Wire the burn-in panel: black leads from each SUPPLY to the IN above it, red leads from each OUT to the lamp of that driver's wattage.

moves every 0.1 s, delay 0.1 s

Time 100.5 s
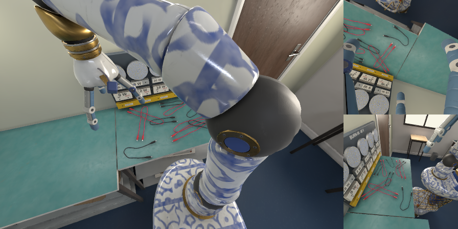C551 R456568317500600499402500481142t500418647i571541647m429541647e521530276

hold
B503497506
B509491520
B516484536
B518481542
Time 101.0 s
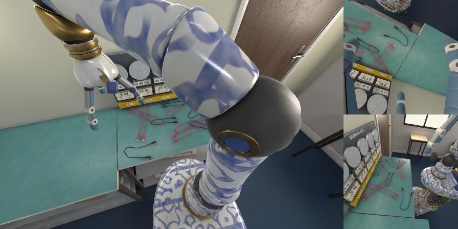C551 R456568317500600500402500481142t500418647i571541647m429541647e521530276

B515484535
B507492518
hold
hold
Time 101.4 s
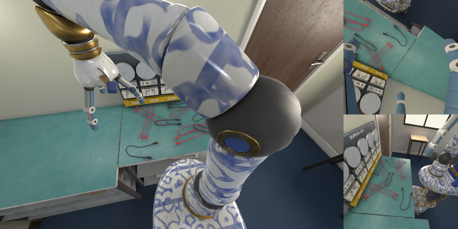C551 R456568317500600499402500481142t500418647i571541647m429541647e521530275

hold
hold
hold
hold
hold
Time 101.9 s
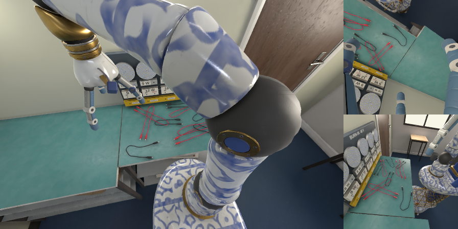C551 R456568317500600500402500481142t500418647i571541647m429541647e521530276

hold
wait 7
R500501500500504500500t500505500i495497500m505497500
R500502500500509499500t500511500i491495500m509495500
R500504500500515499500t500511500i490494500m510494500
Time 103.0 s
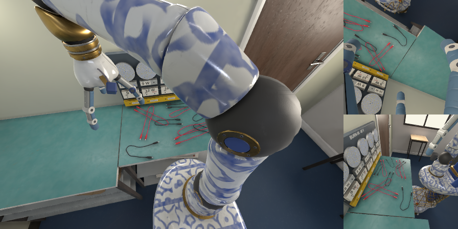C551 R456568317501600500401501487136t500424647i566538647m434538647e521530276

R500507501500519499500t500510499i491495499m509495499
R501511501500524499500t500507500i491495500m509495500
R501516501501528498500t500505500i490495500m510495500
R501520501501531498500t500505500i490494500m510494500
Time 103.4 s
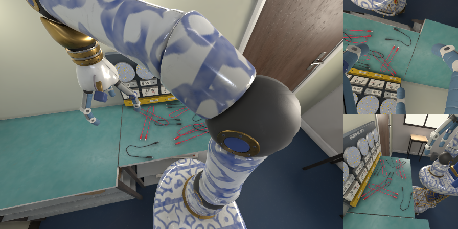C551 R456573317503600499402503520111t500434647i554531647m446531647e521530275

R500523501501531498500t500506500i490494500m510494500
R501525501501530498500t500508500i490494500m510494500
R501528501501529498500t500508500i490494500m510494500
R501529501502529498500t500509500i490494496m510494496
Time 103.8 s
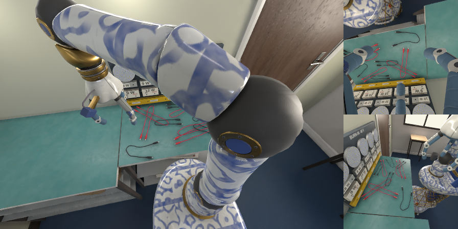C551 R456584318506600499420505560087t500443647i542524647m458524647e521530275

R501530501502529498500t500508500i490494492m510494492
R501531501502528498500t500509500i490494488m510494488
R501532502502528498500t500509498i490494490m510494490
R501533502503528498500t500512492i491495493m509495493
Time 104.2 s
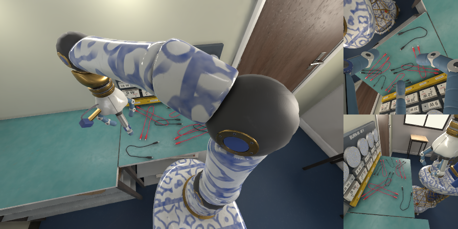C551 R457597318509600499451505587059t500454646i529517636m471517636e521530276

R501533501503528498500t500512489i491495497m509495497
R501533501503527498500t500512489i492495499m508495499
R501534502503527498500t500510493i495497500m505497500
R501534502503527498500t500508497i495497500m505497500
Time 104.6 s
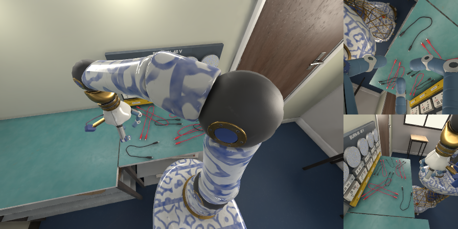C551 R457611319513599499490502599034t500469634i520511633m480511633e518531280

R501534501503526498500t500506499
R501534501504526498500t500505500
R501534502504526498500t500505500
R501534502505527498500
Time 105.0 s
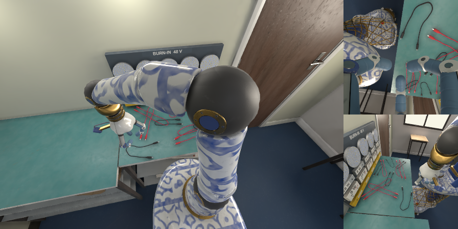C551 R458626319516599498528497596025t500477633i517509633m483509633e514532285

R501534501505527498500t500504498i495498497m505498497
R501534501505527498500t500502500i499500500m501500500
R501534501505527498500t500502499i497499499m503499499
R501534501505527498500t500505498i495497497m505497497
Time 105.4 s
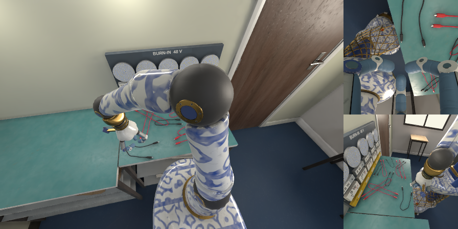C551 R458641320519598498562489578020t500480633i514509632m486509632e508535291

R501533502506527498500t500502500i502501501m498501501
R500532501506527498500
R500532501506527498500i504502502m496502502
R500531501506528498500
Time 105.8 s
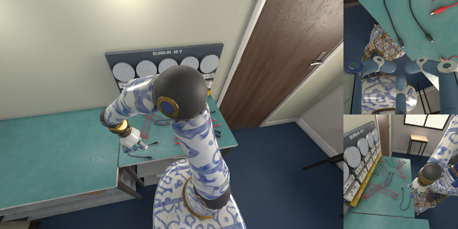C551 R459656320523597498588480542020t500482632i515509632m485509632e500539296

R501530501507528498500
R501527501507526499500
R501524500507524499500
R500520500505520499500
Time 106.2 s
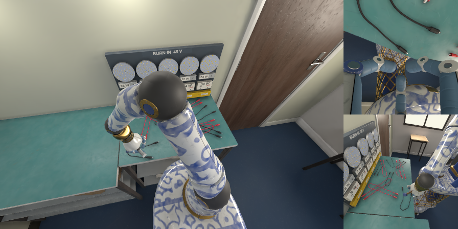C551 R459667321525597498597475506020t500482633i516509632m484509632e492544299

R500517500504515499500
R500514500502509499500e487507499
R500512500e489506498
R500507500
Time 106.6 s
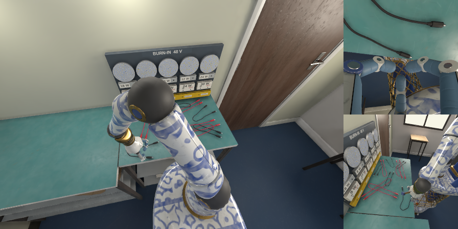C551 R459673321526597498596474494020t500482633i516509632m484509632e487547299

hold
hold
hold
Rt500505504
Rt500511505
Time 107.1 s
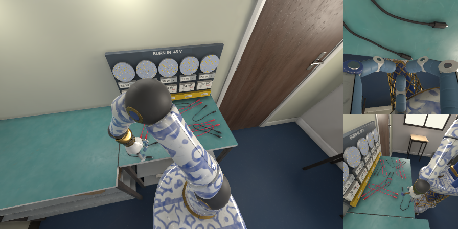C551 R459673321526597498596474494020t500482633i516509632m484509632e487548299

Rt500517496
Rt500522487
Rt500521485
Rt500519483
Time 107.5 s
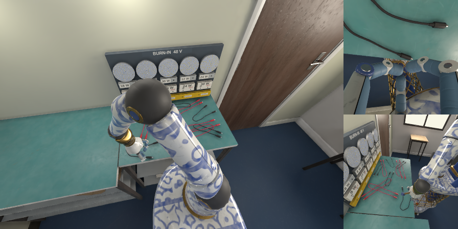C551 R459673321526597498596474494010t500503628i516509632m484509632e487548299

Rt500517481
Rt500515481
Rt500510487
hold
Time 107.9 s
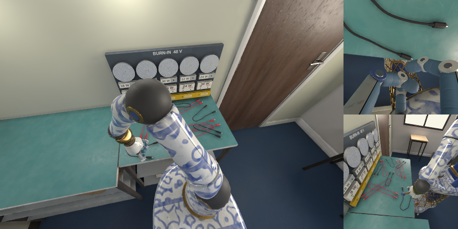C551 R459673321526597498596474494025t500525605i516509632m484509632e487548299

hold
R502511498501498500500e492504498
R504523497501495500500t500501500e484509496
R504528497500494500500t500501501e480513496
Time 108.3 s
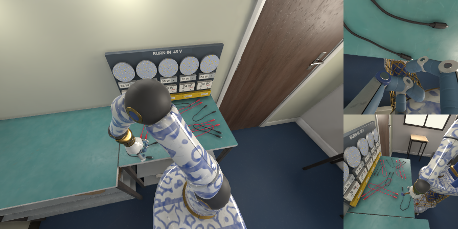C551 R459676320526597499597474496027t500528601i516509632m484509632e483550298

R503526498500496500500e481514496
R502520499e484511497
R501513499e489508497
R500506500t500499498
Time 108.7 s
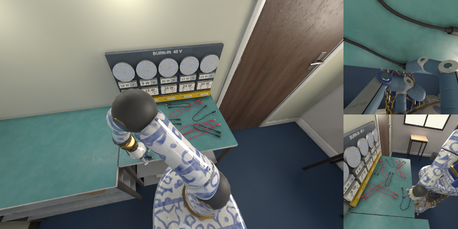C551 R461686320526596500596474501027t500529603i516509632m484509632e477554297

hold
hold
hold
R500502501
R501504501500502501500t500500501
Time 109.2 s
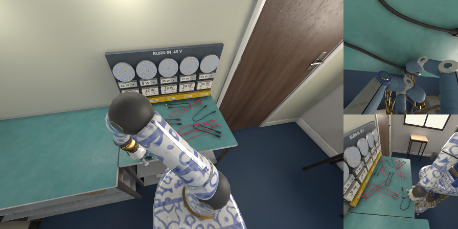C551 R461687320526597501597474501027t500528601i516509632m484509632e476555297

R501505502500503501500e495503498
R501504502t500501502e494503496
R500502500500501500500
R500501500
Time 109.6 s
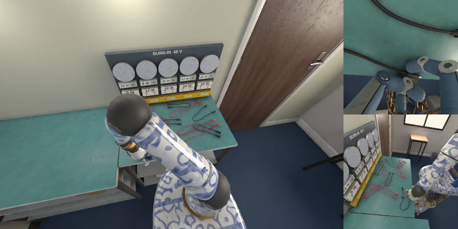C551 R461689320525597500597475498027t500528603i516509632m484509632e475556297

Rt500500498
Rt500499498
hold
R501502500500501500500
R502503499500502499500
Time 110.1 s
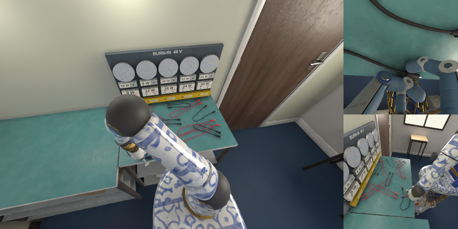C551 R461689320525597499597475496027t500528601i516509632m484509632e475556297

R503503499500503499500
R503503499499503500500
R503503499499502500500t500501501
Rt500501502
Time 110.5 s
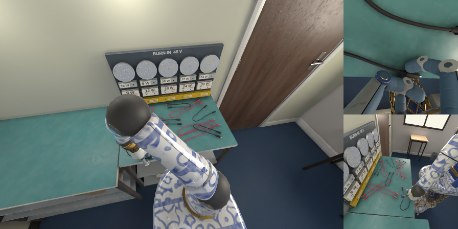C551 R462689320525597498596474494026t500528601i516507631m485508631e475556297

hold
Rt500500499
Rt500499498i491497502m508496502
hold
Ri492497502
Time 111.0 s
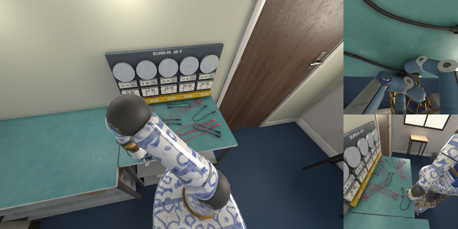C551 R462689320526597498596474493020t500528601i512505632m488506632e475556297

Ri497499502m504499502
Rt500500501i499500502m502500502
hold
Rt500501502i496499500m505499500
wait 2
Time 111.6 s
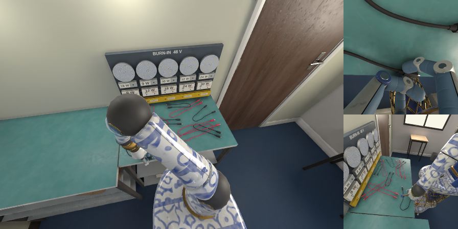C551 R462688320526597498596474493020t500529602i512505633m488505633e475556297

hold
R500504500t500500499i498499500m503499500
R500503500t500499500i499500500m501500500
R500502500i501500500m499500500
R500501500t500498501i502501500m498501500
R500500500t500497501i503501500m498501500
R500499500t500495504i503502500m497502500
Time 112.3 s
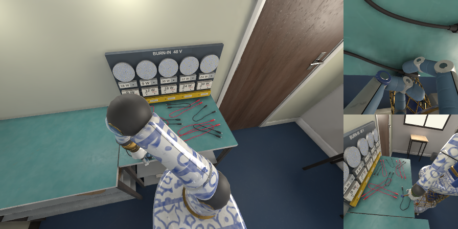C551 R462688320526597498596474493021t500527603i513506633m487506633e475556297

R501497500t500479517i508506500m492506500
R501493500t500470523
R500484499t500469521i504504500m496503500
R500476499t500480512i499501500m501500500
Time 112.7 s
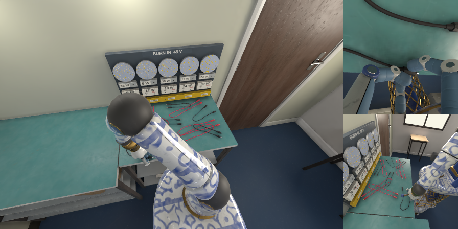C551 R462684320526597498596474493018t500495627i520511633m480511633e477553296

R501473500t500485507i497499500m503499500
R501476500t500490504i496498500m504498500
R500486500
hold
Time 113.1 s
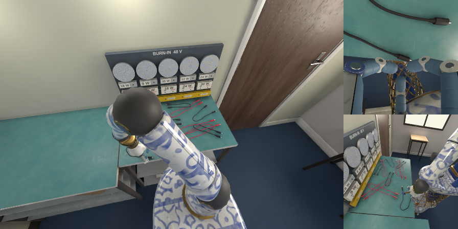C551 R462676320526597498596474493020t500483632i516510633m484509633e482548293

hold
Rt500499500
Rt500505504
Rt500511504
Rt500517496
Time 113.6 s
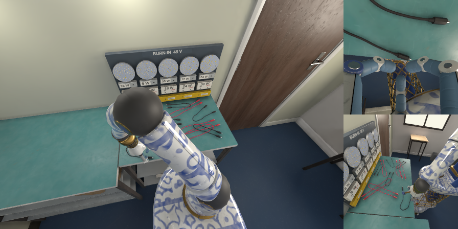C551 R462676320526597498596474493018t500484635i516509632m484509633e482548293

Rt500522487
Rt500521485
Rt500519483
Rt500517482
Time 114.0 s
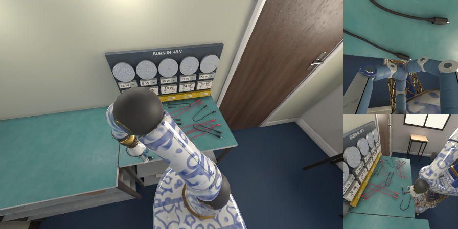C551 R462676320526597498596474493015t500510623i516509632m484509633e482548293

Rt500515482
Rt500510487
hold
hold
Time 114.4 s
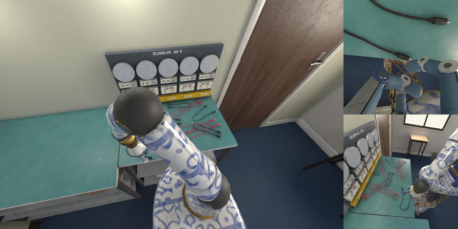C551 R462676320526597498596474493026t500527603i516509632m484509633e482548293

R498511500501497500500
R497523499501494500500
R497529498500493500500t500501501
R498528499500495500500
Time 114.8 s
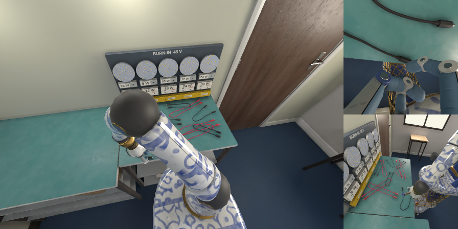C551 R461682320526596500596474499027t500528601i516509632m484509633e477552294

R499521499t500500501
R500513500500499501500
R500506500t500499498
hold
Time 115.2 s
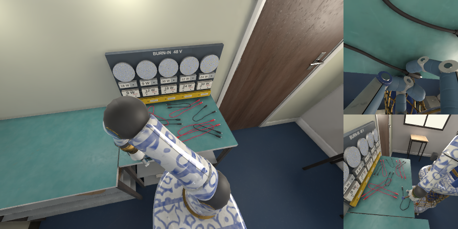C551 R461689320526597501597474502027t500528602i516509632m484509631e474556296

hold
R502504500500501500500
R504504500500503500500
R504505500500504499500t500500501
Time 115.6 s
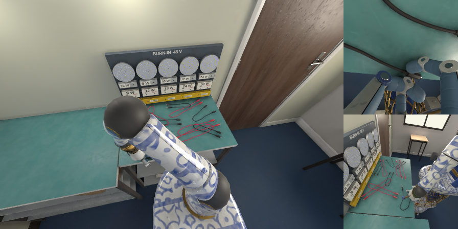C551 R461689319526597501597474501026t500528600i516509631m484509631e474556296

R504505500500503499500i500501502m500501502
R504504500500502500500
hold
hold
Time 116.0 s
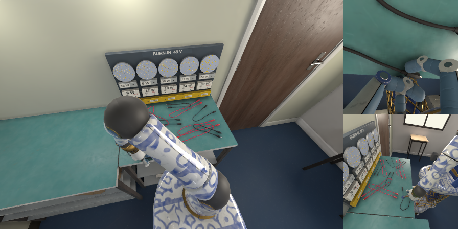C551 R462689319526597500597474497025t500528602i516507630m484507630e474556296

hold
R503498500
R503492500
R502482500t500500499
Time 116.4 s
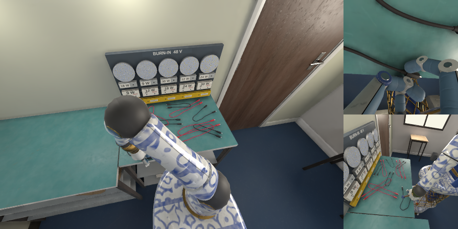C551 R462689319526597500597474497026t500528601i516509632m485509632e475555295

R500474500
R500473500t500501500
R500476500t500500501
R500485499t500500502
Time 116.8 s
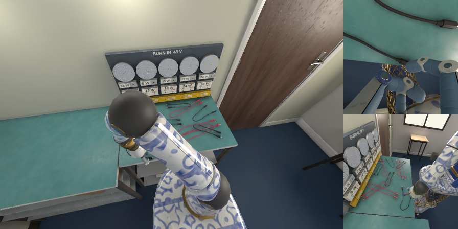C551 R462678319525597500597475497027t500528601i516509633m484509633e481548292

hold
R500500500
Rt500500498
R500502501
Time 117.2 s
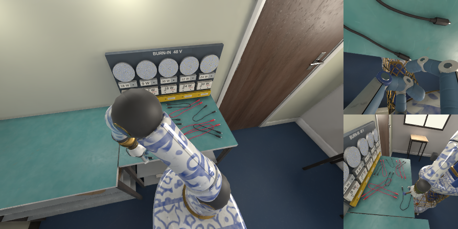C551 R462676319526597500597474497027t500528603i516509633m484509633e482548291

R498510502500501500500
R495518503500502500500e488513510
R495523503e486516512
R496523503500501500500t500500501
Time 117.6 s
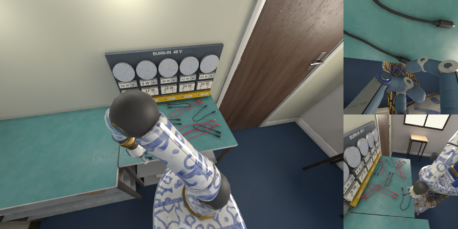C551 R461682320526597499596474496027t500528600i516509633m484509633e478552295

R498518502
R499511500t500500502
R500505500
hold
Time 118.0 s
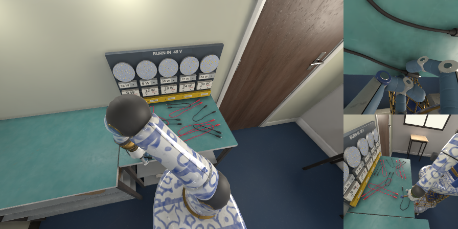C551 R460688321526596499596474495027t500528602i516509633m484509633e475556297

Rt500500498
hold
Ri492495502m508495502
Ri491495499m509494499
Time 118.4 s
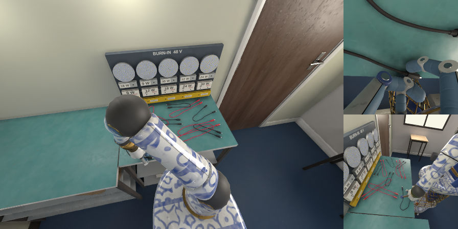C551 R460688321526597499596474495025t500528600i515509633m485509633e475556297

Ri489493495m511493495
Rt500500501i487493490m513492490
Ri487493489m513493488
Rt500500502i486495488m514495488
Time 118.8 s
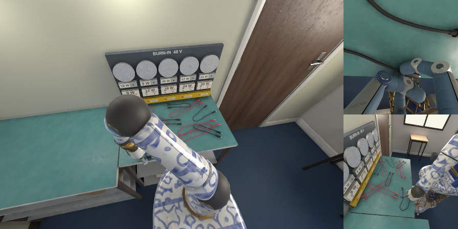C551 R460688321526597499596474495013t500528601i508501631m492501631e475556297

Ri486498488m515498488
Ri486499490m514500490
Rt500500498
hold
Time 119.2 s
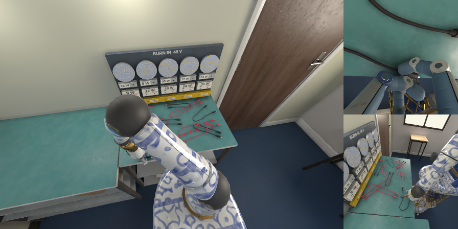C551 R460688321526597499596474495013t500528602i508500629m492500629e475556297

hold
R500492500500498500500
R499484502499495501500
R496479508499487502500
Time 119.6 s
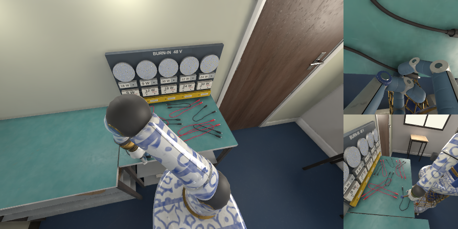C551 R460685321526597499597474498013t500528600i508500629m492500629e477554296

R492478516499478503500
R485479527499471503500
R480483537499467503500
R475488545500466503500
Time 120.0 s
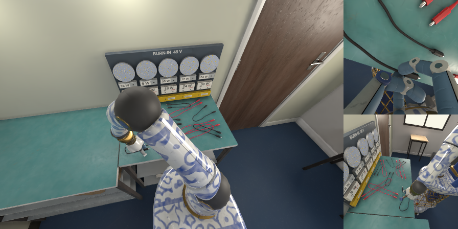C551 R454677332520598506591479536013t500528600i508500629m492500629e482551298

R473492549501467503500
R472495552502469502500
R472497553503470501500
R472499554503470501500
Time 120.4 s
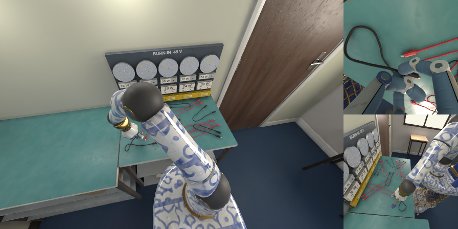C551 R443675353513598515566480572013t500528600i508500629m492500629e482556308

R472500554504470501500
R473502554505471500500e499526529
R473503554505471500500
R475505555505471499500
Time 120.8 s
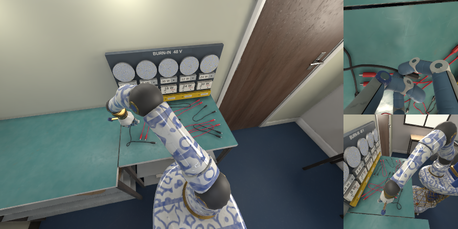C551 R431675376505597524531476592013t500528600i508500629m492500629e481567320

R477506555506471498500
R481507550506474498500
R485508544505479498500
R490507534504487499500
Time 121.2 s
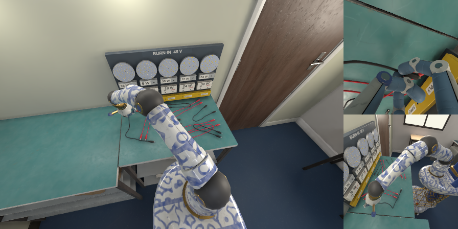C551 R423678399498595531492469595013t500528600i508500629m492500629e480583330

R494506525
R496504513
hold
hold
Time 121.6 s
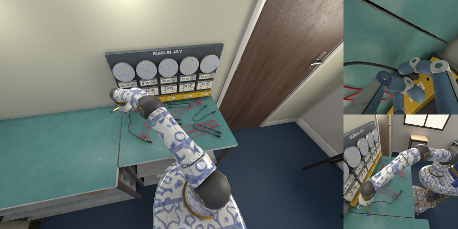C551 R421680404497595532490468594013t500528600i508500629m492500629e479590332

hold
R501500503500498501500
R501500505500495501500
R502500506500494501500
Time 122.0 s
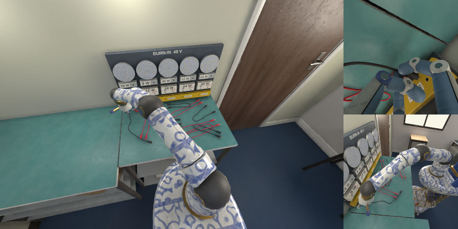C551 R421680405495595532488467594013t500528600i508500629m492500629e480590333

R502500505500495501500
R501500503
R500500501500499500500
hold
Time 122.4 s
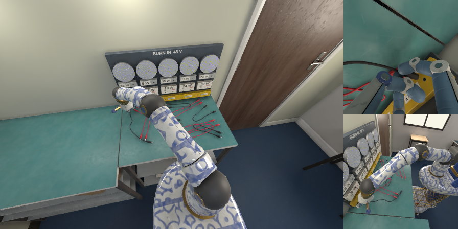C551 R422680406493595532483467593013t500528600i508500629m492500629e481590334

hold
hold
R499497501
R498495501
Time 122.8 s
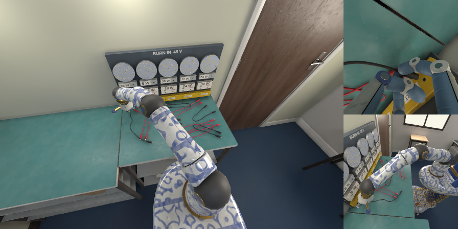C551 R422679406493595532483467593013t500528600i508500629m492500629e481590334

R498496502
R499498503
R501500505
R502502505
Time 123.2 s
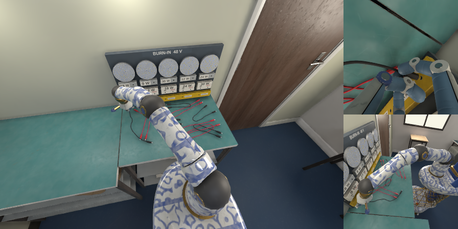C551 R421678408493595532483467593013t500528600i508500629m492500629e481592334

R502503505
R502503506501500500500
R501501506503500500500
R500498507506500501500
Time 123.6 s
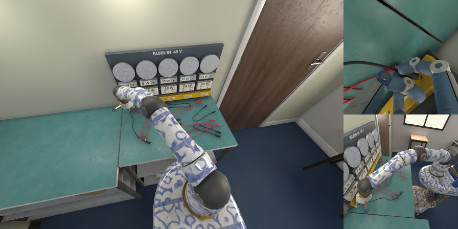C551 R422680410493594534483465592014t500528600i508499629m492499629e481593335

R498496508509500501500
R498496510509500501500
R497496510507500501500
R498497511504500501500
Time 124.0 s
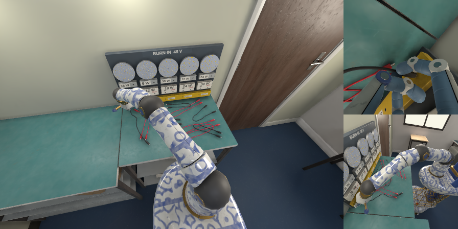C551 R421679413493590543484456588015t500528600i508495627m492495627e480590333

R499497510
R500497510
hold
R501498506
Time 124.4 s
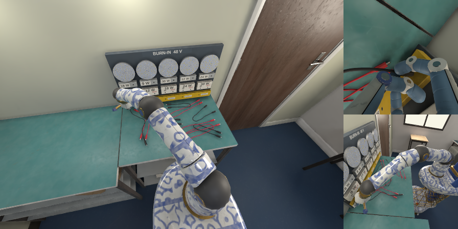C551 R421678414492589544484455588016t500528600i508494626m492494626e479591334

R501499503
R501499499t500500501
R501499497t500500502m514506494
R501500496
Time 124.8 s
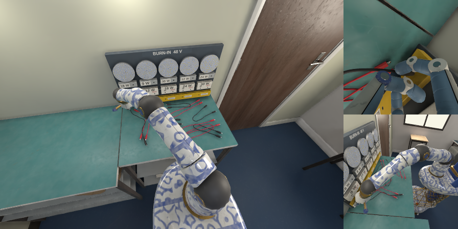C551 R421678413492589544484455588014t500528602i508497628m492497628e480589333

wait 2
R500499500
hold
Rt500500498i506503507m494503507
Ri514509510m486509510
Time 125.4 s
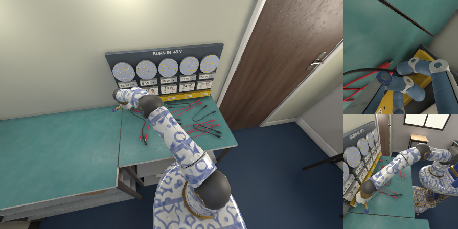C551 R421678412492589544484455588014t500528602i508498629m492498629e480588332

Rt500500499i512512509m488513509
Rt500500501i513513508m487514508
Ri500504505m500504505
Rt500500502i494499503m506498503
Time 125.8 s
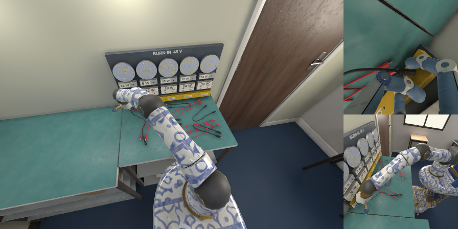C551 R421678412492589544484455588035t500528601i521510640m479511640e480589332

Rt500500501i492497502m508496502
Ri496498503m505498503
Ri500500503m501500503
Ri502501503m499501503
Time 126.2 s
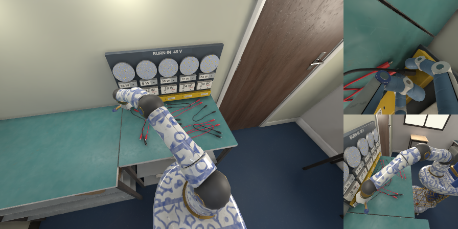C551 R421678412492589544484455588026t500528602i515509644m485508644e480588332

Ri501501502m499501502
hold
hold
R501493493500498499500t500475526i488493486m512493486
R503487487500494496500t500466528i493496487m507496487
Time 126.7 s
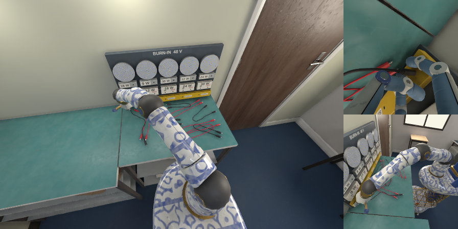C551 R421678412492589544484455588027t500528603i516509646m484509646e480587332

R505482481499484491500t500464523i501500489m497502491
R508482477498474485500t500473509i507505494m493505494
R511483474497466481500t500481506i505504497m495504497
R512485472496463480500
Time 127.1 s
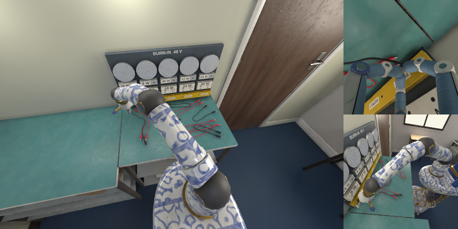C551 R424670402495591540447463576017t500485632i515508632m485509632e484576329

R514487471495462480500i501501501m499500500e518482501
R515489471494462481500e519484502
R517491470493462482500
R517493469492461483500
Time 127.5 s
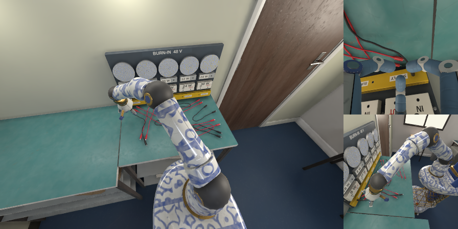C551 R430665390500595532408487537021t500481632i516509633m484509632e491568329

R517494469491461484500
R518495469491461484500
R519497469490460485500
R519498469489460487500
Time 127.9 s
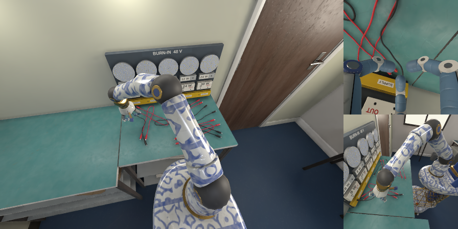C551 R437663378505597523401507489021t500481632i516509633m484509632e497563328

R519499470489460488500
R519500470489460489500
R518501471488459490500
R517502472487460491500e516502509
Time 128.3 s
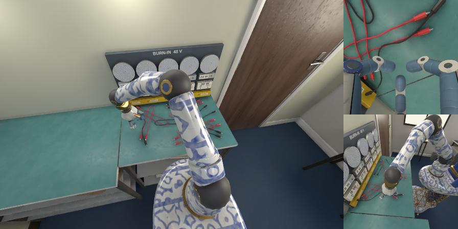C551 R445663365510599513426516435021t500481632i516509633m484509632e504560329

R516504474486460492500
R516506476485459494500
R514508478485458495500
R512510481485460496500
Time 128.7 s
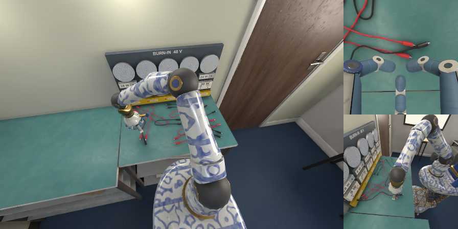C551 R451665354516599501477505403021t500481632i516509633m484509632e510563334

R509512486487464498500
R507514491489469499500
R504516495492480499500
R501516497495490499500
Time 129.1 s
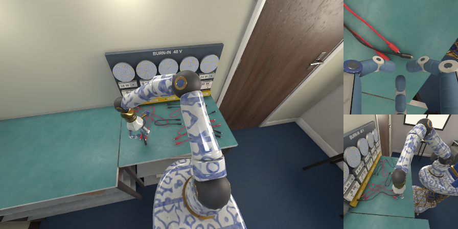C551 R455670348520598493525488404021t500481632i516509633m484509632e511569338

R500510499
hold
R501500500
hold
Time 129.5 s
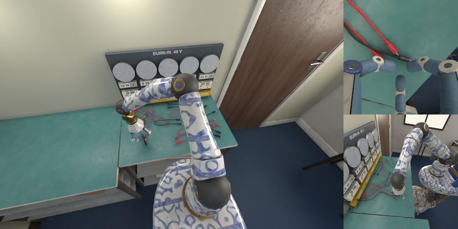C551 R455674348521597491530484406021t500481632i516509633m484509632e510571339

Rt500505504
Rt500510506
Rt500517497
Rt500522487
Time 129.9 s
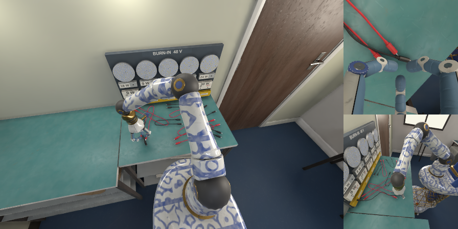C551 R455674348521597491530485406015t500491636i516509633m484509632e511571339

Rt500522486
Rt500520484
Rt500517482
Rt500516480
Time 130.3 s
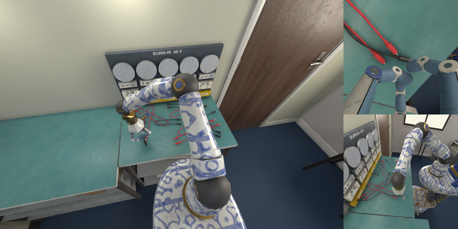C551 R455674348521597491530485406021t500518616i516509633m484509632e511571339

hold
hold
R502507498495495503500t500502497
R503515496491491507500
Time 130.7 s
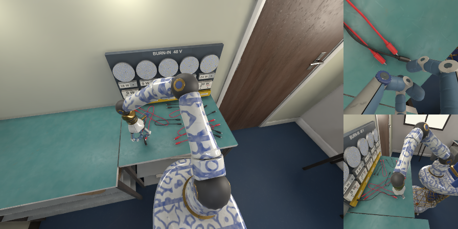C551 R455675348520597489532483407027t500528602i516509633m484509632e512572340

R504522496490490508500
R503524497491492506500t500500501
R503523498493494504500
R502520499496496503500
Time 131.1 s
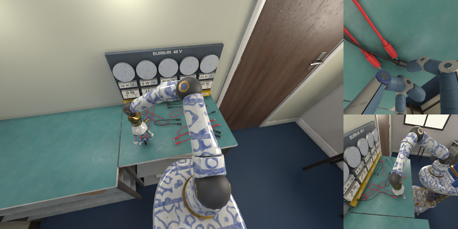C551 R457685346513597478546474415028t500528603i516509633m484509632e516580345

R501513499e503513506
R500507499t500500498e502507503
R497503499
R495501497
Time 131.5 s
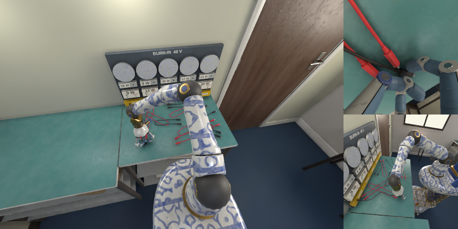C551 R456688345513597477547474415028t500528601i516509633m484509632e516584347

R492500497
R491500499
R491500502t500500501
R493500504
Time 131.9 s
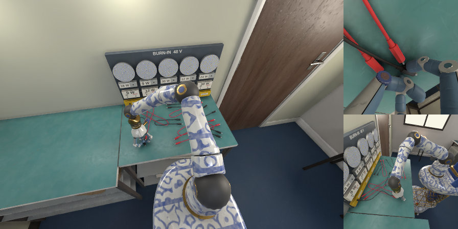C551 R453688345513597477547474415028t500528601i516510633m484509632e513585347

R495500505t500500502
R497499506t500500501
hold
Rt500500498
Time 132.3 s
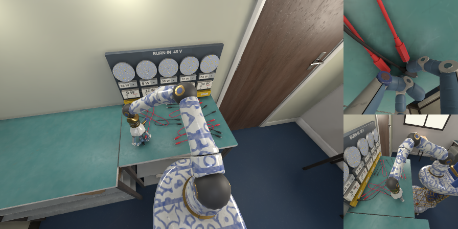C551 R451688347513597477547474415028t500528602i516510633m484509632e512586347

R500500500
hold
hold
R500494500
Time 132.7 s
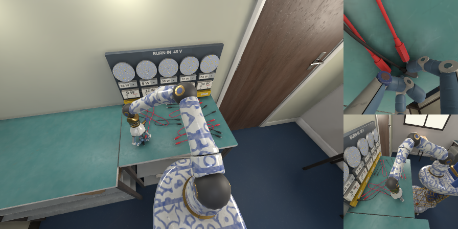C551 R451688347513597478547474415028t500528601i516510633m484509632e512586347

R500489500500501500500t500500501
R501489502500503500500
R502493504500506500500t500500502
R502497506500508500500
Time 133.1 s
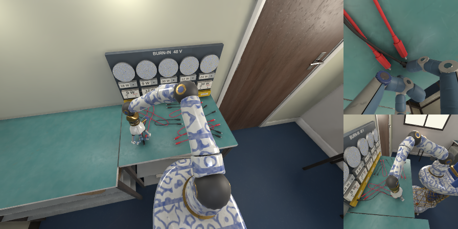C551 R451685348512597477543474413028t500528602i516510633m484509632e514584346

R502499506500508500500
R502499505499507500500t500500498
R501500504499506501500
R501505502500504500500
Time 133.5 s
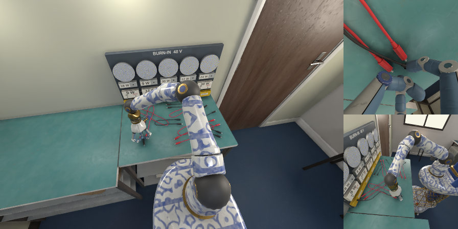C551 R452684350509597475534474410028t500528601i516510633m484509632e515584347

R500510500
R500510499
R500506500t500500501
hold
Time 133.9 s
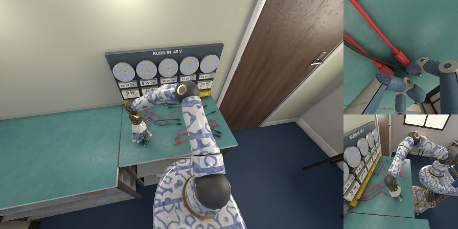C551 R452687350509597475532474409026t500528601i514510631m484509632e514585347

Rt500500502
hold
hold
Rt500500498
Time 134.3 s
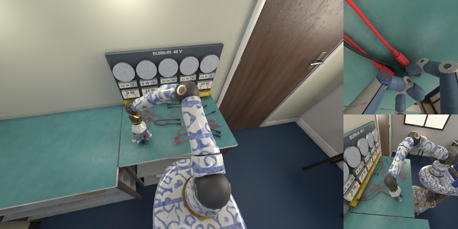C551 R452687350509597476532474409026t500528603i513510631m484509632e514585347

hold
hold
hold
hold
Rt500500501
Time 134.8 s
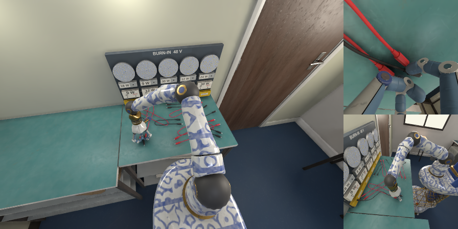C551 R452687350509597476532474409027t500528600i513510631m484509632e514585347

R501502500t500500502
R502503500
R504503500500499501500
hold
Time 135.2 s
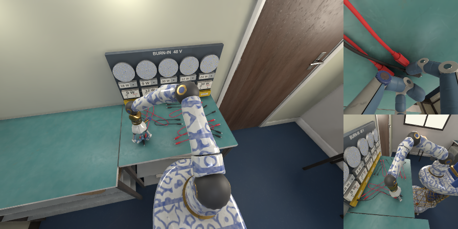C551 R453688350509597476533474409026t500528602i513511631m484509632e515585347

Rt500500498
hold
hold
R500500500
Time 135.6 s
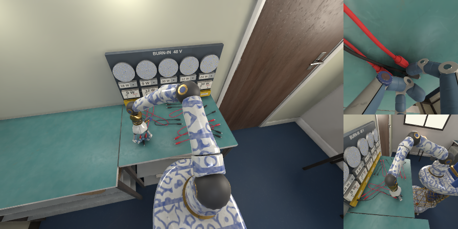C551 R453688350508597476533474409026t500528600i513511631m484509632e515585347

R499499500
R499499500t500500501
hold
Rt500500502
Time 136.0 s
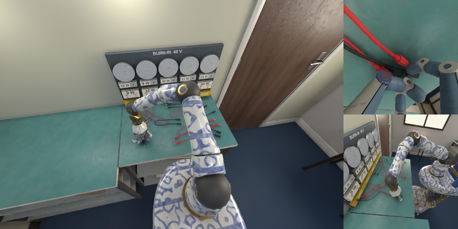C551 R453688350508597476533474409027t500528601i514511632m484509632e515585347

hold
hold
Rt500500498
hold
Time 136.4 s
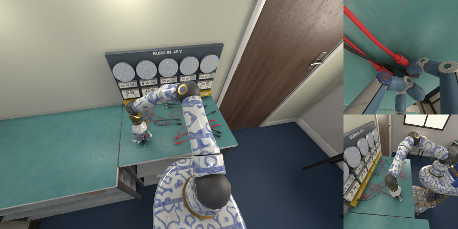C551 R453688350508597476533474409027t500528603i514510632m484509632e515585347

hold
hold
hold
R500500500t500500501
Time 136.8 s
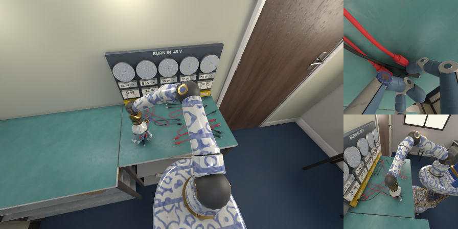C551 R453688350508597476533474409027t500528600i514510632m484509632e515585347

Rt500500502i495495502m507497502
Ri493494502m508496502
Ri493494502m511494496
Ri490492494m512493492
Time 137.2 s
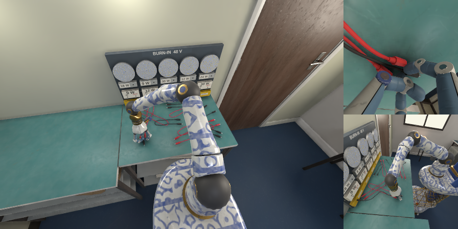C551 R453687350508597476533474409018t500528602i508507634m489505634e515585347

Rt500500498i489490489m514493488
Rm514495488
Ri490494491m515499489
Ri489497493m514501491
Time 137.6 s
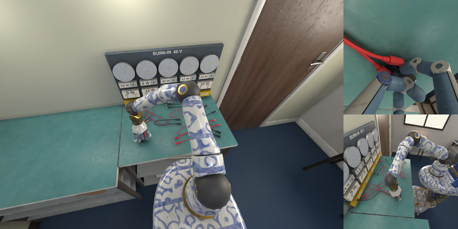C551 R453687350508597476533474409014t500528600i508502631m492499630e515585347

hold
Rt500500501
Rt500500502
hold
hold
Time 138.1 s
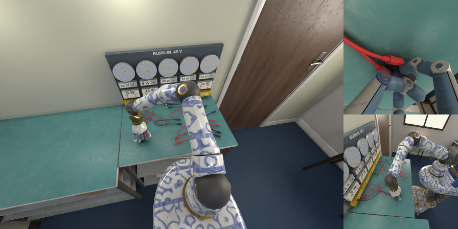C551 R453688350508597476533474409014t500528602i508502631m492499630e515585347

R500493500501501500500
R500485501501504499500
R499478501503513498500
R497476503505522496500
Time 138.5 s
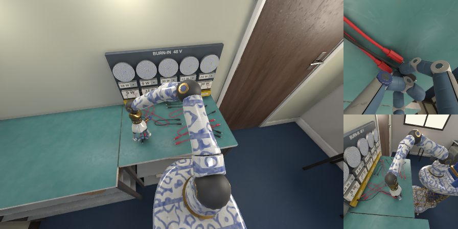C551 R452681350507597478521477405014t500528602i508502631m492499630e516580345

R495476505506531495500
R492477509508538495500
R491479513509542495500e492479486
R488481515509542496500
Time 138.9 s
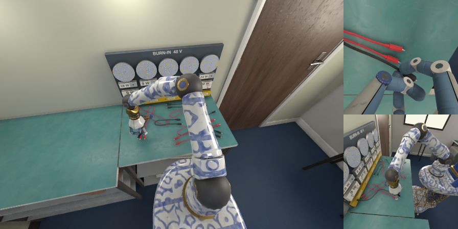C551 R449673354505599485474487404014t500528602i508502631m492499630e513570340

R486483518509542497500
R485485519509543499500
R485486520509543500500
R485488522509543501500
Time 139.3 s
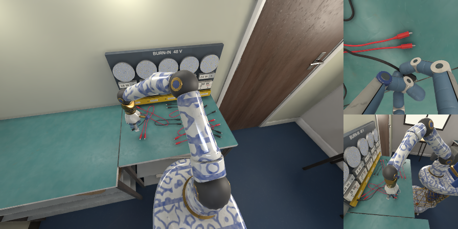C551 R443667362502600495423498436014t500528602i508502631m492499630e507565334

R483489524508543502500
R483490524508542504500
R483491525508542505500
R483492526507542506500
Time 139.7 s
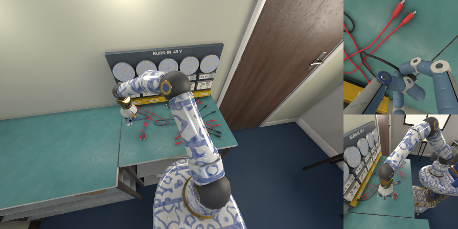C551 R436662373498600507400499492014t500528602i508502631m492499630e500563330

R483493527507542507500
R483493527507542509500
R484494527506542510500
R485496528505541511500
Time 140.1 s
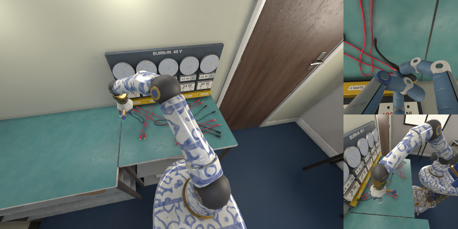C551 R429660384495598518415486550014t500528602i508502631m492499630e493566328

R485498530505540512500e486513501
R486498531505539512500e487515502
R489500530504535511500
R491500528503528510500
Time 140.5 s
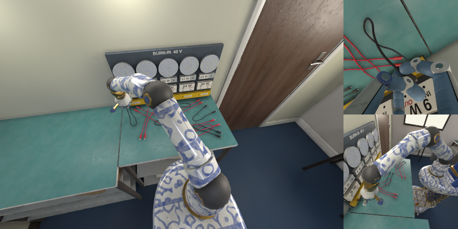C551 R424659397492596528457472586014t500528602i508502631m492499630e487573329

R494501525502517507500
R497501522502507503500
R498502513
hold
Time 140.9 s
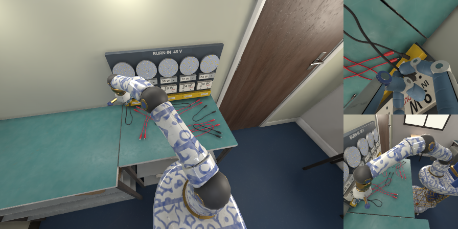C551 R421660406491595531473468591014t500528602i508502631m492499630e484580331

hold
hold
R498501501
R496503501
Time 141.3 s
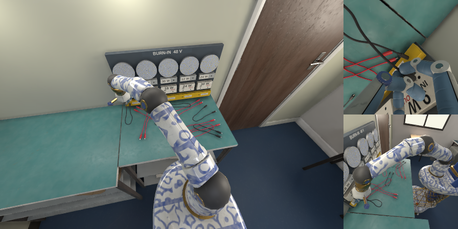C551 R421660406491594531473467590014t500528602i508502631m492499630e483580331

R496504502
R498503504
R500502505
R501502505
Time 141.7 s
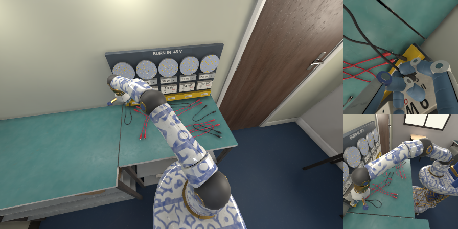C551 R420661408491595531472467590014t500528602i508502631m492499630e482583332

R502502505
R502502505500501501500
R502500506503502501500
R501498507506502502500
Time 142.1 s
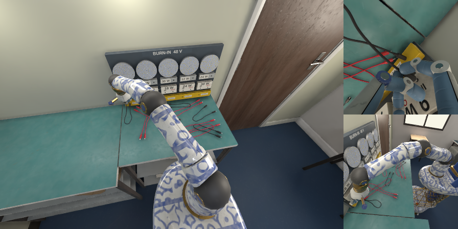C551 R421662410491594533474466590014t500528602i509501631m492499630e482584333

R501497509508503503500
R501497510509503503500
R500497511507503502500
R499496511
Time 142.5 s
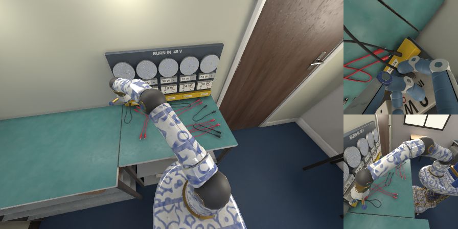C551 R421661413489590543478456587016t500528602i510497629m493494628e482580331

R501497511
R502497510501500500500t500500499
R503498509
Rt500500501
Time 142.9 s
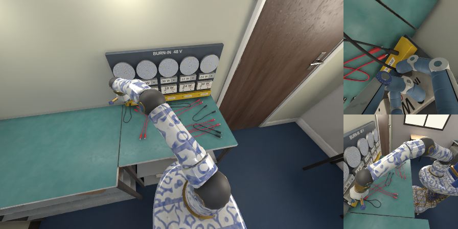C551 R420660414489589543479455587018t500529601i510494628m494491626e482581331

R503500505t500500501
R503500501
R503500499
R502500498
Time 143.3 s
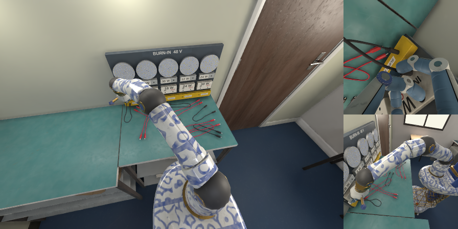C551 R421661413489589544479455587016t500528603i510496629m494494627e482579330

R501500499
R501500501
hold
hold
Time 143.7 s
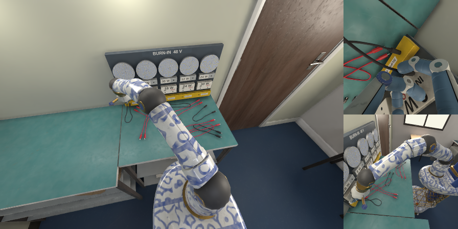C551 R421661412489589544479455587015t500529602i509498630m493496628e482578330

R499502501
R498504501
R499502504
R502498509
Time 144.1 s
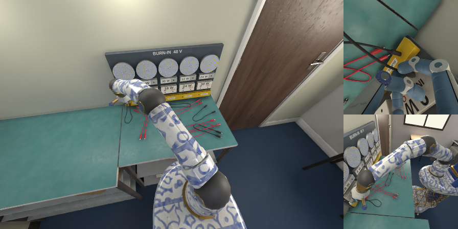C551 R421662412489589544479455587015t500529602i509498630m493496629e482580330

R502496513
R500496515501500500500
R500498514
R502499512
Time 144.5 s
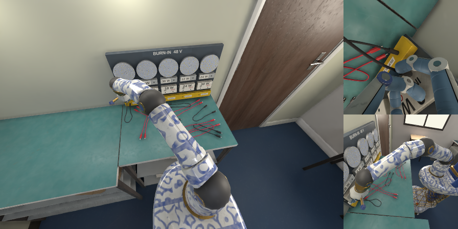C551 R420661415489589544479455587019t500529602i510493627m494490625e482582332

R503499511
R503499508
hold
R501499508
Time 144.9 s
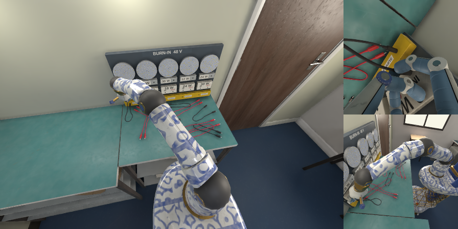C551 R421661416489589544479455587019t500529602i509492627m493491625e482582332

R499499507
hold
R500499508
R501498509
R502499509
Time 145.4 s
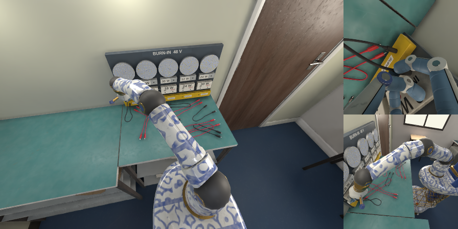C551 R421661416489589544479455587019t500529602i509492627m493490625e482582332

R502499508
R502499503
R502499499
R503499497
R503500497
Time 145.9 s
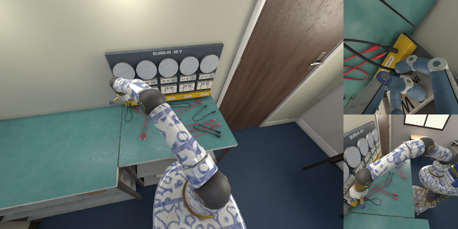C551 R421660414489589544479454586016t500529602i509495628m493494627e482580330

hold
hold
R501499501
hold
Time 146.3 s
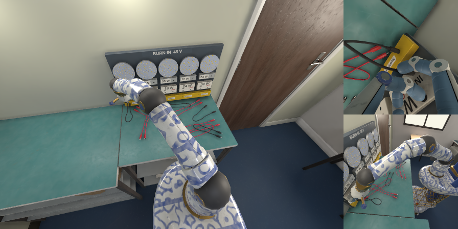C551 R422661413489589544479455587014t500528603i509498630m493497629e483579330

Rt500499498i508504507m494503507
Ri514509509m486509510
Ri513513509m488513510
Ri512516508m487514509
Rt500500501i501506505m496506505
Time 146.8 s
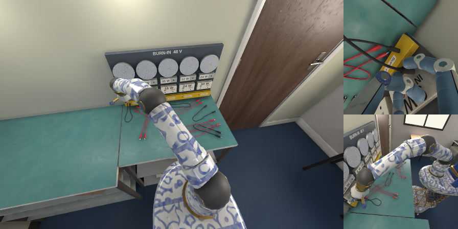C551 R422661413489589544479454587029t500528600i520508639m482506638e483579330

Rt500501501i494498502m503500503
Rt500501502i492495502m506497502
Ri494496502m505498502
Ri497499503m502500503
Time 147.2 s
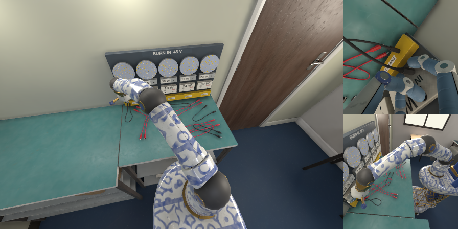C551 R422661413489589544479454586029t500528602i517509643m483509643e483579330

Ri500500503m500501503
hold
hold
R502493494499502500500t500474526i488494486m512493486
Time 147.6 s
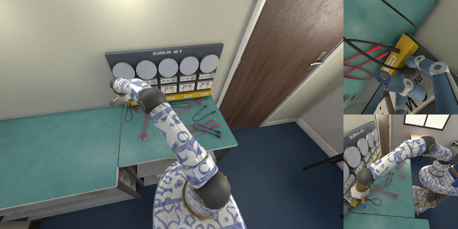C551 R422660413489589544479455587028t500528604i516509646m484509646e483579330

R505486487498504501500t500464527i493496487m507496487
R513482480496512503500t500460524i500501489m499500489
R523481477493521505500t500476510i504504491m493504493
R533486476491527506500t500484507i505504497m495504497
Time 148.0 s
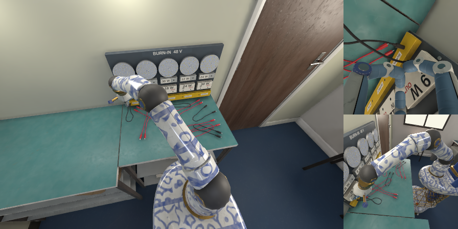C551 R427654406492591541496459591012t500489631i513508633m487507633e485569325

R542492477491529506500t500493502
R548497479491530505500t500496500
R551500481491529503500i500500501m500500501
R552504482492528502500
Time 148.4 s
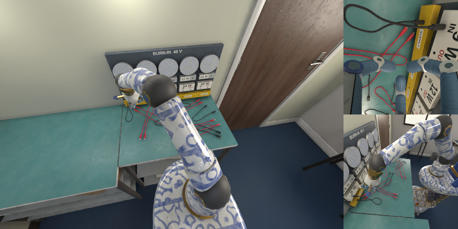C551 R446652397500595532536470588021t500482633i516510632m484509632e492558320

R553506483493528502500
R554508484494528501500
R554509485494527500500e516489497
R554510486494527499500
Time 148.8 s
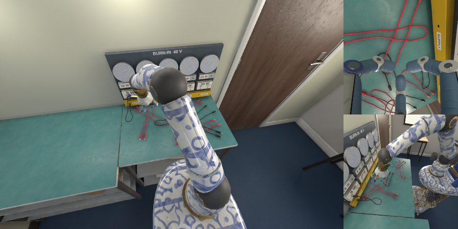C551 R468655390508597522569478570021t500481633i516509633m484509633e499551317

R554511487495527499500
R552514487496528498500
R551516487496529498500
R548517489497530497500
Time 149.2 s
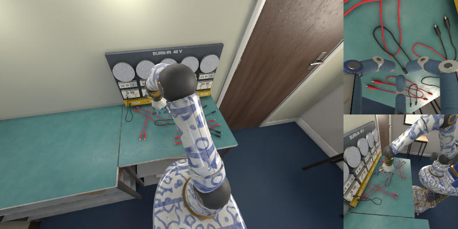C551 R490661384516598511590481538021t500481633i516509633m484509633e503549317

R544519491498530496500
R534521492498528495500
R525522495499524496500
R514521497500515497500
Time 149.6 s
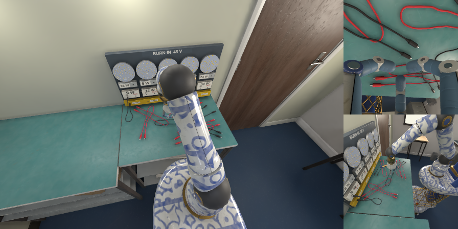C551 R505670380524597500597476500021t500481633i516509633m484509633e502553321

R506517499500507498500
R501510500
R500504500
R500500500500500500500
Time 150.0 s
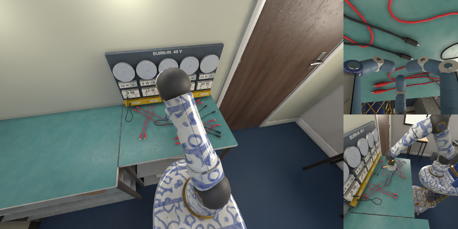C551 R507674380526597498596474494021t500481633i516509633m484509633e500556323

hold
hold
R500500500t500506504
Rt500512504
Rt500518496
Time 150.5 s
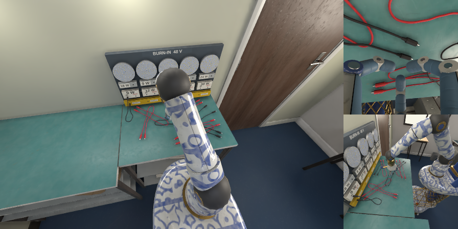C551 R507674380526597498596474494019t500484635i516509633m484509633e500556323

Rt500522487
Rt500521485
Rt500519483
Rt500517482
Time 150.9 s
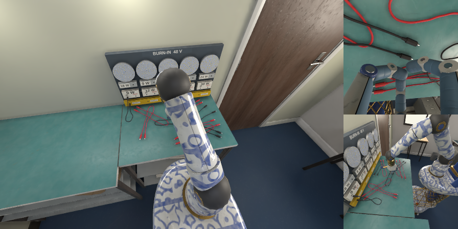C551 R507674380526597498596474494015t500510623i516509633m484509633e500556323

Rt500515481
Rt500510487
hold
hold
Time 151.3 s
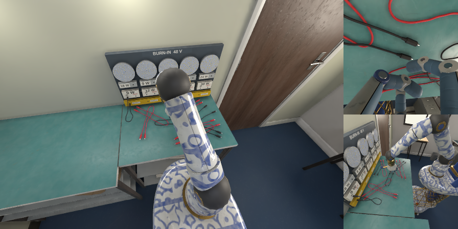C551 R507674380526597498596474494027t500528603i516509633m484509633e500556323

R501511500500499500500
R501522501500498500500
R501528502
R500527502500499500500t500500501
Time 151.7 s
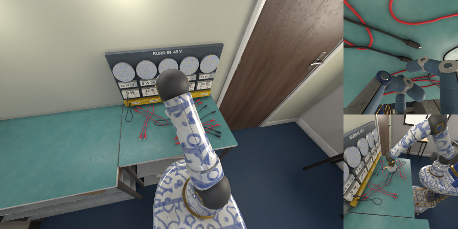C551 R507680380526597499596474496027t500528602i516509633m484509633e498561327

R501521500
R500513500
R500505500t500500498
hold
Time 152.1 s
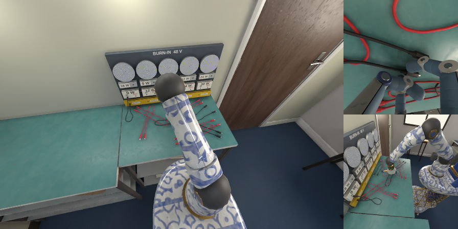C551 R507688380526597499596474496027t500528603i516509633m484509633e497565329

hold
Ri492495502m508496502
Ri491495499m509495500
Rt500500501i489493495m511494495
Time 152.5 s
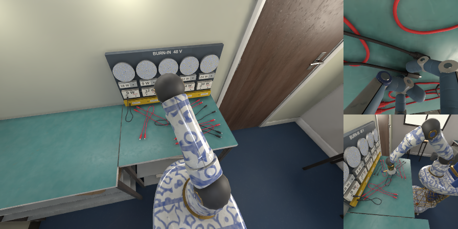C551 R507688381526597499596474496020t500528601i511507634m489506635e497564329

Ri488492490m513493491
Ri487493488m513493488
Rt500500501i486495488m514495488
Rm515498488
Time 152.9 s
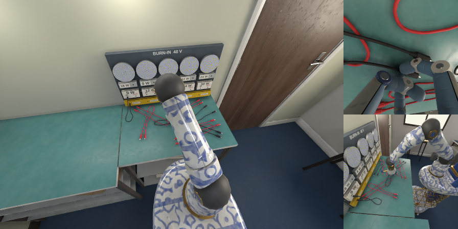C551 R507688380526597499596474496014t500528602i509500630m492500630e497564329

Rt500500499i486499490m515499490
Rt500500498
hold
hold
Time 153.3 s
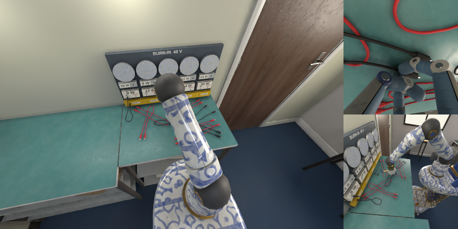C551 R507688380526597499596474496014t500528600i509500630m492500630e497564329

R500492497
R500483494
R500473491500499500500
R499464488500498501500e511473479
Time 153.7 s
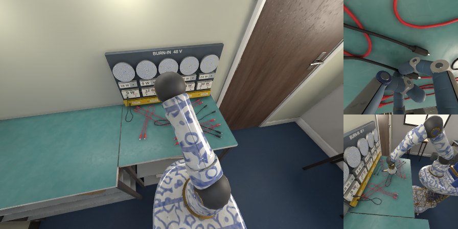C551 R507682378526597499597474497014t500528600i509500630m492500630e498560326

R498453484499495501500e516466471
R497445480499493501500e518464465
R495441478499491500500
R494440478498490501500
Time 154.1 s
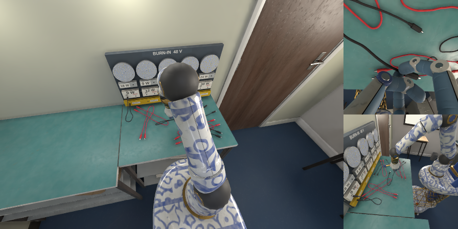C551 R505657370524597502597476508014t500528600i509500630m492500630e505545311

R493439478498489501500
R492439478498489501500
R490440478499488501500
R488440479499487501500
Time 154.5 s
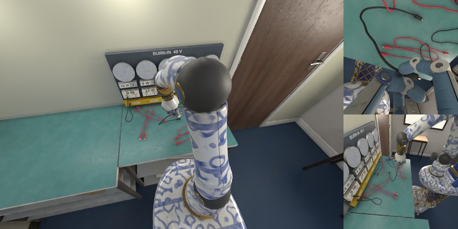C551 R501632361521598505595478524014t500528600i509500630m492500630e515534293

R487441480498485501500
R485443481498484501500
R482446483499483501500
R479448485500482502500
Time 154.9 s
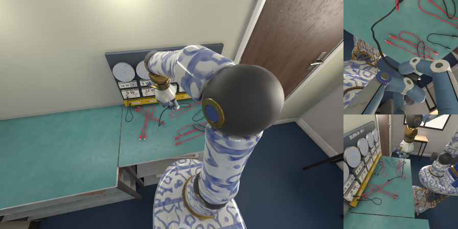C551 R496611354518598508588480543014t500528600i509500630m492500630e523530280

R476454488500480502500
R474462492500478501500
R472472498500476501500
R470483503501476501500
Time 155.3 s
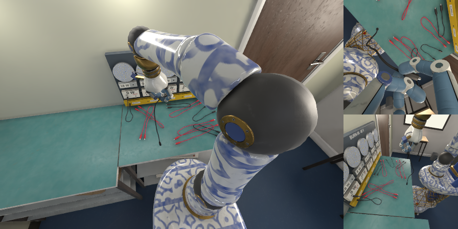C551 R485595351513598514571481568014t500528600i509500630m492500630e525530276

R470497510502476501500
R471510516502476500500
R473522522503477500500
R475531525503478500500
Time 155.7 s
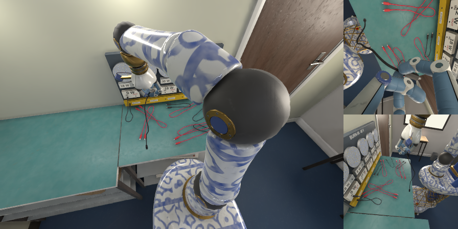C551 R473598357507598520544479587014t500528600i509500630m492500630e520531281

R479539528503480500500
R481545531503482500500
R484548533504484500500
R486550533504485500500
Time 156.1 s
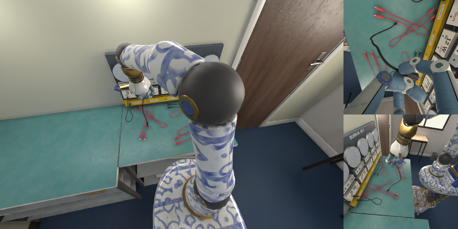C551 R464616370502597525519476595014t500528600i509500630m492500630e511535292

R488552533504486500500
R490554535503487500500
R491554535503488500500
R493554535503489499500
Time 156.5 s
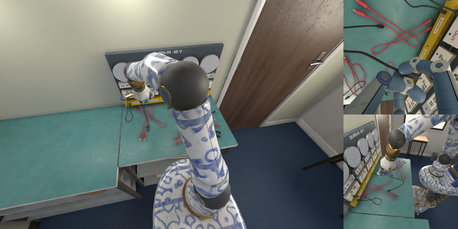C551 R459638384498596528500472596014t500528600i509500630m492500630e503543306

R494555535503490499500
R495554535503491500500
R497553536503492500500
R498551536503493500500
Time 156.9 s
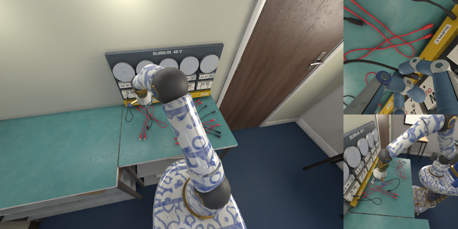C551 R457660399495595530486470594014t500528600i509500630m492500630e496556321

R499546533502495500500
R499539529
R499529523
R499519516
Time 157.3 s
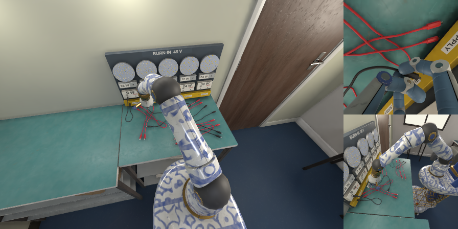C551 R456677410494595531482469593014t500528600i509500630m492500630e494571333

R500510509
hold
hold
R501499500501500500500
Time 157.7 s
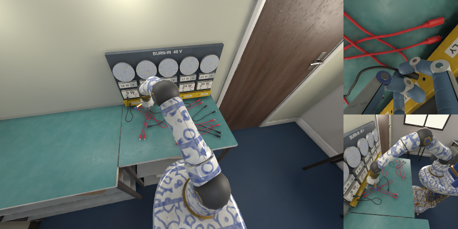C551 R456679413494595531482468593014t500528600i509500630m492500630e494574334

hold
hold
R498499502
R497498503
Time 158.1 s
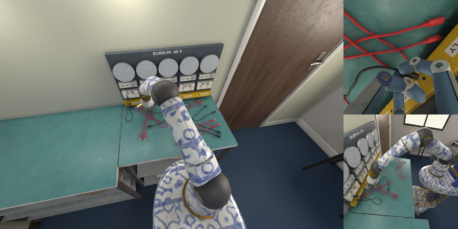C551 R456679413494595532482467593014t500528600i509500630m492500630e493574334

R498499504
R501501505
R502502506
R502503505
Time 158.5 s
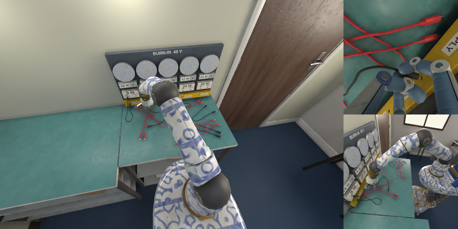C551 R456680415494595532482468593014t500528600i509500630m492500630e494576335

R500500506503501501500
R499497507506501502500
R497495508509501502500
R497495509509501502500
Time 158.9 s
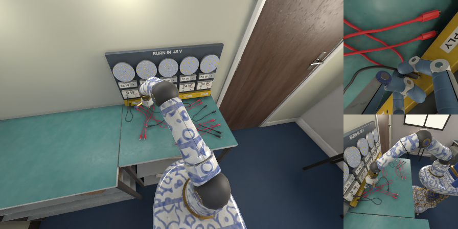C551 R455679418493591540484459590015t500528600i509496628m492497629e492575335

R497496511507500502500
R498496512505500501500
R499496512
R499496511
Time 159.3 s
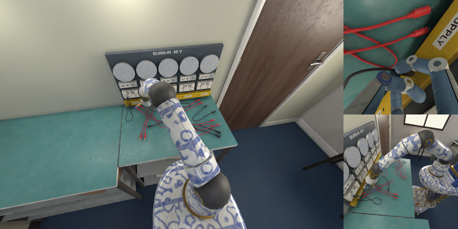C551 R455678420492589544485455588018t500528600i509492626m493492626e491575334

R500497510t500500501
R501499508
R501500503t500500501
R501500497t500500501
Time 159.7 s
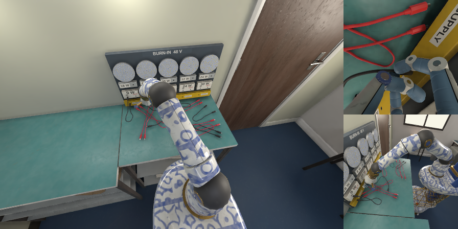C551 R455678420492589545485454588016t500528601i509494627m493494627e491575333

R501499495t500500501
R501500496i485503492m514503492
R500500498
hold
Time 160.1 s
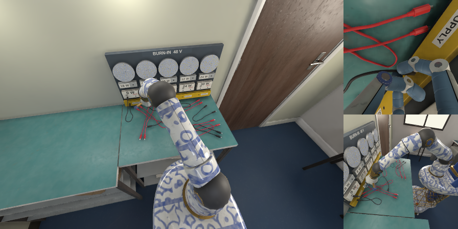C551 R455678419492589545485454588014t500528602i509497629m493497629e490573332

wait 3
R500499499
hold
R500499498
hold
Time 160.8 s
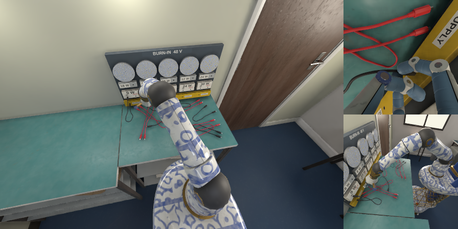C551 R455678418492589545485454588014t500528602i508498629m493498629e490573332

R500499499
hold
Rt500500498i506503507m494503507
Ri514510509m486510509
Ri512513509m487512509
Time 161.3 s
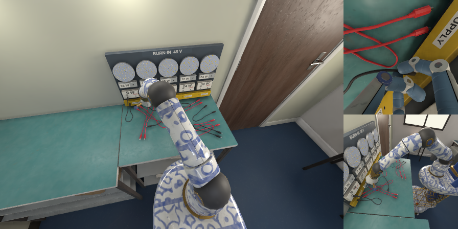C551 R455678418492589545485454588023t500528600i516504636m485503636e490573332

Rt500500501i514513508m487514508
Ri501504505m498505505
Ri495498503m505499503
Rt500500501i492496502m507496502
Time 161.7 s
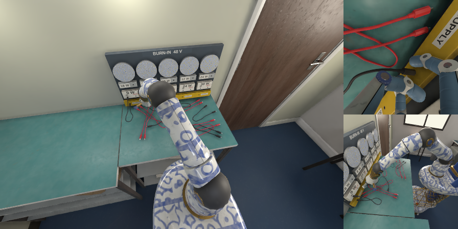C551 R455678418492589545485454588034t500528601i521511642m480511642e490573332

Ri494498502m505497502
Ri498500503m502499503
Ri500501503m499501503
hold
hold
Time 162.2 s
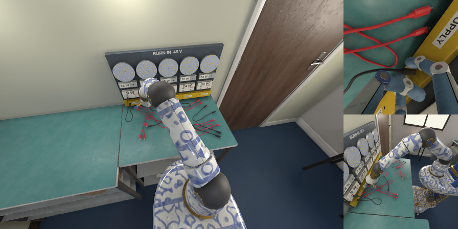C551 R455678418492589545485454588029t500529602i516510646m483510646e490573332

R502493493499498499500t500474527i488493487m512493487
R503485485499495498500t500465527i493496487m507496487
R505477476498486495500t500460525i503501491m500500488
R507475470496476492500t500476510i507505494m493504494
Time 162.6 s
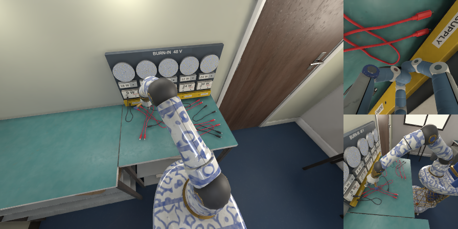C551 R456673413491590543475456586001t500499626i511505635m489505635e493567329

R510477466493468490500t500482508i505504497m495504498
R511481464492463490500t500492502
R510486463492461491500t500496500m499501501
R510490463492460493500
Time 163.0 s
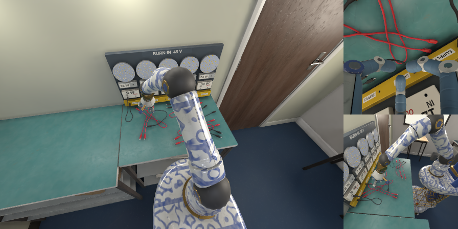C551 R460665398485595528431470566021t500482634i516509632m484509633e508556327

R511495464493458495500t500500499
R511499466493458497500
R510504468493457499500
R509510472494458500500
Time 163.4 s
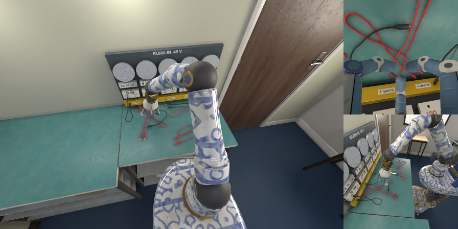C551 R464664383479597509404478518021t500482633i516509632m484509633e522555329

R507516479496462502500
R505519486497468503500
R502520492497479502500
R501518497498490501500
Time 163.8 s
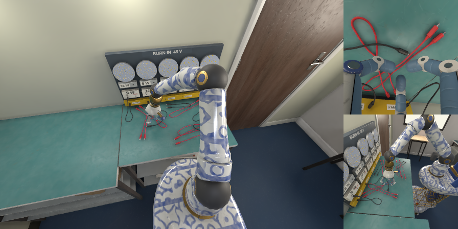C551 R466671375476597494406475475021t500482633i516509632m484509633e531562336

R500512499
hold
R500500500500500500500
hold
Rt500506504
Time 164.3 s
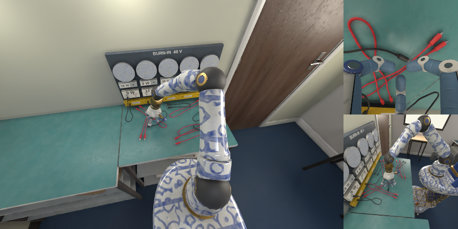C551 R466674375475597493407474473021t500482633i516509632m484509633e531564338

Rt500511504
Rt500517496
Rt500522487
Rt500521485
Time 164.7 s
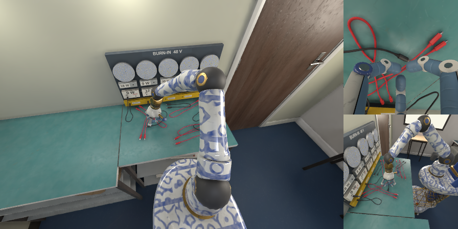C551 R466674375475597493407474473009t500499630i516509632m484509633e531564338

Rt500519483
Rt500517482
Rt500515482
Rt500510487
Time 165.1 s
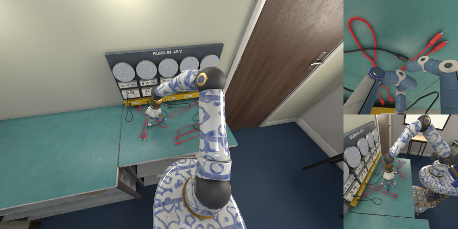C551 R466674375475597493407474473024t500523608i516509632m484509633e531564338

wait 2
Rt500501499
Rt500501500
Rt500501501
R501500501
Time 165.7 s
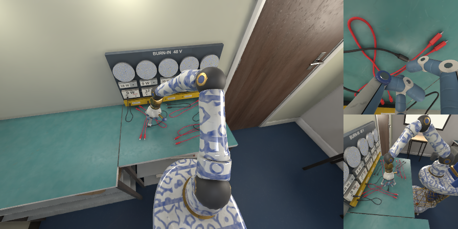C551 R466674375475597493407474473028t500529602i516509632m484509633e531564338

hold
hold
Rt500499498
R500502500
R500511500500502500500
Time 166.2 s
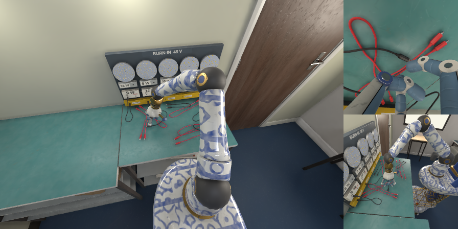C551 R466674376475597493407474473028t500528601i516509632m484509633e531565338

R501521500500503500500
R501527500500503500500
R501527500501503500500t500500501
R500521500
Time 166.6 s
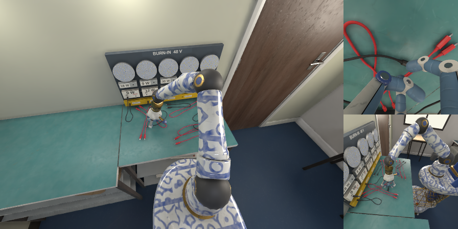C551 R466685376475597494406474477027t500528601i516509632m484509633e529569341

R500513500t500501502
R500506500
hold
Rt500500498
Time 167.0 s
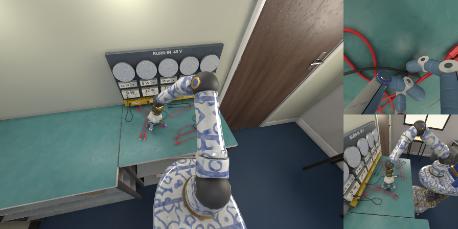C551 R466688376475597494406475477028t500529603i516509632m484509633e528571342

Rt500499498
Ri492496502m508496502
Ri492495501m509495500
Ri489494496m511493495
R501500500t500500501i487493491m513492490
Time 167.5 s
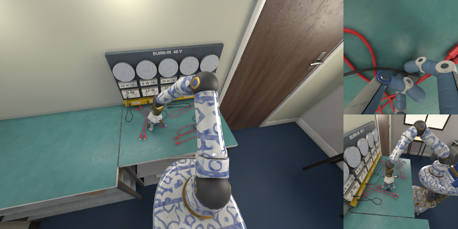C551 R466688376475597494406475477018t500528601i510506634m490506634e528571342

Ri487493488m513493488
Ri486495488m514495488
Rt500501501i485498488
hold
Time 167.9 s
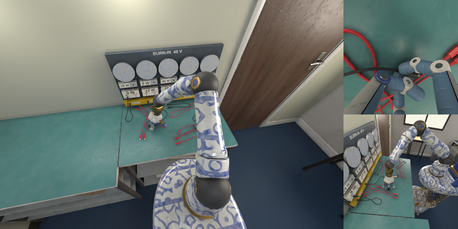C551 R466688376475597494406475477013t500528602i508500630m492500629e528571342

Rt500500498i486499490
Rm514499490
hold
hold
R504493501500501500500
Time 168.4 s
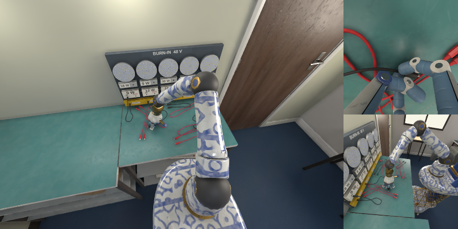C551 R466688376475597494406475477013t500528600i508500629m492500629e528571342

R508484502500504500500
R511476504499512499500
R510471507499522497500
R505469511499532496500
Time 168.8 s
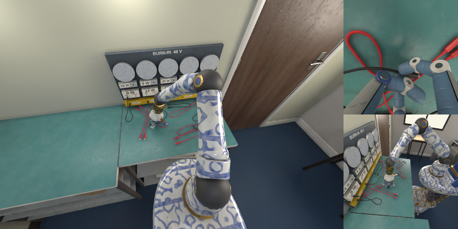C551 R469681377476597497404475489013t500528600i508500629m492500629e529564337

R498469513500539496500
R491471517501542497500
R486474520502543499500
R482478524503544500500
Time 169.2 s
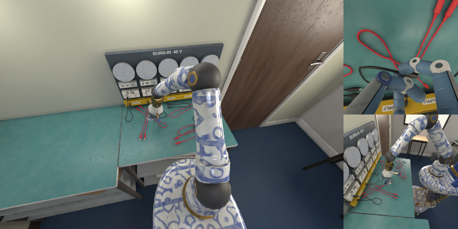C551 R468669384482598509411480541013t500528600i508500629m492500629e518555328

R480481526504544501500
R479485530505543503500
R480489534506542504500
R483494537506536505500
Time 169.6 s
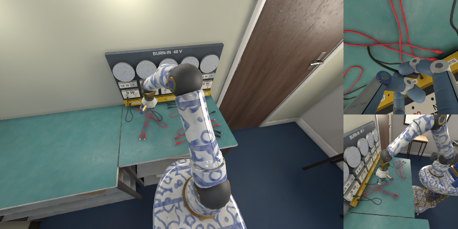C551 R461662396490597523453475584013t500528600i508500629m492500629e503556325

R486498536505528505500
R491501532504516503500
R494502525502507501500
R497502514
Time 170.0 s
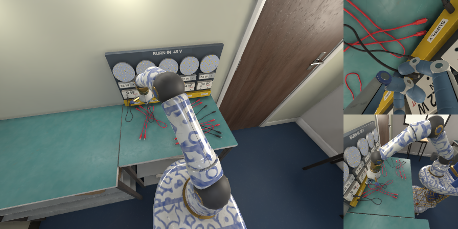C551 R456661410495595531485468594013t500528600i508500629m492500629e496564328

hold
hold
hold
hold
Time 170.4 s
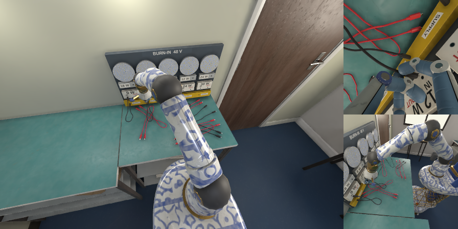C551 R455661412495595532486468594013t500528600i508500629m492500629e495565329

R500499503
R499497505
R500499506
R501502505
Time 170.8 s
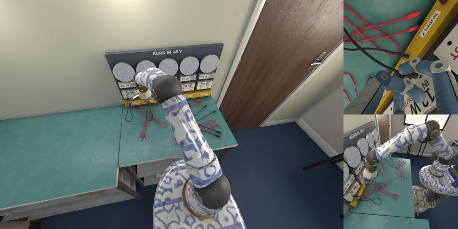C551 R455661414495595532486468594013t500528600i508500629m492500629e495566330

R502503505
R502503506501500500500
R501501507504499500500
R500500507507499501500
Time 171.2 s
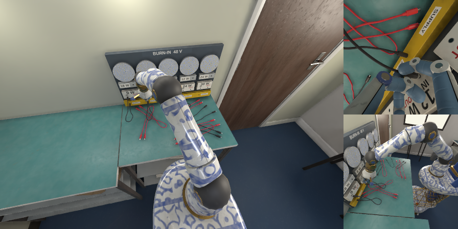C551 R455662416495594534485466593013t500528600i508499629m492499629e495568331

R499499508508499502500
R498498509509499502500
R497498511507499501500
R497498512504500500500t500500502
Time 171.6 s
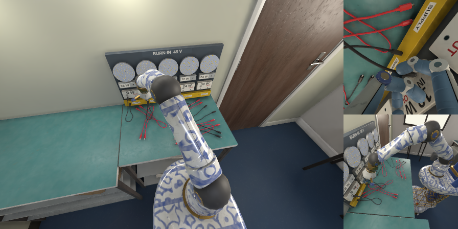C551 R454661419492590543484456588015t500528600i508496627m492495627e494566329

R499498512502500500500m514504493
R500498510m514505494
R500498508i486506494m514507495
R500499507t500500499i486505494m514506494
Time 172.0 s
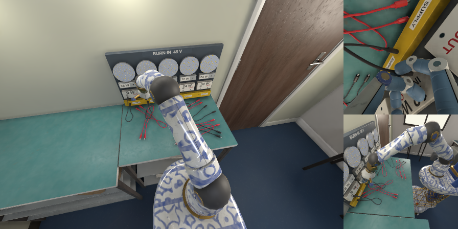C551 R454661421493589545484455588017t500528602i509493626m492493625e493567330

R501500503t500500498
R501500499
R501500496
R501500496
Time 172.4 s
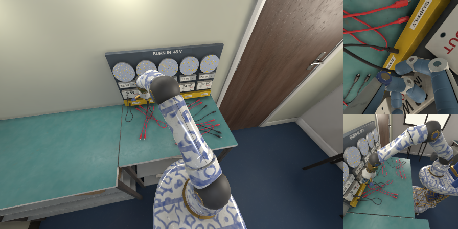C551 R455661419492589545484454588014t500528600i508497628m492497628e494566328

R501500497
hold
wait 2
Rt500500502i512506506m488506506
Rt500500501i513511509m487511509
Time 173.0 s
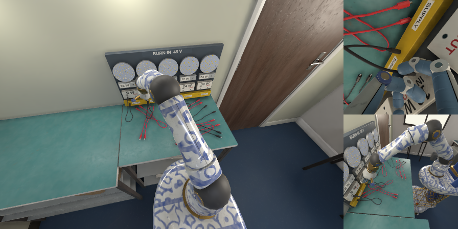C551 R455661419492589545484454588014t500528600i508499629m492498628e494565328

Rt500500499i512513509m488513509
Rt500500499i506508507m493509507
Ri497500504m503501504
Rt500500501i493497502m507497502
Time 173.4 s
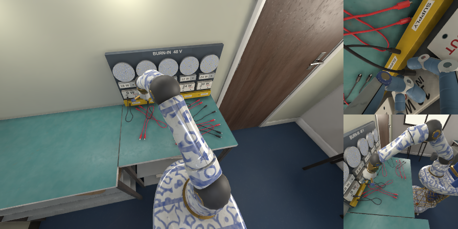C551 R455661419492589545484454588033t500528600i520511639m480511638e494565328

Ri493497502m507496502
Rt500500502i496499503m504498503
Ri499500503m501500503
Ri501501504m499501504
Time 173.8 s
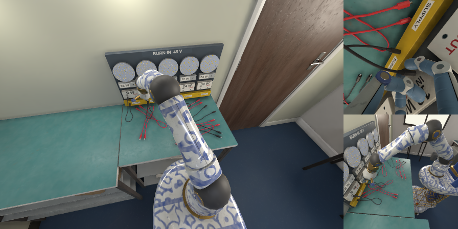C551 R455661419492589545484454588024t500528602i514508642m486507642e494565328

Ri503502504m497502504
hold
R500499499t500489516i487493488m513493488
R501493494t500467529i491495486m509495486
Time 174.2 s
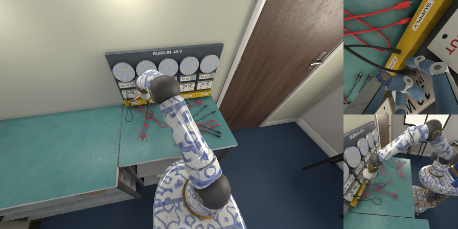C551 R455661419492589545484454588023t500526606i514508644m486508644e494565328

R505486487500500499500t500464525i498499488m501499488e506485490
R515481477499500495500t500467515i506504491m494504491
R527481471498501492500t500478506i506505494m494505495
R540494473497501489500i504503499m496503499
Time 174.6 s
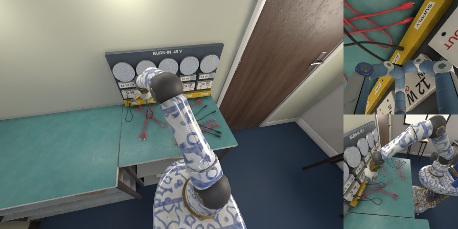C551 R459655412496589545482455588012t500489631i513507632m486507632e496557321

R551506477496502487500t500495501m499501501
R556514482496502487500i500500502
R556519486496502487500
R555524489496502487500
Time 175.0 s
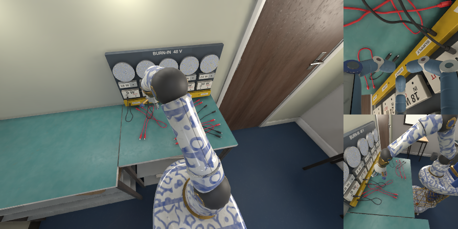C551 R483659402514591540477464590021t500481632i516509632m484509632e498552317

R552526491496502488500
R545524492496501489500
R536521494496501490500
R523519497497501491500
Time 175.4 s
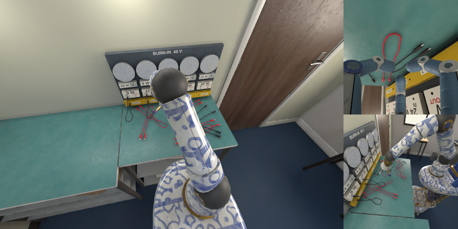C551 R501668399527590535473472592021t500481632i516509633m484509632e497555320

R513516499498501494500
R505509499499501497500
hold
hold
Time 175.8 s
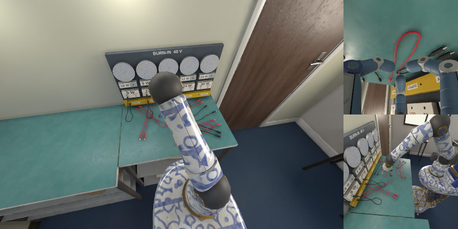C551 R506673398534588532473476593021t500481632i516509633m484509632e494559322

hold
Rt500505504
Rt500511505
Rt500517497
Rt500522487
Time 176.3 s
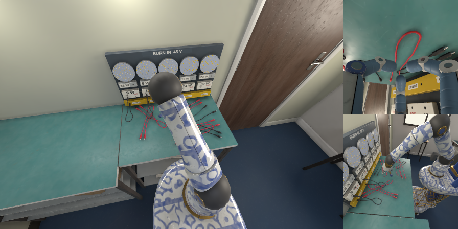C551 R506673398534588532473476593016t500488637i516509633m484509632e494559322

Rt500522486
Rt500520484
Rt500517482
Rt500516480
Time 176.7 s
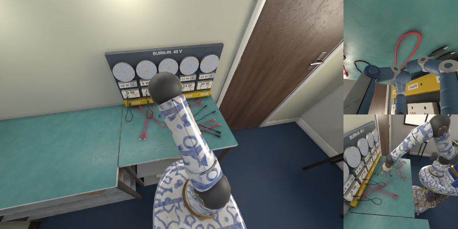C551 R506673398534588532473476593019t500515619i516509633m484509632e494559322

hold
hold
R499511500
R497522500
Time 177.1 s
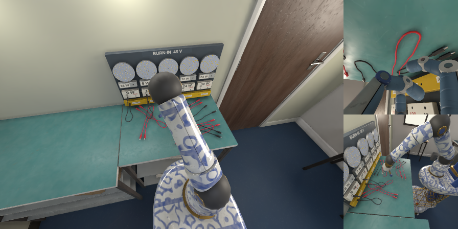C551 R506673398534588532473476593027t500528602i516509633m484509632e494560323

R497529500
R498527500t500500501
R499521499
R499513499
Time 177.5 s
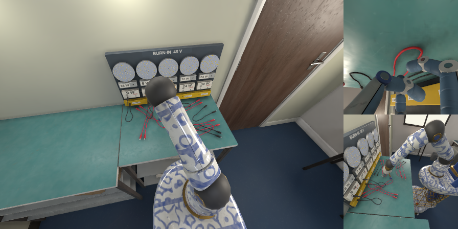C551 R505685398534588532473476593028t500528602i516509633m484509632e489567327

R500506497
R500502494t500500498
R500501488
R500500481
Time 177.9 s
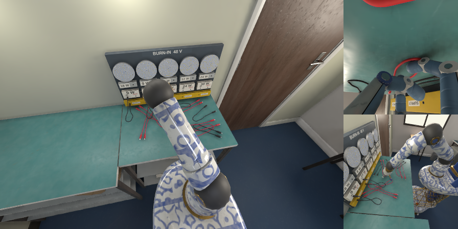C551 R505687397534588533473476593028t500528602i515512633m484509632e488567326

R499500475
R498500470
R497500465t500500501
R496500461
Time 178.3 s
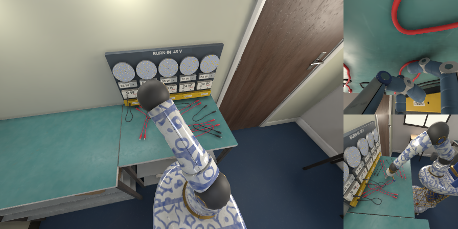C551 R504687386534588533473476593028t500528601i515512633m484509632e483564318

R495501457
R494501456t500500501
R493501455
R492501453t500500499
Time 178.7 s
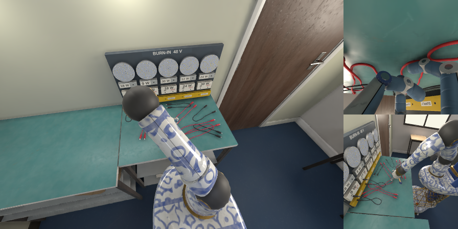C551 R502687369534588533473475593028t500528602i514513633m484509632e476561306

R490500454t500499498
R489500454
R489501457t500500499
R489501461
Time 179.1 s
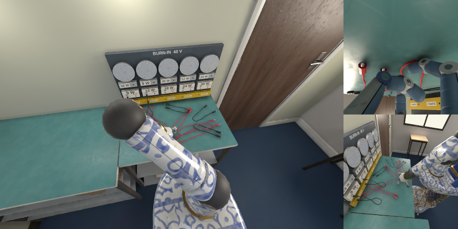C551 R498687350534588533473475593027t500528600i514513633m484509632e470559291

R489501465t500500501
R490501468
R491500474t500500502
R492500479
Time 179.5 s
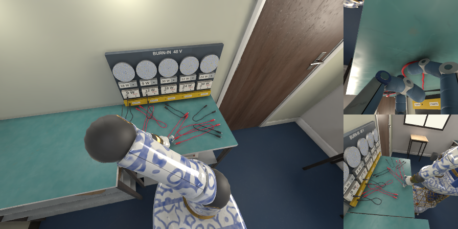C551 R494687337534588533473475593027t500528601i513513632m484509632e468558280

R494501485
R496500491t500500498
R499496498
R500492503e509491507
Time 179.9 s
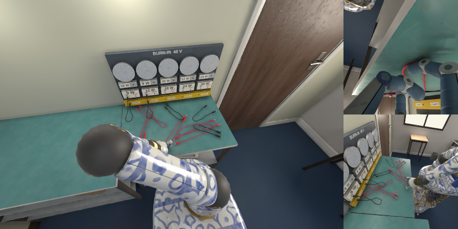C551 R492687331534588533473476593027t500528601i514513632m484509632e468557277

R501488504e513487506
R500486502e514486502
R500486500t500500501e513488498
R500489500t500500502e510491498
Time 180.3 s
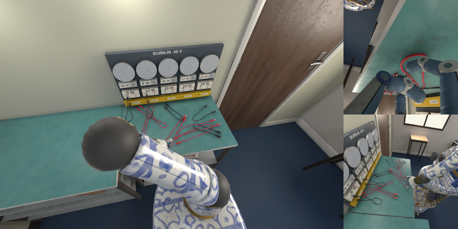C551 R492682332534588533473476593027t500528600i516509633m484509632e474551278

R500494501e505495499
Re501499500
hold
Rt500500498
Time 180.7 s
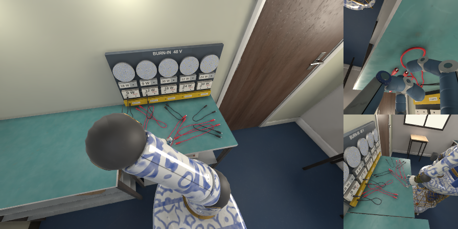C551 R492680332534588533473476593027t500528602i516509633m484509632e475550278

R500498500t500490511i495497500m505497500
R500490501499499501500t500463528i499500500m501500500
R501480506499499502500t500459528i501500500m499501500
R502474522498498505500
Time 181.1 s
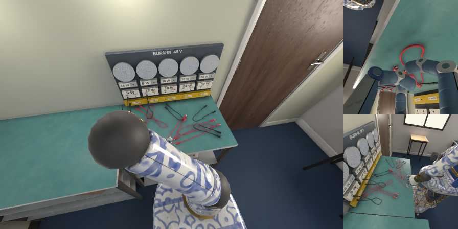C551 R492676333533589532472476593007t500499626i514508633m486508632e480546278

R502473539497496507500t500483506
R502477554497495509500
R502482562498496509500
R502487566498496509500
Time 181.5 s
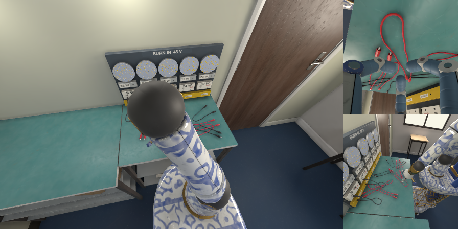C551 R492666353520593530470477593020t500482632i516509633m484509632e495540292

R503491567498496509500
R503494567498496509500
R502496567498496509500
R502499567498496509500
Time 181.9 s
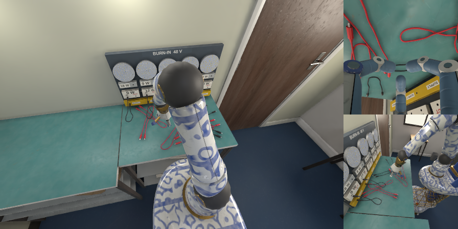C551 R492663381507596527468477592021t500482632i516509633m484509632e506544310

R502501567498496509500
R502504566498496510500
R502508564498496510500
R502515555498496510500
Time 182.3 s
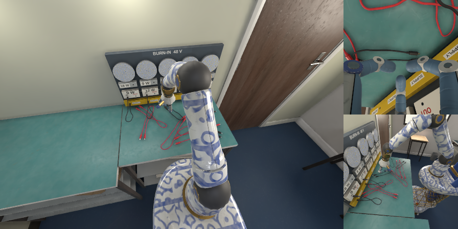C551 R493665408493597523466476591021t500482632i516509633m484509632e516557330

R501520544499496509500
R500522527500497507500
R500521512500498504500
R499514502500499502500
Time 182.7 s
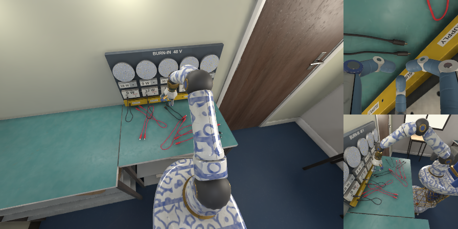C551 R494673421483596520464475590021t500482632i516509633m484509632e522569341

hold
hold
hold
hold
hold
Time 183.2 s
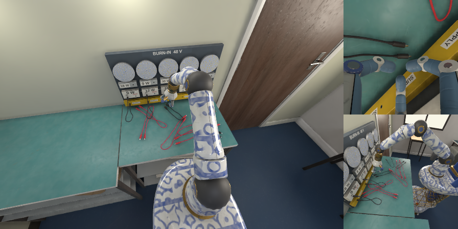C551 R493674421482596520464474590021t500482632i516509633m484509632e523570341

Rt500508508
Rt500513502
Rt500520492
Rt500522486
Rt500521485
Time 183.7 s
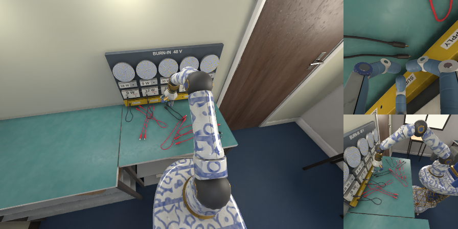C551 R493674421482596520464474590010t500502628i516509633m484509632e523570341

Rt500519483
Rt500517481
Rt500513483
Rt500508489
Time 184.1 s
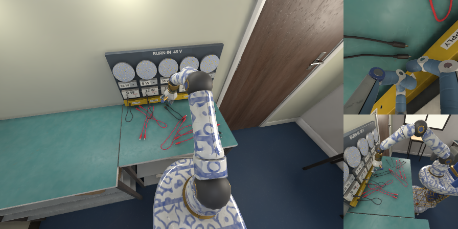C551 R493674421482596520464474590024t500523610i516509633m484509632e523570341

hold
hold
R501511499500501500500
R502523498
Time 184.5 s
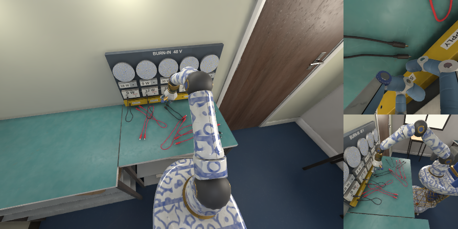C551 R493676421482596521465474590028t500528602i516509633m484509632e523571342

R502530498t500500501
R502527499501501501500
R501521500
R501513500500500500500
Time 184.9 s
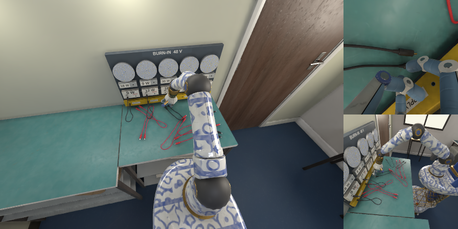C551 R494686420482596521466474590028t500528603i516509633m484509632e523576345

R500506500t500500498
hold
hold
hold
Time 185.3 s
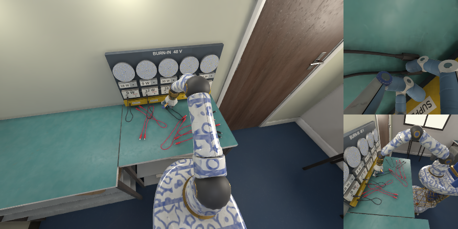C551 R494688420482596521466474590028t500528601i516509633m484509632e523578345

Ri492496502m508495502
Rt500500501m508495501
Ri492496502m511494496
Rt500500501i487493491m508495501
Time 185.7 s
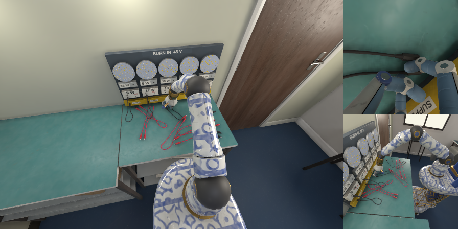C551 R494688420482596521466474590019t500529601i510506635m490506634e523577345

Ri487492489m509495500
Rm513494490
Rt500500499i488496491
Rt500499498i487498491m511498490
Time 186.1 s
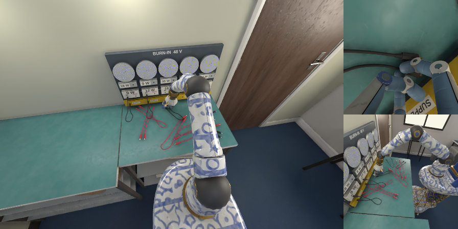C551 R494688420482596521466474590013t500528602i509500633m493500633e523577345

Ri488500493m510500492
hold
Ri489500494
Rt500501501
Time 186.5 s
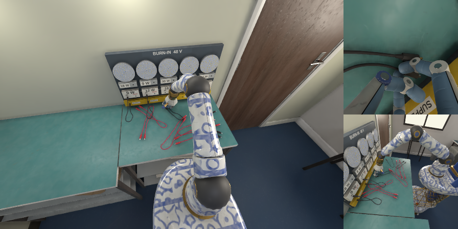C551 R494688420482596521466474590013t500528600i508501632m492500632e523577345

R500500499
R502498493
R504495484
R507489475501502500500
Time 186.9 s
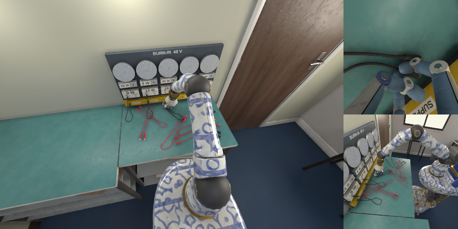C551 R495687416482596521466474590014t500528601i508501632m492500632e523575344

R510484468501503499500
R520476466501505499500
R530470470501508498500
R542470484502510497500
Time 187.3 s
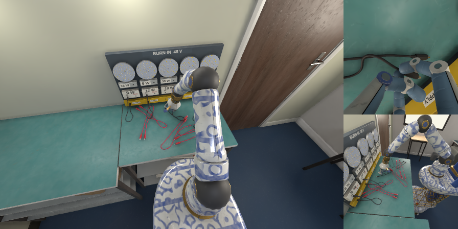C551 R503678404485596525472472592014t500529601i508501632m492500632e526559334

R549476501502511497500
R547490520503512497500
R539504535503511497500
R522514541502508497500
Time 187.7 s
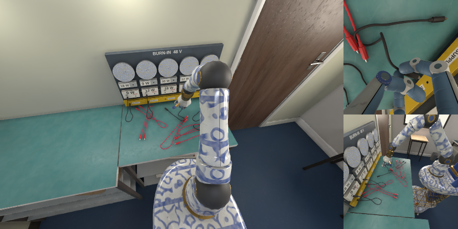C551 R521673411493595530486469594014t500529601i508501632m492500632e530557332

R509518539502506498500
R500516530
R497511522
R497505512
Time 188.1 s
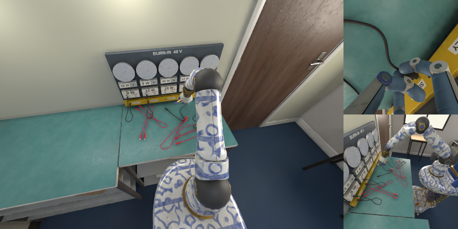C551 R524679423497595532491468594014t500529601i508501632m492500632e528568340

hold
R499500500
hold
hold
R497497500
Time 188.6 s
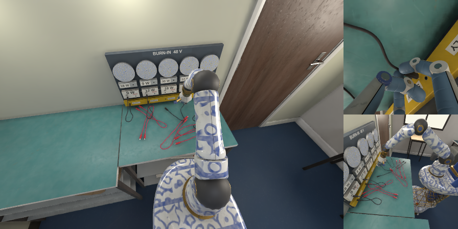C551 R523680424497595532490468594014t500529601i508501632m492500632e528569341

R494494501
R495495502
R498498503
R501501504
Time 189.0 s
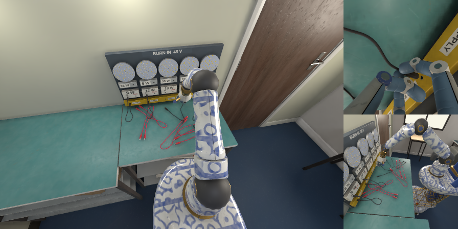C551 R521678425497595532490468594014t500528601i508501632m492500632e527569341

R501502505
R502503506
R503503506501499500500
R502500507504498501500
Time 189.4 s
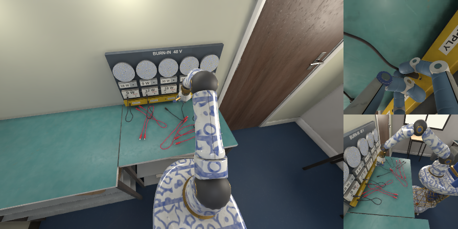C551 R522679427497595532490468594014t500529601i508501632m492500632e527571342

R501497508507497501500
R499495509509496501500
R499495510509496501500
R498495512507497501500
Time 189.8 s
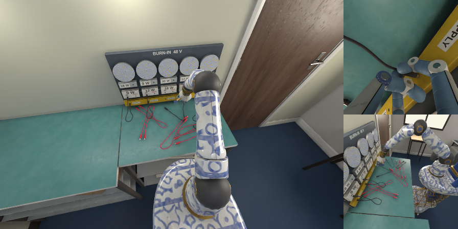C551 R522679430494591540486459590015t500529601i508497631m492496630e530570341

R498496513505498501500t500500501
R498496513t500499499i490506497
R499495512
R499496510
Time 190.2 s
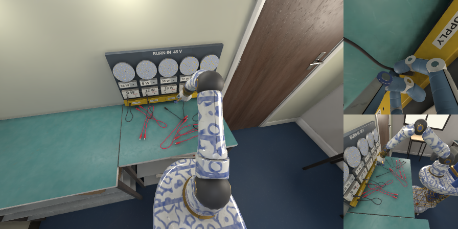C551 R522678432492589545484455588019t500528600i508491628m492491628e532570342

R499498508i489509499
R500500502
R500500498
R501500496
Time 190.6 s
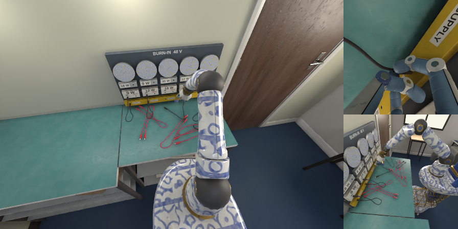C551 R522677432492589545484454588016t500528600i508494629m492494629e532569341

R501500496
hold
hold
hold
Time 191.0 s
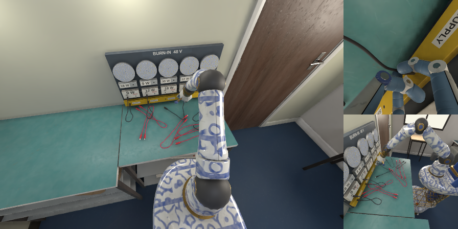C551 R522677430492589545484454587013t500527600i508498631m492498631e532568340

Ri512507506m488507506
Ri514511509m486512509
Ri513513509m487513509
Ri513513508m490509507
Rt500500501i501503504m501501504
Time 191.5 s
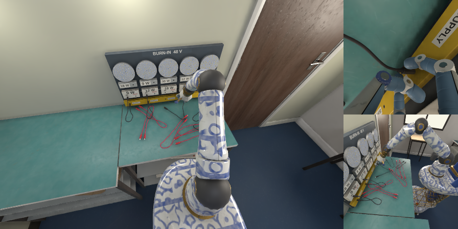C551 R522677430492589545485454587034t500528600i521511641m478510640e532568340

Rt500501502i495498503m506498503
Ri492496502m507497502
Ri495498502m504499502
Ri498499502m501500503
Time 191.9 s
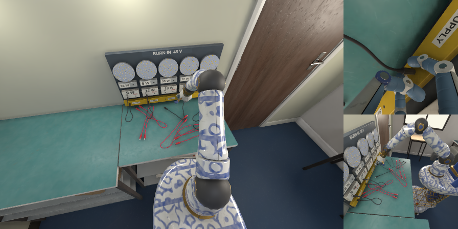C551 R522677430492589545485454587029t500529602i517510645m483509644e532568340

hold
Ri500500501
hold
R500499498t500488516i486492487m514492487
R501493491499499500500t500464530i490495486m510495486
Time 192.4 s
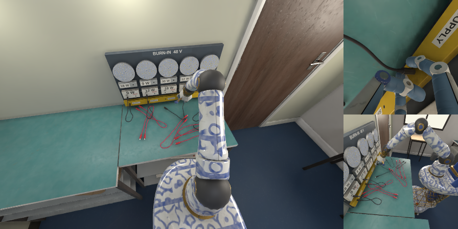C551 R522677430492589545485454587028t500528603i517509646m483509646e532568340

R502485482499497499500t500462526i498499488m502500488
R499475468498491497500t500467515i505504491m495504491
R491470459496484496500t500480507i506505496
R476474460493477494500t500489503i504503499m496503499
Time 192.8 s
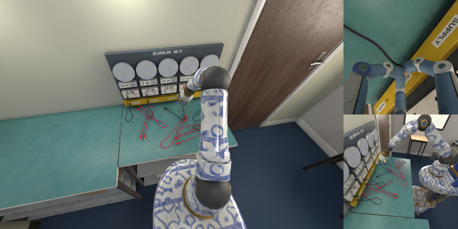C551 R522670421491590543476456587012t500488631i513507632m487507632e535558332

R462480466491472494500t500496501i502501501
R450491478491468495500i500500501m500500501
R447501490491467496500m500500501
R455513502493470497500
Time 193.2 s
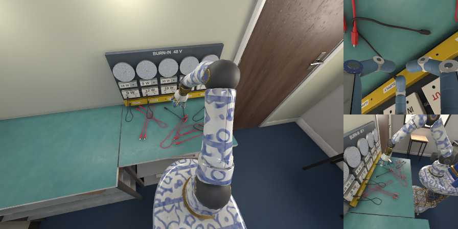C551 R505664409483595527440468573021t500482633i516509632m484509632e533556331

R466521510495475499500
R481524511497484500500
R491521508498493500500
R497512504
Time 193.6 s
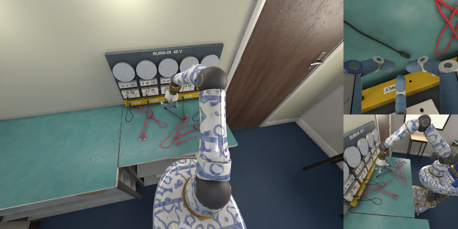C551 R493672411479597515420474554021t500482633i516509632m484509633e531567339

hold
R501500500
hold
R500500500t500506503
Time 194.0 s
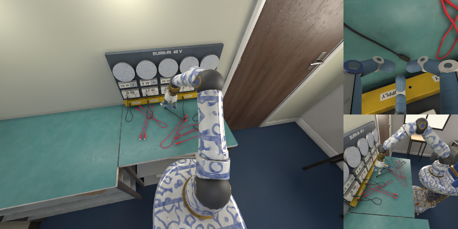C551 R493674412479597514419475554021t500482633i516509632m484509633e531568340

Rt500512504
Rt500518496
Rt500522486
Rt500521485
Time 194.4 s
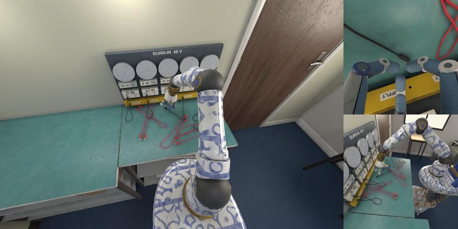C551 R493675412479597514420474554011t500496633i516509632m484509633e531568340

Rt500519483
Rt500517482
Rt500515481
hold
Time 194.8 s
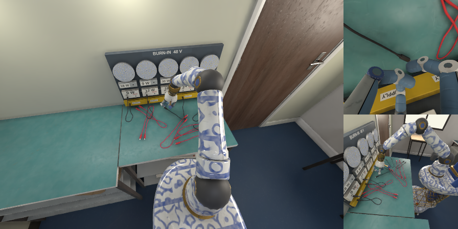C551 R493675412479597514420474554022t500521611i516509632m484509633e531568340

hold
R499511500500503501500
R499522499500506501500
R499528499500506500500
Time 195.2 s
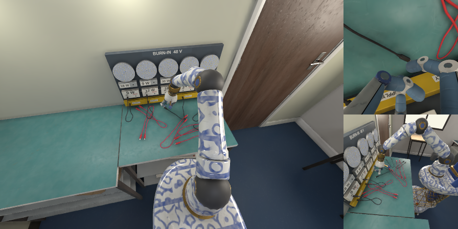C551 R492678412479597515421474556027t500528601i516509632m484509633e530570342

R499526499500505500500t500500501
R500520500
R500513500
R500506500
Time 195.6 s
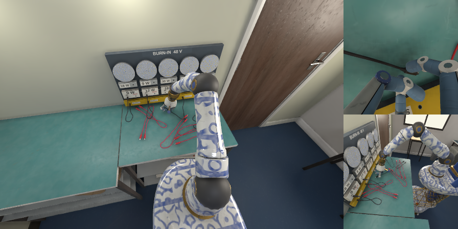C551 R492687412479597516425474560027t500528602i516509632m484509633e529575344

Rt500500498
hold
hold
Ri492496502m508496502
Ri490494497m511494497
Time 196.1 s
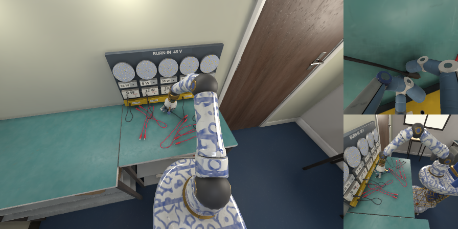C551 R492688412479597516425474560027t500528600i516509632m484509633e529575344

Rt500500501i489494495m511494495
Rt500500502i488493492m512493492
Ri488494491m512493490
Ri487496490m513495489
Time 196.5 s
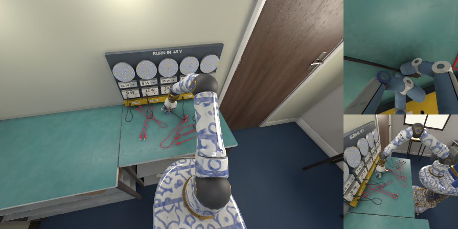C551 R492688412479597516425474560014t500528602i508502631m492502631e529575344

Rm513497490
Rt500500498m512499491
Ri487500492m512499492
hold
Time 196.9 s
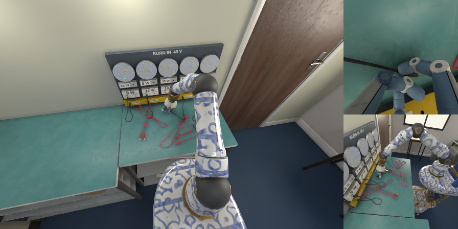C551 R492688412479597516425474560013t500528601i508500630m492500630e529575344

hold
R505495499
R512491498
R522486496
R530482494
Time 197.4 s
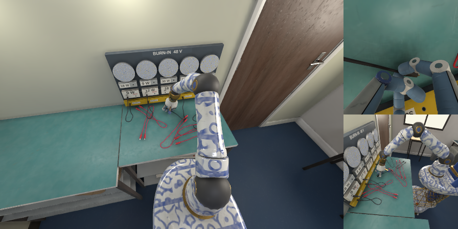C551 R495686411479597516425474560013t500528600i508500630m492500630e532572342

R543479491501500500500
R552477490501500499500
R558478489501501499500
R561479488501501499500
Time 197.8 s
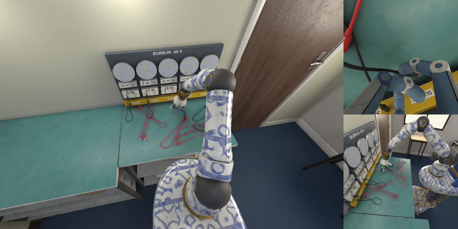C551 R514677408480596518425473560013t500528600i508500630m492500630e545563335

R562480487501503499500
R563481487500505499500
R562482488500506500500
R562482489501507500500
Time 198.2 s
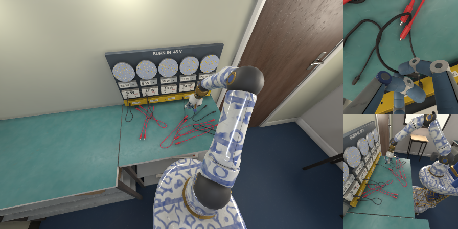C551 R540669403482596520428473564013t500528600i508500630m492500630e557557325

R560482488501509500500
R556483489501511500500
R551484491501512500500
R543486494502513501500
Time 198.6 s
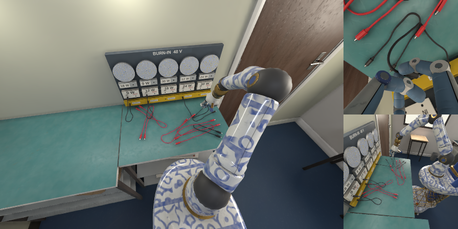C551 R564661398484596525437471572013t500528600i508500630m492500630e565553316

R529488498502514501500
R514491502502515501500
R494494508502515502500
R478498512502515502500
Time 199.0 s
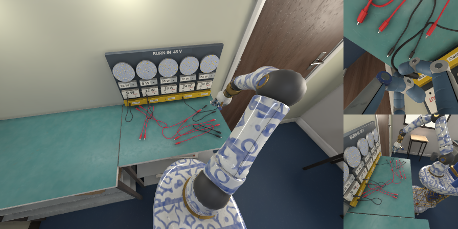C551 R574657398488595530454468583013t500528600i508500630m492500630e565551314

R464500516502514502500
R453502520502512502500
R445504523502511502500
R442505525502510502500
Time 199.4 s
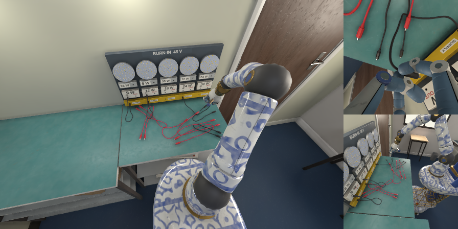C551 R556658407492593535474464590013t500528600i508500630m492500630e553550320

R440505527501508502500
R441506527501506502500
R448506526501504501500
R458505523501503500500
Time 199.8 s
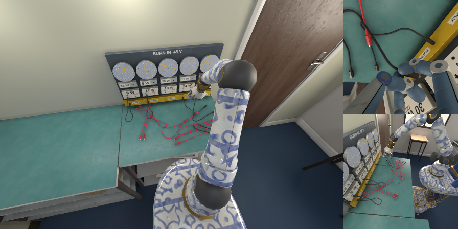C551 R532660418493593537483463591013t500528600i508500630m492500630e538554328

R470503518
R480502514
R490500508
R497500502
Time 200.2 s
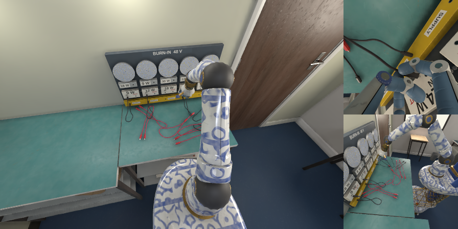C551 R523661424494593537484462591013t500528600i508500630m492500630e531558333

hold
hold
hold
R499499503
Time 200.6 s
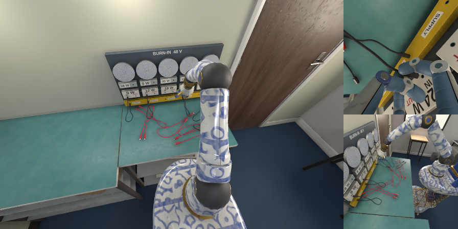C551 R523661424494593537484462591013t500528600i508500630m492500630e531558333

R499499505
R499501505
R501501505
R502502505
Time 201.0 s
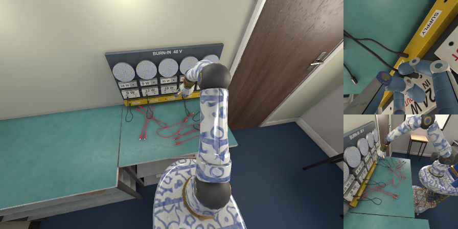C551 R522661426494593537484462591013t500528600i508500630m492500630e531560334

R502502506501500501500
R501501506502500501500
R500498507504499501500
R498497508505499501500
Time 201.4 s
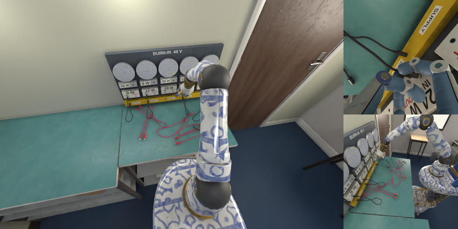C551 R523662428493592539484461591013t500528600i508499629m492499630e532561335

R498497510506500501500
R497497513504500501500
R496497514503500501500
R497497514t500500499i488506495m513505495
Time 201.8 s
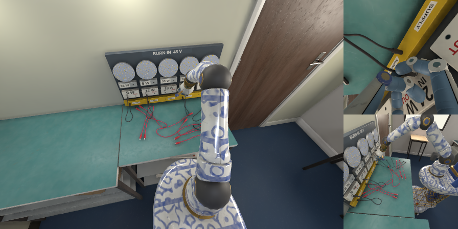C551 R522661432492589544484455588017t500528600i507493626m491493626e533561336

R498497512m513506495
R499499509
R500499507t500500501
R500500503t500500502
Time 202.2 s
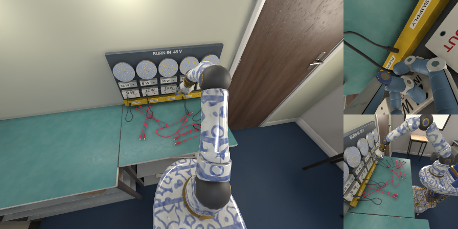C551 R522661433491589545484454588018t500528599i508492625m491492626e533562336

R500500499
R500500497
R500500497
hold
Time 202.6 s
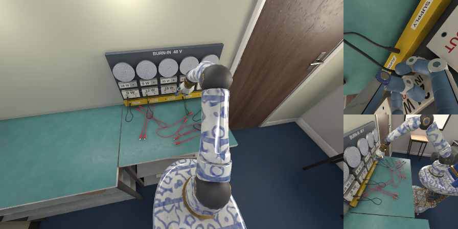C551 R522661431491589545484454587014t500528601i508496628m492497628e533560334

R500500500
hold
hold
Rt500500499i506503507m494503507
Ri514510510m486510510
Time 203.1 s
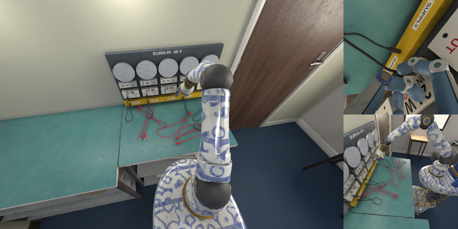C551 R523661430491589545484454587014t500528601i508497628m492498629e533560334

Rt500500501i512513509m488513509
Ri512515508m486513508
Ri503506506m498504505
Ri496499503m505498503
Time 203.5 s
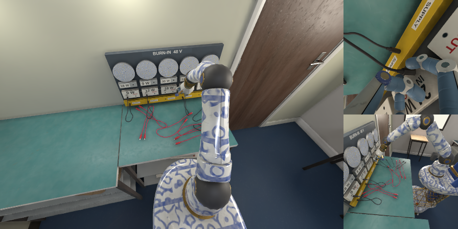C551 R523661431491589545484454587035t500528602i521511639m478511640e533560334

Ri493496502m508496502
Rt500500498i494497502m506498502
Ri498499503m503500503
Ri500500503m500501503
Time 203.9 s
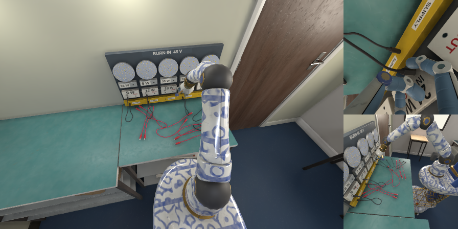C551 R523661431491589545484454587027t500528601i516509643m484508643e533560334

Ri501501503m499501503
Rt500500501
R500499499t500489517i486492487m514492487
R501494492t500468530i491495486m510495486
R504487484499502500500t500464527i498499488m502499488
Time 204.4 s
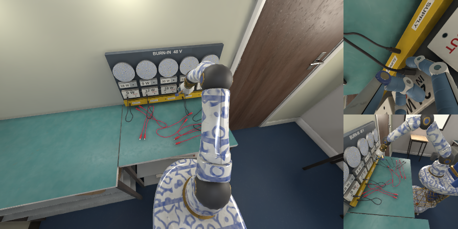C551 R522661430491589545484454587016t500523610i511506641m489506641e533559333

R512480472497508502500t500468516i506504491m494504491
R520478464495515503500t500477509
R532487465492522503500i504503499m496503499
R541496471491526503500t500494501
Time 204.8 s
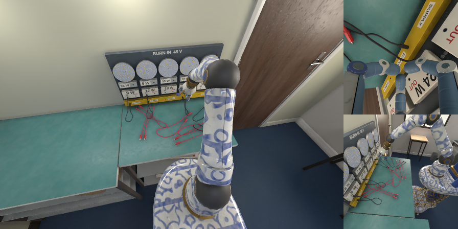C551 R529653419495591542499458591018t500484633i515508631m485509631e533550324

R548507480491528502500t500499499
R551516489491529501500i500500501m500500501
R548524499492530500500
R543529506494529500500
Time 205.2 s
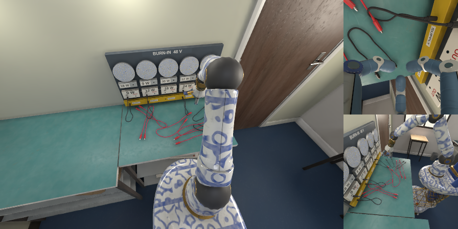C551 R549657411507595530537470588021t500482633i516509632m484509632e532553327

R533532511495526499500
R521531513497521499500
R509527512498513498500
R503521508499506498500
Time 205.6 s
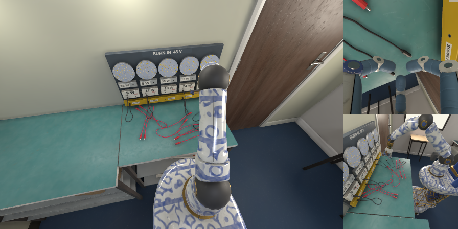C551 R561670415516597519565475572021t500482633i516509633m484509633e531566338

R500511503
R500503500501500500500
R500500500
R500500500
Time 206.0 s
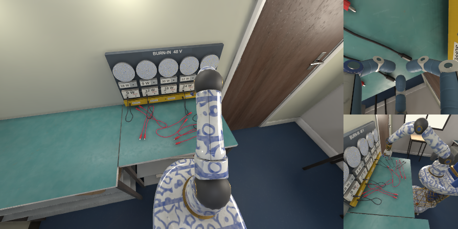C551 R561674416518597519567474570021t500482633i516509633m484509633e530568340

Rt500506504
Rt500511504
Rt500518496
Rt500522487
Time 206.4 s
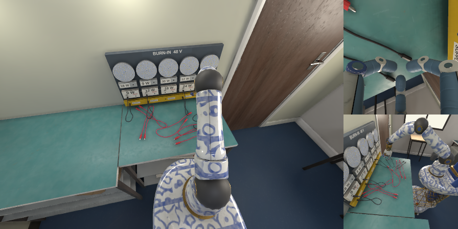C551 R561675416518597519566474570014t500492635i516509633m484509633e530568340

Rt500521485
Rt500519483
Rt500517482
Rt500515481
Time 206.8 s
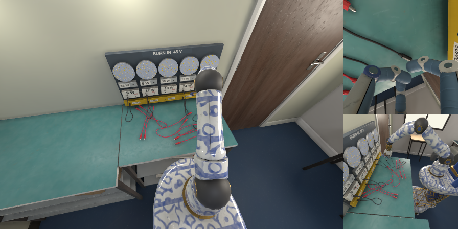C551 R561674416518597519566474570019t500515618i516509633m484509633e530568340

Rt500510487
hold
hold
R500511503500504500500
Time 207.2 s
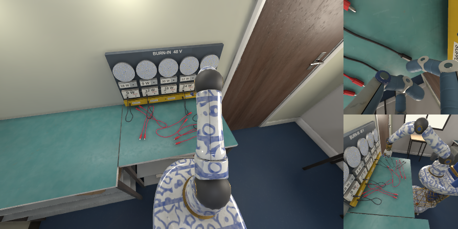C551 R561674416518597519566474570027t500528602i516509633m484509633e530568340

R500522505500508500500
R500529505500508500500t500500501
R500527504500506500500
R500520502
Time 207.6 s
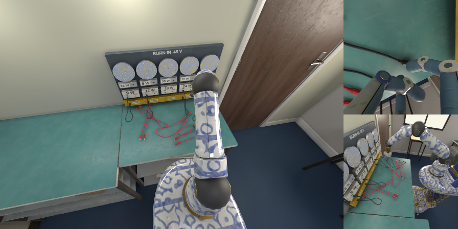C551 R561683418519597517573474564028t500528602i516509633m484509633e529576345

R500513500
R500506500t500500498
hold
hold
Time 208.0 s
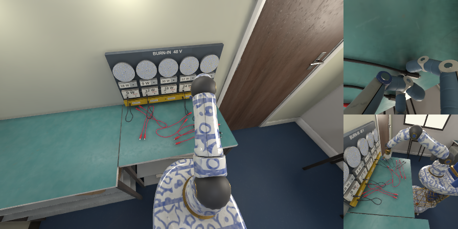C551 R561688418520597516574474563028t500528601i516509633m484509633e529578346

hold
Ri492496502m508496502
Rt500500501i491495501m509495501
Ri489494495m511494495
Rt500500502i488493491m513492490
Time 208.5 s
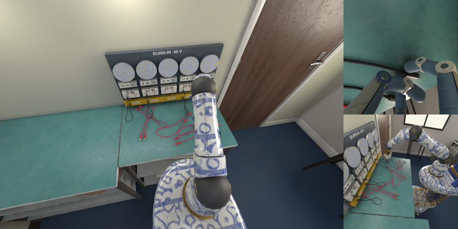C551 R561688418520597517573474563018t500528601i510506634m490506634e529578346

Ri487493489m513493488
Ri486495488m514494488
Rt500500498i485498488m514497488
Ri486499489m514499489
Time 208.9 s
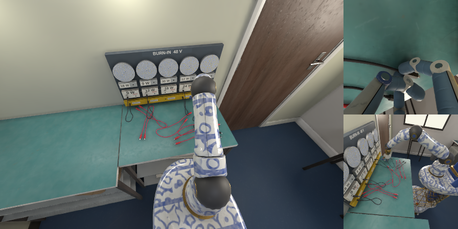C551 R561688418520597517573474563014t500528603i508500630m492500630e529578346

Ri486500490
Rm514499490
hold
hold
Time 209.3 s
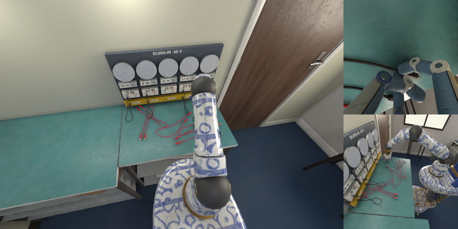C551 R561688418520597517573474563014t500528600i508500630m492500630e529578346

R500492498
R500483496
R500472493
R499463491
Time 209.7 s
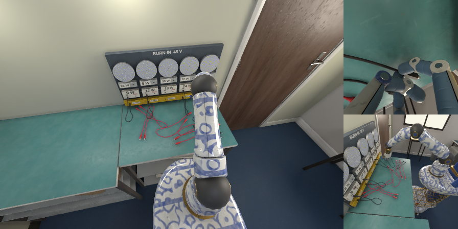C551 R561682417520597517573474563014t500528601i508500630m492500630e528573343

R495453486501500501500
R492446483501499502500
R487443479500497502500
R482444478500495502500
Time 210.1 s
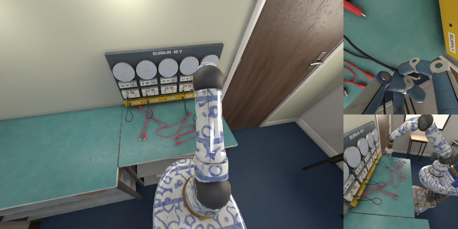C551 R558661410517597519573474564014t500528600i508500630m492500630e527557332

R475448478500492501500
R471452477499489501500
R465459478499486501500
R460465479500484501500
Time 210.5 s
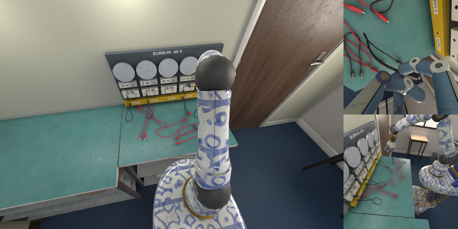C551 R546641401513597522563475574014t500528600i508500630m492500630e525543316

R455475481500483500500
R451484484500481500500
R449495488500480500500
R449504492500480499500
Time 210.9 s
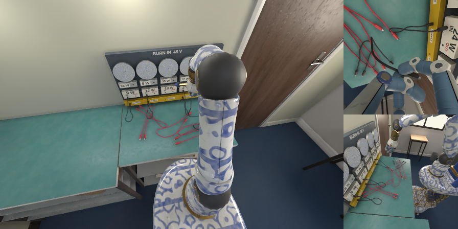C551 R526633395507596526541474587014t500528601i508500630m492500630e522538305

R451515498501481499500
R453524503502481499500
R457532509502481499500
R461538513502482499500
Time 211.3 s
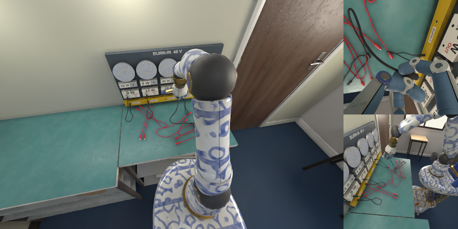C551 R506642396501596529515472595014t500528600i508500630m492500630e517540309

R466544519502483499500
R471547523502484499500
R478549528502486499500
R483549531503488499500
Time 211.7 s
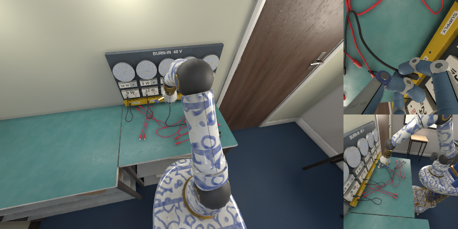C551 R494662405497595530492470595014t500528601i508500630m492500630e512552323

R488544531502492500500
R492536529502495500500
R496526524
R498517518
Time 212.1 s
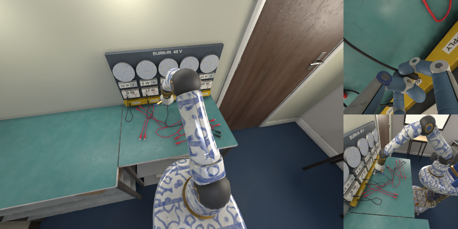C551 R489677416495595531484468593014t500528600i508500630m492500630e509566336

R500508510
hold
hold
hold
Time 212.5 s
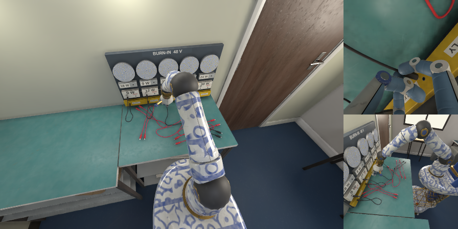C551 R489679419495595532484468593014t500528600i508500630m492500630e509569338

hold
R498498500
R497497501
R497498503
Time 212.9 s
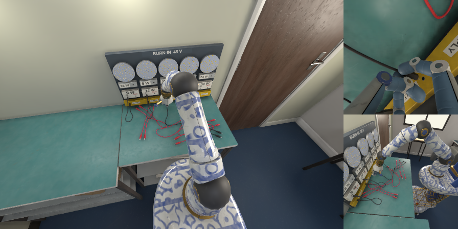C551 R489679419495595532484467593014t500528601i508500630m492500630e509568337

R499500504
R500501504
R501502504
R502502505
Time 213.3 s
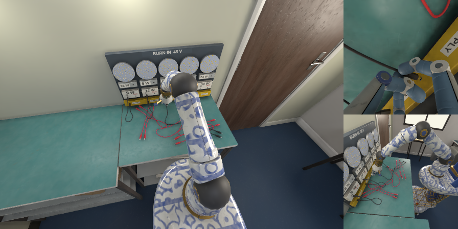C551 R489679421495595532484468593014t500528600i508500630m492500630e509570338

R503502506
R501500506503500501500
R499497507506500502500
R498496508509499502500
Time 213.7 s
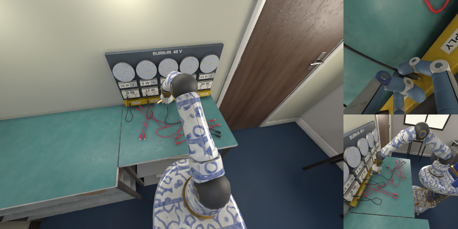C551 R489680423494593535484464592014t500528601i508498629m492498629e510570339

R498495510510499502500
R498495511507500501500
R498495511504500501500
R498496511
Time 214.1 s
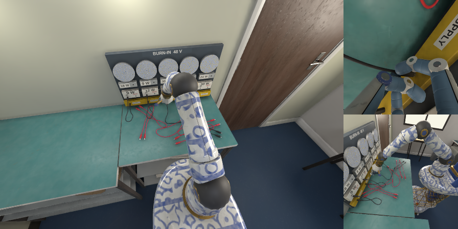C551 R488678426492590544484456588016t500528600i508494626m491494626e509569338

R499496511
Rt500500501
R500500507
R501499502t500500502
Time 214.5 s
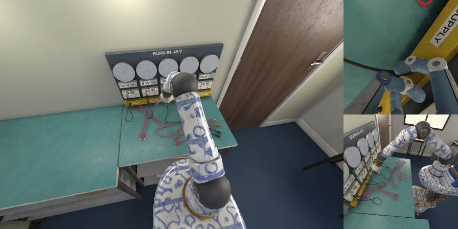C551 R488678427492589544484455588017t500528601i508493625m492493625e509570339

R501499498
R501499496
R501500495
hold
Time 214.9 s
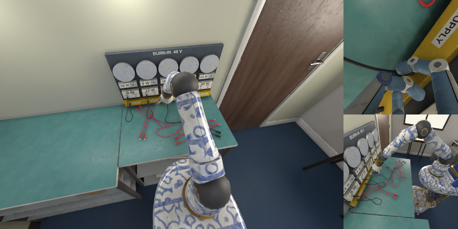C551 R489678425491589545484455588014t500528603i508498628m492498628e509568337

hold
hold
Rt500500499i512506506m488506506
Ri513511509m487511509
R500499500i512513509m488513509
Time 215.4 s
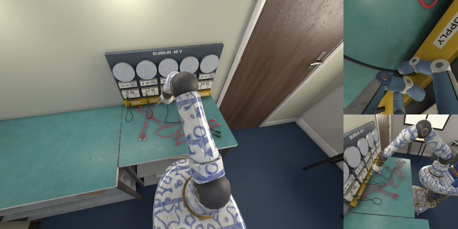C551 R489678425491589545484455588026t500528602i517505635m483505635e509568337

Rt500500501i508510507m492510507
Rt500500501i497501504m503501504
Ri493496502m507496502
Rt500500498i492495502m508495502
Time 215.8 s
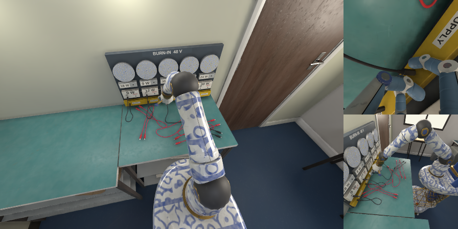C551 R489678425491589545484455588027t500528603i516509640m484509640e509568337

Ri496498503m504497503
Ri499500503m501500503
Ri501501504m499501504
Ri503502504m497502504
Rt500500501
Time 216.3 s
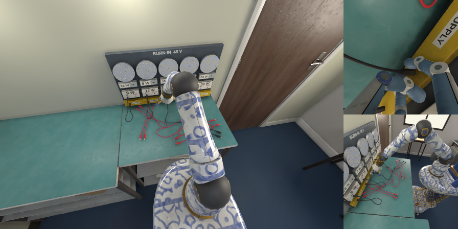C551 R489678425491589545484455588027t500528601i516509646m484509646e509568337

R500499499t500489517i487493488m513493488
R502494493500501500500t500468529i491495486m509495486
R504487485499503500500t500464526i498499488m502499488
R508480474497509502500t500468516i505504491m494504491
R513477466495516504500t500477509i506505495
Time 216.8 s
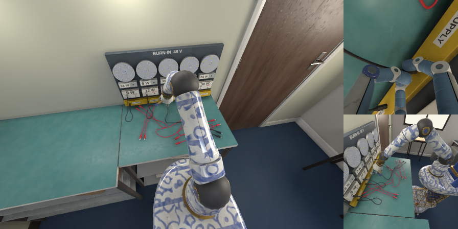C551 R490675420493590544487455589001t500499627i512505634m488505634e509562332

R521479464493523505500i504503499m496503499
R527482462492527505500i502501501
R533485464492529505500t500499499
R537489466492530504500i500500501m500500501
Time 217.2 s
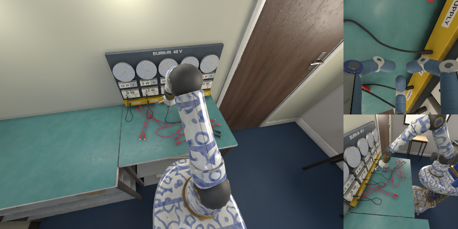C551 R499666405499593537520464591021t500481634i516509632m484509632e508551322

R539493469492531502500
R540495471492532501500
R541498474493533501500
R541501479494534500500
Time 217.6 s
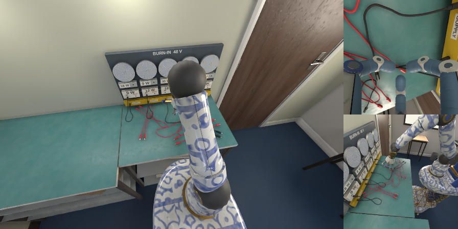C551 R516663392510596526560474576021t500482633i516509633m484509633e508547316

R539507484494535498500
R535511489495535497500
R527516496497532497500
R517519501499526497500
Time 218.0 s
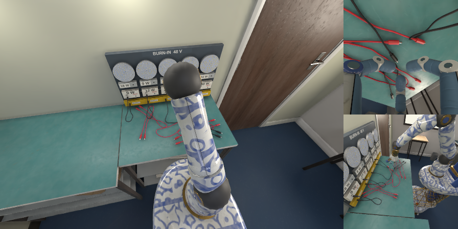C551 R531667385521597511589477540021t500482633i516509633m484509633e503552320

R508520504499517498500
R503517504499508498500
R501510502500502499500
hold
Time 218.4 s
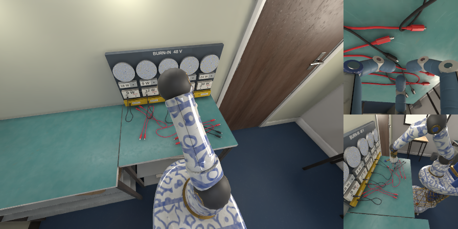C551 R535674387525597505594474521021t500482633i516509633m484509633e500559326

R500500500
hold
Rt500506504
Rt500511504
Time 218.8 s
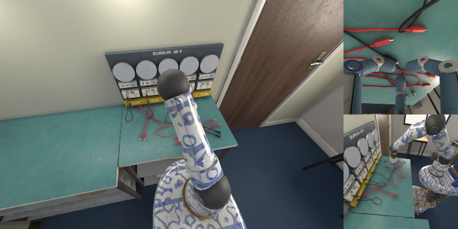C551 R535674387525597506594474521019t500484635i516509633m484509633e500559326

Rt500517496
Rt500522487
Rt500521485
Rt500519483
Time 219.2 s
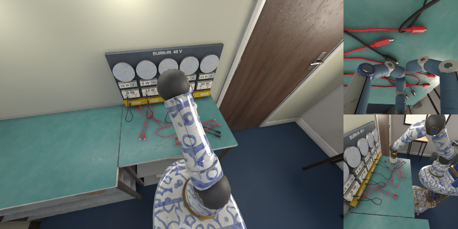C551 R535674387525597506594474521013t500507625i516509633m484509633e500559326

Rt500517482
Rt500515482
Rt500510487
hold
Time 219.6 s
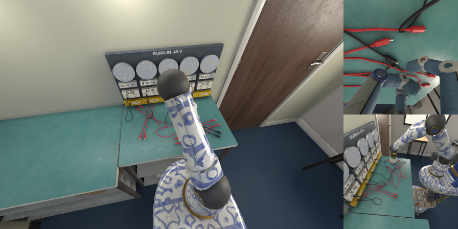C551 R535674387525597506594474521026t500526604i516509633m484509633e500559326

Rt500502497
hold
Rt500501500
R499501499500501500500t500501501
R494507496500506500500
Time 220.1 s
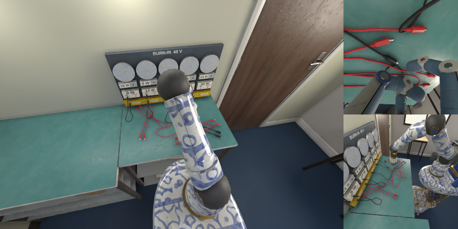C551 R535675387525597506594474521028t500528602i516509633m484509633e500559326

R489514493500511500500
R488520492500513500500
R490523493500512500500t500499499
R493522495500508500500t500499498
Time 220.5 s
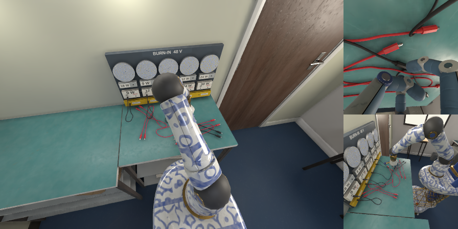C551 R530682384526597501596474505028t500529602i516509633m484509633e495564328

R495518497500505500500
R497512498
R499507499
Rt500500501
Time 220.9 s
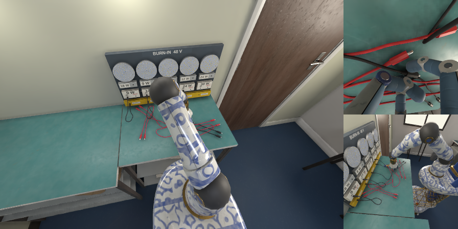C551 R529688383526596500596474500027t500528600i516509633m484509633e493568330

hold
Rt500501502
hold
R500499500
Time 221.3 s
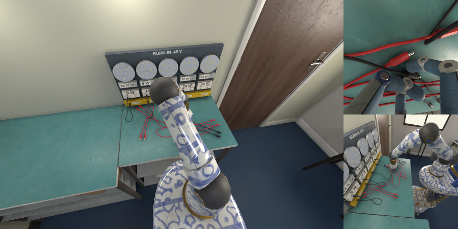C551 R529688383526597500597474500028t500528602i516509633m484509633e493568330

R500494500t500500498
R500489500500501500500t500499498
R501490500500505500500
R501494500499509500500
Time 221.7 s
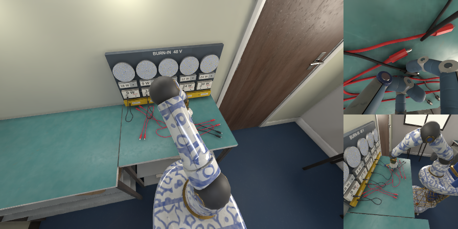C551 R529685383526597499596474496027t500528601i516509633m484509633e493566329

R501498500499512500500
R501499500500514500500t500500501
R501500500500515500500
R502500501500516500500t500501502
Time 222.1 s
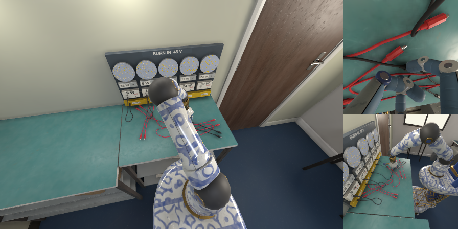C551 R529684383525597494594474479027t500528601i516509633m484509633e492569330

R502500501500517500500
R502500500500518500500
R502499500500518500500t500500498
R502500500500519500500t500499498
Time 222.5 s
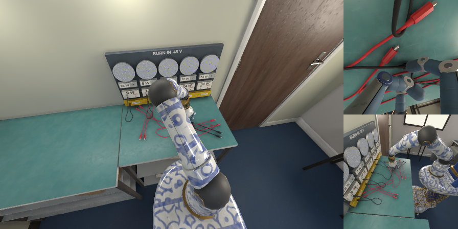C551 R530684383523597488586474456028t500529602i516509633m484509633e492572332

R502500500500519500500
R502500500500519500500
R502500500500520501500
R502500500500521501500t500500501
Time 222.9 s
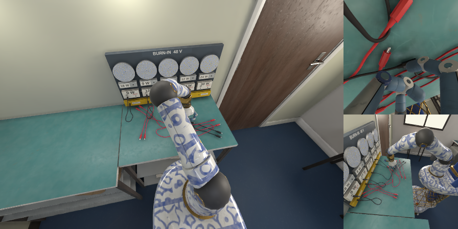C551 R531684382518597481568474431027t500528601i516509633m484509633e492575334

R502500501500520500500
R502500500500520500500t500501501
R502500500500521500500
R503500500500521500500
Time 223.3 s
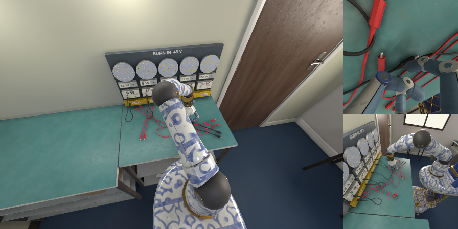C551 R531684382513597478548474416028t500528602i516509633m484509633e494577336

R503500500500521500500t500500499
R502500500500521500500t500499498
R502500500500521500500
R502500500500521500500
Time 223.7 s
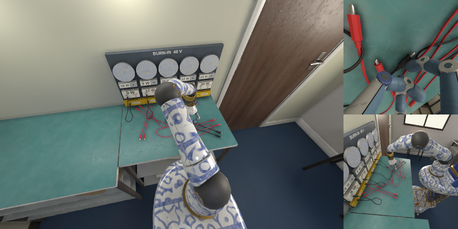C551 R532685382506597475520474405027t500528600i516509633m484509633e496579338

R503500500500521501500t500500501
R503499499500521501500
R502500500500521500500t500500502
R502500500500521500500t500500502
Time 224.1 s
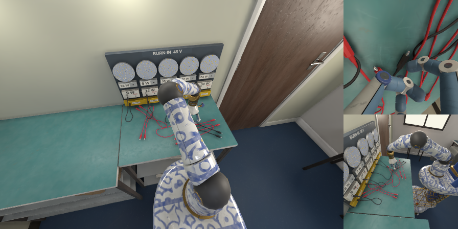C551 R533684382497597475490475404027t500528601i516509633m484509633e498580340

R502500499500520500500
R503500499500519500500
R502500500500519500500t500500498
R502500500500519500500
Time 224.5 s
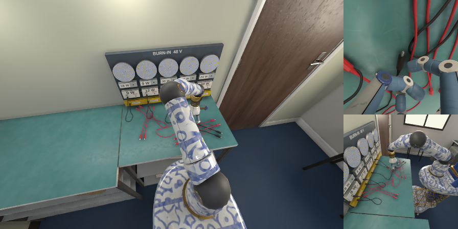C551 R533685382490597477463475410027t500528602i516509633m484509633e500580341

R502499499500519500500t500500498
R502499499500518501500e500502501
R502501499499518501500e490514502
R502501499499518500500t500500501e475532502
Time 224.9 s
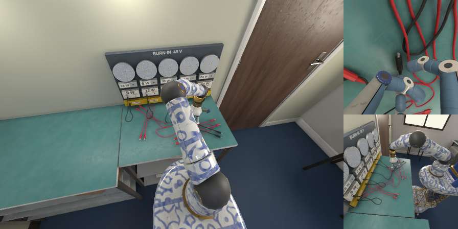C551 R534685382484597480441474424027t500528600i516509633m484509633e499582341

R502501499500515500500e468546501
R504501498500514500500t500500502e465572500
R501500500500509500500e471589498
R497499502501503500500
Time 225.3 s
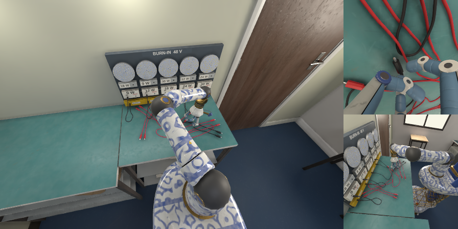C551 R535685382481597483427474437027t500528602i516509633m484509633e486609341

Rt500500498
Re501508501
hold
hold
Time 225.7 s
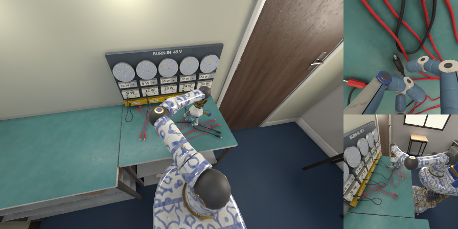C551 R534685382481597484427475437027t500528600i516509633m484509633e484615340

hold
R501497497501496500500t500500501
R501493495502490500500t500500502
R500491492505480500500
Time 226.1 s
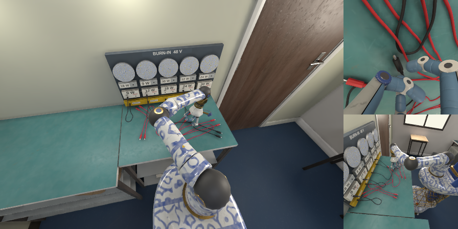C551 R535683381482597484431476432027t500528601i516509633m484509633e484615340

R499491491507470500500e488480491
R499491490507463499500e486482489
R498491490507459498500t500500498e484490487
R497492492507458497500e482497485
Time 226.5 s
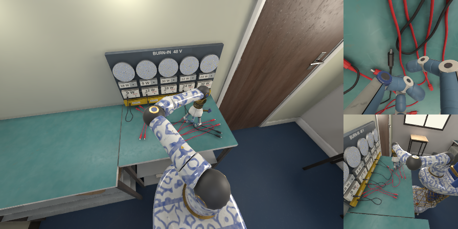C551 R534679377491599487480486403027t500528601i516509633m484509633e478608335

R497492494506457497500e481500484
R496493496504457496500e484499485
R496494498503458496500e483501484
R495495499502458495500t500500501e484502484
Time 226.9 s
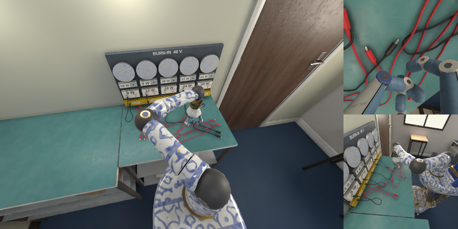C551 R533677376502600491532491406027t500528600i516509633m484509633e470608329

R495494501501457495500t500500502e485501484
R495496502499457495500e487500485
R495495504498457494500e488503486
R495496507497458494500e489503487
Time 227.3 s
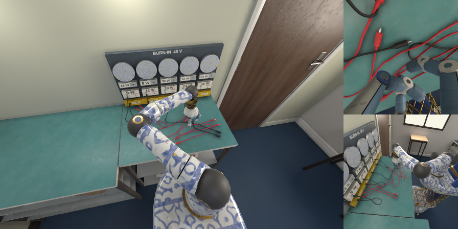C551 R531674377514599495580486441027t500528602i516509633m484509633e465609323

R495498508496459493500t500500498e492503490
R495499508496465494500e493504491
R496499508496470495500
R497501508497478496500
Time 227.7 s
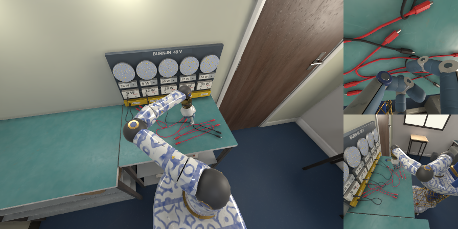C551 R530674380524597499597476490027t500528600i516509633m484509633e462610319

R498501507498487498500
R499501504499494499500t500500501
R500500502t500500502
hold
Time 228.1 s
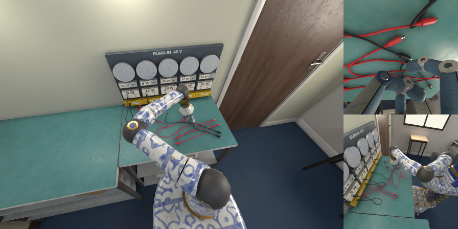C551 R529674382526597500596474503028t500528601i516509633m484509633e462610319

hold
R500511500500501500500
R501522501500502500500t500500498e500514501
R501528502501502500500
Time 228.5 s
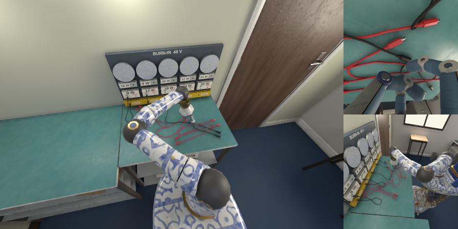C551 R529679382526597500596474501027t500528602i516509633m484509633e462613320

R500527502
R500521500
R500513500
R500506499t500500501
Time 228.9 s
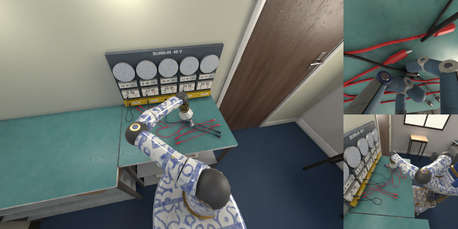C551 R529688383526597500597474500027t500528600i516509633m484509633e462617320

Rt500500502
R500500500
hold
hold
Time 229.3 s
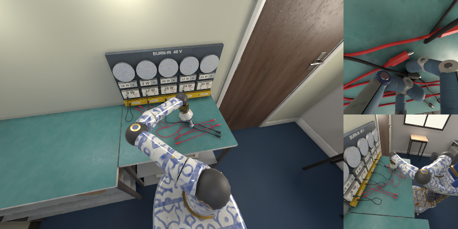C551 R529688383526597501597474500027t500528602i516509633m484509633e462617320

R499498499500498500500t500500498e500502500
R498496499499495501500e498502497
R498496499499494501500e497499496
R499497499500494500500
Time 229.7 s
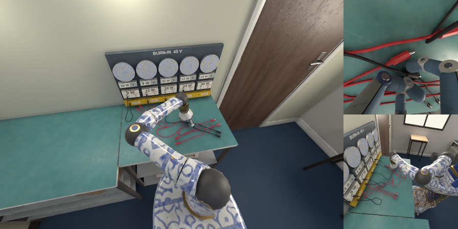C551 R529687383525597501597475506027t500528600i516509633m484509633e462618319

R499499499
Rt500500501
Rt500500502
hold
Ri492496502m508496502
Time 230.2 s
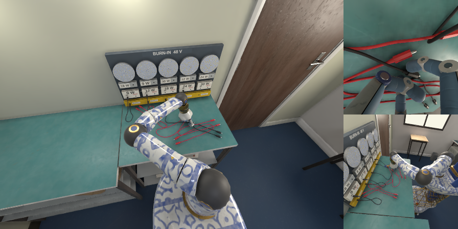C551 R528687382526597502596474508027t500528602i516509633m484509633e461617318

Ri492495501m508495501
Rt500500498i489494495m511494495
Ri488493491m512493491
Ri487493490m513493490
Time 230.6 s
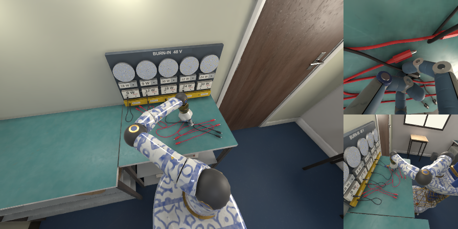C551 R528687382526597502596474508016t500528601i509504632m491504632e461617318

Ri487495489m513495489
Ri486497488m515497488
Rt500500501m514499489
Rt500500502i486499490
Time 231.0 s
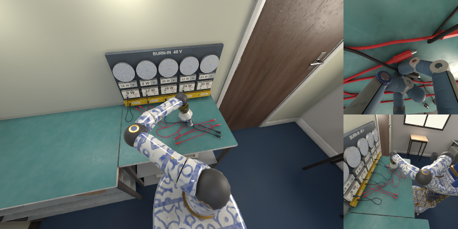C551 R528687382526597502596474508013t500528600i508500630m492500630e461617319

hold
hold
hold
hold
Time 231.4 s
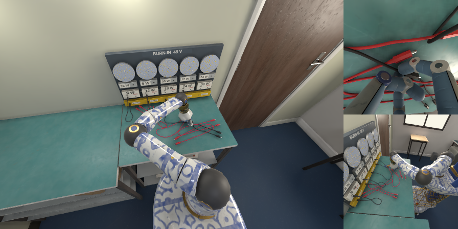C551 R528687382526597502596474508013t500528602i508500630m492500630e461617319

hold
hold
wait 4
R500492500500499500500
R500483500500497501500
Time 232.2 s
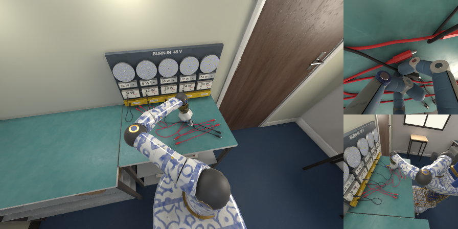C551 R528687382526597502596474508014t500528602i508500630m492500630e461617318

R498476501499491502500
R494471502498483502500e499482498
R487469506498474502500
R479470509499468503500
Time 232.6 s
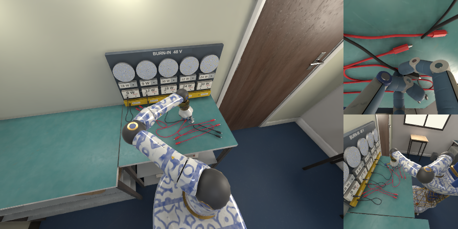C551 R526675384522597506592477531014t500528602i508500630m492500630e460609317

R473475513500464503500e497476491
R469479516501463503500e496481489
R465483519502463502500e497483490
R464486521503463501500e498486492
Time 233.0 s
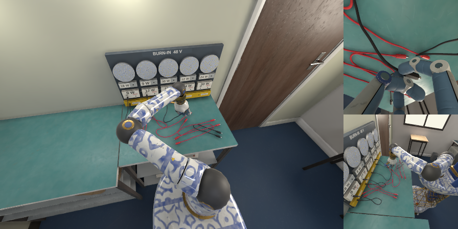C551 R513665390513598516565480573014t500528602i508500630m492500630e459599313

R464490523504463500500e499490495
R465492526505464500500e501493499
R468495530506465499500e504494504
R471497533507466498500e506498509
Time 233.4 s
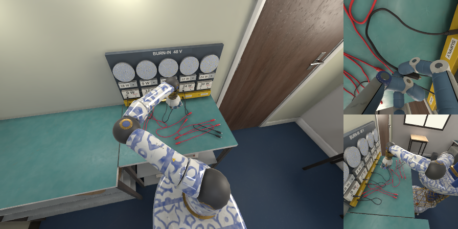C551 R499662400504597525526475593014t500528602i508500630m492500630e460596313

R477499534506471498500e509501514
R484500534505478498500e511504518
R491502529503488499500
R495502522502495500500
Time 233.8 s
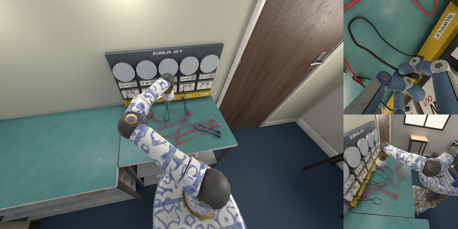C551 R490662414496595531488468594014t500528602i508500630m492500630e464598320

R499501512
hold
R500500500
hold
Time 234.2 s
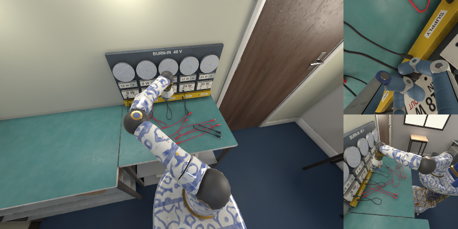C551 R490662418496595532486467594014t500528602i508500630m492500630e465598322

hold
hold
hold
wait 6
R498498500
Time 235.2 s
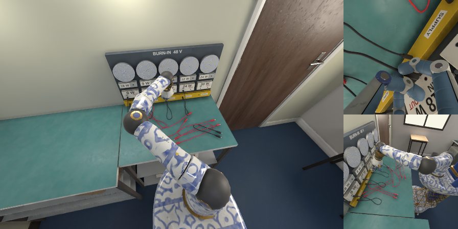C551 R490662418496594532487467594014t500528602i508500630m492500630e465598322

R497496501
R497496503
R499499504
R501501505
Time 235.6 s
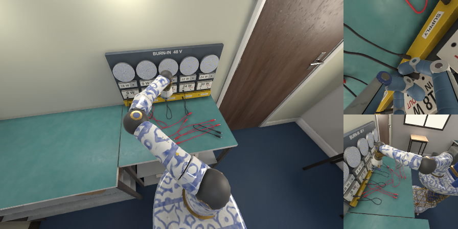C551 R488661419496595532487467594014t500528602i508500630m492500630e466598322

R502502505
R502502505
R502502505501500500500
R501500506503500501500
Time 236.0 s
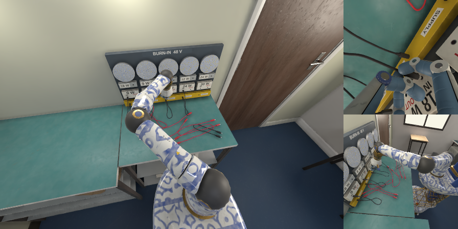C551 R489662421496595532487467594014t500528602i508500630m492500630e467599324

R499498507506499501500
R498496509509498502500e495502494
R498496510509498502500
R498496512507499501500
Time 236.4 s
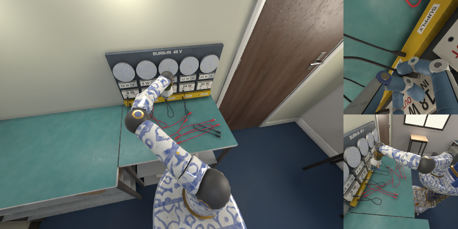C551 R489661424493591540486459590015t500528602i508496628m492496628e466599322

R497496513
R497497513502500500500
R499498510
R500498508
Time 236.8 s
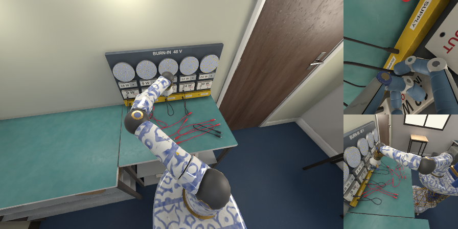C551 R488660427493589544485455588018t500528602i508492625m492492626e466599323

R500499507
R500499503
R501499498
R501500496
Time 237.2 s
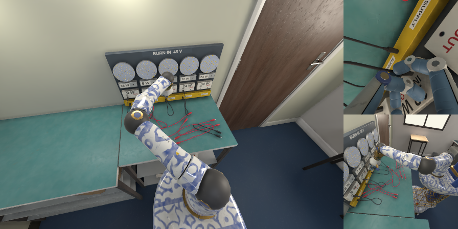C551 R488660426492589545485454588017t500528602i508493626m492494627e466598322

R501500497i486505493m514505492
R501500499t500500498m514502491
hold
hold
Ri513507508m488506506
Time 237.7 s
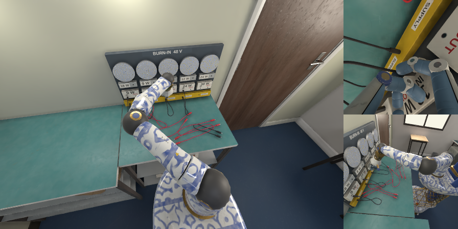C551 R489660425493589545485455588014t500528600i508496627m492497628e465598321

Ri512512510m488512510
Rt500500501i511515510m489514510
R500500500t500500502i506510507m495509507
Ri497501504m503501504
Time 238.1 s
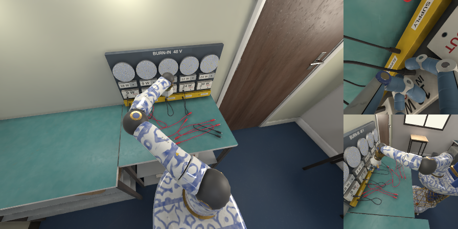C551 R489660425493589545485455588031t500528601i519510638m481510638e465598321

Ri494497502m506497502
Ri494497502m506497502
Ri497499503m503499503
Ri499500503m500500503
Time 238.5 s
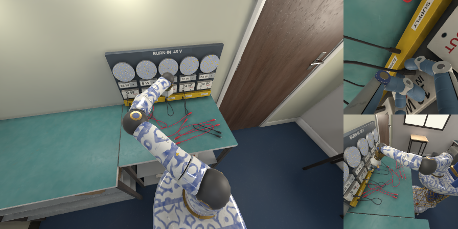C551 R489660425493589545485454588024t500528602i514508641m486507641e465598321

Ri501501504m498501504
Ri503502504m497502504
Rt500500499
R500499499t500489515i487493488m513493488
R501493494499502501500t500467529i491495486m509495486
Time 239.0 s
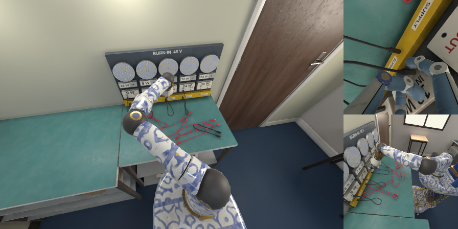C551 R489660425493589545485454588028t500528602i516509646m484509646e465598321

R504487487498505502500t500464526i498499488m502499488
R512482477497513504500t500467515i506504491m495504491e493489487
R519481470495522506500t500477507i506505494m494505495e493488486
R527487467493528507500t500487503i504503499m496503499e495489488
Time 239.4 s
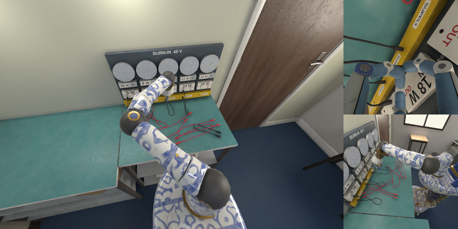C551 R493654417495590542504458591016t500486632i515508631m486508631e463594316

R534491465492530507500t500495501m498501501e498489491
R540496464492530506500i500500502e499493495
R542499464492530506500t500501500e501495499
R544502465493529505500e502496501
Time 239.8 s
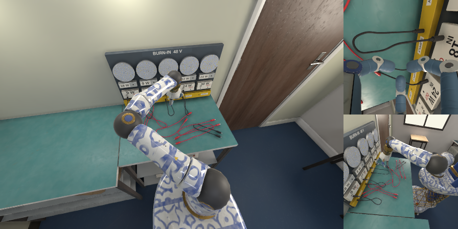C551 R509652401502594534545469584022t500481633i516509632m484509632e462590313

R545504466494528503500e503499504
R546506465494528502500e504502507
R547507465494528502500e505503509
R547508466495528501500e507504512
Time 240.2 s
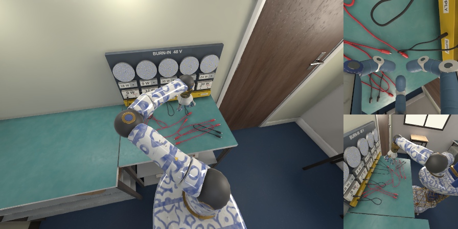C551 R527654387509597525576477561021t500482633i516509633m484509632e463589315

R547509467495529501500e508507515
R546510467496529500500e509509516
R546511468497528499500e511510518
R545513469497529498500e512512519
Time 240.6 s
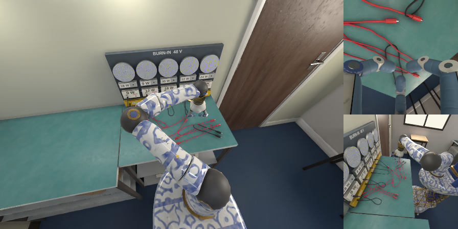C551 R544657374515598516593481532021t500482633i516509633m484509632e467592322

R544515470497530498500e514515521
R541517471498531497500e515519521
R538518474499532497500e513522520
R530519480500530496500
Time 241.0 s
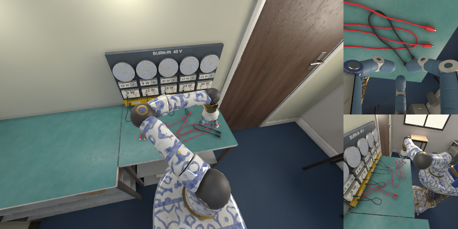C551 R562664362522597505597478490021t500482633i516509633m484509632e473599331

R522520486501525496500
R512520492500517497500
R505517496500508498500
R501511499
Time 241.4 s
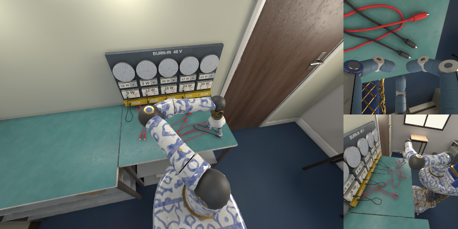C551 R570672356527596497588475460021t500482633i516509633m484509632e476606334

hold
R500500500500500500500
hold
Rt500506504
Rt500512504
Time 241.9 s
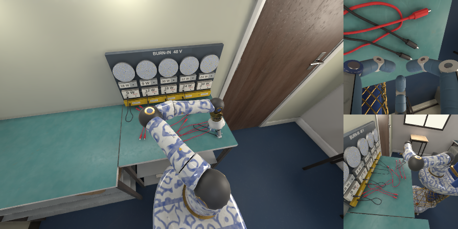C551 R570674356527596497587474459021t500482633i516509633m484509632e476607334

Rt500518496
Rt500522487
Rt500521485
Rt500519483
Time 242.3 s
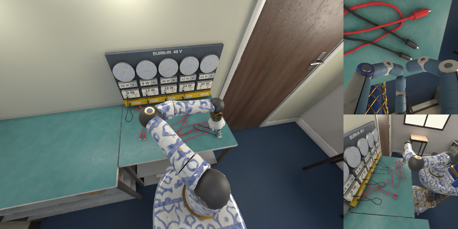C551 R570674356527596497588474459012t500504627i516509633m484509632e476607334

Rt500517481
Rt500515481
hold
hold
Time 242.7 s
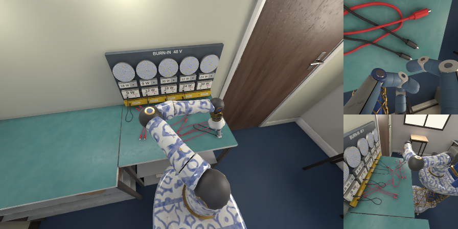C551 R570674356527596497588474459026t500525605i516509633m484509632e476607334

R500511503e502509502
R501523506e504514504
R502528506e504517504
R501527504t500500501e503515503
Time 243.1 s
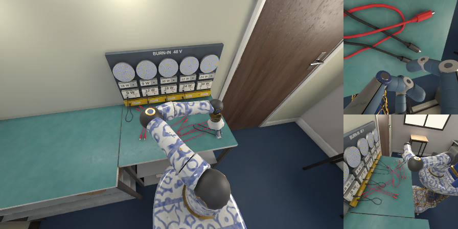C551 R571681358527596497588474459028t500528601i516509633m484509632e477611335

R500520501e502512502
R500513500
R500506500
Rt500500498
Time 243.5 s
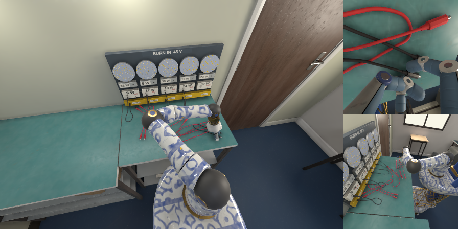C551 R571688358528596497588474459028t500528603i516509632m484509632e477615336

R500501500
hold
hold
hold
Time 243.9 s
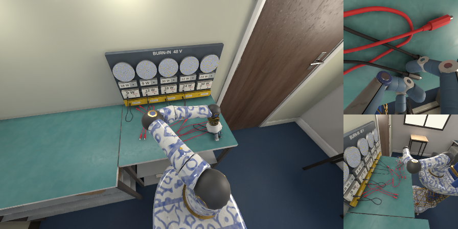C551 R571688358528596498588474459027t500528600i516509632m484509632e477615335

Rt500500501
Rt500500502i492495502m508496502
Rm510494498
Ri492495501m511494496
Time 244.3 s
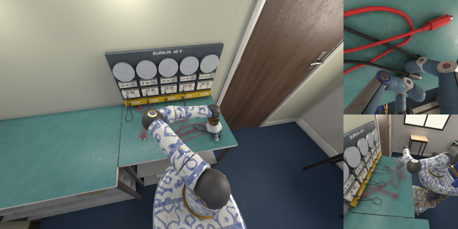C551 R571688358528596498588474459020t500528602i511507634m489507633e477615336

Ri487492490m508495501
Rt500500498i492495500m511494494
Ri487493488m512495491
Ri486494488
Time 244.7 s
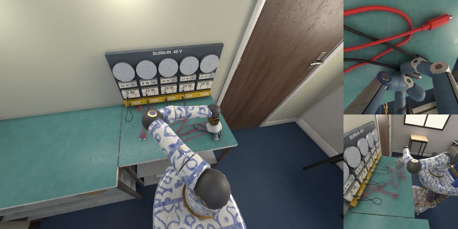C551 R571687358528596498587474459014t500528601i508502634m492502633e477614336

hold
Ri487498491m511499493
Rt500500501m511500494
hold
hold
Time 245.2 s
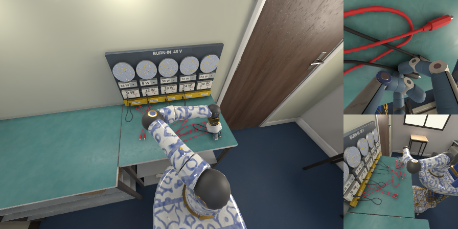C551 R571688358527596497588474459013t500528601i507500632m492500631e477615336

R500492500
R500482500500499501500
R499470500500498501500e500483499
R499460500499497500500e498480497
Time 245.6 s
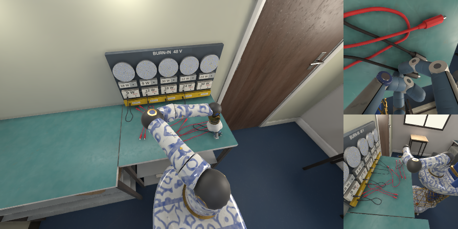C551 R571681358527596498588475460013t500528601i508500632m492500631e477610335

R499450501499494500500e499473496
R499442502499491501500e502466496
R498437502498489502500e503465495
R497435503498487502500e504465494
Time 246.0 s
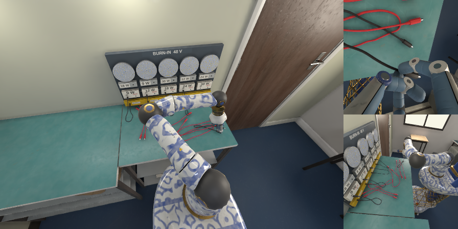C551 R569655359525597500593476474013t500528601i508500632m492500631e477598333

R497434506498486501500e506465493
R498435508498485502500e508463492
R497436509498484502500e511462491
R497437511498483502500e513463491
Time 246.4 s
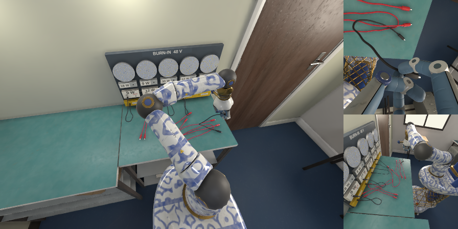C551 R568631362523597503597477492013t500528601i508500632m492500631e480582330

R496439514499481502500e515464490
R495441517499480502500e517466491
R495445520500478502500e519468491
R494450523500476502500e522470492
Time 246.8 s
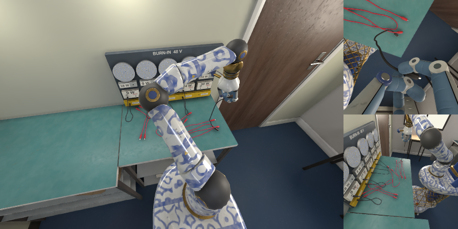C551 R566607369519598507596480520013t500528601i508500632m492500631e487568326

R494459526500474502500
R494467529501472501500
R493479532502471501500
R492491534502471501500e519491503
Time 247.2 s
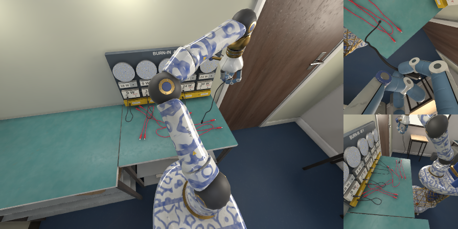C551 R563593381513598514581482556013t500528601i508500632m492500631e496558323

R493505536503472500500
R494518537503472500500
R494530535504473499500
R495539533504474499500e503510511
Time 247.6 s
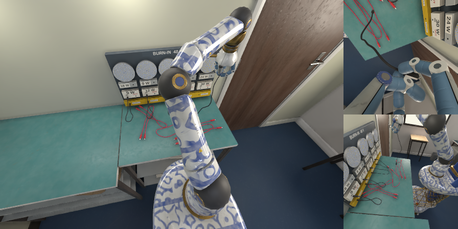C551 R560599396506598520553479582013t500528601i508500632m492500631e502559327

R495547531504476499500e501515514
R496551530504479498500e500517515
R497556527504481498500e500518515
R497559525504482498500e501520515
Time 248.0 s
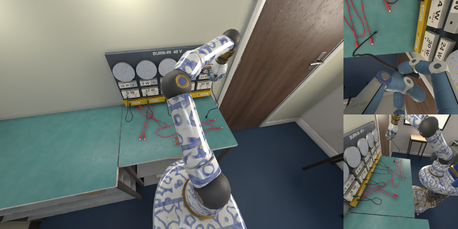C551 R558622409500596526521474594013t500528601i508500632m492500631e503565333

R498561524504483498500e502522516
R498563522503484498500e503525517
R498564521503486498500e504527518
R499564520503487497500e505529518
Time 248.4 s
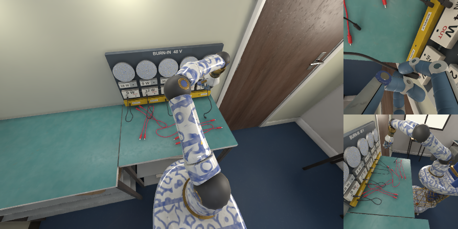C551 R557644418497596529501471596013t500528602i508500632m492500631e505575340

R499564519503488497500e506531517
R499563519503490498500e508533516
R499555518502494499500e509532514
R499546515502497500500e508529512
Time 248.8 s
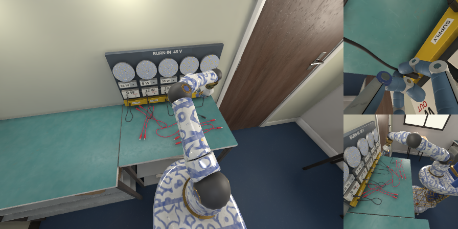C551 R557669426495595531486468594013t500528601i508500632m492500631e508588347

R500534512
R500524509
R500513504
hold
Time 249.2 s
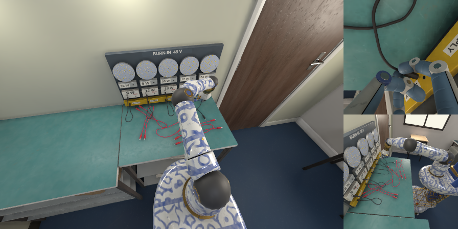C551 R556679430495594532485467593013t500528601i508500632m492500631e511596349

hold
hold
R498497501
R497494501
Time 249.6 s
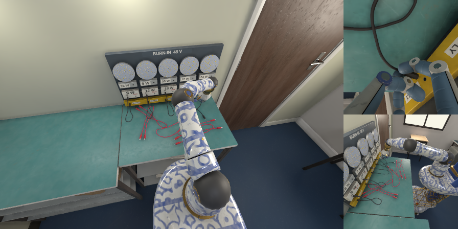C551 R556679430495594533485467593013t500528601i508500632m492500631e510595349

R497495502
R499498504
R501501505
R502502505
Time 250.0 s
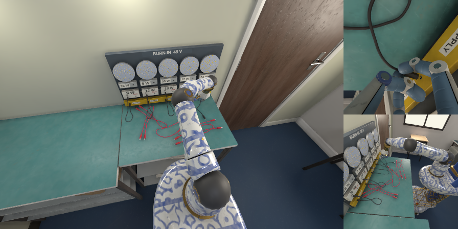C551 R556678432495594533485467593013t500528601i508500632m492500631e511596350

R502503505
R502503505
R501501506503499500500
R500498507506498501500
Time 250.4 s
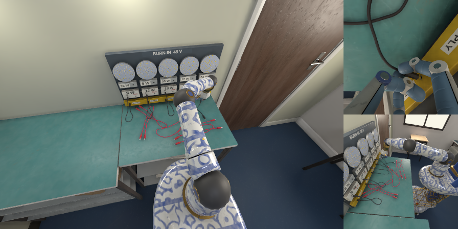C551 R556679434494594535485465592014t500528602i507499632m491499631e513597350

R499497509509498502500
R498497510509498502500
R497498512507499501500
R496497513
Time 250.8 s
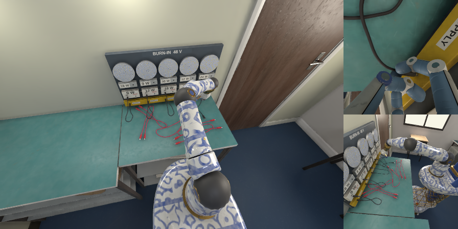C551 R556678437492590543484456588016t500528601i507494629m491494629e513595350

R496497513
R497497512
Rt500500501
R498499507
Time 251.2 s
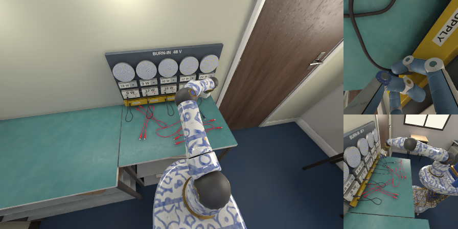C551 R556678439492589544484455588020t500528602i506489627m491491627e514596351

R497500503
R497500498e495500499
R498500496t500500498
R499500497
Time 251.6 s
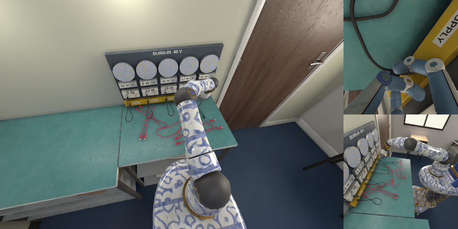C551 R556677437492589544484455588016t500528602i506493629m491495629e513594350

hold
hold
hold
R497502500
R496504499501500500500
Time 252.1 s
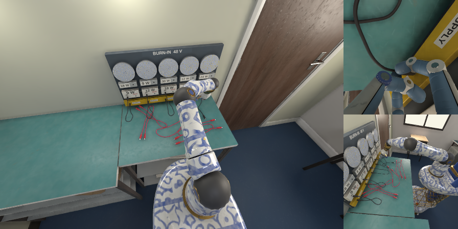C551 R557678436492589544484455588015t500528600i506495630m491497630e512594350

R496502503
R496499508
R495497513
R494497516
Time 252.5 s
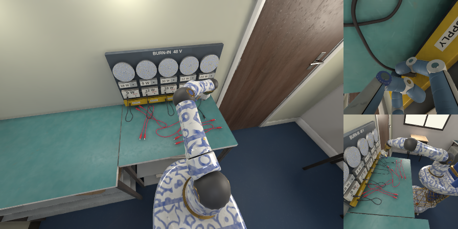C551 R555678438492589545484455588017t500528600i506493628m491493629e512595350

R495497515
R496498513
R497499511
R498499509
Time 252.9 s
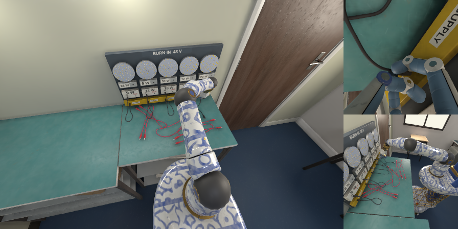C551 R555678440492589545484455588021t500528600i507489626m491490626e514596351

Rt500500501
R496498508
R495500508t500500502
R495501508
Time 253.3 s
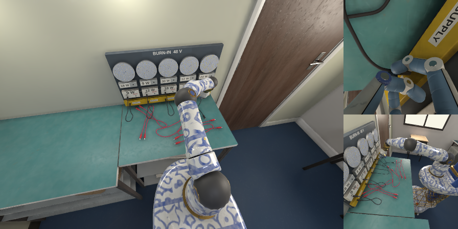C551 R555677440492589545484455588021t500528601i507489626m491489626e513595351

hold
R497500509t500500499
hold
R498501508
R498501503
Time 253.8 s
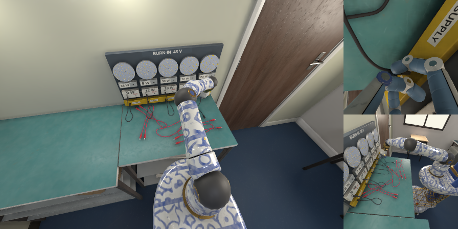C551 R555677440492589545484454588021t500528601i507489626m491489626e514596351

R499501498
R499501496
R499502497
R498502499
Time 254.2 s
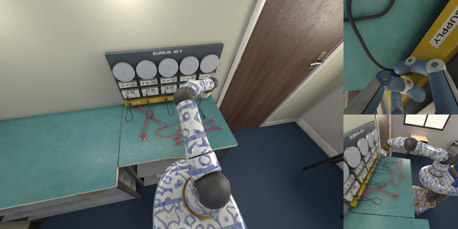C551 R556677437492589545484454587015t500528601i506496629m491496629e513594350

R498501500
hold
hold
Rt500500499i506503507m492504507
Ri514510510m486510510
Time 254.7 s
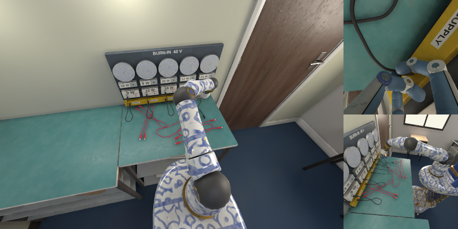C551 R555677437492589545484454587014t500528601i506496630m491497630e512593349

Ri512513510m488514510
Ri512516508m489519508
Rt500500501i505507505m497509505
Rt500500502i499500504m504500503
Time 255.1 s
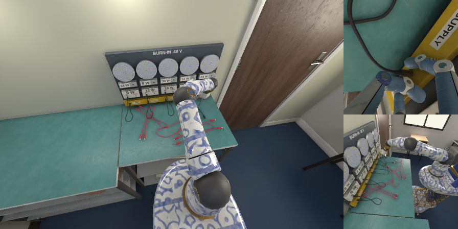C551 R555677437492589545484454587035t500528600i519511641m478513641e512594349

R500500500i496497503m507494502
Ri496498503m506495502
Rm503498502
Rm501500502
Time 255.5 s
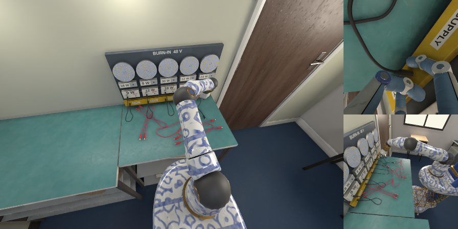C551 R555677437492589545484454587029t500528602i517509645m483509645e512594349

hold
hold
R501494491499501501500t500475526i488494486m512493486e495496498
R503488482498504502500t500465527i493497487m507496487
R505483472496513506500t500460525i501501489m498501491
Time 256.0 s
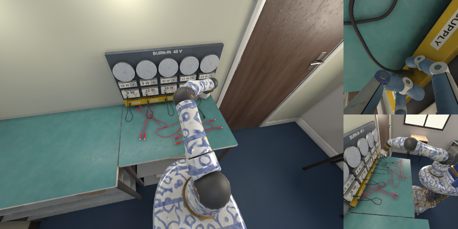C551 R555676435492589544485455588014t500517617i511506640m487507641e510591348

R506481465493523509500t500476510i507504495m495504493
R506483462490531512500t500483507i505504498m496504497e486480489
R506484461488536513500i503502500e486485490
R505487463488539512500t500496500
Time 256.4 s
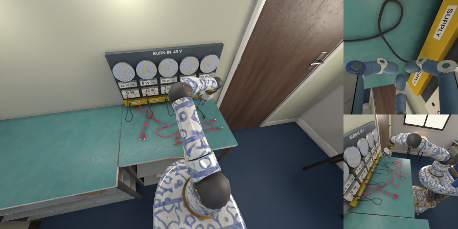C551 R558669421494592538523464591018t500484633i515509632m485509632e505583344

R504489465487540511500
R503491468487541510500e489497494
R504492471487542508500e490502497
R503495474487542506500e490506499
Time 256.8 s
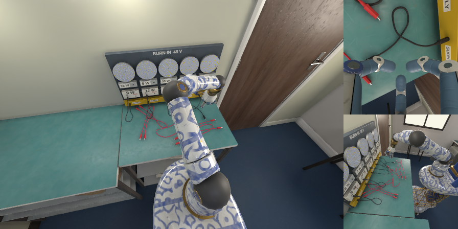C551 R559665406497597525573485566021t500482633i516509633m484509632e500580341

R502496477487543505500e491508500
R501497480488543503500e491512501
R500499483489544502500e494514503
R499500487489544500500e495516504
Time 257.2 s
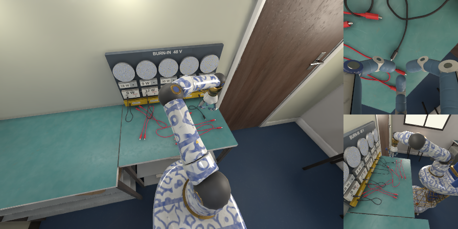C551 R560663397501600509599498513021t500482633i516509633m484509632e497585341

R499502491489544498500e497520506
R499504495490544496500e499522507
R498506499491545495500e503523508
R498508504492544493500e506524509
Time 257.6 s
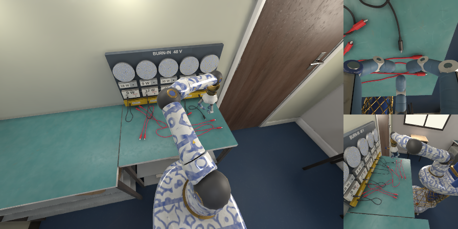C551 R559665393506599490583490445021t500482633i516509633m484509632e497593344

R497511508493543492500e510524510
R497513512494538491500e513523510
R497515514496531492500e514522509
R497516513497520495500e513520507
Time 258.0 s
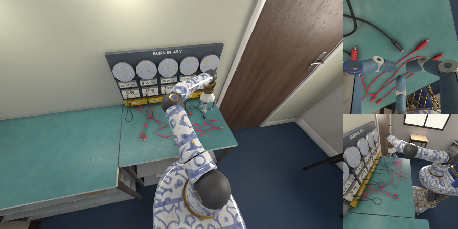C551 R558669396509597478545477414021t500482633i516509633m484509632e502603348

R497516511499510498500e510515505
R499510506e506507503
Re502501501
hold
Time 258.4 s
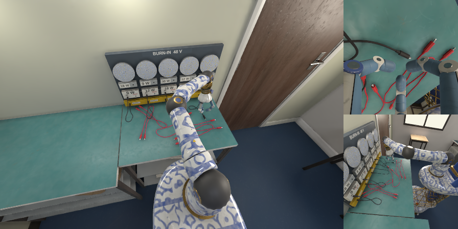C551 R557674400509596475532474409021t500482633i516509633m484509632e505607350

R500499500500500500500
hold
hold
Rt500506504
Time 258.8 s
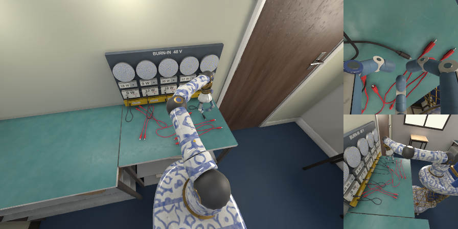C551 R557674400509596475532474409021t500482633i516509633m484509632e505607350

Rt500511505
Rt500517496
Rt500522487
Rt500522485
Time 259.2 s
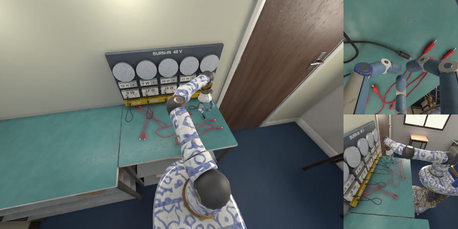C551 R557674400509596475532474409009t500499631i516509633m484509632e505607350

Rt500519484
Rt500517482
Rt500515481
Rt500510486
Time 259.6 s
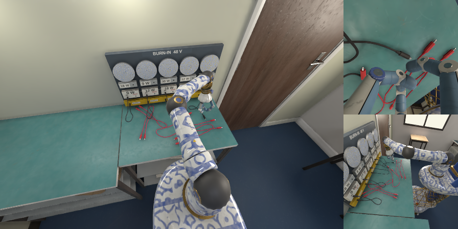C551 R557674400509596475532474409024t500523609i516509633m484509632e505607350

hold
hold
R502511502500502500500
R504522505500504500500
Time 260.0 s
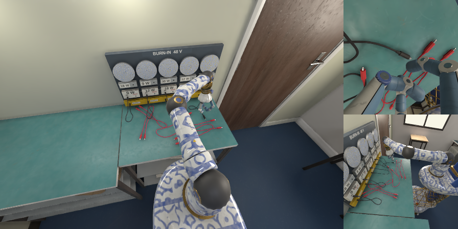C551 R558676400508597475531474409027t500528602i516509633m484509632e505608350

R504528505500504500500t500500501
R503527503501503500500
R501520502
R501513501
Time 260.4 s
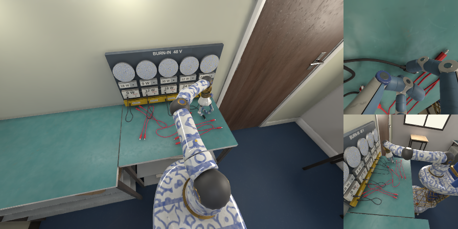C551 R559687401507597475527474407027t500528603i516509633m484509632e509613351

R500506501t500500498
R500502500
Rt500500498
hold
Ri492496502m508495502
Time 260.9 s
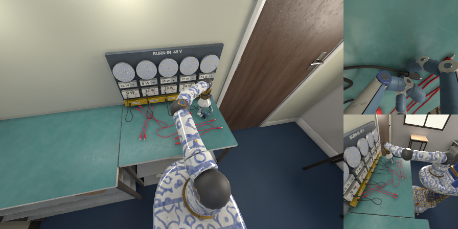C551 R559688402507597476527474407027t500528600i516509633m484509632e509614351

Rt500500501i491495500m509495500
Rt500500502i489494495m511493496
Ri487492490m512493492
Ri487493488m512493489
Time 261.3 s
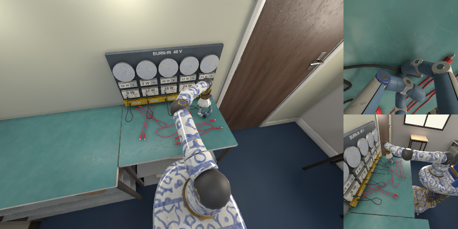C551 R559688402507597476527474407014t500528602i509503632m492503632e509614351

Ri486495488m514495488
Rt500500499
Rt500500498i487499490m514499490
hold
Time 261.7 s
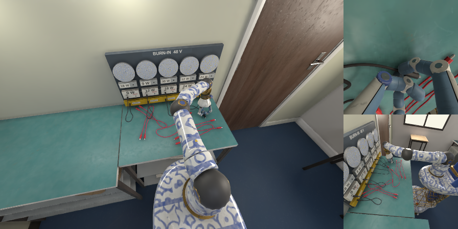C551 R559688402507597476527474407013t500528601i508500630m492500630e509614351

hold
R500492499500499500500
R501483497500496501500
R501477495501487504500e492486497
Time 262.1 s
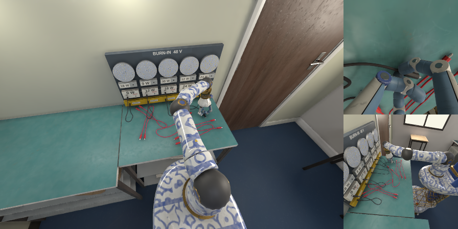C551 R559684401507597476531475408014t500528600i508500630m492500630e508612351

R501476493502477506500e488485496
R501476493503467508500
R502476494504460509500
R503478495505457509500e491474493
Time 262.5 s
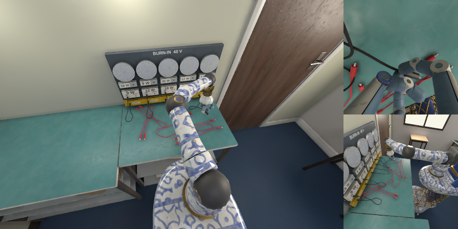C551 R560674399505599485574486434013t500528600i508500630m492500630e503603349

R502481496506455508500e492476493
R502484499506454506500e494478493
R502486501507454504500e497477493
R501487503507455503500e499479494
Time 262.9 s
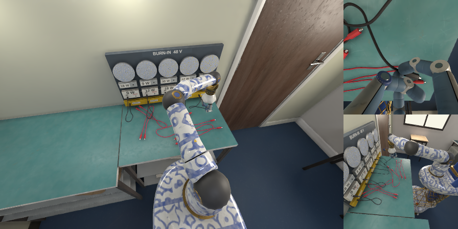C551 R561667399503600497600497492013t500528600i508500630m492500630e501593346

R501488505508455502500e501479494
R501490508508454501500e503480494
R500491510509454499500e505482496
R499492513509455498500e505484496
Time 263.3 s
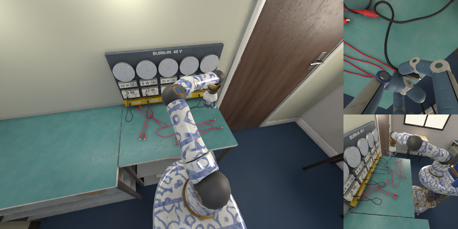C551 R561664402500600509588496547013t500528600i508500630m492500630e501585343

R499493516509455497500e507486497
R499495519510455495500e508489498
R498495522510456493500e509491499
R497496526510457492500e510495501
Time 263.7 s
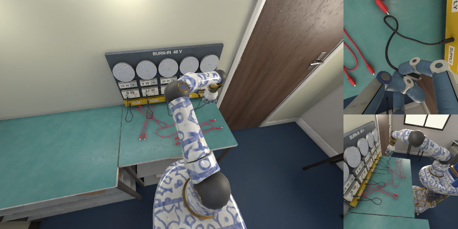C551 R560661410497598521542482589013t500528600i508500630m492500630e505580342

R496498530510459491500e511499503
R495500533509464492500e512504505
R494500532507472493500e512508507
R495501529505483496500e511511508
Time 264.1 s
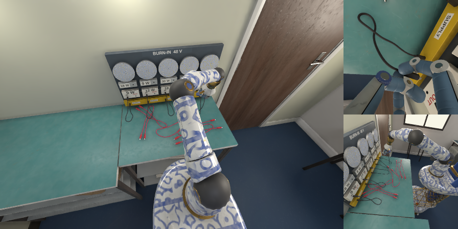C551 R558661423495595530490469595013t500528600i508500630m492500630e510581345

R495501524
R498501514501499500500
hold
R500499500
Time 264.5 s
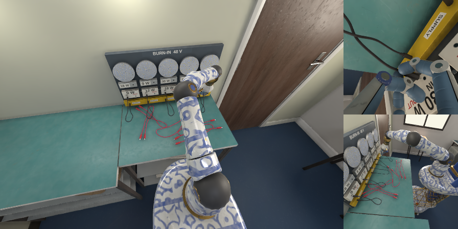C551 R557662430494595532484468593013t500528600i508500630m492500630e513585347

R500499499501500500500
hold
hold
R498499502
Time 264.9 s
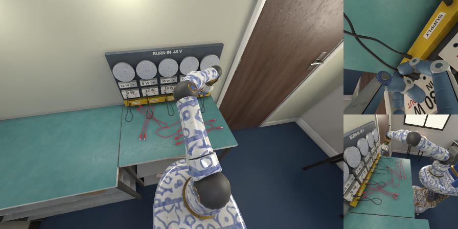C551 R557662430494594532484467593013t500528600i508500630m492500630e512584346

R497499505
R498500505
R500501505
R502502505
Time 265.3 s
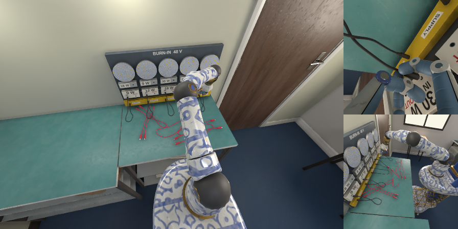C551 R556662432494594532484467593013t500528600i508500630m492500630e513585347

R502503506
R501501506503500500500
R499498507506499501500
R498496508509499502500
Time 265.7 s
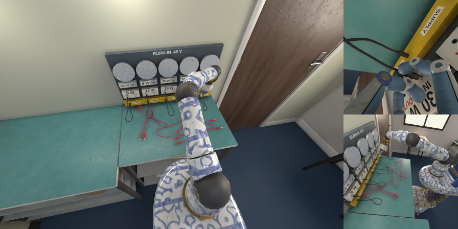C551 R557662434494593536484464592014t500528600i509498629m492498629e514586348

R498497510509499502500
R496497513507499501500
R495497516
R496497515502500500500
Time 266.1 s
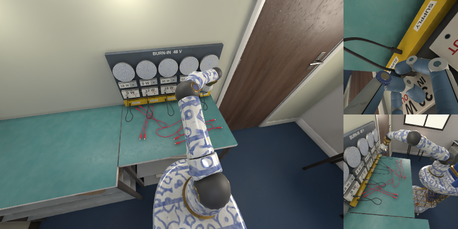C551 R556661438492589544483455588017t500528600i509493626m492493626e515585348

R498498511
Rt500500502
R499500508
R499500503t500500499
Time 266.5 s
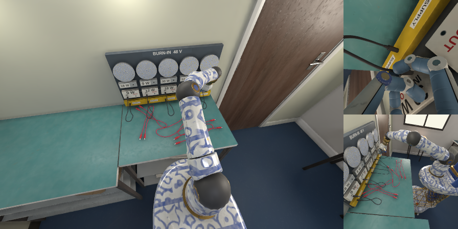C551 R556661439492589545484455588019t500528602i509491624m493491624e515585348

R499500498
R499500496e495499499
R500501496i486506494m514505493
R500501498
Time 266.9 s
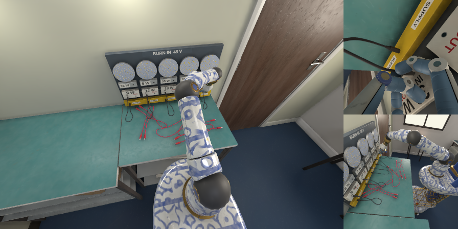C551 R556661437492589545483454587015t500528600i509496627m493496627e513584347

hold
hold
hold
Rt500500503i506503507m494503507
Ri513509510m486509510
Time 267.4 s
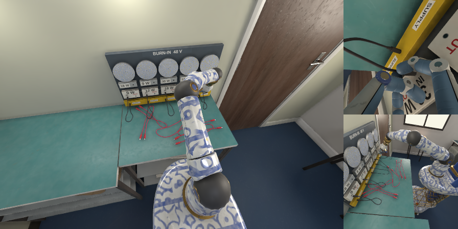C551 R556661437492589545483455588014t500528600i509496628m493497628e513584346

Rt500500499i511514510m488513510
Rt500500498i512516509m487514509
Ri499505505m500505505
Ri494498503m505499503
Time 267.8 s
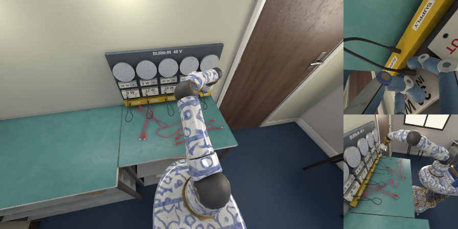C551 R556661437492589545483454587034t500528600i522512640m479510640e513584346

Rt500500501i492496502m507497502
Ri495498502m504498502
Rt500500501i499500503m501500503
Rt500500502i501501504m499501504
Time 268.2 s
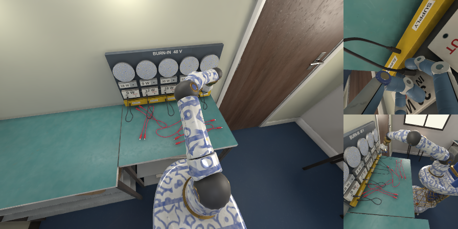C551 R556661437492589545483454587026t500528601i515509645m485508645e513584346

Ri502501503m498502503
hold
R500499498t500489516i487492487m514493487
R501494491t500468528i491495486m509495486
R500488481500499500500t500462525i498499489m502499489
R494481467500496499500t500468516i506505492m494504492
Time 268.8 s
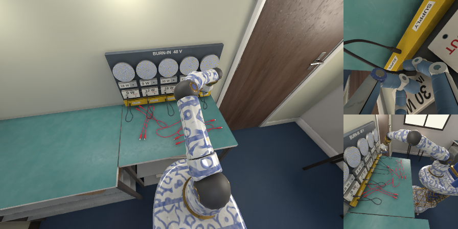C551 R556660434492589545483455588006t500509623i510504637m489505637e512580344

R482478457500494499500t500479508
R467482457500492499500t500488505i504503499m496503499e470466469
R454487460499492499500t500494502e466471466
R444492467499492499500t500498499e465476464
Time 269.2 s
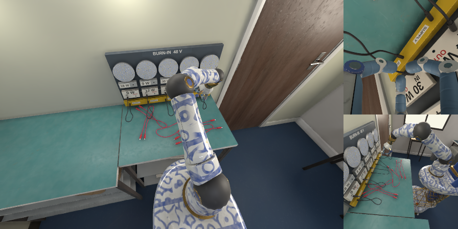C551 R547652418489589545475454585020t500482634i516509632m484509632e500566332

R440494472499492499500e468481464
R437497477499492499500e470486466
R437498481500493499500e472490467
R435499485500493499500e473494469
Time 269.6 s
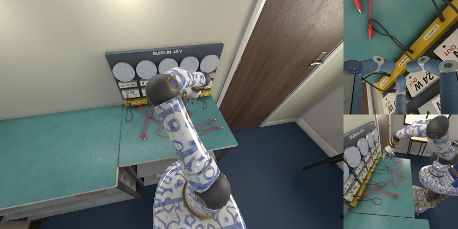C551 R522649408486589544465454582021t500482632i516509632m484509632e487559318

R435500487500493500500e476497472
R435501490500493500500e477501475
R435502492500493499500e478504477
R435502495500494499500e478508480
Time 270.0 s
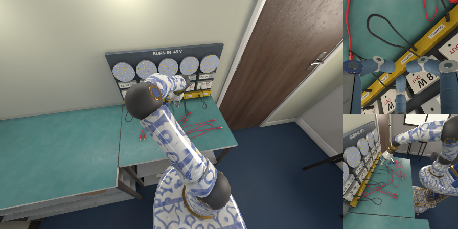C551 R494650403483589543457454578021t500482632i516509632m484509632e477559307

R435502497501494500500e479511484
R435503499501493500500e480514488
R435504502501493500500e481517492
R436505506501492500500e483521497
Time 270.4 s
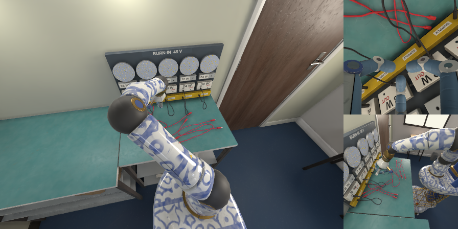C551 R464651402480589542448454572021t500482632i516509632m484509632e468565301

R437506509502492500500e484524503
R446507514502492500500e488525509
R457508517502493500500
R472509518501495500500
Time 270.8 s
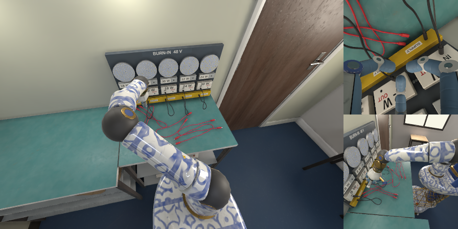C551 R443654406477588541441454566021t500482632i516509632m484509632e463576304

R485508516501497501500
R495504510
hold
hold
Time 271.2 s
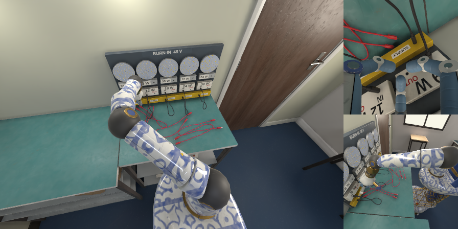C551 R436657411475588540439453564021t500482632i516509632m484509632e463580308

hold
hold
hold
Rt500509507
Rt500514501
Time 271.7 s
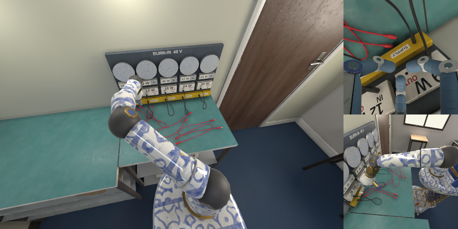C551 R436657411474588541439453564021t500482633i516509632m484509632e463580308

Rt500520491
Rt500522486
Rt500520484
Rt500518482
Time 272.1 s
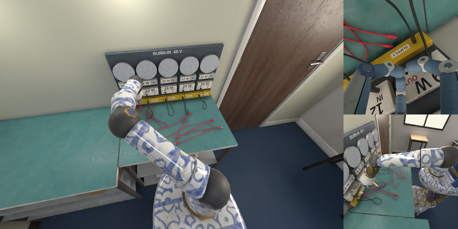C551 R437657412474588541439453564013t500506625i516509632m484509632e463580308

Rt500516481
Rt500514483
hold
Rt500504495
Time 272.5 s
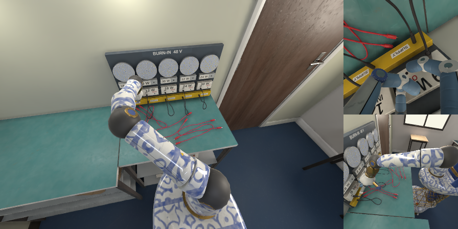C551 R437657412474588541439453564026t500526604i516509632m484509632e463580308

Rt500501499
hold
R501503500t500500501
R501517500498504502500t500500501
R501533500497508503500
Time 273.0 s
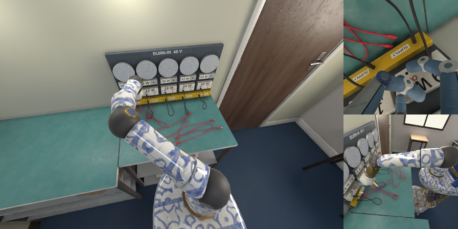C551 R437658412474588541439453564028t500528602i516509632m484509632e463581309

R501548500497509504500e494524508
R501554500497507504500e495528510
R501552500498505503500t500500498e496528510
R501543500499503501500
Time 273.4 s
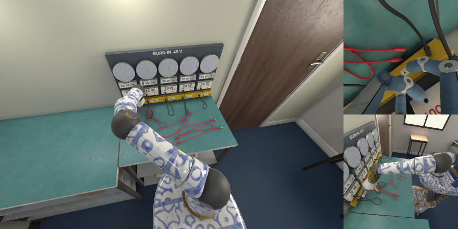C551 R437678412474588539450453573027t500528602i516509632m484509632e461591313

R500529499500502501500
R500516499
R501507500
Rt500500501
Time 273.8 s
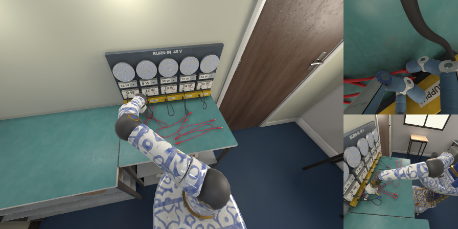C551 R437689411474588540452453574028t500528600i516509632m484509632e461596315

R500499500t500500502
hold
hold
hold
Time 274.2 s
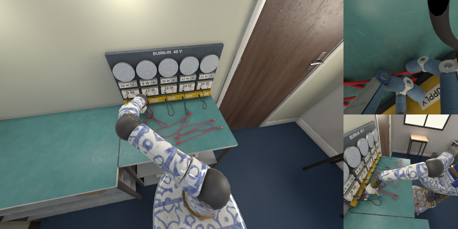C551 R437689411474588540452453574027t500528602i516509632m484509632e461596315

Rt500500498
hold
Ri494496502m506496502
R500500500i492496502m508495502
Rt500500501i489494496m511494496
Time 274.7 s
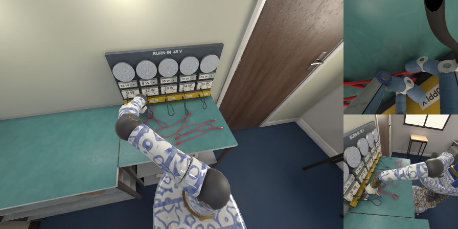C551 R437688412474588540452453574022t500528600i513507634m487508634e461596315

Ri488493492m512493492
Rt500500502i493495494m507495494
Ri494497496
Ri495499497m505499497
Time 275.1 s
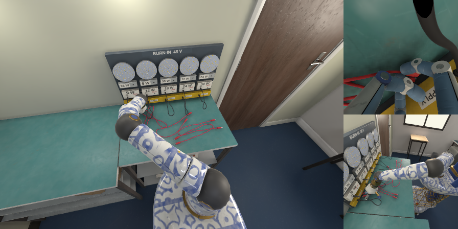C551 R437689412474588540452453574015t500528602i508503631m491503631e461596315

Ri495500498m505499498
Rt500500499
Rt500500498
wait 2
R501495496
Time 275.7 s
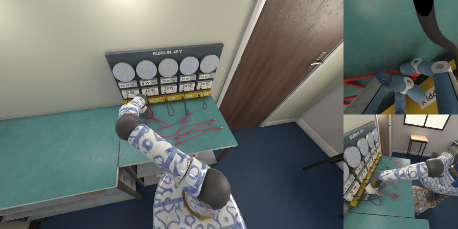C551 R437688411474588540452453574015t500528600i508503632m491504632e461596315

R502488492499501500500
R502479486499504500500
R502472481498507499500
R502465475497512499500e491478468
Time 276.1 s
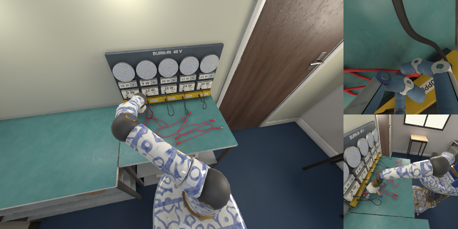C551 R438679405477589540457454578015t500528600i508503632m491503632e460589309

R501461472496517499500t500500502e489481462
R498459476496523498500t500499500e487492462
R495461487496526497500e489503475
R493475508497522498500t500500499e494516500
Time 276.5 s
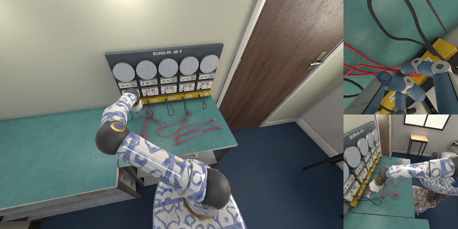C551 R438665397490591540480459589015t500528601i508503632m491503632e455584295

R493489527498515499500e500524523
R495499530499507499500e504521529
R496501522
R498500511
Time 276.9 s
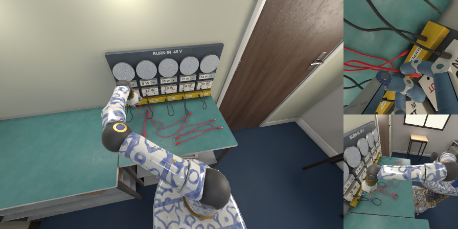C551 R435662407497592539492461591015t500528600i508503632m491503632e456592304

hold
hold
hold
R500497501
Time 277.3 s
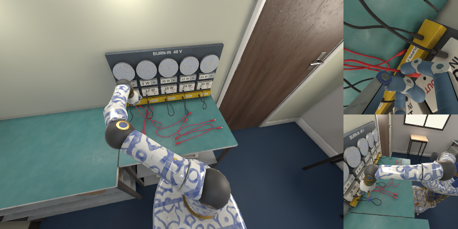C551 R435662408496592540491460591015t500528600i508503632m491503632e456592305

R501494502
R501495503
R501498504499501500500
R501501505
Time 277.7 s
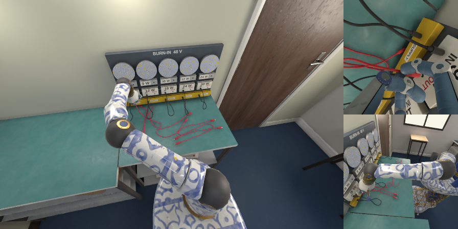C551 R435661409497592539492461592015t500528600i508503632m491503632e457592307

R502502506500500500500
R503502505
R502502505
R501500506502499501500
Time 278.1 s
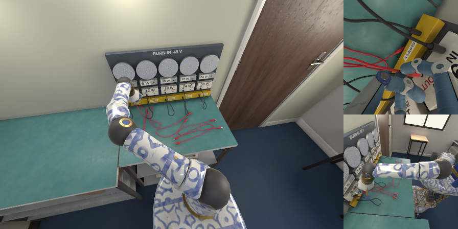C551 R436662412497592539492461592015t500528600i508503632m491503632e458593309

R500498508503498501500
R499497508504497501500
R498498510505497500500
R497497512504498500500
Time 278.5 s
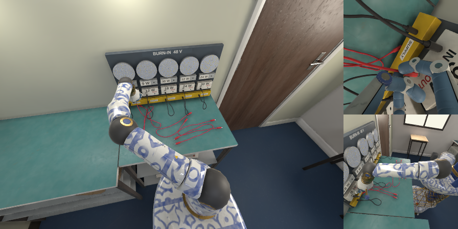C551 R436661414494590543489456589014t500528600i508499630m491499630e458593309

R498497514i495505499m505505499
R500497513m504507501
R501498512t500500501i495507500m505507501
R502499511501500501500
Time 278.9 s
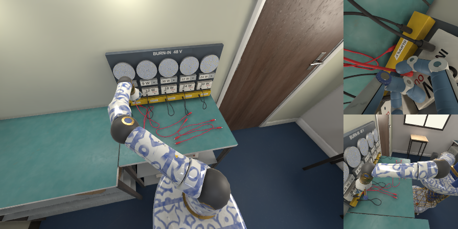C551 R435660417494589544488455589017t500528601i509494628m492493627e459594312

R502500509t500500502
R502500503
R503501498
R503501496
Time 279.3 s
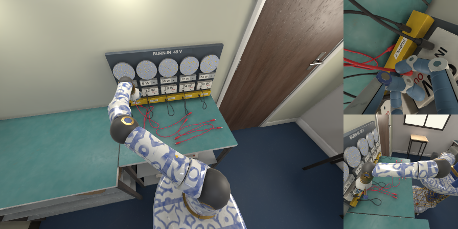C551 R435660415493589545488454588015t500528603i509497629m492496629e459592309

R502501497t500500498
R502500499i494504499m505504499
Ri494503498m505502498
hold
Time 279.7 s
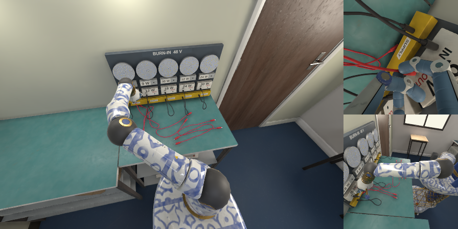C551 R436661414493589545488454588014t500528601i509500631m492499630e458591308

Rt500500501
R500500501
R501502500
R502504500e498505499
R501502504
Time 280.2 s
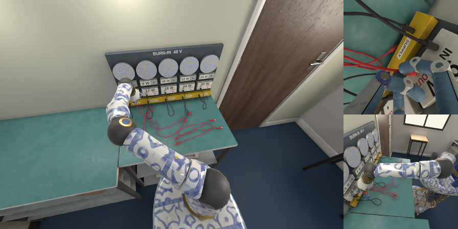C551 R436661414493589545488454588014t500528602i509500631m492500631e458592307

R499499509500500499500
R498497514
R498497517
R499499515t500500499
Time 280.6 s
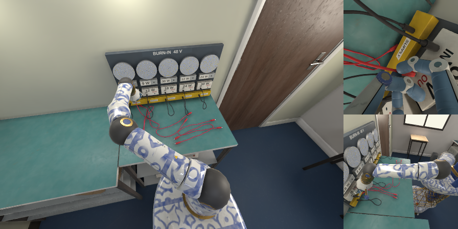C551 R435661417494589545488455588017t500528602i509494628m492493628e459594312

R501501513
R501501509t500500501
R502500509
R501499509
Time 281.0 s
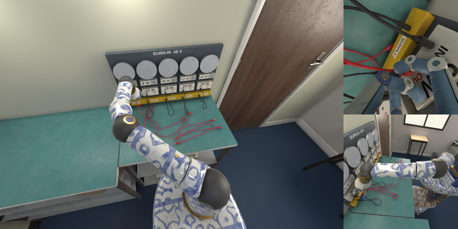C551 R435660419494589545488455588019t500528601i509491626m492492626e460594313

R499499508
R498500508
R498501508
hold
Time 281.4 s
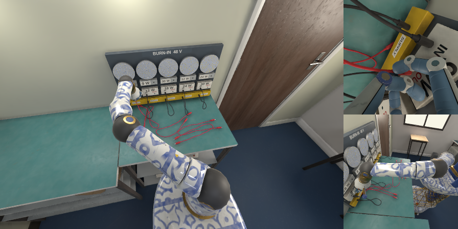C551 R435660419494589545488455588020t500528602i508490626m491491626e460595313

R500500509
hold
R501501508
R502501502
R502501495
R502501494
R501501496i494507500m506505499
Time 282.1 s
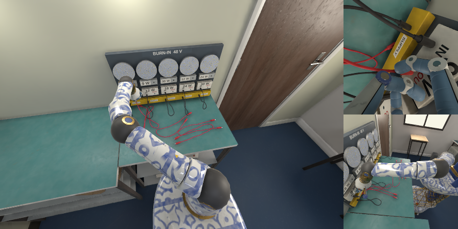C551 R436660416494589545488454588015t500528602i509496629m492496629e459593310

R501501498i493504498m506501497
Rt500500498i493502497m507500496
Rm507499496
hold
Ri508504507m492504507
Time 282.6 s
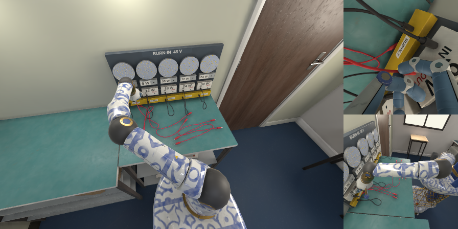C551 R436660415494589545488454588014t500528601i509499630m492499630e458592309

Ri514510509m486510509
Rt500500501i512513509m487512509
Rt500500502i513515508m488512508
Ri499504504m501502504
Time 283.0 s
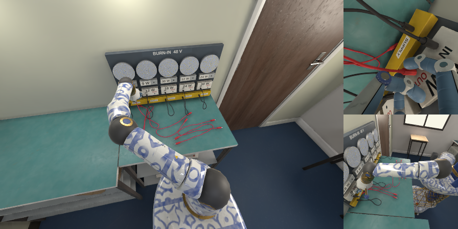C551 R436661415494589545488455588034t500528601i521511639m479510640e458592309

Ri494497502m506498502
Ri492495502m507496502
Ri494496502m504498502
Ri498499503m501500503
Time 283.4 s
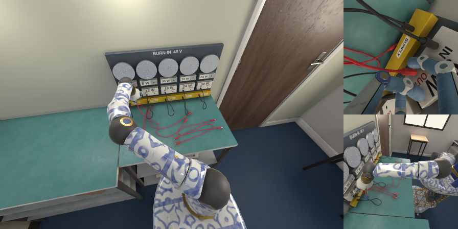C551 R436661415494589545488455588028t500528602i517509643m484509643e458592309

Ri501500503m499501503
hold
hold
R502493494t500475526i488494487m512493487
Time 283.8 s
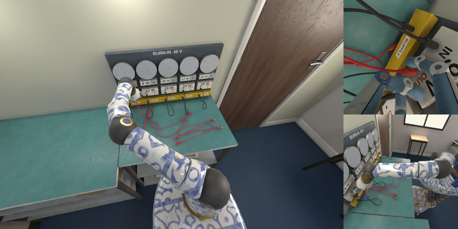C551 R436661415494589545488454588029t500528602i517509646m483510646e458592309

R506486487499502500500t500465528i493496487m508496487
R516481478498506501500t500464523i502502491m500500488e495482478
R528481474497510502500t500473510i505504493m493504495e496478475
R540486473495512502500t500482506i504504497e500476477
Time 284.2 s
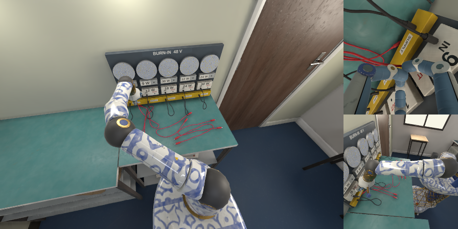C551 R442654408496590544496456590011t500491631i514508634m487507633e457585301

R550493475495513502500e503478483
R556498479495513501500e505481488
R557502480495512500500e506484494
R558506483495512500500e507486499
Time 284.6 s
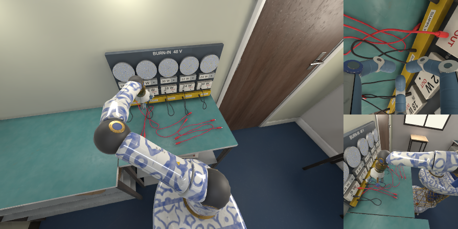C551 R461652399500592539511461592020t500482633i516509632m484509632e459576295

R559508484495512500500e507489503
R559509485496512500500e507491506
R559511485496511500500e508493510
R559513486496511499500e509495514
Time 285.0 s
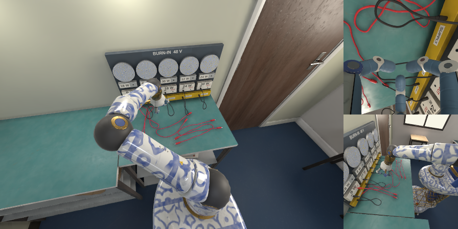C551 R486656392505594533526467591021t500482633i516509632m484509632e462572297

R558515487496512499500e509498517
R555517487496513499500e509502520
R552520488496513499500e508506523
R543523491497513499500e506510523
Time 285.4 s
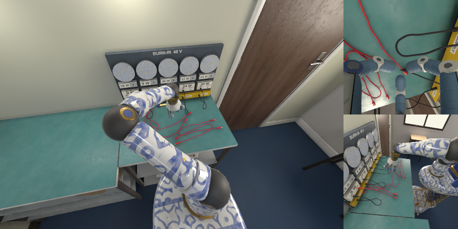C551 R509662386510596527542471586021t500482633i516509632m484509632e466571305

R532524494498512499500e504513521
R518523496498508499500e501514515
R508519498e500512510
R502511500
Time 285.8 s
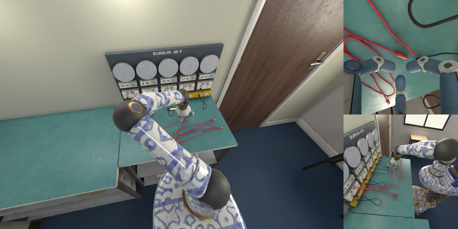C551 R521672383514597522553474581021t500482633i516509632m484509632e467577312

hold
hold
Rt500506504
Rt500511505
Rt500517496
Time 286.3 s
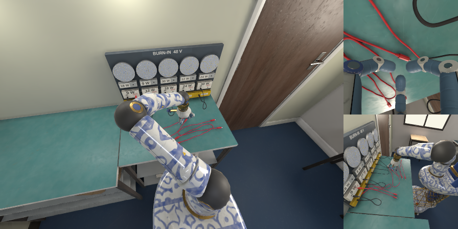C551 R521674383515596522553474581019t500484635i516509632m484509632e467577312

Rt500522486
Rt500521485
Rt500519483
Rt500517482
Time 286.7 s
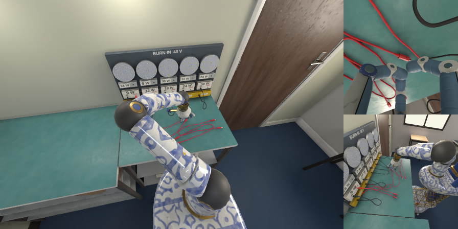C551 R521674383515596522553474581015t500510623i516509632m484509632e467577312

Rt500515481
Rt500510487
hold
hold
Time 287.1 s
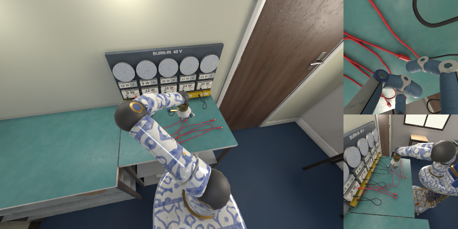C551 R521674383515596522553474581026t500527603i516509632m484509632e467577312

R500511499t500501499
R499523499500500501500t500501500
R499529499t500501501
R498527499e498515509
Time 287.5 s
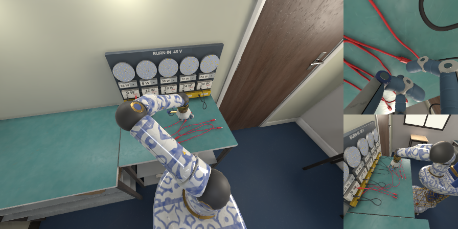C551 R521680383514597522553474581027t500528602i516509632m484509632e468580315

R499520499
R499513500
R500506500t500499498
hold
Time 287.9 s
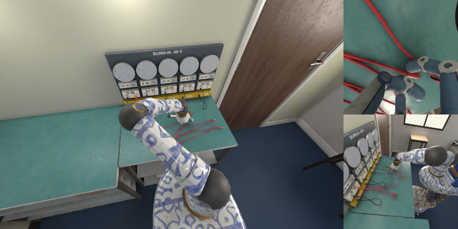C551 R521688383514597522553474581027t500529603i516509632m484509632e467584317

hold
hold
Ri492495502m508496502
Rt500500501i490494497m511494497
Ri489494495m511494495
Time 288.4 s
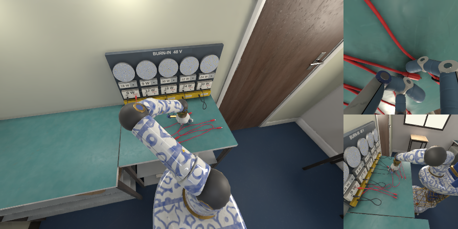C551 R521688383514597522553474581019t500528601i511506633m489506633e467584317

Rt500501502i488493492m512493492
Ri488494491m512494490
Rm513496490
Rt500500498
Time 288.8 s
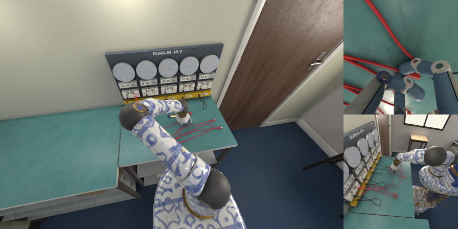C551 R521688383514597522553474581014t500529603i508501630m492501630e467584317

Ri489499493
Rt500499498
hold
hold
R500492499
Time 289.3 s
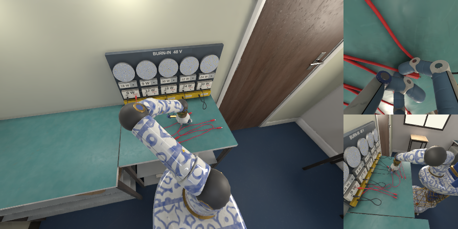C551 R521688383514597522553474581013t500528600i508500630m492500630e467584317

R499482497
R496472491499496500500
R490466486499492500500e498476476
R479463480499488500500e494473464
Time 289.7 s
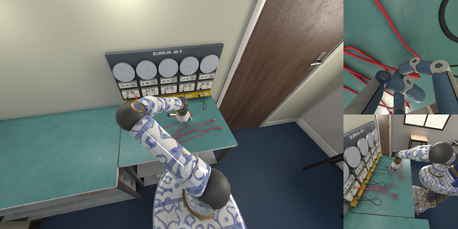C551 R518676379512597522547475585013t500528600i508500630m492500630e467576311

R468463474499486500500e493472454
R459465470499486500500e493473446
R455468468499486500500e494478443
R452471469499487500500
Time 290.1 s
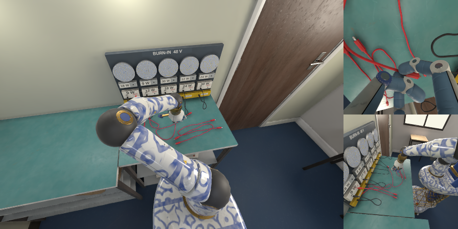C551 R500661367507597524529475592013t500528600i508500630m492500630e464565290

R450474469499488500500
R448476470499488500500e500493446
R448477470499488500500e501497449
R447477471500488500500e503499453
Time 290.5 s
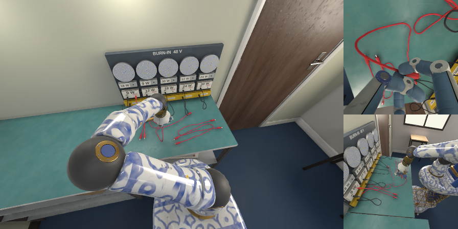C551 R482652356504597524514476596013t500528600i508500630m492500630e464561267

R447478471500489501500e505499457
R446479472500489501500e506501462
R445479472500489501500e507503467
R445480473500488501500e506504472
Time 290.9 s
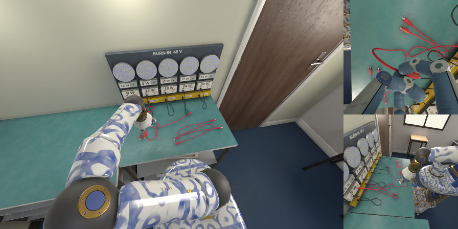C551 R459643344499597525499475597013t500528600i508500630m492500630e466562250

R445480474500488501500
R445481475501488500500
R444481475501487500500
R444482476501486501500
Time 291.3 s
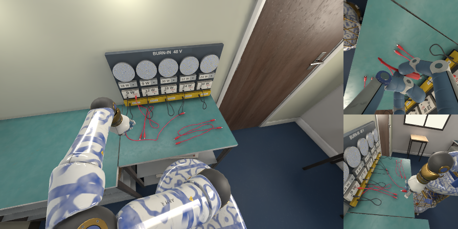C551 R436635333495596526482473595013t500528600i508500630m492500630e468563242

R445482479501486501500e504495501
R450484483502486501500
R458486488502487501500
R468490492501490501500
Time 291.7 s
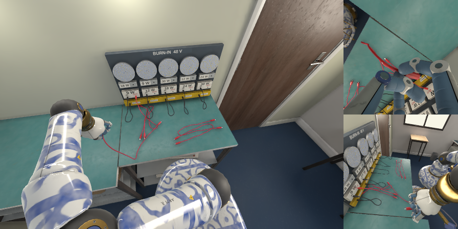C551 R415628326490596527464471589013t500528600i508500630m492500630e468563243

R479493496500494501500
R489496498
hold
hold
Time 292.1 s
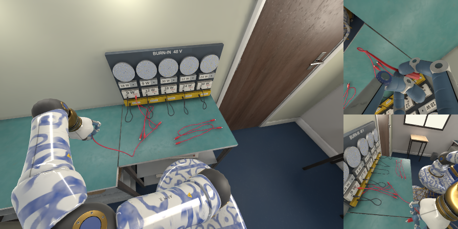C551 R409627325488596527460471587013t500528600i508500630m492500630e467563245

hold
hold
hold
R503498506
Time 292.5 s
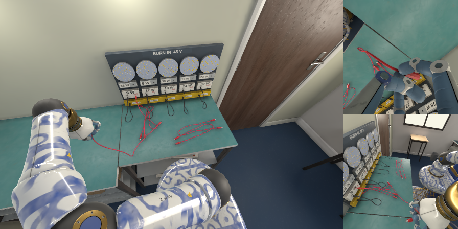C551 R409627325488596527460471587013t500528600i508500630m492500630e467563245

R506496512501501500500
R511497523501502500500
R516501532501503499500e494501515
R521504542501504499500e491502522
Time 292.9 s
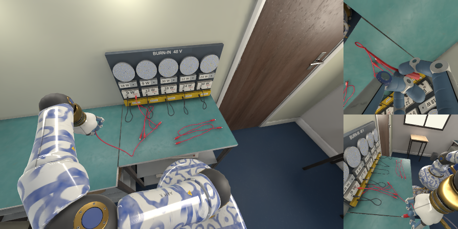C551 R414626336489595528462470588013t500528600i508500630m492500630e466563249

R524506549501505500500e491502529
R526507555501505501500e492501535
R526508557501505501500e492503539
R526508558501506500500e492506541
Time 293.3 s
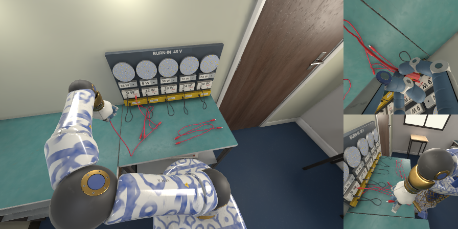C551 R423629355490595529468469590013t500528600i508500630m492500630e462563263

R526509558501506500500e493508544
R524508558501505501500e495510546
R522509559501506501500
R519508560501506501500
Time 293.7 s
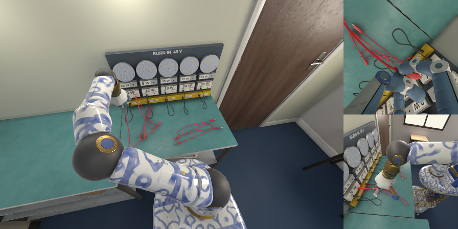C551 R434633380493595530476469592013t500528600i508500630m492500630e460568283

R516508559502506501500
R510507554502505501500
R503505546501504501500e506523544
R499503535
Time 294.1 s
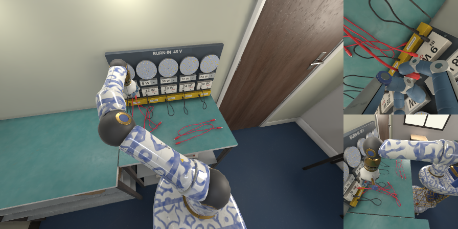C551 R439636404495595531483468593013t500528600i508500630m492500630e463576304

R498502524501501501500
R498500512
R499500504
R499500500
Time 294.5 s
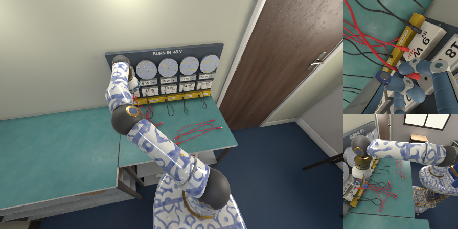C551 R438637409495595532484467593013t500528600i508500630m492500630e465580311

hold
hold
hold
hold
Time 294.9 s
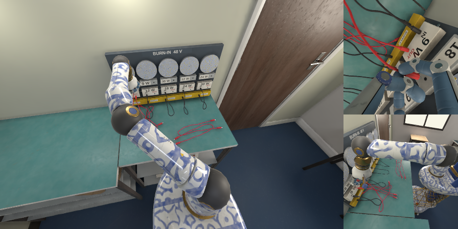C551 R438637409494594532484467593013t500528600i508500630m492500630e465580311

hold
hold
hold
hold
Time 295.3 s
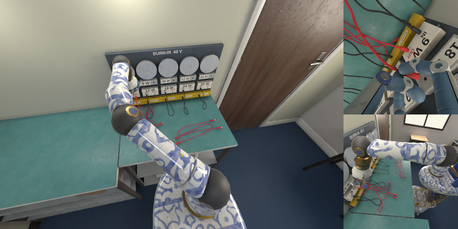C551 R438637409494594532484467593013t500528600i508500630m492500630e465580311

hold
hold
R499498500
R497496501
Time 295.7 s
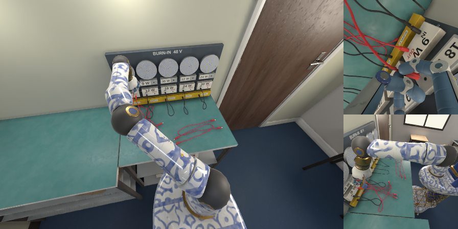C551 R437637409494594532484467593013t500528600i508500630m492500630e465580311

R498497503
R499499505
R501501506
R501502505
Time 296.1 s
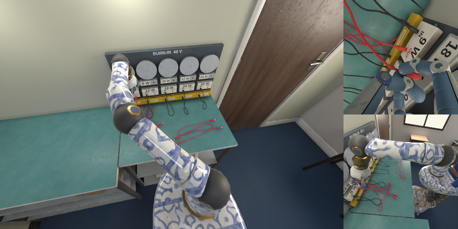C551 R437636411495595532484467593013t500528600i508500630m492500630e466581313

R502503505
R502502506
R501500507503500501500
R499498507506500501500
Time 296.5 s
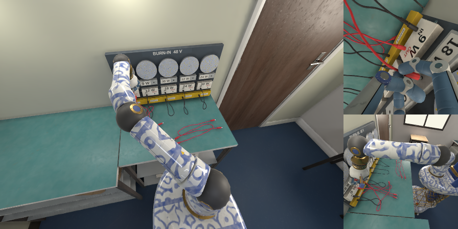C551 R438637413494594533484466593013t500528600i508499630m492499630e466582315

R498496508509500501500
R498496510509500501500
R498497513507500501500
R498497517504500501500t500500499i489505496m512504494
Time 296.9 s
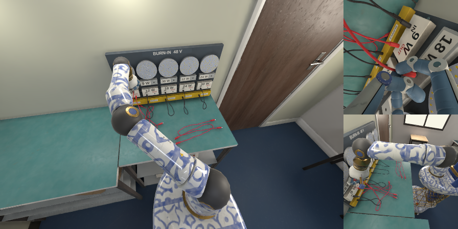C551 R436636417492590544485456588017t500528600i508493626m492493626e464581312

R499497516m512507495
R501497514i488507497m512507495
R501499510501500500500t500500501
R501500508i489508498
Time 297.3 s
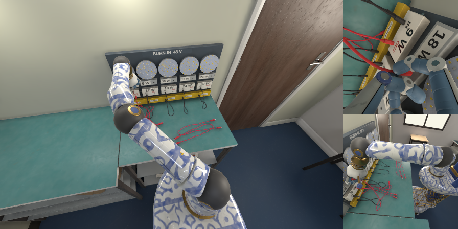C551 R436635419492589544485455588020t500528600i508490625m491490625e465582314

R502501502
R502501497
R502501495
R502500496e496501494
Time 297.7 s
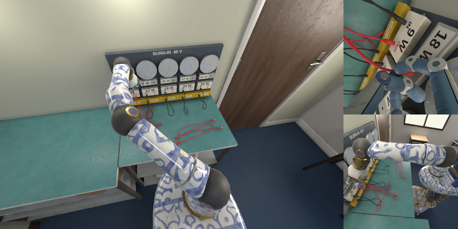C551 R437635416492589545485454588015t500528601i508495628m492495627e464580310

Re497503497
R501500500
hold
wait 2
Rt500500501i512506506m488506506
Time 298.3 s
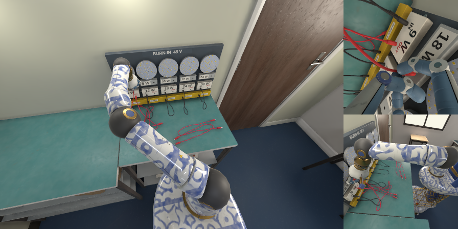C551 R437635416492589545485455588014t500528601i508498629m492497628e463581309

Ri513512510m488512510
Rt500501502i512514510m489514510
Ri506509506m495509506
Ri497501504m503501504
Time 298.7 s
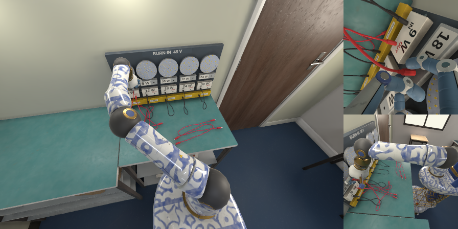C551 R437635416492589545485455588032t500528603i520510638m481510638e463581309

Rt500500498i493497502m506497502
Rt500499498i493496502m506497502
Ri497498503m503499503
Ri500500504m500500504
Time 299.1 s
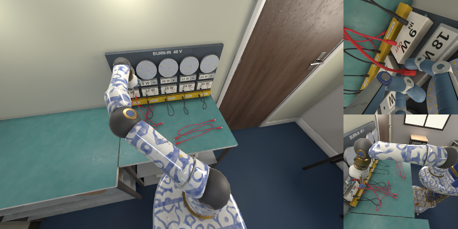C551 R437635416492589545485455588024t500528601i514507642m486507641e463581309

Ri502502504m498501504
Rt500500501i502502503m497502504
hold
R500499499t500489517i487492487m513493487
R501493494500501500500t500467530i491495486m510495486
R504487486499504501500t500465525i499499488m502499488
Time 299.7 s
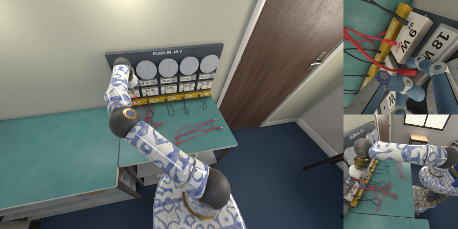C551 R437635415492589545485455588016t500523610i511506641m489506641e463580308

R510482476496511503500t500469515i505504491m494504491
R516483468494519504500t500477508i505505494
R523496466492526504500i504503499m496503499
R529507465491530504500t500494501i502501501
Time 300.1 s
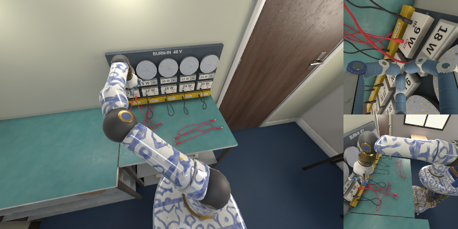C551 R442629405496591541504459591018t500484633i515509631m485509631e462574299

R534516466492531503500t500500499i500500502m500500502e491502478
R536522468492531502500e490507481
R536527470493530501500e490510485
R536529472493530500500
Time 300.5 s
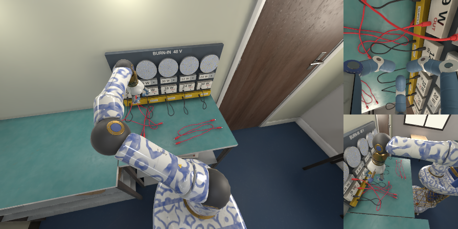C551 R458638390508595529549471582021t500482633i516509633m484509633e458575291

R534531474494531499500
R531531477495531498500
R525528482496528497500
R519524486497524497500e491521502
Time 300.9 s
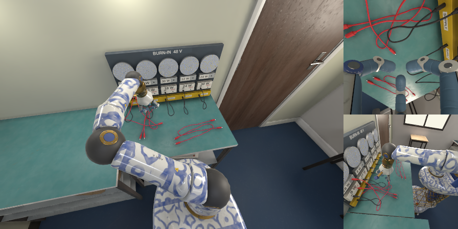C551 R470649381518597518576475560021t500482633i516509633m484509633e455581289

R512519492499517498500e493519503
R506514496499511499500
R502508499
R501503500
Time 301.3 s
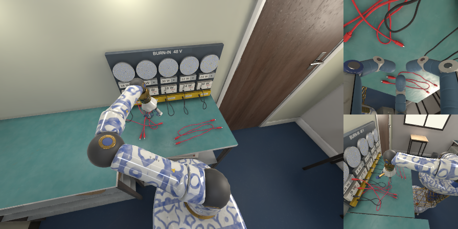C551 R474656377523597511587474542021t500482633i516509633m484509633e453587290

R500500500500500500500
hold
Rt500506504
Rt500511504
Rt500517496
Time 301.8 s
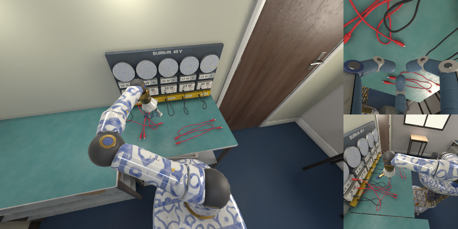C551 R474656377523597511587474541017t500487636i516509633m484509633e453587290

Rt500522487
Rt500521485
Rt500519483
Rt500517482
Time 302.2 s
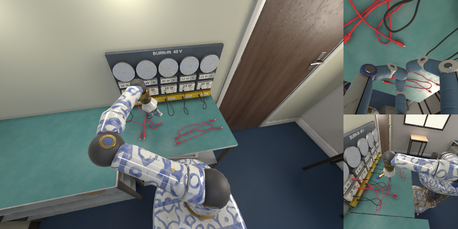C551 R474656377523597511587474541015t500510623i516509633m484509633e453587290

Rt500515481
Rt500510487
hold
hold
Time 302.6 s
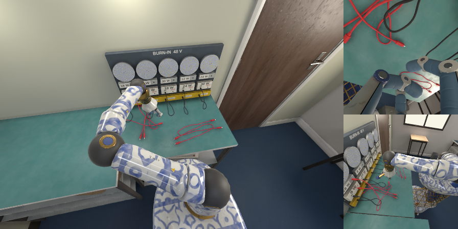C551 R474656377523597511587474541027t500527602i516509633m484509633e453587290

R500516501
R499534503
R499549504t500500501e494526507
R499554503500501500500
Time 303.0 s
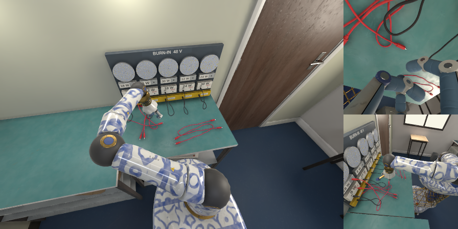C551 R474668378524597511587474541027t500528602i516509633m484509633e451593292

R499551501
R499543501
R500528500t500500498
R501516500e499509501
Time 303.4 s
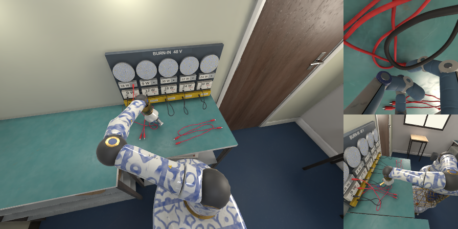C551 R474686379524596510587474541027t500528603i516509633m484509633e450602295

R500506500t500500498e499506499
hold
hold
Rt500500501
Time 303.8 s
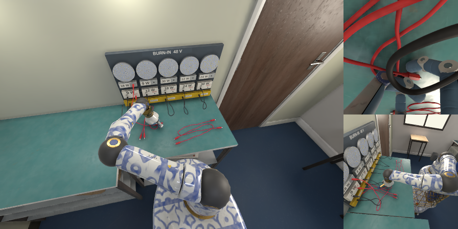C551 R473688379524597511588474541027t500528600i516509633m484509633e450603295

Rt500500502i492496502m508496502
Ri491495499m509495499
Ri489494495m511494495
Ri488493491m513492489
Rt500500498i487493488m513493488
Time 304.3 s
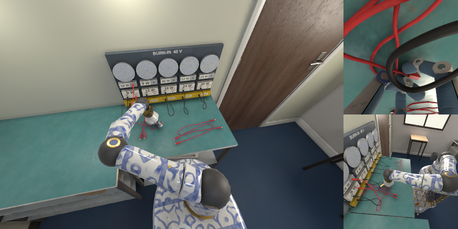C551 R473688379524597511588474541015t500528602i509503631m491503631e450603295

Ri486495488m514495488
Ri485498488m515498488
Ri483501489
Ri483503489
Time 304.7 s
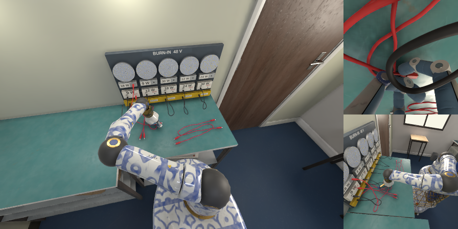C551 R473688379524597511588474541013t500528600i508500628m492500628e450603295

Rt500500501
hold
hold
hold
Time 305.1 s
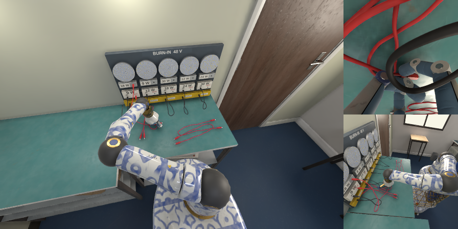C551 R473688379524597511588474541013t500528601i507502628m492501629e450603295

R501491499
R502481498501499501500
R506469499503498502500
R511462502503495503500e503474492
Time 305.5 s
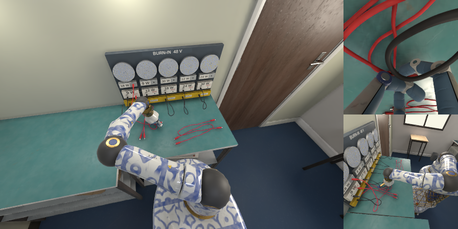C551 R474683378523597512587474541013t500528601i507502628m491501629e450598293

R521461510503484503500
R531466518503472503500
R537473526504465501500e520462519
R538480531505462499500e524468526
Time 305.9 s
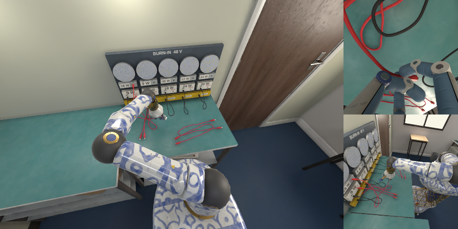C551 R484668384513597522574476563013t500528601i506503628m491501629e456583296

R536487534506461497500e527473531
R534491537506461496500e530477534
R530493540507461495500e531484537
R525496543508463494500e530491536
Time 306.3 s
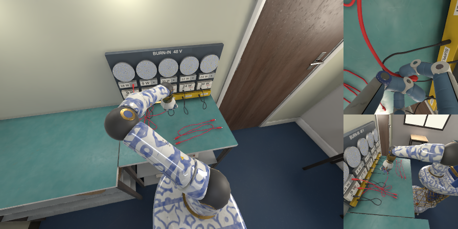C551 R499662401500594534523467591013t500528601i506503628m491501629e468573311

R517498543508467494500e526499533
R508500540507473494500
R501502534505484496500
R498502525503494499500
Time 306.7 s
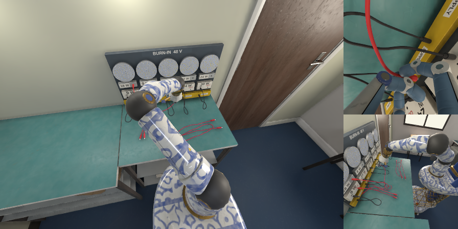C551 R504662416494591541487459590013t500528601i506503628m491501629e477575323

R497501514
hold
hold
hold
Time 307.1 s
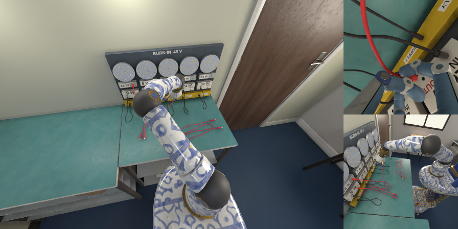C551 R503663421493591542485458589013t500528601i506503628m491501629e478577325

R498498500500497500500
R496495501500495500500
R496496502
R498498503
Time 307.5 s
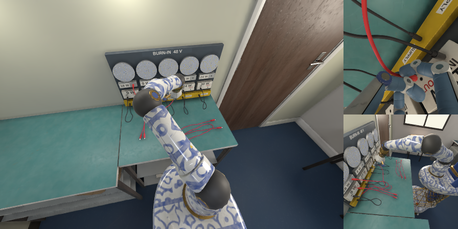C551 R502661422491590542481457588013t500528601i506503628m491501629e479576325

R500501504
R501502505
R501502505
R502501506
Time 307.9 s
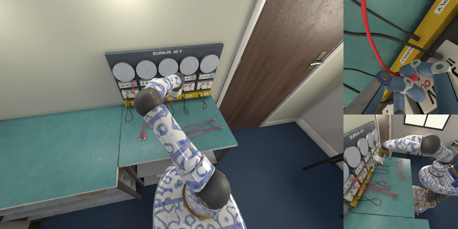C551 R502662423491591541481458588013t500528601i506503628m491501629e480577327

R502500506501499500500
R501499507502499500500
R500499509502499501500
R500499511502499501500
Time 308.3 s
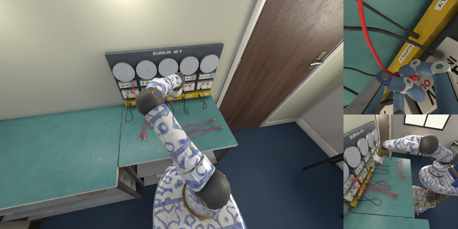C551 R503662426490590543480456588012t500528601i506501626m491499627e481578328

R499499513
R498499515501500500500t500499497e501510507
R498499514t500497498
R499499513t500496500
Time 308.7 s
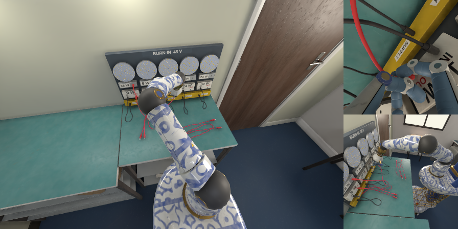C551 R502662429489589544479455587013t500528599i505496623m493493624e481580330

R500499512t500495500
R500500510t500496499
R500500504t500498500
R501500499
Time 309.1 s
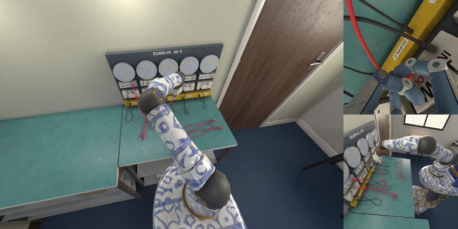C551 R502661430489589545480454587012t500523595i505494622m493491623e482579330

R501501497t500507507
R502501497t500507504
R502500498t500507501i486505492m514504492
Rt500501500i485502491
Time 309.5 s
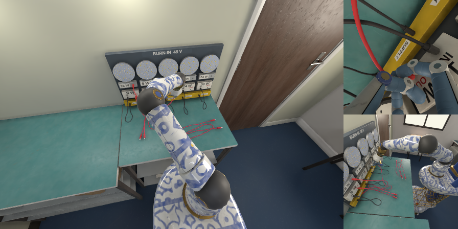C551 R503662427489589545480454587012t500530599i505500625m494496626e481578328

Rt500498502i486503492m513503493
Rt500497503
hold
Rt500499502
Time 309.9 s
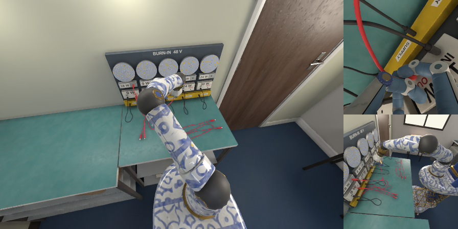C551 R503662427489589544480455587011t500529601i505501626m494497626e481578328

Ri506503508m511500501
Ri513508510m501506506
R500499502i513510510m499507507
Rt500500499i512513509m494511508
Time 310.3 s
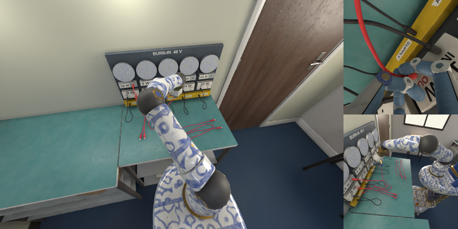C551 R503662427489589544480455587015t500528602i513505634m497498630e481578328

Rt500500498i512511507m493515509
Ri506503505m492520509
Ri502499504m493518507
Rt500500501i498496501m494510505
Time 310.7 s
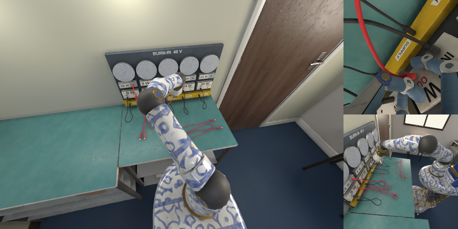C551 R503662427489589544480455587034t500528600i523513641m488515641e481578328

Rm497498504
Rt500500502m500485502
Ri499499500m501483501
Ri497499503m499492503
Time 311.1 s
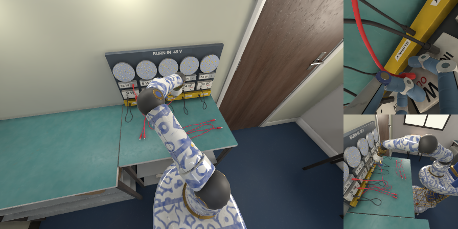C551 R503662427489589544480455587029t500528602i521510641m485506645e481578328

Ri495499503m499502502
hold
R501499497496502499500i498499502m499504500
R502498496493503498500i499500502
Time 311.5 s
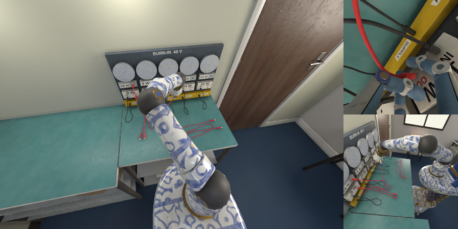C551 R503661426491591541481458589028t500528602i517510645m484508647e481578328

R501497495492504498500i500500502
R501497496493503498500m500501500
R501498498495502499500
hold
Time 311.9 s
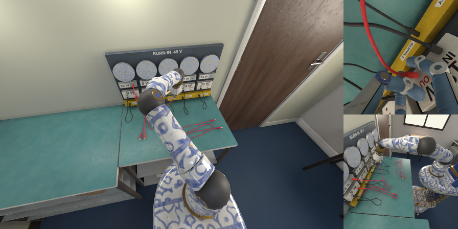C551 R504661425494594534483466592029t500528602i517510647m484509647e481580330

hold
hold
Ri491495499m509495499
Ri483490490m517490490
Ri483490490m517490490
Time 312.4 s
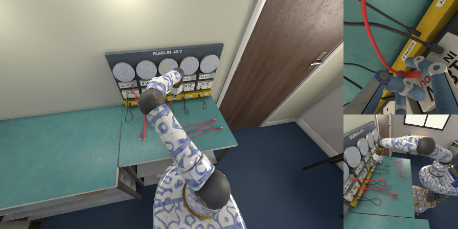C551 R504661425494594533483466593013t500528602i507503642m494503642e481580330

Ri484491489m516491489
Ri484493488m516493488
Ri484494488m516494488
Rt500500498i483495487m517495487
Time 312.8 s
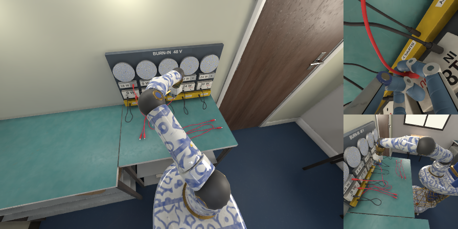C551 R504661425494594533483466593011t500528602i505498639m495497640e481580330

hold
Ri483496487m517497487
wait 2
Rt500500501i511514508m489515508
Rt500500502i511514509
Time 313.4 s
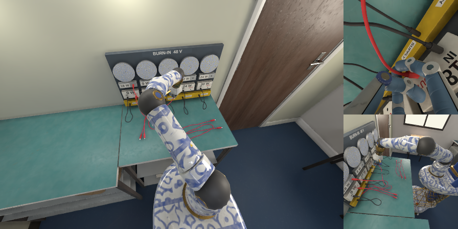C551 R504661425494594533483466593013t500528600i505495638m495495638e481580330

Rm489513508
hold
hold
Rt500500498
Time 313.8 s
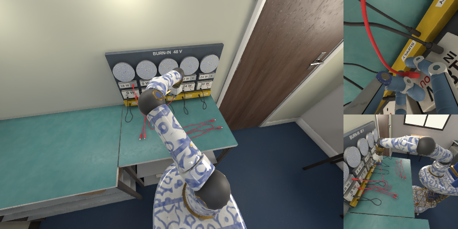C551 R504661425494594533483466593028t500528601i516509647m484510647e481580330

hold
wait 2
R500494498t500475528i489494486m512493486
R500488497t500464531i494497487m506496487
R501482497t500464525i502501489m499501489
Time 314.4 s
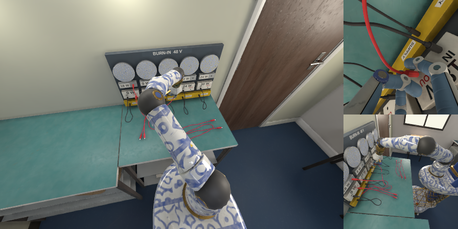C551 R503658424494594533483466593002t500504626i511505636m490504636e481579329

R501480498t500469512i507505494m493505494e499493495
R501482498t500480506m495504497
R500486499t500491501i502502499m497502499
R500491499t500499499
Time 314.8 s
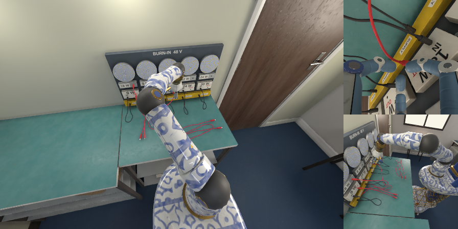C551 R504652424494594534483466593022t500480633i516509632m484509632e481576327

R500495499
Rt500501500
hold
hold
Rt500510506
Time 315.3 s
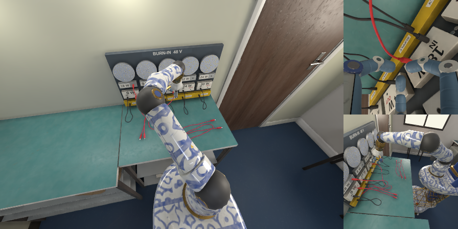C551 R504650423494594533483466593021t500482633i516509632m484509632e481576327

Rt500514501
Rt500520491
Rt500522486
Rt500520484
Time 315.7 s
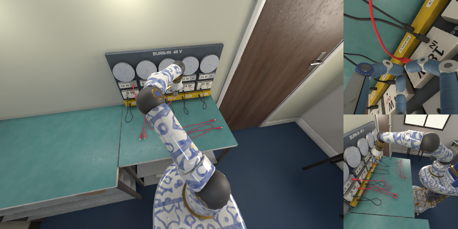C551 R504650423494594533483466593013t500506625i516509632m484509632e481576327

Rt500518482
Rt500516481
Rt500513484
Rt500508490
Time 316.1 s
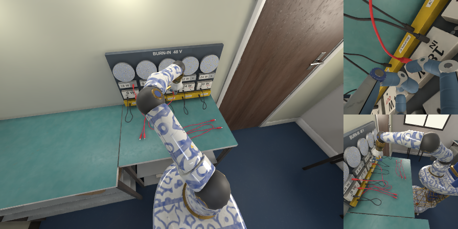C551 R504650423494594533483466593025t500524606i516509632m484509632e481576327

hold
hold
R500508501
R500517502501501500500t500500501
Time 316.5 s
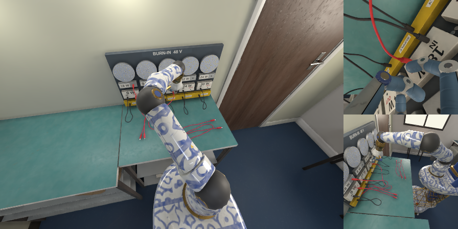C551 R504653424494594534483466593027t500528601i516509632m484509632e481576327

R499521503t500500501
R499520503
R499516502
R500511502
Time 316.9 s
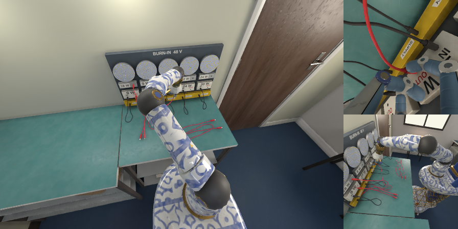C551 R503660425495594534484465592027t500528602i516509632m484509632e481580329

Rt500500498
hold
R500500500
hold
Ri492495502m508496502
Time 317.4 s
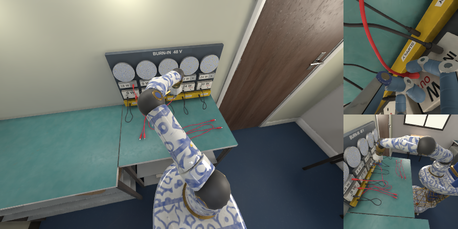C551 R503661425494594534484465592027t500528600i516509632m484509632e481580329

Rt500500501i491495500m509495500
Rt500500502i489494496m511494496
Ri487493490m512493491
Ri487493488m513493488
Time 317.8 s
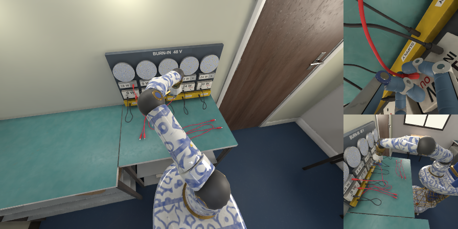C551 R503661425494594534484465592013t500528602i507503631m493503631e481580329

Ri487494488m513494488
Rt500500499i488495490m512495491
Rt500498496i488497492m512496492
Rt500499497i488497493m512497493
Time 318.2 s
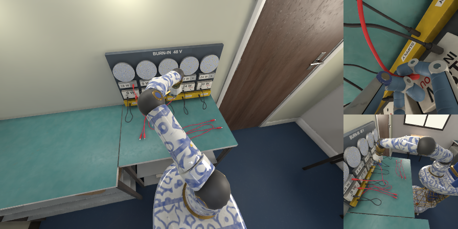C551 R503661425494594534484465592010t500527600i505498629m495498629e481580329

Rt500500499m513497492
Rt500501501i487498492
Rt500501502
Rt500501502i486498491m514498491
Rt500501502i490500500m510500500
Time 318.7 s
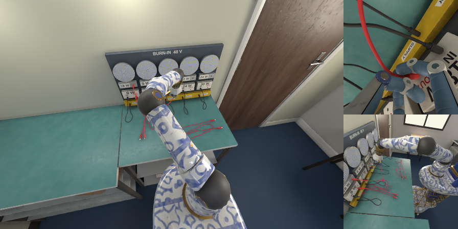C551 R503661425494594534484465592011t500528601i505497630m495497630e481580329

Ri503508507m497507507
Ri504508507m496508507
Rt500499499i505508507m494508507
Rt500499498i504505506m495505506
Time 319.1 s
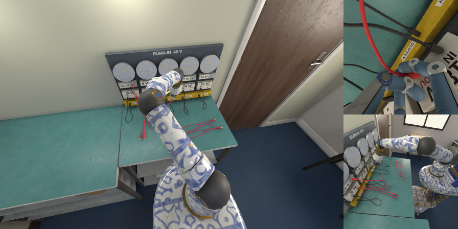C551 R503661425494594534484465592015t500529602i508503637m492504637e481580329

Ri504505505m495503505
Ri505504505m495503505
Ri505503505m496503505
Rt500500501m497502503
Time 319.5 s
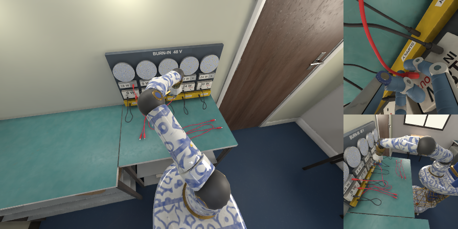C551 R503661425494594534484465592024t500528600i513509644m486508644e481580329

hold
Rt500501502
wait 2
R501494498t500475526i489493486m511493486e498500498
R501488497t500465528i494496487m506496487
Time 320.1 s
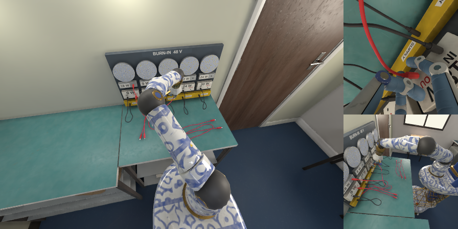C551 R504660425494594534484465592022t500525608i514508644m486508644e481580329

R500482497t500464522i501500488m499501489
R501479498t500473510i507505493m493505494
R501482498t500480507i505504497m495504497
R500486498t500490504i503502500
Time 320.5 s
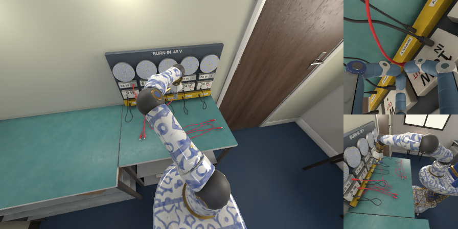C551 R504653424494594534484465592017t500485632i515509631m485508632e481576327

R500491499t500496501m499501501
R500495500
Rt500501499
hold
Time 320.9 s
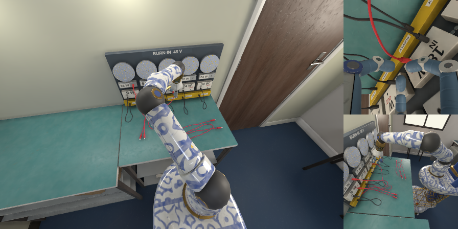C551 R504650423494594534484465592021t500482633i516509632m484509633e481575326

hold
Rt500510506
Rt500514501
Rt500520492
Rt500522486
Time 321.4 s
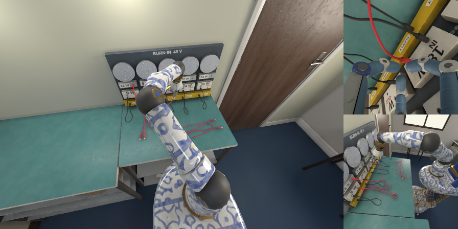C551 R504650423494594534484465592012t500496633i516509632m484509633e481575327

Rt500521484
Rt500518483
Rt500516481
Rt500513483
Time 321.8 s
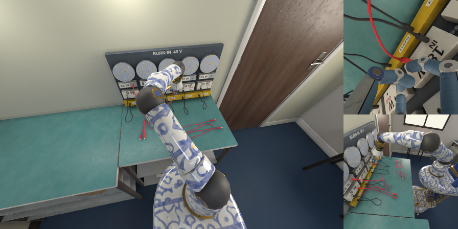C551 R504650423494594534484465592022t500520612i516509632m484509633e481575327

hold
hold
R500507501499499500500
R499514502
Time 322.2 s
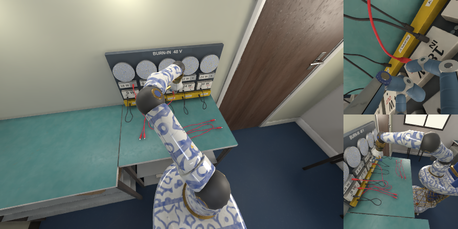C551 R504651424494594534484466592028t500528601i516509632m484509633e482576327

R499518503t500500501
R499517502e498510505
R499514502e498509504
R499510501e499506503
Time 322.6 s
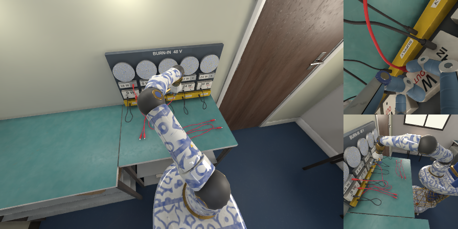C551 R503659425494594533483466593028t500528602i516509632m484509633e481580329

R500504500e500502501
Rt500500498e500501501
hold
hold
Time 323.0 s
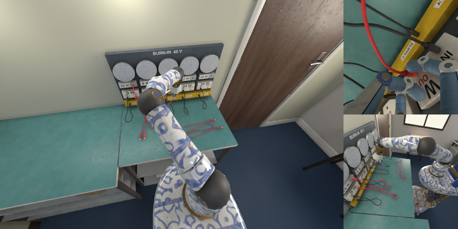C551 R503659425494594533483466593028t500528601i516509632m484509633e481580329

Ri492496502m508495502
Ri492495501m508495501
Rt500500501i489494495m511493495
Rt500500502i487493490m514492489
hold
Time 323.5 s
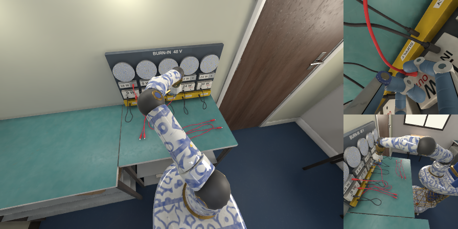C551 R503659425494594533483466593017t500528601i510504633m490504633e481580329

Ri490497494m509498495
hold
Rt500500498m508500496
Ri491498494
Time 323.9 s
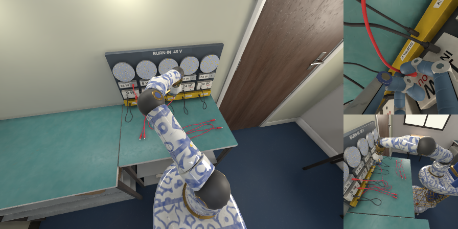C551 R503659425494594533483466593015t500528601i509503632m492502632e481580329

hold
hold
R500501501503499501500
R500502503506499501500
R500502506508499502500
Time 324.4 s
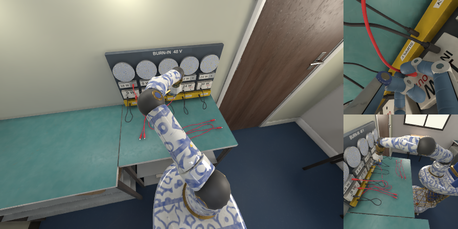C551 R503660425493593536483464592014t500528600i509502632m492501631e481579329

R500503508508499502500
R499503512506499501500
R497501514t500500502
R498499514501500500500t500499500i491505498m507506499
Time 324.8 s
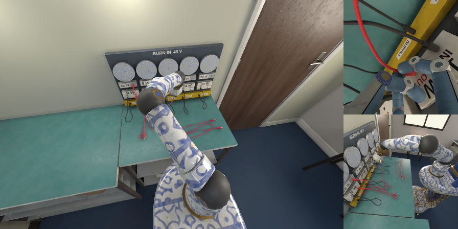C551 R503660429491589544482455587016t500528601i509496628m493495628e481578329

R499499511i491505497m508507499
R500500509t500500499
R500501507
R500501501
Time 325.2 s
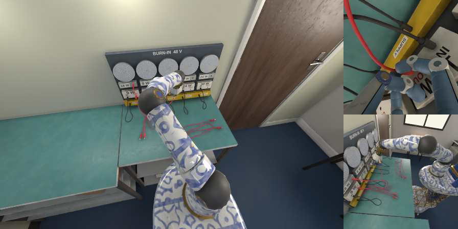C551 R503660430491589544482455587017t500528601i510493627m493493627e482579330

R500501496
R500501494500500500500e496498496
R501501495t500500502e496500497
Ri491501495m509502496
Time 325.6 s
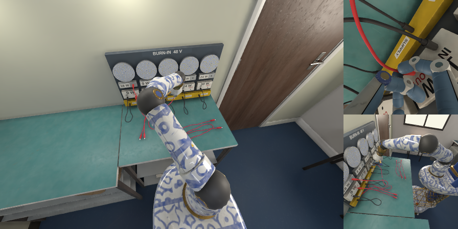C551 R503660427491589545482454587014t500528600i509500630m493500630e481577328

Ri490499494
Rt500500499m509499495
Rt500500498
Ri508504505m492504507
Ri514510509m486510509
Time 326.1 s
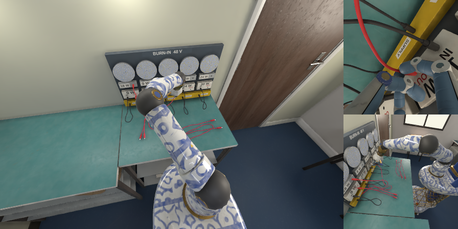C551 R504660427491589545482454587015t500528601i510501631m493501631e481578328

Ri513512509m486511509
Rt500500501i510510507m485512508
Rt500500502i498501504m499502505
Ri493496502m505498503
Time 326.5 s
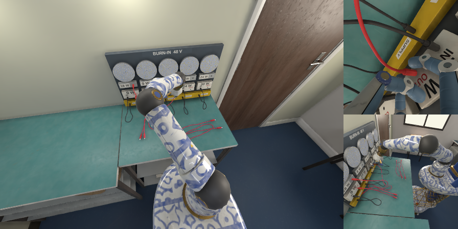C551 R504661427491589545482454587038t500528601i523513640m477513642e481578327

Ri492496502m508496502
Ri495497502m504498502
Ri498499503m501499502
Ri501501503m500500502
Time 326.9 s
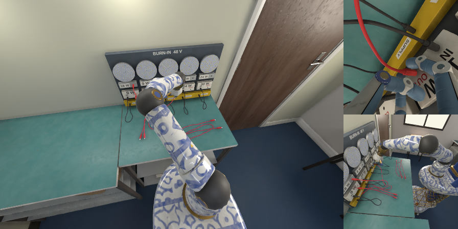C551 R504661427491589545482454587028t500528602i516509644m483510645e481578327

hold
hold
R501493493t500477521i499499488m501499488
R500485484500499498500t500456529i501500489m499501489
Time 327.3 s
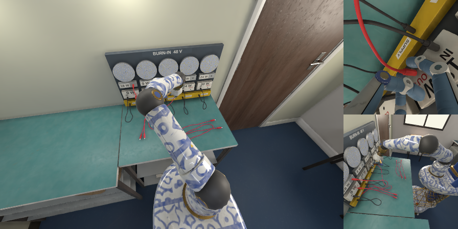C551 R504660426491589545482454587025t500524607i516509644m484509644e480577326

R496478471500497495500t500459526i500500489m500500489
R490477461500495491500t500474512m499501495
R479481454499494489500t500489504e473483451
R470487450499493487500t500496501e468492445
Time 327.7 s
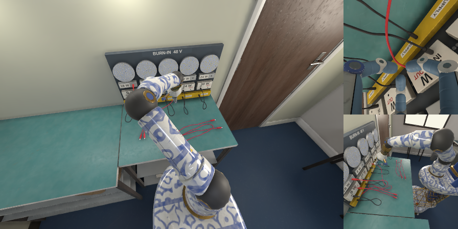C551 R499651411497589545472456586019t500483633i516509633m484509633e473568312

R464494449498493486500e467500442
R461498449498494486500e468507441
R459502452497495486500e470516443
R459505454497495486500e473522446
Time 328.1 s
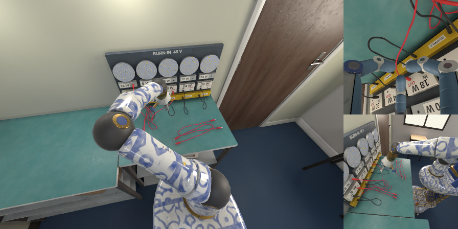C551 R484650390510590543457465583021t500482633i516509633m484509633e460569288

R464508460497496488500e478525454
R470509467498498490500
R479511478498500492500
R487511487499501495500
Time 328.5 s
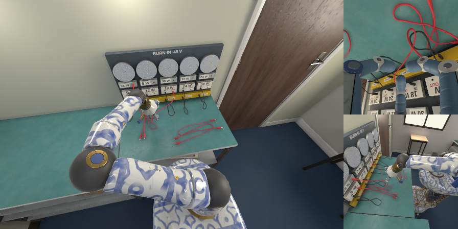C551 R472653377522588541449474582021t500482633i516509633m484509633e453579272

R494508494499501497500
hold
hold
R501500501
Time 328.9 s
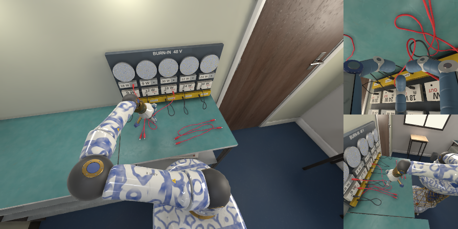C551 R470655375525588540449476583021t500482633i516509633m484509633e452582271

Rt500506504
Rt500511504
Rt500518496
Rt500522487
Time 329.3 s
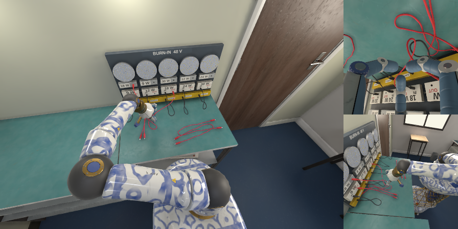C551 R470655375525588540449476583014t500492636i516509633m484509633e452582271

Rt500521485
Rt500519483
Rt500517482
Rt500515481
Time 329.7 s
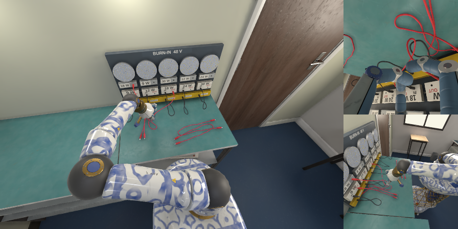C551 R470655375525588540449476583020t500518615i516509633m484509633e452581271

Rt500510487
hold
hold
R503511494
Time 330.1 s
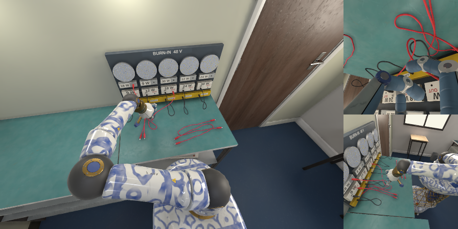C551 R470655375525588540449476583027t500528602i516509633m484509633e452581271

R506523489
R507534488e496510496
R508540490e494515498
R506543496e494517506
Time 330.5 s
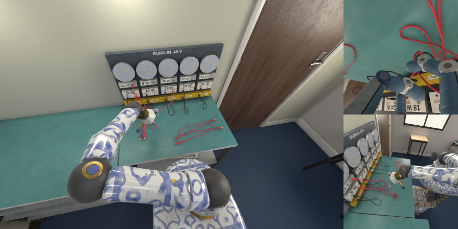C551 R473670371525588540449476583027t500528602i516509633m484509633e450586269

R503541504e494519514
R501535511t500500499
R500528513500500501500t500500498
R499519510
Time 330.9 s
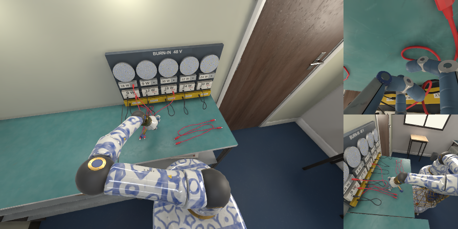C551 R474683374525588540450476583027t500528601i516509633m484509633e448593276

R498512506
R499507503t500500501
R500504501
R501501498t500500502
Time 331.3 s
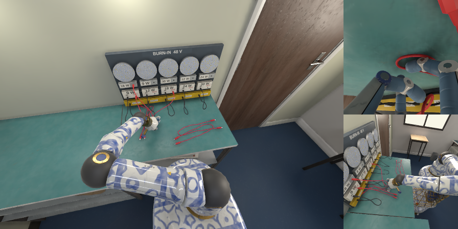C551 R473687376524588540450476583027t500528601i515509632m484509633e448595279

R502501493
R504501486
R506500478e500496482
R508500472t500500499
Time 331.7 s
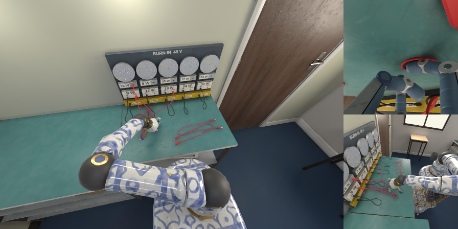C551 R474687371524588541450476583027t500528602i514511632m484509633e448593275

R510500466t500500498
R512500462
R514501460e505488471
R516501459
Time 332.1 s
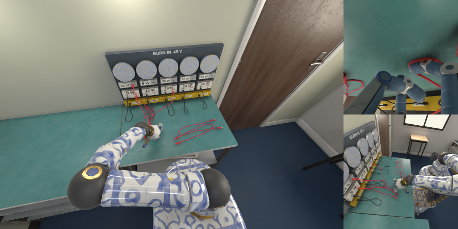C551 R479686355524588542450474582036t500528600i516527635m484509633e450587264

R519502458t500500501
R521503458t500500502
R521504459e509489478
R521505460
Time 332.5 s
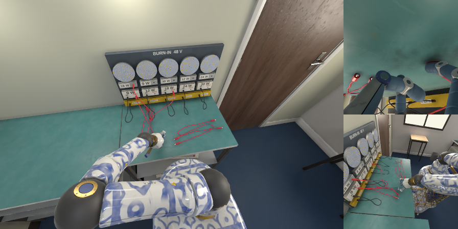C551 R485686342523588542451473583045t500528602i526537639m484509633e454580254

R518504468
R510502483
R506501491
R502497497
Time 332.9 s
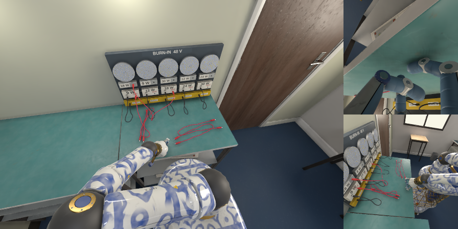C551 R489687333524588541450475583027t500528602i515511632m484509633e456577250

R500493502
R499488504t500500499
R499485502t500500498
R500486500
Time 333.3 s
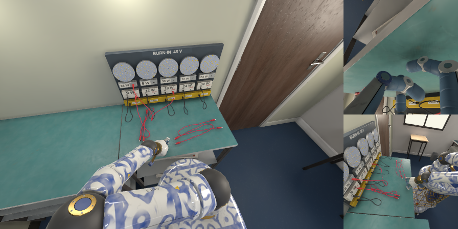C551 R489682334524588540450476583027t500528601i516509633m484509633e458575248

R500490500
R500494500t500500501
hold
Rt500500502
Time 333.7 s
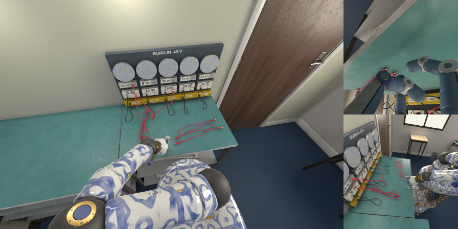C551 R489679334524588540450476583027t500528602i516509633m484509633e459573247

hold
R500499501
R497495504499500501500
R491490508498500502500t500500498
R481488518496501505500e497499512
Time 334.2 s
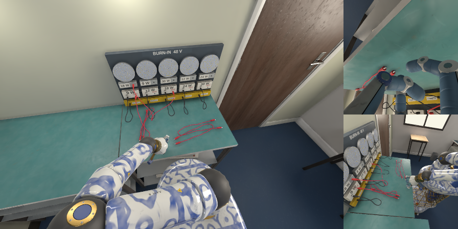C551 R487677336523589539450476583027t500528602i516509633m484509633e459572248

R471490527495503507500e492502521
R463493534495504508500
R459494536496504508500
R462495533496503507500t500500501
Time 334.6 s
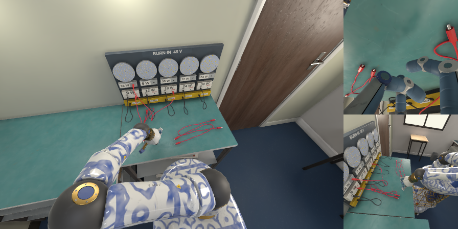C551 R473674348516593532457477587027t500528601i516509633m484509633e456574258

R469497527496502507500
R478500520496501506500t500500502e497503524
R485501514497500505500
R492501506
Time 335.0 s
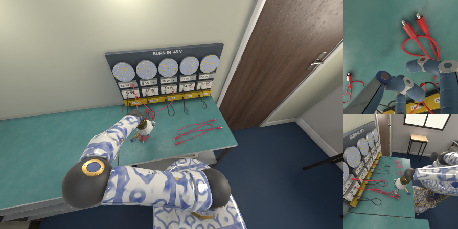C551 R462674358509596526460479589027t500528603i516509633m484509633e454576268

Rt500500498
R500500500
hold
Ri492495502
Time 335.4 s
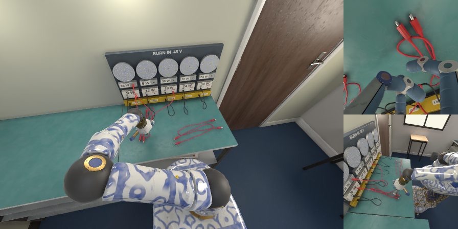C551 R462674358508596526460479589027t500528601i516509633m484509633e454576269

Ri502501505
Rt500500501i504503505
Ri509505507
Rt500500502i507504506
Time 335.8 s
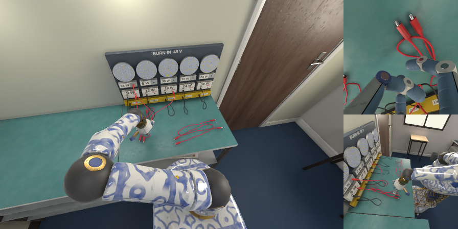C551 R462674358508596526460479589029t500528601i518511639m484509633e454576269

Ri506503505
Ri506503505
Rt500500498i506503504
hold
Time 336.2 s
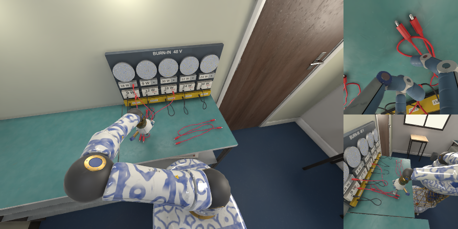C551 R462674358508596526460479589035t500528602i526515645m484509633e454576269

hold
R503503500498500500500
R506507501496501499500
R507510502495501499500t500500501
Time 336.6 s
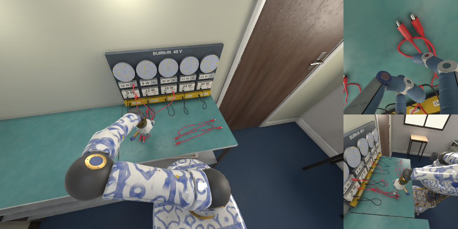C551 R463676358509597524461482590036t500528600i528516646m484509633e454576271

R507510502495501499500t500500502
R506507501496500500500
R504504501497500500500
R502502500
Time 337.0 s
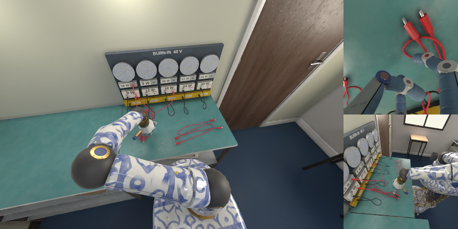C551 R466679358509598518461487591036t500528602i528516646m484509633e454577276

hold
hold
hold
R500505501
R501510501
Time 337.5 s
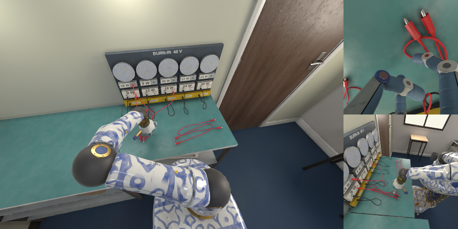C551 R466680358510598517461488591036t500528602i528516646m484509633e454578277

R501512501
R501510500
R500506499e497506500
R501503499
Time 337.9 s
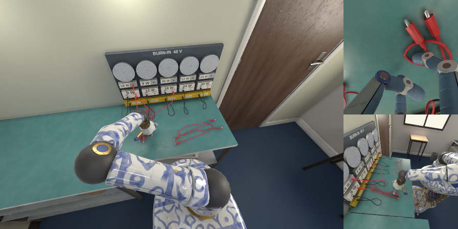C551 R466684358510598517461488591036t500528602i527515646m484509633e453580278

R504502497i501501501
R506502495499500499500
R509502493i501499502
R511502491i500494502
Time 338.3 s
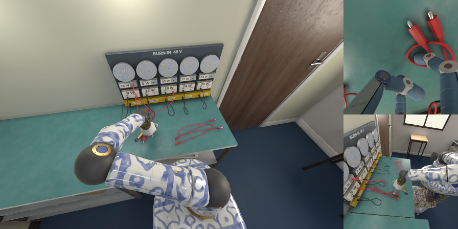C551 R468684357509598517461488591040t500528602i530523647m484509633e453579278

R514502489499500498500i497486500
R515503488498500497500i494480498
R516503487
R516503487498500497500
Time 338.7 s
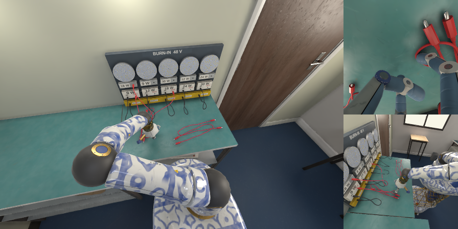C551 R472684353510598517461488591038t500528602i529518648m484509633e455576276

R517503487498500497500i497487498
R517503486497500497500i495483498e499501496
R517504486497500497500
R515504486i492477497
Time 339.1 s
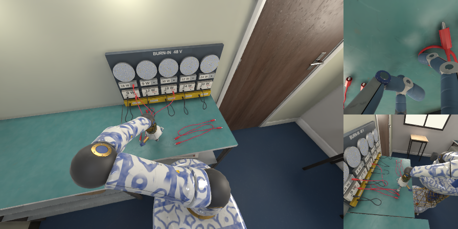C551 R477683349510598516462489592045t500528602i534528649m484509633e456574274

R514505487i491474497
R512505488497499496500i491473498
Ri490473499
Ri490472500
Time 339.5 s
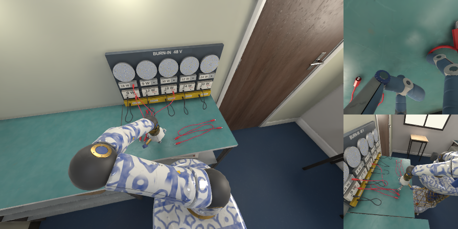C551 R481683347511598516463489592053t500528602i540540649m484509633e456573274

R506504494i491473501
Ri491475501
R504504495i491475501
R500504498
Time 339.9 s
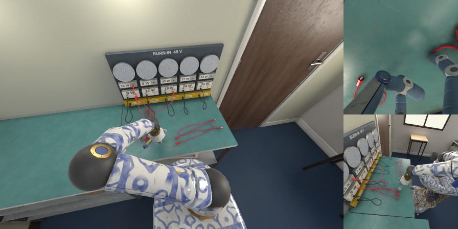C551 R481683346511598516463490592055t500528602i542542650m484509633e456572274

R496503501
R492502505498499498500
R490501507499499499500
R491498507
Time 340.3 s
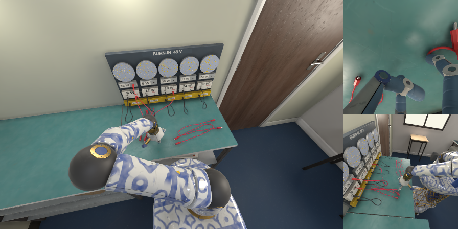C551 R477683349511598515462490592046t500528602i535531651m484509633e456574275

R492495506
R493490506500499499500
R491485507e500500495
R486482511501499501500e500500496
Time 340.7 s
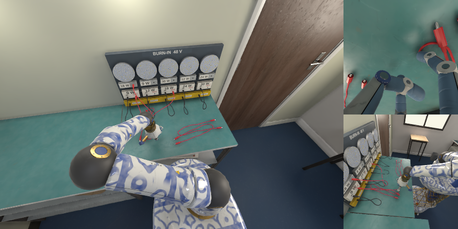C551 R475680351512598516462490592040t500528602i533519651m484509633e455574274

R482482515
R482486515501500501500
R485491513501500501500
R491495508501500501500
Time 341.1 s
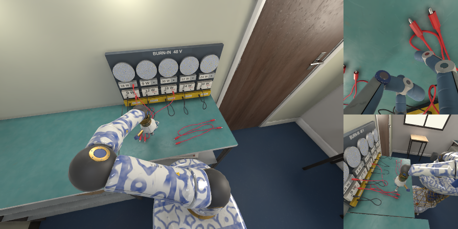C551 R468673357510598517461489591039t500528602i532517651m484509633e455575274

hold
hold
hold
R500497498500505501500t500477521i484492482
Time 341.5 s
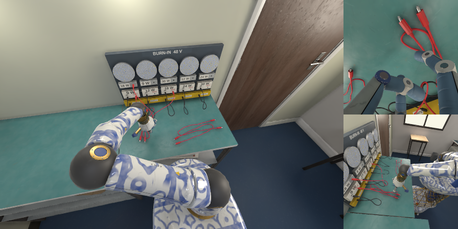C551 R466672358510598517461488591039t500528602i532517651m484509633e455575275

R500494495500511502500t500457529
R500493493500521504500t500463524i488495485e498503492
R500492493500531505500t500476513e496506492
R499493493500538506500t500488505e496508494
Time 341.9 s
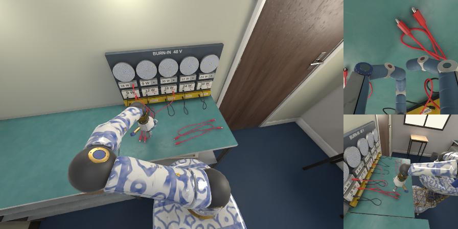C551 R466670356509598515483486598015t500490630i516509633m484509633e454576272

R499493493500542506500t500493502e496508495
R498493493499544506500t500496500e496509497
R496493494499544505500t500499499e496509499
R496494495498544504500e496510501
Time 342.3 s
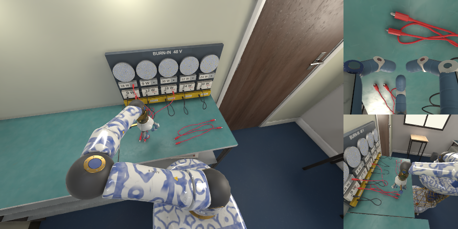C551 R465667353508599510542488590021t500482633i516509633m484509633e453579270

R496495496498544504500e496509503
R496496497498544503500e496509504
R495496498498544502500e496510504
R494497498498544502500e496511506
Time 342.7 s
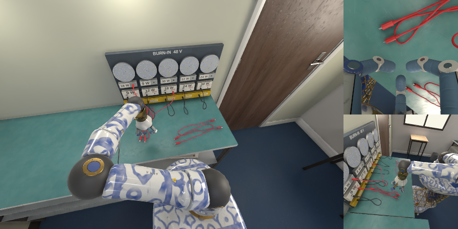C551 R463665351507600501591493540021t500482632i516509633m484509633e451583272

R494497500498544501500e496510507
R495498501497544500500e497509510
R494499501497544499500e497510510
R494500502497544499500e497511510
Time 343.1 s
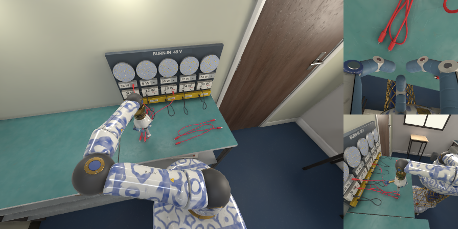C551 R461664351506600495599494486021t500482632i516509633m484509633e450587275

R494501503497544498500e498510512
R494503505497543497500e498511513
R495504505497543496500e498513514
R495506506497544496500e499512516
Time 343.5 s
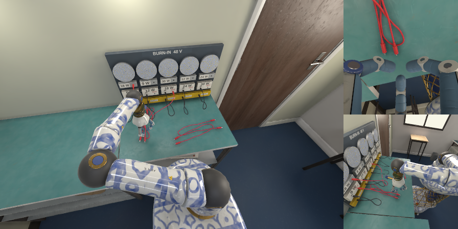C551 R458665352504599488571489431021t500482632i516509633m484509633e449592280

R495508507497542495500e500511517
R496511507497538495500e500511515
R497512507498531496500e500512514
R499514506498520497500e500511511
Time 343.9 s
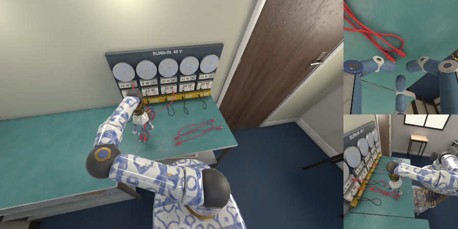C551 R456669355502598482522482404021t500482632i516509633m484509633e449597286

R499515505499510499500e500510510
R499510503e500506506
R500503501500501500500e500502502
R500500500e500500500
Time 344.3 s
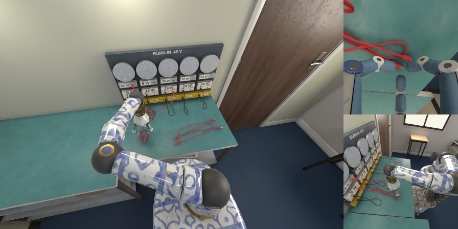C551 R456673357502598480508480402021t500482632i516509633m484509633e449600289

Re500500500
hold
R500499500
Rt500506504
Rt500511505
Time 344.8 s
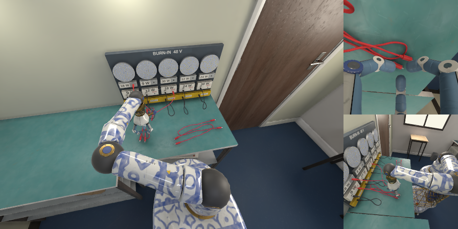C551 R456673357502598480507480402020t500483633i516509633m484509633e449600289

Rt500517496
Rt500522487
Rt500521485
Rt500519484
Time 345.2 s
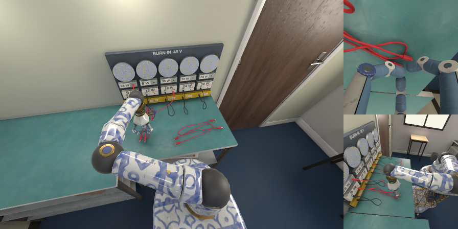C551 R456673357502598480508480402013t500507625i516509633m484509633e449600289

Rt500517482
Rt500515481
Rt500510487
Rt500505493
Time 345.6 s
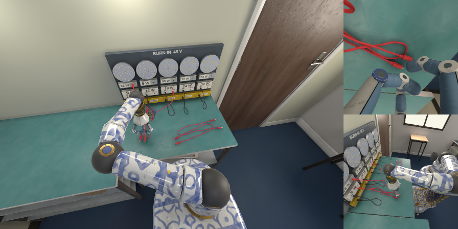C551 R456673357502598480508480402026t500526604i516509633m484509633e449600289

hold
Rt500501499
hold
R500502500500500501500t500501501
R500511500500497503500
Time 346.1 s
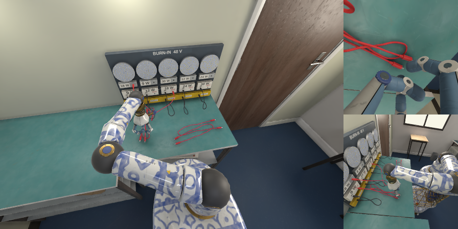C551 R456674357501598480508480402028t500528602i516509633m484509633e449600289

R500522499500495506500
R501528499500495506500e499511503
R501528499500496505500t500499498e499514504
R500521500
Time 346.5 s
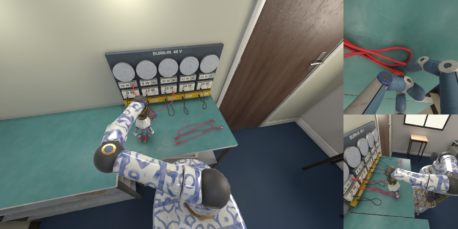C551 R455684356495598480516481403028t500529602i516509633m484509633e449604290

R500513500
R500506500
hold
R500500500
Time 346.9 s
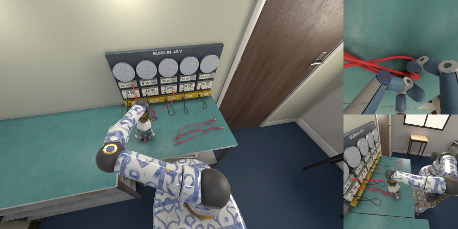C551 R455688356495598480516481403027t500528601i516509633m484509633e449605291

Rt500500501
Ri492495502m508495502
Ri491494498m509495500
Ri489493495m511493495
Rt500500498i488493491m513493491
Ri487494490m513493488
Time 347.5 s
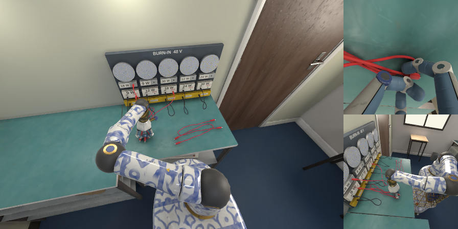C551 R455687356495598480516481403015t500528602i508503631m491504633e449605291

Ri486496489m514494488
Ri485499488m515497488
Rt500500501i483501488m516500488
Ri483503488m516500488
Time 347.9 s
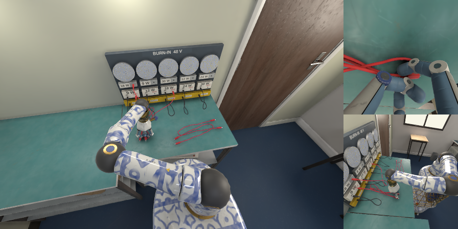C551 R455688356495598480516481403012t500528600i506499627m492501629e449605291

Rt500500502
hold
hold
hold
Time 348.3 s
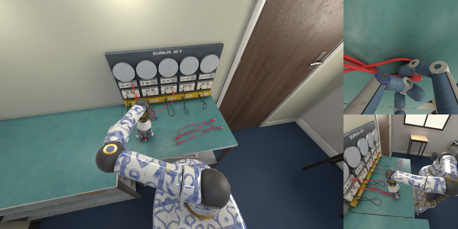C551 R455688356495598480516481403011t500528602i505501627m492502628e449605291

R503496497
R506492495
R508490493
R508490493
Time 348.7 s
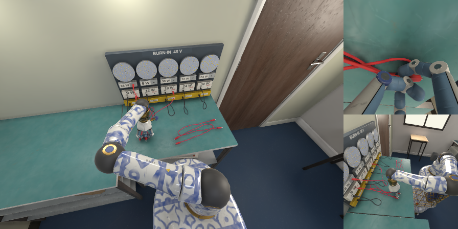C551 R457685355494598480516481403012t500528602i505501627m492502628e448603289

R507491494
R506492495
hold
hold
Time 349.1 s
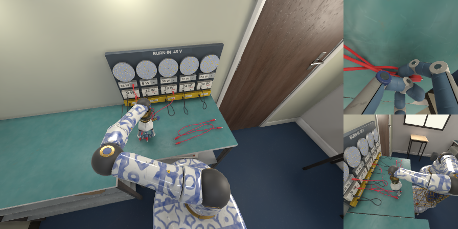C551 R460682353494598480516482403012t500528602i505501627m492502628e448601287

hold
R502496496500499500500e499500496
R505491492500497500500e499497493
R510486487500493499500e499494489
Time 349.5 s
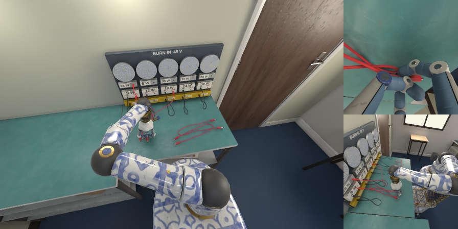C551 R460681351495598480518482403011t500528602i505501627m492502628e448600286

R516483485499489497500
R524486481499485496500
R531494479499482495500
R533507480498482495500e497506487
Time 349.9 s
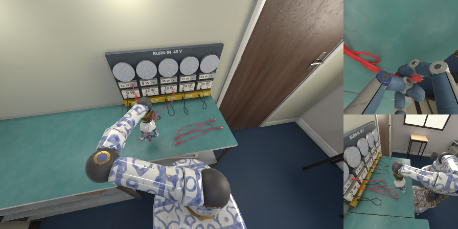C551 R468675345502598480533480408012t500528602i505501627m492502628e448597280

R531518482498483495500
R524525486498486496500
R517526490498490497500
R511522494499494498500
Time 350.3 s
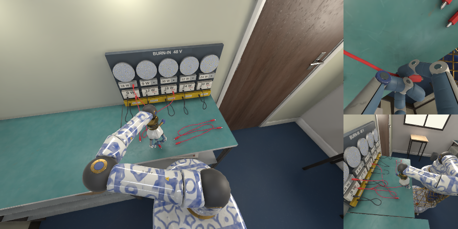C551 R481685337513597478552475419011t500528602i505501627m492502628e446603277

R506516497e499511500
R502508498e499507498
Re500504500
hold
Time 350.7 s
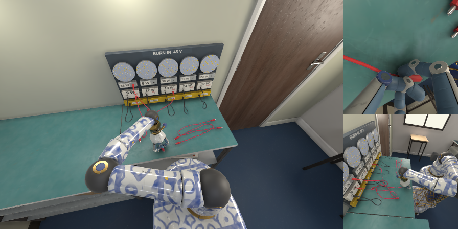C551 R482689336514597478554474420012t500528602i505501627m492502628e446605277

hold
R500498500t500490513i503504506m501502505
R500497500t500462529i509508507m495506505
R500496500t500459527i514511507m490509505
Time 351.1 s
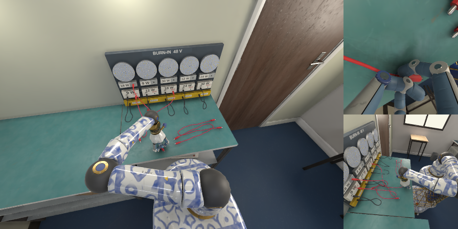C551 R482688336514597479554474420011t500523609i507502630m491504631e446605277

Rt500466517i513510503m490508502
R500498500t500477509i506504500m495504500
R500499500t500483505i500499498m500500499
R500497501t500485505i497498498m502498499
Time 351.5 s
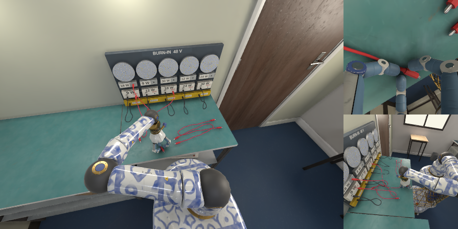C551 R482687336514597479554474420022t500485630i519511634m482511634e446604277

R499494502t500487505i497498499
R499485501t500490504m501499499
R500477500
R501474500t500504500e501489496
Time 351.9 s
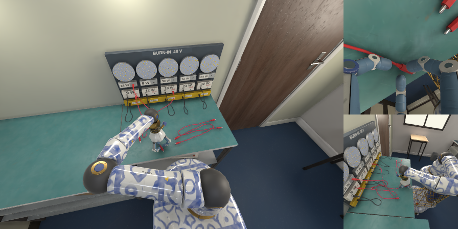C551 R482682336514597479554475420027t500473635i516509633m484509633e447600276

R500477500t500508498
R500486500t500509498
hold
hold
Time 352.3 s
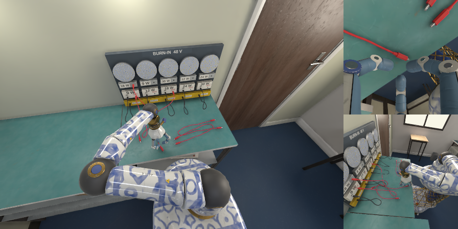C551 R482675336514597479554475420021t500481633i516509633m484509632e447598275

R500500500
Rt500507503
Rt500512503
Rt500518495
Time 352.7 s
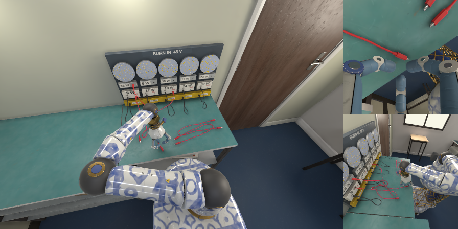C551 R482675336514597479554474420017t500487636i516509633m484509632e447598275

Rt500522487
Rt500521485
Rt500519483
Rt500517482
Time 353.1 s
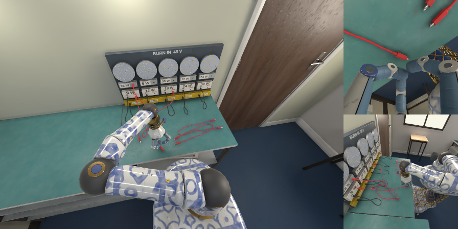C551 R482675336514597479554474420017t500513620i516509633m484509632e447598275

Rt500515482
hold
hold
R498510504
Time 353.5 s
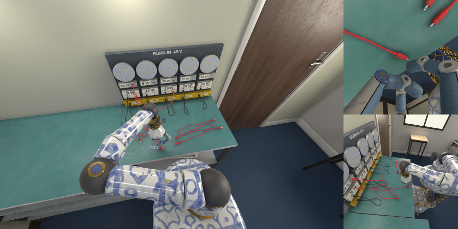C551 R482675336514597479554474420027t500527603i516509633m484509632e447598275

R497521507500501499500
R498527507
R498526505e499516509
R499519503t500500501e499513505
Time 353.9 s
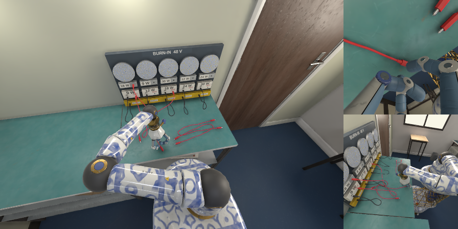C551 R481685339515596478553473419027t500528602i516509633m484509632e446603279

R499512501e499509501
R500506500
Rt500500498
hold
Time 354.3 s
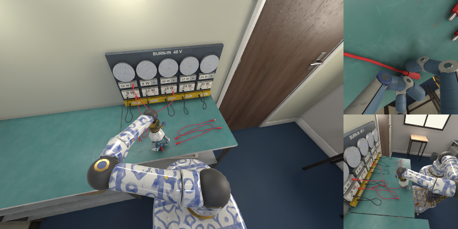C551 R481689339515596478553474419027t500528603i516509633m484509632e446606279

hold
Ri492495502m508495502
Ri489494496m510494496
Rt500500501i489493495m511493495
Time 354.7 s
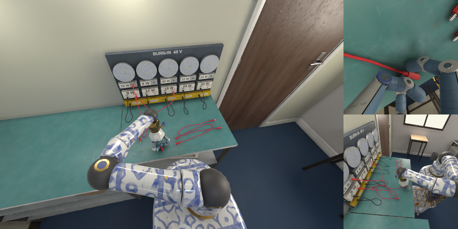C551 R481688339515596478553474419023t500528601i513508634m487508634e446606279

Ri488493491m512493492
Rt500500502i488494491m512494492
Rt500500501i487496490m512496491
Rm512498492
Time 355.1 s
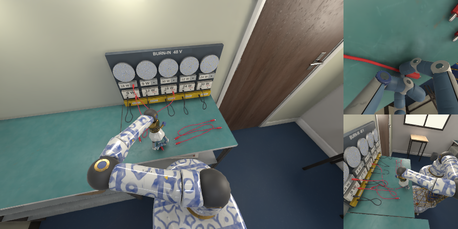C551 R481688339515597478553474419014t500528602i508500630m492500630e446606279

Rt500500498i488499491
hold
Rm511500493
hold
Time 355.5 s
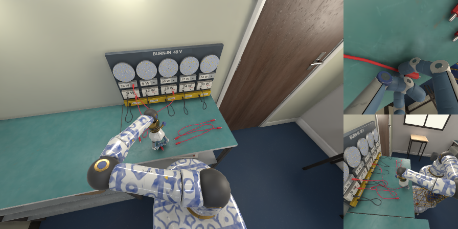C551 R481688339515597478553474419014t500528601i508500630m492500630e446606279

hold
R503494499500498501500
R506488499500493502500
R507485500500484505500
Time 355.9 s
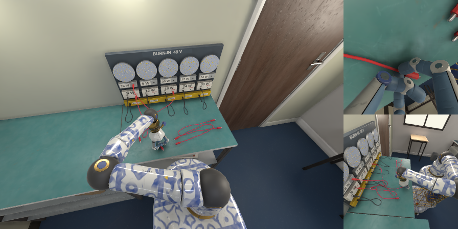C551 R482687339514597479555474420014t500528600i508500630m492500630e446604278

R508484501500475506500
R507482503501466508500e503482495
R507481504502460509500e503481492
R506482506503457508500e505479494
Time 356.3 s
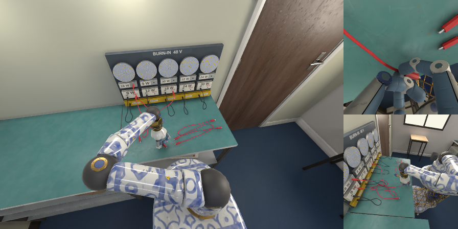C551 R485680340512598485584482448013t500528601i508500630m492500630e448596277

R504483508503457507500e505477494
R503484510504456506500e506478496
R503484511505456505500e507478496
R502485512505456504500e507479496
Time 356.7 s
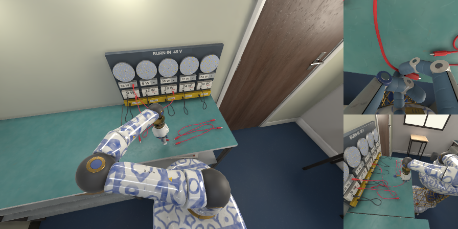C551 R486673344508600496599492507014t500528600i508500630m492500630e450586275

R500485512506456502500e508480497
R499485513506456501500e508480497
R499486514507456500500e508481497
R498488514507456499500e509482498
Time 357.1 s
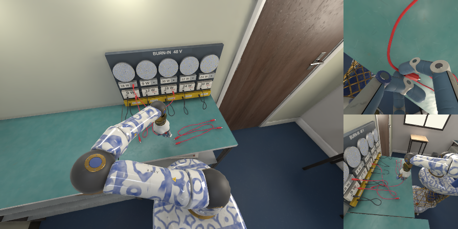C551 R486666350503600508576492564014t500528601i508500630m492500630e453578274

R497488515508456498500e509482498
R496489515508457496500e508484499
R494490515509458495500e508485499
R492492515508462495500e507488500
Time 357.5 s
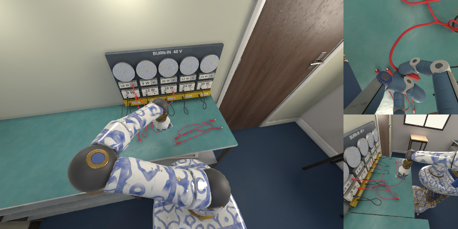C551 R485662356499598520524481595014t500528600i508500630m492500630e457571273

R492493514507469495500e505493502
R491495514505480496500
R491496512503489498500
R494498508
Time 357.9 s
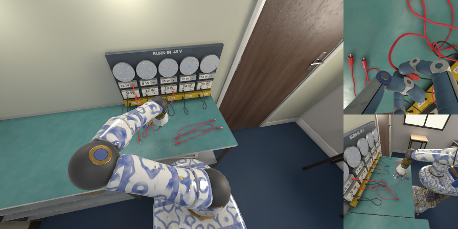C551 R481659363496596527484473595014t500528600i508500630m492500630e458569275

hold
hold
hold
R499498507
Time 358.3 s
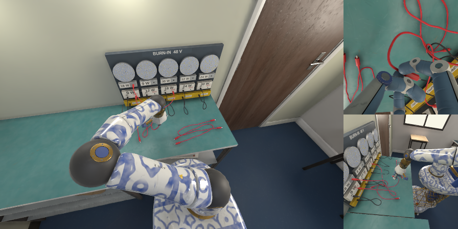C551 R480659364495596527483472595014t500528601i508500630m492500630e458569275

R497497515
R495497527501500500500
R493499536502500501500e498511527
R490501547503501501500e497517535
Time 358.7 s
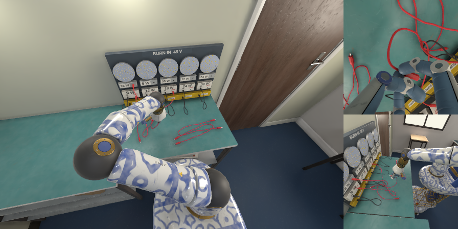C551 R479658372495596528483472594014t500528600i508500630m492500630e458572283

R488504555e499521542
R487506561503501500500e503523547
R488507561503500501500e506525547
R489506555e509524543
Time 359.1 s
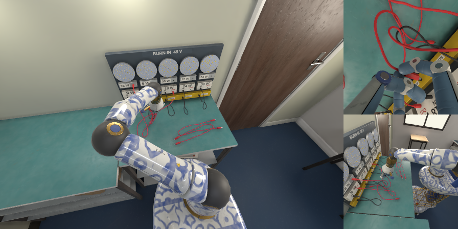C551 R474660395496595530485469594014t500528601i508500630m492500630e459582302

R491505547502500501500
R494503536
R496501526
R498500513
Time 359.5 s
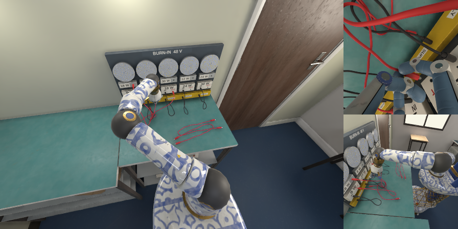C551 R471662412496595531485468594014t500528600i508500630m492500630e463588314

R498500504
hold
R500500500
hold
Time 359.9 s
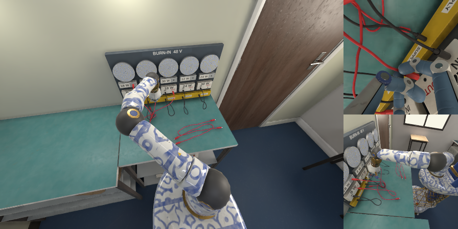C551 R470662415495595532485468593014t500528600i508500630m492500630e464588315

hold
hold
R499497501
R498495501
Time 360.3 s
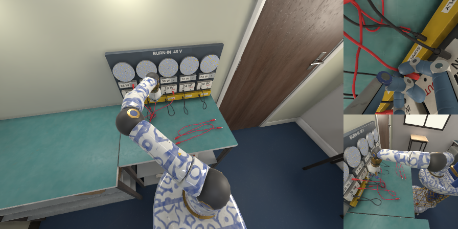C551 R470662415495595532485468593014t500528601i508500630m492500630e464588315

R499496503
R500499504
R501501505
R501502505
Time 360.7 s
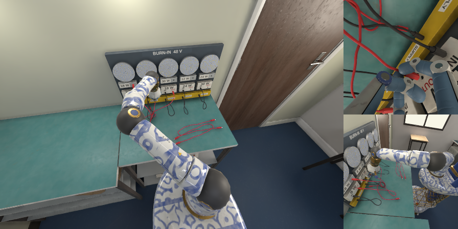C551 R470661416495595532485468593014t500528600i508500630m492500630e465589316

R502503505
R502503506501500500500
R501500506504500501500
R499498507507500501500
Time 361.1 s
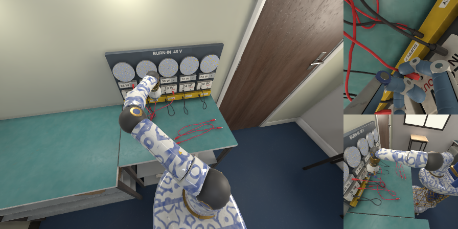C551 R470662418495594533485467593014t500528601i508500630m492499630e465589318

R498496508508501501500e494502493
R498496510509501501500
R497497513507500501500
R496497516504500501500i488504494m511505496
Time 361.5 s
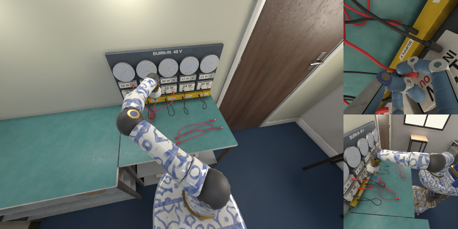C551 R469661421494590543486457589016t500528600i508495627m492495627e463590316

R497497516m511506496
R499497513t500500501
hold
R500500508501500500500t500500502
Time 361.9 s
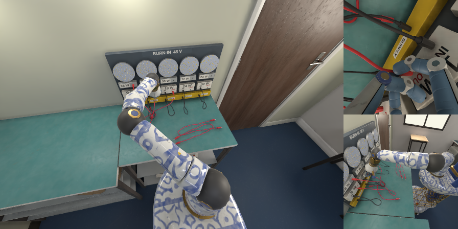C551 R469660424493589544486455588019t500528601i508491625m491491625e464590317

R500500502
R500500497
R501500495
R501500496
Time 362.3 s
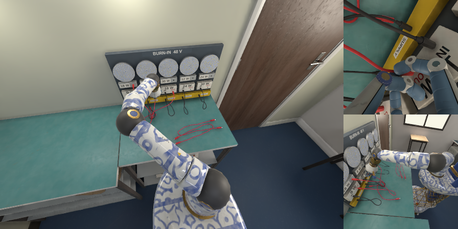C551 R469660422493589545486454588016t500528603i508495627m491495627e463589315

R501500498
hold
hold
hold
Ri512506506m488506506
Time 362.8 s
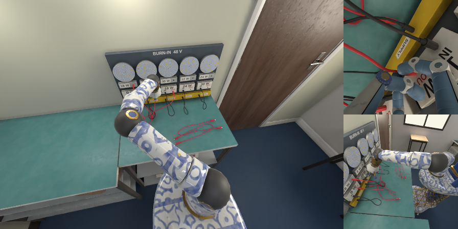C551 R470660421493589545486454588014t500528603i508498628m492498628e463588314

Ri513511510m487511510
Ri512513510m488514510
Ri505508507m495508507
Rt500500498i497501503m504501503
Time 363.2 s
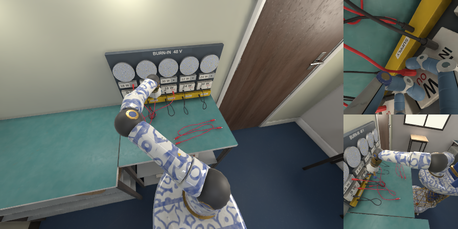C551 R470660421493589545486454588033t500528603i520510639m480511639e463589314

Ri493497502m507497502
Ri494497502m507497502
Ri496498503m503498503
Ri500500503m500500503
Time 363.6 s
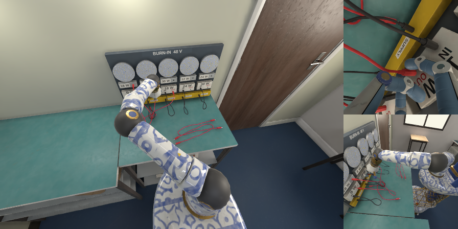C551 R470660421493589545486454588024t500528601i514507642m486508641e463588314

Rt500500501i502501504m498501504
Ri503502504m497502504
Rt500500502
R500499499t500489517i487493488m513493488
R502493493500501501500t500467529i491495486m509495486
R506487486499504501500t500464525i498499488m502499488e495493488
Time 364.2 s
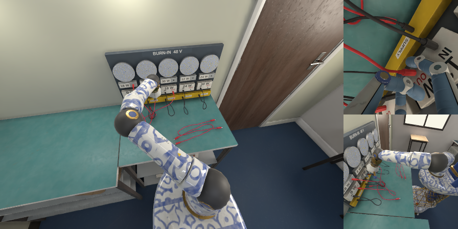C551 R470660421493589545487454588016t500523611i511506641m489506641e463588313

R516481477497510502500t500469515i506504491m494504491
R527481471495516504500t500478509i506506495m494505496
R540487471494520505500t500486505i504503499m496503499
R549492471493522504500t500493502i501501501m499501501e502487492
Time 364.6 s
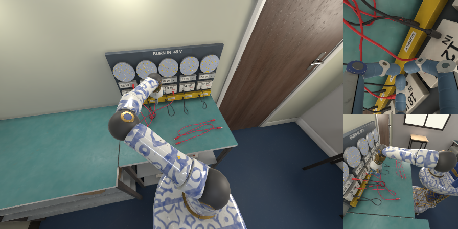C551 R480653410497591542507459591020t500483634i516509631m484509631e462581307

R554497472493521503500t500498499e503491497
R555500473494520502500m500500501e505492501
R556503475494519501500e507493505
R557504475495518501500e508495509
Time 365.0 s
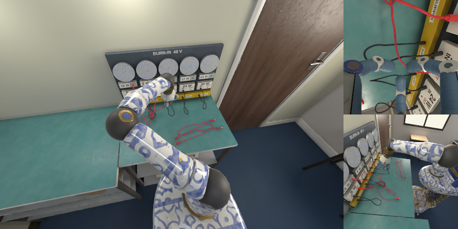C551 R499652400503594535532466589021t500481633i516509632m484509632e464577306

R558505476495518501500e509497513
R558506477495518501500e510499516
R558508478496517500500e512500518
R558509478496517500500e513501520
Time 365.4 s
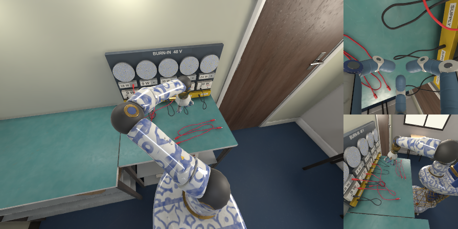C551 R524654389509596528554472580021t500481633i516509632m484509633e468575312

R557510478497518499500e515504523
R556510478497518499500e517506525
R556512479497518499500e519508527
R556513480497519499500e521511529
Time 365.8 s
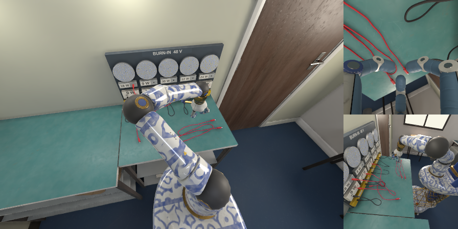C551 R547659380515597521572475565021t500481633i516509632m484509633e476577323

R555516480497521498500e523514529
R551518481498521498500e523517528
R542520485499521498500
R532521489499519498500
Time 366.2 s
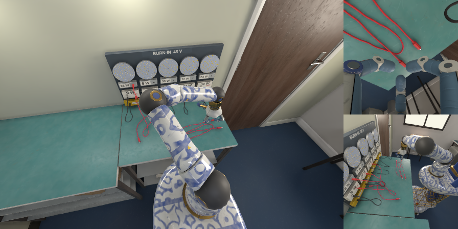C551 R570666371521597512588476542021t500481633i516509632m484509633e485583334

R519521494499513498500
R508518497499506498500
R502510499500502499500
hold
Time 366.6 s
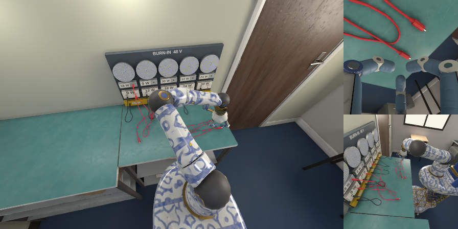C551 R577674369525597507593474527021t500481633i516509632m484509633e488589338

R500500500
hold
Rt500506503
Rt500512504
Rt500518496
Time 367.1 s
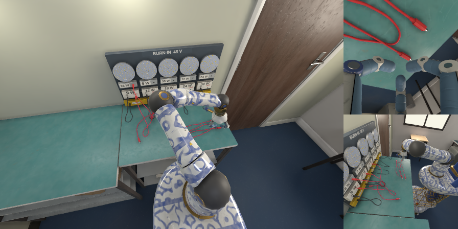C551 R577674369525597507593474527019t500484635i516509632m484509633e488589338

Rt500522487
Rt500521485
Rt500519483
Rt500517482
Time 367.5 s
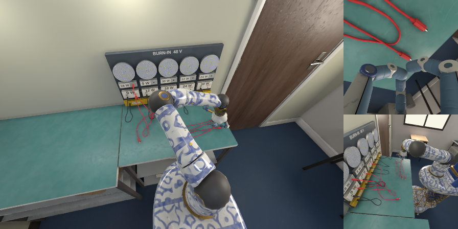C551 R577674369525597507593474527015t500510623i516509632m484509633e488589338

Rt500515482
Rt500510487
hold
hold
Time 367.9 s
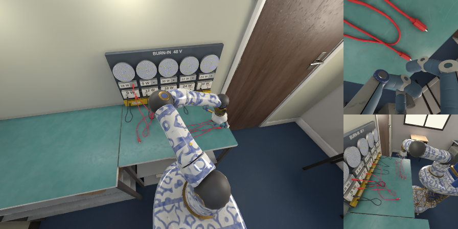C551 R577674369525597507593474527026t500527603i516509632m484509633e488589338

R498511502500504500500e498512503
R497522505500508500500
R497528506500509500500t500500501
R498526504500507500500
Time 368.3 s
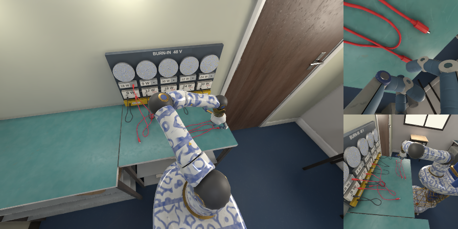C551 R576680370525597505594474521027t500528601i516509632m484509633e488595340

R499520501
R500513500
R500506500t500500498
hold
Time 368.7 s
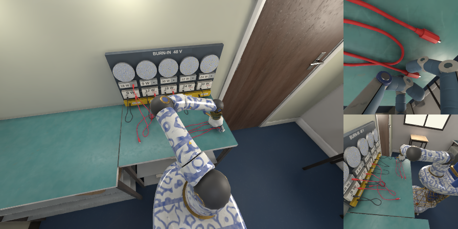C551 R576688371526597504595474516027t500528603i516509632m484509633e489598341

Rt500500498
hold
R500499500500501500500
R500499501500502500500t500500501
R500499501500503500500t500500502
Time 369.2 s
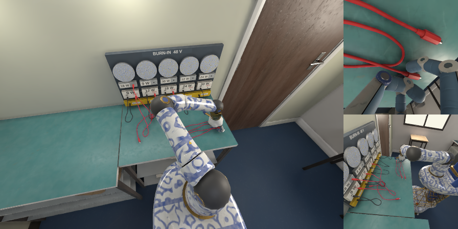C551 R576688371526597504595474515027t500528600i516509632m484509633e489598341

R501499501500504500500
R501498501500504500500e498505500
Re499504500
Rt500500499
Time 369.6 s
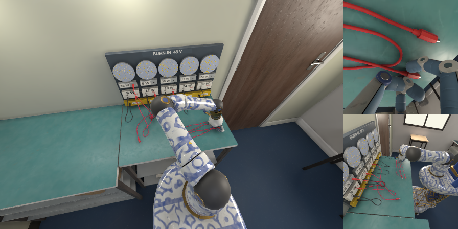C551 R576687371526597503596474511027t500528602i516509632m484509633e488599341

Rt500500498
hold
Ri492496502m508496502
Ri491495500m509495501
Rt500500501i489494496m511494495
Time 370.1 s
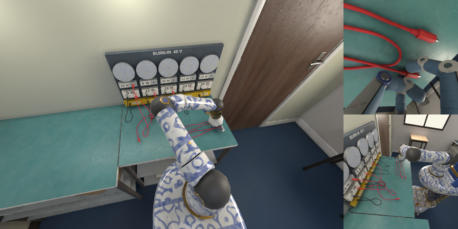C551 R576687371526597503596474511023t500528600i513508634m487508634e488599341

Rt500500502i488493492m512493491
Ri487493489m513493488
Ri486495488m514494488
Ri485497488m515497488
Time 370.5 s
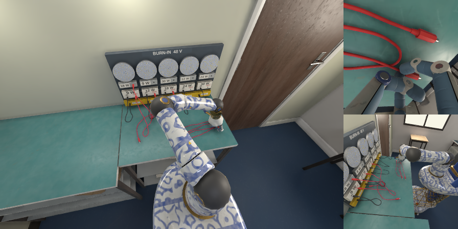C551 R576687371526597503596474511013t500528602i508500631m492501631e488599341

Rt500500498i485499489m514499489
hold
Rm514499490
hold
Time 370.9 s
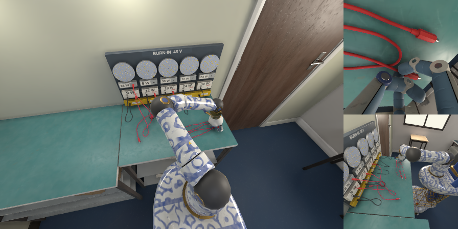C551 R576687371526597503596474511013t500528600i508500630m492500630e488599341

hold
R500492500
R500483500500497501500
R500475503499490502500
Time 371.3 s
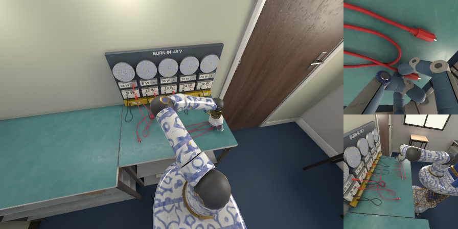C551 R576684371525597503596474512013t500528600i508500630m492500630e488597341

R501470508498481502500e505478497
R500468517499472502500e510476498
R500470526499466503500e516475500
R501475534500463503500e522478503
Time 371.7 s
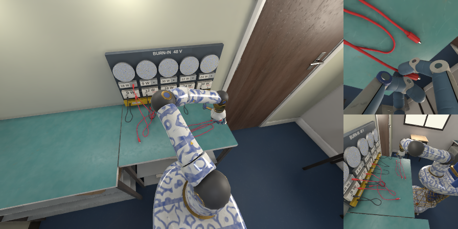C551 R576670380518598511583479552013t500528600i508500630m492500630e492587340

R501479540501462503500e525483505
R500483544502462502500e527487507
R499486546503463501500e528492508
R499489549505464500500e528497509
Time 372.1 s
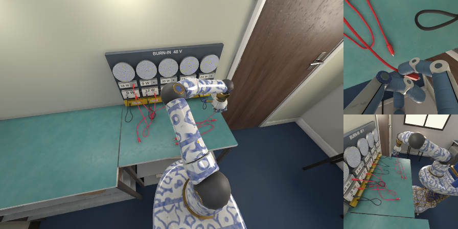C551 R575664399507598520544479587013t500528600i508500630m492500630e503582343

R498492550506464500500e530500509
R497495551507465499500e530505510
R496497551507467498500e530510511
R495500547506472498500e527513509
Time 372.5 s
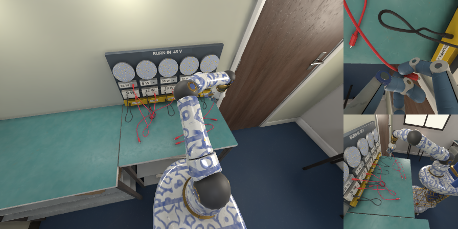C551 R574662420497596528498472596013t500528600i508500630m492500630e516584347

R495501542506477498500e525514508
R496502533504487499500e519515506
R496502524503495500500
R497502513
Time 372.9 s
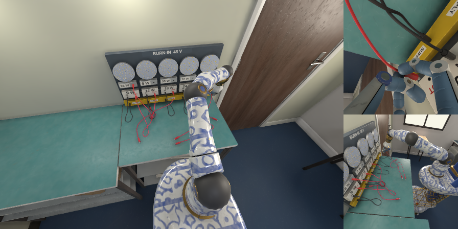C551 R572662432494595531481468593013t500528600i508500630m492500630e525590350

hold
hold
hold
R497498500
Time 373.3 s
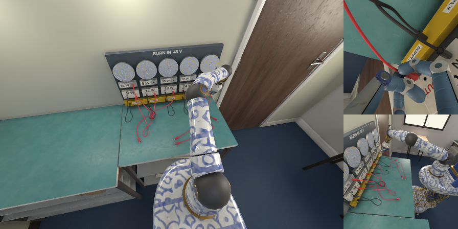C551 R572662433494594532482467593013t500528600i508500630m492500630e525590350

R495496501
R496497503
R498499504
R501501505
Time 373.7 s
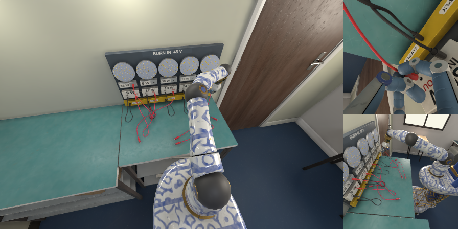C551 R570661434494594532482467593013t500528600i508500630m492500630e525590350

R501502505
R502503505
R501502506
R501500506503500501500
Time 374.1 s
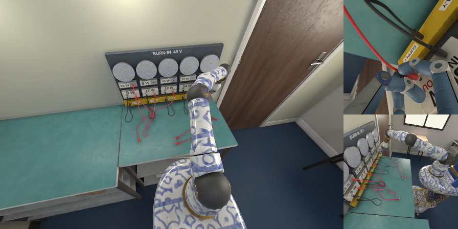C551 R571663436494595532482467593013t500528600i508500630m492500630e527592351

R500498507507500501500
R498496508509501501500
R497496509509501502500
R496497512506501502500
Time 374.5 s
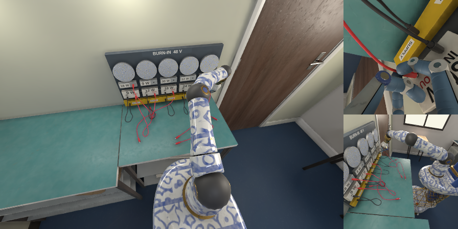C551 R571662439492591542483458589014t500528600i507496628m491497628e526590350

R496497514504500501500
R496497513
R497498511i486506494m514505494
Ri485507494m514506494
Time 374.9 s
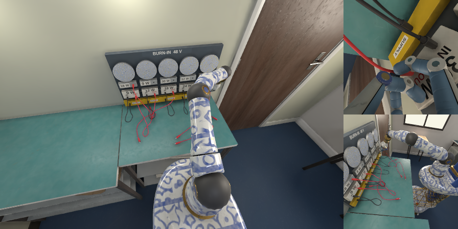C551 R570661442491589544484455588018t500528600i508491625m492492626e527590351

R498500507
R499500501t500500501
R499500496t500500502e492497498
R499500494
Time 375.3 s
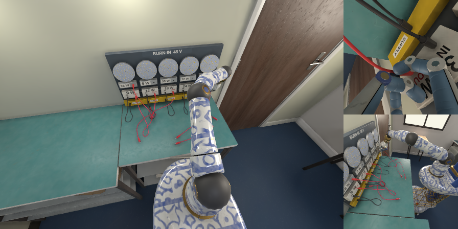C551 R570661441491589545484454587016t500528601i507494627m491495627e526589350

R499501495
R500500497
hold
hold
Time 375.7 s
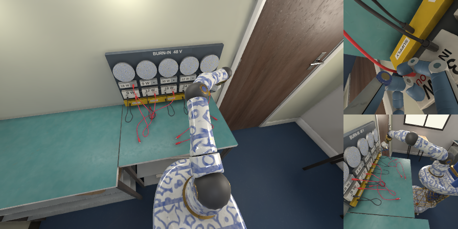C551 R570661439491589545484454587013t500528602i507498629m491499629e525589350

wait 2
Rt500500499i512506506m489506505
Ri513511510m487511510
Rt500500501i512513509m488514509
Rt500500501i508509507m494508506
Ri499501504m503500504
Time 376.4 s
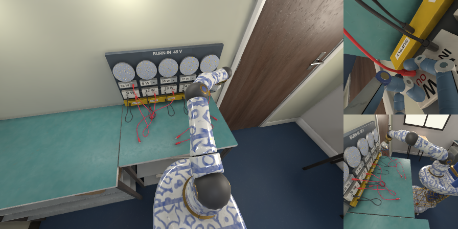C551 R570661439491589545484454587032t500528602i519510638m480511638e525589350

Ri494497502m507496502
Rt500500498i493496502m508496502
Ri496498503m504498503
Ri499500503m501500503
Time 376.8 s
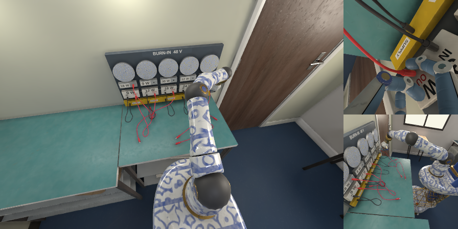C551 R570661439491589545484454587024t500528601i514508641m486508641e525589350

Ri502502504m498501504
Rm497502504
Rt500500501i502501503
R501498499t500489517i487492487m513493487
R501493493500498499500t500468529i491495486m510495486
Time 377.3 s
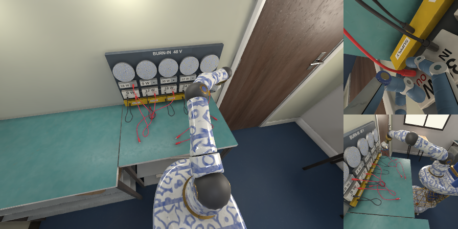C551 R570661439491589545484454587023t500526604i514508644m486508644e525589350

R500486485499494497500t500464526i499499488m502499488
R496481473497485493500t500469516i506505491m495504491
R490480464496475490500t500476509i506505496
R482487459494469489500t500486505i504503499m496503499e478476486
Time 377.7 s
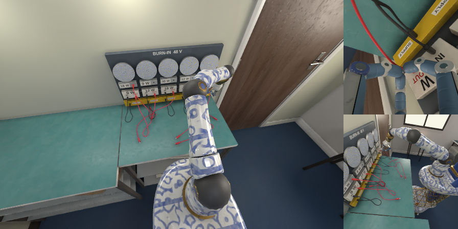C551 R569654429491591541462459583015t500487632i514508631m486508631e520580346

R475492456493467489500t500494502i502501501e473479484
R470497454493466490500t500499499e472479482
R467500453493466491500i500500501m500500501e472479480
R466503453493467493500e473480479
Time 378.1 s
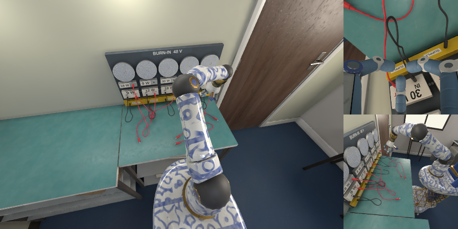C551 R557652410488595528423473558021t500481633i516509632m484509632e508570338

R464506453493468494500e474482478
R463507453493468495500e477482477
R463508453493468496500e479483476
R462510454493468498500e481485476
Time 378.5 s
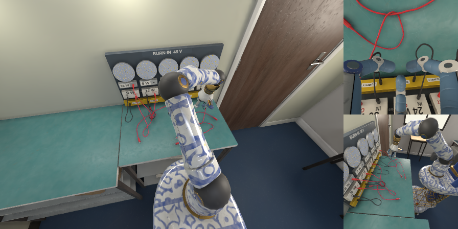C551 R542655391486598514404483520021t500481632i516509632m484509633e498563329

R462512455494468499500e483487477
R463513456494467500500e486488478
R464514457494466501500e488490481
R465517460494465502500
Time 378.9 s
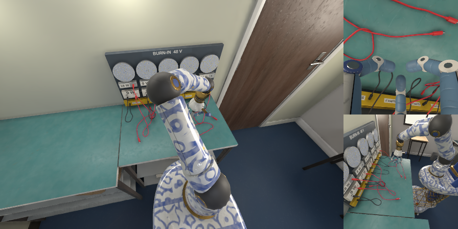C551 R525661370483599497406483470021t500481632i516509632m484509633e492557319

R468519463494464503500e500491490
R475521470495466504500e513490497
R482521479496471505500e522491505
R490520489498481504500e522496510
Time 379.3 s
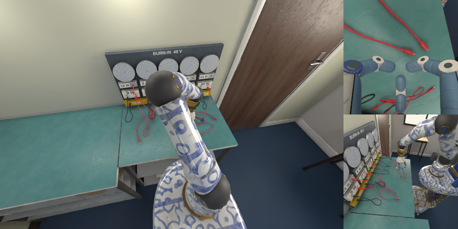C551 R515670358482597483429475434021t500481632i516509632m484509633e496553317

R495518495498490502500e518499512
R498511498499496501500e511501508
hold
hold
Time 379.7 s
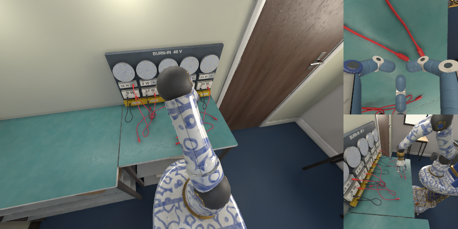C551 R514674358482596481434474430021t500481632i516509632m484509633e501553321

hold
Rt500505504
Rt500511505
Rt500517497
Rt500522487
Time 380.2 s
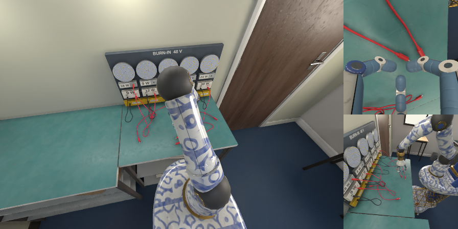C551 R514674358482596481434474430016t500488636i516509632m484509633e501553320

Rt500522485
Rt500520484
Rt500517482
Rt500516481
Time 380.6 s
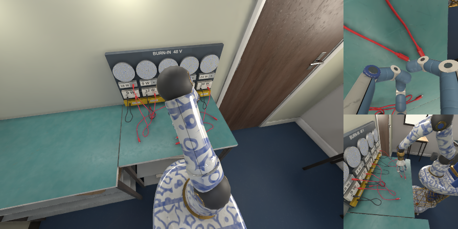C551 R514674358482597481434474430019t500515618i516509632m484509633e501553320

hold
hold
R500493500499504499500t500479520i497498500m503498500e505494496
R501486501498509498500t500454530i500500501m501500500e508490492
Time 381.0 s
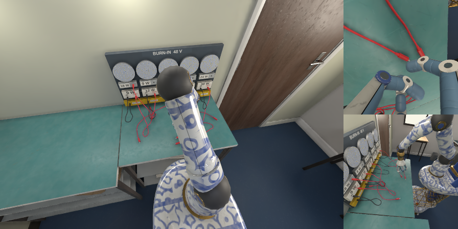C551 R515674358482596481433474430027t500528603i516509632m484509633e502552320

R504483502497520495500i500501500m499500500
R506483504495530492500i501501500m499501500
R508485505493537490500
R511486507493541489500e486504498
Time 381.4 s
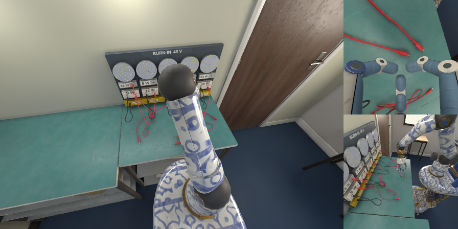C551 R516667359484597482412478457019t500483632i515509633m484509633e501550316

R514488509494542489500e485508501
R515489511494542489500e486510504
R517490512495543489500e488512506
R519491512495543488500e488513508
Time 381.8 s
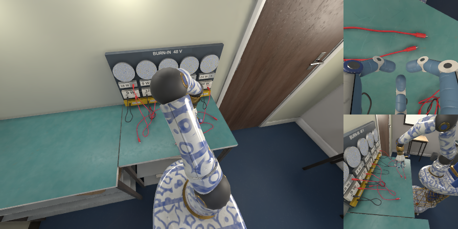C551 R522662363488598481402491517020t500482633i516509633m485509633e495554318

R520492513496542488500e489516511
R522493514496542488500e491517513
R523494514497542489500e493519514
R523494515498542489500e494520515
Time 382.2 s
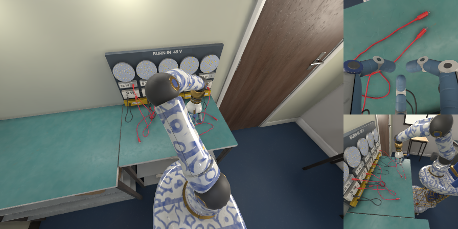C551 R531659368494598481430509571020t500482633i516509633m485509633e491561323

R523494515498542488500e496521516
R524494515499542488500e498521517
R525495515500542489500e501521517
R524496516500542489500e503522517
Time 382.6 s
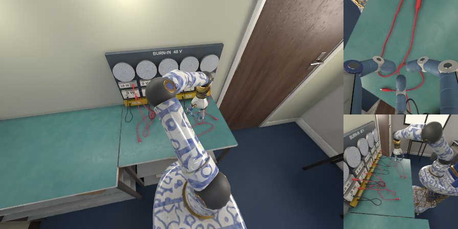C551 R541656375499598482485518597020t500482633i516509633m485509633e491570330

R524496516500542488500e505522518
R524496516501542488500e506522517
R524497515502542488500e508520516
R525497515503542489500e510521516
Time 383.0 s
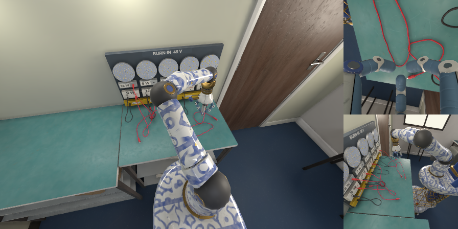C551 R551654381504598481546515587020t500482633i516509633m485509633e493579337

R523497515503541489500e510521515
R523498515503542488500e512520514
R522499514504542488500e512519513
R521499513505542489500e513518512
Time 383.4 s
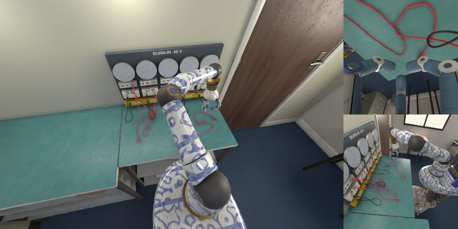C551 R561653387509598481589501545020t500482633i516509633m485509633e499587343

R520499513506542489500e513517511
R519500512506542488500e512515509
R517501510506543488500e511515508
R514502509507542489500e509515507
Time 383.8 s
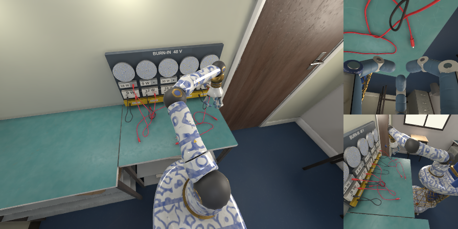C551 R570653393514597481598483486020t500482633i516509633m485509633e504594347

R510503507507537490500e505513505
R507504505506531492500e504511504
R505505503504522494500
R503506502503514496500
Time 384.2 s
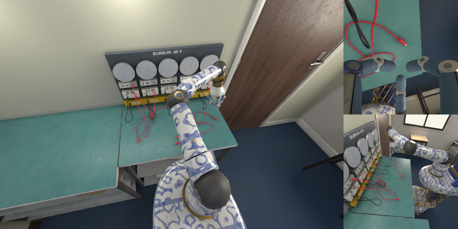C551 R574655395517597482575475439020t500482633i516509633m485509633e506599349

R501504501501507498500
R500502500
hold
hold
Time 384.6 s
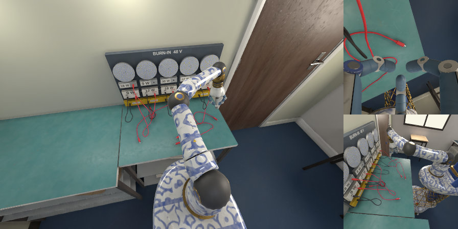C551 R574656396518597481569474432020t500482633i516509633m485509633e506600349

Rt500506504
Rt500511505
Rt500517496
Rt500522487
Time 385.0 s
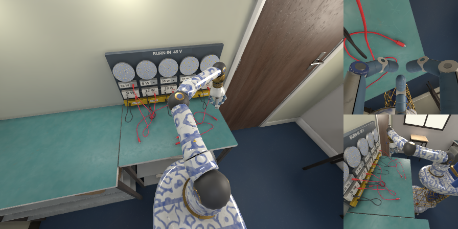C551 R574656396518597481569474432011t500496634i516509633m485509633e506600349

Rt500522485
Rt500519483
Rt500517482
Rt500515481
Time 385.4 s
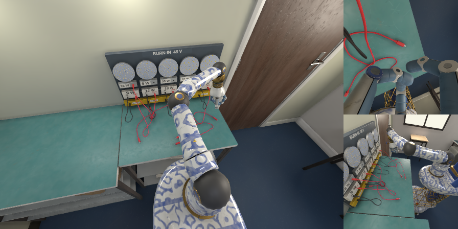C551 R574656396518597481569474432020t500518615i516509633m485509633e506600349

hold
hold
R502516501501500499500
R503534501
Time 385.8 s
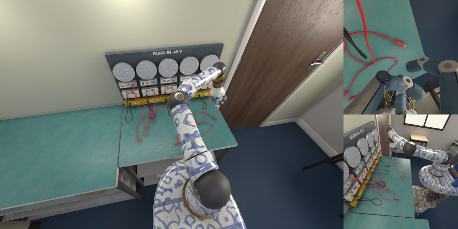C551 R575658396519597482569474432027t500528602i516509633m485509633e506601350

R503548502e500524503
R502553501e502529504
R502550501e501528502
R501543500e501522501
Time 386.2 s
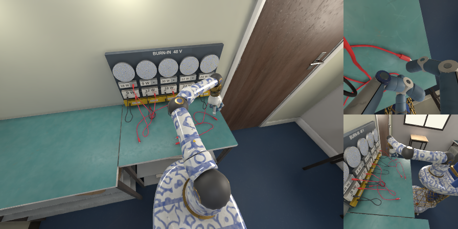C551 R576679396519596481569474432027t500528602i516509633m485509633e507612350

R501528500e501515500
R500516500t500500499
R500506500t500500498
hold
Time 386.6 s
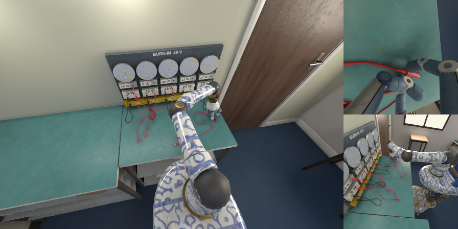C551 R576689396519596482569474432027t500528601i516509633m485509633e507618351

hold
Rt500500501
Ri492495502m508495502
Rt500500502i491494499m509494499
Ri489493495m511493495
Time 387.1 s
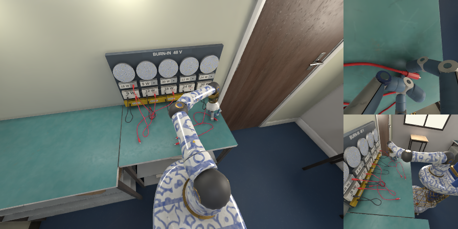C551 R576689396519597482569474432022t500528601i513507634m487508634e507617350

Ri488493491m512493491
Ri487494489m513494489
Rt500500498i486496488m514495488
Ri485498488m515498488
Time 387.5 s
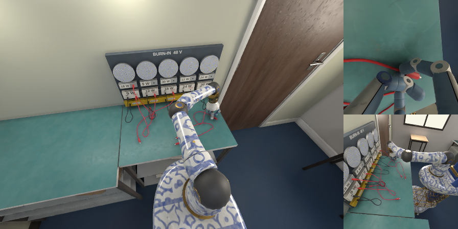C551 R576689396519597482569474432013t500528602i508500631m492501631e507617350

Rm514499489
Ri486500490
Rm514499490
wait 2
R502497494
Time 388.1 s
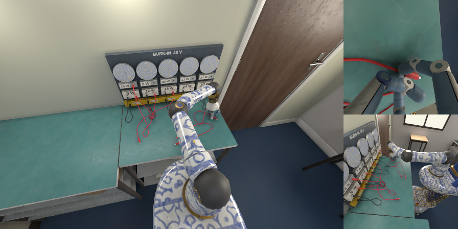C551 R576689396519597482569474432013t500528600i508500630m492500630e507617350

R503494488500499501500
R504491479500494502500
R504488472500488503500
R501484466500481504500e479482492
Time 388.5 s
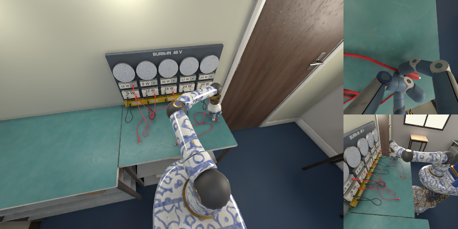C551 R577685388518597484575476438013t500528600i508500630m492500630e502613349

R497481463499475505500e477481490
R490478464499471506500
R484476468500469506500
R478476474501468505500e474470481
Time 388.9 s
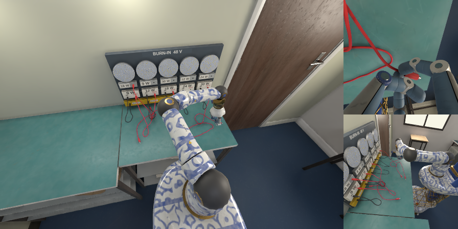C551 R574676374515599492595483472013t500528600i508500630m492500630e492602344

R474475480501468505500
R469473486502467504500
R466472491502467504500e477468473
R463473496502467503500e477472471
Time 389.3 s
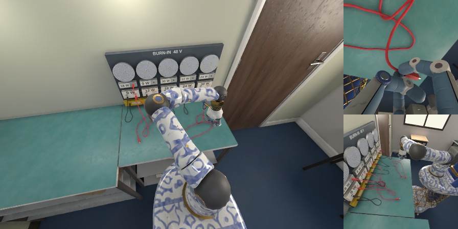C551 R561665368511599501598489518013t500528600i508500630m492500630e482588334

R461474501503468503500e479473469
R460474506504468502500e482475469
R460474511504468501500
R460476516504469500500
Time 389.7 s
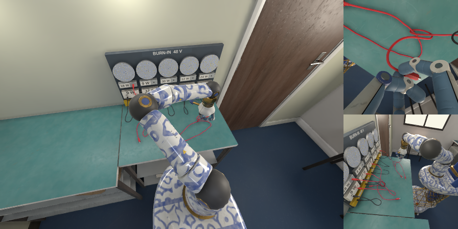C551 R542653371506599512576488564013t500528600i508500630m492500630e473578321

R460477520505470499500
R460478524505470499500e493488480
R461480528505470499500e495491485
R463482532506472498500e499493491
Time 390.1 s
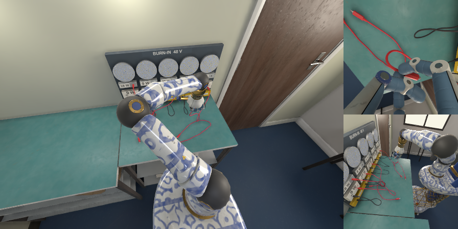C551 R526644382501598520542481589013t500528600i508500630m492500630e470572312

R465484535506473497500e501494496
R468486538506474497500e504497503
R471488542506474497500e506500509
R475491546506476497500e509504516
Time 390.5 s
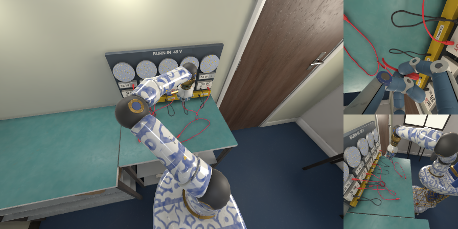C551 R514639397498596526510474596013t500528600i508500630m492500630e471571312

R478494547506479496500e511507520
R484497545505484497500e512510522
R489499540504490499500e513511523
R493500531503495500500
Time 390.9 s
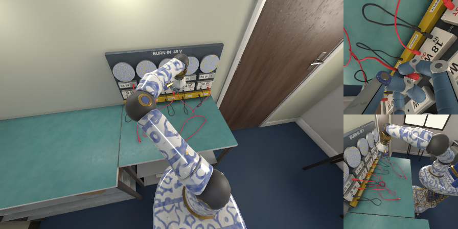C551 R506637417495595531484468594013t500528600i508500630m492500630e476575322

R496501522
R499501512
hold
hold
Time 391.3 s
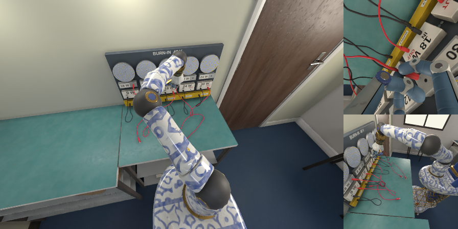C551 R505638421495595532484468593013t500528600i508500630m492500630e479577325

hold
R499497501
R497494501
R498495503
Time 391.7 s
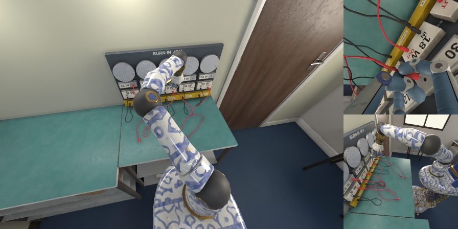C551 R505636421494594532484467593013t500528600i508500630m492500630e479577325

R499498504
R501501505
R501502505
R502502505
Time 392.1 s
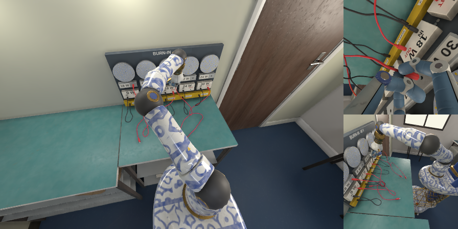C551 R505636423495595532484467593013t500528600i508500630m492500630e480577327

R502502506501500500500
R501500506503500501500
R499498507506500501500
R497496508509501502500
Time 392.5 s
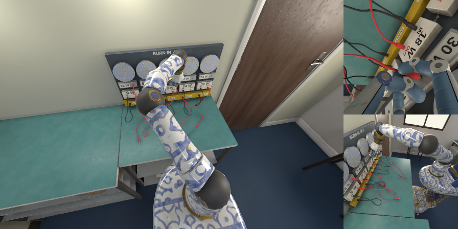C551 R505637426494593536484464592014t500528600i508498629m492498629e480577327

R497496510509501502500e493500494
R496497513507501501500
R496498516504500501500
R496498515t500500501
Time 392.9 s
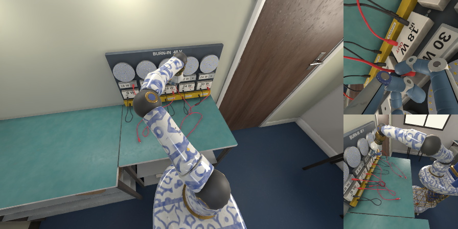C551 R504636430492589544486455588018t500528600i508492625m492492625e479578327

R498498511501500500500
R499498510t500500502
R500499508
R500499502
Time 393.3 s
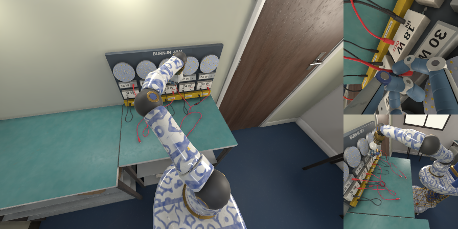C551 R504635431492589545486455588019t500528602i508490625m492490625e479578327

R500499497
R500500495
R501500496
R501500498
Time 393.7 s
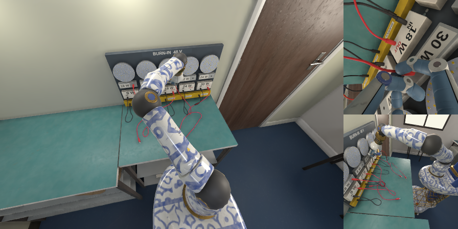C551 R504635428492589545486454588014t500528602i508497628m492497628e478576324

hold
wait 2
Ri512506506m488506506
Ri512512510m487511510
Ri511514510m488514510
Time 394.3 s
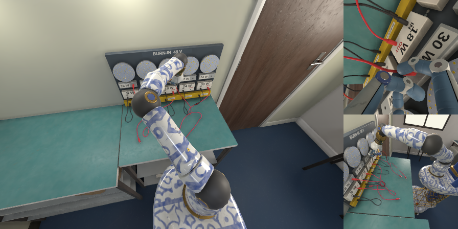C551 R504635428492589545486454588017t500528602i511500630m490500630e478576324

Rt500500498i506509507m494509507
Ri497501504m503501504
Ri494497502m506497502
Ri493496502m506497502
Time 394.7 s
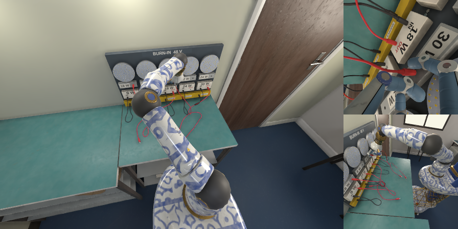C551 R504635428492589545486454588030t500528601i518510640m482510640e478576324

Ri497498503m503499503
Rt500500501i499500504
Ri502501504m499501504
Rt500500502i503502504m498501504
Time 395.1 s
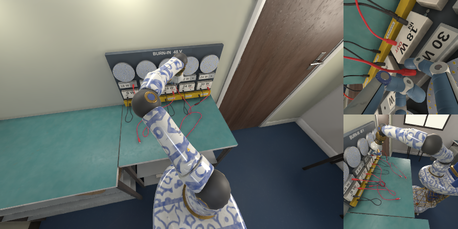C551 R504635428492589545486454588027t500528602i516509646m485509645e478576324

Rm498501503
R500499498i501501501
R501495489
R502489478e491489482
R500485462501499499500e485483468
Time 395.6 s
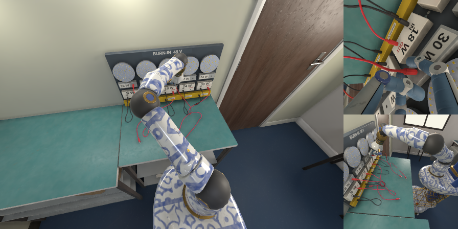C551 R505633423492589545486454588028t500528603i517510647m483509647e476574321

R495487450502498498500e479479454
R484495442503497496500e474482442
R474505441503496496500e472490437
R465515445503496496500e473501436
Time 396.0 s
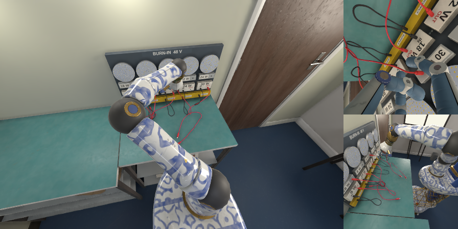C551 R497632398494586550479450584028t500528603i517510647m483509647e466566298

R460521449503497496500e474509437
R457526453503497495500e477516440
R455529456503497495500e480522442
R454533460503497496500e483527446
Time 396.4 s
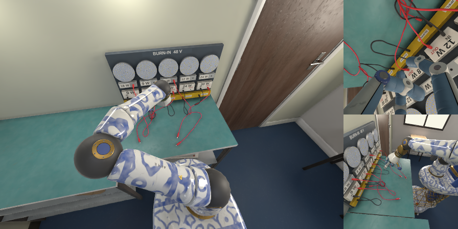C551 R479642380497584555472447580028t500528603i517510647m483509647e456572273

R453535465503497496500e486531450
R452538470503497495500e489535457
R454540477503497495500e491537466
R461540492504496496500e491535484
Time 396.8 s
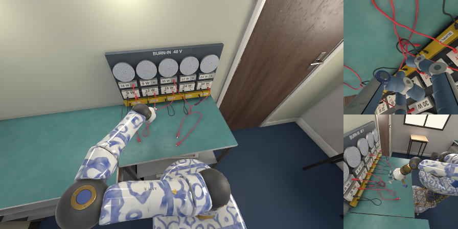C551 R462656369500581558466445577028t500528603i517510647m483509647e451587255

R471537507503496496500e490532501
R483527516e491524513
R492517517501499499500e494514517
R498507511e497506511
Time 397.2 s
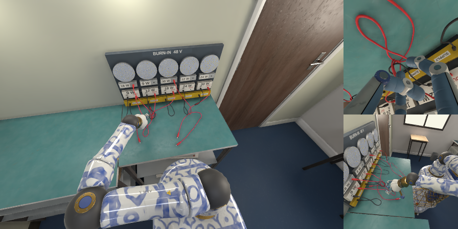C551 R453669374502579561461444574028t500528603i517510647m483509647e448598257

R500502505e499501504
hold
hold
R501506504
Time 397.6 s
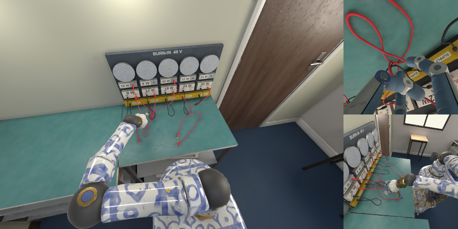C551 R453669375501579561461444573028t500528603i517510647m483509647e447598259

R501514508
R502519512
R502520512
R502518511
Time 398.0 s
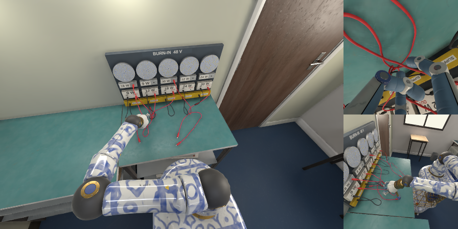C551 R454676379502579561461444573028t500528603i517510647m483509647e446602264

R501515508
R501509505e499508507
R501505503e499507502
hold
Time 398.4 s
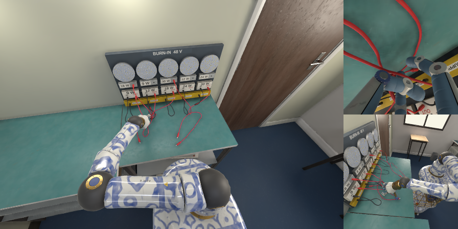C551 R454680382501579561461444573028t500528603i517510647m483509647e446605267

hold
hold
Ri492495500m508495500
Ri489493497m512493497
Ri488493496m512493496
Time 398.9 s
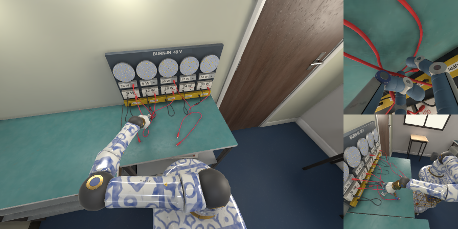C551 R454681382501579561461444573024t500528603i514508647m486508647e446606267

Ri491495496m509495496
hold
hold
Rt500500499
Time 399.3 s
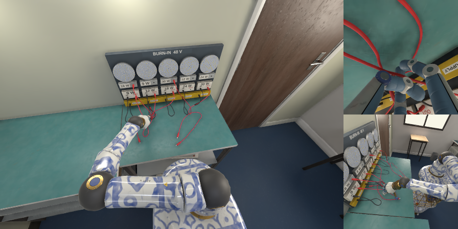C551 R454681382501579561461444573012t500528603i506502644m494502644e446605267

Rt500500497
Rt500500498
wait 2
R501497498499500500500t500500501
R502494494498501500500
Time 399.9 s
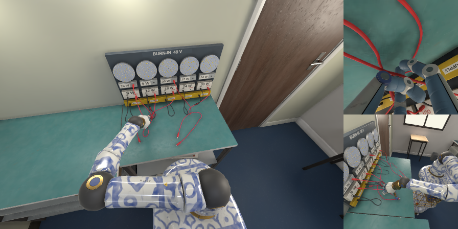C551 R454681382501579561461444573012t500528600i506502644m494502645e446605267

R503489489496501499500t500500502
R505485484494502498500
R507483479491502497500
R510484474490502496500t500500498e504484488
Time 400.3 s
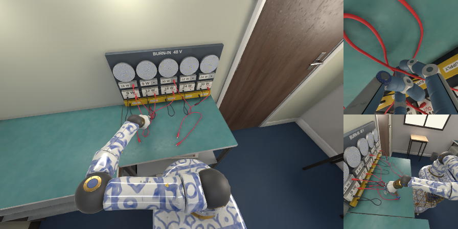C551 R456676376504583555462450578011t500528603i506502644m494502644e447598264

R513486470489503496500e505485488
R513489468488503497500e505486488
R514493468488503497500
R515497469489503497500
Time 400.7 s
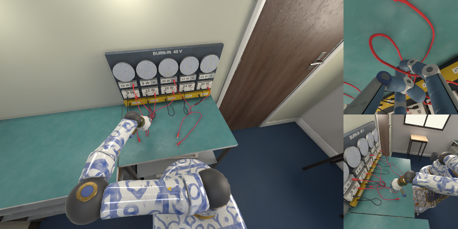C551 R462670362510591540463466587011t500528600i506502644m494502644e449591259

R514500471490503497500t500500501
R512503475491502497500
R509504482494502498500t500500502
R506503489496501499500e500501498
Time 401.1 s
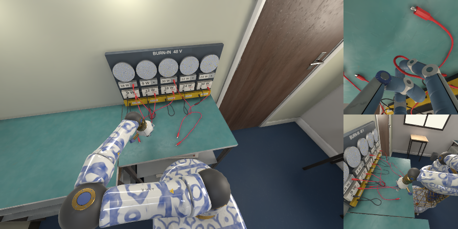C551 R466671352513595530465477591011t500528601i506502644m494502644e451588256

R503501494
Rt500500498
hold
hold
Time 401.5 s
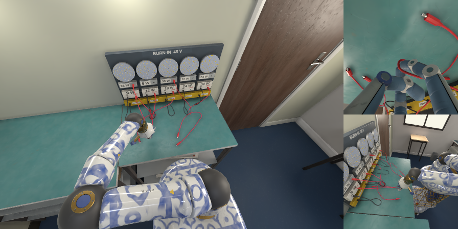C551 R467671350514595527465479591011t500528601i506504645m495503644e450588255

hold
R502499498499501499500
R503498495498501499500t500500501
R505497490496501499500
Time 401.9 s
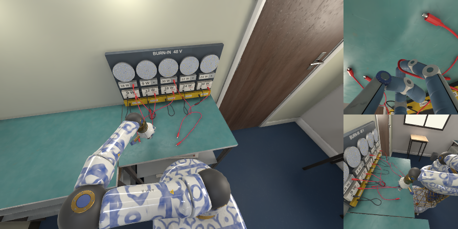C551 R468671348515596525466481592012t500528601i506505645m495503645e451588255

R507495487495501499500t500500502
R509495485494501498500
R509495484494501498500
R508496487495501498500t500500498
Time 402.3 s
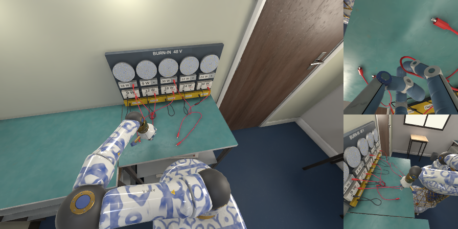C551 R471669344517597518467488594014t500528603i506510646m495503644e452585254

R506497491
R503498495
hold
hold
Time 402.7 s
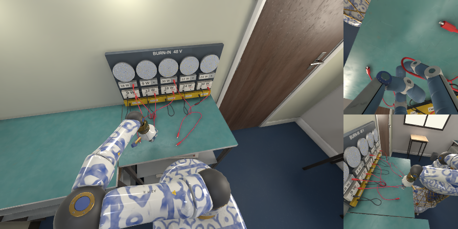C551 R472668342518597516467490594014t500528600i506510646m496502644e452584254

Rt500500501
Rt500500502
R501498499
R500495500e500500500
R500491501e500500499
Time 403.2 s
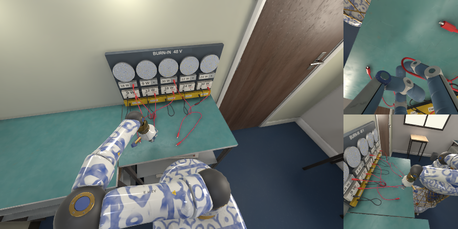C551 R472668342518597516467491594014t500528602i507510646m496502644e452584254

R500487503500500501500t500500498
R499482505
R498479507501500502500
R498476507
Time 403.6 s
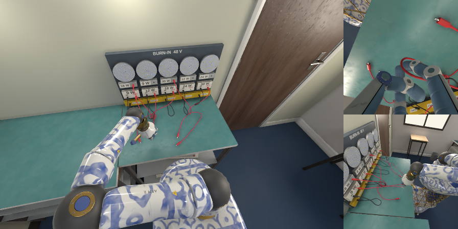C551 R471662343517597516467490594011t500528600i506506645m496500643e453581255

R498474507501500502500e504490501
R497473506t500500501e504491501
R497473505501499502500t500500502e505490500
R497474504
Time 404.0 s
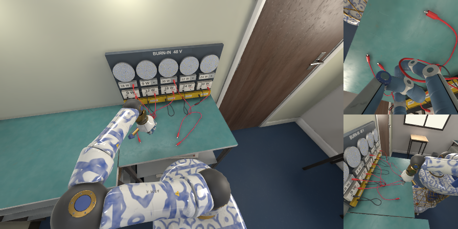C551 R470650346514597518467488594011t500528601i506504645m495499643e455576255

R497476503501500501500
R497480502501500501500
R498483501t500500498
R499488500500500501500
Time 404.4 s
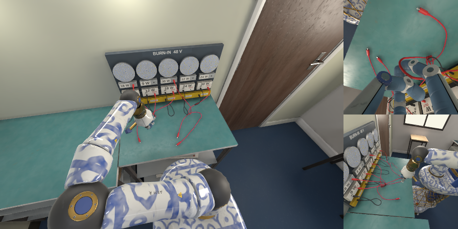C551 R469642347513597519467486593011t500528602i506504645m495499643e457573255

R499492501
hold
R500499500t500500501
hold
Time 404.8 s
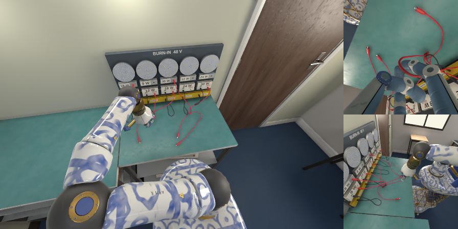C551 R468639347512598519467486593011t500528600i506504645m495499643e458572255

Rt500500502
hold
R501498501
R503496502
R506494505t500500498
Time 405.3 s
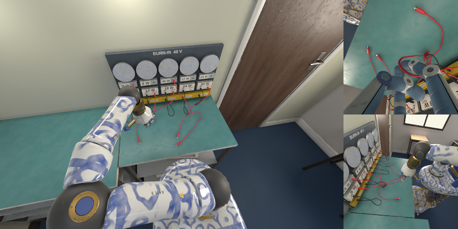C551 R469638348512598519467486593011t500528602i507504645m495499643e458571255

R508492507500500501500
R509488509
R511486510500500501500e503493512
R512484513499500501500e503492515
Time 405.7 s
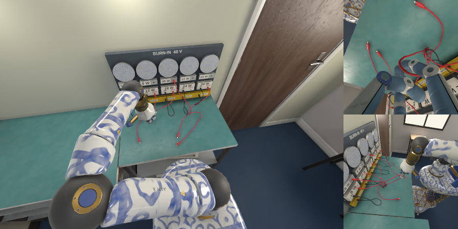C551 R473633352511598518467486593011t500528600i507504645m495499643e459568259

R513483515499500502500t500500501e504490517
R513481516500500502500t500500502
R513481516501500502500
R511482517
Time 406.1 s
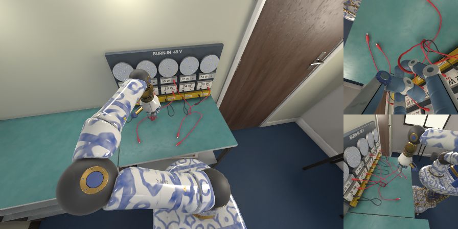C551 R478627358508598518468485593011t500528602i507504645m495499643e462564266

R511483518501500502500
R509483517501500502500t500500498
R508485515
R506487512501500501500
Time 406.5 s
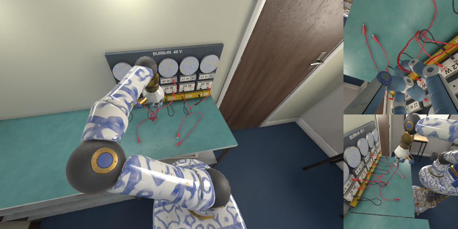C551 R481620365506598519468484593012t500528601i507505645m495500643e465560273

R505490510
R504492507501500501500
R503495504t500500501
R502497502
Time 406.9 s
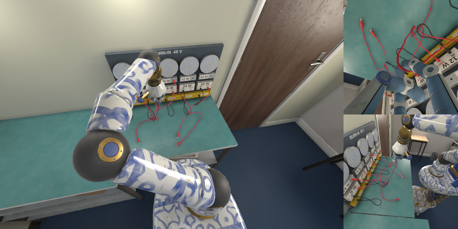C551 R483617368505598520468483593012t500528601i507505645m496500643e466559276

Rt500500502
hold
hold
Rt500500498
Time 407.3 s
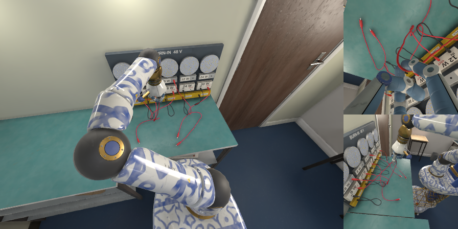C551 R483617368505598520468483593011t500528603i507505645m496500643e466559276

R501499501
R502498503500499500500
R503497507500498500500e501500507
R504495511500497501500e502500511
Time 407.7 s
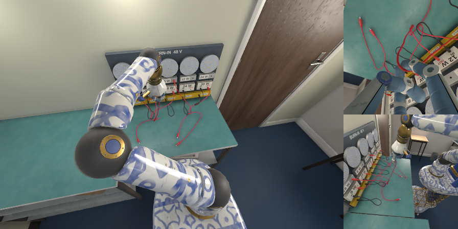C551 R484616370505598520467483593012t500528600i507505646m496500643e467558278

R504493515500496501500t500500501
R504491518500495500500
R504489520501494500500t500500502
R502486520501494500500
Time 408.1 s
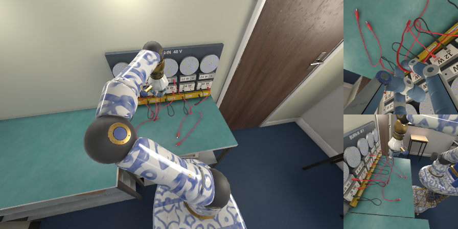C551 R485613377503598520461483590012t500528602i507505645m496500643e469557285

R500485519501494500500
R498484518500494500500t500500498
R497484516500494501500
R496486513500495501500
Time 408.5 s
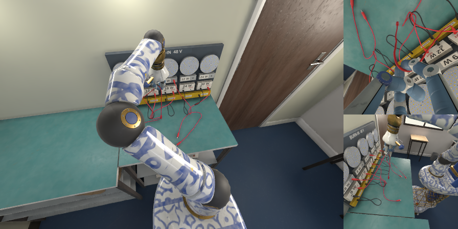C551 R484607384501598520453483587011t500528601i507504645m496500643e473556292

R497489509501496500500
R497492505501497500500
R499495503t500500501
R500497501
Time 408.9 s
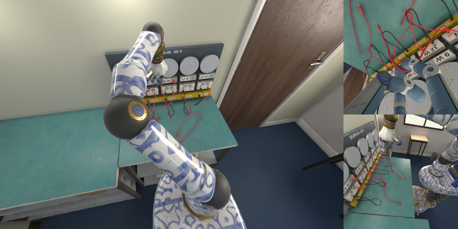C551 R483603387501598520449483584012t500528600i507504646m496500643e475555295

Rt500500502
hold
hold
Rt500500498
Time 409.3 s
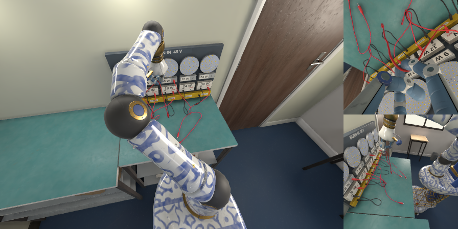C551 R483603387500598521449482584012t500528603i508504646m496500643e475555295

hold
hold
hold
hold
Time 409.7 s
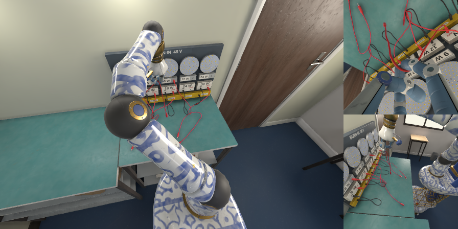C551 R483603387500598521449482584012t500528600i507504646m496500643e475555295

Rt500500501
Rt500500502
hold
hold
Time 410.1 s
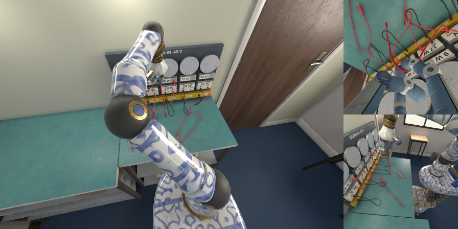C551 R483603387500598521449482584012t500528602i507504646m496500643e475555295

hold
Rt500500498
hold
hold
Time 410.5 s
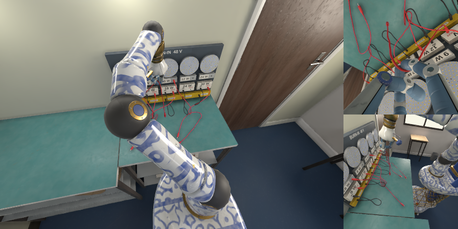C551 R483603387500598521449482584012t500528601i507504646m496500643e475555295

hold
hold
Rt500500501
Rt500500502
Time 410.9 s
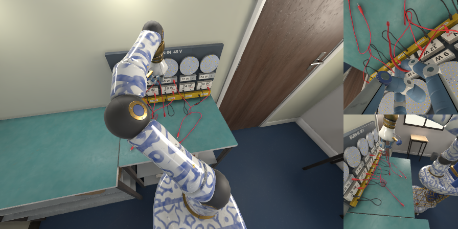C551 R483603387500598521449482584012t500528601i507504646m496500643e475555295

hold
hold
hold
R500500499t500500498
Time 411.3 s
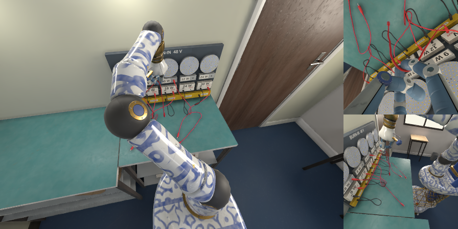C551 R483603387500598521449482584012t500528602i507504646m496500643e475555295

R500500498
R501501495
R501502493500501500500e496501494
R501503491e495502492
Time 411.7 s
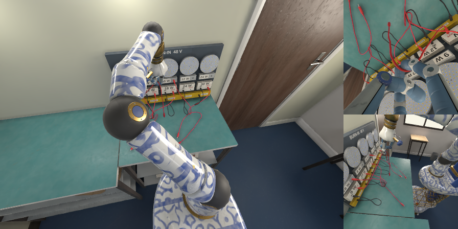C551 R483604386500598521450482585012t500528600i507504646m496500643e474555293

R499504489500502500500t500500501
R500505486t500500502
R499506484499502500500
R498508483499502500500
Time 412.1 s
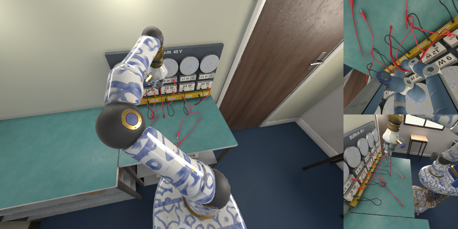C551 R483606380501598521452482586012t500528602i507504645m496500643e472555288

R497509482500503500500
R496510480500503500500t500500498
R494511479500503500500
R492514479499503500500e490507479
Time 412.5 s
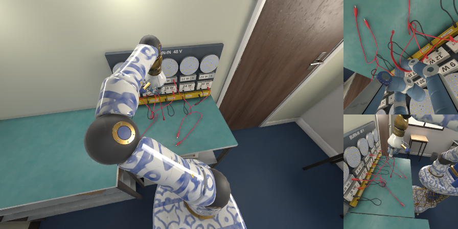C551 R481610372501598521455482588012t500528601i507504645m496500643e470555279

R491515478499504500500
R489517478500504500500
R488518478500503500500t500500501
R487520478499503500500t500500502
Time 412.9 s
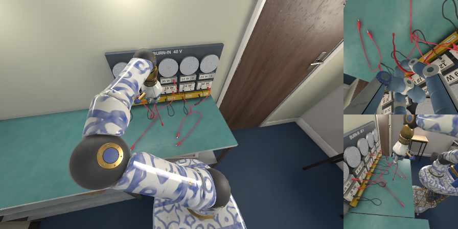C551 R477617363502598521460482590011t500528600i507504645m495500643e466558270

R485522478
R485523478499502501500
R485524478e492512479
R484525479499501501500t500500499e492513480
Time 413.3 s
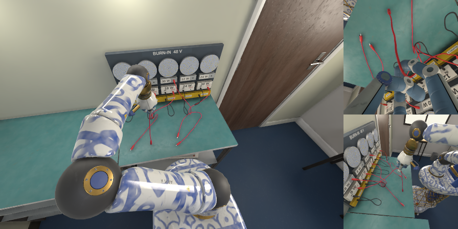C551 R470627354502598520463482591011t500528602i507503645m495500644e463563261

R483526480499501501500t500499498e494513481
R483526481499501501500e495512483
R483527482499501501500e495512484
R482527485500501501500e495512487
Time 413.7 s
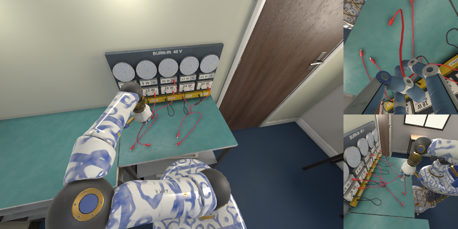C551 R463638346501598519464483592010t500527600i506503645m495500644e460568254

R482528486499501502500t500501501e495512489
R482528488e494513492
R482528490t500501502
R481528492500500502500
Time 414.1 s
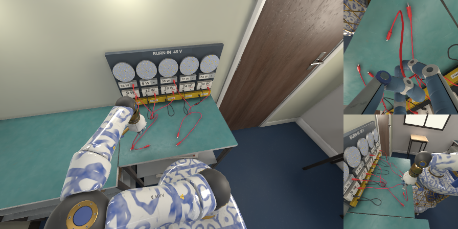C551 R454652341500598518466483592011t500528602i506503645m495500644e458574250

R481528493
R482527495t500499498
R481525496499500502500e493514501
R482523498e493514502
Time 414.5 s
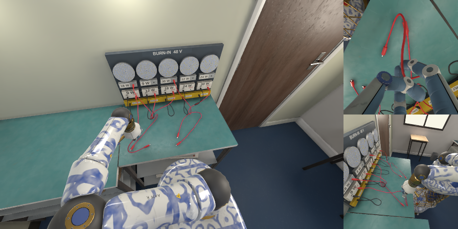C551 R447662339498598518466482592010t500528601i506503645m495500644e455579249

R483523499e493514503
R484521499500499501500e494513504
R484520500500499502500t500500501e494512504
R485518502500500502500t500501502e494512506
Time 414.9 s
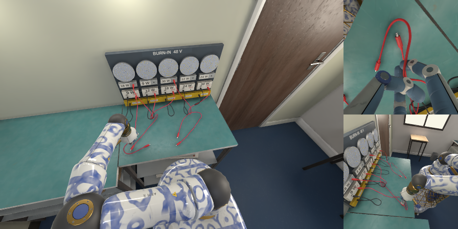C551 R440671339497598517466482592010t500528600i506503645m495500644e453585251

R486516502
R487514502499500501500
R489512502
R491511502500500502500t500500498
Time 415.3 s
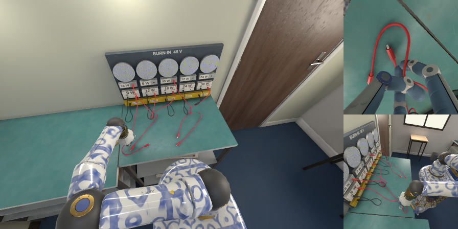C551 R435677340496599516466483593011t500529602i506503645m495500644e450589253

R492510502t500499498
R493507502
R494505502
R496503501
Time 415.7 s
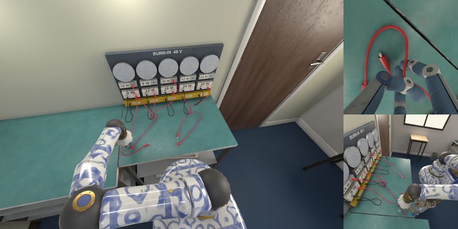C551 R431681341494598517467482593010t500528600i506503645m495500644e450591255

R498502501t500500501
Rt500501502
hold
hold
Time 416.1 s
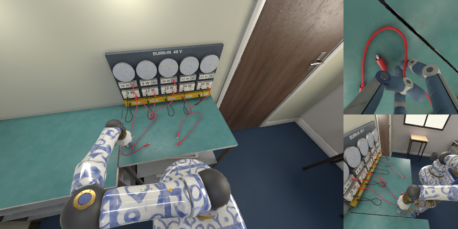C551 R431681341494598517467482593011t500528602i506503645m495500644e449592255

Ri510506501m491508502
R500500500t500500499
Rt500499498i510506502m490508502
Rm492505502
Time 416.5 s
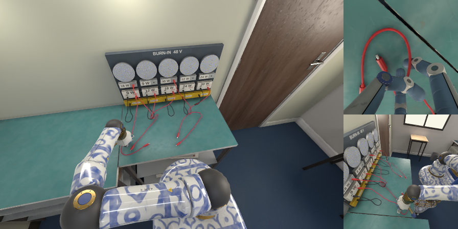C551 R431682341494598517467482593025t500528601i516509646m486508646e449592255

hold
hold
Rt500500501i501501500
hold
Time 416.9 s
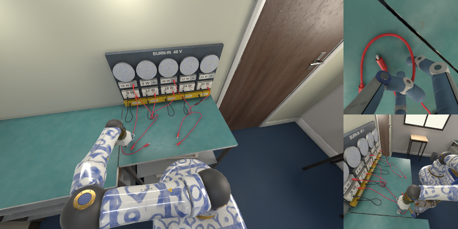C551 R431682341494598517467482593029t500528600i518510647m482510647e449592255

Rt500501502
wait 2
Ri511506500
Ri512507501
Ri513507501
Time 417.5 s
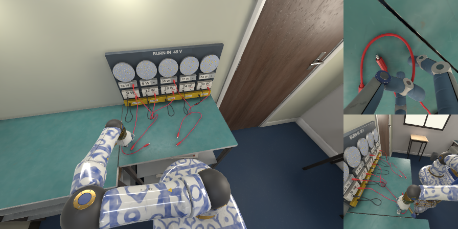C551 R431682341494598517467482593036t500529602i525514647m482510647e449592255

Ri514508500
Ri513508500
Ri513508499
Ri509505499
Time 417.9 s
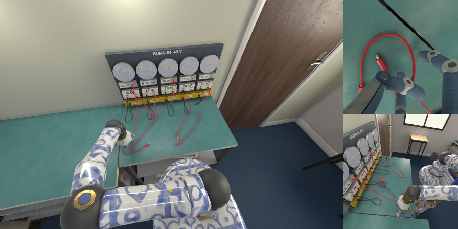C551 R431682341494598517467482593049t500529602i542524647m482510647e449592255

hold
hold
hold
R501490500500502500500t500477521i495497500m484509493e501498498
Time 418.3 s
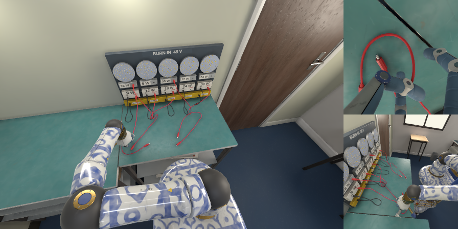C551 R431682341494598517467482593051t500529602i545526647m482510647e449592255

R502480500499506500500t500453530i490494496m489506487e503493495
R505472499499516500500i489494494m492505487e504491494
R509469498498526499500i490494491m501500492e503494494
R516472497499535498500i489494489m507496497e503496492
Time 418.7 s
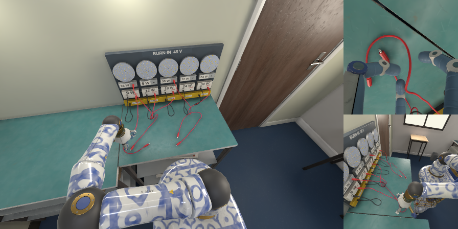C551 R433671340498599516487484598041t500484632i533519641m473515633e451589253

R523478495500539498500i490494492m509495499e502501490
R527485495501542498500i491495495e500507491
R528492494501542497500i492495499m505497500e498512493
R528500495503542496500i495497499m504498500e497516494
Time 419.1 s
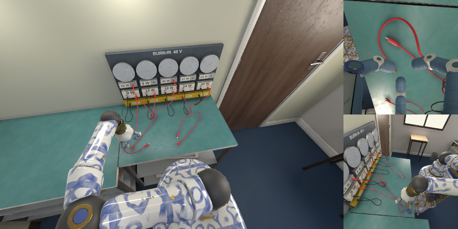C551 R445664338511598515549482585026t500482632i521512633m482510633e451591249

R526506495504541496500i495497500e496521495
R519514496505536497500t500497500i499500499m501500499e495525497
R512519497505529498500t500505497i491495495m509495495e495525500
R507521498503518499500t500501500i498499500m500499500
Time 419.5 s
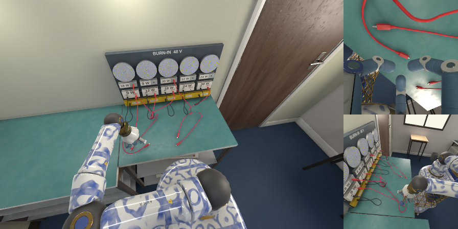C551 R452669336521597513580475555021t500481632i517510631m485509631e449600248

R503519499501509499500t500502499i496498498m503498498
R501512500t500498502i501501503m496502503
Rm497502502
hold
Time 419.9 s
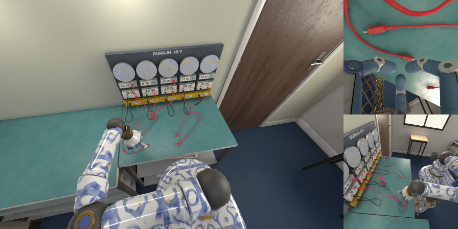C551 R453675336523597513584474548019t500482632i515509632m485508632e449604248

Ri501500500
Rt500505504
Rt500511505
Rt500517496
Rt500522487
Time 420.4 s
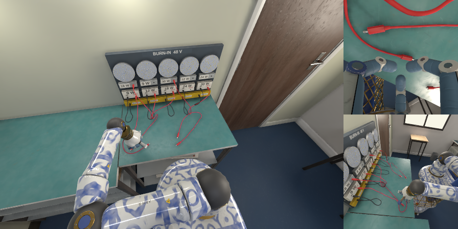C551 R453675336523597513584474548016t500489637i516509632m484509633e449603248

Rt500522485
Rt500519483
Rt500517481
Rt500515481
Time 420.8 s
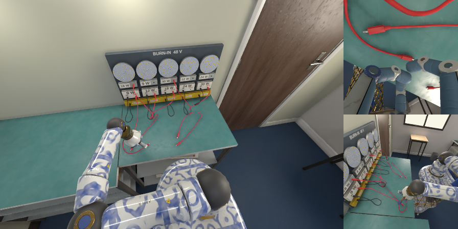C551 R453675336523597513584474548019t500516618i516509632m484509633e449603248

Rt500510487
hold
hold
R501511500500495500500
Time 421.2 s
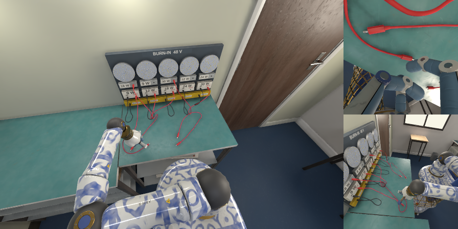C551 R453675336523597513584474548027t500528602i516509632m484509633e449603248

R502522501501490500500
R503528501501489501500t500500501e500513495
R502526500500491501500e500513496
R501520500
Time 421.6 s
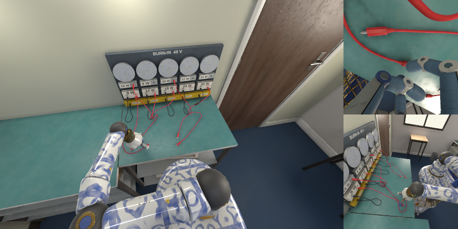C551 R454683336521597516577474558027t500528602i516509632m484509633e448608247

R500513500
R500506500t500500498
hold
Rt500500498
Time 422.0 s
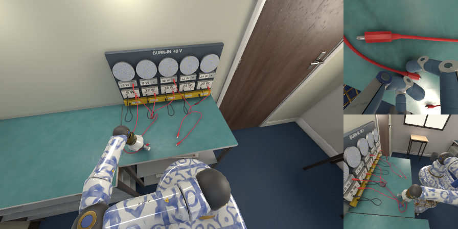C551 R454687336520597516576474560027t500528602i516509632m484509633e448608247

hold
Ri492496502m508496502
Rt500500501i491495500m509495499
Rt500500502i489494496m511493495
Ri487493490m510494492
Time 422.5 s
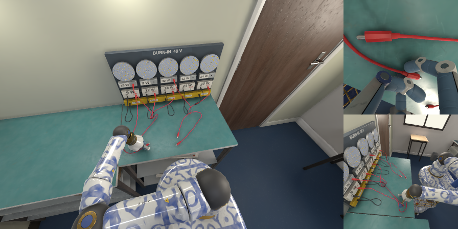C551 R454687336520597516576474560017t500528601i509505633m491505633e448608247

Ri487493488m508495493
Ri487494488m509497495
Rt500500499i486496488
Rt500500498i485498488
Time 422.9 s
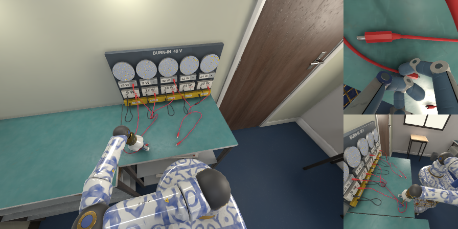C551 R454687336520597516576474560013t500528602i507500630m491501630e448608247

Ri485499488
hold
hold
hold
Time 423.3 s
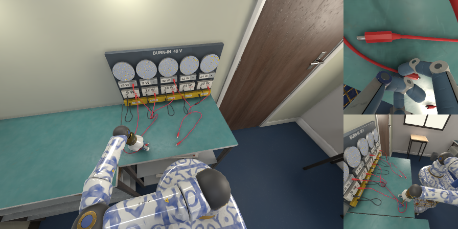C551 R454687336520597516576474560013t500528600i507500630m491501631e448608247

hold
R501490499
R501479499500499500500
R501467499500496500500e503483495
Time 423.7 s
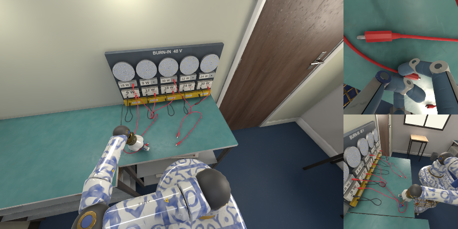C551 R454685336520597516576474560013t500528600i507500630m491501631e449606247

R502458502500493500500e504478495
R505449509499488500500e504470502
R509445519499484500500e504465510
R513448531500481500500e503465522
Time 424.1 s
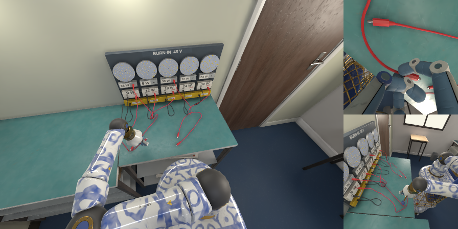C551 R456667338517597518567475570014t500528600i507500630m491501631e450594247

R515455541500479500500e502467533
R517462550501478500500t500500501e502471542
R517468554501478501500t500500502e504473547
R518473558502479501500e507476551
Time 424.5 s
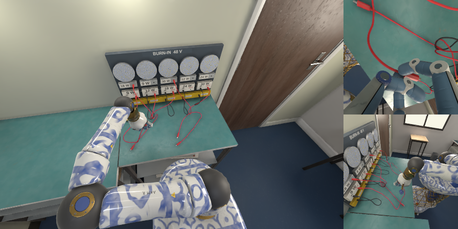C551 R462649356511597522544475586014t500528601i507500630m490501631e452582264

R517477560503479500500e510479553
R516482560503479500500e513484553
R514485561504479500500t500500498e515488554
R513488563504479500500e518493555
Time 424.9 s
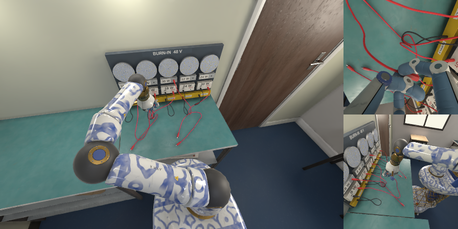C551 R469640381503596526516473595014t500528602i507500630m490501631e457574287

R510490562504479499500e520497554
R505494557504481499500e519503549
R501498550504484500500e517507542
R498501538503491501500
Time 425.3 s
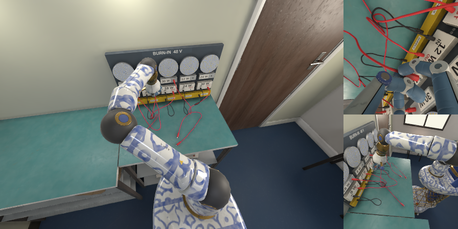C551 R472636405497595530489469595014t500528600i507500630m490501631e465575308

R496502527502496501500
R496503514
hold
hold
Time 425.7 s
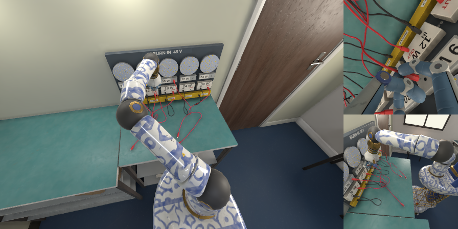C551 R471637415494595532483468593014t500528600i507500630m490501631e468578314

hold
hold
hold
hold
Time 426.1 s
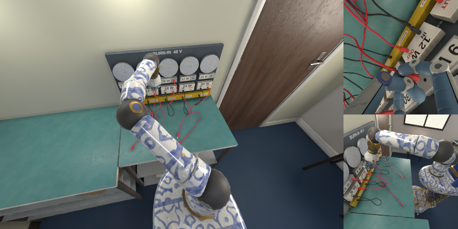C551 R471637415494595532483467593014t500528600i507500630m490501631e468578314

hold
hold
hold
hold
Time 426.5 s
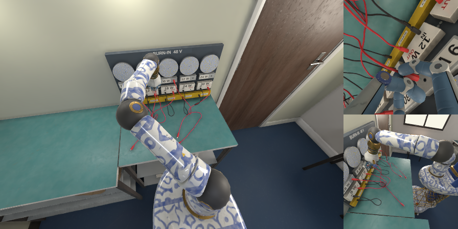C551 R471637415494594532483467593014t500528600i507500630m490501631e468578314

hold
hold
hold
R499498500
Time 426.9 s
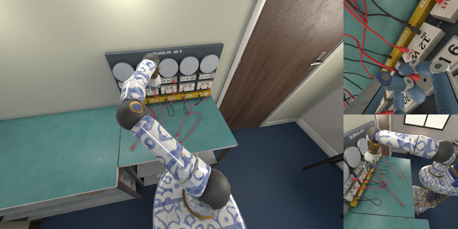C551 R471637415494594532483467593014t500528600i507500630m490501631e468578314

R498497501
R498498504
R499500506
R501501506
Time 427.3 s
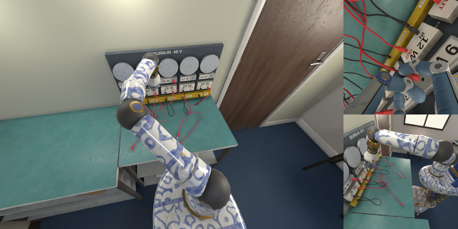C551 R470637416494595532483467593014t500528600i507500630m490501631e469578315

R502502505
R502503504
R502502505501500500500
R500499506503501500500
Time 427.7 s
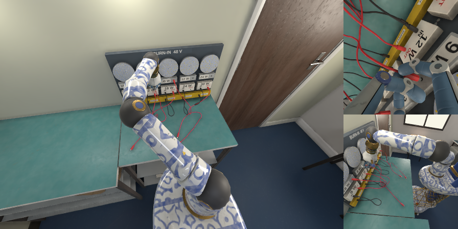C551 R471638419494594532483467593014t500528600i507500630m490501631e470579317

R499497507506501501500
R497496508508502502500
R497495510509502502500
R496495513507501501500
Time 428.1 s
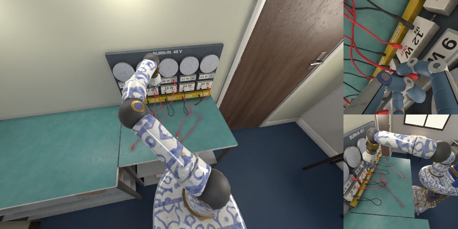C551 R470636421493591541486458590015t500528600i506495627m489497629e468578315

R496496515505501500500
R497497514
R499498512t500500502
R500499509
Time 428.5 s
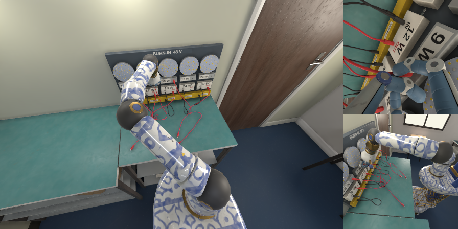C551 R469635424493589545487455588019t500528600i505491625m489493627e468579316

R500500508
R501500502e499502500
R501500496t500500498e496500495
R501501494
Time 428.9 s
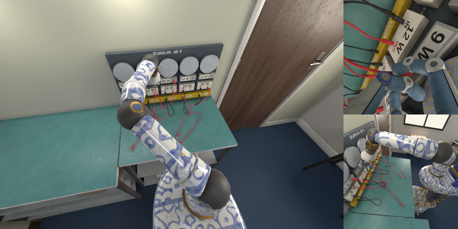C551 R470635424493589545487454588017t500528602i506492626m490494628e467579314

R501500495
hold
hold
hold
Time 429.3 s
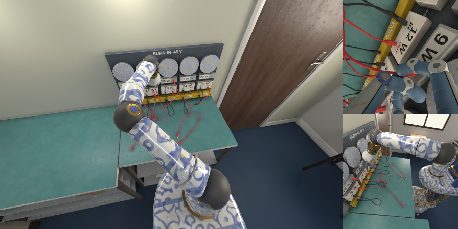C551 R470635422493589545487454588014t500528600i506498628m490499630e467578312

R500500500t500500502i513507508m489506503
Ri513511510m487512509
Ri512513510m488514509
Ri508509507m497507506
Rt500500499i499501504m505499503
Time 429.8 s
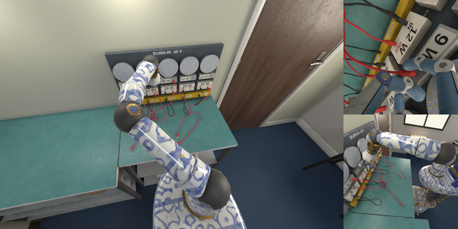C551 R470635422493589545487454588033t500528602i518510638m478511639e467578312

Rt500500498i495497503m508496502
Ri494497502m507496502
Ri497499503m504498503
Rt500500501i500501504m501500504
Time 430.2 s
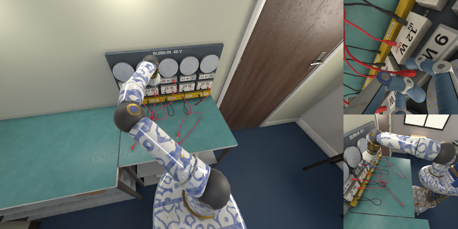C551 R470635421493589545487454588025t500528600i514508642m485508641e467578312

Ri502502504m498502504
Rt500500502i502501503
Rm498501502
hold
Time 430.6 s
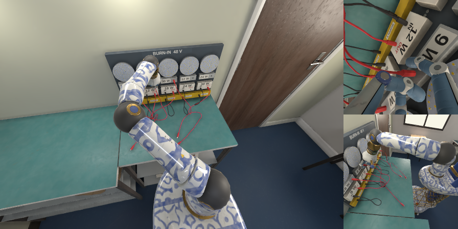C551 R470635421493589545487454588028t500528602i516509647m483509647e466578312

hold
hold
R502494491499501501500t500479520i498499486m503499486
R504489482498504502500t500454530i500500487m501500487
R507486472496514507500t500460523i501501489m499501489
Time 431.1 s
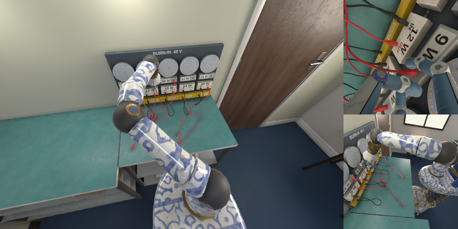C551 R471632417493589544492455589006t500499626i514508635m486508635e466576309

R510488466493525511500t500475511m498501496e494488477
R513491462491532514500t500491503e493491477
R515496461490536515500e494493479
R517502462489538514500t500497502e496495482
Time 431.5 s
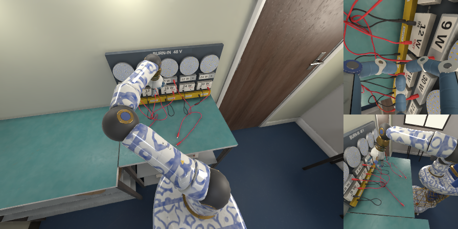C551 R476630403493592538535467588019t500483632i516509633m485509633e464571300

R519505463488538513500t500498501e496497485
R519509464488538512500e495500489
R520512465487539511500e495502491
R521514466487540510500e496504495
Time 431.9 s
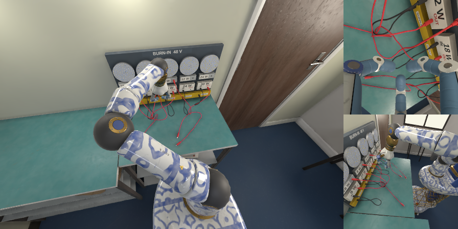C551 R484633387493596526580490559021t500482633i516509633m485509633e462570294

R521515468488540509500e496506497
R522517470488540507500e495508500
R522519472487540506500e495510504
R522520474487540505500e495512507
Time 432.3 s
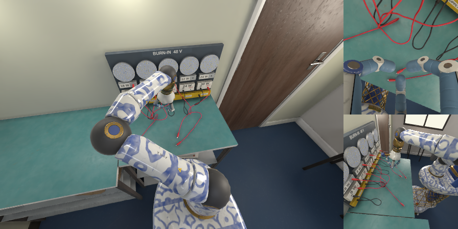C551 R492640374493599514600506505021t500481633i516509633m485509633e460573293

R521521475487540503500
R521522477487541502500
R520523480488541501500e497517515
R520524483488542499500e497521517
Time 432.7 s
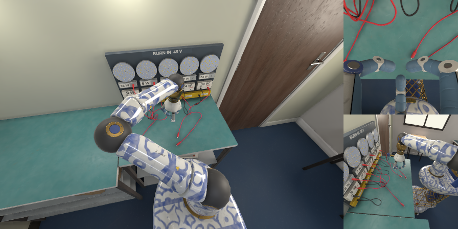C551 R502651363493600499581505441021t500481633i516509633m485509633e458579298

R518524486488542498500e498522519
R517524489488542497500e501522522
R516525493488542495500e502524523
R513526497488542494500e503527524
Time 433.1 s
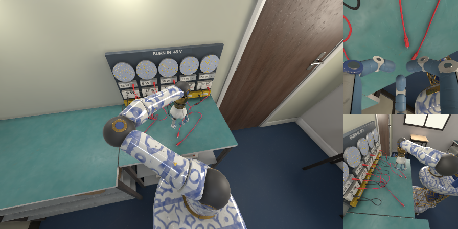C551 R509661359494599486532489406021t500481633i516509633m485509633e458588307

R510525502489541493500e505527524
R507523506490537493500e505526521
R504521509492531493500
R502519510495520495500
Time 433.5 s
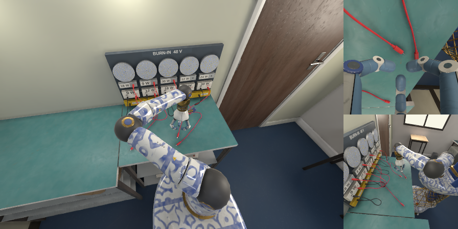C551 R511670360494597476486476404021t500481633i516509633m485509633e461599316

R500517509497510498500
R500510506
hold
hold
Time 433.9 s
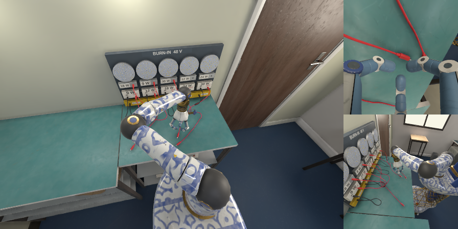C551 R511674363493596474477473406021t500481633i516509633m485509633e462602319

hold
Rt500509507
Rt500514501
Rt500520491
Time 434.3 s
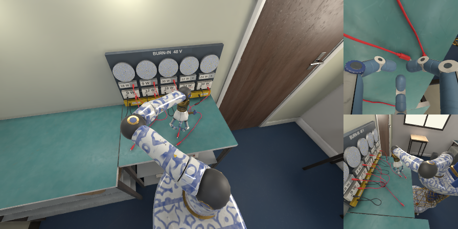C551 R511674363493596474477474406016t500489637i516509633m485509633e462602319

Rt500522486
R500500500t500521485
Rt500518483
Rt500517481
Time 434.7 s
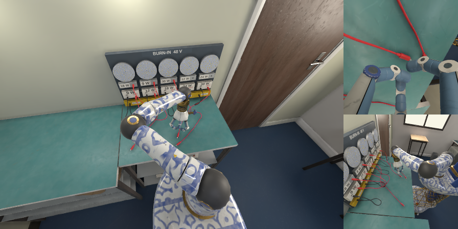C551 R511674363493596474477474406018t500515619i516509633m485509633e462602319

Rt500513483
hold
hold
R501511500500500499500
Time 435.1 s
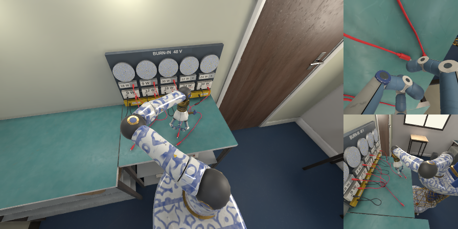C551 R511674363493596474477474406027t500528603i516509633m485509633e462602319

R502521501500501499500
R503527501e500516503
R503526501501501500500e501517504
R501519500
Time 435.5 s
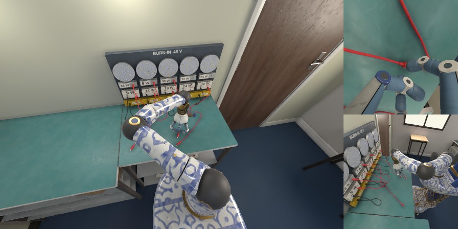C551 R513685363494597475476474406027t500528602i516509633m485509633e463608320

R500512500
R500506500
R500502500t500500499
Rt500500498
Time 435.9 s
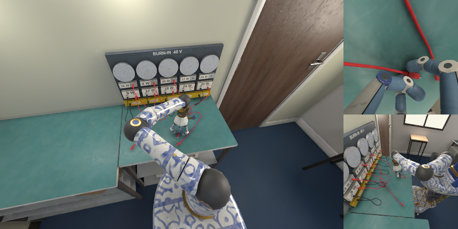C551 R513688363494597475476474406027t500528601i516509633m485509633e463610320

hold
Ri492495502m508496502
Rt500500501i491495500m509495499
Ri489493494m511493494
Rt500500502i487492491m512493491
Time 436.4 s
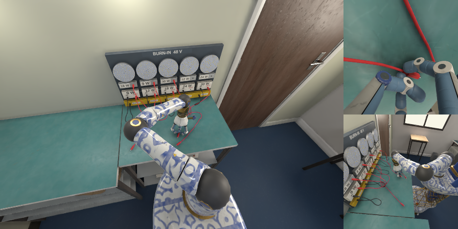C551 R512688363494597475476475406015t500528601i509504632m492503632e463610320

Ri487493488m513493489
Ri486495488m514495488
Ri485498488m514498488
Rt500500498
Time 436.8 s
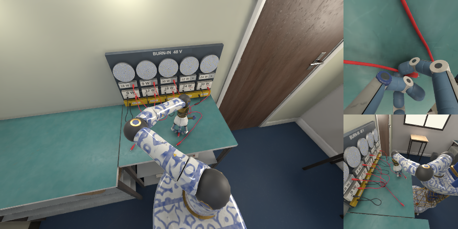C551 R512688363494597475476475406013t500528602i508500630m492499629e463610320

Rm514500491
Ri486499490
hold
hold
R500491500
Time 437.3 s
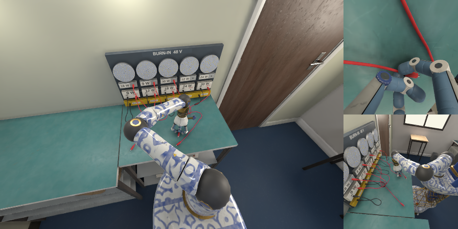C551 R512688363494597475476475406013t500528600i508500629m492499629e463610320

R500482500500499500500
R501474501502491502500e499487497
R502468502503482504500
R503464504505474506500
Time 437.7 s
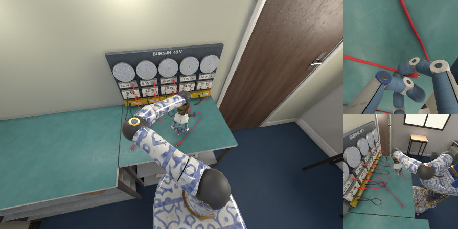C551 R513678364494597477489476403013t500528600i508500629m492499629e462604319

R505461507506468507500
R508461510507464507500e506472498
R509464513508462507500e508475500
R510469515508461506500e510475501
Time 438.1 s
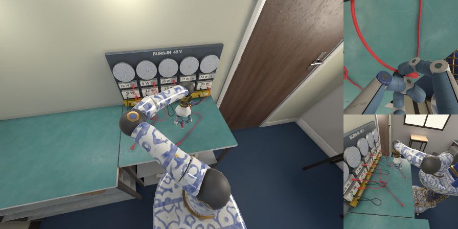C551 R516662368494599484539488409013t500528600i508500629m492499629e465592318

R511472517509460505500e512475503
R513475519509459504500e513477504
R513479520509459504500e515478505
R513482522510459503500e515481505
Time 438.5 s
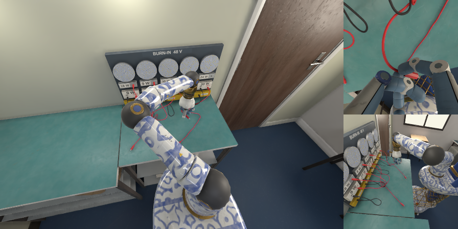C551 R520652376494600493583501445013t500528600i508500629m492499629e470582320

R514484523510459502500e516483506
R514487524510459500500e516485507
R514491525510459499500e517486508
R514494526510459498500e516489508
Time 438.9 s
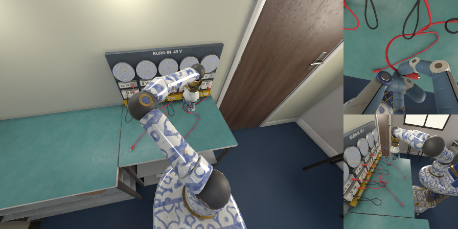C551 R527646388494600504599505509013t500528600i508500629m492499629e477575323

R514496526510459497500e517491509
R514499527511459496500e516493509
R513502527511459495500e516495510
R513505527510459494500e516497511
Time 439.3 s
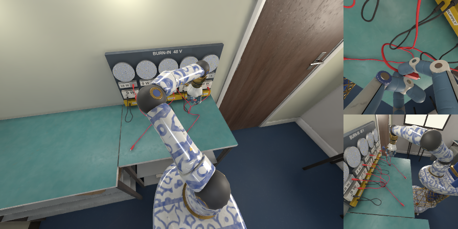C551 R532646398494599514582497557013t500528600i508500630m492499629e484572327

R512507528510459493500e516499511
R510510528510460492500e515502512
R509513528510460491500e513505512
R507517529510461490500e512508513
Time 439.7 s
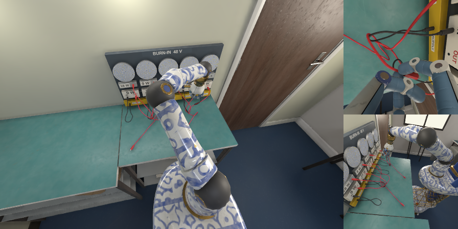C551 R537651411494597524529478593013t500528600i508500630m492499629e491573332

R505519529509463490500e512510513
R502520528508468491500e511513513
R500520527507475492500
R498516523504485495500
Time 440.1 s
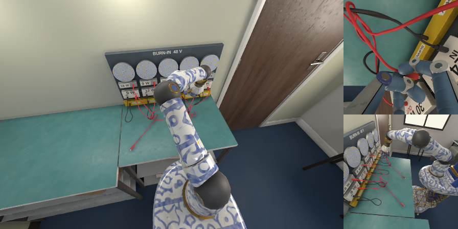C551 R538658422494595531488469594013t500528600i508500630m492499629e496578338

R497512518502494498500
R498506511
R499502504
hold
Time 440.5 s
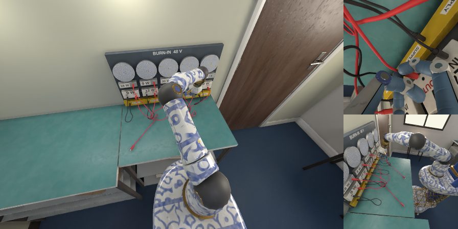C551 R537661427494595532483468593013t500528600i508500630m492499629e498582341

hold
R499498502
R499497505
R500499506
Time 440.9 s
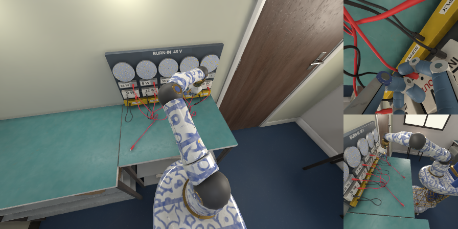C551 R537661428494595532483467593013t500528600i508500630m492499629e498582341

R502501505
R503503505
R502503506501500500500
R500501507504500501500
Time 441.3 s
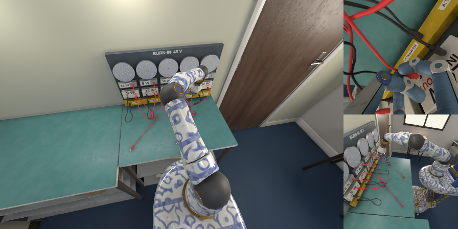C551 R537662430494595532483467593013t500528600i508500629m492499629e500584342

R499498507507501501500
R498497508508501502500
R496499510509501502500
R496499513507501501500
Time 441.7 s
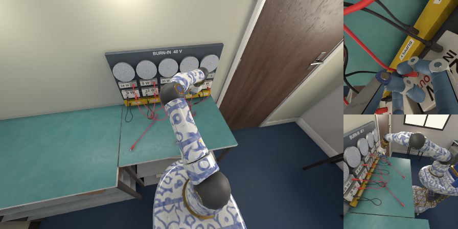C551 R537661433493590543485456589015t500528600i508495627m492495627e499582341

R495498515504500501500e500506503
R496497515t500500499
R498498512501500500500
hold
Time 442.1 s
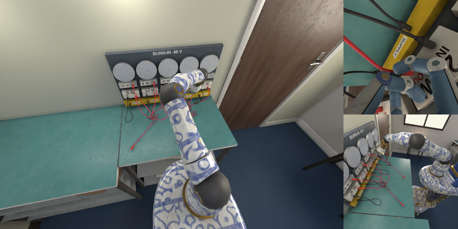C551 R536661436492589545485454588019t500528600i508490624m493491625e499583342

R499499508t500500501
R500500502t500500502
R500500497
R500500495
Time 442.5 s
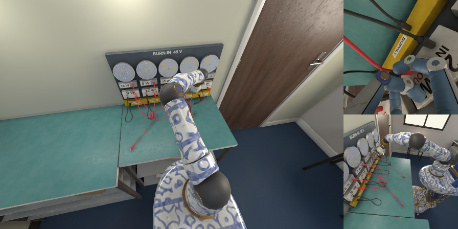C551 R537661434492589546485454587016t500528601i508494627m492494627e499582341

R500500496
R500500498
hold
hold
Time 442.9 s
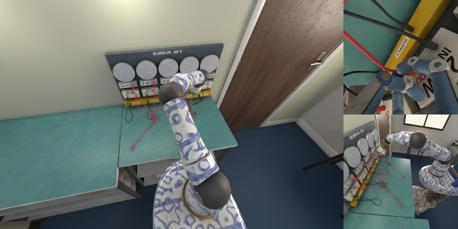C551 R537661433492589545485454588014t500528601i508497628m492497628e498581340

hold
Rt500500499i512506506m488506506
Ri512512510m488512510
Rt500500501i511515510m489514510
R500501500i506510507m494509507
R500500499i497501504m502501504
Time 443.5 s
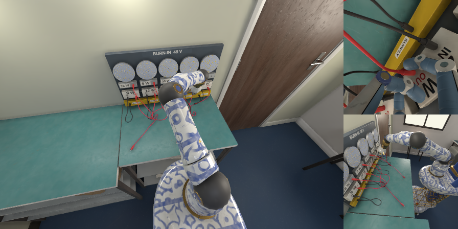C551 R537661433492589545485454588030t500528601i518509637m482509638e498581340

Ri494497503m505497503
Rm506497502
Ri497498503m503499503
Ri500500504m500501504
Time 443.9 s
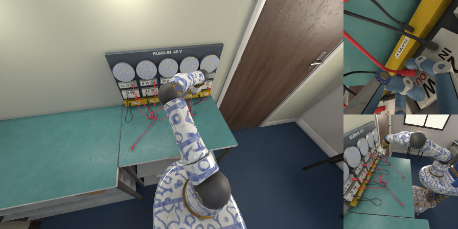C551 R537661433492589545485454588024t500528602i514508641m486508642e498581340

Ri501501504m498501504
Ri502502503m498501503
hold
R500498499t500489515i487493487m513492487
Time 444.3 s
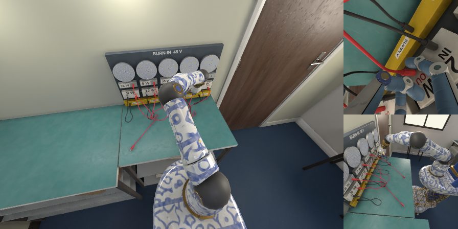C551 R537661433492589545485454588027t500528602i516509646m484509646e498581340

R501491493t500467529i492495486m509495486
R501482486499498499500t500464526i499499489m501499488
R500469476498491496500t500468516i506504492m495504491
R496462468498483492500t500477507i506505495m495505494e490472478
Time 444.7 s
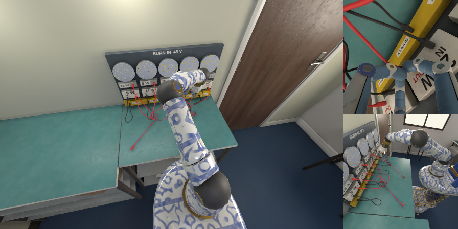C551 R536652426492590544476456586011t500489631i514507632m486507632e497575337

R487464463496476490500t500487503i504503499m496503499e486471472
R480467460495473489500t500495500e484472469
R473472457494473489500m500500502
R468477456494472490500
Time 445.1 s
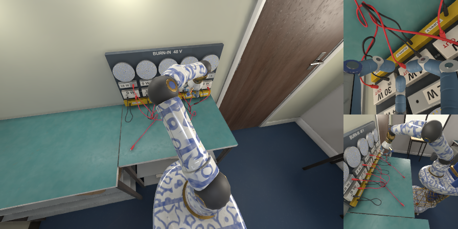C551 R529640412491593536444465575022t500481632i516509632m484509632e490563324

R464483457494472491500
R462487457494472492500e485482462
R459492457494473492500
R457495458494473493500
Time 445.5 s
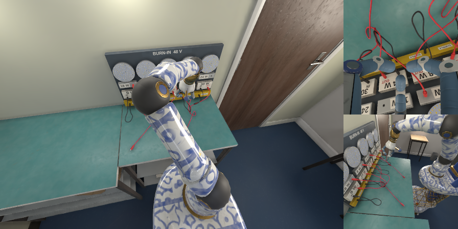C551 R514634394491596526416478550021t500481632i516509632m484509633e484554307

R455498459494473494500e491488465
R455500459493473495500e491491467
R454504460494473496500e493493470
R453506461494473497500e495493472
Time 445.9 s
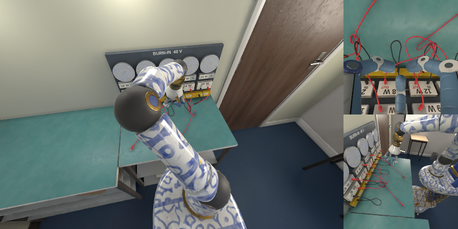C551 R495634377490598515402488516021t500481632i516509632m484509633e481549292

R454509462494473497500e496495476
R454511463494473498500e497497479
R454513464494473499500e497499483
R454516465494473500500e496501488
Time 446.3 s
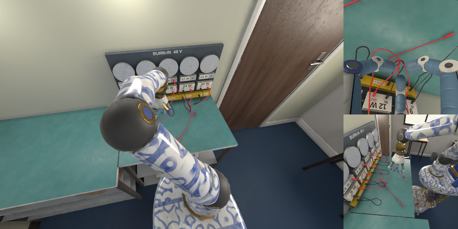C551 R473640359490600501404491473021t500481632i516509632m484509633e479548283

R454519467494472501500e494503493
R456522470495472502500e491506497
R457525472495471503500e489509501
R459529474495471504500e487513506
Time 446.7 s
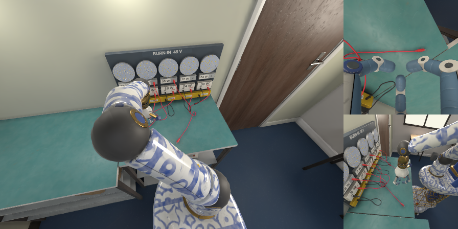C551 R454650346490599490423486438021t500481632i516509632m484509633e475550281

R462534478494470505500e485517512
R466538483495470505500e483521517
R475540490496474505500e484522519
R483538496497479505500e486522520
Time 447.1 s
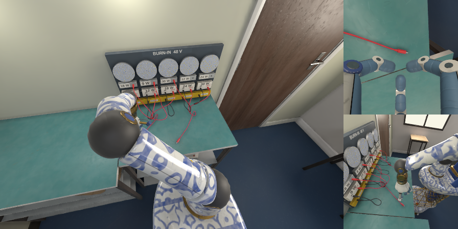C551 R443664340491597479451478416021t500481632i516509632m484509633e468559287

R492531501498488504500e490519517
R497524503e493514512
R500513502499500501500e496508506
R500504501e498503503
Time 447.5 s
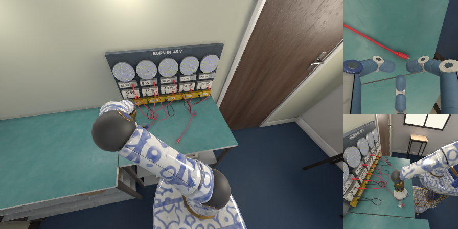C551 R440674340490596476462474411021t500481632i516509632m484509633e465565292

hold
hold
Rt500505504
Rt500510506
Rt500517497
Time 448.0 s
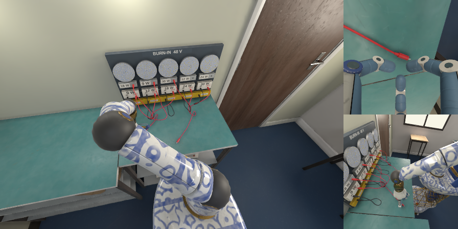C551 R440674340490596476461474412020t500484635i516509632m484509633e465565292

Rt500522487
Rt500522486
Rt500520484
Rt500517482
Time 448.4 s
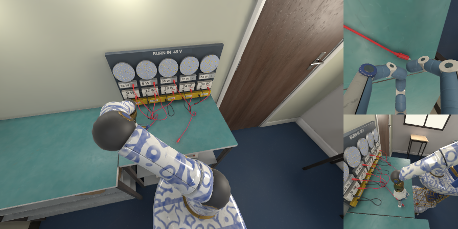C551 R440674340489596476461474412015t500509624i516509632m484509633e465565292

Rt500516481
Rt500511486
Rt500506492
hold
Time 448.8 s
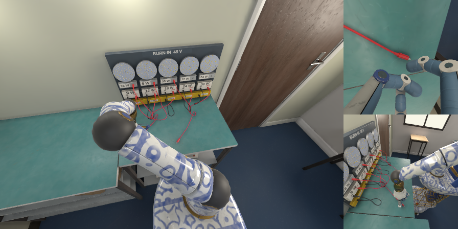C551 R440674340489596476461474412027t500527604i516509632m484509633e465565292

hold
R501511501501499500500
R502522502501498500500t500500501
R503529503501498500500
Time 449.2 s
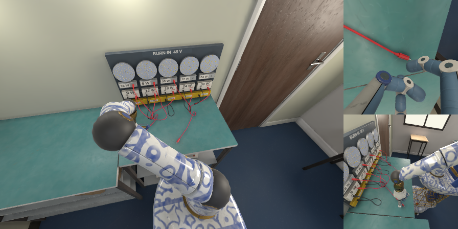C551 R440677341490597476462474411028t500528601i516509632m484509633e464567294

R502527502500498500500
R501520501
R500513501t500500498e495509502
R501506501
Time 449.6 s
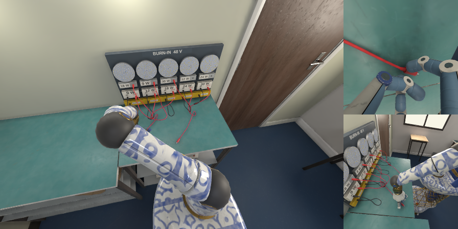C551 R441687341491597476464474410027t500528602i516509632m484509633e461573297

hold
hold
Ri492496502m508496502
Rt500500501i490494497m511494496
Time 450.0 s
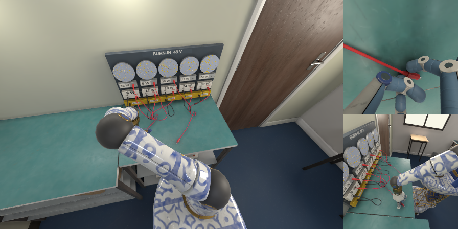C551 R441688341490597476464474410026t500528600i515509633m485508633e461573297

Rt500500502i489494496m511494495
Ri488493493m512493492
Ri488494493m512494492
Ri488495491m513496490
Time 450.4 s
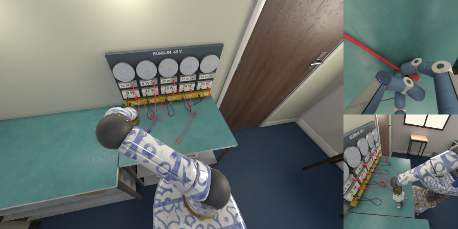C551 R441688341490597476464474410014t500528602i508502631m492501631e461573297

Rt500500498i488498492m513498491
hold
hold
R501494498
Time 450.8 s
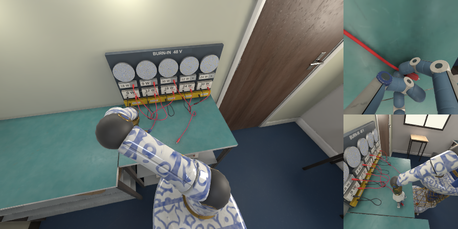C551 R441688341490597476464474410014t500528601i508501631m492500631e461573297

R503488497501501500500
R507481497501507499500
R511476498501513497500
R519472500501519495500e509480483
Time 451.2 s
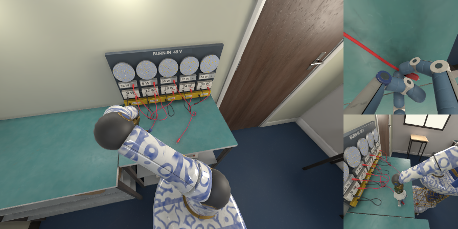C551 R445680340490597479452477415014t500528600i508501631m492500631e464567293

R526469502502524494500e510479482
R533469507502526495500e513479485
R537469512502527495500e514480489
R541471516503528495500e515482493
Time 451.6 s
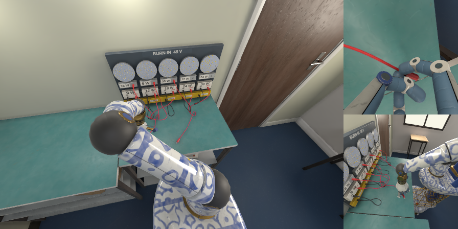C551 R457668343490598485426483435013t500528601i508501631m492500631e469558287

R543472519503527496500e514485496
R546474522503527497500e512488500
R547475524503527497500e511491503
R547476526503526497500e510493507
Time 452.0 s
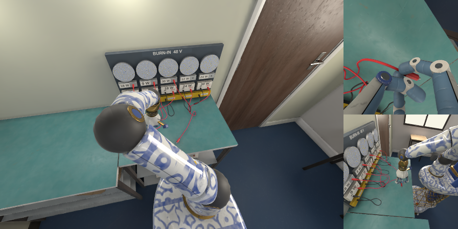C551 R475657352490599494406488468014t500528600i508501631m492500631e475552287

R547477528503526498500e508496510
R547478530504526499500e507498514
R547479531504526499500e507500517
R546481532504526500500e507502521
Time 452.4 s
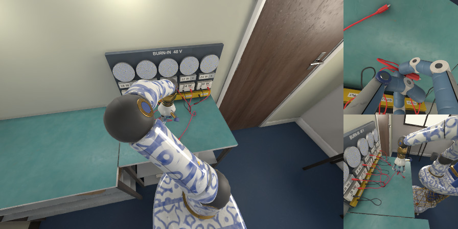C551 R495648364490600503401490505013t500528601i508501631m492500631e479551292

R546482534504526500500e507505525
R546483535504526501500e508506528
R544484536504526502500e510508530
R543485538504526502500e512509532
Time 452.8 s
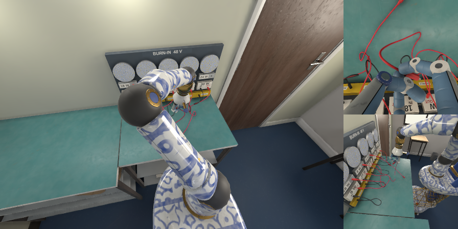C551 R514640379491599511410487541013t500528600i508501631m492500631e483553304

R541487539504526503500e514511533
R538489539505526504500e515513533
R536491540505527504500
R532493541505527505500
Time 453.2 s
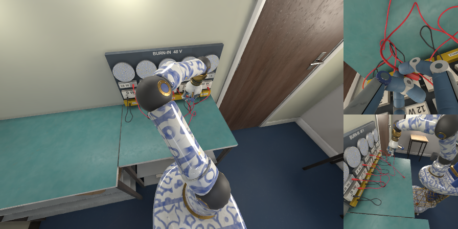C551 R531635396492598520432480571013t500528600i508501631m492500631e489559318

R527495543505526506500
R521498544505526506500e516520530
R514501543504525506500e514523527
R506505540504521506500e512522523
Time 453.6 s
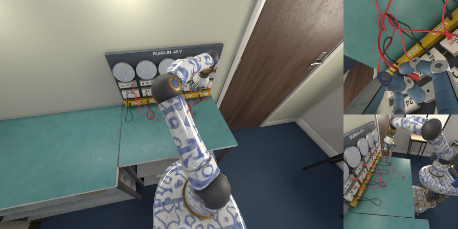C551 R540635414493596527465472589013t500528601i508501631m492500631e497567331

R500506536504516505500
R495505529503509503500
R494504522
R495503512
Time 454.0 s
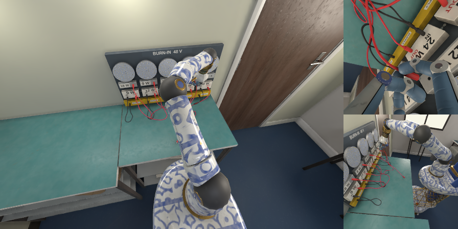C551 R540637426493595531480468593013t500528600i508501631m492500631e501574338

hold
hold
hold
R498498500
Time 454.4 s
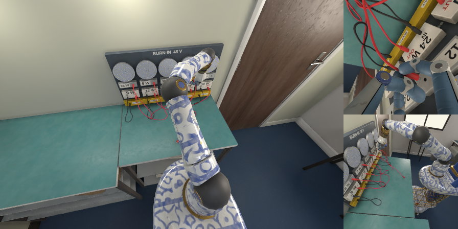C551 R539637427493595532480467592013t500528601i508501631m492500631e501574338

R497496501
R497496503
R499499504
R500501505
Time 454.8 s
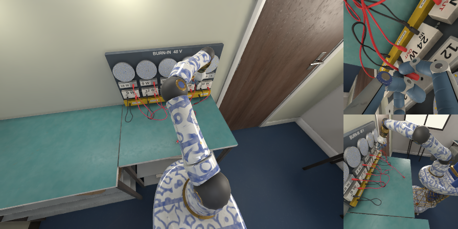C551 R538636428493595532480467592013t500528600i508501631m492500631e502574338

R501502505
R502502505
R502503505501500500500
R500500506504501500500
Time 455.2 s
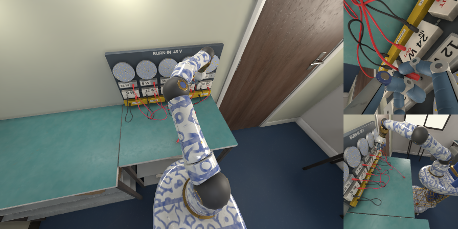C551 R539637430493594532480467592013t500528600i508500631m493499630e503575340

R498497507506501501500
R497496509508502502500
R496496510509502502500
R495496513507502501500e495501498
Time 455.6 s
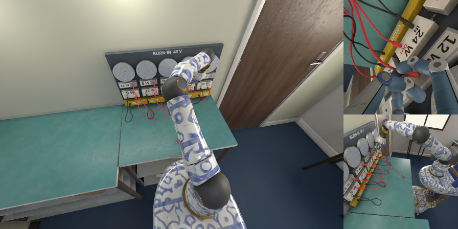C551 R538636433492591541483458589016t500528601i508495628m492495628e501573338

R495496515504501501500i488506496m512505495e500505503
R496498514
R497498511i488507496m513507495
R498500510501500500500t500500501
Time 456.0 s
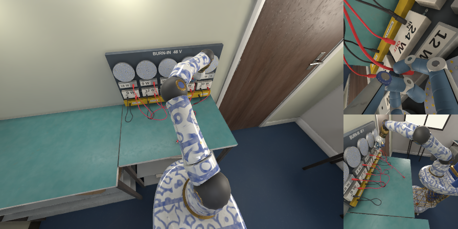C551 R538635436492589544484455588020t500528600i509490626m493490626e501574339

R499500508t500500502
R499500502
R500501497
R500501495
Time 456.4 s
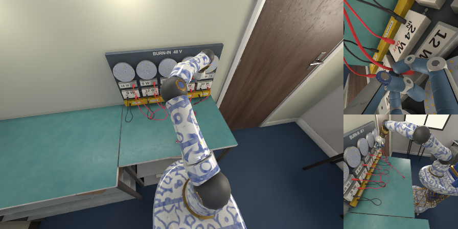C551 R538635434492589545484454587016t500528602i509494628m493494628e500573337

R500501496
R499501498
hold
R499500501
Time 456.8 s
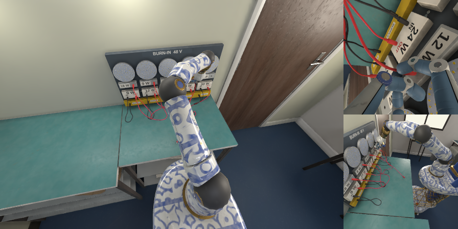C551 R538635433492589545484454588014t500528602i508497629m493497629e500572336

hold
Ri506503507m494503507
Ri514510510m486510510
Ri512513510m488513510
Ri513514508m487514508
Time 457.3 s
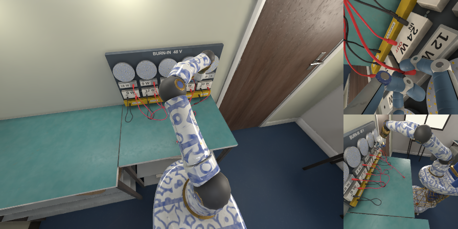C551 R538635433492589545484454588029t500528602i519507638m482507638e500572336

Ri501504505m498505505
Rt500500498i495499503m504499503
Ri492497502m507497502
Ri495499502m505498502
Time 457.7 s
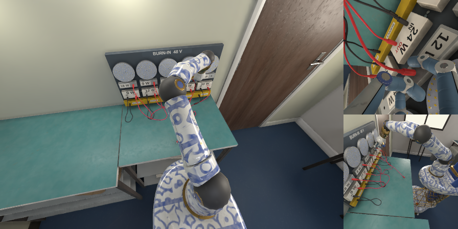C551 R538635433492589545484454588029t500528601i517509643m483509643e500572336

Ri499500503m501500503
Ri501501503m499501503
Rt500500501
hold
Rt500500502
R500499499t500490512i512507500m488507500
R501494494499502501500t500466527i508505498m492505498
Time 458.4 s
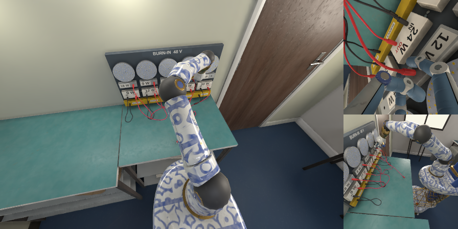C551 R538635433492589545484454588029t500528602i517510646m483510646e500572336

R502488487498506503500t500455528i515509494m485509494
R501486481496516508500i505503488m495503488e493492491
R500488478493527513500i501501489m499501489
R497493475490534516500t500488501i495497492m505497492
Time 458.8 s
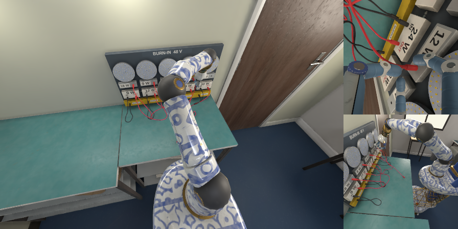C551 R538630426492590542509459591038t500483632i528516636m472516636e497569333

R495497472489537516500i492495497m508495497
R494501470489539515500t500496500i492495499m509495499e485498490
R492505469488539515500t500504501i495497500m505497500e484501491
R490509468488538514500t500505501i495497500m505497500e483503491
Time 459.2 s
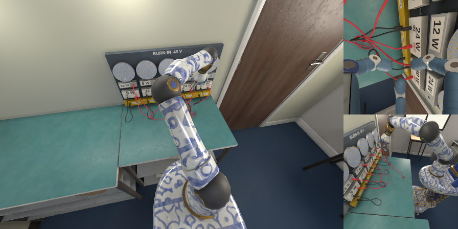C551 R536630414491594533563480575029t500477632i520511633m481511633e492567328

R490511467488538513500t500503500i496498500e483503491
R489512467488538511500t500500499i496498498m504498498e482505491
R488514467487539510500t500506496i489494493m511494493e482506491
R488516467487539509500t500500499i498499499m502499499e482508491
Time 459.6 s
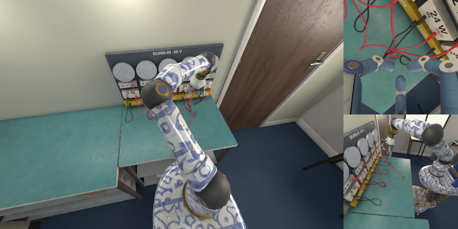C551 R532635401490597524593500538021t500481632i516509632m484509632e484569324

R488517467487538508500t500504498i494496497m506496497e482509491
R487517466487538507500t500498502i505503503m495503503e481510490
R487518466487538505500e481512490
R488519467487539504500i505503503m495503503e482514491
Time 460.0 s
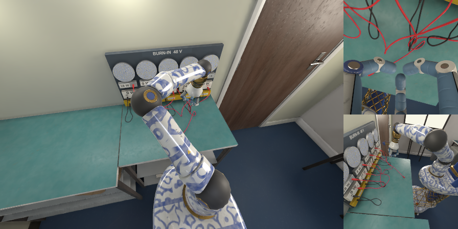C551 R526643385490599511596513475017t500483632i514508631m486508631e476573320

R488520468487539503500e482515492
R488521469487539502500e482516492
R487521469487539501500e483517492
R488521470487539500500e484519492
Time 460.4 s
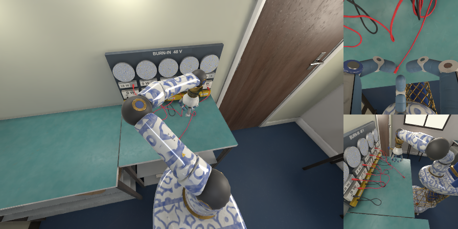C551 R520652371489599499566507426021t500482632i516509632m484509632e469580316

R488521471487539499500e485520493
R489522473487540497500e486521494
R490522475487540496500e488521495
R491523478487540495500e490522497
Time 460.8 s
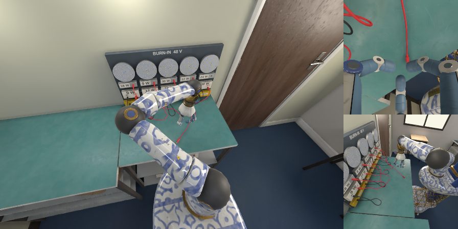C551 R516660361489599490522492403021t500482632i516509632m484509632e463588314

R492522481488539495500e491522498
R494521485489536494500e494522501
R496519490491530494500
R498518494494520496500
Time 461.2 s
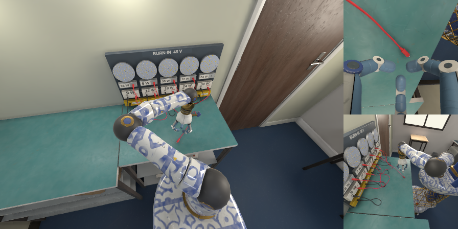C551 R513669353488597480468477408021t500482632i516509632m484509632e460597313

R498516497496510498500
R499511499
R500504500
hold
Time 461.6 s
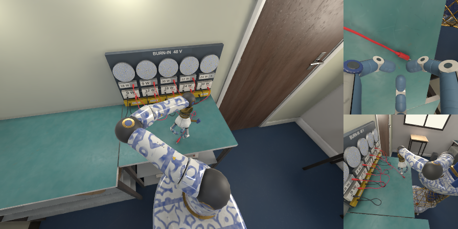C551 R512674352488596476455474415021t500482632i516509632m484509632e460600314

hold
Rt500505504
Rt500510505
Rt500517497
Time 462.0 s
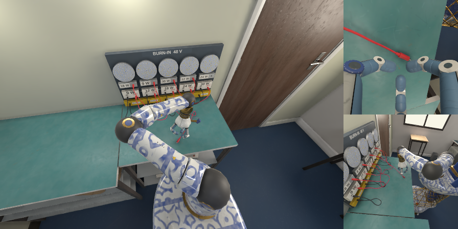C551 R512674352488597477455474414018t500486636i516509632m484509632e460600314

Rt500522487
Rt500522485
Rt500520483
Rt500517482
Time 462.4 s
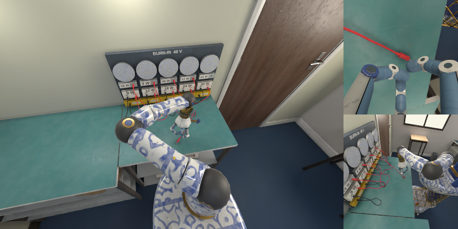C551 R512674352488597477456474414017t500512621i516509632m484509632e460600314

Rt500515481
Rt500510487
hold
hold
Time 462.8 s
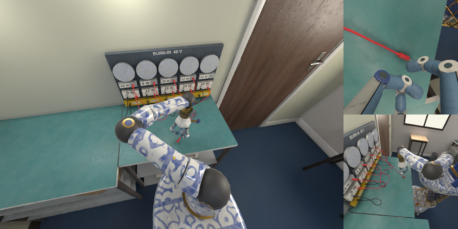C551 R512674352488597477456474414027t500527603i516509632m484509632e460600314

R502511500500502500500t500501499
R504522501500504500500e502514507
R505527501501504500500t500500501e503517508
R503526501501503500500t500500501e502516506
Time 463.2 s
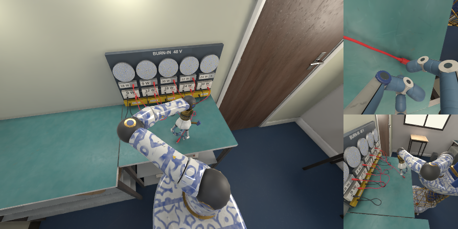C551 R514682352487597477452474416027t500528602i516509632m484509632e460604316

R501519500
R501512500
R501506500t500500498
R500502500
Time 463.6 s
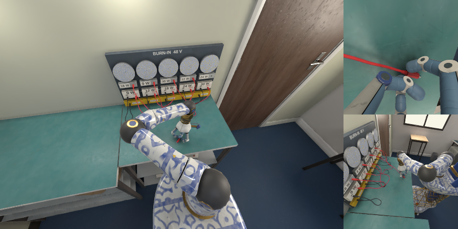C551 R514688352487597478451474417027t500528602i516509632m484509632e461607317

Rt500500498
hold
Ri492495502m508496502
Rt500500501i491495499m509495499
Ri489494495m511494495
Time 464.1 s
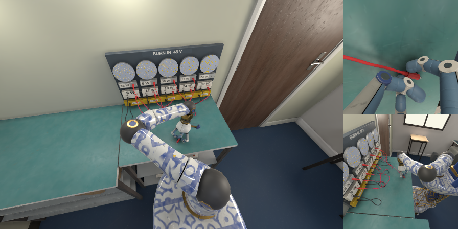C551 R514688352487597478451474417023t500528600i513507634m487508634e461607317

Rt500500502i488493492m512493492
Ri488493490m512493490
Ri487495489m513494489
Rt500500498i486498489m514497489
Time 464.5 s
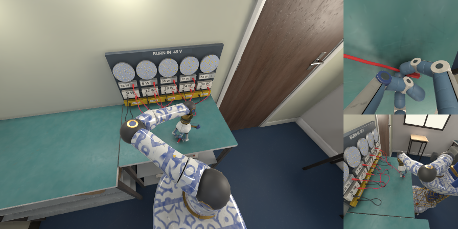C551 R514688352487597478451474417014t500528603i508500631m492501631e461607317

hold
Ri487500491m513499491
hold
hold
R501491499
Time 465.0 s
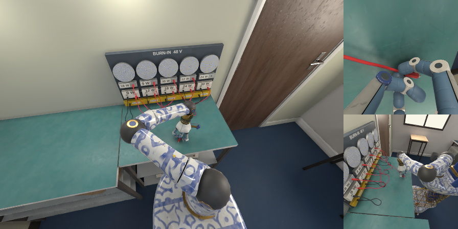C551 R514688352487597478451474417014t500528600i508499630m492500630e461607317

R501482498501499501500
R503475498503491502500e499487496
R505471498504481504500e500484496
R509468501507470505500e502479497
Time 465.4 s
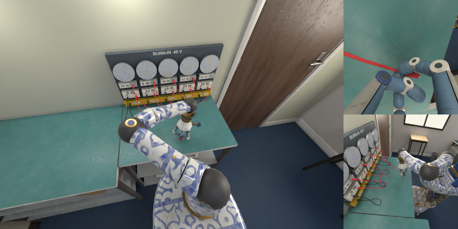C551 R516677352487597480468477408013t500528600i508499630m492500630e460601316

R512468504509464506500e506475500
R516470508510461506500e509474503
R519473511510460505500e513476507
R522475515510460504500e515476509
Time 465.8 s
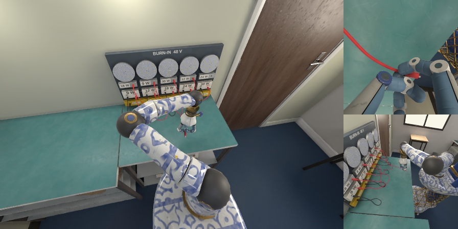C551 R522666355488598487517489402014t500528600i508499630m492500630e464591317

R524476518510460504500e517476511
R526478521511460503500e520479513
R527480523511460502500e521480513
R527481524511460500500e523481513
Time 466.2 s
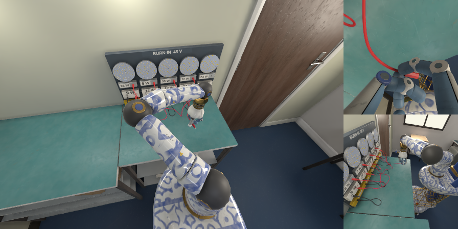C551 R534655365489599496573505432014t500528600i508499630m492500630e472582322

R527482525511461500500e524481513
R528483527510461499500e526483513
R528484528510462498500e527485513
R528484530510462497500e527487512
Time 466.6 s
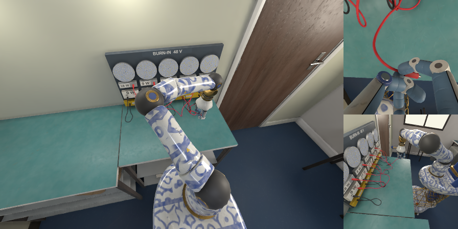C551 R544649375491600503597510476014t500528600i508500630m492500630e483574328

R527485531510461497500e528488512
R527486532510461496500e528490512
R527487533511462495500e528491511
R526488533510463494500e528494511
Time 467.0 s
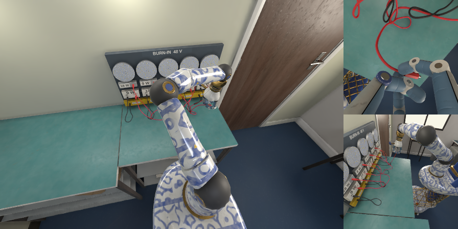C551 R556643390492599513592502538014t500528600i508500630m492500630e496570333

R525489534510462493500e528496511
R523489535510462492500e528498511
R522490535510462492500e528500511
R520492537509462491500e528503511
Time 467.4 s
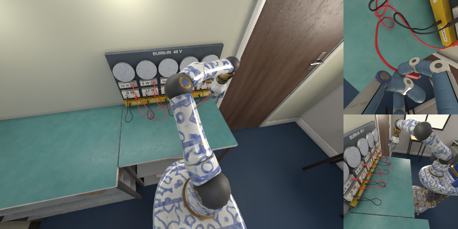C551 R565639403493598520564489576013t500528600i508500630m492500630e508570338

R518493538509462490500e527506511
R514494538509462489500e525508510
R511495538509463489500e524510510
R506498537508468490500
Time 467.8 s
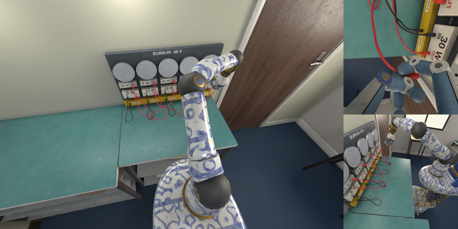C551 R572636421495596529506472596014t500528600i508500630m492500630e519573342

R502500535506474491500
R499501530504485494500
R497502523
R497502513502499500500
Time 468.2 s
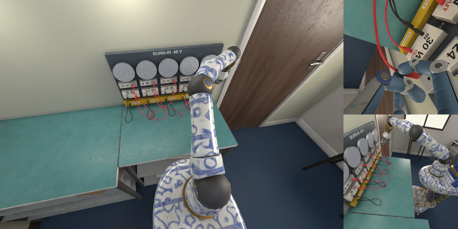C551 R572637432496595532486468594014t500528600i508500630m492500630e527579346

R498500505
hold
hold
R500498501
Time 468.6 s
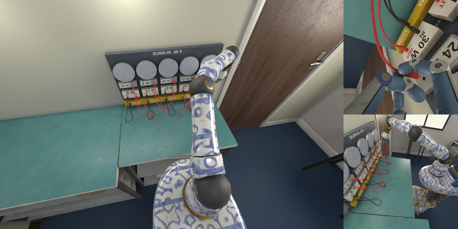C551 R572637433495594533486467593014t500528600i508500630m492500630e527579346

R499496501
R499497503
R500499505
R501501505
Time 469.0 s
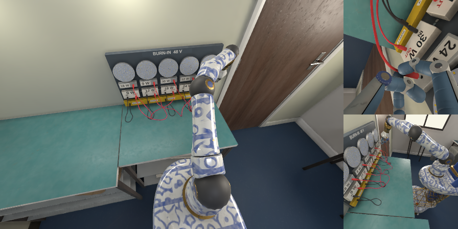C551 R571636434495594533486467593014t500528600i508500630m492500630e529580346

R502502505
R502503505
R502503506
R500501507503500501500
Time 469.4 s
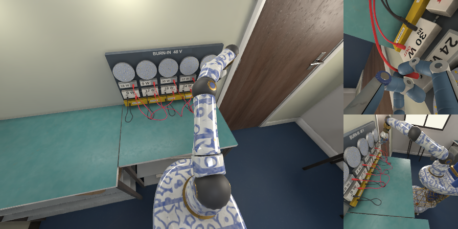C551 R572637436495594533486467593013t500528600i508499630m492500630e531582347

R498498507506500501500
R497497508508499501500
R496497510509499501500
R496498513507500501500
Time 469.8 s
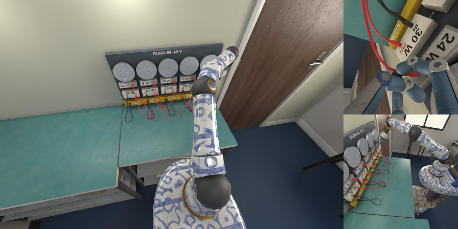C551 R572636439494591542486458590015t500528600i508495627m492496628e529580347

R494497516504500501500
R495498515t500500501i488507495m513505495
R496499513t500500502i488507496m513506495
hold
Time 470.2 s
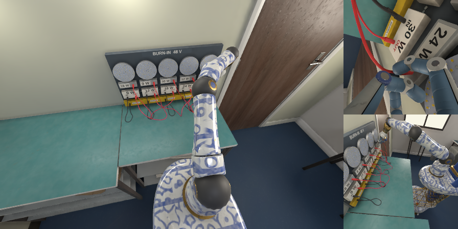C551 R571635443493589544487455588019t500528601i508490624m492491625e531581348

R497500508
R498500502i487510497
R498500497e492497498
R498500495e491497498
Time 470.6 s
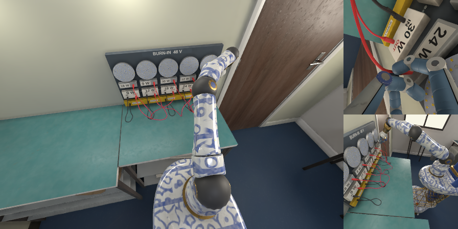C551 R572635441493589545487454588016t500528602i507493626m491495627e529579347

R499501495
hold
hold
hold
Ri513507508m488506506
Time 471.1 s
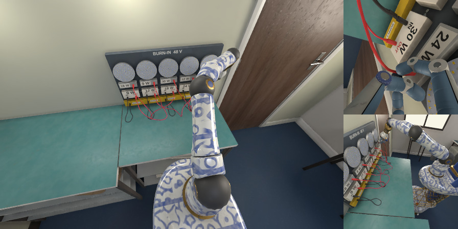C551 R571636440493589545487455588014t500528602i507497627m492498628e528579346

Ri512511510m487511510
Ri511514510m488514509
Ri506509507m495509507
Rt500500499i498502504m504501504
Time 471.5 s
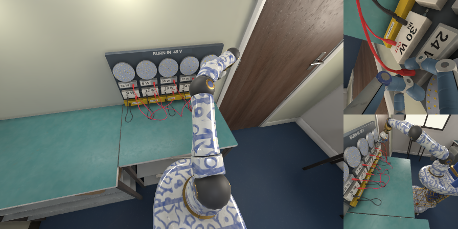C551 R571636440493589545487455588031t500528602i518509638m480510638e528579346

Rt500500498i494498503m508496502
Ri494497502m507496502
Ri497499503m503499503
Ri500500504m500501504
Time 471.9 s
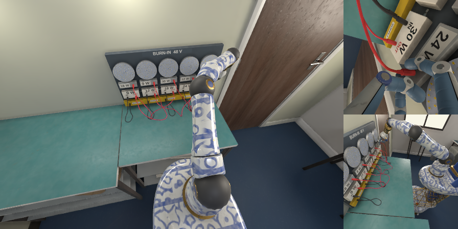C551 R571636440493589545487455588024t500528600i514507642m486507641e528579346

Rt500500501i502502504m498502504
Rt500500502i502502504m497502504
Ri502501502
R500499498t500489516i487492487m513492487
R501495491t500467529i491495486m510495486
R501489481t500465525i498499488m502499488
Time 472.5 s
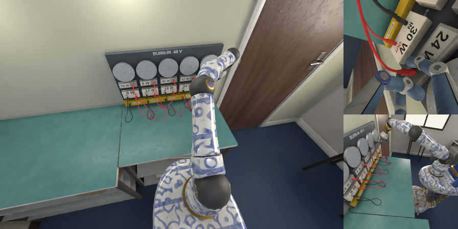C551 R571635439493589545487455588016t500523610i511506641m489506641e527578345

R494482468499500499500t500463516i507505492m493505491
R483479459497500499500t500470507i512509495m488508495
R467483460496499499500t500476503i515509499m485509499e460471474
R455487463496499500500t500482504i516509506m484509506e456476471
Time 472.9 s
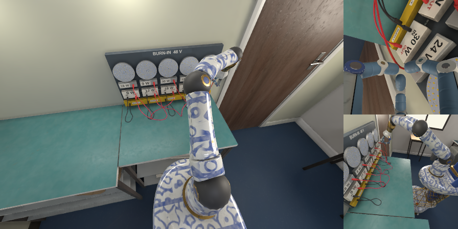C551 R567629426494590543486456589026t500479632i518511631m482510631e515565337

R447491467496500500500t500485510i513507511m487508511e455481469
R444493471495500499500t500484513i513507512m487507512e458484468
R442495475495499499500t500483509i516509509m485509509e461488468
R440496477496499499500t500482505i517510505m483510505e463492468
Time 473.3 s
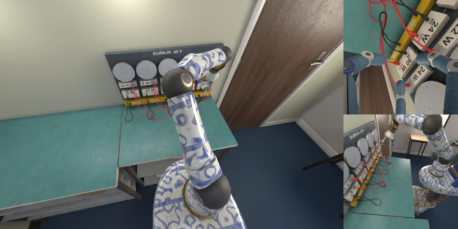C551 R545625413494592539485460591067t500458644i536520643m464521643e497558323

R440497478496500500500t500481501i518511502m482510502e465495468
R439498479496500500500t500480500i517510501m483510501e468498469
R440498481496500500500t500481499i516510500m484510500e470501470
R439499482496499499500t500483500i516509500m484509500e472504471
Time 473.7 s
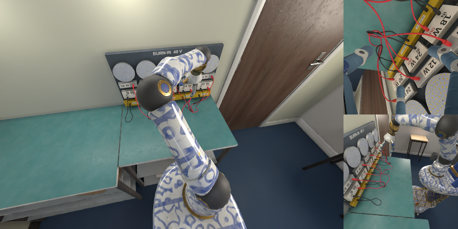C551 R520624404494593535485464592116t500434647i557533647m443533647e483557310

R439499483496499499500t500487500m488507500e474505473
R439499483i506504500e476507475
R440499483497500500500i502501500e478508476
R440500484497500500500e480510479
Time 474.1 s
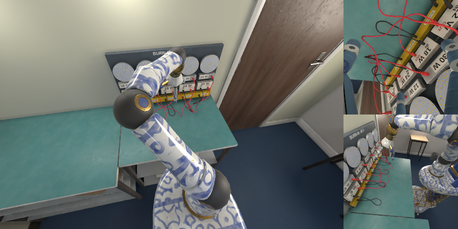C551 R495623397495595531484468594142t500418647i571541647m429541647e472559299

R439500485496499500500e482511482
R439500485497499500500e484512485
R440500486497499500500e486513489
R441500487496500500500e488513493
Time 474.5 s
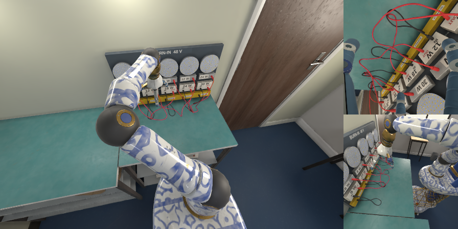C551 R470623390496596527484473595142t500418647i571541647m429541647e465565292

R447501489496500500500e490512498
R455501492497499500500e493511501
R468500496498499501500e496508505
R479500499498500501500
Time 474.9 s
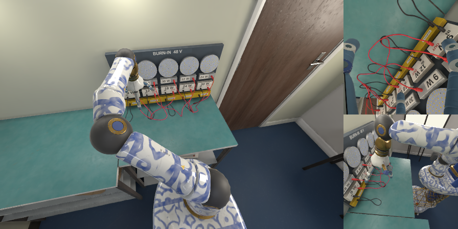C551 R449623386497597522483477596142t500418647i571541647m429541647e462570292

R489500501
hold
hold
R501499500
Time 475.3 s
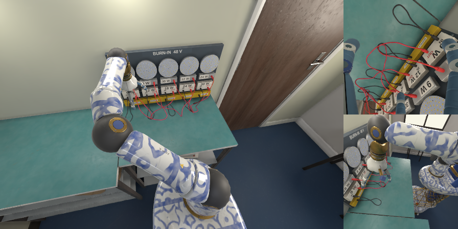C551 R444624386497598521483479596142t500418647i571541647m429541647e462571294

hold
hold
hold
hold
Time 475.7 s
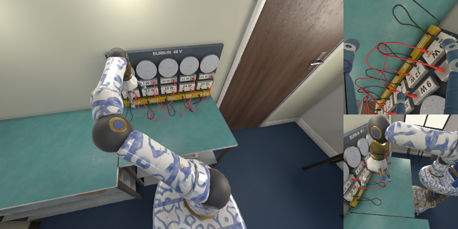C551 R444624386496598521483479596142t500418647i571541647m429541647e462570294

hold
hold
hold
hold
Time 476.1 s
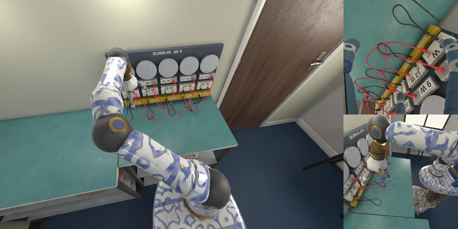C551 R445624386496598521483479596142t500418647i571541647m429541647e462570294

done
